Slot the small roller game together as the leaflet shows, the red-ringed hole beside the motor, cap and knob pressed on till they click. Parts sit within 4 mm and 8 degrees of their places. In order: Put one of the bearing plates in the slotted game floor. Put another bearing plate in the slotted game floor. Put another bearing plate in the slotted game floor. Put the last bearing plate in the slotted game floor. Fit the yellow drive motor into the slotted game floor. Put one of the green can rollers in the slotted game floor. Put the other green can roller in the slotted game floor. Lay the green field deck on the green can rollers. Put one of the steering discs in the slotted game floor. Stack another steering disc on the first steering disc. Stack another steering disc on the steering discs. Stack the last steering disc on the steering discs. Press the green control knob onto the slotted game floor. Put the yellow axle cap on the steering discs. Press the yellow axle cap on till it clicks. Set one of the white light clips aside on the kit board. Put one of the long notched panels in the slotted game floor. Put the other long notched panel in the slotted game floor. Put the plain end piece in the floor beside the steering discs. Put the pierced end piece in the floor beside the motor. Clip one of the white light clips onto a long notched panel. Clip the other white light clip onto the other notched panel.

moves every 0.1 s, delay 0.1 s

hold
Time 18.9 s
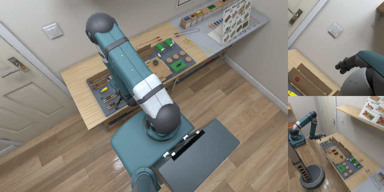C564 R450691359468588535447452570096t515488623i524605624m506606625e466576346 E463565

hold
Ri501500500
Ri502500500m501500500
Rm502500500
Rm502500500
hold
Ri501500500
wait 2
R502497505500501500500
R505493514499504499500t500501500i500499500m500499500
R511488525498507498500t500511501i500485501m500488500
R517484536497510497500t500512501i500485501
R524481541496512497500t500515501i500487500m500488500
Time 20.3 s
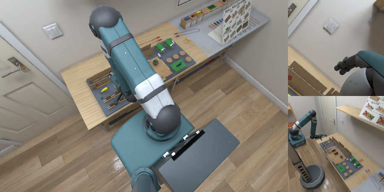C564 R453688366471589536451454574089t515494624i524596626m506600625e471570346 E463565

R530479542496513497500t500513500i500489500m500488500
R537479539496513497500t500512500i500488500m500488500
R541481535496513497500t500512500i500488500m500488500
R545482530496514497500t500512500i500488500m500488500
R549483526496514498500t500510500i500488500m500488500
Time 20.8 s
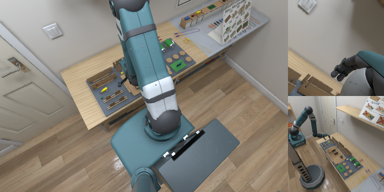C564 R470679385483593534467462587051t515513624i524578625m506581625e490554343 E463565

R552484522496514498500t500509500i500488500m500488500
R553485519497514498500t500509500i500494500m500488500
R554485516497514498500t500510500i500495500m500495500
R555485513497514499500t500504500i500497500m500495500
R556485509497514499500t500504500
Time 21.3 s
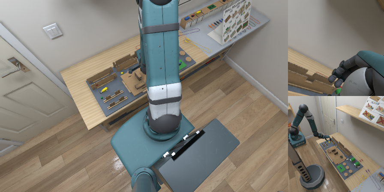C564 R496671395493595530489469594023t515528625i524565626m506566626e507544337 E463565

R557486505497514499500t500503499i500497499m500496499
R557487500496514499500t501510497i499495498m500494498
R558487495496514499500t500501500i500501500m500499500
R557487492497514499500i500502501m500501501
R557487490497515500500
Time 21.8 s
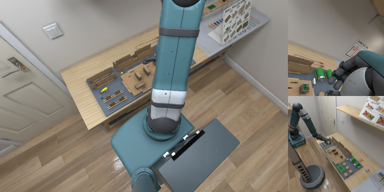C564 R523664395501597525512475596013t516533623i524561625m506561625e519537328 E463565

R557487488497515500500
R557487486496515500500
R555486482496514500500
R553486479496514500500
R551486474496514500500
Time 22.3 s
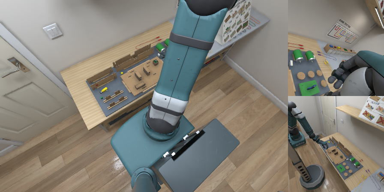C564 R550657388505598519537481591017t515531624i524563626m506562626e526532316 E463565

R550486470496515501500
R548485467497515501500
R546484465497515501500
R543484462496514501500
R541483460495514502500
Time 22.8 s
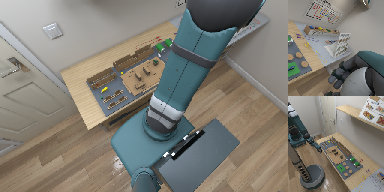C564 R573649373506599512559487580017t515531624i524563626m506562626e527528303 E463565

R538481458495515503500
R536480456496515503500
R532480456496514503500
R528480458496513503500
R522483465496510503500
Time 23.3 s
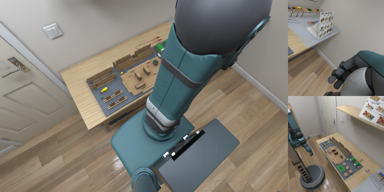C564 R590639352502600504578496563017t515531624i524563626m506562626e521526291 E463565

R516488474497507502500
R510493484498504501500
R505497492
hold
hold
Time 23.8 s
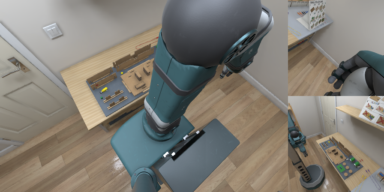C564 R595635343500600500583500556017t515531624i524563626m506562626e517525286 E463565

hold
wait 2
B500500504
B501500510
B501500519
B501500526
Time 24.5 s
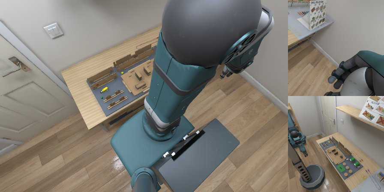C564 R595635343500600500583500556017t515531624i524563626m506562626e517525286 E463565

B501500533
R500500500 B502500540
B502500547
B503500553
B503500558
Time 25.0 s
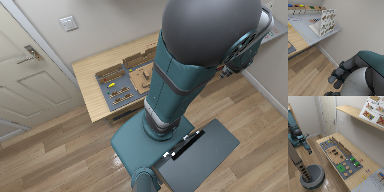C564 R595635343500600500583500556017t515531624i524563626m506562626e517525286 E463565

B503500564
B503500570
B504500574
R499500501 B504500578
R499500501 B504500581
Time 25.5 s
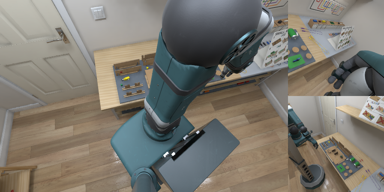C564 R595635343500600500583500556017t515531624i524563626m506562626e517525286 E463565

B504500584
B504500587
B504500589
B504500590
B505500591
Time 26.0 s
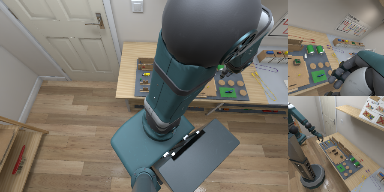C564 R595635343500600500583500556017t515531624i524563626m506562626e517525286 E463565

B505500591
B505500590
B504500588
B504500587
B504500584
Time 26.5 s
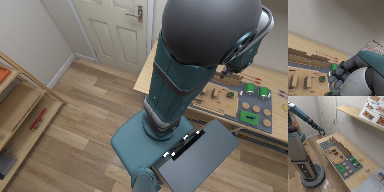C564 R595635343500600500583500556017t515531624i524563626m506562626e517525286 E463565

B504500580
B504500577
B504500572
B503500567
B503500562
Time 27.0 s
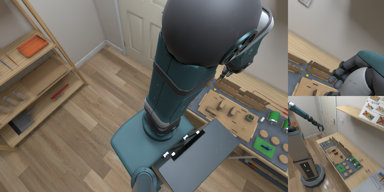C564 R595635343500600500583500556017t515531624i524563626m506562626e517525286 E463565

B503500556
B503500550
B502500544
B502500536
R501500499 B502500529
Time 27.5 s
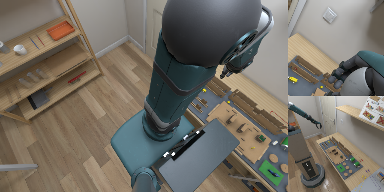C564 R595635343500600500583500556017t515531624i524563626m506562626e517525286 E463565

B501500522
B501500515
B500500507
B494500502
B480500500
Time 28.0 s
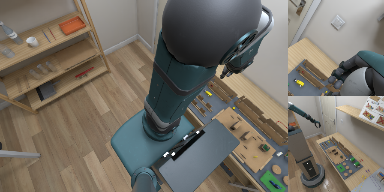C564 R595635343500600500583500556017t515531624i524563626m506562626e517525286 E463565

B466500499
B458500498
B463500498
B477500498
hold
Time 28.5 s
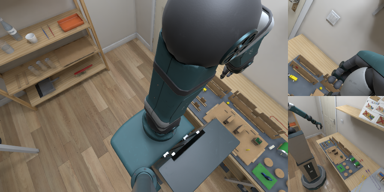C564 R595635343500600500583500556017t515531624i524563626m506562626e516525288 E463565

hold
hold
hold
hold
hold
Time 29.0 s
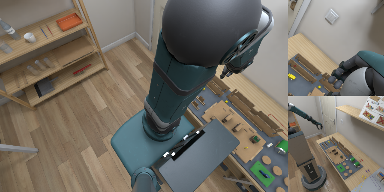C564 R595635343500600500583500556017t515531624i524563626m506562626e517525287 E463565

hold
E491499
E467495
E433491
E399486
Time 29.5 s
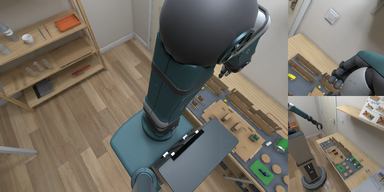C564 R591635346500600500581500558017t515531624i524563626m506562626e515526287 E461564

E374482
E364481
E370482
E392485
R500500500 E427490
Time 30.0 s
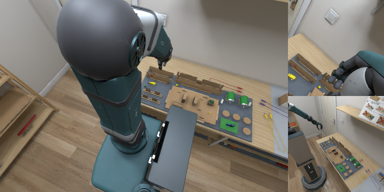C559 R513636377500600500534500594017t515531624i524563626m506562626e484527285 E427559

hold
hold
hold
hold
hold
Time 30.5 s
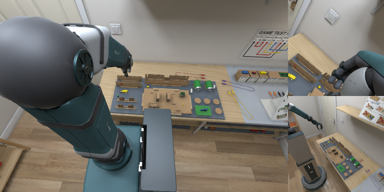C557 R477637375500600500510500600017t515531624i524563626m506562626e471527279 E412557

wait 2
R500501500
R500504500e500504500
R500508500e500509500
R500512500e500513499
R500515500e500516499
R500519500e500520499
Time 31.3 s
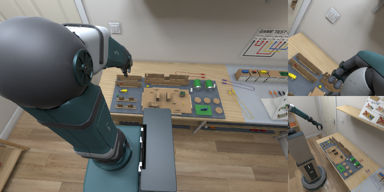C557 R477637375500600500510500600017t515531624i524563626m506562626e471527279 E412557

R500523500e500522500
R500526500e500523503
R500527500e500522504
R500526500e500522503
R500523500e500522501
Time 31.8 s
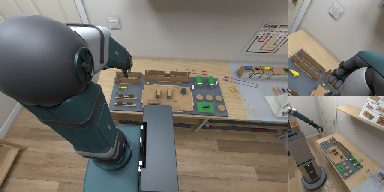C557 R477638375500600500510500600017t515531624i524563626m506562626e471527280 E412557

R500521500e500522499
R500521500e500522499
R500522500e500522500
R500523500e500522501
R500522500e500522500
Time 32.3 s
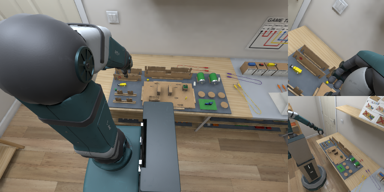C557 R477638375500600500510500600017t515531624i524563626m506562626e471527281 E412557

R500522500e500522500
R500521500e500522499
R500521500e500522499
R500522500e500522500
R500522500e500522500
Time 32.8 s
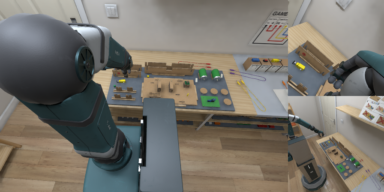C557 R477638375500600500510500600017t515531624i524563626m506562626e471527281 E412557

R500522500e500522500
R500521500e500522499
R500522500e500522500
R500522500e500522500
R500523500e500522501
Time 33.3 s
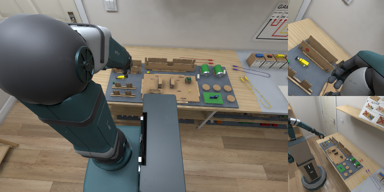C557 R477638375500600500510500600017t515531624i524563626m506562626e471527281 E412557

R500521500e500522499
R500522500e500522500
R500520500e500522499
R500521500e500522500
R500521500e500522499
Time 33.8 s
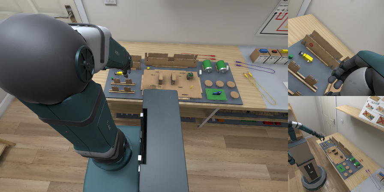C557 R477638375500600500510500600017t515531624i524563626m506562626e471527281 E412557

R500523500e500522501
R500522500e500522500
R500522500e500522500
R500521500e500522499
R500522500e500522500
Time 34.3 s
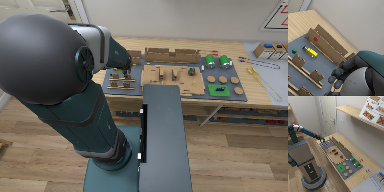C557 R477638375500600500510500600017t515531624i524563626m506562626e471527280 E412557

R500522500e500522500
R500522500e500522500
R500520500e500522498
R500517500e500522495
R500512500e500518495
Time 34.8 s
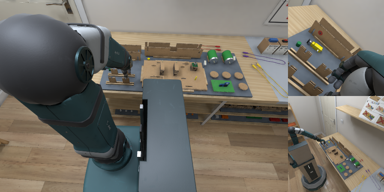C557 R477638375500600500510500600017t515531624i524563626m506562626e471527280 E412557

R500508500e500511498
R501505500e500505500
hold
R500501500
hold
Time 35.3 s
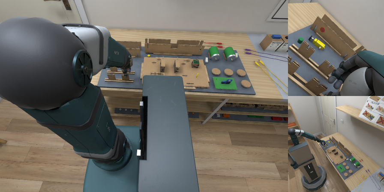C557 R477637375500600500510500600017t515531624i524563626m506562626e471527279 E412557

hold
hold
R496505503500499500500
R491509507500498500500
R489514509500497500500
R491517507
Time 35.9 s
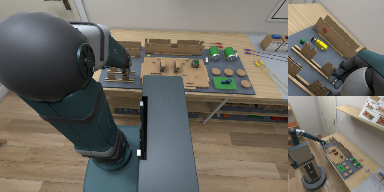C557 R475639377500600500508500600017t515531624i524563626m506562626e471528282 E412557

R494516503500499500500
R497513501
R499507500
R500503500500500500500
hold
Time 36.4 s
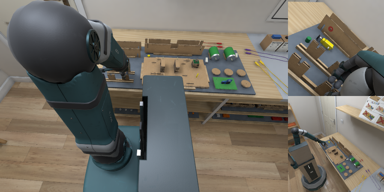C557 R473645378500600500506500600017t515531624i524563626m506562626e472528289 E412557

Rt500505500i500494500m500494500
hold
Rt500505500i500494500m500494500
Rt500505500i500494500m500494500
Rt500504500i500494500m500494500
Ri500494499m500497499
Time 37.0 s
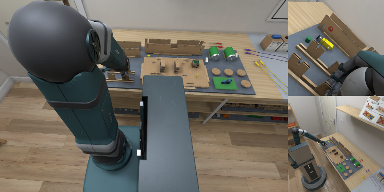C557 R473645379500600500506500600005t515536625i524556626m506556626e472528289 E412557

Rt500504498i499498498m500498498
Rt501509496i499498498m500497497
Rt501511496i499497498
Rm500496498
hold
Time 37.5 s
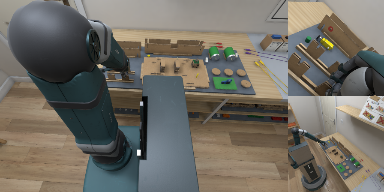C557 R473645379500600500506500600002t515537624i524554625m506554625e472528289 E412557

hold
R500493500
R500485502
R500479509
R499477516
R499473524500499500500
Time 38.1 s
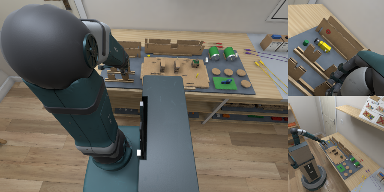C557 R473640380500600500506500600002t515538624i524554625m507554625e472528286 E412557

R499469529
R499475530
R499485531
R499500534500499500500
R499511537
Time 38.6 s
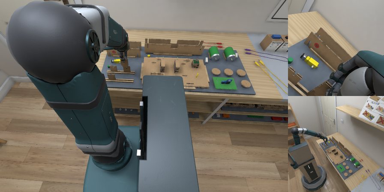C557 R473628394500600500505500600002t515538624i524554625m507554625e472528290 E412557

R499520540
R499521540
R499518531
R499512521
R499506510
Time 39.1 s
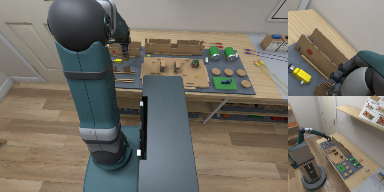C557 R472636412500600499504501600002t515538624i524554625m507554625e472534310 E412557

hold
hold
hold
B496500499
B485500498
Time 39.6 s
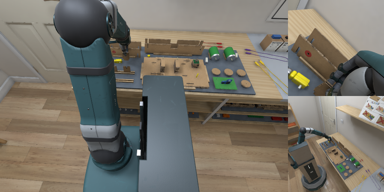C557 R472637415500600500504500600002t515538624i524554625m507554625e472535313 E412557

Rt502508498i498495499 B469500497
B455500495
B445500494
R499500500500499500500 B441500494
B442500494
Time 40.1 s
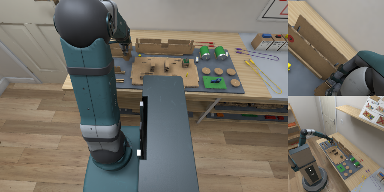C557 R472637415500600500504500600002t516538624i524555626m507554625e473535313 E412557

R500500500500500500500 B449500494
B461500496
B476500498
hold
hold
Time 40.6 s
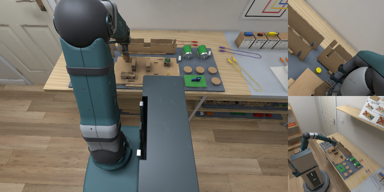C557 R471637415499600500504500600002t516538624i524555626m507554625e472535313 E412557

hold
hold
hold
hold
R498498500
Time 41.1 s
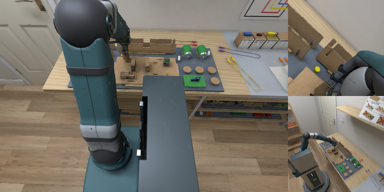C557 R472637415500600500504500600002t516538624i524555626m507554625e472535313 E412557

R494496500
R486497500501498501500
R479500500501497501500
R473502500502497502500
R471502500502497502500
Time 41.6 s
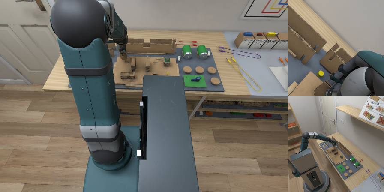C557 R467636415499600501501499600002t516538624i524555626m507554625e471535313 E412557

R476501500501498502500
R484501500
R491501500500499501500
R496500500
hold
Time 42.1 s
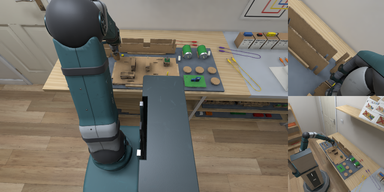C557 R457637415496600502498498600002t516538624i524555626m507554625e469535313 E412557

hold
B495500499
B484500499
Rt500509497m499497499 B470500499
B463500499
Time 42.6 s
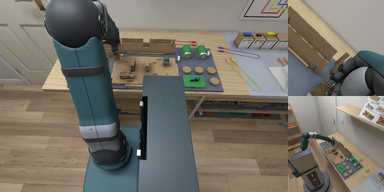C557 R457637415496600502498498600002t516538624i524555626m507554625e470535313 E412557

B466500499
B481500499
hold
hold
hold
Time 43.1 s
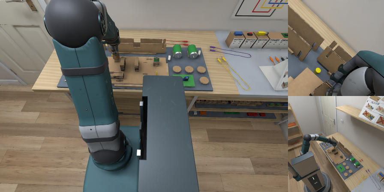C557 R457637415496600502498498600002t515538624i523555626m506554626e468535313 E412557

hold
hold
R499500500
hold
hold
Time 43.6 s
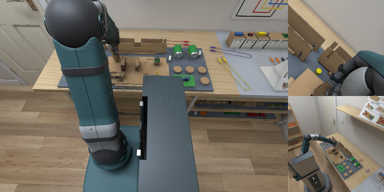C557 R457637415496600502498498600002t515538624i523555626m506554626e469535313 E412557

R500501499501501501500
R501502499503502502500
R501502499503502502500
R501502499502502501500
R501502500501501501500
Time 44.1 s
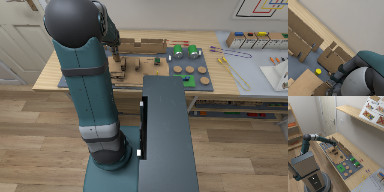C557 R457638415494600505500495600002t515538624i523555626m506554626e469535313 E412557

R500502500
hold
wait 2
R501501500
R501502500
R501503500501500500500
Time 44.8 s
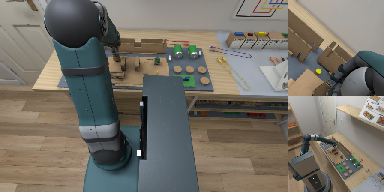C557 R457639415494600506501494600002t515538624i523555626m506554626e469535313 E412557

R500503500
R500503499
hold
R500502500
R500502500
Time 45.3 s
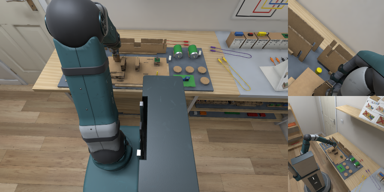C557 R457640415494600507501493600002t515538624i523555626m506554626e469535313 E412557

R500503500
R500503500
R500503500
R500503500
R500503500
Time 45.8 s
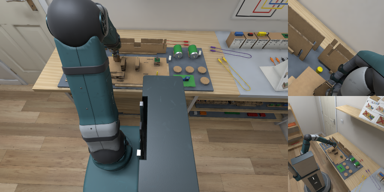C557 R457641415494600507501493600002t515538624i523555626m506554626e469536314 E412557

R500503500
R500504500
R500504500
R500503500
hold
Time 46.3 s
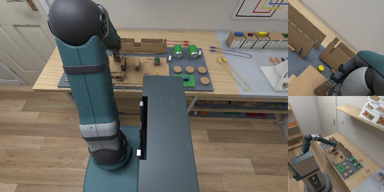C557 R457643415494600507501493600002t515538624i523555626m506554626e469536315 E412557

hold
Rt501504499i500497499m500498499
Rt500499500i500499500m500499500
Rt500498500i500502500m500502500
Rt500496500i500504500m500505500
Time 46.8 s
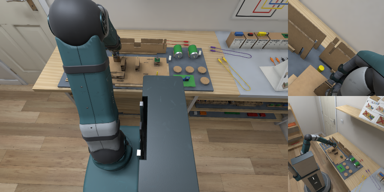C557 R457643415494600507501493600003t515537624i524555626m506555626e469536315 E412557

Rt500494500i500510500m500508500
Ri500507500m500506500
Rt500498500i500503499
hold
R500495500
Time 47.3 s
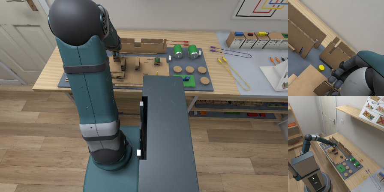C557 R457644415494600507501493600016t515531624i524562626m506562626e469536316 E412557

R500487500
R502481498
R505481494
R511482487499501499500t500499500i500501500
R517480480498502498500
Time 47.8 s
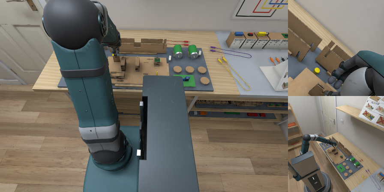C557 R459637413494600507501493600016t515532624i524562625m506562626e469534311 E412557

R521483475497502498500
R524490473497502498500
R526500471497503498500
R529507468497504497500
R527509470497503498500
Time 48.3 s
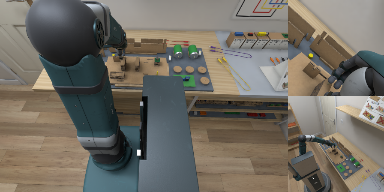C557 R470632400498600503506497600017t515531624i524563625m506562626e471530298 E412557

R521507478497502498500
R513504488
R507503495499501499500
R503501499
R501500500
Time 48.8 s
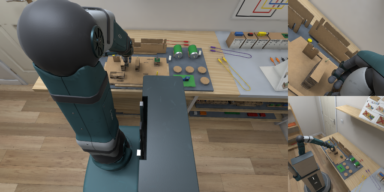C557 R477635392500600500509500600017t515531624i524563625m506562626e472529292 E412557

hold
R500500500500500500500 B503500500
B513500500
B527500500
B541500500
B552500501
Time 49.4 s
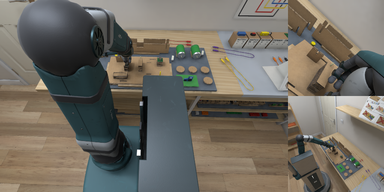C557 R477635392500600500509500600017t515531624i524563625m506562626e474529292 E412557

B560500501
B564500501
B565500500
B561500500
B555500500
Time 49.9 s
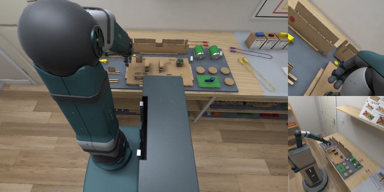C557 R477635392500600500509500600017t515531624i524563625m506562626e476529292 E412557

B544500501
B532500501
B517500500
hold
hold
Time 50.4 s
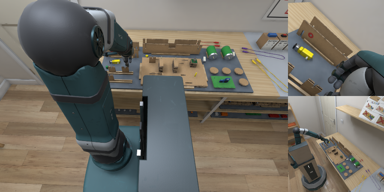C557 R478635392500600500509500600017t515531624i524563625m506562626e473529293 E412557

hold
hold
R494506502500499500500
R488512504500497500500
R484518506500496500500
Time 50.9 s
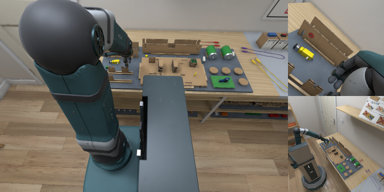C557 R476636392500600500508500600017t515531624i524563625m506562626e472529293 E412557

R485520505500496500500
R491519503
R495516501
R498509500
hold
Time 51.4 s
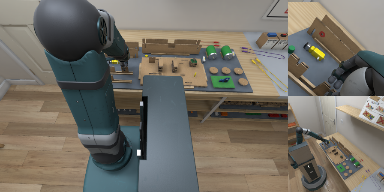C557 R471645394500600500503500600017t515531624i524563625m506562626e472531301 E412557

hold
Rt500504500i500496500m500494499
hold
Rt500504500i500496500m500495500
Rt500504500i500495500m500496500
Rt500504500m500496500
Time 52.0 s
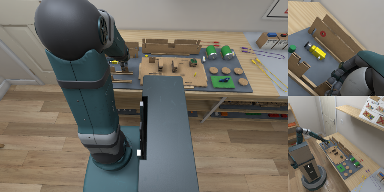C557 R471645394500600500503500600009t516534624i524559625m506557625e472531302 E412557

Rt500504500i500495500m500495500
Rt500499500i500495500m501500500
Ri500495500m500501500
Rt500505498i499499499m500498498
Rt501511497i499499499m499495498
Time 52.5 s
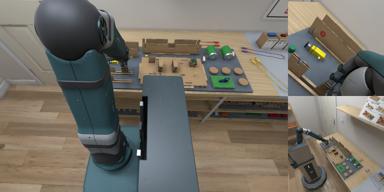C557 R471645394500600500503500600005t515535625i524553626m507555626e472531302 E412557

Rt501513496i499499498
Rt501510497i499497498
Ri499496498m500495498
hold
hold
R500493500
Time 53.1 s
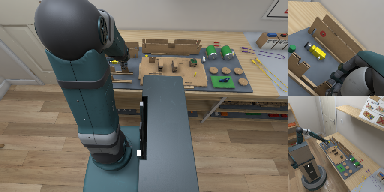C557 R471645394500600500503500600002t515538624i524555625m506554625e472531302 E412557

R500487502
R500484507
R501483515
R501478525
R502474532
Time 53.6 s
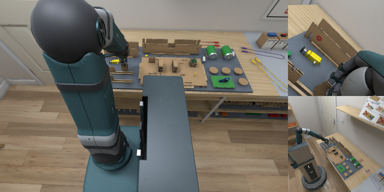C557 R471639397500600500503500600002t516538624i524555625m507554625e472530300 E412557

R502472535
R502474533
R501479525
R501486516
R500493508
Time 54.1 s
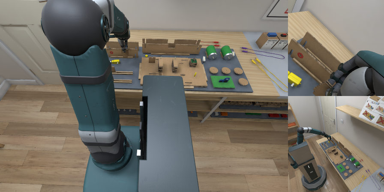C557 R472627412500600500504500600002t516538624i524555625m507554625e472532306 E412557

hold
hold
hold
B498500500
B490500500
B479500500
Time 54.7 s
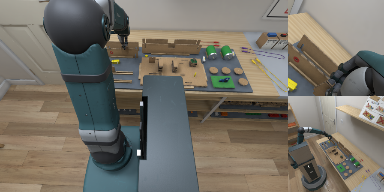C557 R472625415500600500504500600002t516538624i524555625m507554625e472533307 E412557

B467500500
B457500500
Rt500508498m499494497 B448500501
B440500501
B435500500
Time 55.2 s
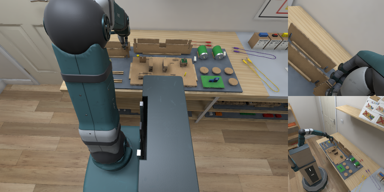C557 R472625415500600500504500600002t516538624i524555625m506554625e473533307 E412557

B431500500
B429500501
B429500501
B432500500
B436500500
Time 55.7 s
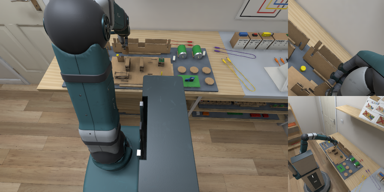C557 R472625415500600500504500600002t515537624i524555625m506553625e472533307 E412557

B442500501
B450500501
B459500500
B470500500
B481500500
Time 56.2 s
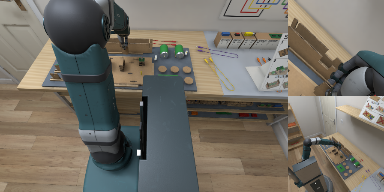C557 R472625415500600500504500600002t515537624i524555625m506553625e472533307 E412557

B492500500
hold
hold
hold
R500501500
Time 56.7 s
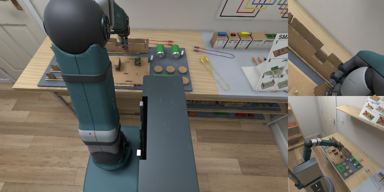C557 R472625415500600500504500600002t515537624i524555625m506553625e472533307 E412557

R500509500500498499500
R501518500499497498500
R501526500499496497500
R501528501499495496500
R501524500499496497500
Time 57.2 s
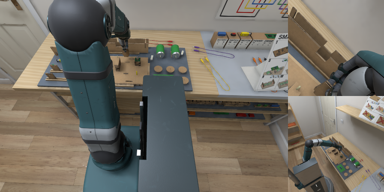C557 R472631415503600499500501600002t515537624i524555625m506553625e472534310 E412557

R501516500
R500508500
R500504500
hold
hold
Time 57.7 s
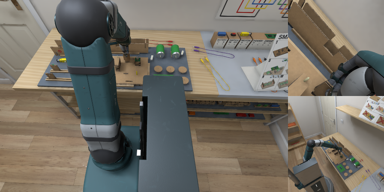C557 R473639415505600498497502600002t515537624i524555625m506553625e472536314 E412557

hold
R499501500
R499503500500499500500
R500504499
R500503499
R500502500500500500500
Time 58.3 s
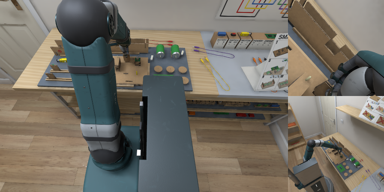C557 R473640415506600498496502600002t515537624i524555625m506553625e472536315 E412557

R500502500
R500502500
R500502500
R500503500
R500503500
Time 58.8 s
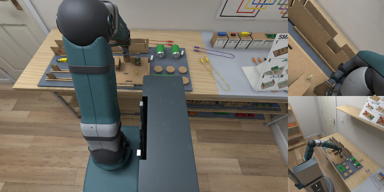C557 R473641415506600498496502600002t515537624i524555625m506553625e472536315 E412557

R500504500
R500504500
R500504500
R500503500
R500503500
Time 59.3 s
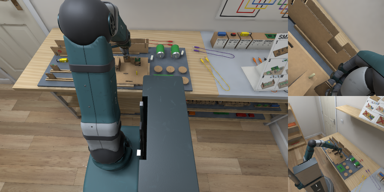C557 R473643415506600498496502600002t515537624i524555625m506553625e472537316 E412557

hold
Rt499509497i499497499
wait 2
Rt500504499i500498500m500497499
Rt501500500i501500500m500499500
Rt500498500i500502500m500502500
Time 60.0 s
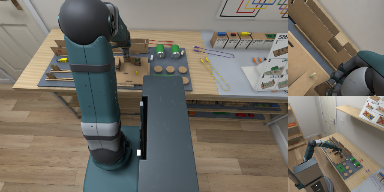C557 R473643415506600498496502600002t515537624i524555625m506553625e472537317 E412557

Rt500496500i500504500m500504500
Rt500495500i500506500m500508500
Ri500505500m500507500
Rt500498500
hold
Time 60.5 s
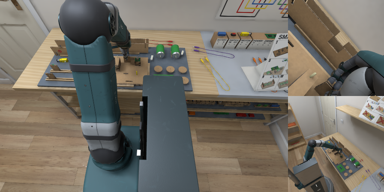C557 R473644415506600498496502600014t515532625i524560625m506560625e472537317 E412557

R500495500
R500487500
R500481499
R500481497
R501486491500501500500t500499500i500501500m500501500
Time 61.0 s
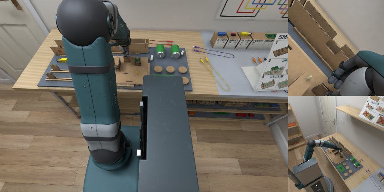C557 R473639415506600499496502600015t515532624i524562625m506562625e472536314 E412557

R502493482500502501500
R503498471500503501500
R504500460501504501500
R505500452501504502500
R506501449500505502500
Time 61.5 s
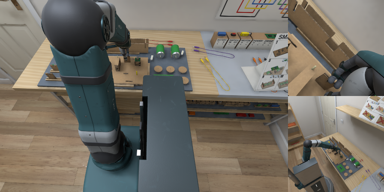C557 R474636403504600499500501600017t515531624i524563625m506563625e472531303 E412557

R507501450500505502500
R506502453500505502500
R505502462500504501500
R504501473499503501500
R503501485
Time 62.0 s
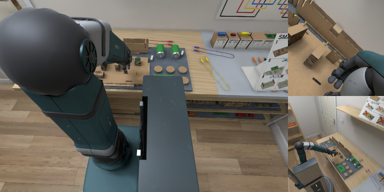C557 R476636380501600501508499600017t515531624i524563625m506563625e472528283 E412557

R501500494
hold
R500500501500500500500
hold
hold
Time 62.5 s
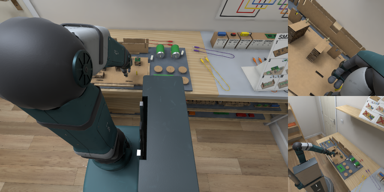C557 R477637375500600500509500600017t515531624i524563625m506563625e471527279 E412557

B502500500
B508500500
B518500500
B529500500
B539500500
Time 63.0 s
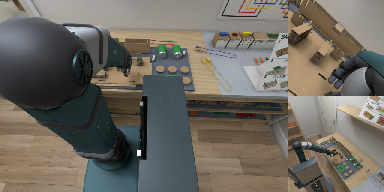C557 R476637376500600500509500600017t515531624i524563625m506563625e472527279 E412557

B547500499
B555500499
B561500499
B566500500
B570500500
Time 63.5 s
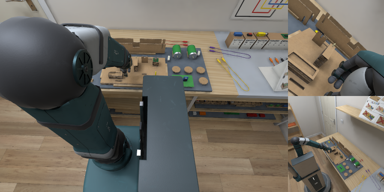C557 R477637376500600500509500600017t515531624i524563625m506563625e475527279 E412557

B573500499
B574500499
B573500499
B571500500
B568500499
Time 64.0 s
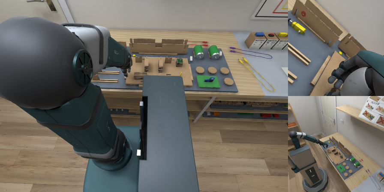C557 R477637376500600500509500600017t515531624i524563625m506563625e475527279 E412557

B562500499
B556500499
B549500500
B541500500
B532500500
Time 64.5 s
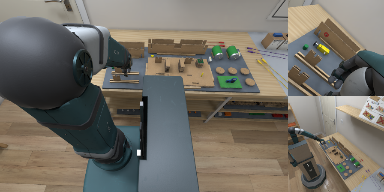C557 R477637376500600500509500600017t515531624i524563625m506563625e474527279 E412557

B521500500
B511500500
hold
hold
R499501500
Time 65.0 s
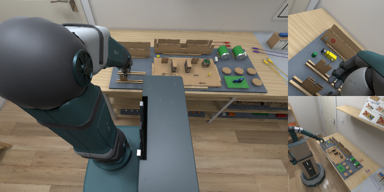C557 R477637376500600500509500600017t515531624i524563625m506563625e471527279 E412557

R493504502500498500500
R487508505500496500500
R485513506500496500500
R486516505500496500500
R491516503
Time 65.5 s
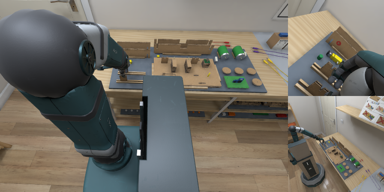C557 R472641377500600500505500600017t515531624i524563625m506563625e471528283 E412557

R495514501
R498509500
hold
hold
Rt500505500i500495500m500495500
hold
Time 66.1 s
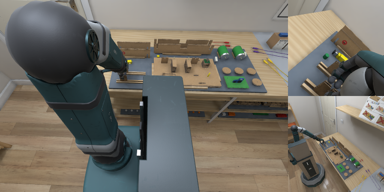C557 R471645378500600500503500600017t515531624i524563625m506563625e471528289 E412557

Rt500505500i500495500m500495500
Rt500505500i500495500m500495500
Rt500505500i500495500m500495500
Rt500505500i500495500m500495500
Rt500502499i500499499m500499499
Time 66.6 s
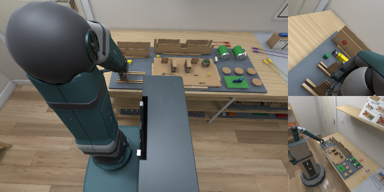C557 R471645378500600500503500600004t515537625i524556626m506556626e471528289 E412557

Rt500507497i499498498m500498498
Rt501511496i499496498m500496497
hold
Rt501509497
hold
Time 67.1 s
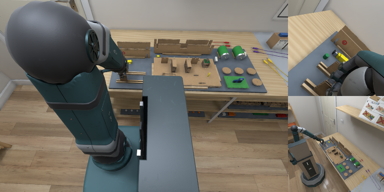C557 R471645378500600500503500600002t515539624i524555625m506555625e471528289 E412557

hold
R500493500
R500485502
R500480508
R501479516
R502475523
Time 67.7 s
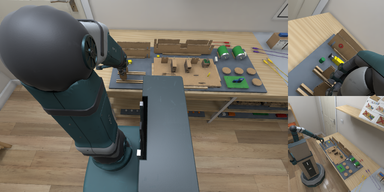C557 R471639380500600500503500600002t516538624i524555625m506555625e471528286 E412557

R502472526
R501476522
R501484516
R501491508
hold
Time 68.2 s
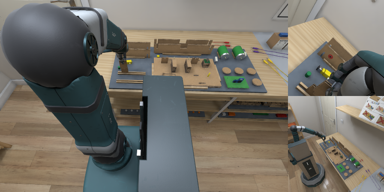C557 R471628390500600500503500600002t516539624i524555625m506555625e471528287 E412557

hold
hold
hold
B493500500
B481500500
B466500500
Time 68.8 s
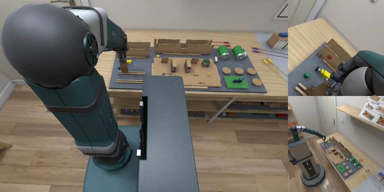C557 R472628390501600500503500600002t516539624i524555625m506555625e472528287 E412557

R502500500 B454500500
B444500501
B438500501
B434500501
B435500500
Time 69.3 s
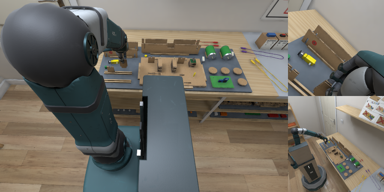C557 R472628390501600500503500600002t516539624i524555625m506555625e472528287 E412557

B439500500
B448500500
B459500501
B471500501
B485500500
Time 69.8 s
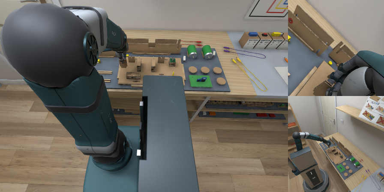C557 R471628390500600500503500600002t516539624i524555625m506555625e471528287 E412557

hold
hold
hold
hold
hold
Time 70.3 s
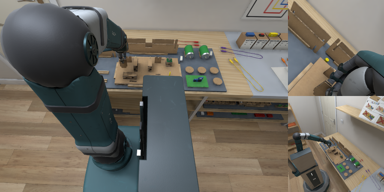C557 R471628390500600500503500600002t516539624i524555625m506555625e471528287 E412557

hold
hold
R504500499502501500500
R508501498504503500500
R508504498
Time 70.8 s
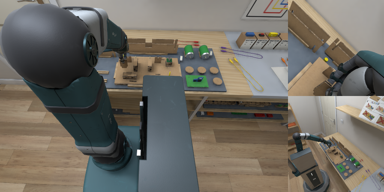C557 R472628390500600502504498600002t516539624i524555625m506555625e472528287 E412557

R506510499502502500500
R503518500
R501523500
R500521500
R500515500
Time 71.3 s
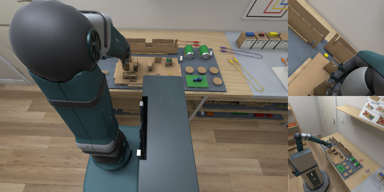C557 R474636390500600505507495600002t516539624i524555625m506555625e472528290 E412557

R500509500
hold
R500501500
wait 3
R500501500
R500502500
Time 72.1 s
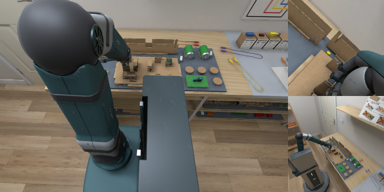C557 R474639390500600505507495600002t516539624i524555625m506555625e472529293 E412557

R500503500
R500503500
R500503500
hold
R500501500
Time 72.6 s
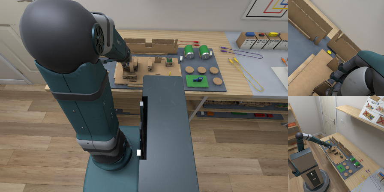C557 R474640390500600505507495600002t516539624i524555625m506555625e472529294 E412557

R500502500
R500503500
R500503501
R500502500
R500503500
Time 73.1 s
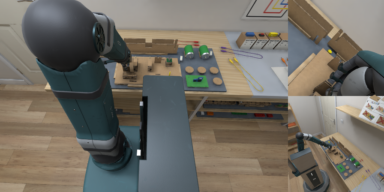C557 R474641390500600505507495600002t516539624i524555625m506555625e472529295 E412557

R500503500
R500504500
R500504500
R500504500
R500503500
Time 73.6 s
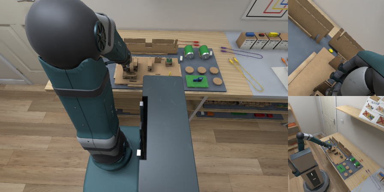C557 R475643390500600505507495600002t516539624i524555625m506555625e472530297 E412557

hold
hold
Rt501504499i499498499m500498499
Rt500499500i500499500m500499500
Rt500498500i500502500m500502500
Rt500496500i500504500m500504500
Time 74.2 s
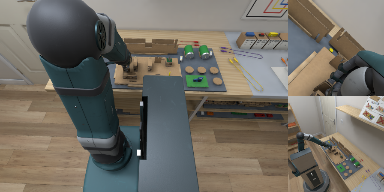C557 R475644390500600505507495600003t516538624i524555626m507556625e472530297 E412557

Rt500494500i500507500m500506500
Rt500493500m500505500
Rt499492501i500503500
Rt499492501m500501500
R500496499t499491502
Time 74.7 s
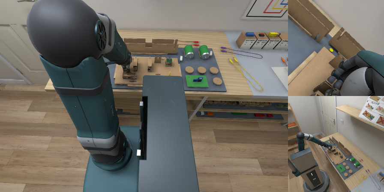C557 R475644390500600505507495600012t516535623i524562625m507562625e472530297 E412557

R500488499
R501484501t500497501
R503484502499501500500t500503500
R506488504497501500500i499501500m500501500
R508492505496502500500
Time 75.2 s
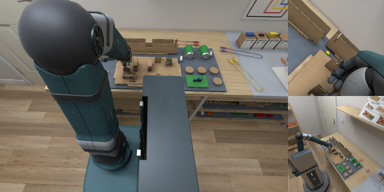C557 R475638391500600504507496600018t515529625i524562625m507562625e472529293 E412557

R507496505497501500500i500501500
R504498503498501500500
hold
hold
hold
B503500500
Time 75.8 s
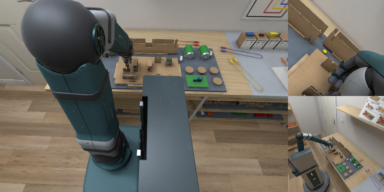C557 R478636392500600500509500600017t515531625i524563625m507563625e473529294 E412557

B512500500
B526500500
B541500500
B552500500
B560500500
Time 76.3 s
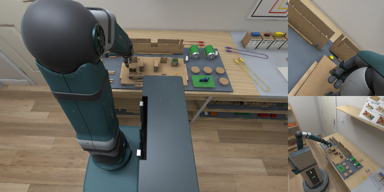C557 R477636392500600500509500600017t515531625i524563625m507563625e475529294 E412557

B564500499
B566500499
B564500500
B557500500
B548500500
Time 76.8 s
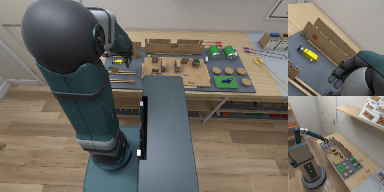C557 R478636392500600500509500600017t515531625i524563625m507563625e476529294 E412557

B536500500
B523500500
hold
hold
hold
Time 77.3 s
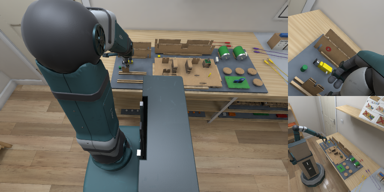C557 R478636392500600500509500600017t515531625i524563625m507563625e473529294 E412557

hold
R493504502500498500500
R488509504500497500500
R485514506500496500500
R485517505500497500500
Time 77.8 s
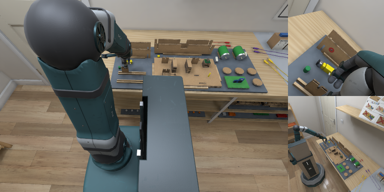C557 R475639393500600500506500600017t515531625i524563625m507563625e472529296 E412557

R490517503500498500500
R495514501
R499508500
hold
hold
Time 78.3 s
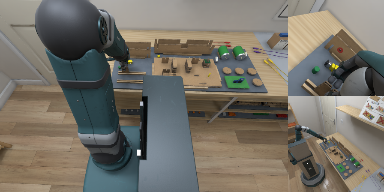C557 R472645394500600500503500600017t515531625i524563625m507563625e472531302 E412557

Rt500506500i500495500m500495500
hold
Rt500506500i500495500m500495500
Rt500506500i500494500m500495500
Rt500506500i500495500m500495500
Rt500503500i500494500m500494500
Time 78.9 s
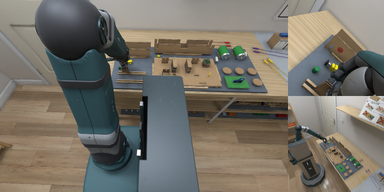C557 R472645394500600500503500600005t515537625i524557626m507557625e472531302 E412557

Rt501506498i499498499m500499499
Rt501510496i498497498m499498498
Rt501513495i498497498m499497497
hold
Rt501511497i499494498m500494498
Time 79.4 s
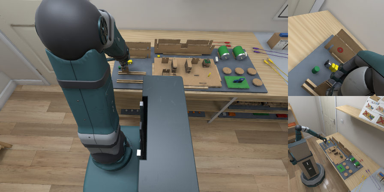C557 R472645394500600500503500600002t515539625i524556626m506556625e472531302 E412557

hold
hold
R500493500
R499484499
R499475497
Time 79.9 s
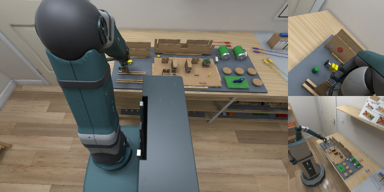C557 R472644394500600500503500600001t515539625i524556626m507556626e472531301 E412557

R500469494
R500466493
R500467493
R499475495
R500484497
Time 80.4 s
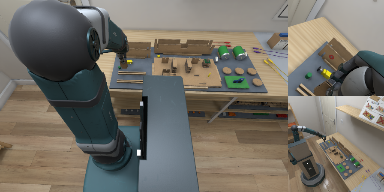C557 R471629391500600500503500600001t515539625i524555626m507556626e472528289 E412557

R500492498
hold
hold
hold
hold
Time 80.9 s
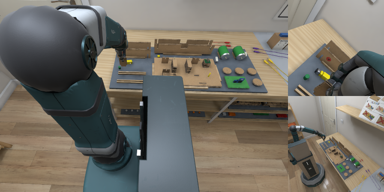C557 R471625390500600500503500600001t515539625i524555626m507556626e471528285 E412557

B495500500
B486500500
B475500500
B466500500
B457500500
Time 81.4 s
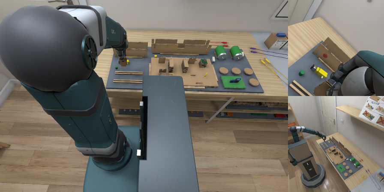C557 R472625390500600500503500600001t515539625i524555626m507556626e470528285 E412557

B448500500
B440500499
B435500499
B431500500
B428500500
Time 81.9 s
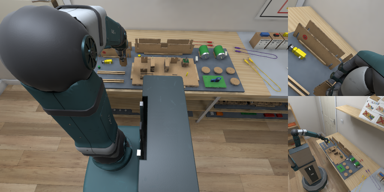C557 R471625390500600500503500600001t515539625i524555626m507556626e468528285 E412557

B427500500
B427500500
B429500500
B433500499
B438500499
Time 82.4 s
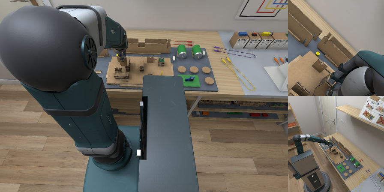C557 R471625390500600500503500600001t515539625i524555626m507556626e468528285 E412557

B444500500
B452500500
B461500500
B471500500
B481500500
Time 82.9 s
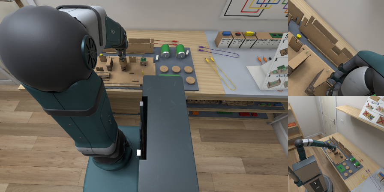C557 R471625390500600500503500600001t515539625i524555626m507556626e470528285 E412557

hold
hold
hold
hold
Ri499495498m499494496
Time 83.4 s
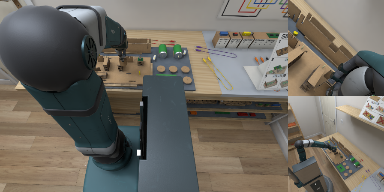C557 R471625390500600500503500600001t515539625i524555626m507556626e472528285 E412557

hold
hold
hold
R505502500
R509504499500501499500
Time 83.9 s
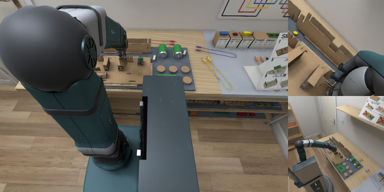C557 R471625390500600500503500600001t515539625i524555625m506556625e471528285 E412557

R509511499
R507518499500500499500
R506525499501500499500
R506526499
R504521499
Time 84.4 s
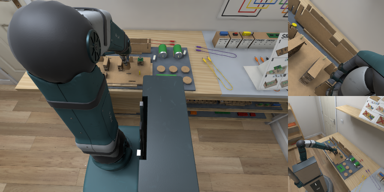C557 R475633390502600500504500600001t515539625i524555625m506556625e472528289 E412557

R502514500500500500500
R501507500
R500504500
hold
hold
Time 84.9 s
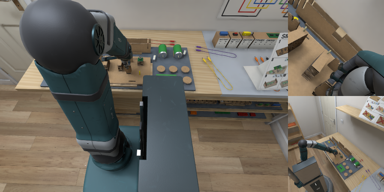C557 R476639390502600500505500600001t515539625i524555625m506556625e472529294 E412557

hold
R500501500
R500503501499500500500
R500504501498500500500m500495498
hold
R500502500
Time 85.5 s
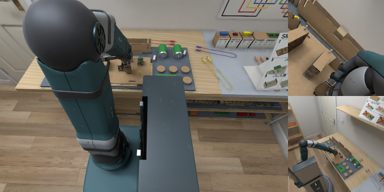C557 R476640390502600499505501600001t515539625i524555625m507556625e472529295 E412557

R500502500
R500503500
R500503500
R500503499
R500503500
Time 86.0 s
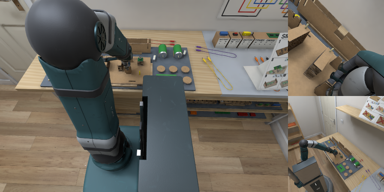C557 R476641390502600499505501600001t515539625i524555625m507556625e473529296 E412557

R500503500
R500504500
R500504500
R500504500
hold
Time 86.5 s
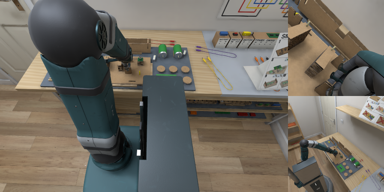C557 R476643390502600499505501600001t515539625i524555625m507556625e473530297 E412557

hold
hold
R500501500t501506498i500498499m499497499
Rt501500500i500499500m500499500
Rt500498500i500502500m500502500
Rt500496500i500504500m501504500
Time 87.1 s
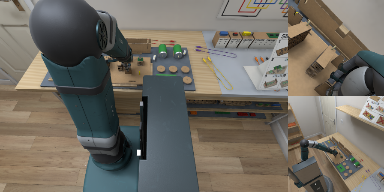C557 R476643390502600499505501600002t515539625i524556625m507556625e473530298 E412557

Rt500492500i500508500m500508500
Rt500493499i500506500m500506500
Rt500496499i500502500m499502500
hold
R500496500
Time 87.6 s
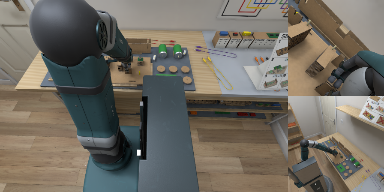C557 R476644390502600499505501600017t514531624i524563625m507563625e473530298 E412557

R500491500t501501500
R500485500
R500481500
R500481500t500493500i500508500m500507500
R500485500
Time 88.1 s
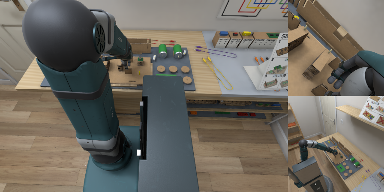C557 R476638390502600499505501600015t515532624i524562625m506562625e472529294 E412557

R500491500
Rt500497500
hold
hold
hold
B502500500
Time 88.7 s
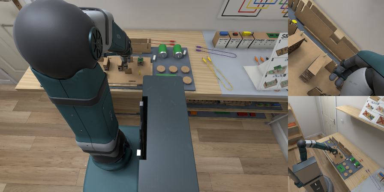C557 R476634390502600499505501600030t515525624i524570625m506569625e472529291 E412557

B507500500
B516500500
B525500500
B534500500
B542500500
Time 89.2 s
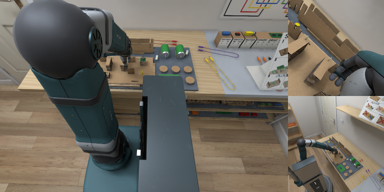C557 R476634390502600499505501600030t515525624i524570625m506569625e472529291 E412557

B549500500
B556500500
B561500500
B566500500
B569500500
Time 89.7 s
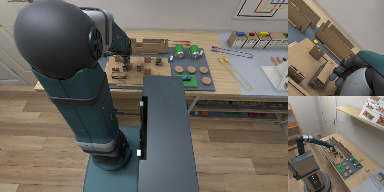C557 R476634390502600499505501600030t515525624i524570625m506569625e472529291 E412557

B573500500
B575500500
B576500500
B575500500
B573500501
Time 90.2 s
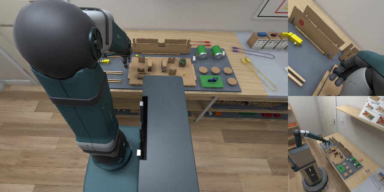C557 R476634390502600499505501600030t515525624i524570625m506569625e472529291 E412557

B571500501
B567500500
B563500500
B557500500
B550500500
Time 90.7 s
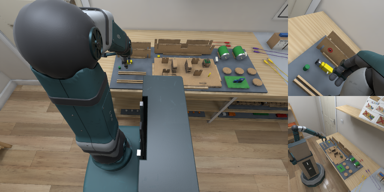C557 R476634390502600499505501600030t515525624i524570625m506569625e472529291 E412557

B544500500
B536500500
B528500500
B518500500
B510500500
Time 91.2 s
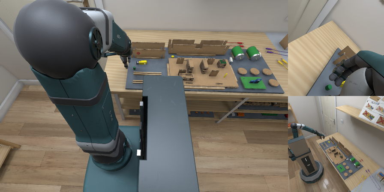C557 R476634390502600499505501600030t515525624i524570625m506569625e473529291 E412557

B503500497
B500500489
B499500477
R500500500 B500500464
R500500500 B500500452
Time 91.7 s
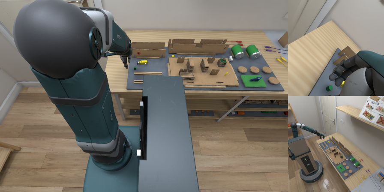C557 R476634390502600499505501600030t515525624i524570625m506569625e472529291 E412557

B500500442
R501500500 B500500434
B500500428
B500500422
B500500419
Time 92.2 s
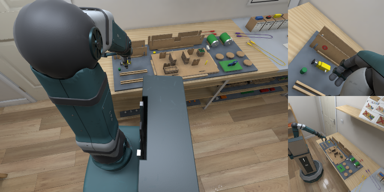C557 R477634390502600499505501600030t515525624i524570625m506569625e472529291 E412557

B500500416
B500500417
B500500418
B500500423
B500500428
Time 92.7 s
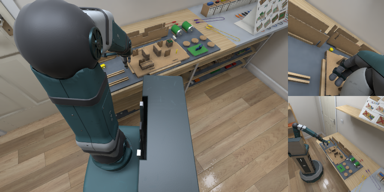C557 R476634390502600499505501600030t515525624i524570625m506569625e472529291 E412557

B500500436
B500500445
B500500455
R500500500 B500500466
B500500478
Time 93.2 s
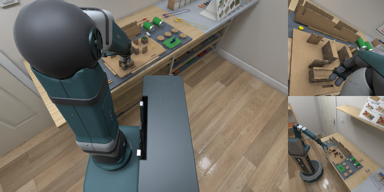C557 R476634390502600499505501600030t515525624i524570625m506569625e472529291 E412557

B500500489
R499500500
hold
hold
hold
R497500500499502502500
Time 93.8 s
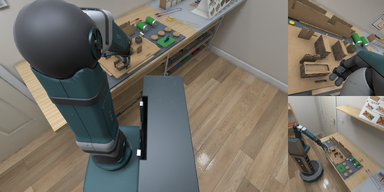C557 R476634390502600499505501600030t515525624i524570625m506569625e472529291 E412557

R494501499498504504500
R491501499496506506500
R488502499495508507500
R486502499494509508500
R486502499493510508500
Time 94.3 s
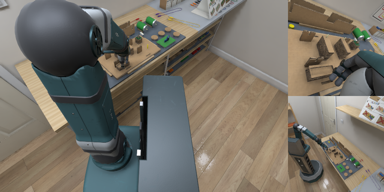C557 R472635389493599493514508599030t515525624i524570625m506569625e472529292 E412557

R486502499493510508500
R485502499493510507500
R485503498493510507500
R485502498493511507500
R485502498493511506500
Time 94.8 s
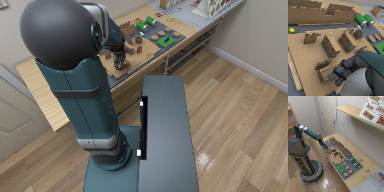C557 R464636388478596484529523593030t515525624i524570625m506569625e471529296 E412557

R485503498493511506500
R484503499493511505500
R484502499493511505500
R484502498493511504500
R484502498493511504500
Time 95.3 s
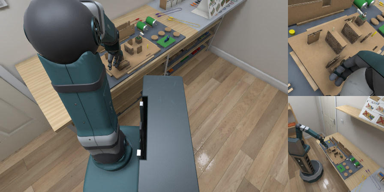C557 R456637387464591478544537582030t515525624i524570625m506569625e470530299 E412557

R485503497493511504500
R485503498493511503500
R484503498493511503500
R484502498493511502500
R484502498493511502500
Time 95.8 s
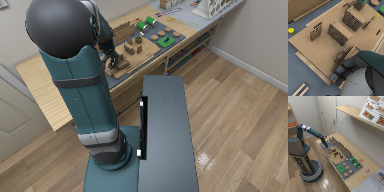C557 R448638386455585475556550566030t515525624i524570625m506569625e468531303 E412557

R484503497493511501500
R484503498493511501500
R484502497493511500500
R484502498493511500500
R484502498493510499500
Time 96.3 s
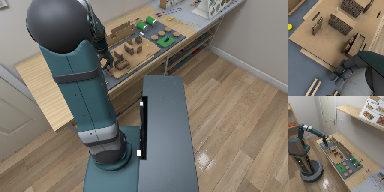C557 R439639385448581474566558548030t515525624i524570625m506569625e465533307 E412557

R484503498493510499500
R485502497493511498500
R485502497493511498500
R484502498494511498500
R484502498494510497500
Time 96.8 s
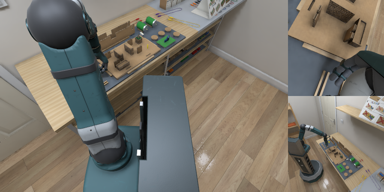C557 R431640383445580474575560526030t515525624i524570625m506569625e461535312 E412557

R485502497494510497500
R485502498494510496500
R484502498494511496500
R484502498494511495500
R485502497495510495500
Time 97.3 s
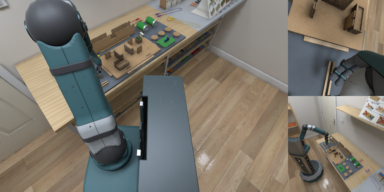C557 R423641382446581476582557505030t515525624i524570625m506569625e457538316 E412557

R485502497495510495500
R485502498495510494500
R484502498495510494500
R484502498496510493500
R484502498496510493500
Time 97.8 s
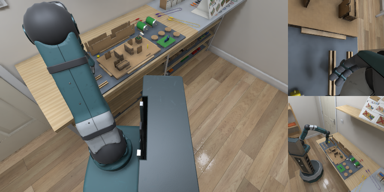C557 R415643381450584479587548485030t515525624i524570625m506569625e451542321 E412557

R484501498496509493500
R485502498496509492500
R485502498497509492500
R484502498497509492500
R484502498497509491500
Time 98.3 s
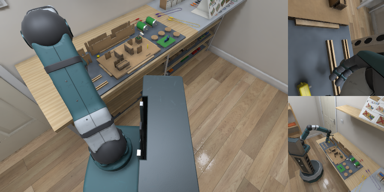C557 R407644380459589481588534468030t515525624i524570625m506569625e444548325 E412557

R484502497497509491500
R484502498498509491500
R484501498499509490500
R484502498499509490500
R484502498499508490500
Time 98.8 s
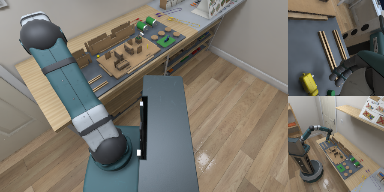C557 R398645378472595484586517452030t515525624i524570625m506569625e435555329 E412557

R484502498499508490500
R484502498500508490500
R486502498500507490500
R490502499500505493500
R493501500500503495500
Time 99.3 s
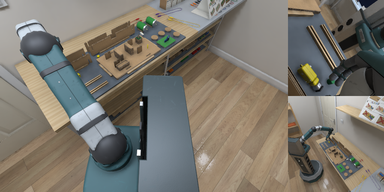C557 R391646377487598486581502441030t515525624i524570625m506569625e427565332 E412557

hold
hold
hold
hold
hold
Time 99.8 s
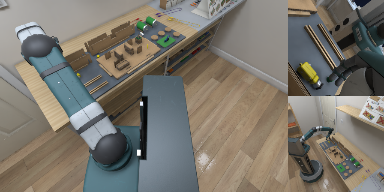C557 R390646377490598486580500440030t515525624i524570625m506569625e425568333 E412557

R506504503500502500500
R512509506500503500500
R514514507500503500500
R512517505500502501500
R507517503
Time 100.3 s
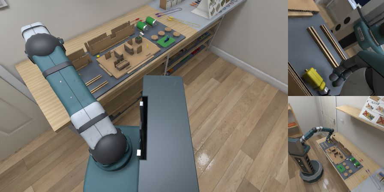C557 R394650379489598486577500437030t515525624i524570625m506569625e426568335 E412557

R502513501
R500508499
hold
hold
Rt500505500i499495500m500495500
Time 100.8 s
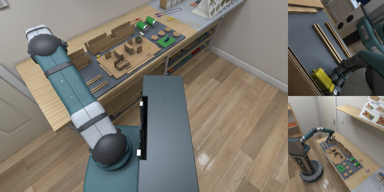C557 R395655380488598486577500436030t515525624i524570625m506569625e427569336 E412557

hold
Rt500505500i500494500m500495500
Rt500504500i500494500m500495500
Rt500503500i500495500m500495500
Rt500503500i500494500m500495500
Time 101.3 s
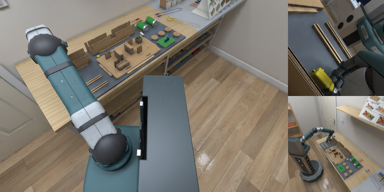C557 R395655380488598486577500436017t515530624i524562626m506562626e427569336 E412557

Rt500504500i500494500m500495500
Rt500501500i500498500m500499500
Rt501506498i499498498m500498498
Rt501511496i499496497m500496497
Rt501514495i499494497m500494497
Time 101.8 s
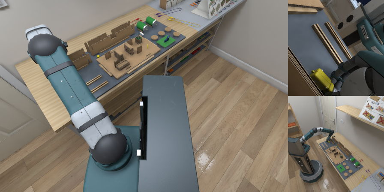C557 R395655380488598486577500436013t515531624i524559626m506559625e427569336 E412557

Rt501513496
Rt501512497i499493498
Rt501507498i499495499m499497499
hold
R500499500
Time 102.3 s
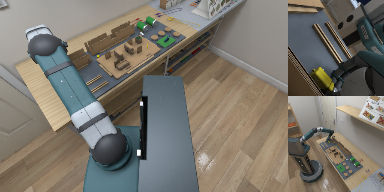C557 R395655380488598486577500436012t515532624i524560625m506559625e427569336 E412557

R500496501
R502492501500500501500
R506491502500498504500
R511492503500496506500
R514491505500494509500
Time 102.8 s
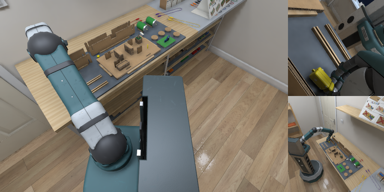C557 R397652380485598486578503438013t515532624i524560626m506559625e428567336 E412557

R517491506500493510500
R518490506501492511500
R518490506501492511500
R517490506501492510500
R517490506502492510500
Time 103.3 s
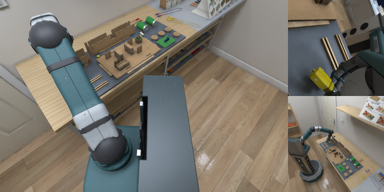C557 R405647384470594484584519449013t515532624i524560626m506559625e437558333 E412557

R517490506502491510500
R517490505503491509500
R517491506503491509500
R517491506503491508500
R516491506503491508500
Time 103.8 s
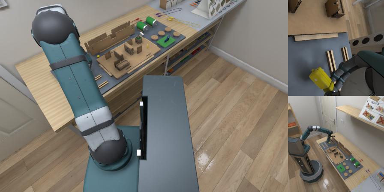C557 R414642387457588482586535464013t515532624i524560626m506559625e445550330 E412557

R516490506504491508500
R517490505504491507500
R517490506504490507500
R516491506505490506500
R516491506505490506500
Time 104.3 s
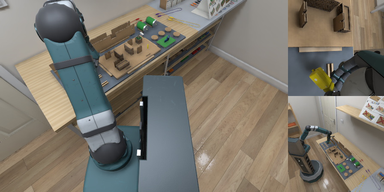C557 R423637390448583480585548481013t515532624i524560626m506559625e453545326 E412557

R516490506505490506500
R516491506505490505500
R516495506506490505500
R516497506506489504500
R516499506506489504500
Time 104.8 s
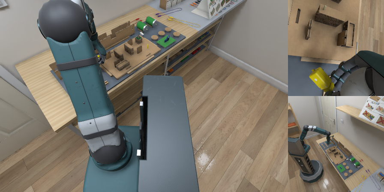C557 R431634393444580478582558501013t515532624i524560626m506559625e459541322 E412557

R516500507506489503500
R516500506506489503500
R516499506507489502500
R516500506507489502500
R517500506507489502500
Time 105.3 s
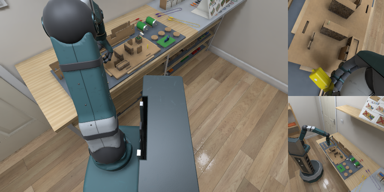C557 R440633396444579475576561524013t515532624i524560626m506559625e463539319 E412557

R516500507506489501500
R516500506506489501500
R516500506507489500500
R517499506507488500500
R517499506507488499500
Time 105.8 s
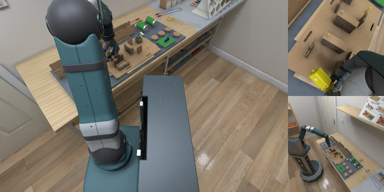C557 R448633400448581473568558545013t515532624i524560626m506559625e466537317 E412557

R516500507507488499500
R516500507507489498500
R516499506507489498500
R517499506507488497500
R516499506507488497500
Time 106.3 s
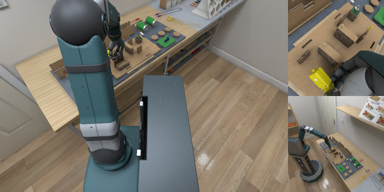C557 R457633403456586473557550565013t515532624i524560626m506559625e469537316 E412557

R516500506507488496500
R516500506507488496500
R516499506507488496500
R516499506507489495500t500508498i499494498
R516499506506488495500
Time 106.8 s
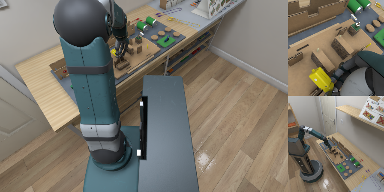C557 R465633406467591476544538581013t515532624i524560626m506559625e471536314 E412557

R516500505506488494500
R516500506507488494500
R516500505507489494500
R516499505506489493500
R516499506506489493500
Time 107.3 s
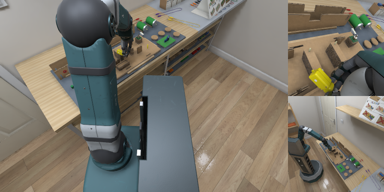C557 R474633409481596481529524593012t515532624i524559625m506559625e473535313 E412557

R516499506506488492500
R516500505506488492500
R516500505506489492500
R515500505506489491500
R515500505506489491500
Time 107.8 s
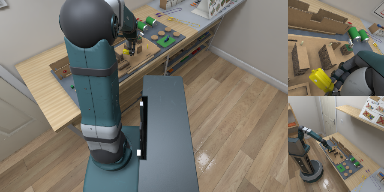C557 R482633413498599489512511599012t515532624i524559625m506559625e475535313 E412557

R516500505506489491500
R515500505505490491500
R514500504505491491500
R510500503504493493500
R507500502502495495500
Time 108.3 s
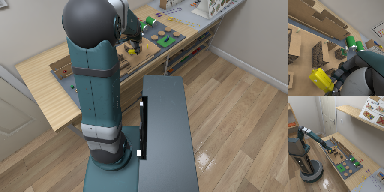C557 R490634415515599499495501600012t515532624i524559625m506559625e476535312 E412557

R504500502
R502500501
hold
hold
R499500500 B500500502
B500500510
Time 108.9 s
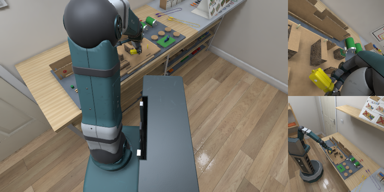C557 R492634416518598501492501600012t515532624i524559625m506559625e477535313 E412557

B500500522
B500500534
R499499500 B500500546
B500500556
R499500500 B500500565
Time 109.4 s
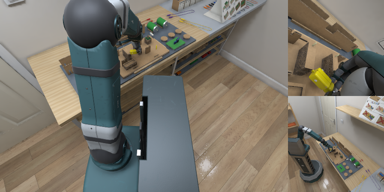C557 R491633416518598501492501600012t515532624i524559625m506559625e477535313 E412557

B500500571
R499500500 B500500577
Rt502508498 B500500581
B500500583
B500500583
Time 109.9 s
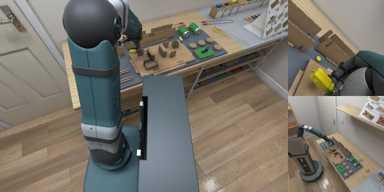C557 R491634416518598501492501600013t515532624i524559625m506559625e477535313 E412557

B500500582
B500500578
B500500573
B500500566
B500500558
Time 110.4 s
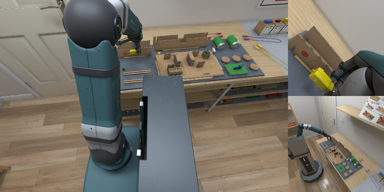C557 R491633416518598501492501600013t515532624i524559625m506559625e477535313 E412557

B500500548
R500500500 B500500537
B500500525
R501500500 B500500513
B497500504
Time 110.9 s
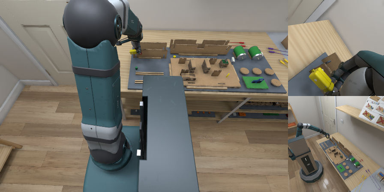C557 R491634416518598501492501600013t515532624i524559625m506559625e477535313 E412557

B488500500
B475500499
B462500499
B452500500
B443500500
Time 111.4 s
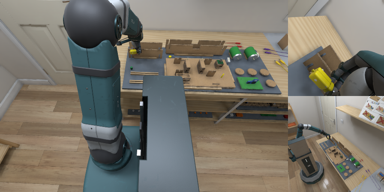C557 R492634416518598501492501600013t515532624i524559625m506559625e474535313 E412557

B437500500
B432500500
B431500500
B432500500
B436500500
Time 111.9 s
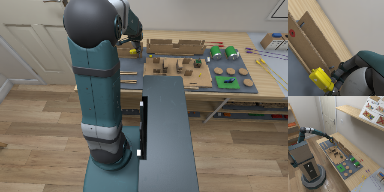C557 R491634416518598501492501600013t515532624i524559625m506559625e473535313 E412557

B443500500
B452500500
B462500500
B473500500
B486500500
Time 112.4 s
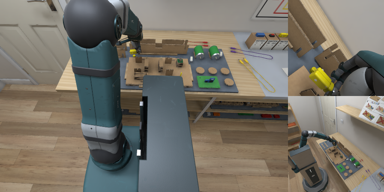C557 R491634416518598501492501600013t515532624i524559625m506559625e475535313 E412557

hold
hold
hold
hold
R501498491500501500500
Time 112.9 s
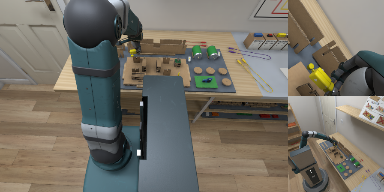C557 R491634416518598501492501600013t515532624i524559625m506559625e476535313 E412557

R502496480500502500500
R505493465500503501500
R506492455500504501500
R507494449500505501500
R508496449499505501500t501510498i498493498
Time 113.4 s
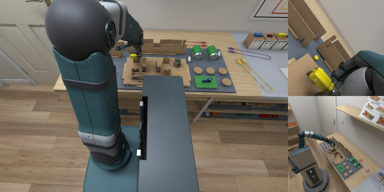C557 R493631401517599501497500600013t515532624i524559625m506559625e475531302 E412557

R507500455499505501500t501512497m500496499
R506504464499504500500i498492497
R505514476m500496498
R503522487499501500500t501510497i499493497m500497498
R502524496t501508498i499494498m500498499
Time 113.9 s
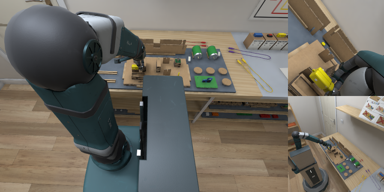C557 R496634383516599499503500600012t515532624i523559625m506559625e473528286 E412557

R501518499
R501511499
hold
R500501500
hold
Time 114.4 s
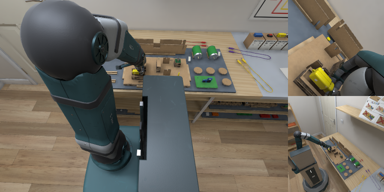C557 R496641382516599499503501600013t515532624i523560625m506559625e474528290 E412557

hold
R500501500
R500502500
R500503500
R500503500
R499503500
R499503500
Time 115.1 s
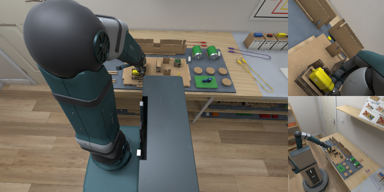C557 R496642382516599499503501600013t515532624i523560625m506559625e475529291 E412557

R500503500
R500503500
R500503500
R500504500
hold
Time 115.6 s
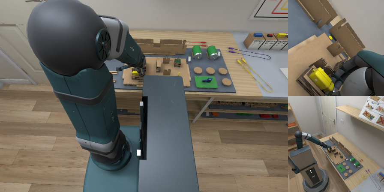C557 R496643382516599499503500600012t515532624i523559625m506559625e475529293 E412557

R500504499t501510497m500497499
Rt501511496m500496498
R500500500500500500500t501513496i500493498
hold
hold
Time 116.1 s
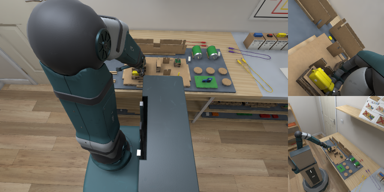C557 R496643382516599500503500600012t514532624i524559625m506559625e475529293 E412557

hold
hold
hold
R500497499499500500500t502510497i498493498m500496499
R500494499t502508498i498494498m500498499
R501494500
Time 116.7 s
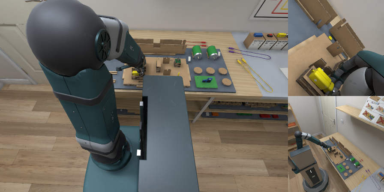C557 R496643382516599499503501600012t515532624i524559626m507559625e475529292 E412557

Ri499494498
hold
hold
hold
hold
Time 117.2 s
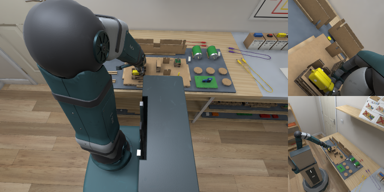C557 R496642382516599499503501600012t515532624i523559625m507559625e475529291 E412557

hold
hold
hold
hold
hold
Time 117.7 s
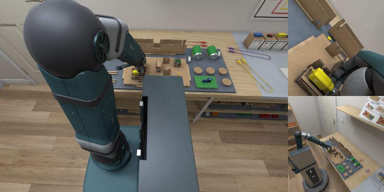C557 R496642382516599499503501600012t515532624i523559625m507559625e475529291 E412557

hold
hold
hold
R499501499501502501500
R499502499
R500502500501502501500
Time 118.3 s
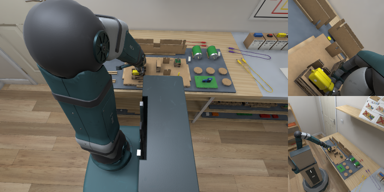C557 R496642382516599499504500600012t515532624i523559625m507559625e475529291 E412557

R500503500
R500503500
R500503500
R500503500
R500503500
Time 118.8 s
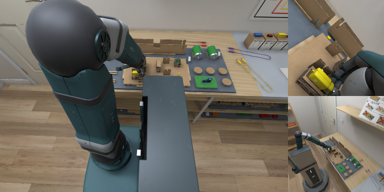C557 R496643382515599500506500600012t515532624i523559625m507559625e475529292 E412557

R500503500
Rt502511497i499494498m499497499
R500500500500500500500t502512497i499494498m499496499
Rt502513496
Ri499493498m500496499
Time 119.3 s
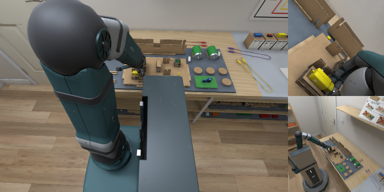C557 R496643382514599500506499600012t515532624i523559625m506559625e475529293 E412557

hold
hold
hold
R500497499t502510497
R500494499t502508498i499494498m500498499
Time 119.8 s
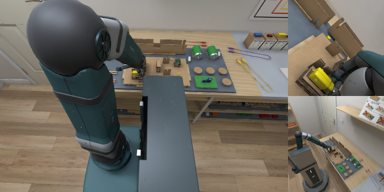C557 R496643382515599500506499600012t515533624i524559626m506559625e475529293 E412557

R500494500
hold
Ri499494498
hold
hold
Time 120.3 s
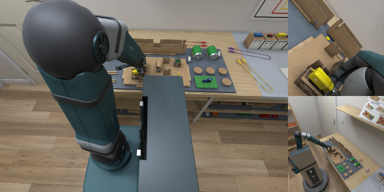C557 R496642382515599500506499600012t515532624i524559626m506559625e475529291 E412557

R500501500500499499500
R500501500501498498500
R500502500
R500503500
R500503500
R500503500
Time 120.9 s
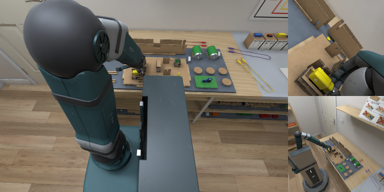C557 R496642382516599501504498600012t515532624i524559626m506559625e475529292 E412557

R500503500
R500503500
R500503500
Rt502510497m500497499
Rt502511497i499494498m500496499
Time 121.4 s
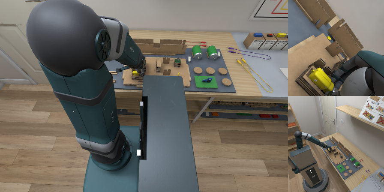C557 R496643382516599502504498600012t515532624i524559625m506559625e475529293 E412557

Rt502513496m500496498
Ri499493498
R500503499
R500502499
R500498499
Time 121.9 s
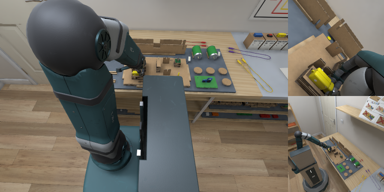C557 R496643382516599502504498600012t515532624i524559625m507559625e475529293 E412557

R500493500
R500493500t502510497i499493497m499497499
Rt502508498i499494498m499498500
hold
hold
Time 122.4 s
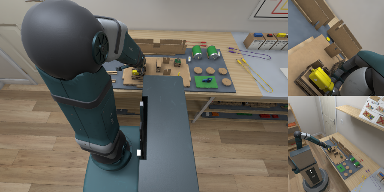C557 R496641382516599501504498600012t515532624i524559625m506559625e474528291 E412557

Rm500497499
R500501500500499499500
R500502499
R500503499
R500503500
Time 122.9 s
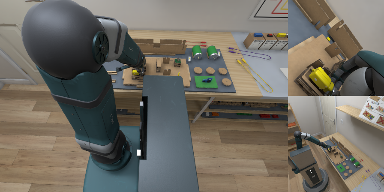C557 R496642382517599501503498600012t516532624i524560626m506559626e474529291 E412557

R500503501
R500503500
R500503500
R500503500
R500503500
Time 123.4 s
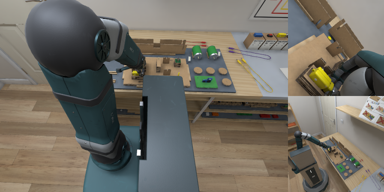C557 R496643382517599502503498600012t516532624i524560626m506559626e475529292 E412557

Rt501511497i499494498m500497498
R500500500t501513496i499493498m500496498
hold
hold
hold
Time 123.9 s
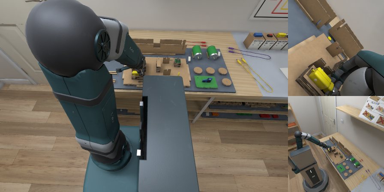C557 R496643382517599502503498600012t515532624i524559626m507559625e475529292 E412557

hold
hold
R500497499t502508498i499495498m500498499
R500494499
R501494499
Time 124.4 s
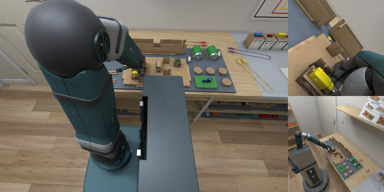C557 R496643382517599501503498600012t515532624i524559626m507559625e475529292 E412557

R501497500
hold
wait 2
R499501501
hold
R499502501
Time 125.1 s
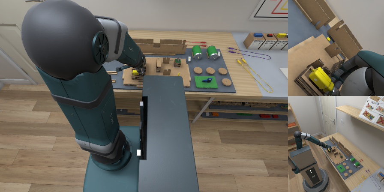C557 R496642382517599501503498600012t516532624i524560625m507559625e474528291 E412557

R500503500
R500504500
R500504500
hold
hold
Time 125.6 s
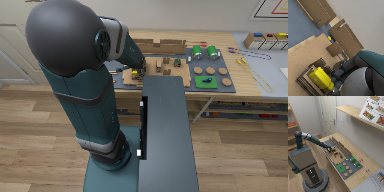C557 R496643382517599501503498600012t516532624i524559625m507559625e475529292 E412557

hold
R500500500499500500500t501504499i499497499m500499500
Rt500499500i500499500m500499500
Rt500498500i500502500m500502500
Rt500496500i500504500m500505500
Rt500496500i500505500
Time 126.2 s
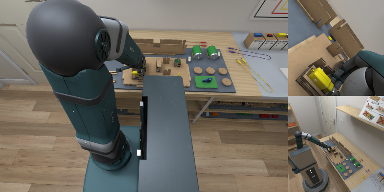C557 R496643382517599501503499600015t515530624i524560625m507559625e475529292 E412557

Rt500498500m500504500
Ri500503500m500504500
Rm500504500
Rm500504500
Ri500501500m500504501
Ri500501500m500505501
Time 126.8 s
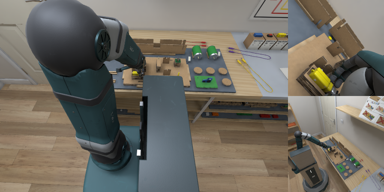C557 R496643382517599501503499600023t515527624i524566625m507565625e475529292 E412557

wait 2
R500491501m500505501
R500482502
R499480504
R498484508500500501500t500494500i500507500m500505500
R495489520500500502500t500482500i500518500m500516500
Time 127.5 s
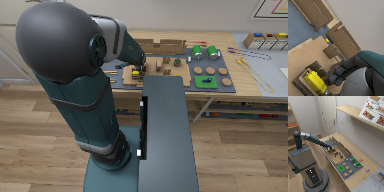C557 R496638383517599501503499600026t515527624i524566625m507570625e474528289 E412557

R491492531500500503500t500471500i500529500m500526500
R487494542500499504500t500471500i500528500m500529500
R485493550500500504500t500479499
R483493554500500505500t500488498
R483494555501501505500t500495499i500504499
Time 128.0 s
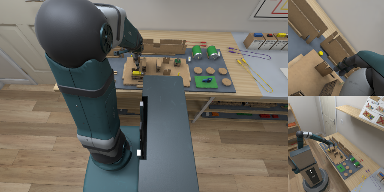C557 R491633399512599500503499600092t515494625i524600626m507601626e475530299 E412557

R482497554501502505500
R483499554501502505500
R483500553501502504500
R485501548501502504500
R488501536500502503500
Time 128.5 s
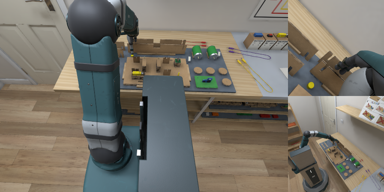C557 R483632427503600500506500600096t515489623i524604625m507604626e475539320 E412557

R492500524501501502500
R496499511
hold
R499500500
hold
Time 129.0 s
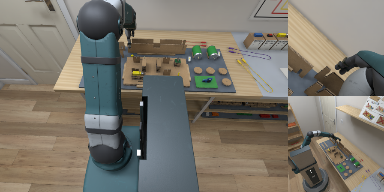C557 R479632438500600500507500600096t515489624i524604625m507604626e475544328 E412557

hold
B495500500
B487500500
B477500500
B469500500
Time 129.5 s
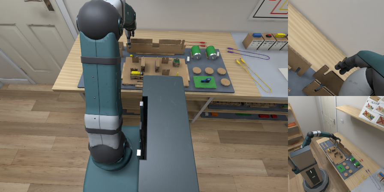C557 R479632438500600500507500600096t515489624i524604625m507604626e474544328 E412557

B460500499
B452500499
B444500499
B438500500
B433500500
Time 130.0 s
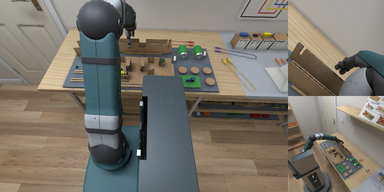C557 R479632438500600500507500600096t515489624i524604625m507604626e472544328 E412557

B430500500
B427500499
B426500499
B426500499
B427500499
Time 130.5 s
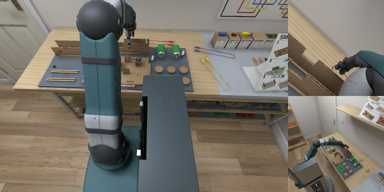C557 R479632438500600500507500600096t515489624i524604625m507604626e471544328 E412557

B429500499
B433500499
B439500500
B445500500
B452500500
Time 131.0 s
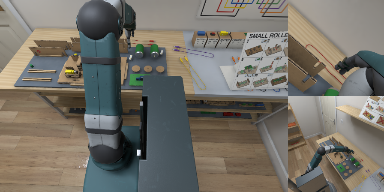C557 R479632438500600500507500600096t515489624i524604625m507604626e472544328 E412557

B460500499
B469500499
B478500500
B487500500
hold
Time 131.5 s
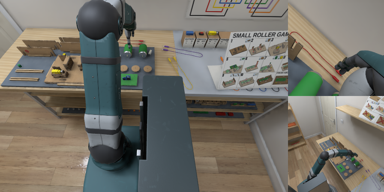C557 R479632438500600500507500600096t515489624i524604625m507604626e474544328 E412557

hold
hold
R494508502500499500500
R487517503500498500500
R481526505500497500500
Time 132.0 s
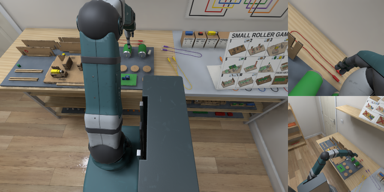C557 R477634438500600500506500600096t515489624i524604625m507604626e474544329 E412557

R482529504500498501500
R488526503500499501500
R494520501
R498511500
hold
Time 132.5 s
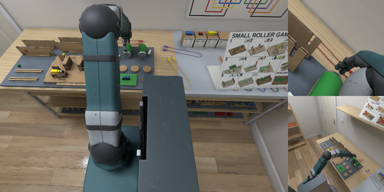C557 R471646440499600500504500600096t515489624i524604625m507604626e473549334 E412557

hold
Rt500507501i500494501m500496500
Ri500493501
Rt500506500i500494500m500496499
Rt500504500i500496500m500496500
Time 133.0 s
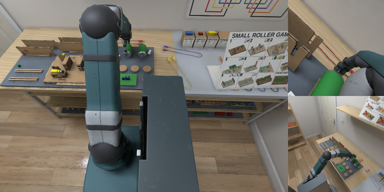C557 R471647440499600500504500600089t515496625i524598626m507600626e473549335 E412557

Rt500499500i500501500m500495500
Rm500495500
Rm499500500
Rt500509501i500496500m500499500
Rt500516502i499493501m500497501
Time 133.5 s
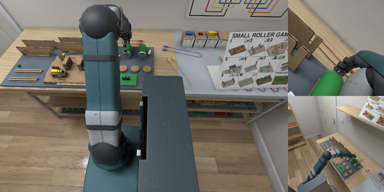C557 R471647440499600500504500600088t515494624i524598626m506597625e473549334 E412557

Rt500519501i499491501m500492500
Rt500516501m500491500
Ri500491501m500490500
hold
Rm500491500
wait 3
R501500500
hold
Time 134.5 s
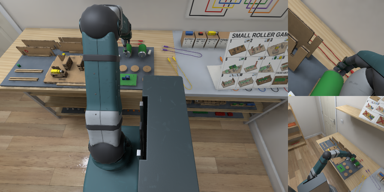C557 R471647440499600500504500600083t515498625i524596626m506596626e473549334 E412557

hold
hold
R500493499
R500487497
R500483489
R500484479
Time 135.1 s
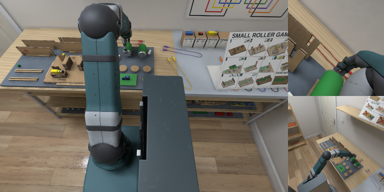C557 R471643439499600500504500600083t515498625i524596626m506596626e473548333 E412557

R499480466
R499475457t502516501i499492501
R499472452
R499471450
R499473452
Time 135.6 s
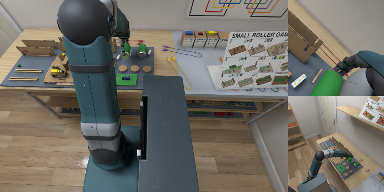C557 R471632419499600501504499600083t516498625i524596625m506596626e472537316 E412557

R499475456
R499481466
R499487478t499516501
R500494489
R500498497
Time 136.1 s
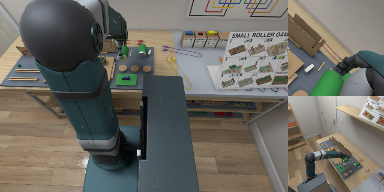C557 R471622402499600501504499600083t516498625i524596625m506596626e472529295 E412557

hold
hold
B502500500
B508500500
B518500500
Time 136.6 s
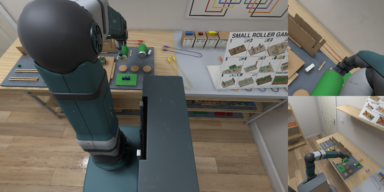C557 R471622402499600500504500600083t515498625i524596625m506596626e472529294 E412557

B530500500
B540500501
B549500501
B556500501
B563500501
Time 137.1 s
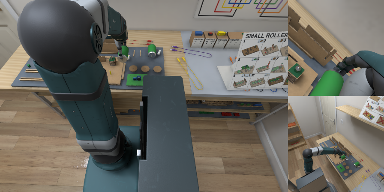C557 R470622402499600500504500600083t515498625i524596626m506596626e474529294 E412557

B567500501
B571500501
B572500501
B573500501
B571500501
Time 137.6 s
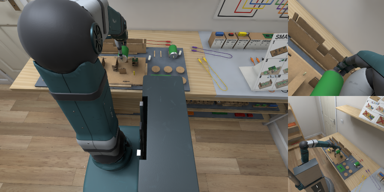C557 R471622402499600500504500600083t515498625i524596626m506596626e475529294 E412557

B568500501
B563500501
B557500501
B550500501
B541500501
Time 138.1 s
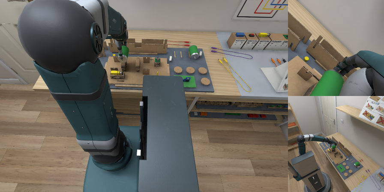C557 R471622402499600500504500600083t515498625i524596626m506596626e474529294 E412557

B531500501
B521500500
B511500500
hold
hold
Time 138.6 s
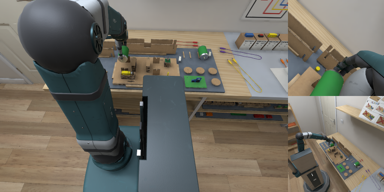C557 R471622402500600500504500600083t515498625i524596626m506596626e472529294 E412557

hold
hold
R501508500
R502516501
R501524501501500500500
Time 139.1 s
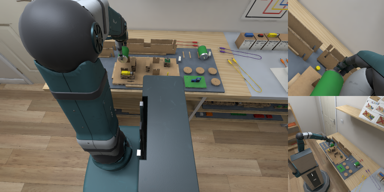C557 R471624402499600500504500600083t515498625i524596626m506596626e472529295 E412557

R501527500
R501522500
R501515500
R500508500
R500504500
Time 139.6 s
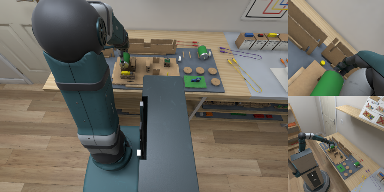C557 R471634402500600501504499600083t515498625i524596625m506596626e472531300 E412557

hold
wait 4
R499500500
hold
hold
hold
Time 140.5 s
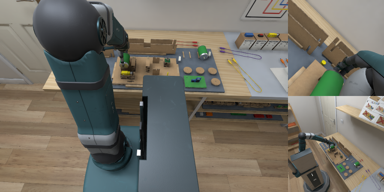C557 R471635402500600501504499600083t515498625i524596625m506596626e472531301 E412557

hold
R500502500
R500503500
R500504500t500515501i500491501m499492499
R501503500501500500500
R501503500
R500503499
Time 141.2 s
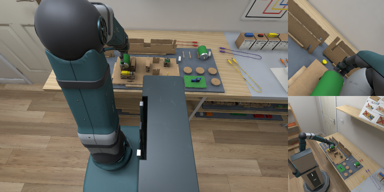C557 R471636402500600502504498600083t515498625i524596626m506596625e472531302 E412557

R500503500
R500503500
R500503500
R500503500
R500504500
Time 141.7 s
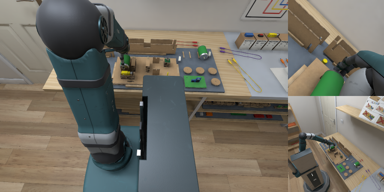C557 R471638402500600502504498600083t515498625i524596626m506596625e472531303 E412557

R500505500
R500505500
R500503500
hold
hold
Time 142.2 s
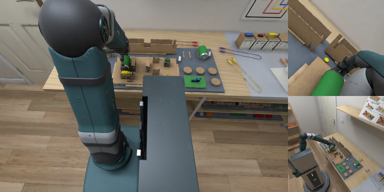C557 R471640402500600502504498600083t515498625i524596626m506596625e472532304 E412557

R500501500t500512501i500494501m500494500
Rt500504500i500498500m500498500
Rt500499500i500501500m500501500
Rt500497500i500503500m500503500
Rt500496500i500505500m500505500
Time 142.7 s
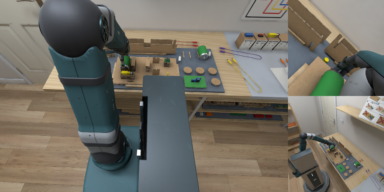C557 R471640402500600502504498600086t515496624i524597625m506597625e472532304 E412557

Rt500494499m500507500
Rt500495499i500504500m500507500
Rt500495499
Rm500501500
Rt500499500m500498500
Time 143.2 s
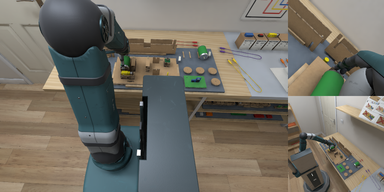C557 R471640402500600502504498600096t515488623i524603625m506605625e472532304 E412557

R500498500t500502501
R500491500
R500484501t500502501
R501481507
R503483515t500499500i500501500m500501501
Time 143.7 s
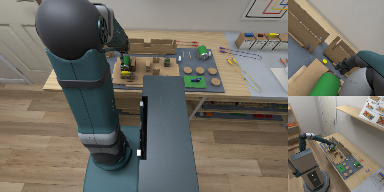C557 R471636402500600502504498600096t515490624i524603625m506603625e472531302 E412557

R506489525499501500500
R508495534
R509499544499501500500
R511500550
R512500551500501500500t500501500
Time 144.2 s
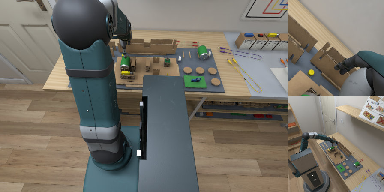C557 R475632419500600500505500600096t515489623i524603625m506605626e473534311 E412557

R511501547500502500500
R508501535
R505500523
R503499511
hold
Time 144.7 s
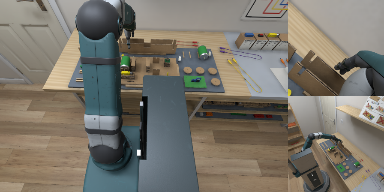C557 R479632437500600499507501600096t515490623i524603625m506605626e475544327 E412557

hold
hold
hold
B496500500
B488500500
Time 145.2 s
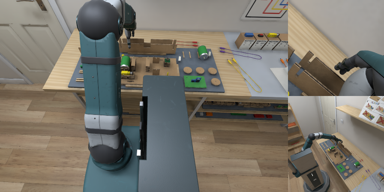C557 R479632438500600500507500600096t515490623i524603625m506605626e475544328 E412557

B479500500
B470500499
B461500499
B453500499
B447500499
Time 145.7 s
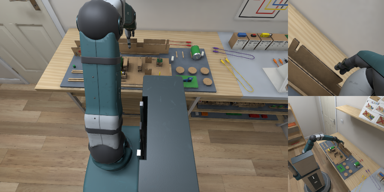C557 R479632438500600500507500600096t515490623i524603625m506605626e473544328 E412557

B441500499
B436500499
B431500499
R500500500 B427500498
B425500498
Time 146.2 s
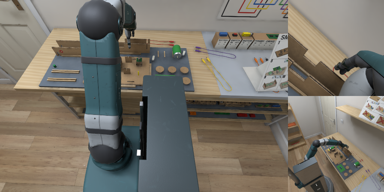C557 R479632438500600500507500600096t515490623i524603625m506605626e471544328 E412557

B425500498
B426500498
B427500498
B429500499
B433500499
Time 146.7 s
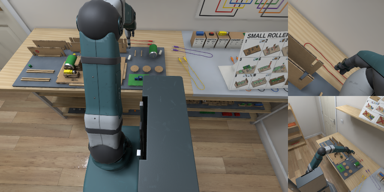C557 R479632438500600500507500600096t515490623i524603625m506605626e471544328 E412557

B438500499
B444500499
B451500499
B458500499
B466500499
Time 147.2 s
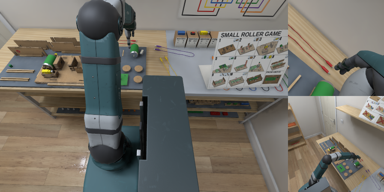C557 R479632438500600500507500600096t515490623i524603625m506605626e472544328 E412557

B474500499
B483500500
hold
hold
hold
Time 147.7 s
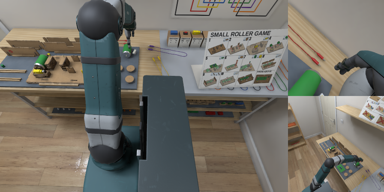C557 R479632438500600500507500600096t515490623i524603625m506605626e474544328 E412557

hold
hold
R494508502500499500500
R487517504500498500500
R483526505500497500500
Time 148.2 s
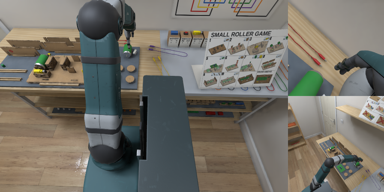C557 R477634438500600500506500600096t515490623i524603625m506605626e475544328 E412557

R483529505500497500500
R488527503
R494521501500499500500
R499511500
hold
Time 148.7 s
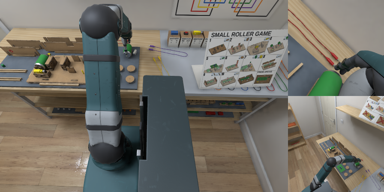C557 R472647440500600500503500600096t515490623i524603625m506605626e473549334 E412557

hold
Rt500508501i500496500m500496499
Rt500509501i500496500
Ri500498500m500496500
Rt500501500i500506498m500495500
Rm500494500
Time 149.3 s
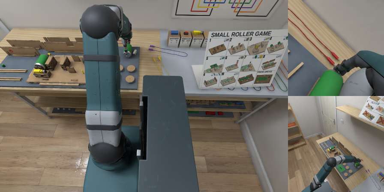C557 R472647440500600500503500600088t515496624i524598627m506601625e473549335 E412557

hold
Rt500502500m501500500
Rt500509501i500501499m501498500
Rt500515502i500498501m500494501
Rt500518501i500496501m500491500
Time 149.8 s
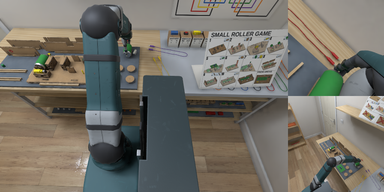C557 R472647440500600500503500600087t515497624i524600626m507597625e473549335 E412557

Rt500517501m500490500
Ri500495501m500489500
Rt500515501
hold
hold
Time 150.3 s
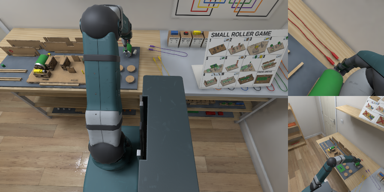C557 R472647440500600500503500600084t516500625i524599626m507598625e473549335 E412557

hold
hold
R501500500
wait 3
R500493499
R500487497
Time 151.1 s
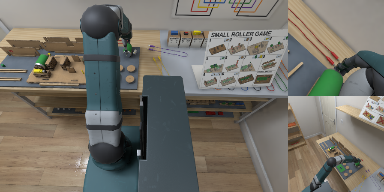C557 R472647440500600500503500600084t516500625i524599626m507598625e473550335 E412557

R500484489
R500485479
R500481467
R500477458
R500474452
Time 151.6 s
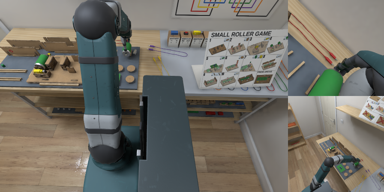C557 R472639432500600500503500600084t516500625i524599626m507598625e473543326 E412557

R500473450
R500474452499500500500
R500476456
R500482467
R500488479
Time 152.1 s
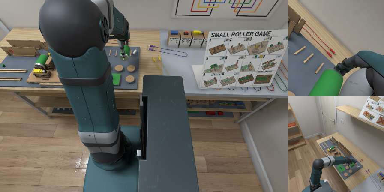C557 R472626408500600501503499600084t516500625i524599626m507598625e472531302 E412557

R500495490
hold
hold
hold
B503500500
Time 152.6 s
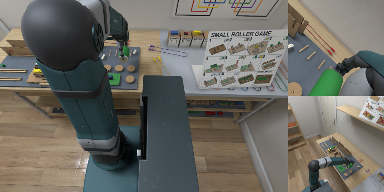C557 R472623402501600500503500600084t516500625i524599626m507598625e472529295 E412557

B510500500
B522500500
B535500500
B546500501
B555500501
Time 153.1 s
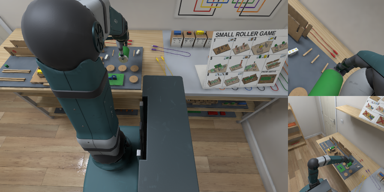C557 R472623402500600500503500600084t516500625i524599626m507598625e471529295 E412557

Rt499515501i501495501m499489500 B562500502
B568500501
B570500502
B570500501
B567500501
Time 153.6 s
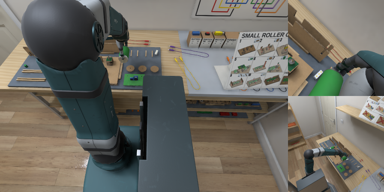C557 R472623402500600500503500600084t515499625i524598626m506597625e472529295 E412557

B563500501
B557500501
B549500501
B538500501
B526500501
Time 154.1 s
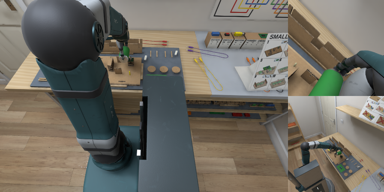C557 R472623402501600500503500600084t515499625i524598626m506597625e472529295 E412557

B514500500
hold
hold
hold
hold
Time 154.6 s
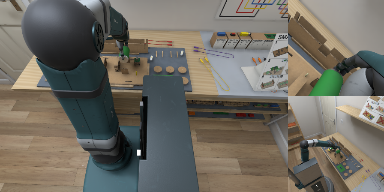C557 R472623402501600500503500600084t515499625i524598626m506597625e472529295 E412557

hold
hold
R500507498
R500514497
R500521497501500500500t501515501i499496501
R500523498
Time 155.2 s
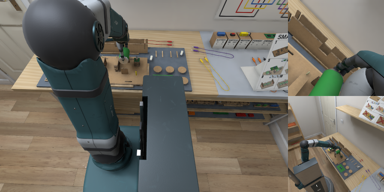C557 R472626402501600500503500600084t515499625i524598626m506597625e472529296 E412557

R500520498
R500513499
R500507500
R500503500
hold
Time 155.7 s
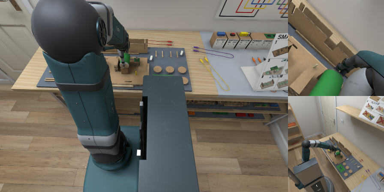C557 R472634401501600501503499600084t516499625i524599626m506597625e472530300 E412557

hold
R500500500
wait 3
R499500500
hold
Rt499515501i500495501
hold
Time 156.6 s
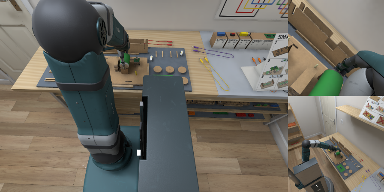C557 R472635401500600501503499600084t516499625i524599626m506597625e472531300 E412557

hold
R500501500
R500502500500499500500
R499503500500499499500
R499503500
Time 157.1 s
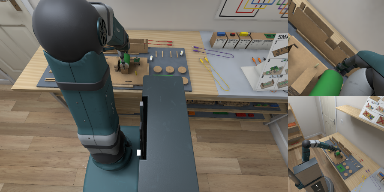C557 R472635401501600501502499600084t515499625i524598626m506597625e472531301 E412557

R500503500
R500503500
R500503500
R500503500
R500503500
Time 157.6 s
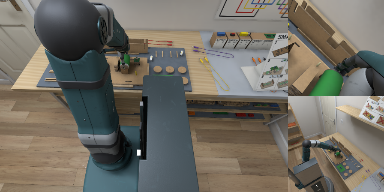C557 R472637401501600501502499600084t515499625i524598626m506597625e472531302 E412557

R500504500
R500504500
R500504500
R500504500
R500504500
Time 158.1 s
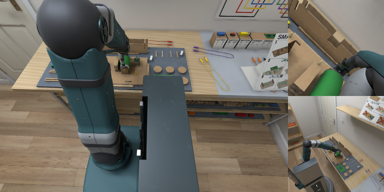C557 R472639401501600501502499600084t515499625i524598626m506597625e472531303 E412557

R500504500
hold
hold
hold
hold
Rt499511501i500497501m500492500
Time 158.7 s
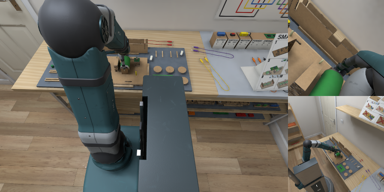C557 R472640401501600501502499600084t515499625i524598626m506597625e472532304 E412557

Rt500504500i500499500m500497500
Rt500499500i500501500m500501500
Rt500497500i500502499m500503500
Rt500496500i500504499m500505500
hold
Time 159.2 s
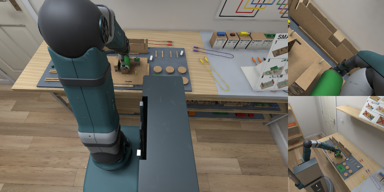C557 R472640401501600501502499600088t515496624i524599626m506599625e472532304 E412557

Rm500503500
Rm500502500
hold
Ri500498500
R500499500i500497501
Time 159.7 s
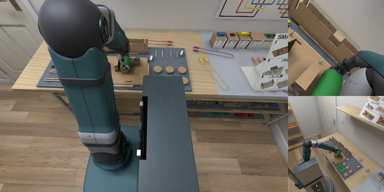C557 R472640401501600501502499600094t515493624i524602626m506603625e472532304 E412557

R500491500
R500483499
R500482495t500498500i500501500
R502487490t500505500i500499499m501494500
R505493479500502500500t500512500i500493499m501488500
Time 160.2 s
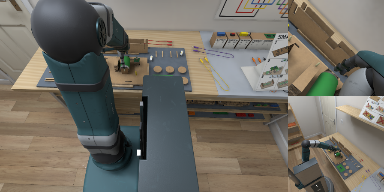C557 R472634400501600501502499600094t515492624i524600626m506603625e472530300 E412557

R507496467499503501500i500493499m501488500
R509497458499504501500t500510499m500488500
R510498456499504501500t500511500i500493499m500488500
R509499464499503500500t500513500i500489500m500488500
R506500476499502500500t500513500i500489500m500488500
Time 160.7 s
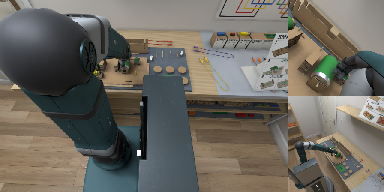C557 R476632382500600501508499600061t515510624i524588626m507584625e472528284 E412557

R503500489t500510500i500489500m500488500
R502500496t500509500i500488500m500488500
Rt500509500i500488500m500488500
Rt500509500i500487500m500495500
Rt500503500i500494500m500495500
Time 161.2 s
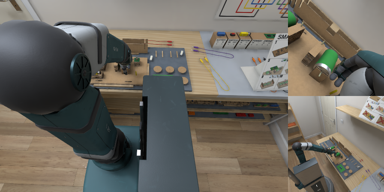C557 R477632377500600500509500600027t515526624i524570626m507566625e471527278 E412557

Rt500504500i500495500m500498500
Rt500503499i500498499m500497499
Rt500502500i500498500m500499500 B493500500
Rt501504499i500497499m500497499 B481500500
Rt500499500i500501500m500501500 B466500500
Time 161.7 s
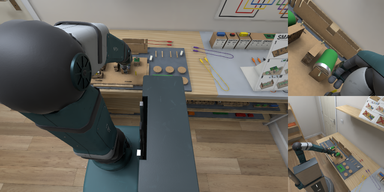C557 R477633377501600500509500600017t515531624i524563625m507562625e471527278 E412557

Rt500499500i501500500m500501500 B453500500
Ri500501501 B443500499
B437500499
B435500499
B436500500
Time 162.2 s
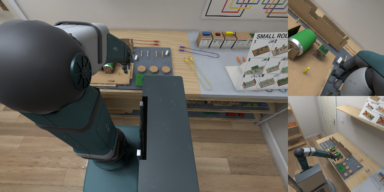C557 R477632377500600500509500600018t515530624i524563626m507563625e468527278 E412557

B440500500
B448500500
B459500500
B473500500
B487500500
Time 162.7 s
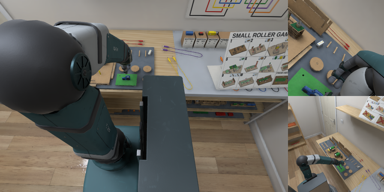C557 R477632377500600500509500600018t515530624i524563626m507563625e469527278 E412557

hold
hold
hold
hold
R496507501500499500500
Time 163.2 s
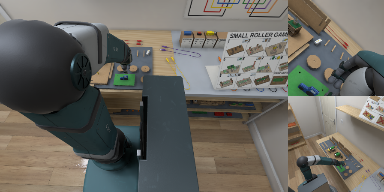C557 R477632377500600500509500600018t515530624i524563626m507563625e471527278 E412557

R492516502500498500500
R488526504500497500500
R486532505500496500500
R488532504
R493528502500498500500
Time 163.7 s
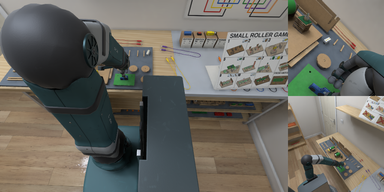C557 R472644379500600499504501600018t515530624i524563626m507563625e472528286 E412557

R497521500
R499515500
R499508500
hold
R500500500
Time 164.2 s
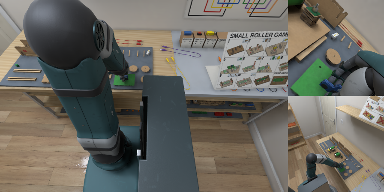C557 R471652379500600499503501600018t515530624i524563626m507563625e472530296 E412557

Rt500504500i500493499m500496500
hold
Rt500504500m500495500
Rt500504500i500495500m500495500
Rm500495500
Rt500504500i500496500m500495500
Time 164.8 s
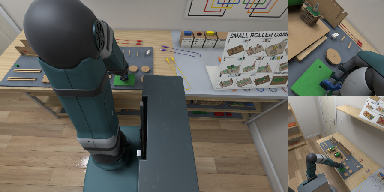C557 R471652379500600499503501600007t515535624i524556625m507558625e472530296 E412557

Rt500499500i500500499m500495500
Rt500502499i500498499m500500499
Rt501507498i499497499m499499499
Rt501512497i499495499m499498498
Rt501511497m499496498
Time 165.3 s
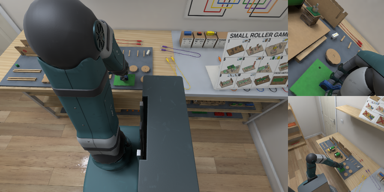C557 R471652379500600499503501600004t515536624i524554625m507554625e472530296 E412557

Ri499494498m500495498
hold
hold
Ri498494498
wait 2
R501501500
hold
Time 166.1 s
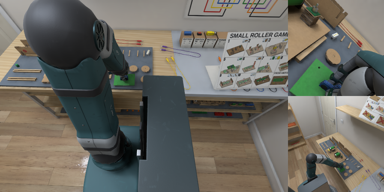C557 R471652379500600500503500600002t515537624i524553626m507554625e472530296 E412557

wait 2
R500495501
R500489503
R500483510
R501479518
R502473527
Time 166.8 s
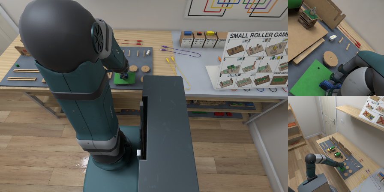C557 R471648381500600500503500600002t515537624i524553626m507554625e472529294 E412557

R502468534
R501467535
R501470533
R501476524
R501484516
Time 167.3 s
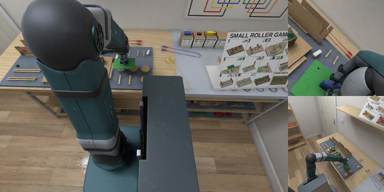C557 R472633396500600499503501600002t515537624i524553626m507554625e472529296 E412557

R501492508
hold
R500500500
hold
hold
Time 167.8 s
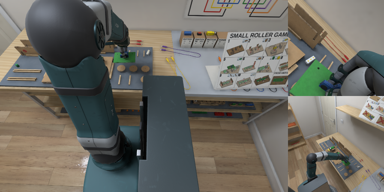C557 R472629401500600499503501600002t515537624i524553626m507554625e472530297 E412557

B505500500
B515500500
B528500500
B539500500
B549500501
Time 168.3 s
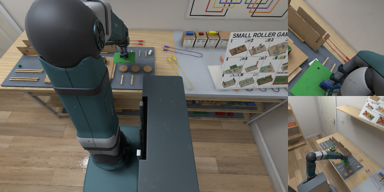C557 R472629401500600499503501600002t515537624i524553626m507554625e471530297 E412557

B557500501
B563500501
B567500501
B570500501
B571500501
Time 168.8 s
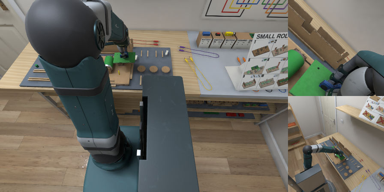C557 R472629401500600499503501600002t515537624i524553626m507554625e472530297 E412557

B569500501
B566500501
B559500501
B552500501
B542500501
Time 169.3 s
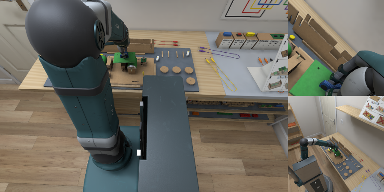C557 R472629401501600499503501600002t515537624i524553626m507554625e472530297 E412557

B532500500
B520500500
B509500500
hold
hold
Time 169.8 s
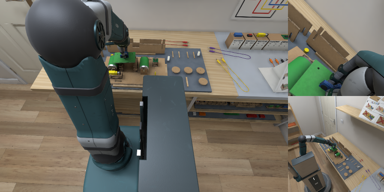C557 R473629401501600499503501600002t515537624i524553626m507554625e472530297 E412557

hold
hold
R506500500501502501500
R511501500503504501500
R511501500503504501500
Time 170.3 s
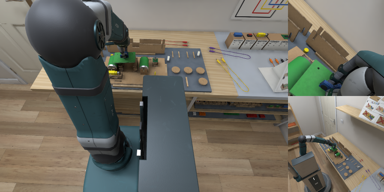C557 R473629401500600500504500600002t515537624i524553626m507554625e472530297 E412557

R508502500502503501500
R505502500
R502502500
R501501500
hold
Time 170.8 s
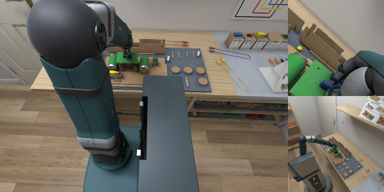C557 R476630401499600503509497600002t515537624i524553626m507554625e473530297 E412557

hold
hold
Ri498493497m500496498
hold
R499500500
hold
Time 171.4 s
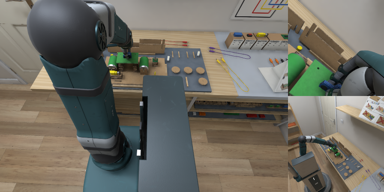C557 R476630401499600503509497600002t515537624i523552625m507554625e473530297 E412557

hold
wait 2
R501501500500501501500
R501503500
R501504500500502501500
R501503500
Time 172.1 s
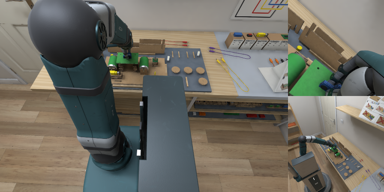C557 R476631401498600503510497599002t515537624i523552625m507554625e473530297 E412557

R500503500
R500503500
R500503500
R500503500
R500503500
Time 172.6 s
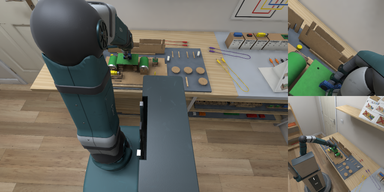C557 R477632401498600503511497599002t515537624i523552625m507554625e473530298 E412557

R500504500
R500504500
R500504500
R500504500
R500505500
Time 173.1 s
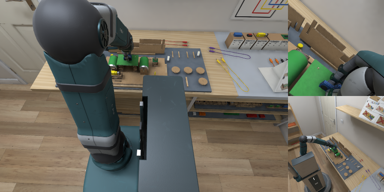C557 R477634401498600503511497599002t515537624i523552625m507554625e473530299 E412557

R500505500
hold
R500501500
hold
hold
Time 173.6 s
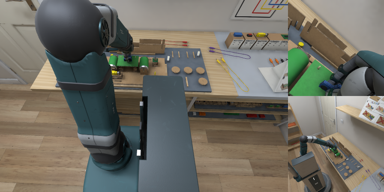C557 R477636401498600503511497599002t515537624i523552625m507554625e473531301 E412557

Rt501505499i500497499m499498499
Rt499500500i500499500m500500501
Rt500498500i500502500m500502500
Rt500496500i500504500m501504500
Rt500494500i500509500m500507499
Ri500508500
Rt500499500i500505500
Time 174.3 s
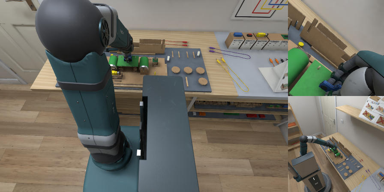C557 R477636401498600503511497599013t515531625i524559625m507560625e473531301 E412557

hold
R500496500t501502500
R500487500
R499479500
R499475500
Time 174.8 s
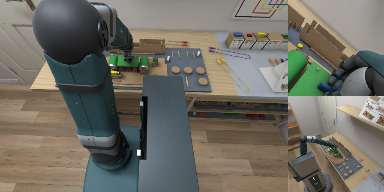C557 R477633401498600503511497599015t515532625i524562625m507562625e473530299 E412557

R494479500499498500500
R485487500499496499500
R474494501499493499500t500488500i500512500m500512501
R465497501499490499500t500476500i500523500m499523501
R464498501498490499500i500522500m499522500
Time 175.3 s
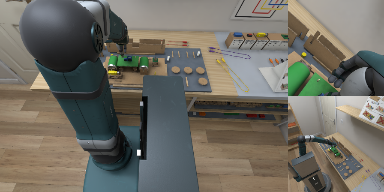C557 R469625401499600502504498600027t515527625i524568626m507568626e472529295 E412557

R470498501498492499500
R481499501499495499500
R491500500
hold
hold
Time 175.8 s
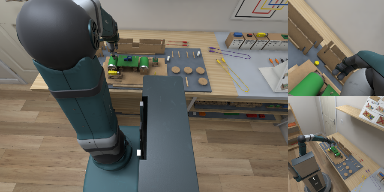C557 R459625401500600500493500600063t515508625i524586625m506586625e470529296 E412557

hold
R499500500500500500500
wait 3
B498500500
B491500500
R500500500 B480500500
B469500500
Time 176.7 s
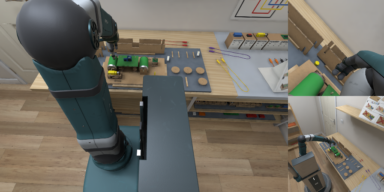C557 R459625401500600500493500600063t515508625i524586625m506586625e471529296 E412557

B459500500
B451500499
B443500499
B437500499
B431500500
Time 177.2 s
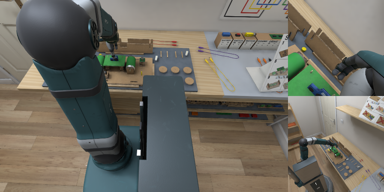C557 R459625402500600500493500600063t515508625i524586625m506586625e470529296 E412557

B428500499
B427500499
B428500499
B430500500
B434500500
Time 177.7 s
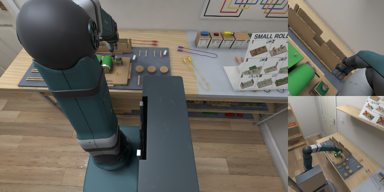C557 R459625402500600500493500600063t515508625i524586625m506586625e470529296 E412557

B439500499
B446500499
B454500499
B463500500
B474500500
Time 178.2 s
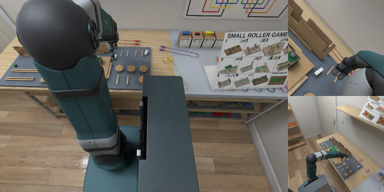C557 R459625402500600500493500600063t515508625i524586625m506586625e469529296 E412557

B485500500
hold
hold
hold
hold
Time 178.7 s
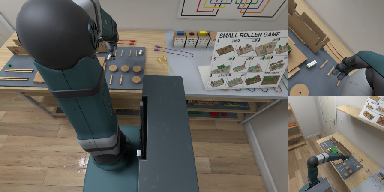C557 R459625401500600500493500600063t515508625i524586625m506586625e470529296 E412557

R497510500500499500500
R494522501
R490537502500498500500
R487545502500497500500
R486550501500497500500
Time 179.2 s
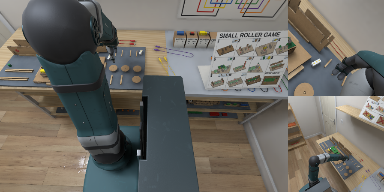C557 R457633402500600500492500600063t515508625i524586625m506586625e469531301 E412557

R487548501500497500500
R491537501
R495525500501499500500
R498512500
hold
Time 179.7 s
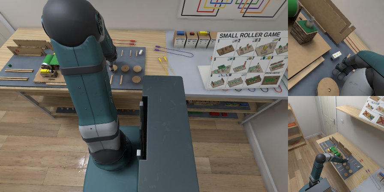C557 R452653402500600499488501599063t515508625i524586625m506586625e467536315 E412557

hold
Rt500505500i500495500m500495500
hold
Rt500505500i500495500m500495500
Rt500504500i500495500m500495500
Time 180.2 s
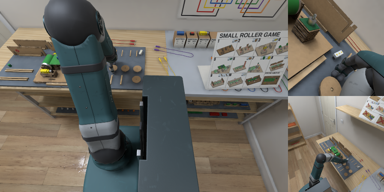C557 R452654403500600500488500599055t515512625i524582625m506582625e466537316 E412557

Rt500504500i500495500m500495500
Rt500504500i500495500m500495500
Rt500504500i500495500m500495500
Rt500499500i500499500m500495500
Rt500503500i500499500m500499500
Rt500510499i500496499m500498499
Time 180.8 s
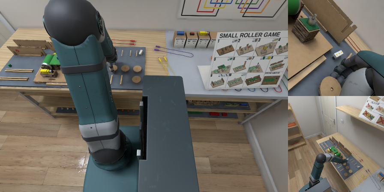C557 R452654403500600500488500599047t515514625i524576626m506575626e466537316 E412557

Rt501517497i499493499m500495498
Rt501517497i499492499m500493498
Rt501517497i499490499m500492498
hold
Ri499490498m500492498
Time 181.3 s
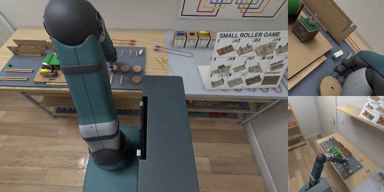C557 R452654403500600500488500599044t515517624i524575626m506575625e466537316 E412557

hold
hold
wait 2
R501500500
hold
R501500500
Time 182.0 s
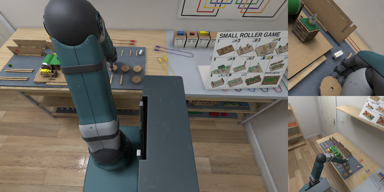C557 R452654403500600500488500599043t515517624i524575625m506575625e466537316 E412557

hold
hold
R500493499
R498487499
R492482496500498500500
R484480494500496500500
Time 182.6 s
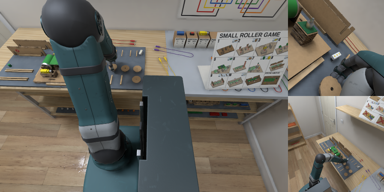C557 R451651402500600500487500599043t515517624i524575625m506575625e467536314 E412557

R475474490500494500500
R469468488500493500500
R466470487500492500500
R465478487499491500500
R462493486499491500500
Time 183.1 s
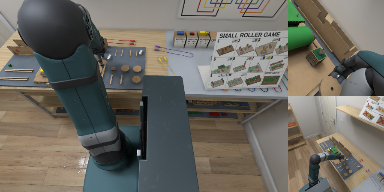C557 R438637397500600501476500597043t515517624i524575625m506575625e465531303 E412557

R460504484500491500500t502517497
R463510485500491500500
R468510488500493500500
R479510492500496501500
R488509495500498501500
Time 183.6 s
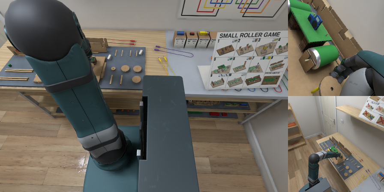C557 R421640390501600500462500592043t515517624i524575625m506575625e462531301 E412557

R495506498500499500500
R498504499
hold
hold
hold
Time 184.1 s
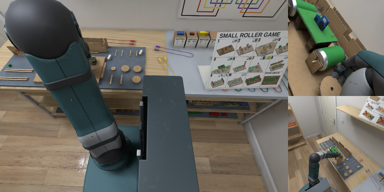C557 R420642390500600500461500592043t515517624i524575625m506575625e460532303 E412557

hold
R499502500500501501500
R499503499
R499504499500501501500
R499504499
R500504500
R500503500
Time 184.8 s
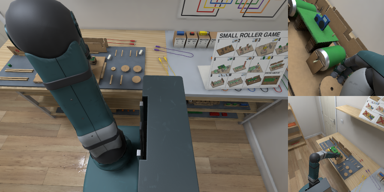C557 R419644389499600500462500592043t515517624i524575625m506575625e460532304 E412557

R500503500
R500503500
R500503500
R500503500
R500504500
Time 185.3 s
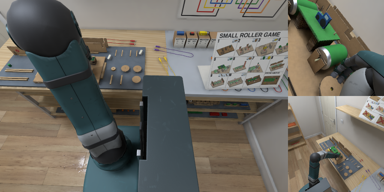C557 R419645389499600500462500592043t515517624i524575625m506575625e459533305 E412557

R500505500
R500506500
R500506500
R500506500
R500505500
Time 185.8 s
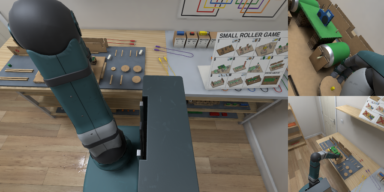C557 R419648389499600500462500592043t515517624i524575625m506575625e459533306 E412557

R500505500
R500505500
R500506500
R500504500
hold
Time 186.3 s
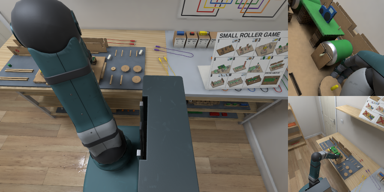C557 R419651389499600500462500592043t515517624i524575625m506575625e458534308 E412557

hold
Rt502513498i499493499m500494499
Rt501504500i500498500m500498500
Rt500499500i500501500m500501500
Rt499497500i500503500m500503500
Rt499495500i500505500m500505500
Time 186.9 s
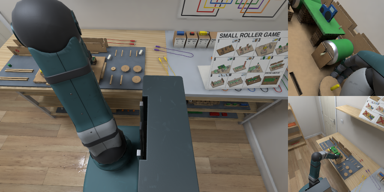C557 R419651389499600500462500592046t516515625i524576626m506575625e458534309 E412557

Rt499493500i500509500m500509500
Rt500495500i500506500m500507500
Rt500498500m500504500
R500499500
R500491500
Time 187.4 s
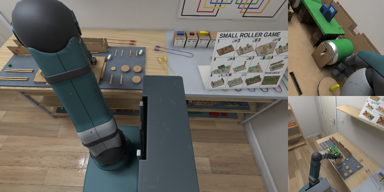C557 R419651389499600500462500592061t515509625i524584626m506584625e458534309 E412557

R500482500
R500475500
R500473500
R504474501500501500500
R510480502500502500500
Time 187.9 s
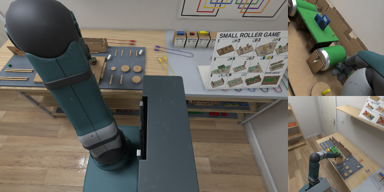C557 R419642389499600500462499592060t515509625i524584626m506584625e460532303 E412557

R521491504500505500500
R532500506500508500500t500499500i500502500m500501500
R544507508500510500500
R552508510500512499500
R557509510500513499500
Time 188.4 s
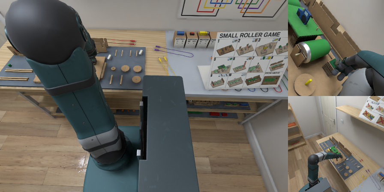C557 R431638392499600500472499596062t515509625i524586626m506585625e464531299 E412557

R558510510499513499500
R559510511500513499500
R559509511500513499500
R557508510500512499500
R552507509500511499500
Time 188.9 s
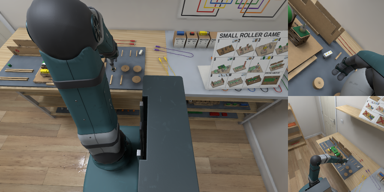C557 R459643397499600500494500600063t515508625i524586626m506585625e469531303 E412557

R540506507500509499500
R528505504500506499500
R515502502
R507501501
hold
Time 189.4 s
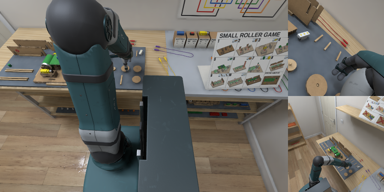C557 R476646400500600500507500600063t515508625i524586626m506585625e473533307 E412557

hold
R496504502500499500500
R490510504500498500500
R487515505500497500500
R487516505500497500500
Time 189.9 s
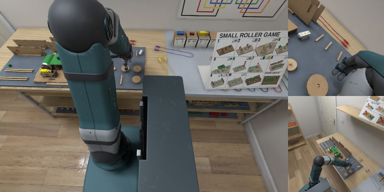C557 R474647401500600500506500600063t515508625i524586626m506585625e473533309 E412557

R491515503
R495513501501499500500
R499508500
hold
R500500500
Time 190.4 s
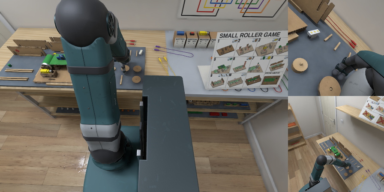C557 R471654402500600500503500600063t515508625i524586626m506585625e472536314 E412557

Rt500504500i500496500m500495500
hold
Rt500504500i500495500m500495500
Rt500504500i500495500m500495500
Rt500504500i500495500m500495500
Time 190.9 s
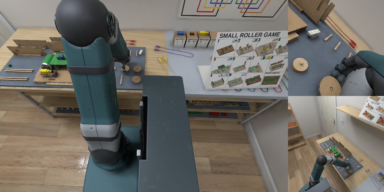C557 R471654402500600500503500600054t515512625i524582626m506580625e472536314 E412557

Ri500495500m500495500
Rt500504500i500495500m500495500
Rt500499500i500494500m501500500
Rt500500499i500499500m500499500
Rt500507499i499498499m500497499
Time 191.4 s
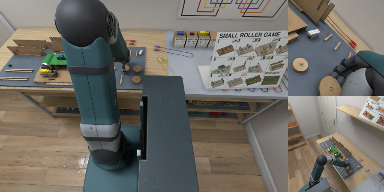C557 R471654402500600500503500600047t515513625i524575626m506575626e472536314 E412557

Rt501515498i499496499m500494498
Rt501518498i499493499m500492498
Rt501516498i499492499
Rt501516498i499491499m500491498
hold
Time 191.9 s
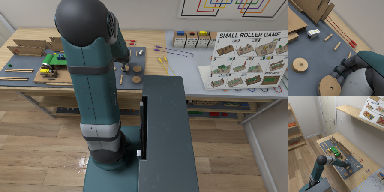C557 R471654402500600500503500600043t515516624i524575625m506574625e472536314 E412557

hold
hold
R499494500
R497487499500499500500
R489484497500498500500
R480483495500496500500
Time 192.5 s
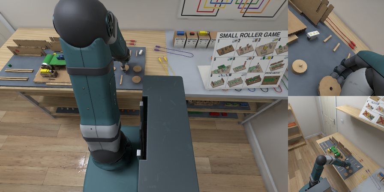C557 R470652402500600500502500600043t515516625i524575626m506573625e472535312 E412557

R469479493500493500500
R461473491500490500500
R455471490500489500500
R453473489499489500500
R452483489499489501500
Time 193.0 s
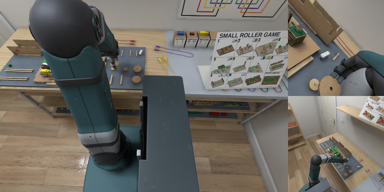C557 R455640398500600501489499599043t515516625i524575626m506573625e469531302 E412557

R450493489500489501500
R447503488500488501500
R446509487500488500500
R452511488500489500500
R461509491500491501500
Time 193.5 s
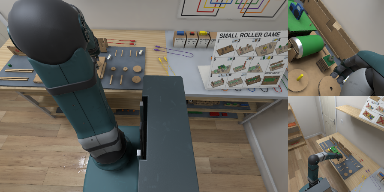C557 R431637392500600500469500595043t515516625i524574626m506573625e464531300 E412557

R474509494500495501500
R486508496
R494507498
R498504499500499500500
hold
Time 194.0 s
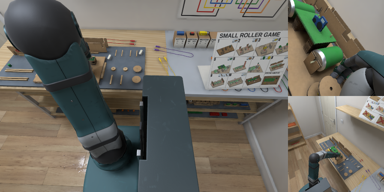C557 R420642390500600500462500592043t515516625i524574626m506573625e461532303 E412557

hold
hold
R499500500500501501500
R499502500
R500504500500501501500
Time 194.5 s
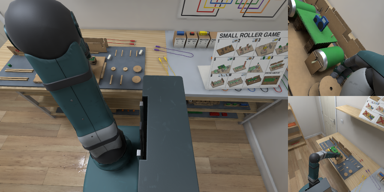C557 R419642390499600501462499592043t515516625i524574626m506573625e460532303 E412557

R500504500500501501500
R500503500500501501500
R500503500
R500503500
R500503500
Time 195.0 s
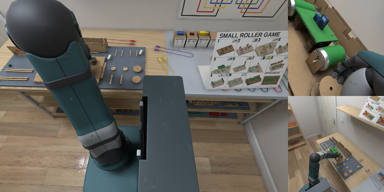C557 R419644390498600501463499593043t515516625i524574626m506573625e460532304 E412557

R500503500
R500504500
R500504500t500517497m500493498
R500505500
R500505500
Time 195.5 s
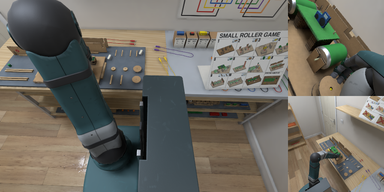C557 R419646390498600501463499593043t515516625i524575626m506573625e459533305 E412557

R500505500
R500505500
R500506500
R500506500
R500505500
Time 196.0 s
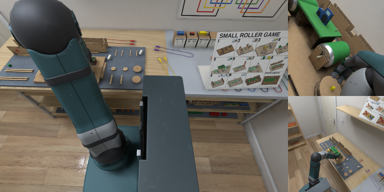C557 R419649390498600501463499593043t515516624i524575626m506574625e459534307 E412557

R500505500
R500505500
R500505500
hold
hold
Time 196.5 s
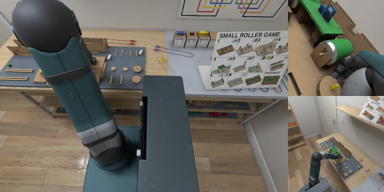C557 R419651390498600501463499593043t515516624i524575626m506574625e458534309 E412557

hold
Rt501512498i500494499m500494499
Rt500504500i500498500m500498500
Rt500499500i500501500m500501500
Rt500497500i500503500m500503500
Rt500495500i500505500m500505500
Rt500492500i499510500m500511500
Rt500494500i499507500m500508500
Rt501495500
R500498500t501500500
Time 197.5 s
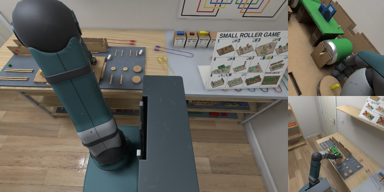C557 R419651390498600501463499593061t514508625i524584626m506584626e458534309 E412557

R500490500t501502500
R500481500
R500475500
R502473500t500501500
R508479502500502500500
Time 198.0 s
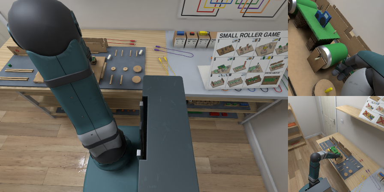C557 R419645390498600501463499593061t515509625i523585626m507585625e460533305 E412557

R517488502500504500500t500499500i500501500m500501500
R531497504500507500500
R543502505500510500500
R553504506499512499500
R557506507499513499500
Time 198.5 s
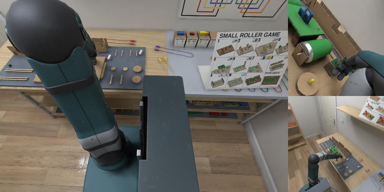C557 R431639391498600501472498596062t515508625i523585626m507585625e464531300 E412557

R559506507500513499500
R560506507500514499500
R562505507500514499500
R562505507500514499500
R562506507500514499500
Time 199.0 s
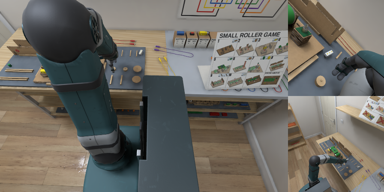C557 R459642394499600500495500600062t515508625i523585626m507585625e469531300 E412557

R561506506500513499500
R559506506500512499500
R555505505500511499500
R543504504500509499500
R530502502500506499500
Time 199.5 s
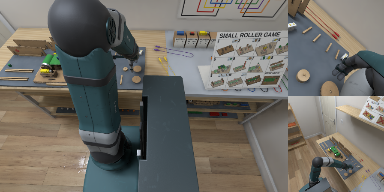C557 R487645397499600500517500599062t515508625i523585626m507585625e476532305 E412557

R516501500
R508500500
R503500500
hold
R499501500
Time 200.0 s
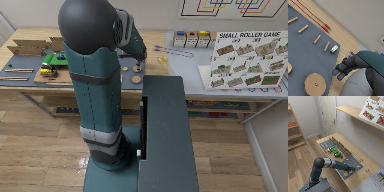C557 R495646398500600500522500597062t515508625i523585626m507585625e478533306 E412557

R495505503500499500500
R491510506500498500500
R488514508500497500500
R488516507500497500500
R491515504
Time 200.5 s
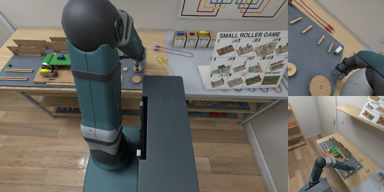C557 R492649400500600500520500598062t515508625i523585626m507585625e478534310 E412557

R496513502500499500500
R499508500
hold
hold
Rt500505500i500496500m500495500
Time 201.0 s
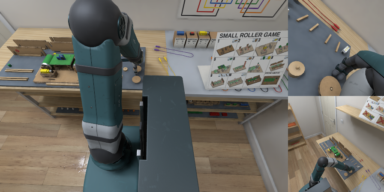C557 R490655401500600500518500598062t515508625i523585626m507585625e478536314 E412557

hold
Ri500496500m500495500
Rt500504500i500496500m500495500
Rt500504500i500495500m500495500
Rt500504500i500495500m500495500
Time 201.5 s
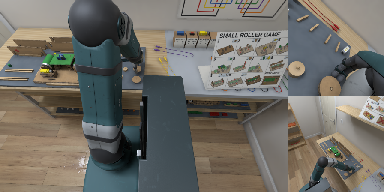C557 R490654401500600500518500598051t516514625i523580626m506579626e478536314 E412557

Rt500504500i500495500m500495500
Rt500499500i500494500m500499500
Rt500504499i500498499m500498499
Rt500511498i500497499m500496498
Rt501517498i500495499m500493498
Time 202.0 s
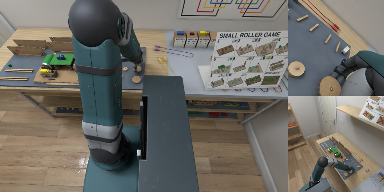C557 R490654401500600500518500598046t515514624i524575625m506575625e478536314 E412557

Rt501516498i499493499
Rt501516498i499492499m500491498
Ri499491499
hold
Rt501516497
hold
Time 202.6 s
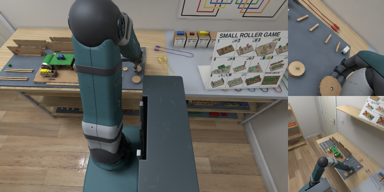C557 R490654401500600500518500598044t516516624i524575625m507575625e478536314 E412557

R499499500
R499494500
R498489500
R491487498500498500500
R483488497500496500500
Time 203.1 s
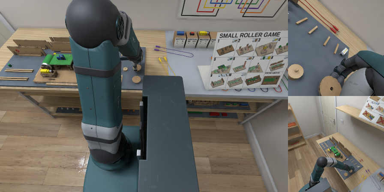C557 R489652401500600500518500598044t516516624i524575626m507575625e477535313 E412557

R471485496500493500500
R462482494500491500500
R455478493500490500500
R452477492500489500500
R450477492499489501500
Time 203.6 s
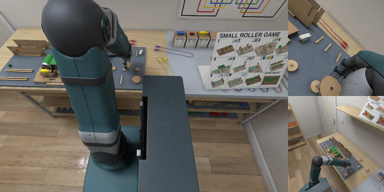C557 R472643398500600500504500600044t516516624i524575626m507575625e473532304 E412557

R450480492499489501500
R448487492500488501500
R446495492500487500500
R445502491500487501500
R444506491500488501500
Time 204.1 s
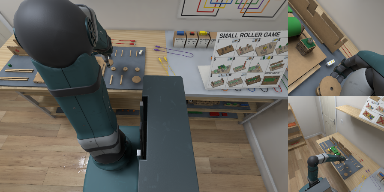C557 R448636394501600500482500598044t516516624i524575626m507575625e468530297 E412557

R445508491500488501500
R447509491499488501500
R455508492499490501500
R464506494500493501500
R477507496500496501500
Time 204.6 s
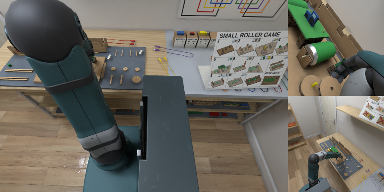C557 R424639390500600500464500593044t516516624i524575626m507575625e463531301 E412557

R488507498
R495506499500499500500
R498503499
hold
hold
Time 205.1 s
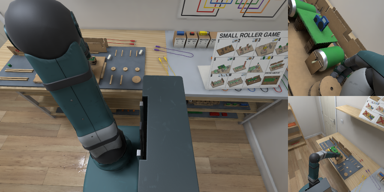C557 R420642390500600500461500592044t516516624i524575626m507575625e460532303 E412557

R499500500
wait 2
R500502500
R500504500500501501500
R500505500
R500504500500501501500
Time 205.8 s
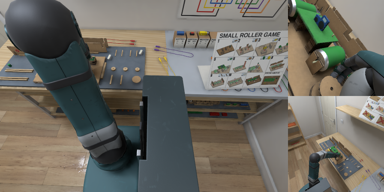C557 R419643390499600500462500592044t516516624i524575626m507575625e460532303 E412557

R500504500500501501500
R500503500
R500503500
R500503500
R500503500
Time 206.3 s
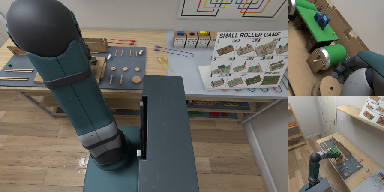C557 R419645390498600500463499593044t516516624i524575626m507575625e460533304 E412557

R500503500
R500504500
R500505500
R500505500
R500505500
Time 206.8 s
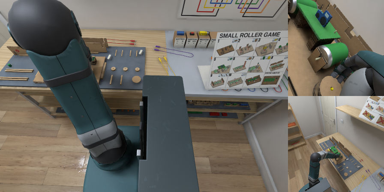C557 R419647390498600500463500593044t516516624i524575626m507575625e459533306 E412557

R500505500
R500505500
R500505500
R500504500
R500503500t502517497
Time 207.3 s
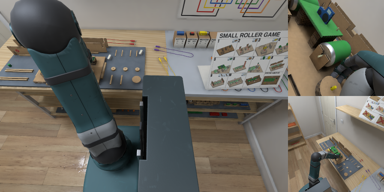C557 R419649390498600500463500593044t516516624i524575626m507575625e458534307 E412557

hold
R500500500
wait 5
Rt501511499i499495499m500495499
Rt500503500i500499500m500499500
Rt500498500i500502500m500502500
Rt500497500i500504500m500504500
Rt500494500i500508500m500507500
Rt500493500i500508500m500508500
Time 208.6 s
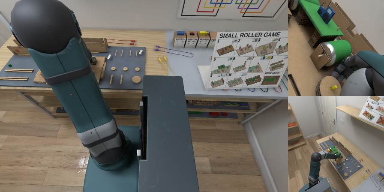C557 R419650390498600500463500593048t516514624i524577626m507577625e458534308 E412557

Rt499496500i500505500m500505500
hold
R500497500
R500489500
R501480500
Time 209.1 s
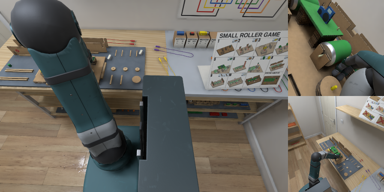C557 R419649389498600500463500593061t515509624i524584626m507584625e458534307 E412557

R501474500
R503475500
R510483498500502500500
R521492496500504500500t500499500i500501500m500502500
R535500494500507500500
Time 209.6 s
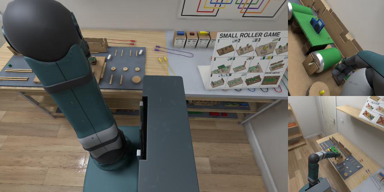C557 R421639389498600500464499593061t515509624i524584626m507584625e462531300 E412557

R546504493500510500500
R554506492499512499500i500501500
R557506491499512499500
R559506491500513499500
R560506491500514499500
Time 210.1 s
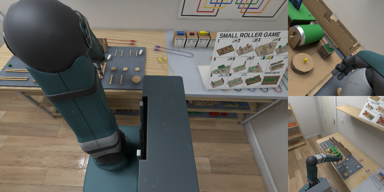C557 R443640385498600500480500598063t515508624i524586626m507586625e467529294 E412557

R560506491500515499500
R561507491500515499500
R561507491500515499500
R560506490499515499500
R558506491499515499500
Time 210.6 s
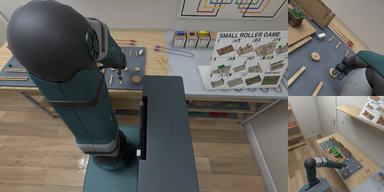C557 R471644381499600501506500600063t515508624i524586626m507586625e472528290 E412557

R552505492500513499500
R540504494500510499500
R527503495500506499500
R515501497
hold
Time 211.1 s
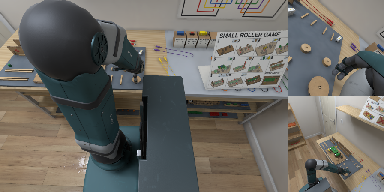C557 R492646377499600500525500597063t515508624i524586626m507586625e474528290 E412557

hold
R502500500500500500500
R501501500
hold
R497504502500499500500
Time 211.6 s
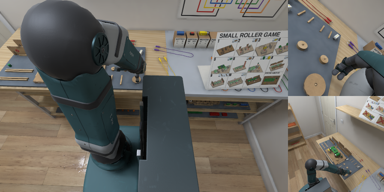C557 R494646377500600500526500597063t515508624i524586626m507586625e475528290 E412557

R492508505500497500500
R488513507500496500500
R487515508500496500500
R490516506500497500500
R495514503
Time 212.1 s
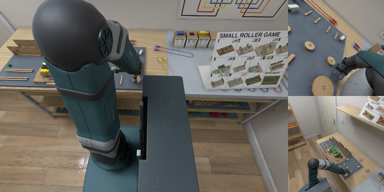C557 R490651379500600500522500598063t515508624i524586626m507586625e475530296 E412557

R498509500
hold
hold
Rt500502500i500499500m500498500
Rt500505500i500496500m500495500
hold
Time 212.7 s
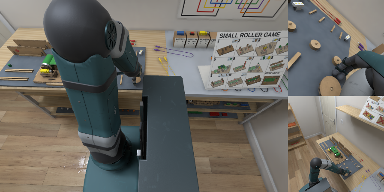C557 R489655380500600500520500598063t515508624i524586626m507586625e476531300 E412557

Rt500505500i500496500m500495500
Rt500504500i500495500m500495500
Rt500504500i500495500m500495500
Rt500504500i500495500m500495500
Rt500504500i500494500m500495500
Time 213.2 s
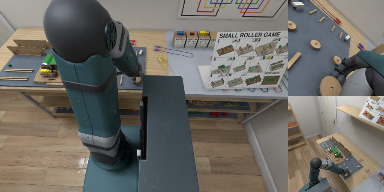C557 R489654380500600500520500598049t515515624i524579626m507578625e476531300 E412557

Rt500499500i500494500m499500500
Rt500502500i500499500m500499500
Rt500509499i499497499m500496499
Rt501516498i499495499m500493498
Rt501517497i499493499m500492498
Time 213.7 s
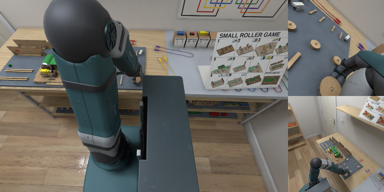C557 R489654380500600500520500598045t515515625i524575626m507575625e476531300 E412557

Rt501517497i499491499m500491498
Rt501517497
hold
Ri499491498
hold
R499496501
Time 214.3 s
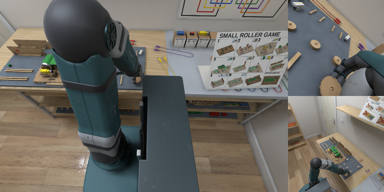C557 R489654380500600500520500598044t516517624i524575626m507575625e476531300 E412557

R498490501
R491485501500498500500
R481485502500495500500
R468483505500491500500
R457480507500488500500
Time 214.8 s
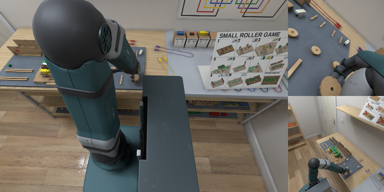C557 R485650380500600500517500599044t516516624i524575625m507575625e474529296 E412557

R450476507500486500500
R447475507500486500500
R445477507500486501500
R442481507500486501500
R440490508500486501500
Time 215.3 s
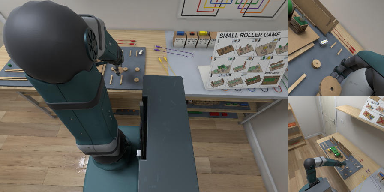C557 R462638384501600500494500600044t516516624i524575625m507575625e471528289 E412557

R439500508500486501500
R438508508500486501500
R438510507500486501500
R444509505500488501500
R453507504500491501500
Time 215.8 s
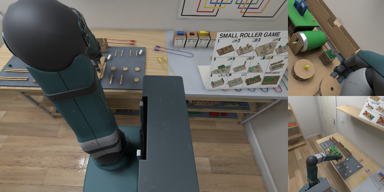C557 R434638388501600500470500595044t516516624i524575625m507575625e465530296 E412557

R468507503500494501500
R481508501
R491507500
R496505499
hold
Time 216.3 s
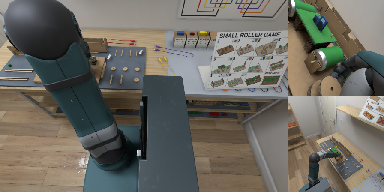C557 R420642390500600500461500592044t516516624i524575625m507575625e461532303 E412557

hold
hold
R500500500500499500500
R500502500501498499500
R499503500501498499500
R499504500501498499500
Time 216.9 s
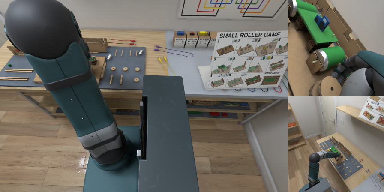C557 R419642390500600500460500592044t516516624i524575625m507575625e460532303 E412557

R499503500501498499500
R500503499
R500503499
R500503500
R500503500
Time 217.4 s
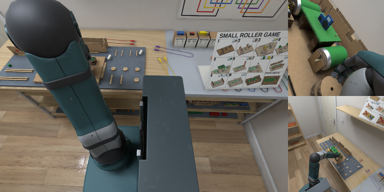C557 R419644389502600502458499591044t516516624i524575625m507575625e460532304 E412557

R500503500
R500504500
R500504500
R500504500
R500504500
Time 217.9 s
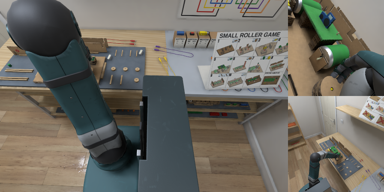C557 R419646389502600502458499591044t516516624i524575625m507575625e459533305 E412557

R500504500
R500504500
R500504500
hold
hold
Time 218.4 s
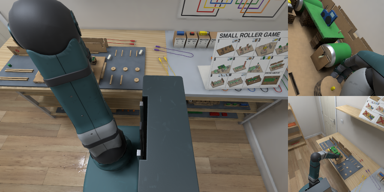C557 R419648389502600502458499591044t516516624i524575625m507575625e459534307 E412557

Rt501515498i500493499m499492498
Rt500507499i500497499m500496499
Rt500499500i500501500m500501500
Rt500497500i499503500m500503500
Rt500496500i500504500m500505500
Rt500492500i500509500m500509500
Rt500495500i500507500m500507500
hold
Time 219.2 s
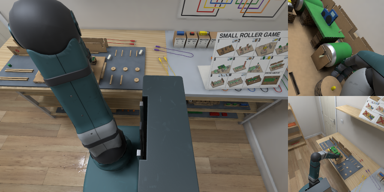C557 R419648389502600502458499591054t515512624i524580625m507581626e459534307 E412557

Rm500501500
R500493500t500501500
R500484500
R500475500
R499471500
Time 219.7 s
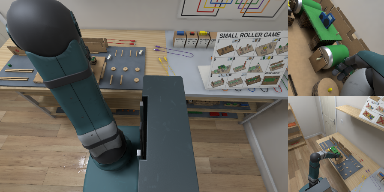C557 R419644389502600502458499591060t515509624i524584625m507585626e459533305 E412557

R494468502500499500500
R487466503500498500500t500502500i500497500m500497500
R478467506500496500500t500512500i500488500m500488500
R470469508499495500500i500488500m500488500
R461478510499494500500t500511500i500488500m500487500
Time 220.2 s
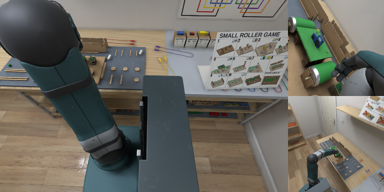C557 R413628391501600502454499589047t515515625i524577625m507578626e462530298 E412557

R455490512500493500500t500508500i500495500m500494500
R449498513500493500500t500503500i500495500m500495500
R445500514500493501500t500503500
R443500513500493501500t500502499m500497499
R442500513500493501500t500501500m500499500
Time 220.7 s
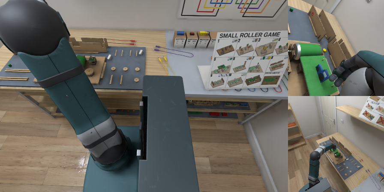C557 R389623398501600501444500583028t515524625i524568625m507568626e453535306 E412557

R442500513500494501500t500501500
R443501514500494501500m500501500
R444501514500494501500
R444501514500495501500
R448504512501496501500
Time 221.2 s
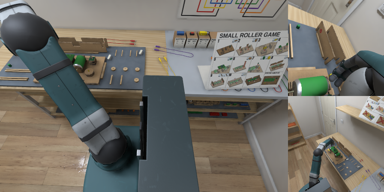C557 R360624405501600500435501576027t515526624i524567625m507567625e438546319 E412557

R455510511501496501500
R463520509501497501500
R471531507500498501500
R479531505
R485523503
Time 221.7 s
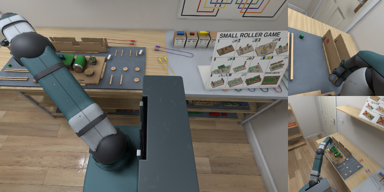C557 R341633410501600499431501572027t515526624i524567625m507568625e424563328 E412557

R492512502
hold
hold
R500500500
hold
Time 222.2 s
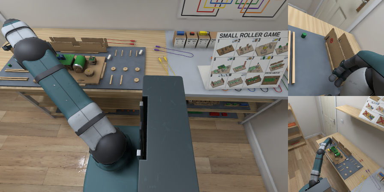C557 R338637411500600500431500572027t515526624i524567625m507568625e421568330 E412557

R500500500 B505500500
B517500500
B533500500
B546500500
B556500500
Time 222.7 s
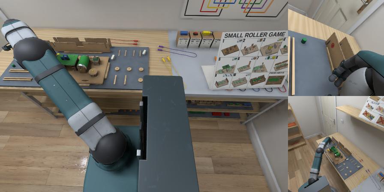C557 R338637411500600500431500572027t515526624i524567625m507568625e423568330 E412557

B561500500
B562500500
B557500500
B548500500
B536500500
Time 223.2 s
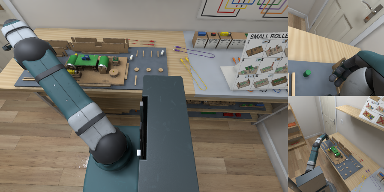C557 R338638411500600500431500572027t515526624i524567625m507568625e424568330 E412557

B521500500
hold
hold
hold
hold
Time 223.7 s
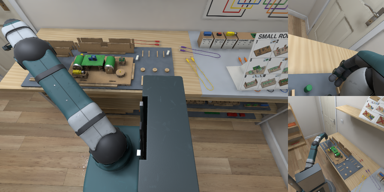C557 R338637411500600500431500572027t515526624i524567625m507568625e420568330 E412557

hold
hold
R497506499
R494514497500499500500
R490523495500498500500
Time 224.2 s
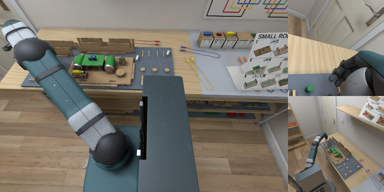C557 R337639411500600500431500572027t515526624i524567625m507568625e420569330 E412557

R487528493500498500500
R488530494500498500500
R491528496
R496521498
R499514499
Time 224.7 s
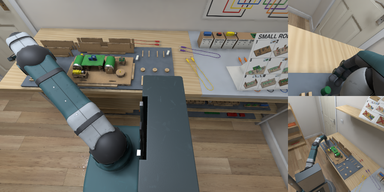C557 R332653408500600500429501570027t515526624i524567625m507568625e416575331 E412557

R500507499
hold
hold
R500500500t500505500i500495500m500495500
hold
Rt500505500i500495500m500495500
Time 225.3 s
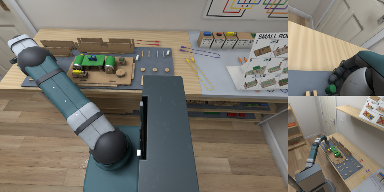C557 R332655408500600500429500570025t515527624i524566625m507567625e416577332 E412557

Rt500504500i500495500m500495500
Rt500504500i500495500m500495500
Rt500504500i500495500m500495500
Rt499505500i500494500m500495500
Rt499500500i500496500m500497500
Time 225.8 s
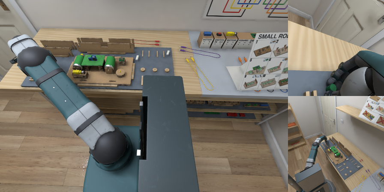C557 R332655408500600500429500570010t516533625i524558626m507559625e416577332 E412557

Rt500509497i499496498m500496498
Rt502518493i498493496m499493495
Rt503525490i497491496m499490495
Ri498490496m499490495
hold
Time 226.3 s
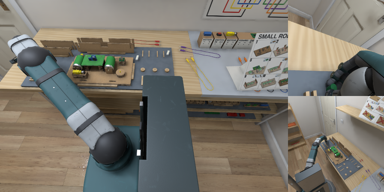C557 R332655408500600500429500570005t515536624i524556625m506557625e416577332 E412557

Rt503520492i498488495m499489494
hold
hold
R501495500
R504489500
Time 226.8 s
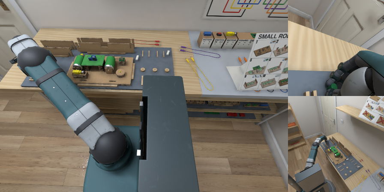C557 R332655408500600500429500570004t515537623i525555625m506557625e416577332 E412557

R513487500500501500500
R523487500500502500500
R535484501500504500500
R544480501500505500500
R550478501500506500500
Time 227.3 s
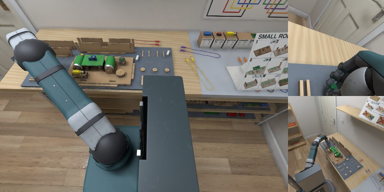C557 R341649408500600500431500572004t515537623i525555625m505557625e421567330 E412557

R552478501500506500500
R553478501499507499500
R553478501499507499500t504520492
R553478502499507499500
R553478502499507499500
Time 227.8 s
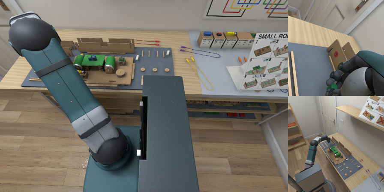C557 R366638408499600500440499580004t515537623i525555625m505557625e436550323 E412557

R553478502499508499500
R554478502500508500500
R554480502500509500500
R555483502500509499500
R556489503499509499500
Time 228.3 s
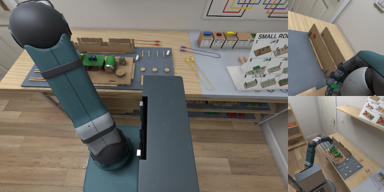C557 R393627409499600500452499587003t516538623i525555625m505557625e450539315 E412557

R558495503499510499500
R559499502499511500500
R559500502500511500500
R559500502500511499500
R559500503500511499500
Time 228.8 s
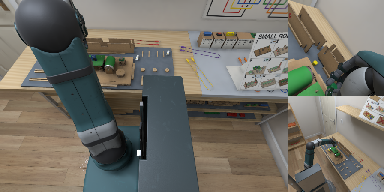C557 R421625409499600500468500595003t516538623i525555625m505557625e460534308 E412557

R559504503500511499500
R559508502500512499500
R558512501499512500500
R556512502500511500500
R549511501500510499500
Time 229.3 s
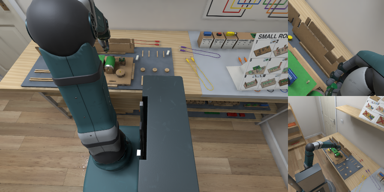C557 R449627410499600500488500599003t516538623i525555625m505557625e467532305 E412557

R539510501500508499500i496488496m500489495
R525509501
R514509501500502499500
R506506500t501516494i497489495m500490495
R503503500t501512496i497491496m500492496
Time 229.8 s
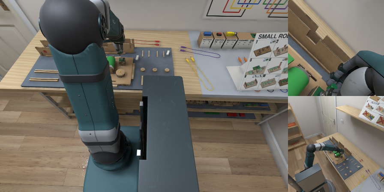C557 R465632410500600500499500600004t516538623i524555626m505557625e471533307 E412557

R501501500
hold
Rt501514495
hold
hold
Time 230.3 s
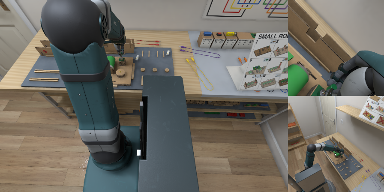C557 R466633410500600500499500600005t515536624i523556625m505556625e471533307 E412557

R500502499502501500500
R500503499504501500500
R499504498506500500500
R499504499505500500500t502516494
R499504499503500500500
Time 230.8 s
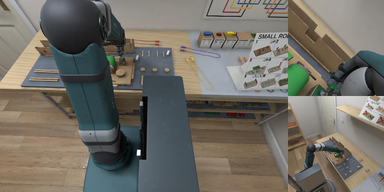C557 R466634410500600505500495600005t515536624i523556625m505556625e471533307 E412557

R500504500t502517494i498490496
R500504500
R500503500m500491496
R500503500
R500504500t502519493i498489495m500491495
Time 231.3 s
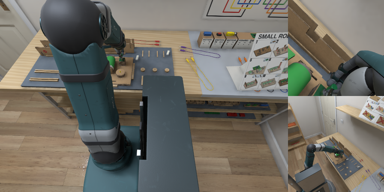C557 R466636410499600507499493600005t515536624i523556625m505556625e471533307 E412557

R500505500t502521492i498488495m500490495
R500503500
R501503500t501514495i498492497m500492496
R500503500
Rt501515495
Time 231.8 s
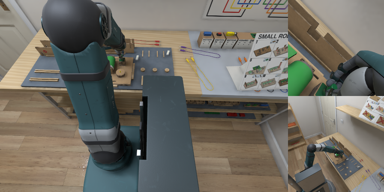C557 R466638410499600507499493600004t515537624i524554625m506557625e471533308 E412557

Rt502514495
Rt502516494i497491496
hold
hold
R500502500
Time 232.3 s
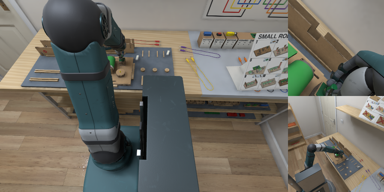C557 R466638410499600507499493600005t515536624i523555625m506557625e471533308 E412557

R500503500
R500504500t502518494i498490496m500491496
R500505500t503520492i498489495m500490495
R500506500t503521492
R500508500i498489495
R500509500
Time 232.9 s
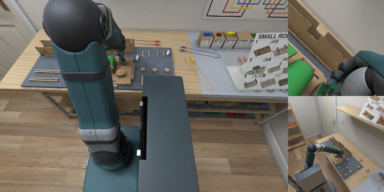C557 R466639410499600508499492600004t515536624i524555624m506556624e471533309 E412557

R500510500
R500511500
R500500501500500500500
R500500500t502522491i497492497
hold
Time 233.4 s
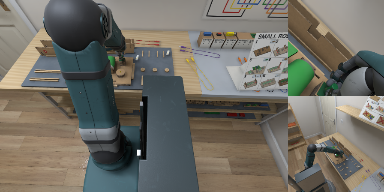C557 R466639410499600508499492600004t515536624i524554624m506556624e471533309 E412557

hold
R500501501
hold
Rt501516494i499492497m500493496
Rt500505498i500497499m500497499
Rt500499500i500501500m500501500
R500501500499500500500t500497500i500504500m500503500
Rt500496500i499506500m500506500
Rt500492500i500510500m500510500
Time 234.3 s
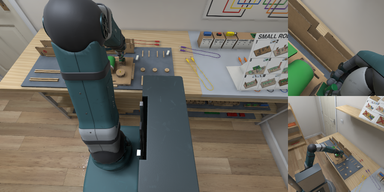C557 R466639410499600508499492600008t515534624i524557625m506557625e471533309 E412557

Rt500494500m500509500
Ri500505500m500505500
R500499500
R500491500m500499501
R500483500t500493501i500507501m500506501
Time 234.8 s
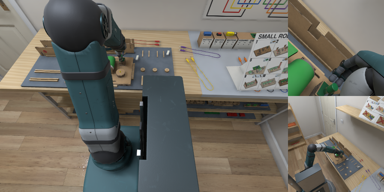C557 R466639410499600507499493600025t515527624i524567625m506567625e471533309 E412557

R500480500t500490500i500510500m500510500
R500483500t500491500i500509500
R500490500
hold
hold
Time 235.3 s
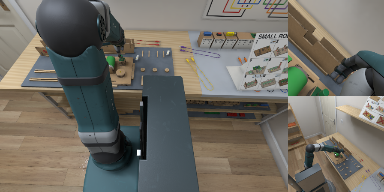C557 R466632410499600507500493600044t515518624i524576625m506577625e471532304 E412557

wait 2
Rt500496501i499504501m500495498
Rt500488502i497514502m499480488
Rt500478501i495520501m499472472
Rt500476498i494523498m500473458
Rt500482497i494516497m501486464
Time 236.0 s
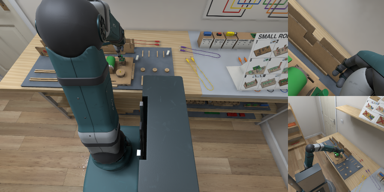C557 R466631410499600507500493600054t515505626i521590627m505558612e471532304 E412557

Rm501495482
Rm501498493
Rm500500496
R498499501
R489498503500497499500
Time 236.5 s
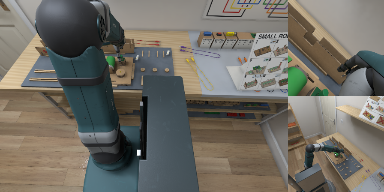C557 R466631410499600507500493600071t515488623i515604624m506543576e471532304 E412557

R478498506500493498500t500505501i500493501
R464497510501488497500t500512501i500487501
R452495513501485496500t500514501i500488500
R444494515501483495500t500513500i500493499
R442494515501483495500t500512500i500492499
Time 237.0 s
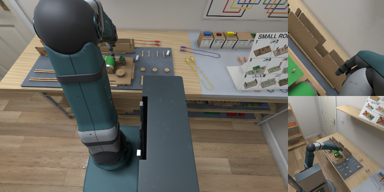C557 R453630414503600508484492598054t515498624i515591626m506544574e468533307 E412557

R441494515501483495500t500513500i500488500
R440494514501483495500t500513500i500488500
R440494514502484495500t500511500i500488500
R440495514502484496500t500510500i500489500
R440497514502485496500t500508500i500495500
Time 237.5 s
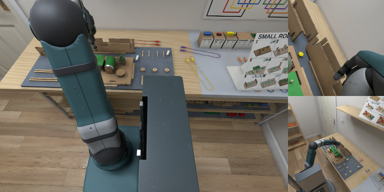C557 R425627422509599511455494589029t515517624i515577625m506544574e459537316 E412557

R440500514502485496500t500502500i500496500
R441504514503485496500t500503500
R441506514503486496500i500496499
R441507514503486496500t501509498i501489498m500500498
R442507514503486496500t500503499i500497499m501500500
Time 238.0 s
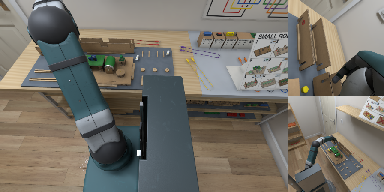C557 R395627429514597518433496574018t515524624i515569625m506543574e447547326 E412557

R442507514503487496500t501508499i501493499m500500498
R443507514503487496500t499496501i499505501m500500501
R445507513504488496500i499505501
R450507512504489497500t499495501
R461505509503492498500
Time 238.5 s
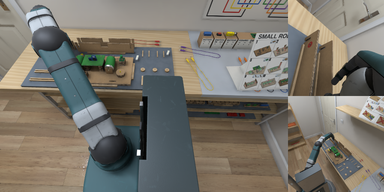C557 R367631437517595526418499557013t515527624i516566625m506543574e432566337 E412557

R474504506502495499500
R487501503
hold
hold
hold
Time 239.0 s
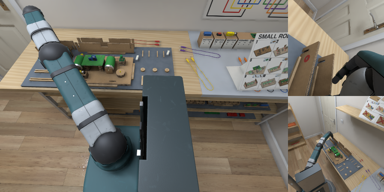C557 R355632440517594530413500550016t515525624i515568625m506543574e425580342 E412557

B499500500
B492500500
B479500500
B463500500
B450500500
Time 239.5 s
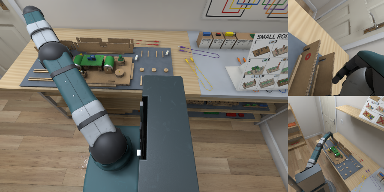C557 R356633440517594530413500550016t515525624i515568625m506543574e426580341 E412557

B442500500
B438500500
B440500500
B447500500
B457500500
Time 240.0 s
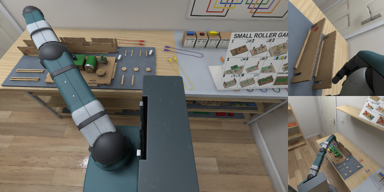C557 R355632440517594530413499550016t515525624i515568625m506543574e425580341 E412557

B471500500
B487500500
hold
hold
hold
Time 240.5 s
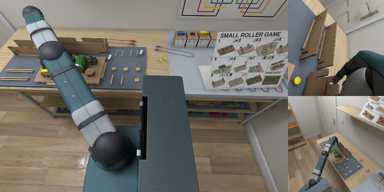C557 R355632440517594530413499550016t515525624i515568625m506543574e425580341 E412557

hold
hold
hold
hold
R500501500
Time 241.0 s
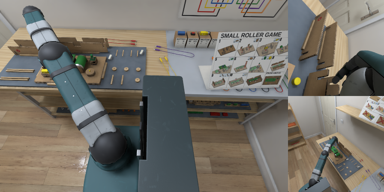C557 R355632440517594530413500550016t515525624i515568625m506543574e425580341 E412557

R500502500
hold
hold
hold
R494498494500499500500
R488497488500497500500t500502500
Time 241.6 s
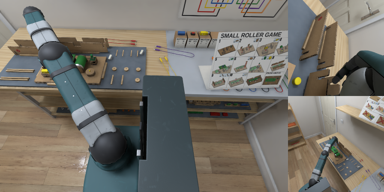C557 R355633440517594530413500550016t515525624i515568625m506543574e425580341 E412557

R486501486t500506499i500496499
R490509490500498500500t500502500i500498500
R494522495t501505499i501496499
R497531498t500499500i500502500
R499538499t500498500i500501500
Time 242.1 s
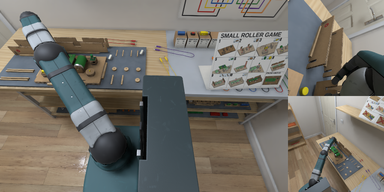C557 R350638435516594530412500547010t515529624i516565625m506543574e423579339 E412557

R500538499i499501501
R500530500
R500521500
R500510500
hold
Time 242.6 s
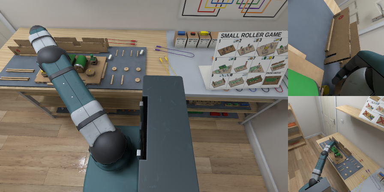C557 R350653435516594530412500547014t515527624i515567625m506543574e422583341 E412557

hold
hold
R500501500
R500503500
R500505500
R500506500
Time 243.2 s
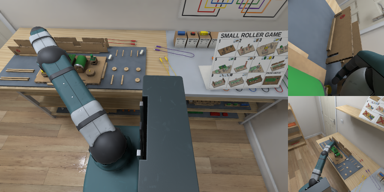C557 R350654435516594530412500547014t515527624i515567625m506543574e422584341 E412557

R500504500
R500502500
hold
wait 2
Rt500505500i500495500
hold
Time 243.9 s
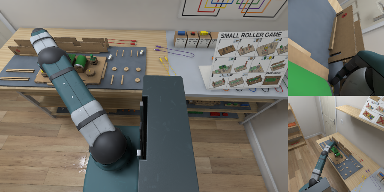C557 R350656435516594530412500547014t515527624i515567625m506543574e422585341 E412557

Ri500494500
Rt500504500i501494500
Ri501494500
Ri500496499
Rt501507498i501493497m500500498
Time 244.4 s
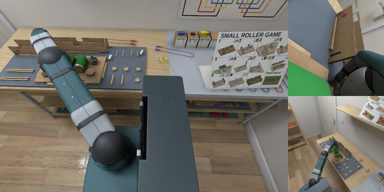C557 R350655435516594530412500547006t515531625i516561626m506543574e422585341 E412557

Rt502512496i502489495m500500497
Ri502490496m500500497
Rt501513496i502489496m500500497
Rm500500497
Rt501512497m500500497
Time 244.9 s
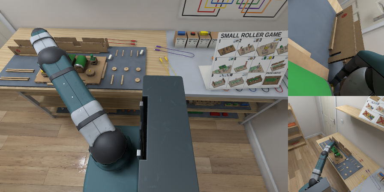C557 R350656435516594530412500547005t515532624i516560625m506544570e422585341 E412557

hold
R500495500m500500497
R500486500
R502479498
R507479495m500500497
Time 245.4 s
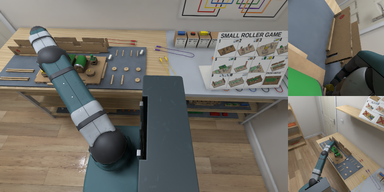C557 R350652435516594530412500547005t515532624i516560625m506544566e422584341 E412557

R515478490
R524476484500501500500
R532471479500502500500m500501498
R538469475499503500500
R541469474499503500500
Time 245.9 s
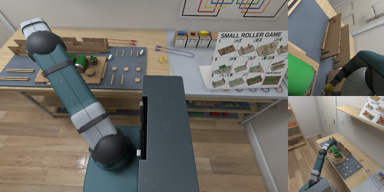C557 R361640428516594531413499548005t515532624i516560625m507544563e428566334 E412557

R543471473499503499500
R545478471499503499500
R547488470499504499500
R549495469499504500500
R550499469499505500500
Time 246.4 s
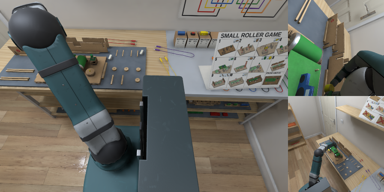C557 R383629413518594530416499553005t515532624i516560625m507545562e443544319 E412557

R550500469499505499500
R550500469499505499500
R548503471499505499500
R546507472499506500500
R540515477499505500500
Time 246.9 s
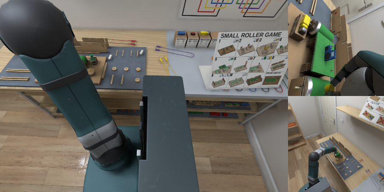C557 R407629397520594528420499560005t515532624i516560625m507545562e457533303 E412557

R533523481499504499500
R523526488499503499500
R514521493
R507513497500501500500t502512496i501489497
R503507499
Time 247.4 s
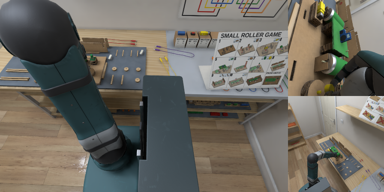C557 R420640389522594526424500565005t515532624i516560625m507545562e461531299 E412557

hold
R500501501
hold
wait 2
R500500500
R501502500501501501500
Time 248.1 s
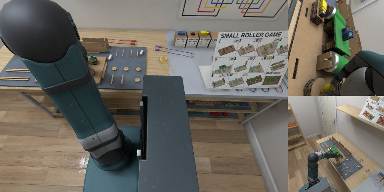C557 R420641389522594526424499565005t516533624i515561626m507545562e461531300 E412557

R501503500502501501500
R502504499502501501500
R501503499
R501503500
R500503500
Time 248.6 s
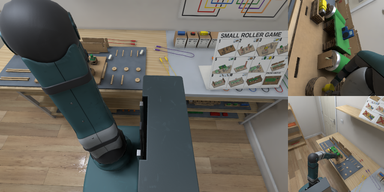C557 R421642389521594528425497566005t516533624i515561626m507545562e460531300 E412557

R500503500
R500503500
R500503500
R500504500
R500503500
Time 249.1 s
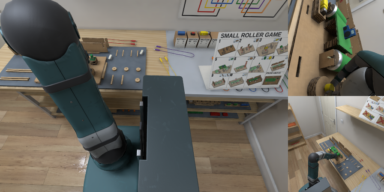C557 R421644389521594528425497566005t516533624i515561626m507545562e460532301 E412557

R500502500
R500501500
hold
hold
hold
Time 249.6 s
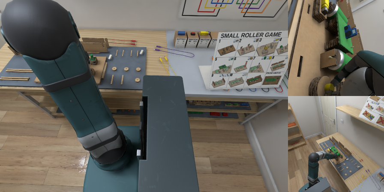C557 R421645389521594528425497566005t516533624i515561626m507545562e460532302 E412557

hold
Rt500508498i502490497
Rt500503499i501496499
Rt500499500i500501500
Rt500497500i499503500
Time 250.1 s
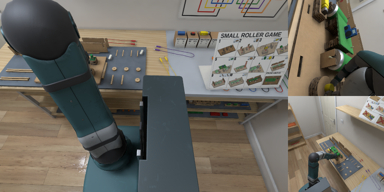C557 R421645389521594528425497566006t516532624i516561626m507545562e460532302 E412557

Rt500496500i499505500
Rt500493500i500507499m500500502
Rt500496500i500505499m500499507
Ri500502500m500499505
R500499500m500498508
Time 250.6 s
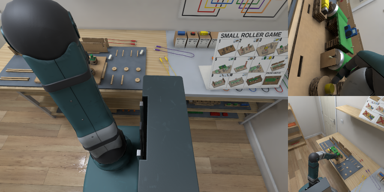C557 R421645389521594528425497566015t516526624i515568625m507544566e460532302 E412557

R500494500m500500506
R500488500500501501500
R500489500499502502500m500500502
R500495501498504503500m500500502
R500499501497505503500
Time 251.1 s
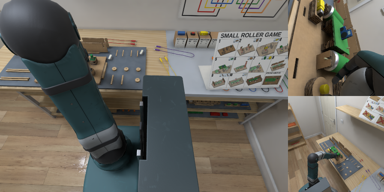C557 R421641389520594527426496568015t516526624i515568626m507543573e461531300 E412557

R500500501497505503500
R500499501497506504500
R500499501497506504500
R501500501497506504500
R501500500497506503500
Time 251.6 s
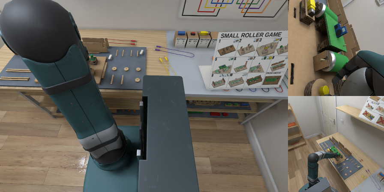C557 R420641389516597520434495575015t516526624i515568626m507543574e461531300 E412557

R501500500496506503500
R500500501497506503500
R500500501497506504500
R500500501497506503500
R501499501497506503500
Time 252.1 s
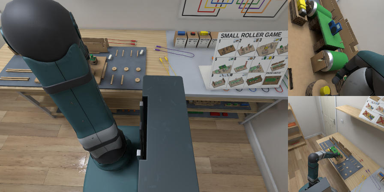C557 R421641389511599513442496581015t516526624i515568626m507543574e461531301 E412557

R501500501497506503500
R500500500497506503500
R500500500497506503500
R500500501497506503500
R501500501497506503500
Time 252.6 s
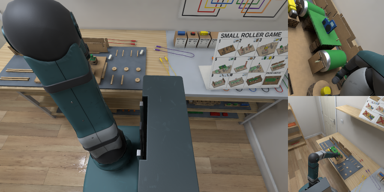C557 R421641389506600506451498587015t516526624i515568626m507543574e461531301 E412557

R501500501497506503500
R501500500497506503500
R500500500498505503500
R500500501498505503500
hold
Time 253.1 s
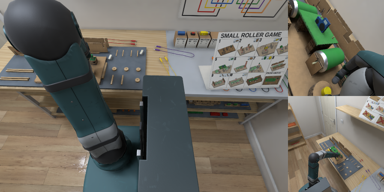C557 R421641389501600501460499592015t516526624i515568626m507543574e461532302 E412557

hold
hold
Rt499504501i500494500
hold
Rt499504500i500494500
Rt500506500i501494500
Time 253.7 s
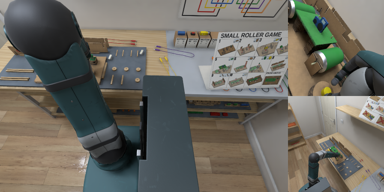C557 R421641390500600500462500592009t515529625i515563626m507543575e461532302 E412557

Rt500506500i501494500
Ri501494500
Rt500506500i500494500
Rt500506500i500494500
Rt500506499i501495499
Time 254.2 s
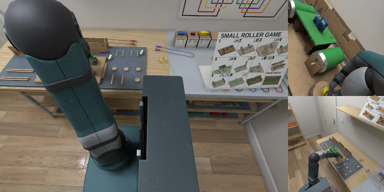C557 R421641390500600500462500592000t515537625i516555626m507543575e461532302 E412557

Rt500503499
Rt500506498i501493498m500500499
Rt500505499i500498499m500500498
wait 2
Rt500504499i500501500
Rt500503499m500500501
Ri500502500
hold
R500501500
R500503500
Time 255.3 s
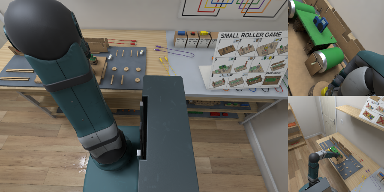C557 R421641390500600500462500592000t515538625i517550625m507543574e461532302 E412557

R500504500
R500504500
R500503500
R500504499t500505499i500501500
R500506499i500499500
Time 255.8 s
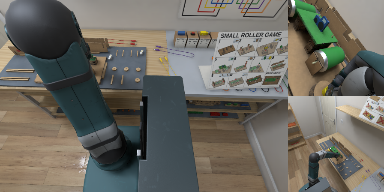C557 R420642390500600500462500592000t515538625i517550625m507543574e460532303 E412557

R500507500
R500508500
R501510500t501512497i501493498m500500498
R500501500
Rt501511497i501494498m500500497
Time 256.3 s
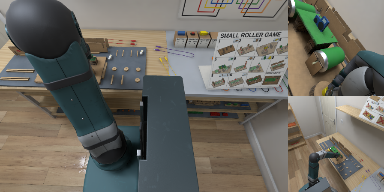C557 R420642390500600501462499592000t514539625i517550625m507543573e460532304 E412557

Rt502515494i502486494m500500497
Rm500500497
Rm500500497
Rt502516495m500500497
R500500500m500500497
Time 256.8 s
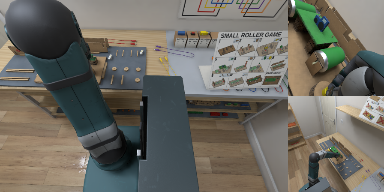C557 R420642390500600500462500592000t514539625i517549625m507543568e460532303 E412557

Rm500500497
Rm500500497
hold
Rm500501498
Rt502512496i502491497m500500501
Rt501504498i500500499m500500506
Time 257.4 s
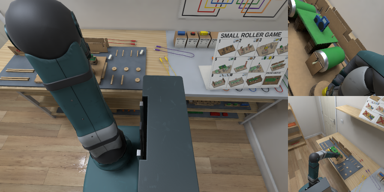C557 R420642390500600500462500592000t514540625i517549625m507544564e461532303 E412557

Rt501497499i499508501m500500508
Rt501496499i499509500m499501507
Rm499500506
hold
Ri499503500
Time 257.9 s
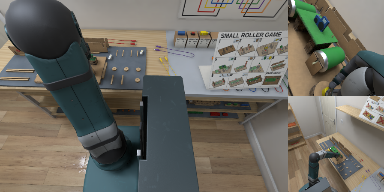C557 R420642390500600500462500592000t515536624i517555625m506544573e461532303 E412557

R500499500
R500494500
R499488500
R494481502501497499500
R488475505502495499500t500494500i499506500
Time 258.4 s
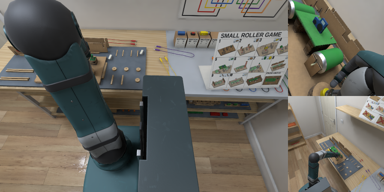C557 R420640390500600500462500592000t515536624i516558625m506543575e461532302 E412557

R482469509504493498500t500493500i499507500
R477466511504491498500
R471473514505490497500
R465483516506488497500
R458493519508486497500
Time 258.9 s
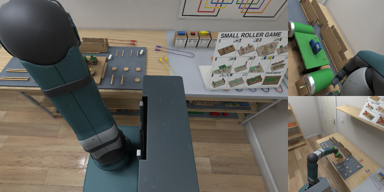C557 R411625395503600507450496586010t515529624i515564625m506544575e460531299 E412557

R452497522510484496500
R449500523511483496500
R448501523511484496500
R448502523511485496500
R448503523511485496500
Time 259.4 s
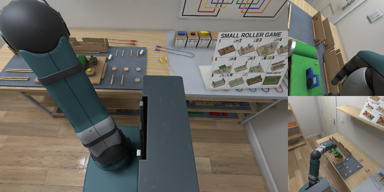C557 R388623407507597524428488568010t515529624i515565625m506544575e451537310 E412557

R448507523512486496500
R449509523512487497500
R449511523512487497500
R450512523512487496500
R449512523513488496500
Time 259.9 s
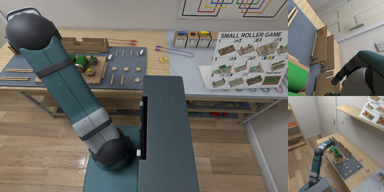C557 R362626420506590543413483546010t515529624i515565625m506544575e436549322 E412557

R450512523513489497500
R452511522512490497500
R456510521512491497500
R465508516510493498500
R477506510507495499500
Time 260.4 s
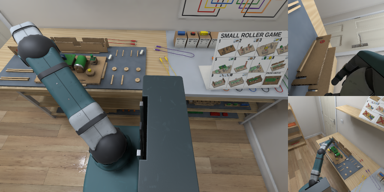C557 R338631432502579561405483525010t515529624i515565625m506544575e423569332 E412557

R488503505
hold
hold
hold
hold
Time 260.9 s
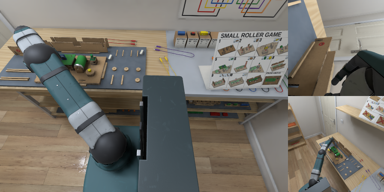C557 R332633435499575566403483519010t515529624i515565625m506544575e419577335 E412557

B496500500
B489500500
B479500500
B469500500
B460500500
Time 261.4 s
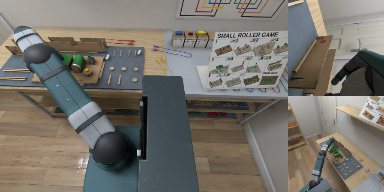C557 R332633435500575566403483519010t515529624i515565625m506544575e418577335 E412557

B453500500
B446500499
B440500499
B434500500
B430500500
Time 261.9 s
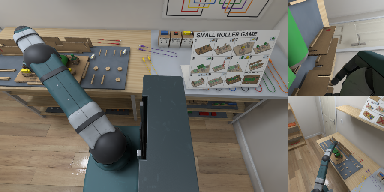C557 R332633435499575566403483519010t515529624i515565625m506544575e416577335 E412557

B427500500
B425500499
B425500499
B426500499
B429500500
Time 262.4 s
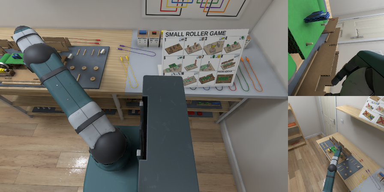C557 R332633435499575566403482519010t515529624i515565625m506544575e415576335 E412557

B432500500
B437500500
B443500500
B450500500
Ri500501500 B457500500
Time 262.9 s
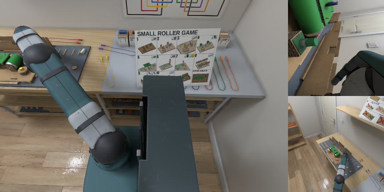C557 R331633435499575566403482519010t515529624i515565625m506544575e416576335 E412557

B465500500
B474500500
B484500500
B493500500
hold
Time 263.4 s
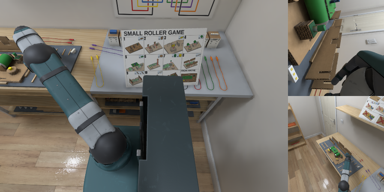C557 R331633435499575566403482519011t515529624i515565625m506544575e418576334 E412557

hold
hold
hold
R500501500
R500502500
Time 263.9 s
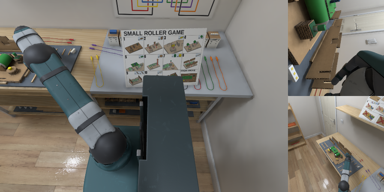C557 R332633435499575566403482519011t515529624i515565625m506544575e419576334 E412557

hold
hold
hold
R498506498
R496514496499500500500
R494524493499499500500
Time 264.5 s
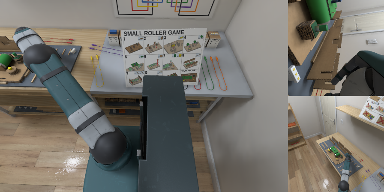C557 R331635435499576565403482519011t515529624i515565625m506544575e419577335 E412557

R492529491499499501500
R492531491
R492529492498499500500
R495522495
R497514497
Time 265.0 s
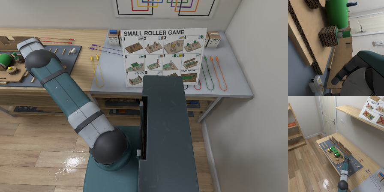C557 R328650431498577563403483518011t515529624i515565625m506544575e416582335 E412557

R499506499500500501500
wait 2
R500500500
hold
R500502500
R500504500
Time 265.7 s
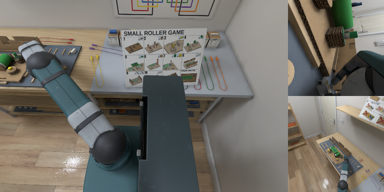C557 R327652430498577563403482518011t515529624i515565625m506544575e415584335 E412557

R500506500
R500505500
hold
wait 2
Rt500504500i500496500
hold
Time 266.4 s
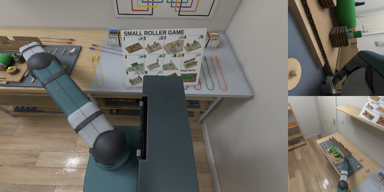C557 R327654430498577563403482518011t515529624i515565625m506544575e415585335 E412557

Rt500504500i500496500
Rt500503500i500496500
Rt500503500i500496500
Rt500503500i501496500
Rt500501500i500499500
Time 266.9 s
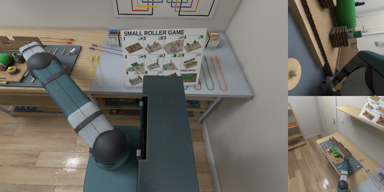C557 R327654430498577563403482518003t515534624i516560626m506543575e415585335 E412557

Rt501504499i501495498m500500498
Rt501508497i501491496m500500497
Rt501509497i502490496
Rt501510497m500500497
Rm500500497
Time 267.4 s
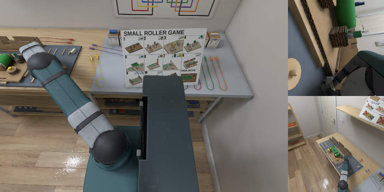C557 R327654430498577563403482518002t515534624i516557625m506544572e415585335 E412557

Rm500500497
Rm500500497
hold
R500497500m500500497
R500490500
R500479500m500500497
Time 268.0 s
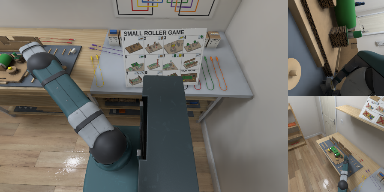C557 R327654430498577563403482518001t515535624i517558625m506544568e415585335 E412557

R501469500
R501464500m501500497
R500464500
R500470500
R500479500
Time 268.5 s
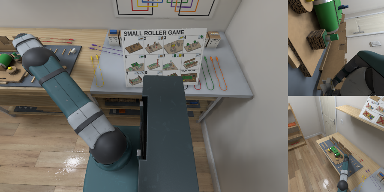C557 R327639430498577563403482518001t515535624i517558625m507544564e417579334 E412557

R500488500
R500495500
hold
hold
hold
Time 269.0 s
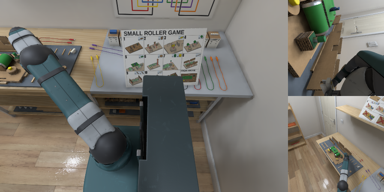C557 R327633430498577563403482518001t515535624i517558625m507544563e417576333 E412557

B501500500
B506500500
B514500500
B523500500
Rt502510497i500492498m499501499 B531500500
B538500500
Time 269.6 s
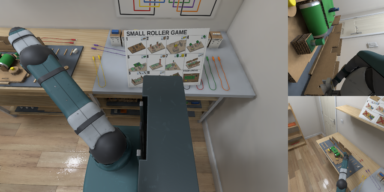C557 R327633430498577563403482518001t515535624i517558625m507544563e417576333 E412557

B545500501
B551500501
B556500501
B562500500
B566500501
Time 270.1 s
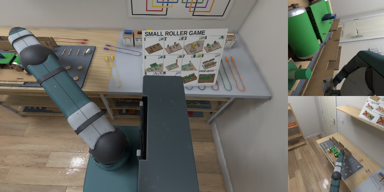C557 R327633430498577563403482518002t516535624i516558625m506545562e417576333 E412557

B570500501
B573500501
B575500500
B576500501
B577500501
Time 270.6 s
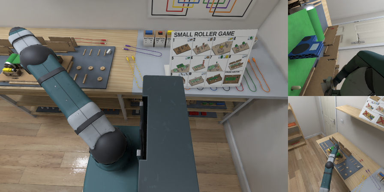C557 R327633430498577563403482518002t516535624i516558625m506545562e418576333 E412557

B576500501
B574500500
B573500501
B569500501
B565500501
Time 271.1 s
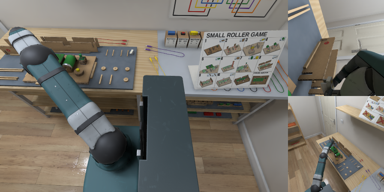C557 R327633430498577563403482518002t516535624i516558625m506545562e417576333 E412557

B561500500
Rt500509497i502490497 B556500500
B550500500
B544500501
B536500501
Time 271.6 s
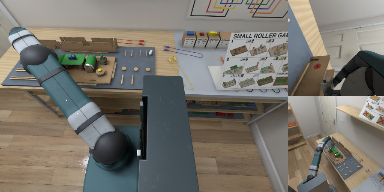C557 R327633430498577563403482518002t516535624i516558626m506545562e418576333 E412557

B529500500
B521500500
B514500500
hold
hold
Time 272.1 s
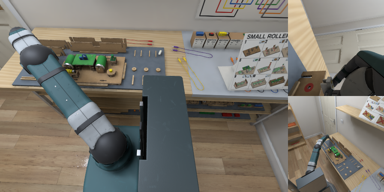C557 R327633430498577563403482518002t516535624i516558626m506545562e418576333 E412557

hold
hold
hold
R510500500500501500500
R522499501500502500500
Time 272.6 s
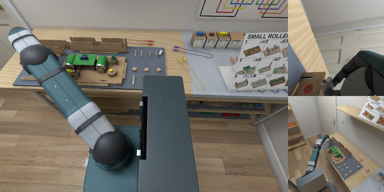C557 R327633430498577563403482518002t516535624i516558626m506545562e417576333 E412557

R536498501500504500500
R545499501500505500500
R552499501500506500500
R555499502500506500500
R556499503499507499500
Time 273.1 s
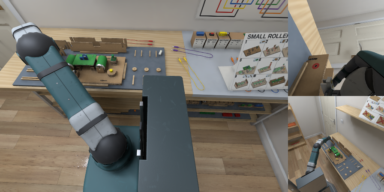C557 R345633431502577564405482525002t516535624i516558626m506545562e426563330 E412557

R556499503499507499500
R557499503500507500500
R557499503500508500500
R557499503499508499500
R556500503499508499500
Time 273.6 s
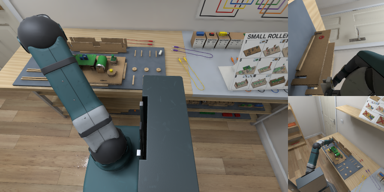C557 R374633431509577563409481536002t516535624i516558626m506545562e439551327 E412557

R557499503500508499500
R557499503500508500500
R557499503500509500500
R557500504499509500500
R557499504499509499500
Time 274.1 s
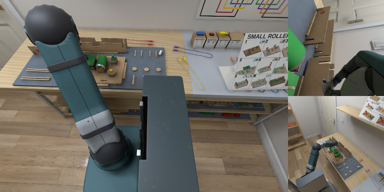C557 R402632432518577561415481549002t516535624i516558626m506545562e450544323 E412557

R557499503500509499500
R557499503500509500500
R558499503500510500500
R558500503500510500500
R557499502500510500500
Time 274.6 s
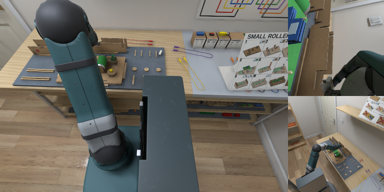C557 R430632433528577557424482562002t516535624i516558626m506545562e459540320 E412557

R557499503500510499500
R558499503500510499500
R558499503500510500500
R557499502500510500500
R557499502500510500500
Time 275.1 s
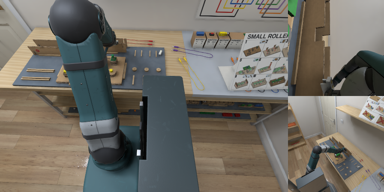C557 R459632434538577551436482575002t516535624i516558626m506545562e467538319 E412557

R558499502500510500500
R558499502500510500500
R558499502500510500500
R558499502500510499500
R558499502500510499500
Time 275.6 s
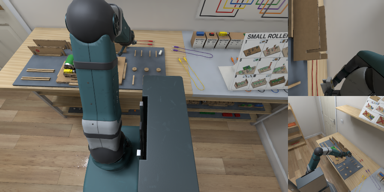C557 R487631435546578543451482585002t516535624i516558626m506545562e475539320 E412557

R557500502500510500500
R556499502500510500500
R554499502500509500500
R549499501500508499500
R538499501500506499500
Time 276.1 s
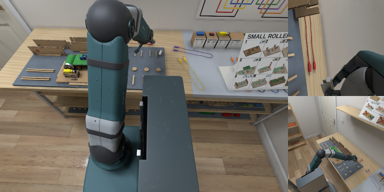C557 R515631436553578535466482592002t516535624i516558626m506545562e483541323 E412557

R526499500500504500500
R513500499500502500500
hold
hold
hold
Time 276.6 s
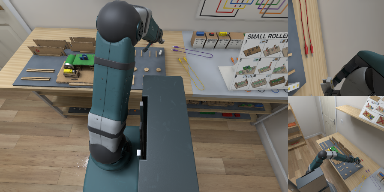C557 R527631436555578531472482594002t516535624i516558626m506545562e486543324 E412557

B501500500
B506500500
B515500500
B526500500
B536500500
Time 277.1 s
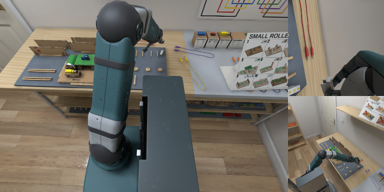C557 R527631436555578531472482594002t516535624i516558626m506545562e487543324 E412557

B546500500
B554500500
B562500500
B567500499
B571500499
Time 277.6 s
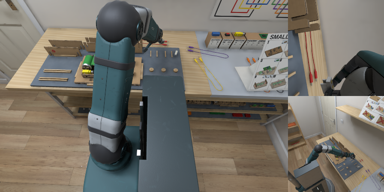C557 R527631436555577531472482594002t516535624i516558626m506545562e490543324 E412557

B572500499
B571500500
B570500500
B566500500
B561500499
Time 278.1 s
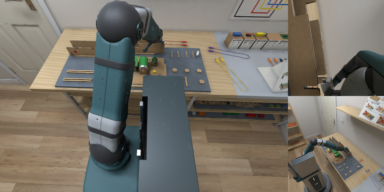C557 R527631436555577531472482594002t516535624i516558626m506545562e490543324 E412557

B554500499
B545500500
B535500500
B524500500
B513500500
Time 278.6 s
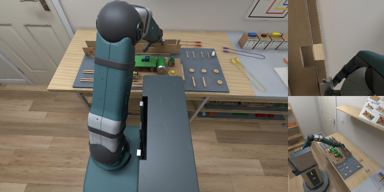C557 R527631436555577531472482594002t516535624i516558626m506545562e488543324 E412557

B505500496
B500500484
B499500467
R501500500 B500500451
B500500438
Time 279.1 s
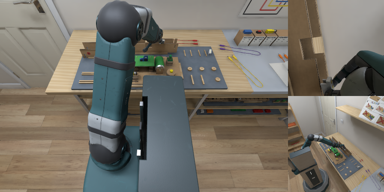C557 R527631436555577531472482594002t516535624i516558626m506545562e486543324 E412557

R501500500 B500500430
B500500427
B500500429
R499499500500500500500 B500500436
B500500448
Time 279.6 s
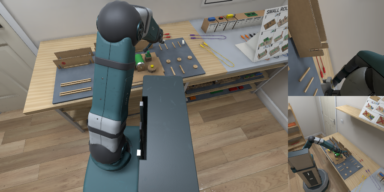C557 R527631436555577531472482594002t516535624i516558626m506545562e486543324 E412557

B500500463
R499500500 B500500481
hold
R499500500
hold
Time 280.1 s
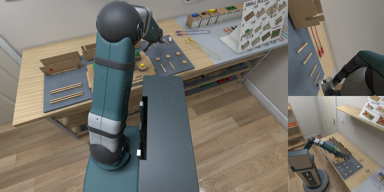C557 R527631436555577531472482594002t516535624i516558626m506545562e487543324 E412557

hold
hold
R497501501500499500500
R494503503
R487513507499497499500
R480523511499495499500
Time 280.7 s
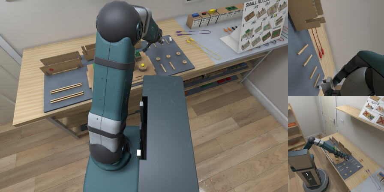C557 R526631436555577531471482594002t516535624i516558626m506545562e486543324 E412557

R475531514498494498500
R474531514498494498500
R479525511499495499500
R485517507
R492508503500498500500
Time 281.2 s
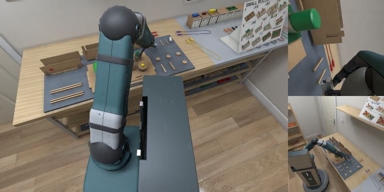C557 R515644443554577534462486591002t516535624i516558626m506545562e485549333 E412557

hold
hold
hold
hold
R500500500 B500500503
B500500507
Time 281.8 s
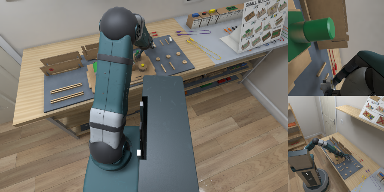C557 R513647443554577535461486591002t516535624i516558626m506545562e484551334 E412557

R500500500500500500500 B500500511
B500500510
hold
hold
B500500501
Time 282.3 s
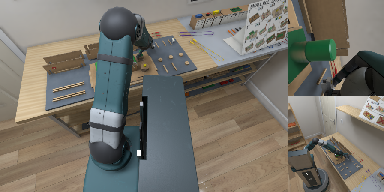C557 R513647443554577535461486591002t516535624i516558626m506545562e484551334 E412557

hold
B500500502
B500500503
B500500504
B500500504
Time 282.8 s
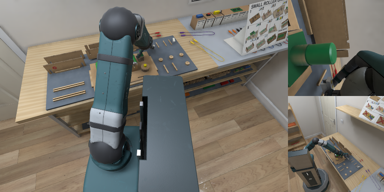C557 R513647443554577535461486591002t516535624i516558626m506545562e484551334 E412557

B500500505
B500500505
B500500506
B500500506
B500500507
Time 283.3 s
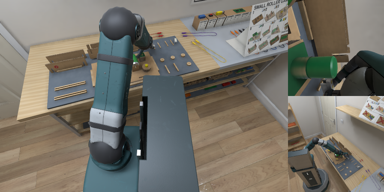C557 R513647443554577535461486591002t516535624i516558626m506545562e484551334 E412557

B500500507
B500500508
B500500508
B500500508
B500500509
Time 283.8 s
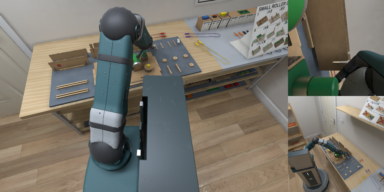C557 R513647443554577535461486591002t516535624i516558626m506545562e484551334 E412557

B500500509
B500500509
B500500509
B500500510
B500500510
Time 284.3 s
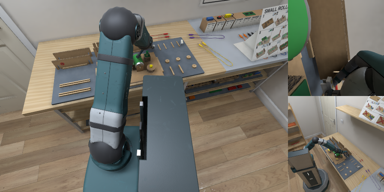C557 R513647443554577535461486591002t516535624i516558626m506545562e484551334 E412557

B500500509
B500500509
B500500510
B500500510
B500500510
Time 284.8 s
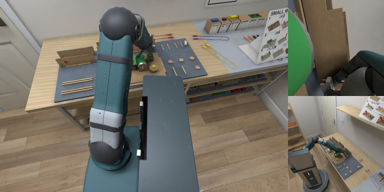C557 R513647443554577535461486591002t516534624i516557625m506545562e484550334 E412557

B500500509
B500500509
Ri501495498 B500500509
B500500509
Ri501494497 B500500509
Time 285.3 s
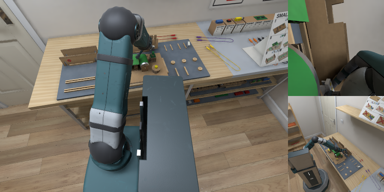C557 R512646443553577536461485591003t516532624i517554625m506545562e484550335 E412557

B500500508
B500500508
B500500507
B500500507
B500500506
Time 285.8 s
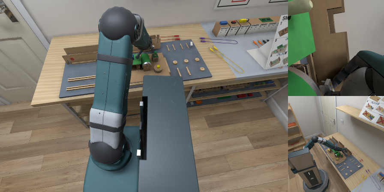C557 R512646443553577536461485591003t516532624i516554625m506545562e484550335 E412557

B500500505
B500500504
B500500504
B500500504
B500500503
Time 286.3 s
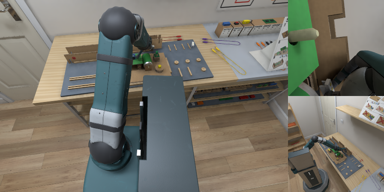C557 R512646443553577536461485591003t516532624i516554625m506545562e484550335 E412557

B500500502
B500500502
hold
hold
B500500501
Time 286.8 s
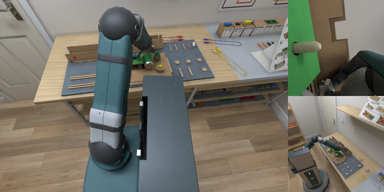C557 R512646443553577536461485591003t516532624i516554625m506545562e484550335 E412557

B500500504
B500500507
B500500510
R499501501500500500500 B500500499
B500500485
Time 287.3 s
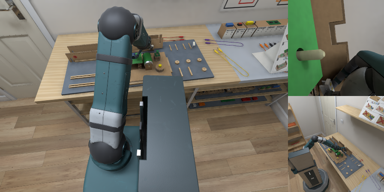C557 R510646444552577536460485590003t516532624i516555625m506545562e483550335 E412557

B500500476
Rt500509498i501491497
hold
hold
hold
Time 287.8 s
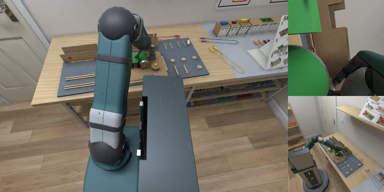C557 R511647443553577536460485591003t515533624i516556625m506545562e484550334 E412557

hold
hold
hold
hold
hold
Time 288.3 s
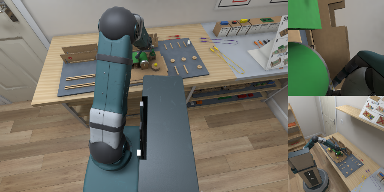C557 R512647443553577536461485591003t515533625i516556625m506545562e484550334 E412557

hold
hold
hold
hold
hold
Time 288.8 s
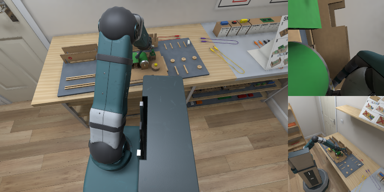C557 R512647443553577536461485591003t515533625i516556625m506545562e484550334 E412557

hold
hold
hold
hold
hold
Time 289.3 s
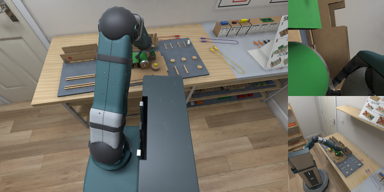C557 R512647443553577536461485591003t515533625i516556625m506545562e484550334 E412557

hold
hold
R500495499
R500490498
R501483497
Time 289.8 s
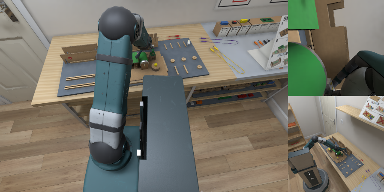C557 R512645443553577536461485591003t515533625i516556625m506545562e484550334 E412557

R501477497
R501470497
R500467497
R500471498
R501480499
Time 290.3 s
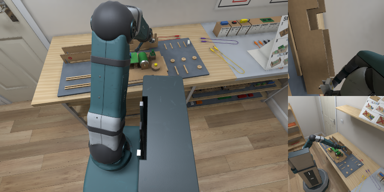C557 R512632442553577536461485591003t515533625i516556625m506545562e482544327 E412557

hold
R501497500500500500500
R500500500
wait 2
B500500495
B500500481
R501500500 B500500462
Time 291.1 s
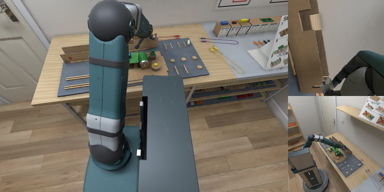C557 R512629441553577535461485591003t515533625i516556625m506545562e482543325 E412557

B500500450
R501500500 B500500451
B500500464
R499500500 B500500483
R498500500
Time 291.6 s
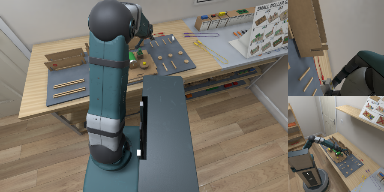C557 R512629441553577535461485591003t515533625i516556625m506545562e482543325 E412557

hold
hold
hold
R505506502
R510513504499501500500
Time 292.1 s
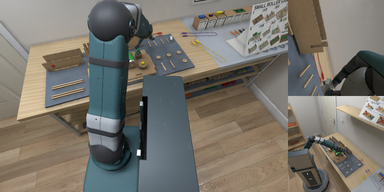C557 R512629441553577535461485591003t515533625i516556625m506545562e482543325 E412557

R517522506498502500500
R522528508497503500500
R526532509497503500500
R528533509497503499500
R525530508497502499500
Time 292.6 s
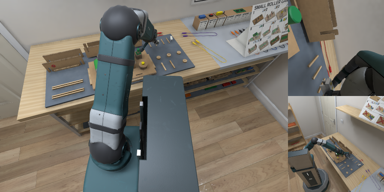C557 R521640445554578530464489593003t515533625i516556625m506545562e486550333 E412557

R520524506498502500500
R511516504499501500500
R505511501
R502506500
R501503500500500500500
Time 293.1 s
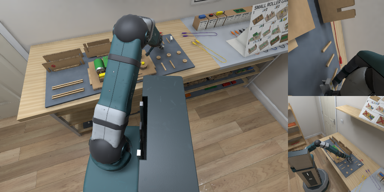C557 R529651447556579526467492594003t515533625i516556625m506545562e491558339 E412557

R500501500
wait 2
R500500500
hold
R500501500501501501500
R501503500502502502500
R501504500502502502500
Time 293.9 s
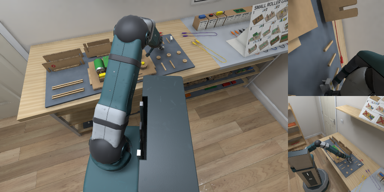C557 R529652447556579526467492594003t515533625i516556625m506545562e491558340 E412557

R501503500502502502500
R500503500
R500503500501501501500
R500503500
R500502500
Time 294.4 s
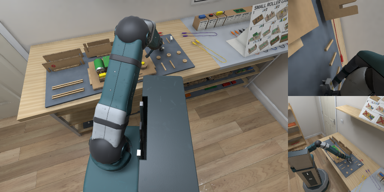C557 R530654447554580527470488595003t515533625i516556625m506545562e492559341 E412557

hold
hold
Rt501507498i501492497
Rt500502499i500497499
Rt500499500i500501500
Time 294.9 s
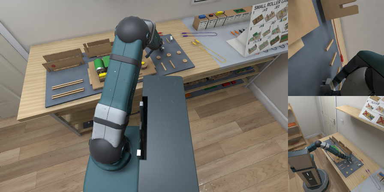C557 R530654448554580527471488595002t515534624i516557625m506545562e492559341 E412557

Rt500497500i500503500
Rt500495500i499505500
Rt501494500i499507500m500499505
Rt501497500m500499504
R500500500m500499508
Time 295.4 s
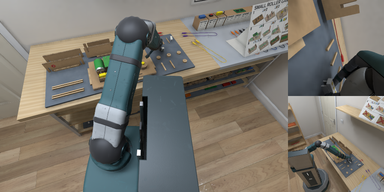C557 R530655447554580527471488595010t514529624i515562625m506545563e492559341 E412557

R500499500t500501500m500500503
R500492500m500500502
R500484500t500495500i500506500m500500502
R500482500t500489500i500511500
R500485500m500500502
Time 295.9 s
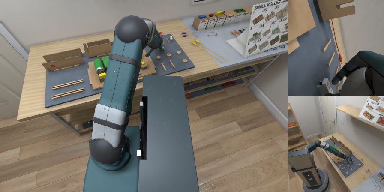C557 R530652447554580527471488595013t515527624i515567625m506543569e491558340 E412557

R500491500m500500502
Rm500500504
Rm500500503
R500500500
hold
Rt500497500i501504501m500500504
Rt500488501i503513501m499505522
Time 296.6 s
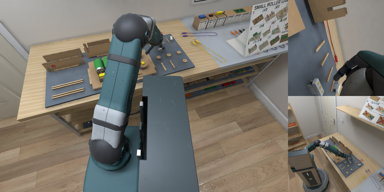C557 R530648447554580527471488595028t515517624i515577625m506543574e491556338 E412557

Rt500478500i505523500m499527543
Rt500475499i506523499m500552545
Rt500482498i506513499m501556528
Ri504507498m502536507
Rm501518500
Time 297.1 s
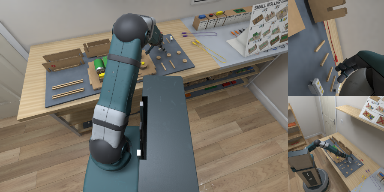C557 R530648447554580527471488595090t515491624i522603625m506589626e491556338 E412557

hold
R499499500
R495496500500501502500
R489491499499502505500t500510501i500492501m500494499
R481485498498503508500t500516501i500484501m500488499
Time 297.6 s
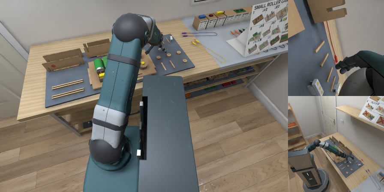C557 R529647447553580527471488595096t515488623i524606624m506606626e490556338 E412557

R474480498498504511500i500485501m500488500
R469478498498504512500t500512500i500487500m500487500
R468477498497505512500t500513500i500487500m500487500
R468477498497505513500t500514500i500488500m500488500
R468478498496506513500t500512500i500488500m500488500
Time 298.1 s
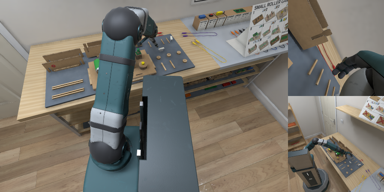C557 R516638446539590521480487597063t515508624i524585625m506588625e485550333 E412557

R468483498496506512500t500510500i500488500m500488500
R468489498496506512500t500509500i500495500m500488500
R468495498496506512500t500502500i500495500m500495500
R467499498496506511500t500503500i500497500m500495500
R467502498495506511500t500501500i500498500m500499500
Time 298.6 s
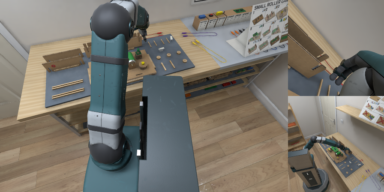C557 R499631445521597511493490599033t515523624i524571625m506571625e480547331 E412557

R467502499495506511500t501506499i500497499m500497499
R470502499495506510500t500502500i500499500m500499500
R473502498496506508500t501505499i500497500m500497500
R479501498497504506500t500501500i500501500m500500501
R485501499498503504500t500499500i500501500
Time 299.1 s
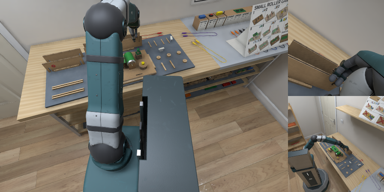C557 R483632443504600502504498600026t515527624i524567625m506568625e476547332 E412557

hold
R497501500
hold
hold
hold
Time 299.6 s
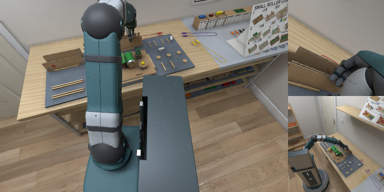C557 R479632443500600500507500600027t515526624i524568625m506568626e475547332 E412557

hold
R499499500 B500500503
B500500515
B500500533
R499500500 B500500551
R499500500500500500500 B500500563
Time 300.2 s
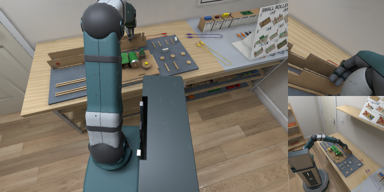C557 R479632443500600500507500600027t515526624i524568625m506568626e476547332 E412557

R499500499 B500500570
R499500499 B500500571
B500500568
B500500559
B500500545
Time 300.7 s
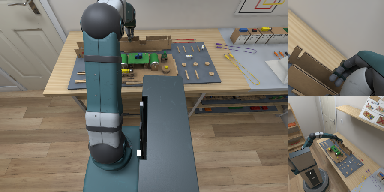C557 R478632443500600500507500600027t515526624i524568625m506568626e476547332 E412557

R501500500 B500500528
B498500511
R502500500 B490500501
R501500500 B477500498
B462500499
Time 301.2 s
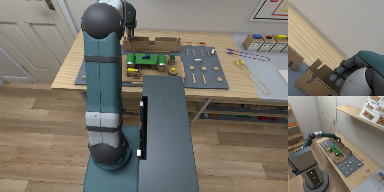C557 R480632443500600500507500600027t515526624i524568625m506568626e475547332 E412557

B449500499
B440500499
B436500499
B437500499
B442500499
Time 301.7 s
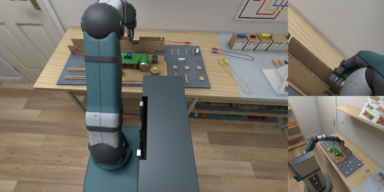C557 R479632443500600500507500600027t515526624i524568625m506568626e472547332 E412557

B451500499
B462500500
B477500500
hold
hold
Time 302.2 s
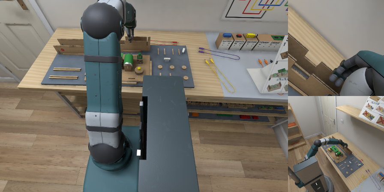C557 R478632443500600500507500600027t515526624i524568625m506568626e474547332 E412557

hold
hold
R493503503500499500500
R484507505500497500500
R482513506500497500500
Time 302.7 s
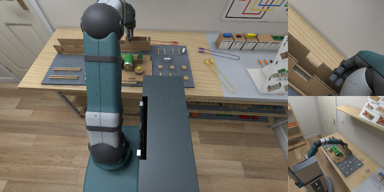C557 R477633444500600500506500600027t515526624i524568625m506568626e475547332 E412557

R486517505500498500500
R491518502
R496515501
R499509500
R500504500
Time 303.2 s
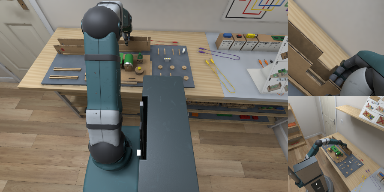C557 R472641445500600500503500600027t515526624i524568625m506568626e473551336 E412557

hold
Rt500504500i500496500m500494500
hold
Ri500496500
Rt500503500i500496500m500494499
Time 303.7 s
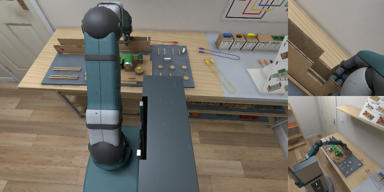C557 R472641445500600500503500600020t515529624i524564625m506563626e473551336 E412557

Rt500503500i500496500m500494499
Rt500503500i500495500m500495500
Rt500503500i500495500m500496500
Rt500503500i500495500m500496500
Rt500504500i500495500m500495500
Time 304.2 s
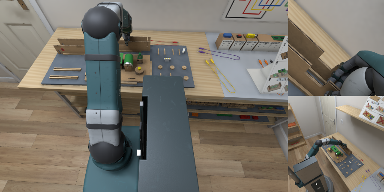C557 R472641445500600500503500600009t516533624i524558625m506556625e473551336 E412557

Ri500495500m500495500
Rt499500500i500495500m500501500
Rt500503499i500499499m500499499
Rt500507498i499499499m500497498
Rt501511497i499497498m499495498
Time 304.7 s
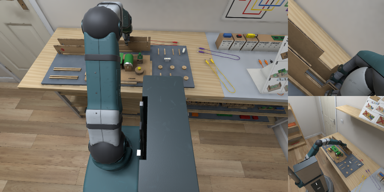C557 R472641445500600500503500600004t515535624i524553625m507554625e473551336 E412557

hold
Ri499495498m499494498
Rt501509497
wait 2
R500493499
R500486498
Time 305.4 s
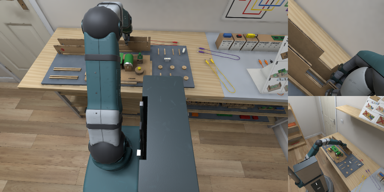C557 R472641445500600500503500600002t515536624i524553625m506553625e473551336 E412557

R500481492
R500481484500500500500
R499475473
R499469466
R498465461
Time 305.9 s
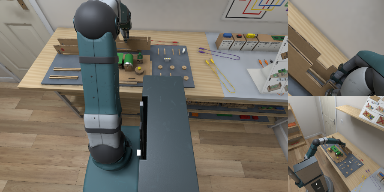C557 R472631437500600501503499600002t516536624i524553625m506553625e473545329 E412557

R499465460
R499464459
R499465459
R498471457
R498480454
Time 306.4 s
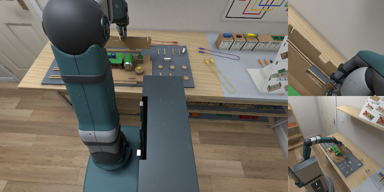C557 R471613417500600501503499600002t516536624i524553625m506552625e472532306 E412557

R498490450
R498496448
R498499449
R498501452
R499509461
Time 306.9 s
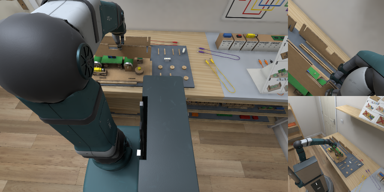C557 R471609392500600501503499600002t516536624i524553625m506552625e471528281 E412557

R499518471
R500529484
R500538493
R500543499
R500543500
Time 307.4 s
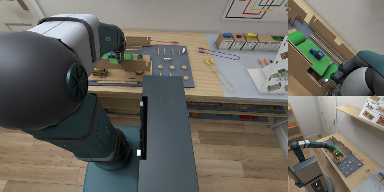C557 R470622381500600500503500600002t516536624i524553625m506552625e471528273 E412557

R500534500
R500521499
R500510500
R500504500
hold
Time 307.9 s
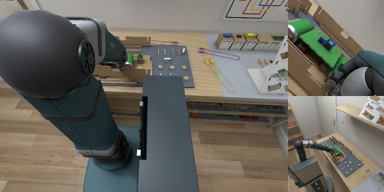C557 R470635381500600500503500600002t516536624i524553625m506552625e471528283 E412557

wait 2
R499501500501499499500t500510497i499497499m500495497
R498503501502496498500
R497503501502495497500
R498502501
R499502501
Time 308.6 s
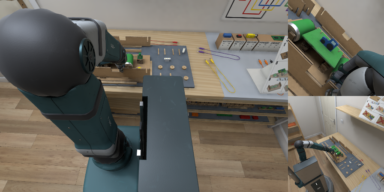C557 R470636381502600502499498600002t516537624i523554625m506552625e471528283 E412557

R500502500
R500502500
R500502500
R500503500
R500504500
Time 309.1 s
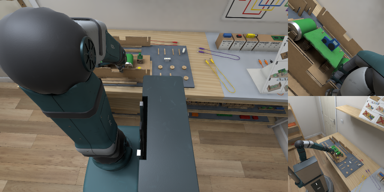C557 R470637382503600502498498600002t516537624i523554625m506553625e471528284 E412557

R500504500
R500506500
R500500500
hold
hold
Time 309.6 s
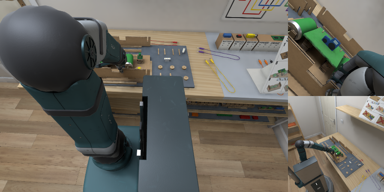C557 R470637382503600502498498600002t515537624i523554625m506552625e471528285 E412557

hold
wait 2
R500497500
R500494500
hold
hold
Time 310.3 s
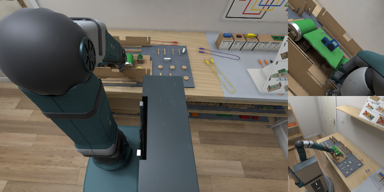C557 R470636382503600502498498600002t515537624i523554625m506552625e471528284 E412557

R500501500
hold
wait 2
R500499500500499500500
R500499499500498499500
R500500499501498498500
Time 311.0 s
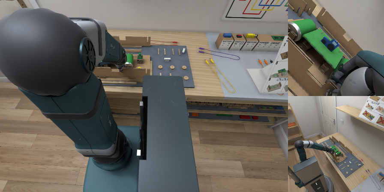C557 R470636381503600502498498600002t515537624i523554625m506552625e471528284 E412557

hold
R499502500
R499503500
R500503500
R500502500
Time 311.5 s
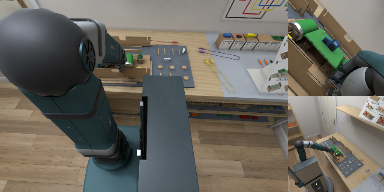C557 R470637381504600503496497600002t515537624i523554625m506552625e471528284 E412557

R500503500500500500500
R500503500
R500504500
R500504500
R500504500
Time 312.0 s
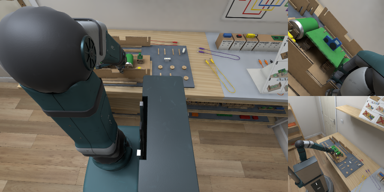C557 R470638381504600503496497600002t515537624i523554625m506553625e471528285 E412557

R500504500
R500503500
hold
hold
Rt500507498i500497499m500496498
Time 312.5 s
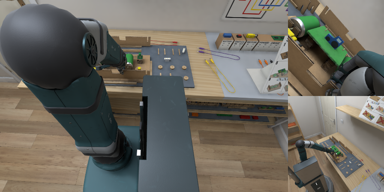C557 R470640381504600503496497600002t515536624i523554625m506553625e471528286 E412557

Rt500502499i500499499m500499499
Rt500499500i500501500m500501500
Rt500497500i500503500m500503500
Rt500495500i500505500m500505500
Rt500495500i500507500m500508500
Rt500498500i500505500
hold
R500499500t500501500
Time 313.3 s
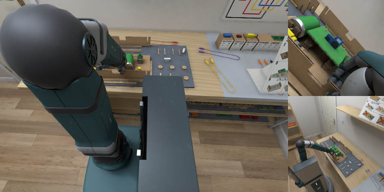C557 R470640381504600503496497600015t515531624i524561625m507561625e471528286 E412557

R500492499
R500483500
R500477500
R500477503t500494500i500506500m500506500
R501485511
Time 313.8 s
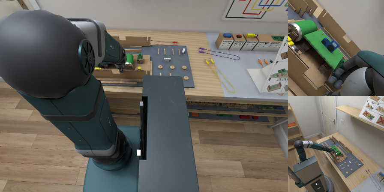C557 R470634381504600503496497600016t515532624i524562625m507562625e471528282 E412557

R502494520499501500500
R504499534499502501500
R506500545499502501500
R507501552500502501500
R507501555500502501500
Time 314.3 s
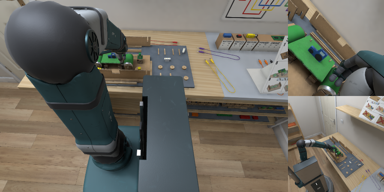C557 R471630394504600502498498600027t515526624i524567625m507568625e472529291 E412557

R507500556500502501500
R507500556500502501500
R507502556501502501500
R507503556501502501500
R507503556501502501500
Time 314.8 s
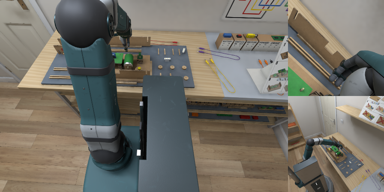C557 R474630422502600500502500600027t515526624i524568625m507568625e473536315 E412557

R507503555500502501500
R507503552501502501500
R506503547501502501500
R505502536
R503502524
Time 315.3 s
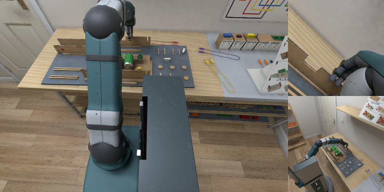C557 R478632449500600499505501600027t515526624i524568625m507568625e475551336 E412557

R501500512
hold
hold
hold
R493503502
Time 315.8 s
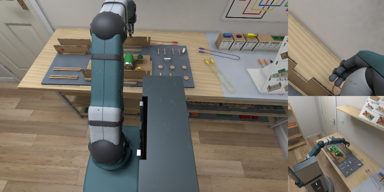C557 R478632456500600500506500600027t515526624i524568625m507568625e475556341 E412557

R487507504500498500500
R485513505500498500500
R488517504500498500500
R493518502
R497515501
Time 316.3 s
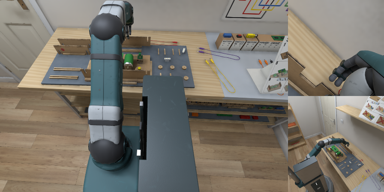C557 R473637457500600500503500600027t515526624i524568625m507568625e473559344 E412557

R499509500
hold
hold
Rt500505500i500496500m500495500
hold
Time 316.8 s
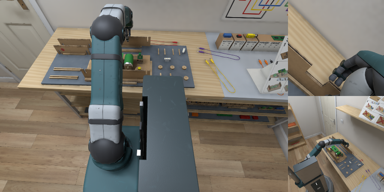C557 R473641457500600500503500600027t515526624i524568625m507568625e473560345 E412557

Ri500496500
Rt500504500i500496500m500495500
Ri500496500m500495500
Rt500503500i500496500m500495500
Rt500503500i500495500m500495500
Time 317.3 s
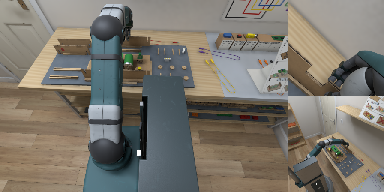C557 R473641457500600500503500600014t515532624i524561625m507560625e473560345 E412557

Rt500504500i500495500m500495500
Rt500504500i500495500m500495500
Rt500504500i500495500m500495500
Rt500499500i500495500m499500500
Rt500502499i500499499m500499499
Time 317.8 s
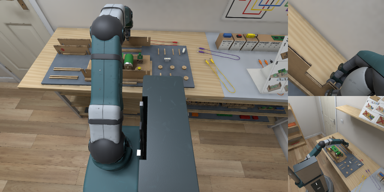C557 R473641458500600500503500600004t515536625i524555626m507554626e473560345 E412557

Rt500507498i499499499m499497498
Rt501512496i499498498m500495497
Ri499497499
Rt501510497i499496499m500495498
hold
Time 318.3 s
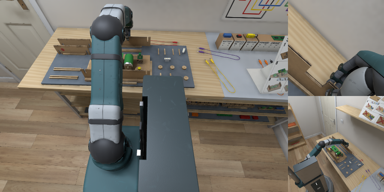C557 R473641457500600500503500600002t515537624i524554625m507554625e473560345 E412557

Ri499495498m499494498
hold
R500499500
R500493499
R500487498
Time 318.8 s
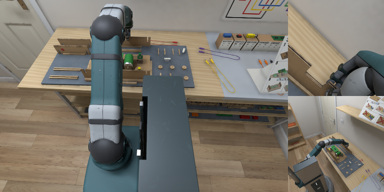C557 R473641457500600500503500600002t515537624i524554625m506553625e473560345 E412557

R500487491
R500490483
R499490471
R498488460
R498490452
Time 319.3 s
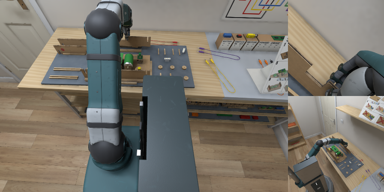C557 R472635449500600500503500600002t515537624i524554625m506553625e473553338 E412557

R498494451
R498498458
R499500467
R499503480
R500505491
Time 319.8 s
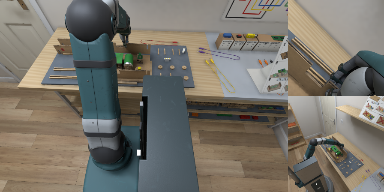C557 R472633428500600501503499600002t515537624i524554625m506553625e472540322 E412557

R499505498
R500504499
hold
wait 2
R499501501
R498503502501498499500
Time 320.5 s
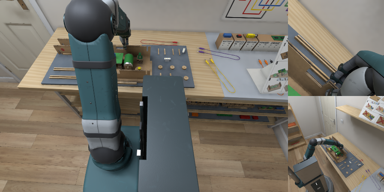C557 R472635427500600500503500600002t515537624i524554625m506553625e472539321 E412557

R498504502501497498500
hold
R500501500
R500502500
hold
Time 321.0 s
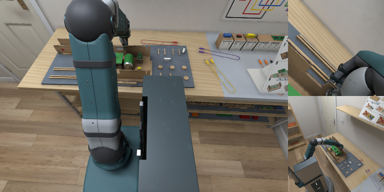C557 R471636427502600501500499600002t515537624i524554625m506553625e472540322 E412557

R500502500
R500503500
R500504500
R500504500
R500503500
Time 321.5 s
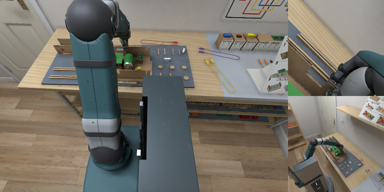C557 R471638427502600501500499600002t515537624i524554625m506553625e472540322 E412557

R500504500
R500504500
R500503500
hold
hold
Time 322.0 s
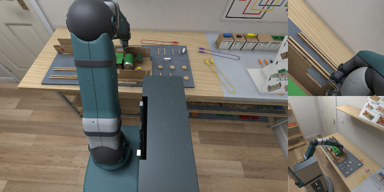C557 R471640427502600501500499600002t515537624i524554625m506553625e472541323 E412557

R500501500t500505499i500498500m500497499
Rt501500500i500500501m500499500
Rt500498500i500502500m500502500
Rt500496500i500505500m500504500
Rt500495500i501509500m500509500
Ri500506500
Rt500499500m500504500
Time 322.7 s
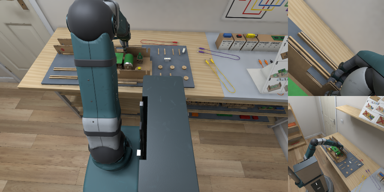C557 R471640427502600501500499600013t515532624i524560626m506559626e472541323 E412557

hold
R500497500
R500491500
R500485500
R500482500
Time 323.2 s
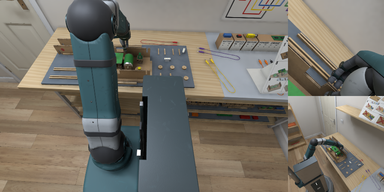C557 R471638427502600501500499600015t515532624i524562625m506562626e472540323 E412557

R500483500t500495500i500506500m500506500
R500486500
R500491500
Rt500498500
hold
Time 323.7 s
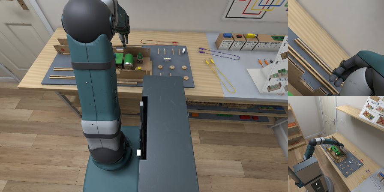C557 R471631427502600501500499600025t515527624i524567625m506567626e472539320 E412557

hold
hold
B496500500
B483500500
B467500501
B453500501
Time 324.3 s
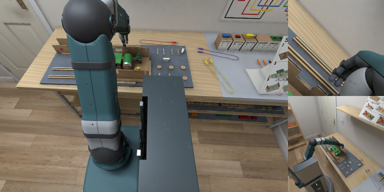C557 R472631428502600501500499600026t515527624i524567625m506568626e472539320 E412557

B449500501
B454500500
B468500500
B484500499
B496500493
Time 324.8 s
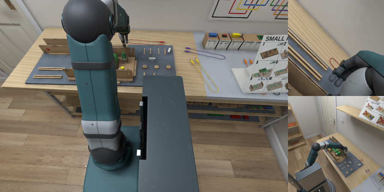C557 R471631428501600501500499600026t515527624i524567625m506568626e471538320 E412557

B501500480
B501500464
R502500500 B500500450
B500500438
R501500500 B500500430
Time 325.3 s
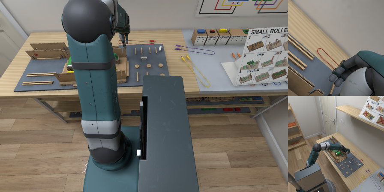C557 R472631428502600501500499600026t515527624i524567625m506568626e471539319 E412557

B500500424
R501500500 B500500422
R501499500501501500500 B500500423
B500500428
R500500499500500500500 B500500435
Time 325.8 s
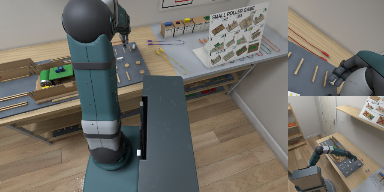C557 R472631428501600501501499600026t515527624i524567625m506568626e471538319 E412557

B500500446
R499500500 B500500459
B500500474
R499500500 B500500488
R499500500
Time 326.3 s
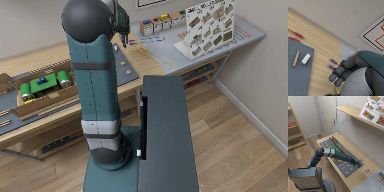C557 R471631427501600501501499600026t515527624i524567625m506568626e472538319 E412557

hold
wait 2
B500500500 E509497
E532489
E566478
E599467
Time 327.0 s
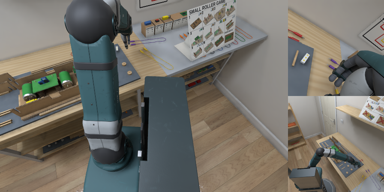C557 R478631428501600501504499600026t515527624i524567625m506568626e475539320 E414557

E621459
E626458
E612463
E581473
hold
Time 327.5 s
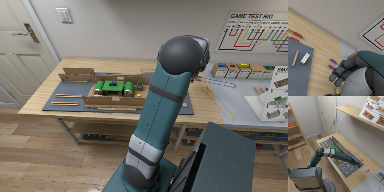C546 R585634407502600500556499583026t515527624i524567625m506568626e525542317 E446546

hold
hold
hold
hold
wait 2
R491500504501499500500
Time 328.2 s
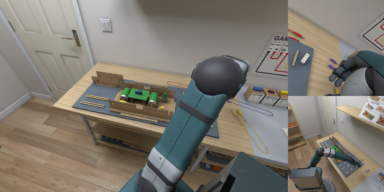C543 R612636390502600500569499572026t515527624i524567625m506568626e539543311 E455543

R480500509501498501500
R466499515502497502500
R457500520503496502500
R451499523504495502500
R448499524504495503500
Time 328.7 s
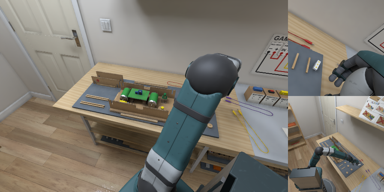C543 R600635396500600503566498575026t515527624i524567625m506568626e534541311 E455543

R447499525503495503500
R447500525503494503500
R447500525503494503500
R447500525503494504500
R446499525504494504500
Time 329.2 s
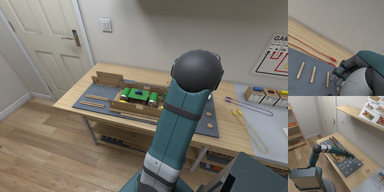C543 R574635408495600508558496581026t515527624i524567625m506568626e526540312 E455543

R446499525504494504500
R446499525503494504500
R447500525503494504500
R447500525503494504500
R446499525503494504500
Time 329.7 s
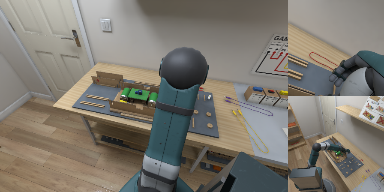C543 R548635420488598513550495586026t515527624i524567625m506568626e520540315 E455543

R446499525502495505500
R447500524502495505500
R447500524502495505500
R446500524502495505500
R447500524502495505500
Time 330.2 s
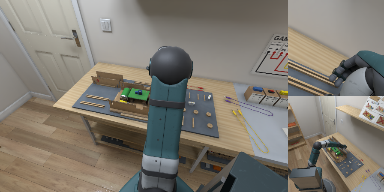C543 R522635433479597515542495591026t515527624i524567625m506568626e514542321 E455543

R447500524502495505500
R447500524502496505500
R447500524502496505500
R448500524502496505500
R448500524502497505500
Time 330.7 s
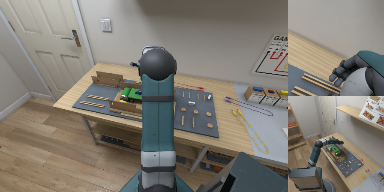C543 R495635445470594515535496594026t515527624i524567625m506568626e507548330 E455543

R448500524501497505500
R448500523501497505500
R448500523501497505500
R448501524501498505500
R448504524501498506500
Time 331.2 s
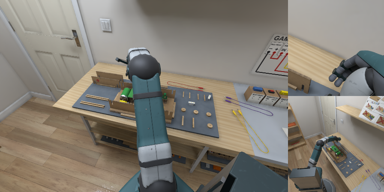C543 R469634457462591514530497595026t515527624i524567625m506568626e498557340 E455543

R449507523501498506500
R452510522501499505500
R457511520501499504500
R468510515501499504500
R479507510
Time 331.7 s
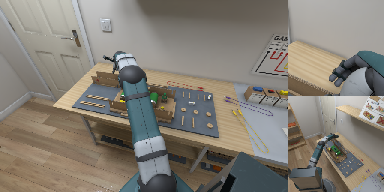C543 R444638469454588513527500596026t515527624i524567625m506568626e488573351 E455543

R490503505
R496501502
hold
hold
R494504503500500500500
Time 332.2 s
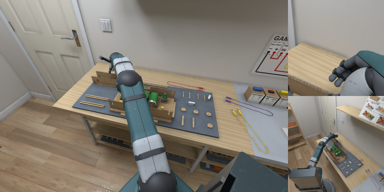C543 R438640472452587514527500596026t515527624i524567625m506568626e486579353 E455543

R489508506499499500500
R488516506
R491520504500499500500
R495519502
R498515501
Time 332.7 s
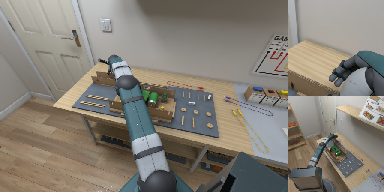C543 R434646474452587512525500597026t515527624i524567625m506568626e483586356 E455543

R500508500
hold
hold
R500500500t500505500i500495500m500494500
hold
Rt500505500i500495500m500494500
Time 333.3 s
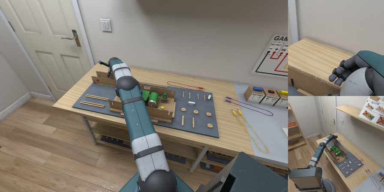C543 R433649474452587512525500597024t515527624i524567626m506567626e483587357 E455543

Rt500504500i500494500m500494500
Rt500504500i500495500m500494500
Rt500504500i500494500m500494500
Rt500504500i500494500m500494500
Rt500504500i500494500m500494500
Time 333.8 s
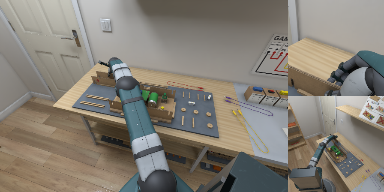C543 R433649474452587513525500597008t515535624i524558626m506557626e483588357 E455543

Ri500494499m500498499
Rt500504499i499498499m500498498
Rt501509497i499498498m499496497
hold
Rt501509497i499496499m499494498
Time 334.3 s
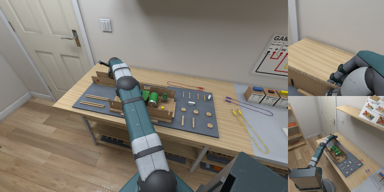C543 R433649474452587512525500597003t515536625i524554625m507554626e483588357 E455543

hold
Ri499495499m500494498
hold
hold
R500492500
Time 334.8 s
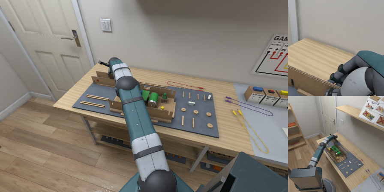C543 R433649474452587513525500597002t515537624i524553626m506553626e483588357 E455543

R502485499
R508484496500501500500
R517489493500502500500
R530490489500504500500
R542488485500505500500
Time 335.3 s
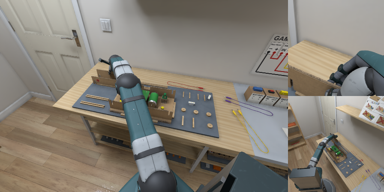C543 R437644472452586513526500596002t515536624i524553626m506553626e485582355 E455543

R549485482500506500500
R552485481499506500500
R552485480499507499500
R553485480499507499500
R553485480499507500500
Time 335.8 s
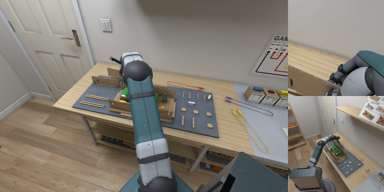C543 R460637464453586519536500593002t515536624i524553626m506553626e495563345 E455543

R553485481499508500500
R553485481499508500500
R554485481499508499500
R554485481500508499500
R554485481500509500500
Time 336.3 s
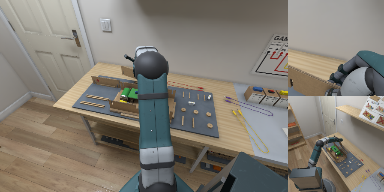C543 R487630454456586524549500587002t515536624i524553626m506553626e505550334 E455543

R554487480499509500500
R554490480499509500500
R555495480499509499500
R555498480500510499500
R556500480500510500500
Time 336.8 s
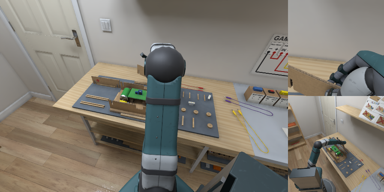C543 R514624444461586531562500578002t515536624i524553626m506553626e513543323 E455543

R556500480500510500500
R556500480499510500500
R556501479499510500500
R556501479500511500500
R556500479500511500500
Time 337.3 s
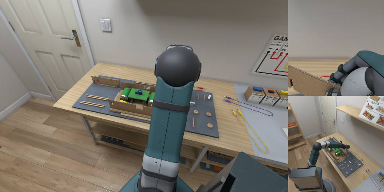C543 R541624434467587537575501566002t515536624i524553626m506553626e519541317 E455543

R556500479500511499500
R556500479499510499500
R553500480499510500500
R549500481500509500500
R537501485500507499500
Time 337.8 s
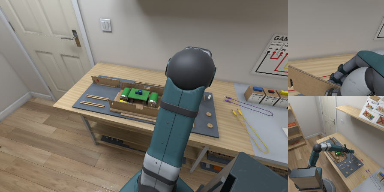C543 R569624424474587543586501551002t515536624i524553626m506553626e525540314 E455543

R526500490500505499500
R514500495
hold
hold
hold
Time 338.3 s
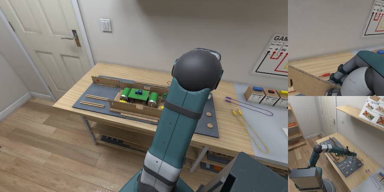C543 R580624420478587545590500544002t515536624i524553626m506553626e528540313 E455543

hold
B500500507
B500500520
R499500500 B500500536
B500500550
R499500500500500500500 B500500562
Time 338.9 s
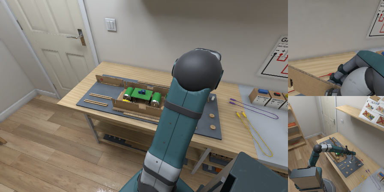C543 R580624420478587545590500544002t515536624i524553626m506553626e528540313 E455543

R499500500 B500500571
B500500576
R499500500 B500500578
B500500577
B500500574
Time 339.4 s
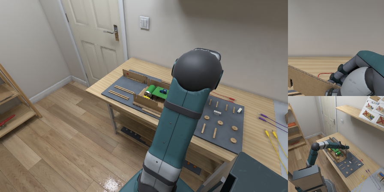C543 R580624420478587545590500544002t515536624i524553626m506553626e527540313 E455543

B500500566
B500500557
B500500544
R501500500 B500500530
Rt500509498i499497499 B500500514
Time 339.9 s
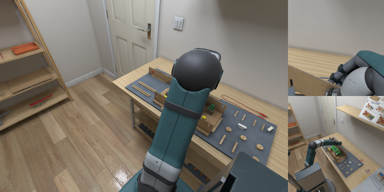C543 R580624420478587545590500544002t515536624i524553626m506553626e528540313 E455543

R501500499 B504500504
B514500499
B526500499
R499500502 B538500499
B548500500
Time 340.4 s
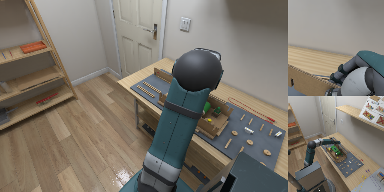C543 R580624420478587545590500544002t515537625i524554626m506553626e527540313 E455543

B557500500
B563500500
B568500500
B570500500
B570500500
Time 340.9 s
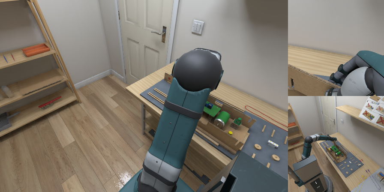C543 R580624420478587545590500544002t515537625i524554626m506553626e527540313 E455543

R500500500 B568500500
B564500501
B558500501
B550500500
B540500500
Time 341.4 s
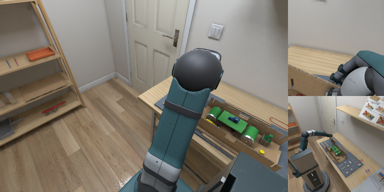C543 R580624420478587545590500544002t515537625i524554626m506553626e528540313 E455543

B529500500
B516500500
hold
hold
hold
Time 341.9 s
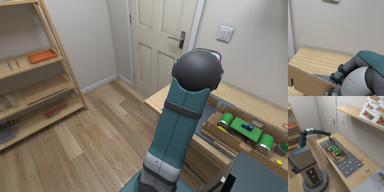C543 R580624420478587545590500544002t515537625i524554626m506553626e528540313 E455543

hold
R508499496500502500500
R519498491500504500500
R531497486500506500500
R539497482500508500500
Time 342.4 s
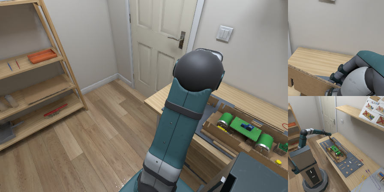C543 R584624418479587545591500542002t515537625i524554626m506553626e528540312 E455543

R546496479500509500500
R549495477500509500500
R550495477500509500500t499509497m500496498
R550496476500509500500
R550496476500509500500
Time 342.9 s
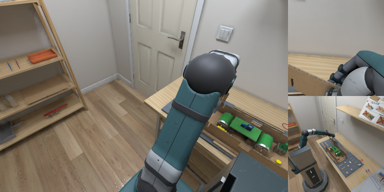C543 R606622409486587548596500528002t515537625i524554626m507553626e534542311 E455543

R550496476500509499500
R550496476500509499500
R550496476500509500500
R550496476500509500500
R549495477500508499500
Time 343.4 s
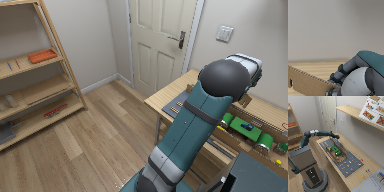C543 R631620397493587549599500512002t515537625i524554626m507554626e543545311 E455543

R547496478500507499500
R542497480500507500500
R532497484500505500500
R521497489500503499500
R510498494
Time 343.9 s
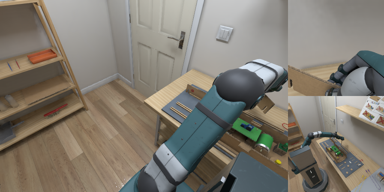C543 R653618388499587550600501500002t515537625i524554626m507554626e553551311 E455543

hold
hold
hold
Rt501509497m499495498 B501500500
B506500500
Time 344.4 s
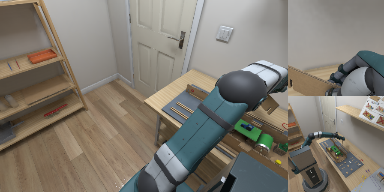C543 R656617386501587550600500499002t515537625i524554626m507554626e555552311 E455543

R500500500 B515500500
B526500500
B537500500
B547500500
B555500500
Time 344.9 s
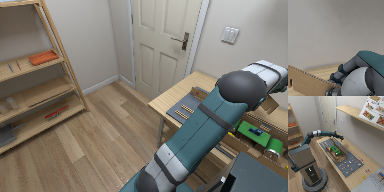C543 R655618386501587550600500499002t515537625i524554626m506554626e556552309 E455543

B562500499
B567500499
B571500499
B572500500
B571500500
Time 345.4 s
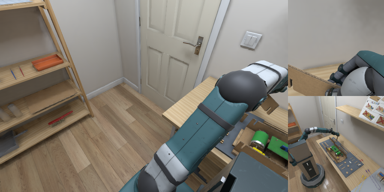C543 R656618386501587550600500499002t515537625i524554626m506554626e557552308 E455543

B569500500
B565500499
B560500499
B552500499
B543500500
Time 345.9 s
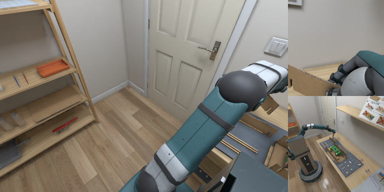C543 R656618386501587550600500499002t515537625i524554626m506554626e557552308 E455543

B532500500
B521500500
B510500500
B503500495
B500500486
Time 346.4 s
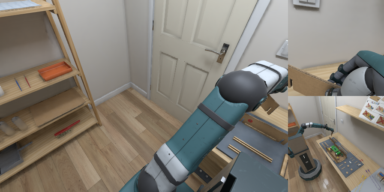C543 R656618386501587550600500499002t515537625i524554626m506554626e555552310 E455543

B500500473
R500500500 B500500461
R501500499 B500500449
B500500439
R500500499501501500500 B500500431
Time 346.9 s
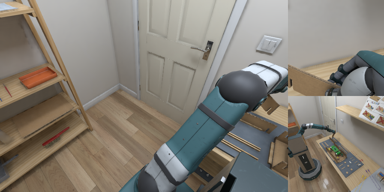C543 R656618386501587550600500499002t515537625i524554626m506554626e554552311 E455543

B500500425
Rt500509497m499494497 B500500421
R501499500 B500500418
B500500417
B500500419
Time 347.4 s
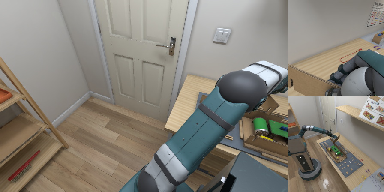C543 R656617386501586550600500498002t515537624i524554626m506553626e553552311 E455543

B500500422
B500500427
B500500435
B500500444
R499500500 B500500455
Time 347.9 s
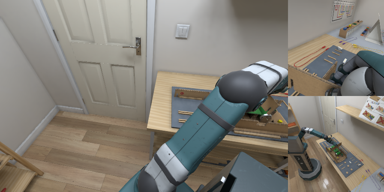C543 R656618386501586550600500498002t515537624i524554626m506553626e554552311 E455543

B500500466
B500500478
R500500500
R499500501
hold
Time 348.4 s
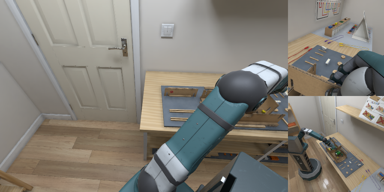C543 R656618386501586551600500498002t515537624i524554626m506553626e555551311 E455543

R500499500499500500500
hold
R500500500
R499501500500500500500
hold
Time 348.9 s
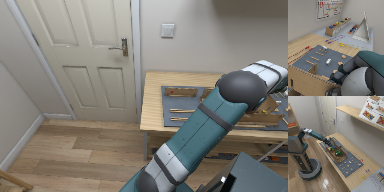C543 R656618386501587550600500499002t515537624i524554626m506553626e555552311 E455543

hold
hold
R508502501
R518503502500501499500
R531507504500501498500
R540508505500501497500
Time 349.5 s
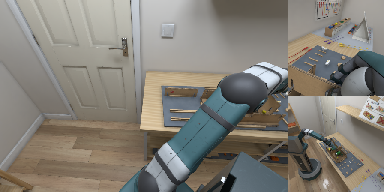C543 R660619387502587550600499498002t515537624i524554626m506553626e557554312 E455543

R545509506500501496500
R545508506501501496500
R539507504501501496500
R530506503
R518506502500500498500
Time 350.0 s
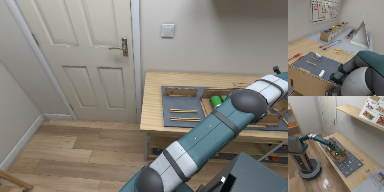C543 R681623390507587550600494497002t515537624i524554626m506553626e571571317 E455543

R509507501
R503505499
R501502499501501499500
R500501499
hold
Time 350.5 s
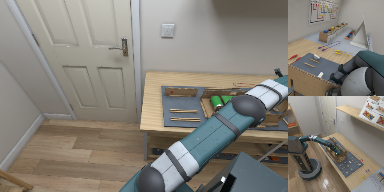C543 R685625390508586550600492496002t515537624i524554626m506553626e575578318 E455543

R500499500500500500500
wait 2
R500500500
R500501500
R500502500
R500503500
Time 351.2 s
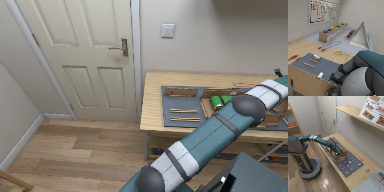C543 R685625390509586550600492496002t515537624i524554626m506553626e575578318 E455543

R500503499
R500503499
R500503500
R500504500
R500504500
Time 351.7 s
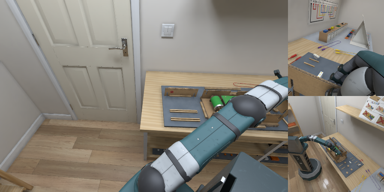C543 R685627390509586550600492496002t515537624i524554626m506553626e575578318 E455543

R499503500
R499503500
R500503500
R501504500t499509497m500495498
R500505500
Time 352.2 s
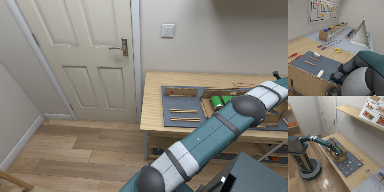C543 R685629390509586550600492496002t515537624i524554626m506553626e575578318 E455543

R500505500
R500505500
R500505500
R500506500
R500505500
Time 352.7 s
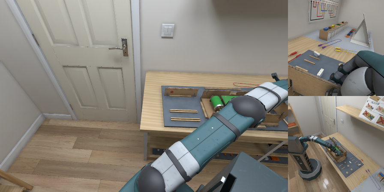C543 R685631390509586550600492496002t515537624i524554626m506553626e575579319 E455543

R500505499
R500505499
R500505500
R500505500
hold
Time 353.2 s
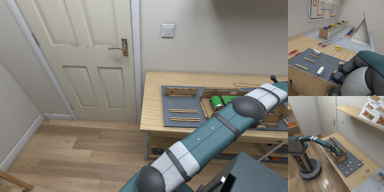C543 R685634390509586550600492496002t515537624i524554626m506553626e576580319 E455543

hold
hold
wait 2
R500500500501501500500
R500501499502502501500
R500502499
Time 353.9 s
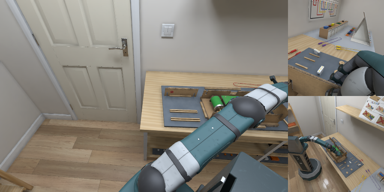C543 R685635390509586550600492496002t515537624i524554626m506553626e576580319 E455543

R500502499
R500503500
R499503500
R500503500
R500502500
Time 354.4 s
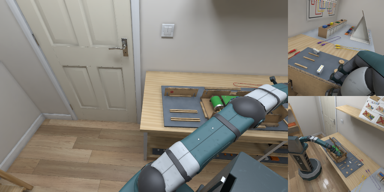C543 R685636390509585551600493494002t515537624i524554626m506553626e576580319 E455543

R500502500
R499503500
R500503500
R501502500
R500502500
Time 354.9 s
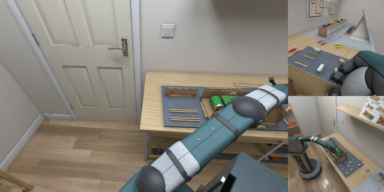C543 R685638390509585551600493494002t515537624i524554626m506553626e576580319 E455543

R499503500
R499504500
R500504500
R500505500
R500505500
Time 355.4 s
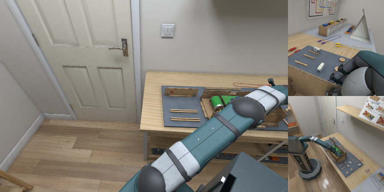C543 R685639390509585551600493494002t515537624i524554626m506553626e576580319 E455543

R500506500
R500506500
R500506500
R500505500
R500505500
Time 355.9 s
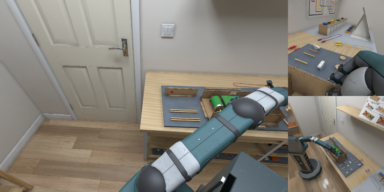C543 R685642390509585551600493494002t515537624i524554626m506553626e577582319 E455543

R500505500
R500505500t500509497m500494496
R500505500
hold
hold
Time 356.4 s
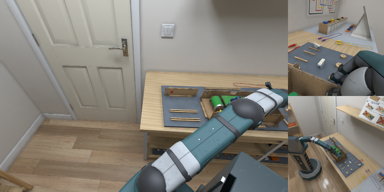C543 R685645390509585551600493494002t515537624i524554626m506553626e577583319 E455543

hold
Rt500504499i500498499m500497499
Rt499500500i500499500m500499500
Rt500498500i500502500m500502500
Rt500496500i500504500m500504500
Rt500494499i500511500m500509499
Rt500495500i500507500
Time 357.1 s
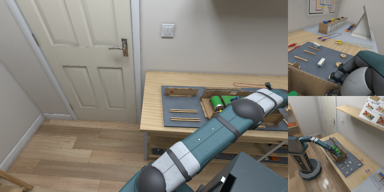C543 R685645390509585551600493494008t515534625i524557626m507556626e577583319 E455543

Rt500499500m500504500
hold
R500495500i500499499
R500486500
R500480500
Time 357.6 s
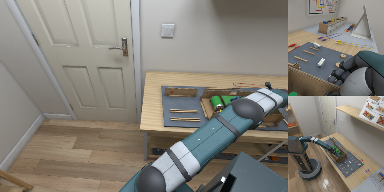C543 R685644390509585551600493494015t515532624i524562625m507562625e577583319 E455543

R500479500499499499500
R501484498497497498500t500495500i500506501m500506500
R502490497495495497500
R503494495493494496500i500505500
R505495494491492494500
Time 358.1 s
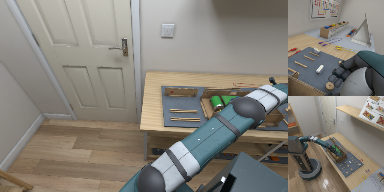C543 R686636389509588547600490499024t515528624i524567626m507567625e576580319 E455543

R506495493489490493500
R505495493488490493500
R505496494488490494500
R505497494489490494500
R505499494489490494500
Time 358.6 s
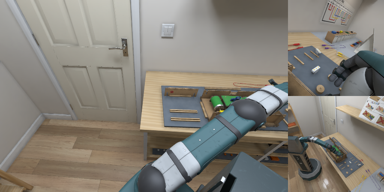C543 R689634385513594531596481519026t515527624i524568625m507568625e577582318 E455543

R505499493489490493500
R504500493489490493500
R505500493489490494500
R505500493488490494500
R505500493488490494500
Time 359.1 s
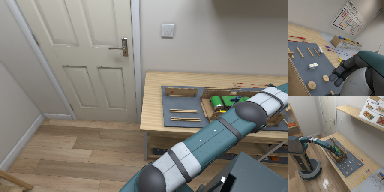C543 R691634381520597515589476540026t515527624i524568625m507568625e579584317 E455543

R505499493489490494500
R505499493489490493500
R504500493489490493500
R504500493488490494500
R504500493488490494500
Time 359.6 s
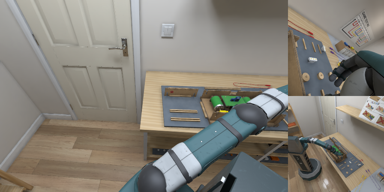C543 R694634377530595499577476560026t515527624i524568625m507568625e580585317 E455543

R505501493488490494500
R504501492489490494500
R504501492489490494500
R504500493489490494500
R505501493488490494500
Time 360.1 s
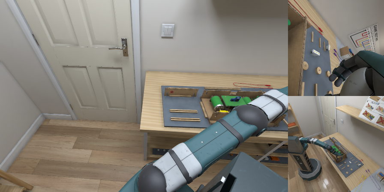C543 R697634372541590486563483576026t515527624i524568625m507568625e580586316 E455543

R505501492488490494500
R505500492488490494500
R504500492489491494500
R504501493489491494500
R503500494491493495500
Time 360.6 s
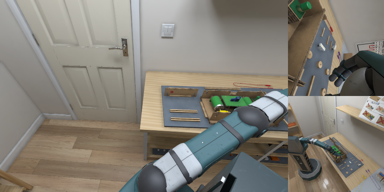C543 R700634368554581476547494588026t515527624i524568625m507568625e581587316 E455543

R502500495494495497500
R501500497496497498500
hold
hold
hold
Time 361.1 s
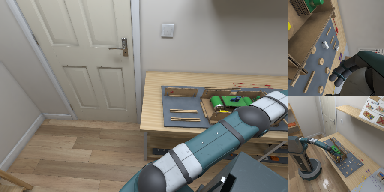C543 R701634367559576474541500591026t515527624i524568625m507568625e581586315 E455543

B500500506
B500500516
R500500500 B500500530
R500500501 B500500542
R499500501 B500500552
R499500501 B500500561
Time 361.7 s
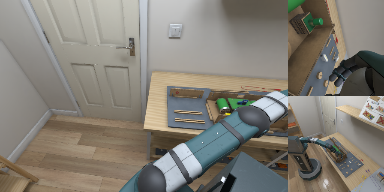C543 R701634367559576474541500591026t515527624i524568625m507568625e581587315 E455543

R499499501500500500500 B500500569
B500500576
B500500580
B500500583
R500500500 B500500583
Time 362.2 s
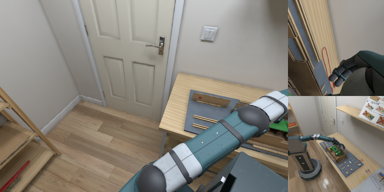C543 R700634367559576474541500591026t515527624i524568625m507568625e581586315 E455543

B500500581
B500500577
B500500572
B500500566
B500500556
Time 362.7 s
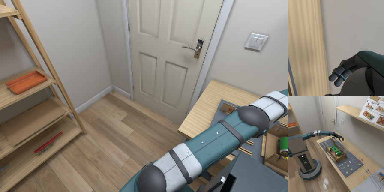C543 R701634367559576474541500591026t515527624i524568625m507568625e581587315 E455543

R500500499 B500500546
B500500535
B500500523
R500499500
R501499499 B505500502
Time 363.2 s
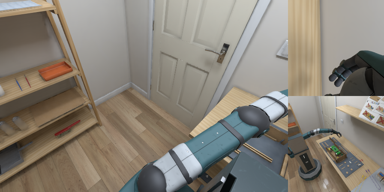C543 R701634367559576474541500591026t515527624i524568625m507568625e581586315 E455543

B514500499
B526500499
B536500499
R499500500 B546500500
B554500500
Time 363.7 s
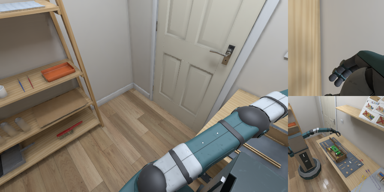C543 R701634367559576474541500591026t515527624i524568625m507568625e581587315 E455543

B562500500
B567500499
B570500499
B571500500
B571500500
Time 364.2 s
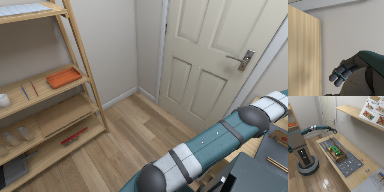C543 R701634367559576474541500591026t515527624i524568625m507568625e581587315 E455543

B569500500
B564500499
B558500500
B550500500
B541500500
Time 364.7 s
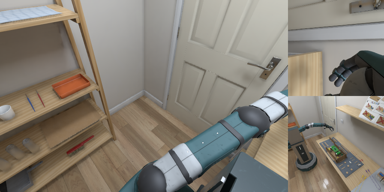C543 R701634367559576473541500591026t515527624i524568625m507568625e581587315 E455543

B530500500
B520500500
B509500499
B502500491
B499500477
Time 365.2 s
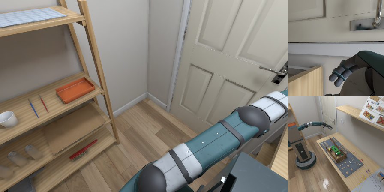C543 R701634366559576473541500591026t515527624i524568625m507568625e581587315 E455543

R501500499 B499500460
R500500499 B500500445
B500500434
R500499499 B500500427
B500500426
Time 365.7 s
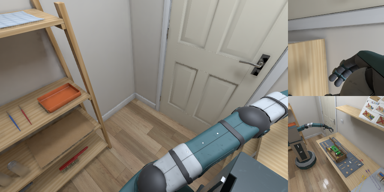C543 R701634366559576473541500591026t515527624i524568625m507568625e581587315 E455543

B500500427
R500500500500500500500 B500500434
R500500500 B500500444
B500500459
R499500501 B500500475
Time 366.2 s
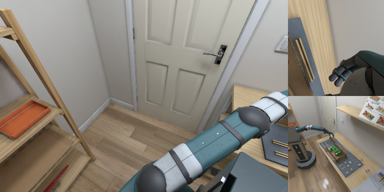C543 R701634366559576473541500591026t515527624i524568625m507568625e581587315 E455543

R499500501
R499500502
hold
hold
hold
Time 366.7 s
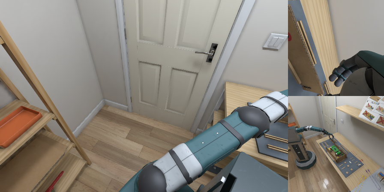C543 R701634367559576474541500591026t515527624i524568625m507568625e581587315 E455543

E494500
E474500
E442499
E410499
E390498
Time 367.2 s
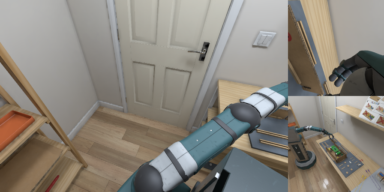C543 R689634383561576478533500594026t515527624i524568625m507568625e574587322 E451543

E389498
E408498
E442499
hold
hold
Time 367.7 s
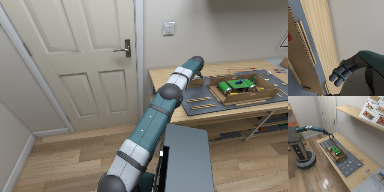C542 R591634455564576510483500599026t515527624i524568625m507568625e520587346 E422542

hold
hold
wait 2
R496503501500499500500
R491507502
R486511503500498500500
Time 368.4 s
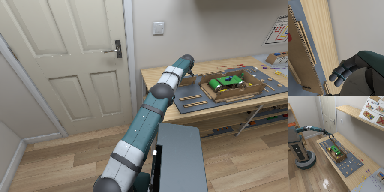C542 R583635458563576513480500598026t515527624i524568625m507568625e516587347 E420542

R484513504500498500500
R486511504
R490508502500499500500
R495503501
hold
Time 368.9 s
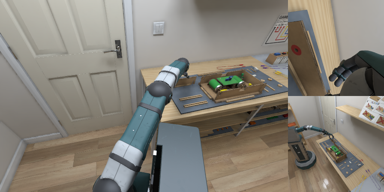C542 R576640460563576515477500597026t515527624i524568625m507568625e513585347 E420542

hold
hold
R493501501500499500500
R487504502500499501500
R487512502500499501500
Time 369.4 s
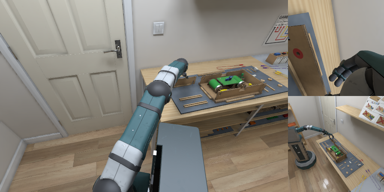C542 R574641461563576516476500597026t515527624i524568625m507568625e512584347 E420542

R492520501
R496522501
R498518500
R499510500
R499504500
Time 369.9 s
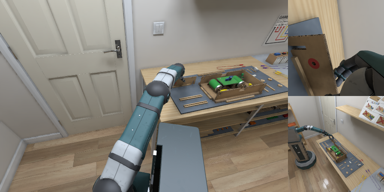C542 R571649461562577516475500597026t515527624i524568625m507568625e512585348 E420542

hold
Rt500505500i500496500m500495500
hold
Rt500505500i500496500m500494500
Rt500505500i500496500m500494500
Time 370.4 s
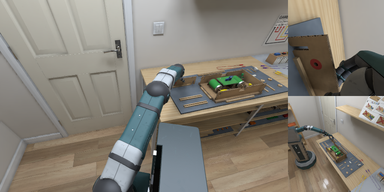C542 R571650461562577516475500597018t515531624i524564625m507563626e512586348 E420542

Rt500504500i500496500m500494500
Rt500504500i500496500m500494500
Rt500504500i500495500m500494500
Rt500504500i500495500m500494500
Rt500501500i500495500m500497499
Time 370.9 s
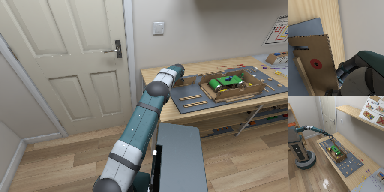C542 R571650461562577516475500597006t515536625i524558625m507555626e512586348 E420542

Rt500500499i500495500m499499499
Ri500495500
Rt500505499i499499500m499497499
Rt501509498i499499499m500495499
Rt501511497i499498498m500495498
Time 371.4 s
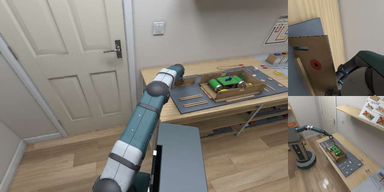C542 R571650461562577516475500597003t515535625i524554626m506554626e512586348 E420542

hold
Rm499494497
hold
Rt501509498
hold
R500498500
R501491499
R502483498
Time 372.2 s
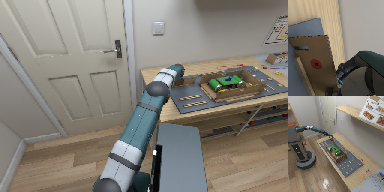C542 R571650461562577516475500597002t515537625i524554625m506554626e512585348 E420542

R504473494
R507466490500501500500
R510460485500502500500
R512458482500503500500
R516465478500504500500
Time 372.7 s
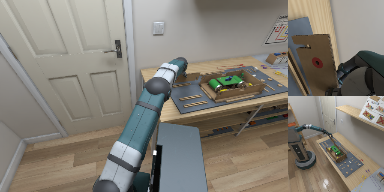C542 R574636457562577515477500597002t515537625i524555625m506553626e511578344 E420542

R518476475500504500500
R517488477499504500500
R513496482499503500500
R507500490
R503500496500501500500
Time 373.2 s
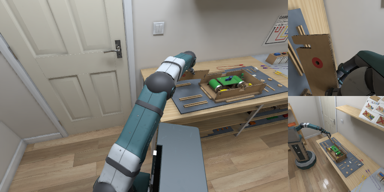C542 R581625447563577511482500598002t515537625i524555625m506553626e512568337 E420542

hold
hold
R500500501
B500500508
B500500522
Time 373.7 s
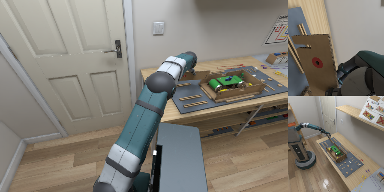C542 R582625446563577511483500599002t515537625i524555625m506553626e512568337 E420542

R499500500 B500500541
R498500500 B500500555
B500500566
R499500500t500509497 B500500572
B500500575
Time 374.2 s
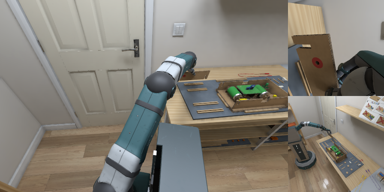C542 R581625446563577511483500599002t515537625i524555625m506553626e514568336 E420542

R499500500500500500500 B500500572
B500500565
R500499500 B500500554
B500500540
R501500500 B500500524
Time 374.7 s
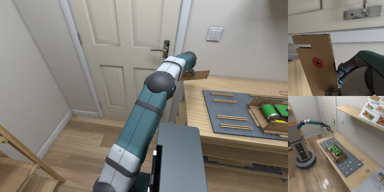C542 R581625446563577511483500599002t515537625i524555625m506553626e513568336 E420542

R501500500 B499500508
R502500499 B495500500
B490500498
B484500499
B478500500
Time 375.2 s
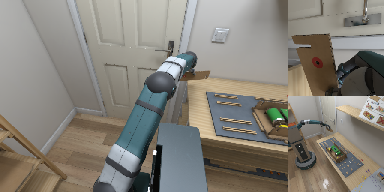C542 R582625445563577511483500599002t515537625i524555625m506553626e512568337 E420542

B471500500
B465500500
B460500500
R500500500 B456500500
B451500500
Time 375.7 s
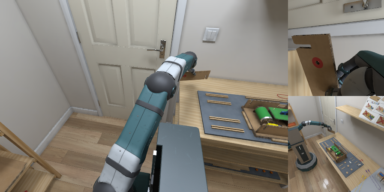C542 R582625446563577511483500599002t515537625i524555625m506553626e510568337 E420542

Rt499508497m500494497 B446500500
B441500500
B437500500
B434500500
B431500500
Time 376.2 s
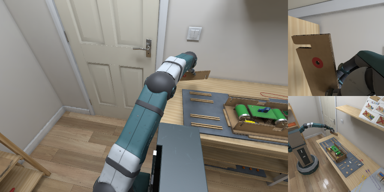C542 R582625446563577511483500599002t515537624i524555625m506553626e509568337 E420542

B428500499
B425500499
B424500500
B423500500
B421500500
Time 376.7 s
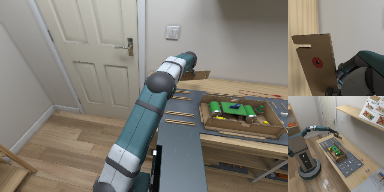C542 R582625446563577511483500599002t515537624i524555625m506553626e508568337 E420542

B421500500
B420500500
B422500500
B423500500
B424500500
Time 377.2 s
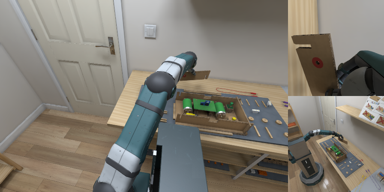C542 R582625446563577511483500599002t515537624i524555625m506553626e508568337 E420542

B426500500
B428500500
B430500500
B434500499
B437500500
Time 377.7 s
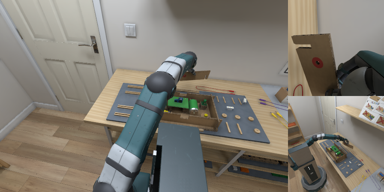C542 R582625446563577511483500599002t515537624i524555625m506553626e509568337 E420542

B442500500
B446500500
B451500500
Rt500508498m499493497 B455500500
B461500500
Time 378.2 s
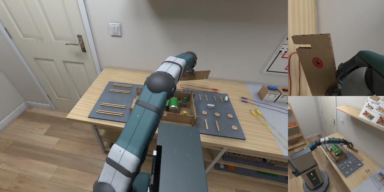C542 R582625446563577511483500599002t515537624i524555625m506553626e510568337 E420542

B466500500
B472500500
B478500500
B484500500
B489500500
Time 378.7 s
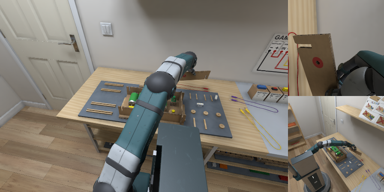C542 R582625446563577511483500599002t515536625i524554625m506552626e511568337 E420542

hold
hold
hold
hold
hold
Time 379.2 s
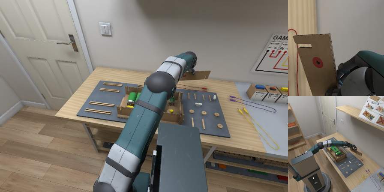C542 R582625446563577511483500599002t515536625i524554625m506552626e512568337 E420542

hold
hold
R490499499500499500500
R478499497500497500500
R462498496500495500500
R452497495500494500500
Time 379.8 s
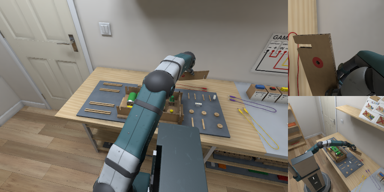C542 R578625445563577512481500598002t515536625i524554625m506552626e510565335 E420542

R446497494500493500500
R444497493500493501500
R443498494499493501500
R442498494499492501500
R442498494500492500500i499498500
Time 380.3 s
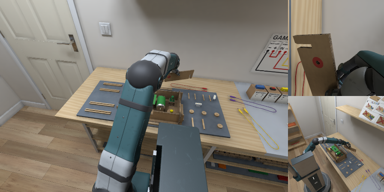C542 R551624442561577519470500595002t515536625i524554625m506552626e499553328 E420542

R442497494500491500500
R443497494499491500500
R442497495499491501500
R442498494500491501500
R442498494500491501500
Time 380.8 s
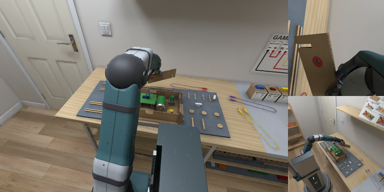C542 R522622439557577528455500590002t515537625i523555626m506552625e488545321 E420542

R442497494500490500500
R442497494499490500500
R442498494499490501500
R442498494500490501500
R442497494500490501500
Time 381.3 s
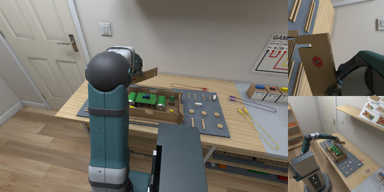C542 R493621436552577538441500581002t515537625i523555626m506552625e480541315 E420542

R442497494500490500500
R442497494500489500500
R441498494500489500500t499508498i500497499
R441498493500490501500
R441497493500490501500
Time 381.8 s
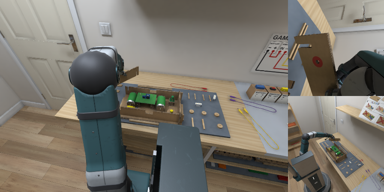C542 R465620434544577547427500569002t515536625i524555626m506552625e473540312 E420542

R442497493500490500500
R442497493500489500500
R444498494500490500500
R449498495500491501500
R461499495499494501500
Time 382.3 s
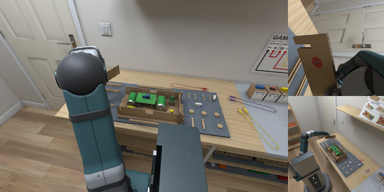C542 R436618431535577554416500554002t515536625i524555626m506552626e467540312 E420542

R473499496500496500500
R486499498500497500500
R494499499
hold
hold
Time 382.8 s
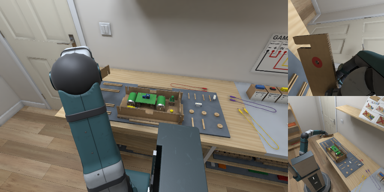C542 R424618430531577556413500548002t515536625i524555626m506552626e464541313 E420542

hold
hold
B498500500
B492500500
B483500500
B473500500
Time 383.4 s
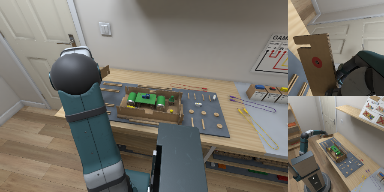C542 R424618429531577556412500548002t515536625i524555626m506552626e464541313 E420542

B463500499
B455500499
B448500499
B442500499
R500500500 B436500499
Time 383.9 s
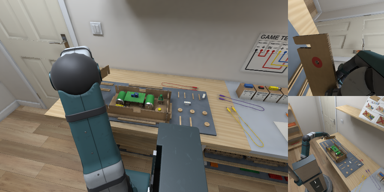C542 R424618430531577556413500548002t515536625i524555626m506552626e464541313 E420542

B431500499
B428500499
B426500499
B426500499
B426500499
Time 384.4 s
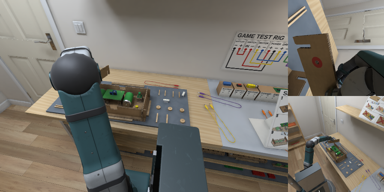C542 R424618430531577556412500548002t515536625i524555626m506552626e464541313 E420542

B428500499
B431500499
B436500499
B441500499
B448500499
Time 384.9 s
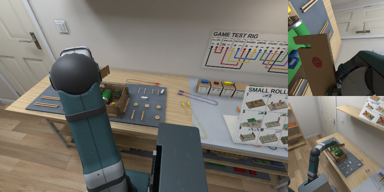C542 R424618430531577556412500548002t515536625i524555626m506552626e463541313 E420542

B455500499
B463500499
B472500500
B482500500
B492500500
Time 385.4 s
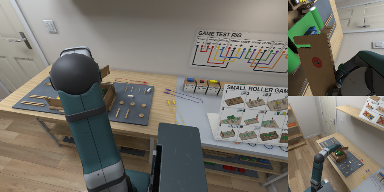C542 R424618430531577556412500548002t515536625i524555626m506552626e463541313 E420542

hold
hold
R490500499500498500500
R478499498500496499500
R462500497500493498500
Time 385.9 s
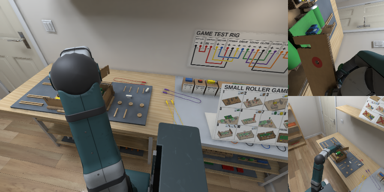C542 R423618429530577556412500548002t515536625i524555626m506552626e463542313 E420542

R452500497499491498500
R445499496499490498500
R442499495500489498500
R441500495500489498500
R441500495500490498500
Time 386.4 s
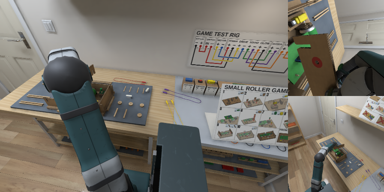C542 R399618428524577559406504533002t515536625i524555626m506552626e455546317 E420542

R441503495500490498500
R441506494500490498500
R442510495500490498500
R444512495500491498500
R451512495500492499500
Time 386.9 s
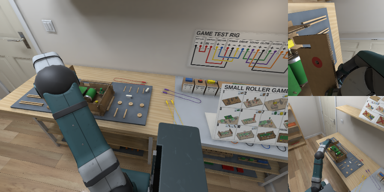C542 R370620426517576563402508516002t515536625i524555626m506552626e442555323 E420542

R461511496501494499500
R476509497t498509497m500495497
R487508498500498500500
R495505499
R498503499
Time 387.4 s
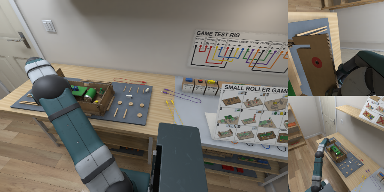C542 R353625425513576564401510508002t515537625i524555626m506553626e433565327 E420542

hold
hold
hold
R501500500500500501500
R501500501501501503500
R501501501501502503500
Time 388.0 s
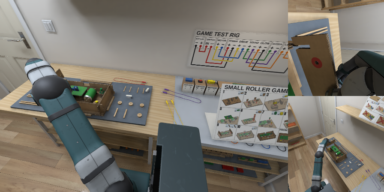C542 R352626425512576564401510507002t515537625i524555626m506553626e432565327 E420542

R501502500
R500502500
R500502500
R500503500
R500504500
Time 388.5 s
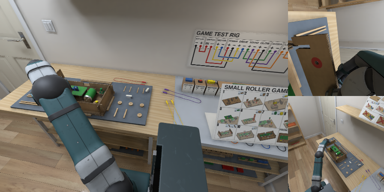C542 R352627425511576564401507509002t515537625i524555626m506553626e433565327 E420542

R500504500
R500505500
R500505500
R500505500
R500505500
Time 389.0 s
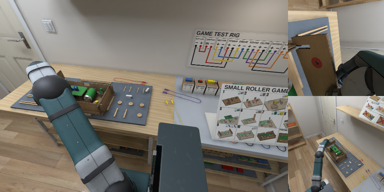C542 R352629425511576564401507509002t515537625i524555626m506553626e433565327 E420542

R500505500
R500505500t500508498
R500505500
R500505500
R500505500
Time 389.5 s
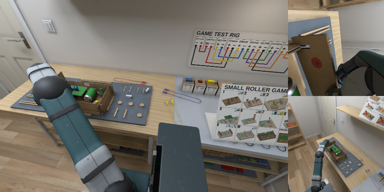C542 R353632425511576564401507509002t515537625i524555626m506553625e432566328 E420542

R500505500
R500505500
R500504500
hold
hold
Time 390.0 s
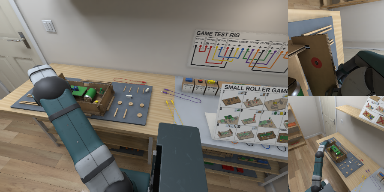C542 R353634425512576564401507509002t515537625i524555626m506553625e432567328 E420542

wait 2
R500500499499501500500
R500501499
R501502499
R500503500
R499503500
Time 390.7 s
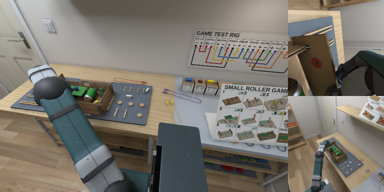C542 R353635425512576564401507510002t515537625i524555626m506553625e432567328 E420542

R499503500
R500503500
R501503500
R500503500500500500500
R500503500
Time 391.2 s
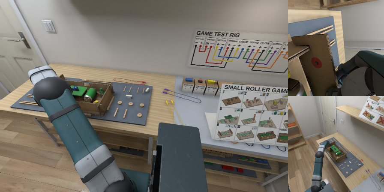C542 R353636425512576564401507510002t515537625i524555626m506553625e431567328 E420542

R500502500
R501503500
R500503500
R499503500
R500502500
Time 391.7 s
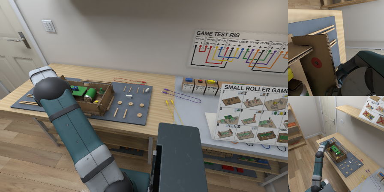C542 R353638425512576564401507510002t515537625i524555626m506553625e431568329 E420542

R501502500
R500503500
R499503500
R500504500
R501504501
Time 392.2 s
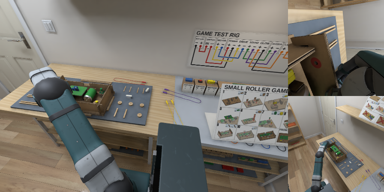C542 R352639425512576564401507510002t515537625i524555626m506553625e431568329 E420542

R501506501
R500507502
R500509502
R500501501500500500500
R501499501
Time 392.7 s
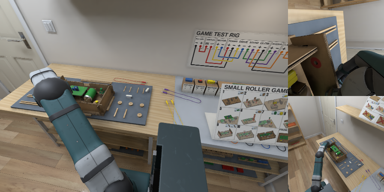C542 R352640425511576564401507510002t515536625i524554626m506552625e431568329 E420542

hold
hold
hold
hold
Rt501508498i499497499m500496499
R501500500t500503499i500499499m500498499
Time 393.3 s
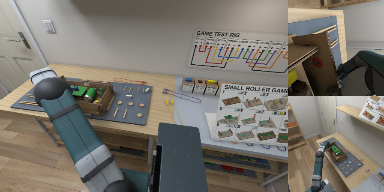C542 R353640425512576564401507510002t514536625i524554626m506552625e431568329 E420542

Rt500499500i500501500m500501500
Rt500497500i500503500m500503500
Rt500496500i500505500m500505500
Rt500493499i500508500m500510500
Rt500496499i500506500m500508500
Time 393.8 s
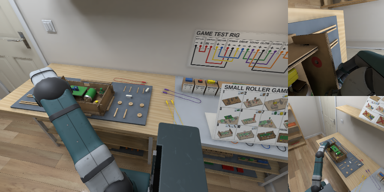C542 R353640425512576564401507510008t514533625i524557625m507555625e431568329 E420542

Rt501499499m500505500
hold
R500494500
R500486500
R500478500
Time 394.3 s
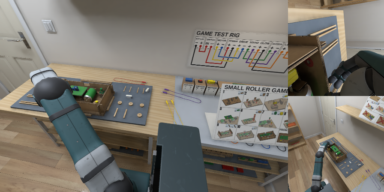C542 R353639425512576564401507510018t515530624i524563625m507563625e431568329 E420542

R500476500
R500475501
R500475500
R500478500
R500482500
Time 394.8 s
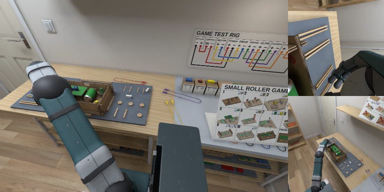C542 R353628425512576564401507510018t515531624i524563625m507563625e433565327 E420542

R500489500
hold
hold
hold
hold
R510500500498503501500
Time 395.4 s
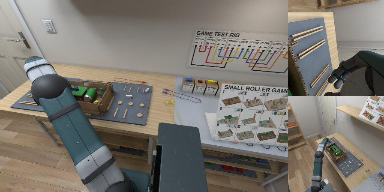C542 R353623425512576564401507510018t515531624i524563625m507563625e433563326 E420542

R521500500497505502500t500496500i500504500m500504500
R535499500496509503500
R545499500494511504500
R552499500493514504500
R554498500493514505500
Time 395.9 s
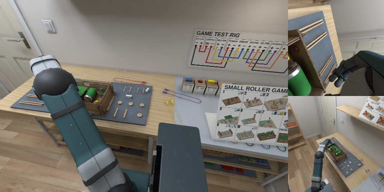C542 R368623425516581557403503523025t515527624i524567625m507567625e440557324 E420542

R555499501493515505500
R556499501493516505500
R557499501493516505500
R557499501494516505500
R557499501494516505500
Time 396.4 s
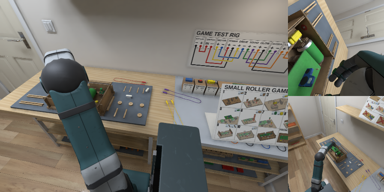C542 R396623424521588542412498548025t515527624i524567625m507567625e452548319 E420542

R557499501494517505500
R557500501494517506500
R557501501495518506500
R557506501495518506500
R556511501495517505500
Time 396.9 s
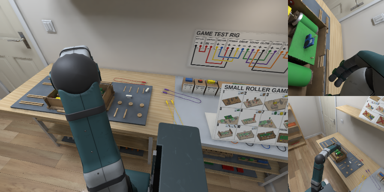C542 R424623423522594526431495573025t515527624i524567625m507567625e463542314 E420542

R555516501495517505500
R555518501496518506500
R555519500497518506500
R555519500497518506500
R555519500497518506500
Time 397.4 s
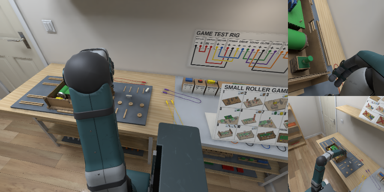C542 R451632423518598513458495591025t515527624i524567625m507567625e470541314 E420542

R555519500497518506500
R555519500497518506500
R555519500497518506500
R555520499498519506500
R555519499499519506500
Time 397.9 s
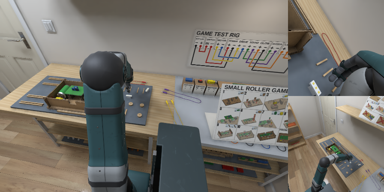C542 R477642422509600503490498599025t515527624i524567625m507567625e477542317 E420542

R553518498499518505500
R548516499499516505500
R536512499499512504500
R524508499499507502500
R513504499500503501500
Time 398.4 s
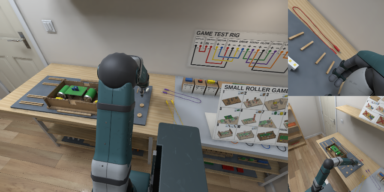C542 R498650422500600500517500599025t515527624i524567625m507567625e484545322 E420542

R506501500500501500500
hold
hold
B501500500
B510500501
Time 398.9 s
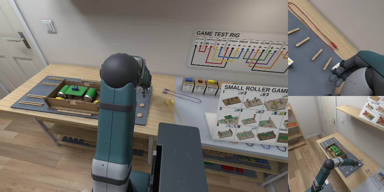C542 R501650422500600500519500598025t515527624i524567625m507567625e486546322 E420542

B525500501
R498500500 B539500502
B544500502
B540500502
B526500501
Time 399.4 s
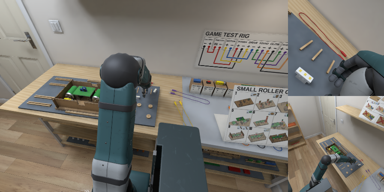C542 R501650421500600500518500598025t515527624i524567625m507567625e488546322 E420542

hold
hold
hold
hold
hold
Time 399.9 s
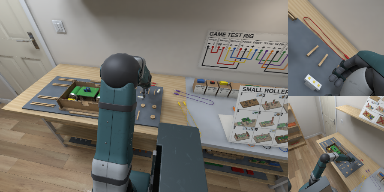C542 R501650421500600500519500598025t515527624i524567625m507567625e486546322 E420542

hold
hold
hold
R494505503500499500500
R489510506500498500500
R486515507500497500500
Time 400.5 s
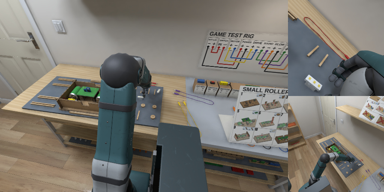C542 R500651422500600500518500598025t515527624i524567625m507567625e486546323 E420542

R486516507500497500500
R490516504
R496514502
R499508500
hold
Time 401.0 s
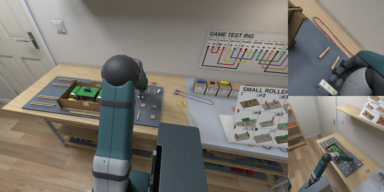C542 R495659424500600500515500599025t515527624i524567625m507567625e485550328 E420542

hold
Rt500504500i500495500m500495500
hold
Rt500504500i500494500m500495500
Rt500504500i500494500m500495500
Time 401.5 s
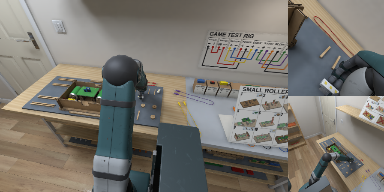C542 R495659424500600500515500599018t515530624i524563626m507563625e485550328 E420542

Ri500494500m500495500
Rt500503500i500494500m500495500
Rt500499500i500494500m500495500
Rt500502499i499498499m500499499
R500501500t501507498i499498498m500498498
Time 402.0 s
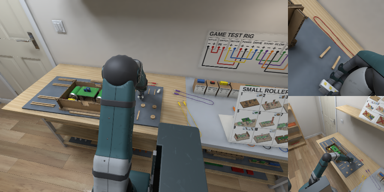C542 R495659425500600500515500599011t515531625i524556626m507557626e485550328 E420542

Rt501512497i499498498m499498498
Rt501512497i499496498m499497498
Rt501510497m499496498
hold
hold
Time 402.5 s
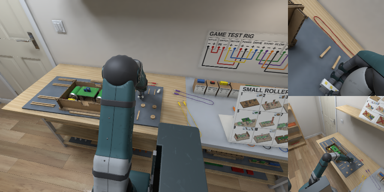C542 R495659425500600500515500599009t515534624i524557625m506557625e485550329 E420542

R500495499
R500489497
R499487490
R498487481
R497484470
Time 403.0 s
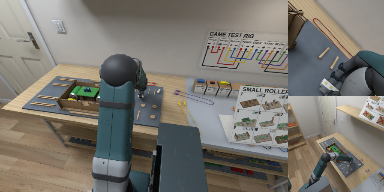C542 R495656422500600500515500599009t515534624i524557625m506557625e484548326 E420542

R497479462
R496476456
R496475454499501500500
R496475453
R496476454
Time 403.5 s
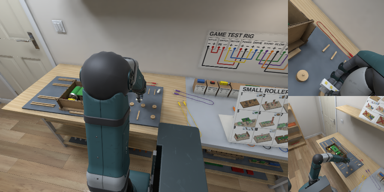C542 R493644401500600500515500599009t515534624i524557625m506557625e482538307 E420542

R496478457499501500500
R496480461
R497484471
R499489481
R500495491
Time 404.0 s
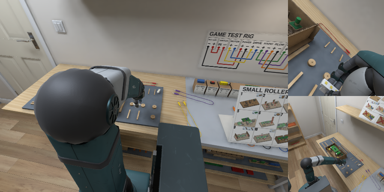C542 R491634383500600500516500599009t515534624i524557625m506557625e478533283 E420542

hold
hold
hold
hold
Rt500509498
B506500500
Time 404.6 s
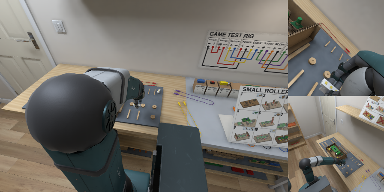C542 R491634381500600499516501599009t515534624i524557625m506557625e478532280 E420542

B517500500
B530500500
B541500501
B550500501
B559500501
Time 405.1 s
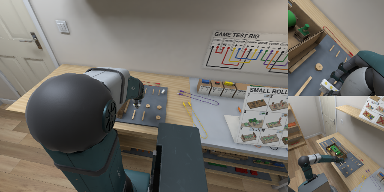C542 R491634381500600499516501599009t515534624i524557625m506557625e477532280 E420542

B565500501
B569500501
B570500501
B569500501
B565500501
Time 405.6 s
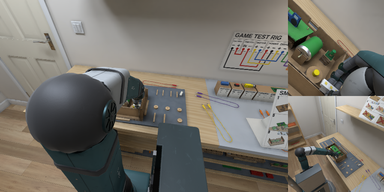C542 R491634381500600499516501599009t515534624i524557625m506557625e477532280 E420542

B559500500
B551500500
B542500500
B531500500
B518500500
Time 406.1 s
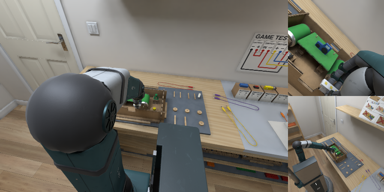C542 R491634381500600499516501599009t515534624i524557625m506557625e478532280 E420542

hold
hold
hold
hold
R497504501501501501500
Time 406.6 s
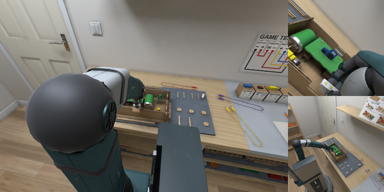C542 R491634381500600499516501599009t515534624i524557625m506557625e477532280 E420542

R495509502502502503500
R495512503501502503500
R497511502501502502500
R499507500
R499503500
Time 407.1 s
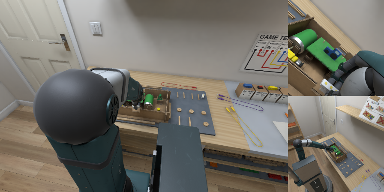C542 R489638382497600501519500598009t515534624i524557625m506557625e478533283 E420542

R499501500
hold
hold
hold
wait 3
Rt501510497m500496499
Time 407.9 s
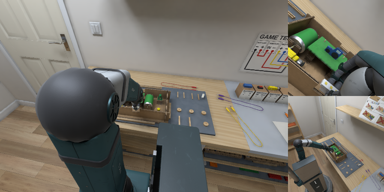C542 R489639382497600502519499598009t515534624i524557625m506557625e478533283 E420542

hold
hold
hold
R500502501499500500500
R500503501
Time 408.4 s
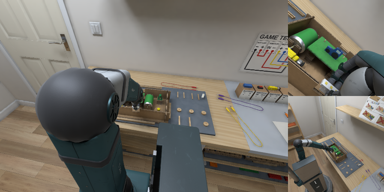C542 R489639382497600501519499598009t515534624i524557625m506558625e478533283 E420542

R500504501
R500504500
R500504500
R500503500
R500503500
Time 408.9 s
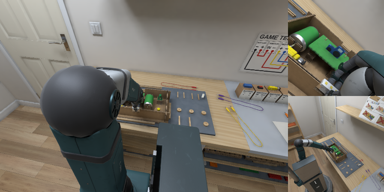C542 R489641382497600501519500598009t515534624i524557625m506558625e478533285 E420542

R500503500
R500503500
R500504500
R500505500
R500505500
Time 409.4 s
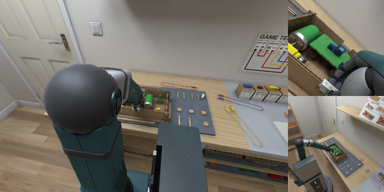C542 R489643382497600501519500598009t515534624i524557625m506558625e479533286 E420542

R500505500
R500505499
R500506499
R500506500
R500505500
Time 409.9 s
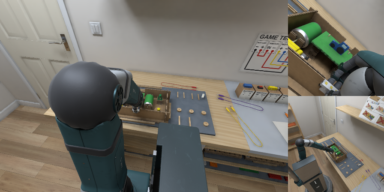C542 R489645382497600501519500598009t515534624i524557625m506558625e479533288 E420542

R500505500
R500505500
R500504500
hold
hold
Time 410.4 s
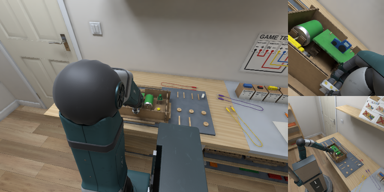C542 R489647382497600501519500598009t515534624i524557625m506558625e479533290 E420542

hold
Rt500505498i500497499m500498499
Rt500499500i500499500m500499500
Rt500498500i500502500m500502500
Rt500496500i500505500m500505500
Rt500495500i500508500m500508500
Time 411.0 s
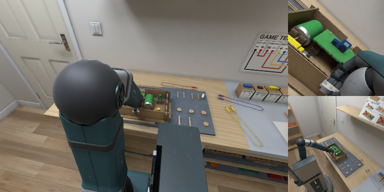C542 R489647382497600501519500598011t515532624i524557625m506558625e479533290 E420542

Ri500507500
Rt501499500
Rm500501500
R500496500
R500489500
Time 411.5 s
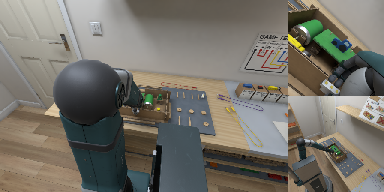C542 R489648382497600501519500598023t515528624i524565625m506566625e479533291 E420542

R500482500
R500477500
R500477500t500488500i500511500m500511500
R500480500
R499488500
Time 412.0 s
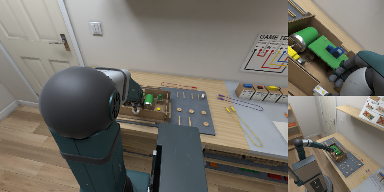C542 R489639382497600501519500598026t515526624i524568625m506568625e478533284 E420542

R499495500
hold
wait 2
Rt500499501i500502501
Rt500493502i498509502m499490495
Rt500484501i495519501m499477480
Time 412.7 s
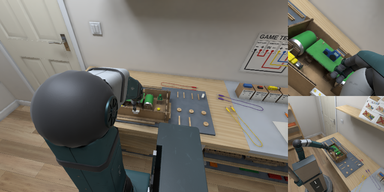C542 R489636382497600501519500598046t515516624i524577625m506577625e478532281 E420542

Rt500477499i493522499m500470462
Rt500478497i494519496m501478458
Ri496511497m501490470
Rm501499488
Ri499503499m500500495
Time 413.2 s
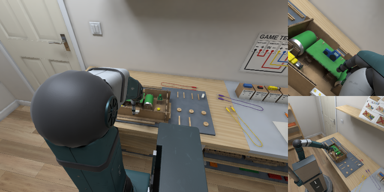C542 R489636382497600501519500598068t515490623i516602625m506544579e478532281 E420542

hold
hold
hold
R496496505500497499500
R491492510500494498500t500511502i500495502
R485488517501490496500t500518502i500489502
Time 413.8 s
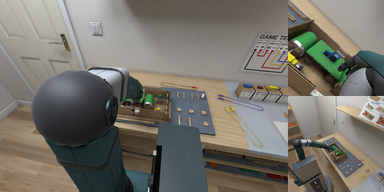C542 R488635383498600501517500599072t515488623i515605624m506544574e478532282 E420542

R479486522501487495500i500489501
R473488528502485494500t500512500i500488500
R469492531503483493500t500510500i500490500
R468497532503483493500t500513500i500489500
R467499532503483493500t500513500i500489500
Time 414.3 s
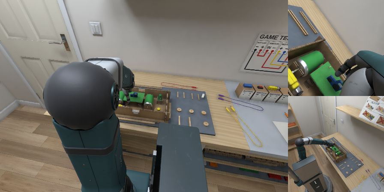C542 R477629396508600504491496600041t515510625i516587626m506544574e478533288 E420542

R466500533504484493500t500510500i500489500
R466501533504484493500t500508500i499488500
R466501532505484493500t500508500i499488500
R467501532505485493500t500502499i500495499m500500499
R467501532505485493500t500503500i500496500m500499500
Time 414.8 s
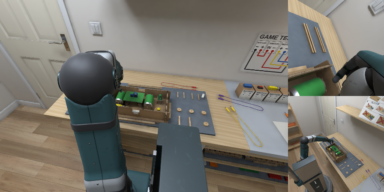C542 R461629413518597514463494593017t515525625i515570626m506544574e475536302 E420542

R467502532505486493500t500502499i500495499m500499500
R467505532505486493500t501507499i501492499m500500498
R468507532505487493500t500501500i500498500m500501500
R468509531505487493500i500502500
R469510531506487493500
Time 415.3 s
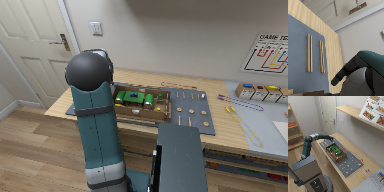C542 R446631431526593527441493581010t515529624i516564625m506544573e469543317 E420542

R469510531506487493500m500500501
R469510531506488493500
R469510531506488493500
R469510531506489493500
R469510531506489493500
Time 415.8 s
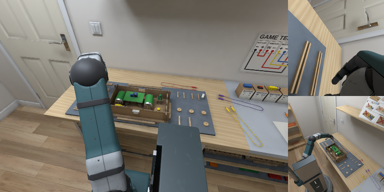C542 R431636447531586541424496565013t515527624i515566625m506544574e462553331 E420542

R470510531506489493500
R472509528506490494500
R477507523505492495500
R483505516504494496500
R489503510503496498500
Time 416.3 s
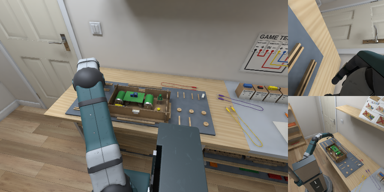C542 R417640462532578553414500552013t515527624i515566625m506544574e455567342 E420542

R494502505502498499500
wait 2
R500499500
hold
B497500500
B492500500
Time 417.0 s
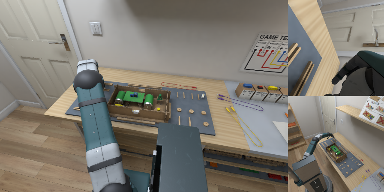C542 R415641464532577556413500550013t515527624i515566625m506544574e453570344 E420542

B485500500
B479500500
B472500500
B466500500
B460500500
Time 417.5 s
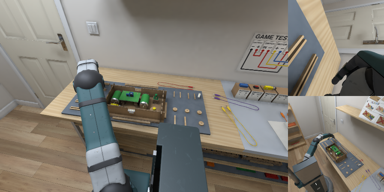C542 R415641464532577556413500550013t515527624i515566625m506544574e454570344 E420542

B455500500
B450500500
B445500499
B441500499
B436500500
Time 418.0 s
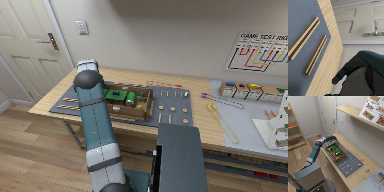C542 R415641464532577556413500550013t515527624i515566625m506544574e453570344 E420542

B433500500
B429500500
B427500499
B425500499
B423500499
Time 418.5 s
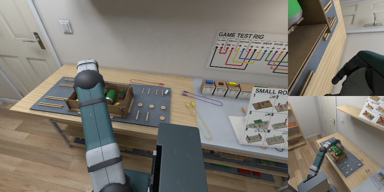C542 R415641464532577556413500550013t515527624i515566625m506544574e453570344 E420542

B422500500
B422500500
B421500500
B422500499
B423500499
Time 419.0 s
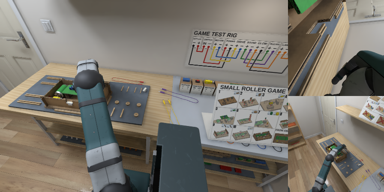C542 R415641464532577556413500550013t515527624i515566625m506544574e453570344 E420542

B425500499
B427500500
B429500500
B433500500
B436500499
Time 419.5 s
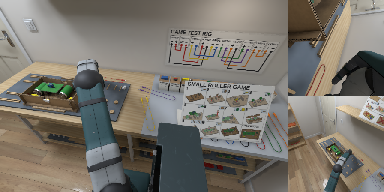C542 R415641464532577556413500550013t515527624i515566625m506544574e453570344 E420542

B440500499
B445500500
B450500500
B455500500
B460500500
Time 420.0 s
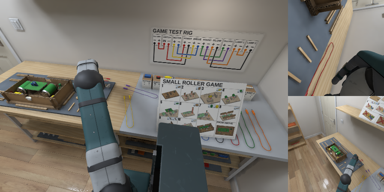C542 R415641464532577556413500550013t515527624i515566625m506544574e453570344 E420542

B466500500
B472500500
B478500499
B484500500
B491500500
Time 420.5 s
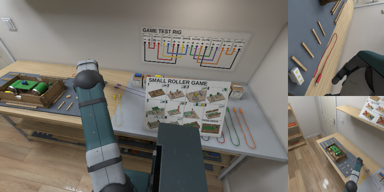C542 R415641464532577556413500550013t515527624i515566625m506544574e453570344 E420542

hold
hold
hold
hold
hold
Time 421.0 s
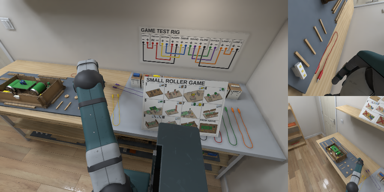C542 R415641464532577556413500550013t515527624i515566625m506544574e453570344 E420542

hold
R500501500
hold
R500501500
hold
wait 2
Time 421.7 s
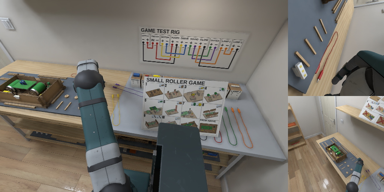C542 R415641464532577556413500550013t515527624i515566625m506544574e453571344 E420542

hold
R501500500
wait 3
R497506498
R495514496500499500500t500501500
R491523494500498500500t500505499i500498500m500500499
R489528493501498500500t500502500m500499500
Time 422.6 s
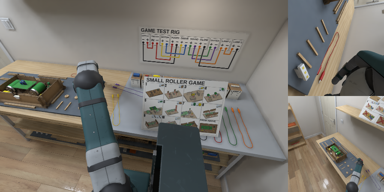C542 R414644463532577556413500549013t515527624i515566625m506544574e453571344 E420542

R489530492501498500500t500503500m500500499
R492528494500498500500t500498500i500501500m500500501
R495521496t500503499i500498499m500500499
R498515498t500499500i499500500m500500501
R499507499
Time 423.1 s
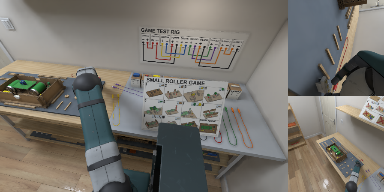C542 R410658460530576557412500547010t515530624i516565625m506543574e450575346 E420542

R500502500
hold
Rt500504500i501496500
hold
hold
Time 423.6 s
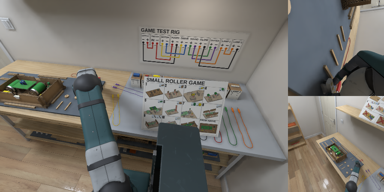C542 R410659460530576557412500547008t515531624i515564625m506543575e450576346 E420542

Rt500503500i500496500
Rt500503500
Rt500503500i500496500
Rt500500499i500499500
Rt500504499i500496499m500500498
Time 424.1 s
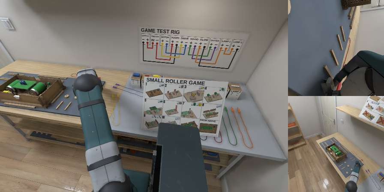C542 R410659460530576557412500547002t515534624i516560626m506543575e450576346 E420542

Rt500508497i501492497m500500497
Rt501510497i502491496m500500497
Ri502491497m500500497
Rm500500497
Rm500500497
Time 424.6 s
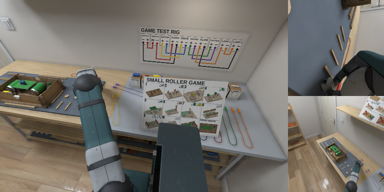C542 R410659460530576557412500547001t515535624i516559625m506544571e450576346 E420542

Ri501491497m500500497
hold
R500499500m500500497
R500493500
R500485500m500500497
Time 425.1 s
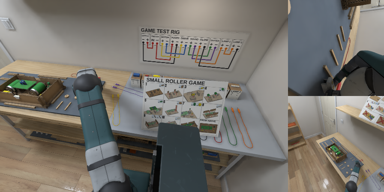C542 R410659460530576557412500547001t515535624i516559625m507544567e450576346 E420542

R500475500
R500468500m500501497
R500466500
R500469500
R500476500
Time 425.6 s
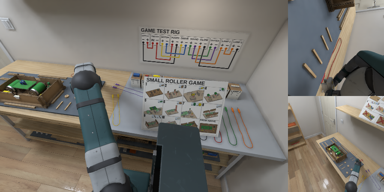C542 R410645460530576557411500547001t515535624i516559625m507545563e451571343 E420542

R500484500
R500492500
hold
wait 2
B503500500
B509500500
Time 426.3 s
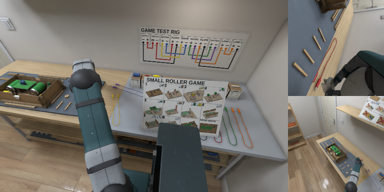C542 R410640460530576557411500547001t515535624i516559625m507545563e452568342 E420542

B517500500
B524500500
B531500500
B537500500
B544500500
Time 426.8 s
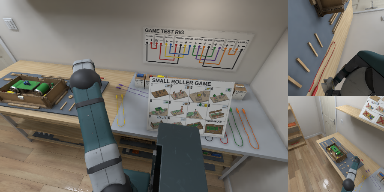C542 R410640460530576557411500547001t515535624i516559625m507545563e451568342 E420542

B549500501
B555500501
B560500500
B565500500
B568500500
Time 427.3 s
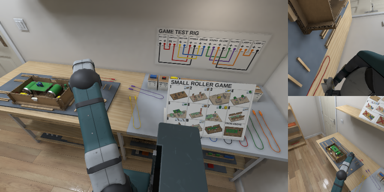C542 R410639460530576557411500547001t515535624i516559625m507545563e451568342 E420542

B571500501
B574500500
B576500500
B577500500
B578500501
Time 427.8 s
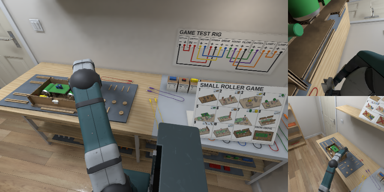C542 R410640460530576557411500547001t515535624i516559625m507545563e452568342 E420542

B578500501
B577500500
B576500500
Rt502509498 B573500500
B571500501
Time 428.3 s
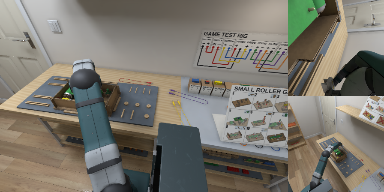C542 R410640460530576557411500547001t515535624i516559625m507545563e452568342 E420542

B567500501
B563500500
B558500500
B553500500
B548500500
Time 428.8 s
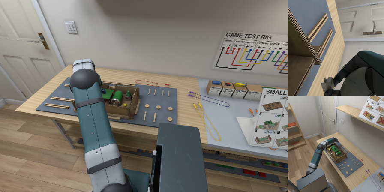C542 R410640460530576557412500547001t516536624i516559625m507545563e452568342 E420542

B542500500
B536500500
B529500501
B522500500
B515500500
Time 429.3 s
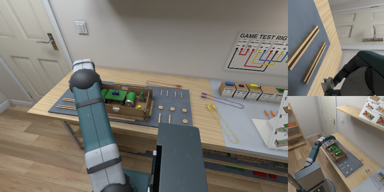C542 R410640460530576557412500547001t516536624i516559625m507545563e452568342 E420542

B508500500
hold
hold
R502500500
R510500499500501500500
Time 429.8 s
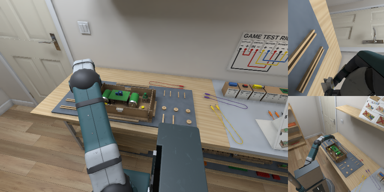C542 R410640460530576557411500547001t516536624i516559625m507545563e452568342 E420542

R521499499500503500500
R536498498500505500500
R547498497500507500500
R555498497500508500500
R557497497500508500500
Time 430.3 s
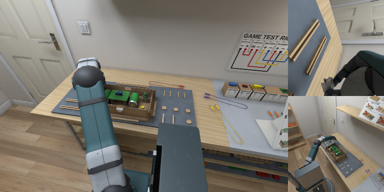C542 R423639459534576555415500552001t516536624i516559625m507545563e457564340 E420542

R558498497499508500500
R558498497499509500500
R559498497500509500500
R559498497500509500500
R559498497500509500500
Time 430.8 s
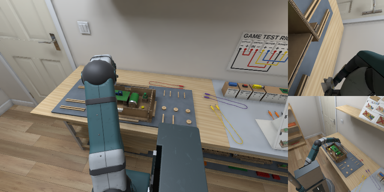C542 R452638457541576550423500564001t516536624i516559625m507545563e467557337 E420542

R559498498500509500500
R559498497500509499500
R559497497499509499500
R559497497499509500500
R559498497500510500500
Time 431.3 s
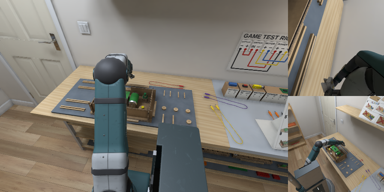C542 R481637456549576542435500576001t516536624i516559625m507545563e477555335 E420542

R559498497500509500500
R559498497500509500500
R558498497500509500500
R559498497500509500500
R559498496500509500500
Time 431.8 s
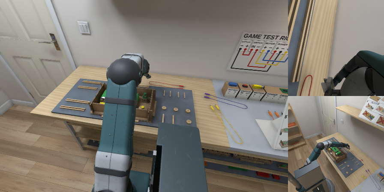C542 R511636454555577533448500585001t516536624i516559625m507545563e487555335 E420542

R559498496500509499500
R559498496500509499500
R559498497500509500500
R559498497500509500500
R558498497500508499500
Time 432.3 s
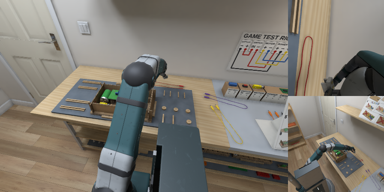C542 R540635452560577524462501593001t516536624i516559625m507545563e497559336 E420542

R555497496500508499500
R551498496501507500500
R539498497501505500500
R525499498500503500500
R513499499
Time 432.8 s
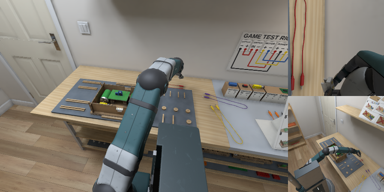C542 R566634450562577516474500597001t516536624i516559625m507545563e507566338 E420542

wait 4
R500500500500500500500
R499500500
hold
hold
hold
B502500500
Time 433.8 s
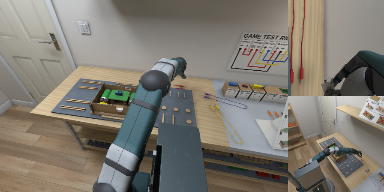C542 R569634450563577515476501597001t516536624i516559625m507545563e508568339 E420542

B507500500
B514500500
B522500500
B530500500
B537500500
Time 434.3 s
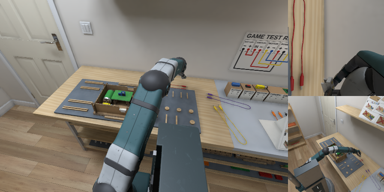C542 R569634450562577515476501597001t516536624i516559625m507545563e509568339 E420542

Rt500509497 B543500500
B549500500
B556500500
B561500500
B566500500
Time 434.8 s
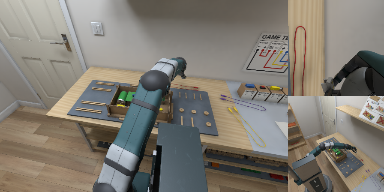C542 R569634450562577515476501597001t516536624i516559625m507545563e511568338 E420542

B569500500
B572500500
B574500500
B575500500
B576500500
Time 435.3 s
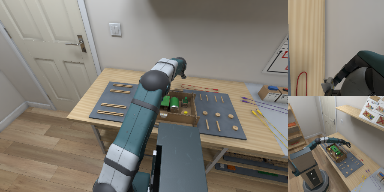C542 R569634450563576515476501597001t516536624i516559625m507545563e512568338 E420542

B577500500
B576500500
B575500500
B572500500
B569500499
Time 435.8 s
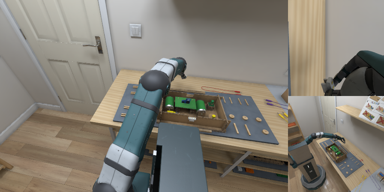C542 R569634450563577515476501597001t516536624i516559625m507545563e512568338 E420542

B565500499
B560500500
B554500500
B548500500
B542500500
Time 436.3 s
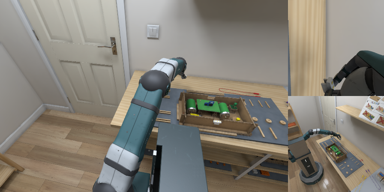C542 R569634450563576515476501597001t516536624i516559625m507545563e511568338 E420542

B536500500
B529500500
B521500500
B513500500
B505500499
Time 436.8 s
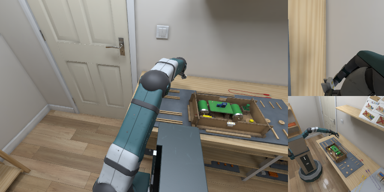C542 R569634450563576515476501597001t516536624i516559625m507545563e509568339 E420542

B501500491
B500500477
R501500500 B500500459
B500500444
R502500499 B500500433
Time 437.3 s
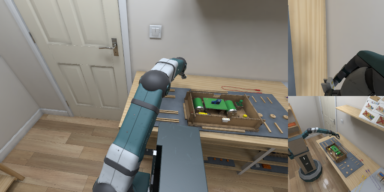C542 R569634450563576515476501597001t516536624i516559625m507545563e507568339 E420542

B500500428
B500500427
B500500432
B500500442
B500500455
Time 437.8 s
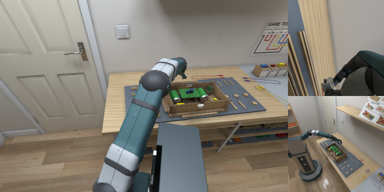C542 R569634450563576515476501597001t516536624i516559625m507545563e507568339 E420542

R499500500 B500500471
B500500487
R498499501
hold
R500500500
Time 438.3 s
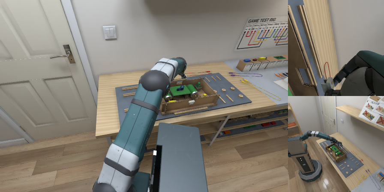C542 R569634450563577515475501597001t516536624i516559625m507545563e508568339 E420542

hold
hold
R499500499
R495502496501500500500
R489504493502500501500
R486506491
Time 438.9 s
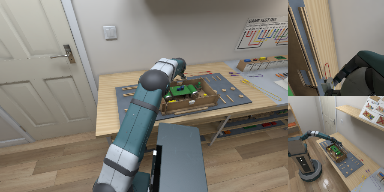C542 R568635449562576516476500597001t516536624i516559625m507545563e508567338 E420542

R486507491502500501500
R491508494
R496507497
R499506499500500501500
hold
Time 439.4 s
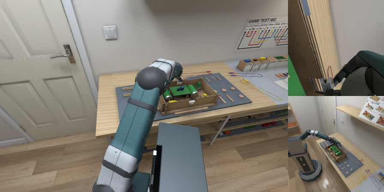C542 R563638446562577518476497597001t516536624i516559625m507545563e505563336 E420542

R500501500
R500500500500500500500
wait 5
R501500500
hold
hold
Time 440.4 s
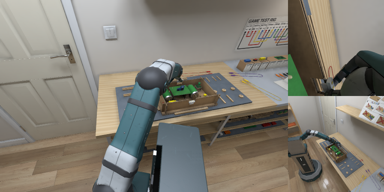C542 R563639446561577517476497597001t516536624i516559625m507545563e506563336 E420542

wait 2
R500501500
R500502499t502509497
R499503499
R499503500501500500500
R499503500
R500503500
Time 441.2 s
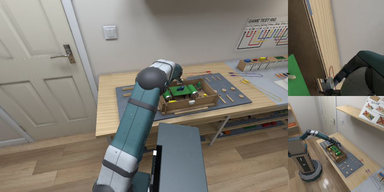C542 R563640446561577518476497597001t516536624i516559625m507545563e506563336 E420542

R500503500
R500503500
R500503500
R500503500
R500504500
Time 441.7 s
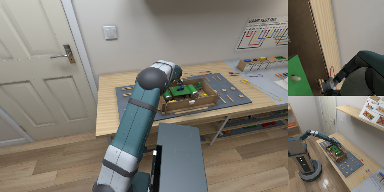C542 R563642446561577518476497597001t516536624i516559625m507545563e506564337 E420542

R500505500
R500505500
R500505499
R500505499
R500506500
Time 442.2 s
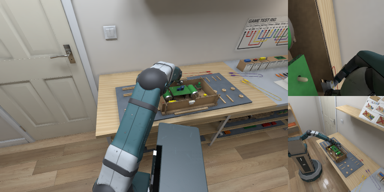C542 R563644446561577518476497597001t516536624i516559625m507545563e506565337 E420542

R500507500
R500508500
R500500500
hold
hold
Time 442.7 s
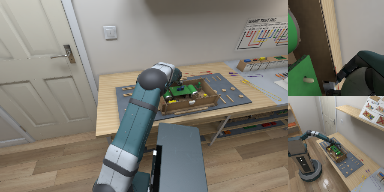C542 R563645446562577518476496597000t514537623i516560625m507545563e506565338 E420542

R500500500
hold
hold
hold
R501501499501501500500
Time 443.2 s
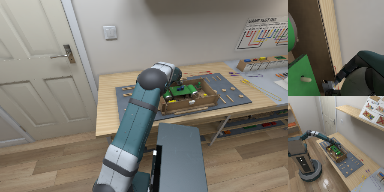C542 R563645446561577518476497597001t516537623i516560625m507545563e506565338 E420542

R501502498502501500500
R500503499
R500504500
R500503501
R500502500
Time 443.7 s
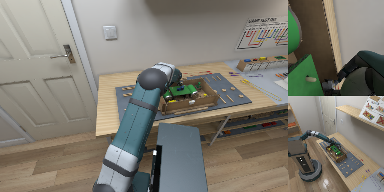C542 R563646446561577519477495597001t516536624i516559625m507545563e506565337 E420542

R500503500
R500504500
R500505500
R500504500
hold
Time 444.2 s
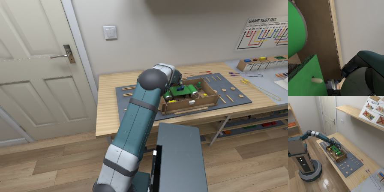C542 R563648446562577519477495597001t516536624i516559625m507545563e507566338 E420542

hold
Rt501505499i501494498
Rt500501500i500499500
Rt500498500i500502500
Rt501497500i500503500
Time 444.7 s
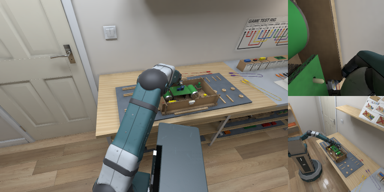C542 R563648446562576519477495597002t516535624i516560625m507545563e507566338 E420542

Rt501498500
Rt500499500
R500497500
R500490500
R500481499t500498500m500500502
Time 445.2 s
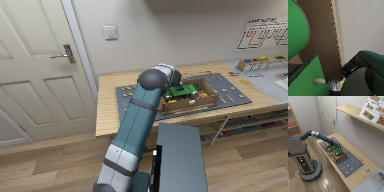C542 R563648446562577519477495597005t516533624i516562625m507545563e507566338 E420542

R500475499t499498500i499501500
R501471497t499497500m500499507
R502466492500501500500m500499504
R503463487t500489500i500510500m500499507
R503462485500502500500t500486500i500513500m500500505
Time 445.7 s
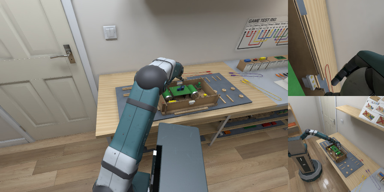C542 R564633444562576518478495597009t515530624i515564625m507544568e505560334 E420542

R503467487m499500505
R503476490
R503485494
R502494497m500500501
hold
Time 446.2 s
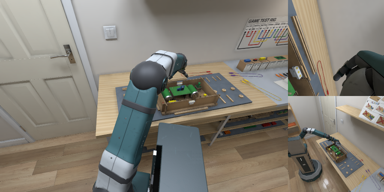C542 R565620439562576517479495598028t515517624i515576625m506543574e503553327 E420542

hold
hold
hold
hold
hold
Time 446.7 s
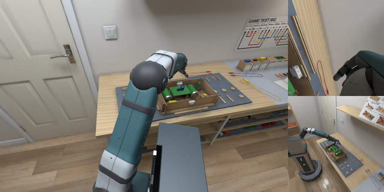C542 R565620439562576517479495598029t515517624i515577625m506543574e503553327 E420542

hold
hold
hold
hold
hold
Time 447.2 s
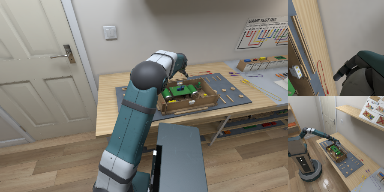C542 R565621439562576517479495598029t515517624i515577625m506543574e503553327 E420542

done
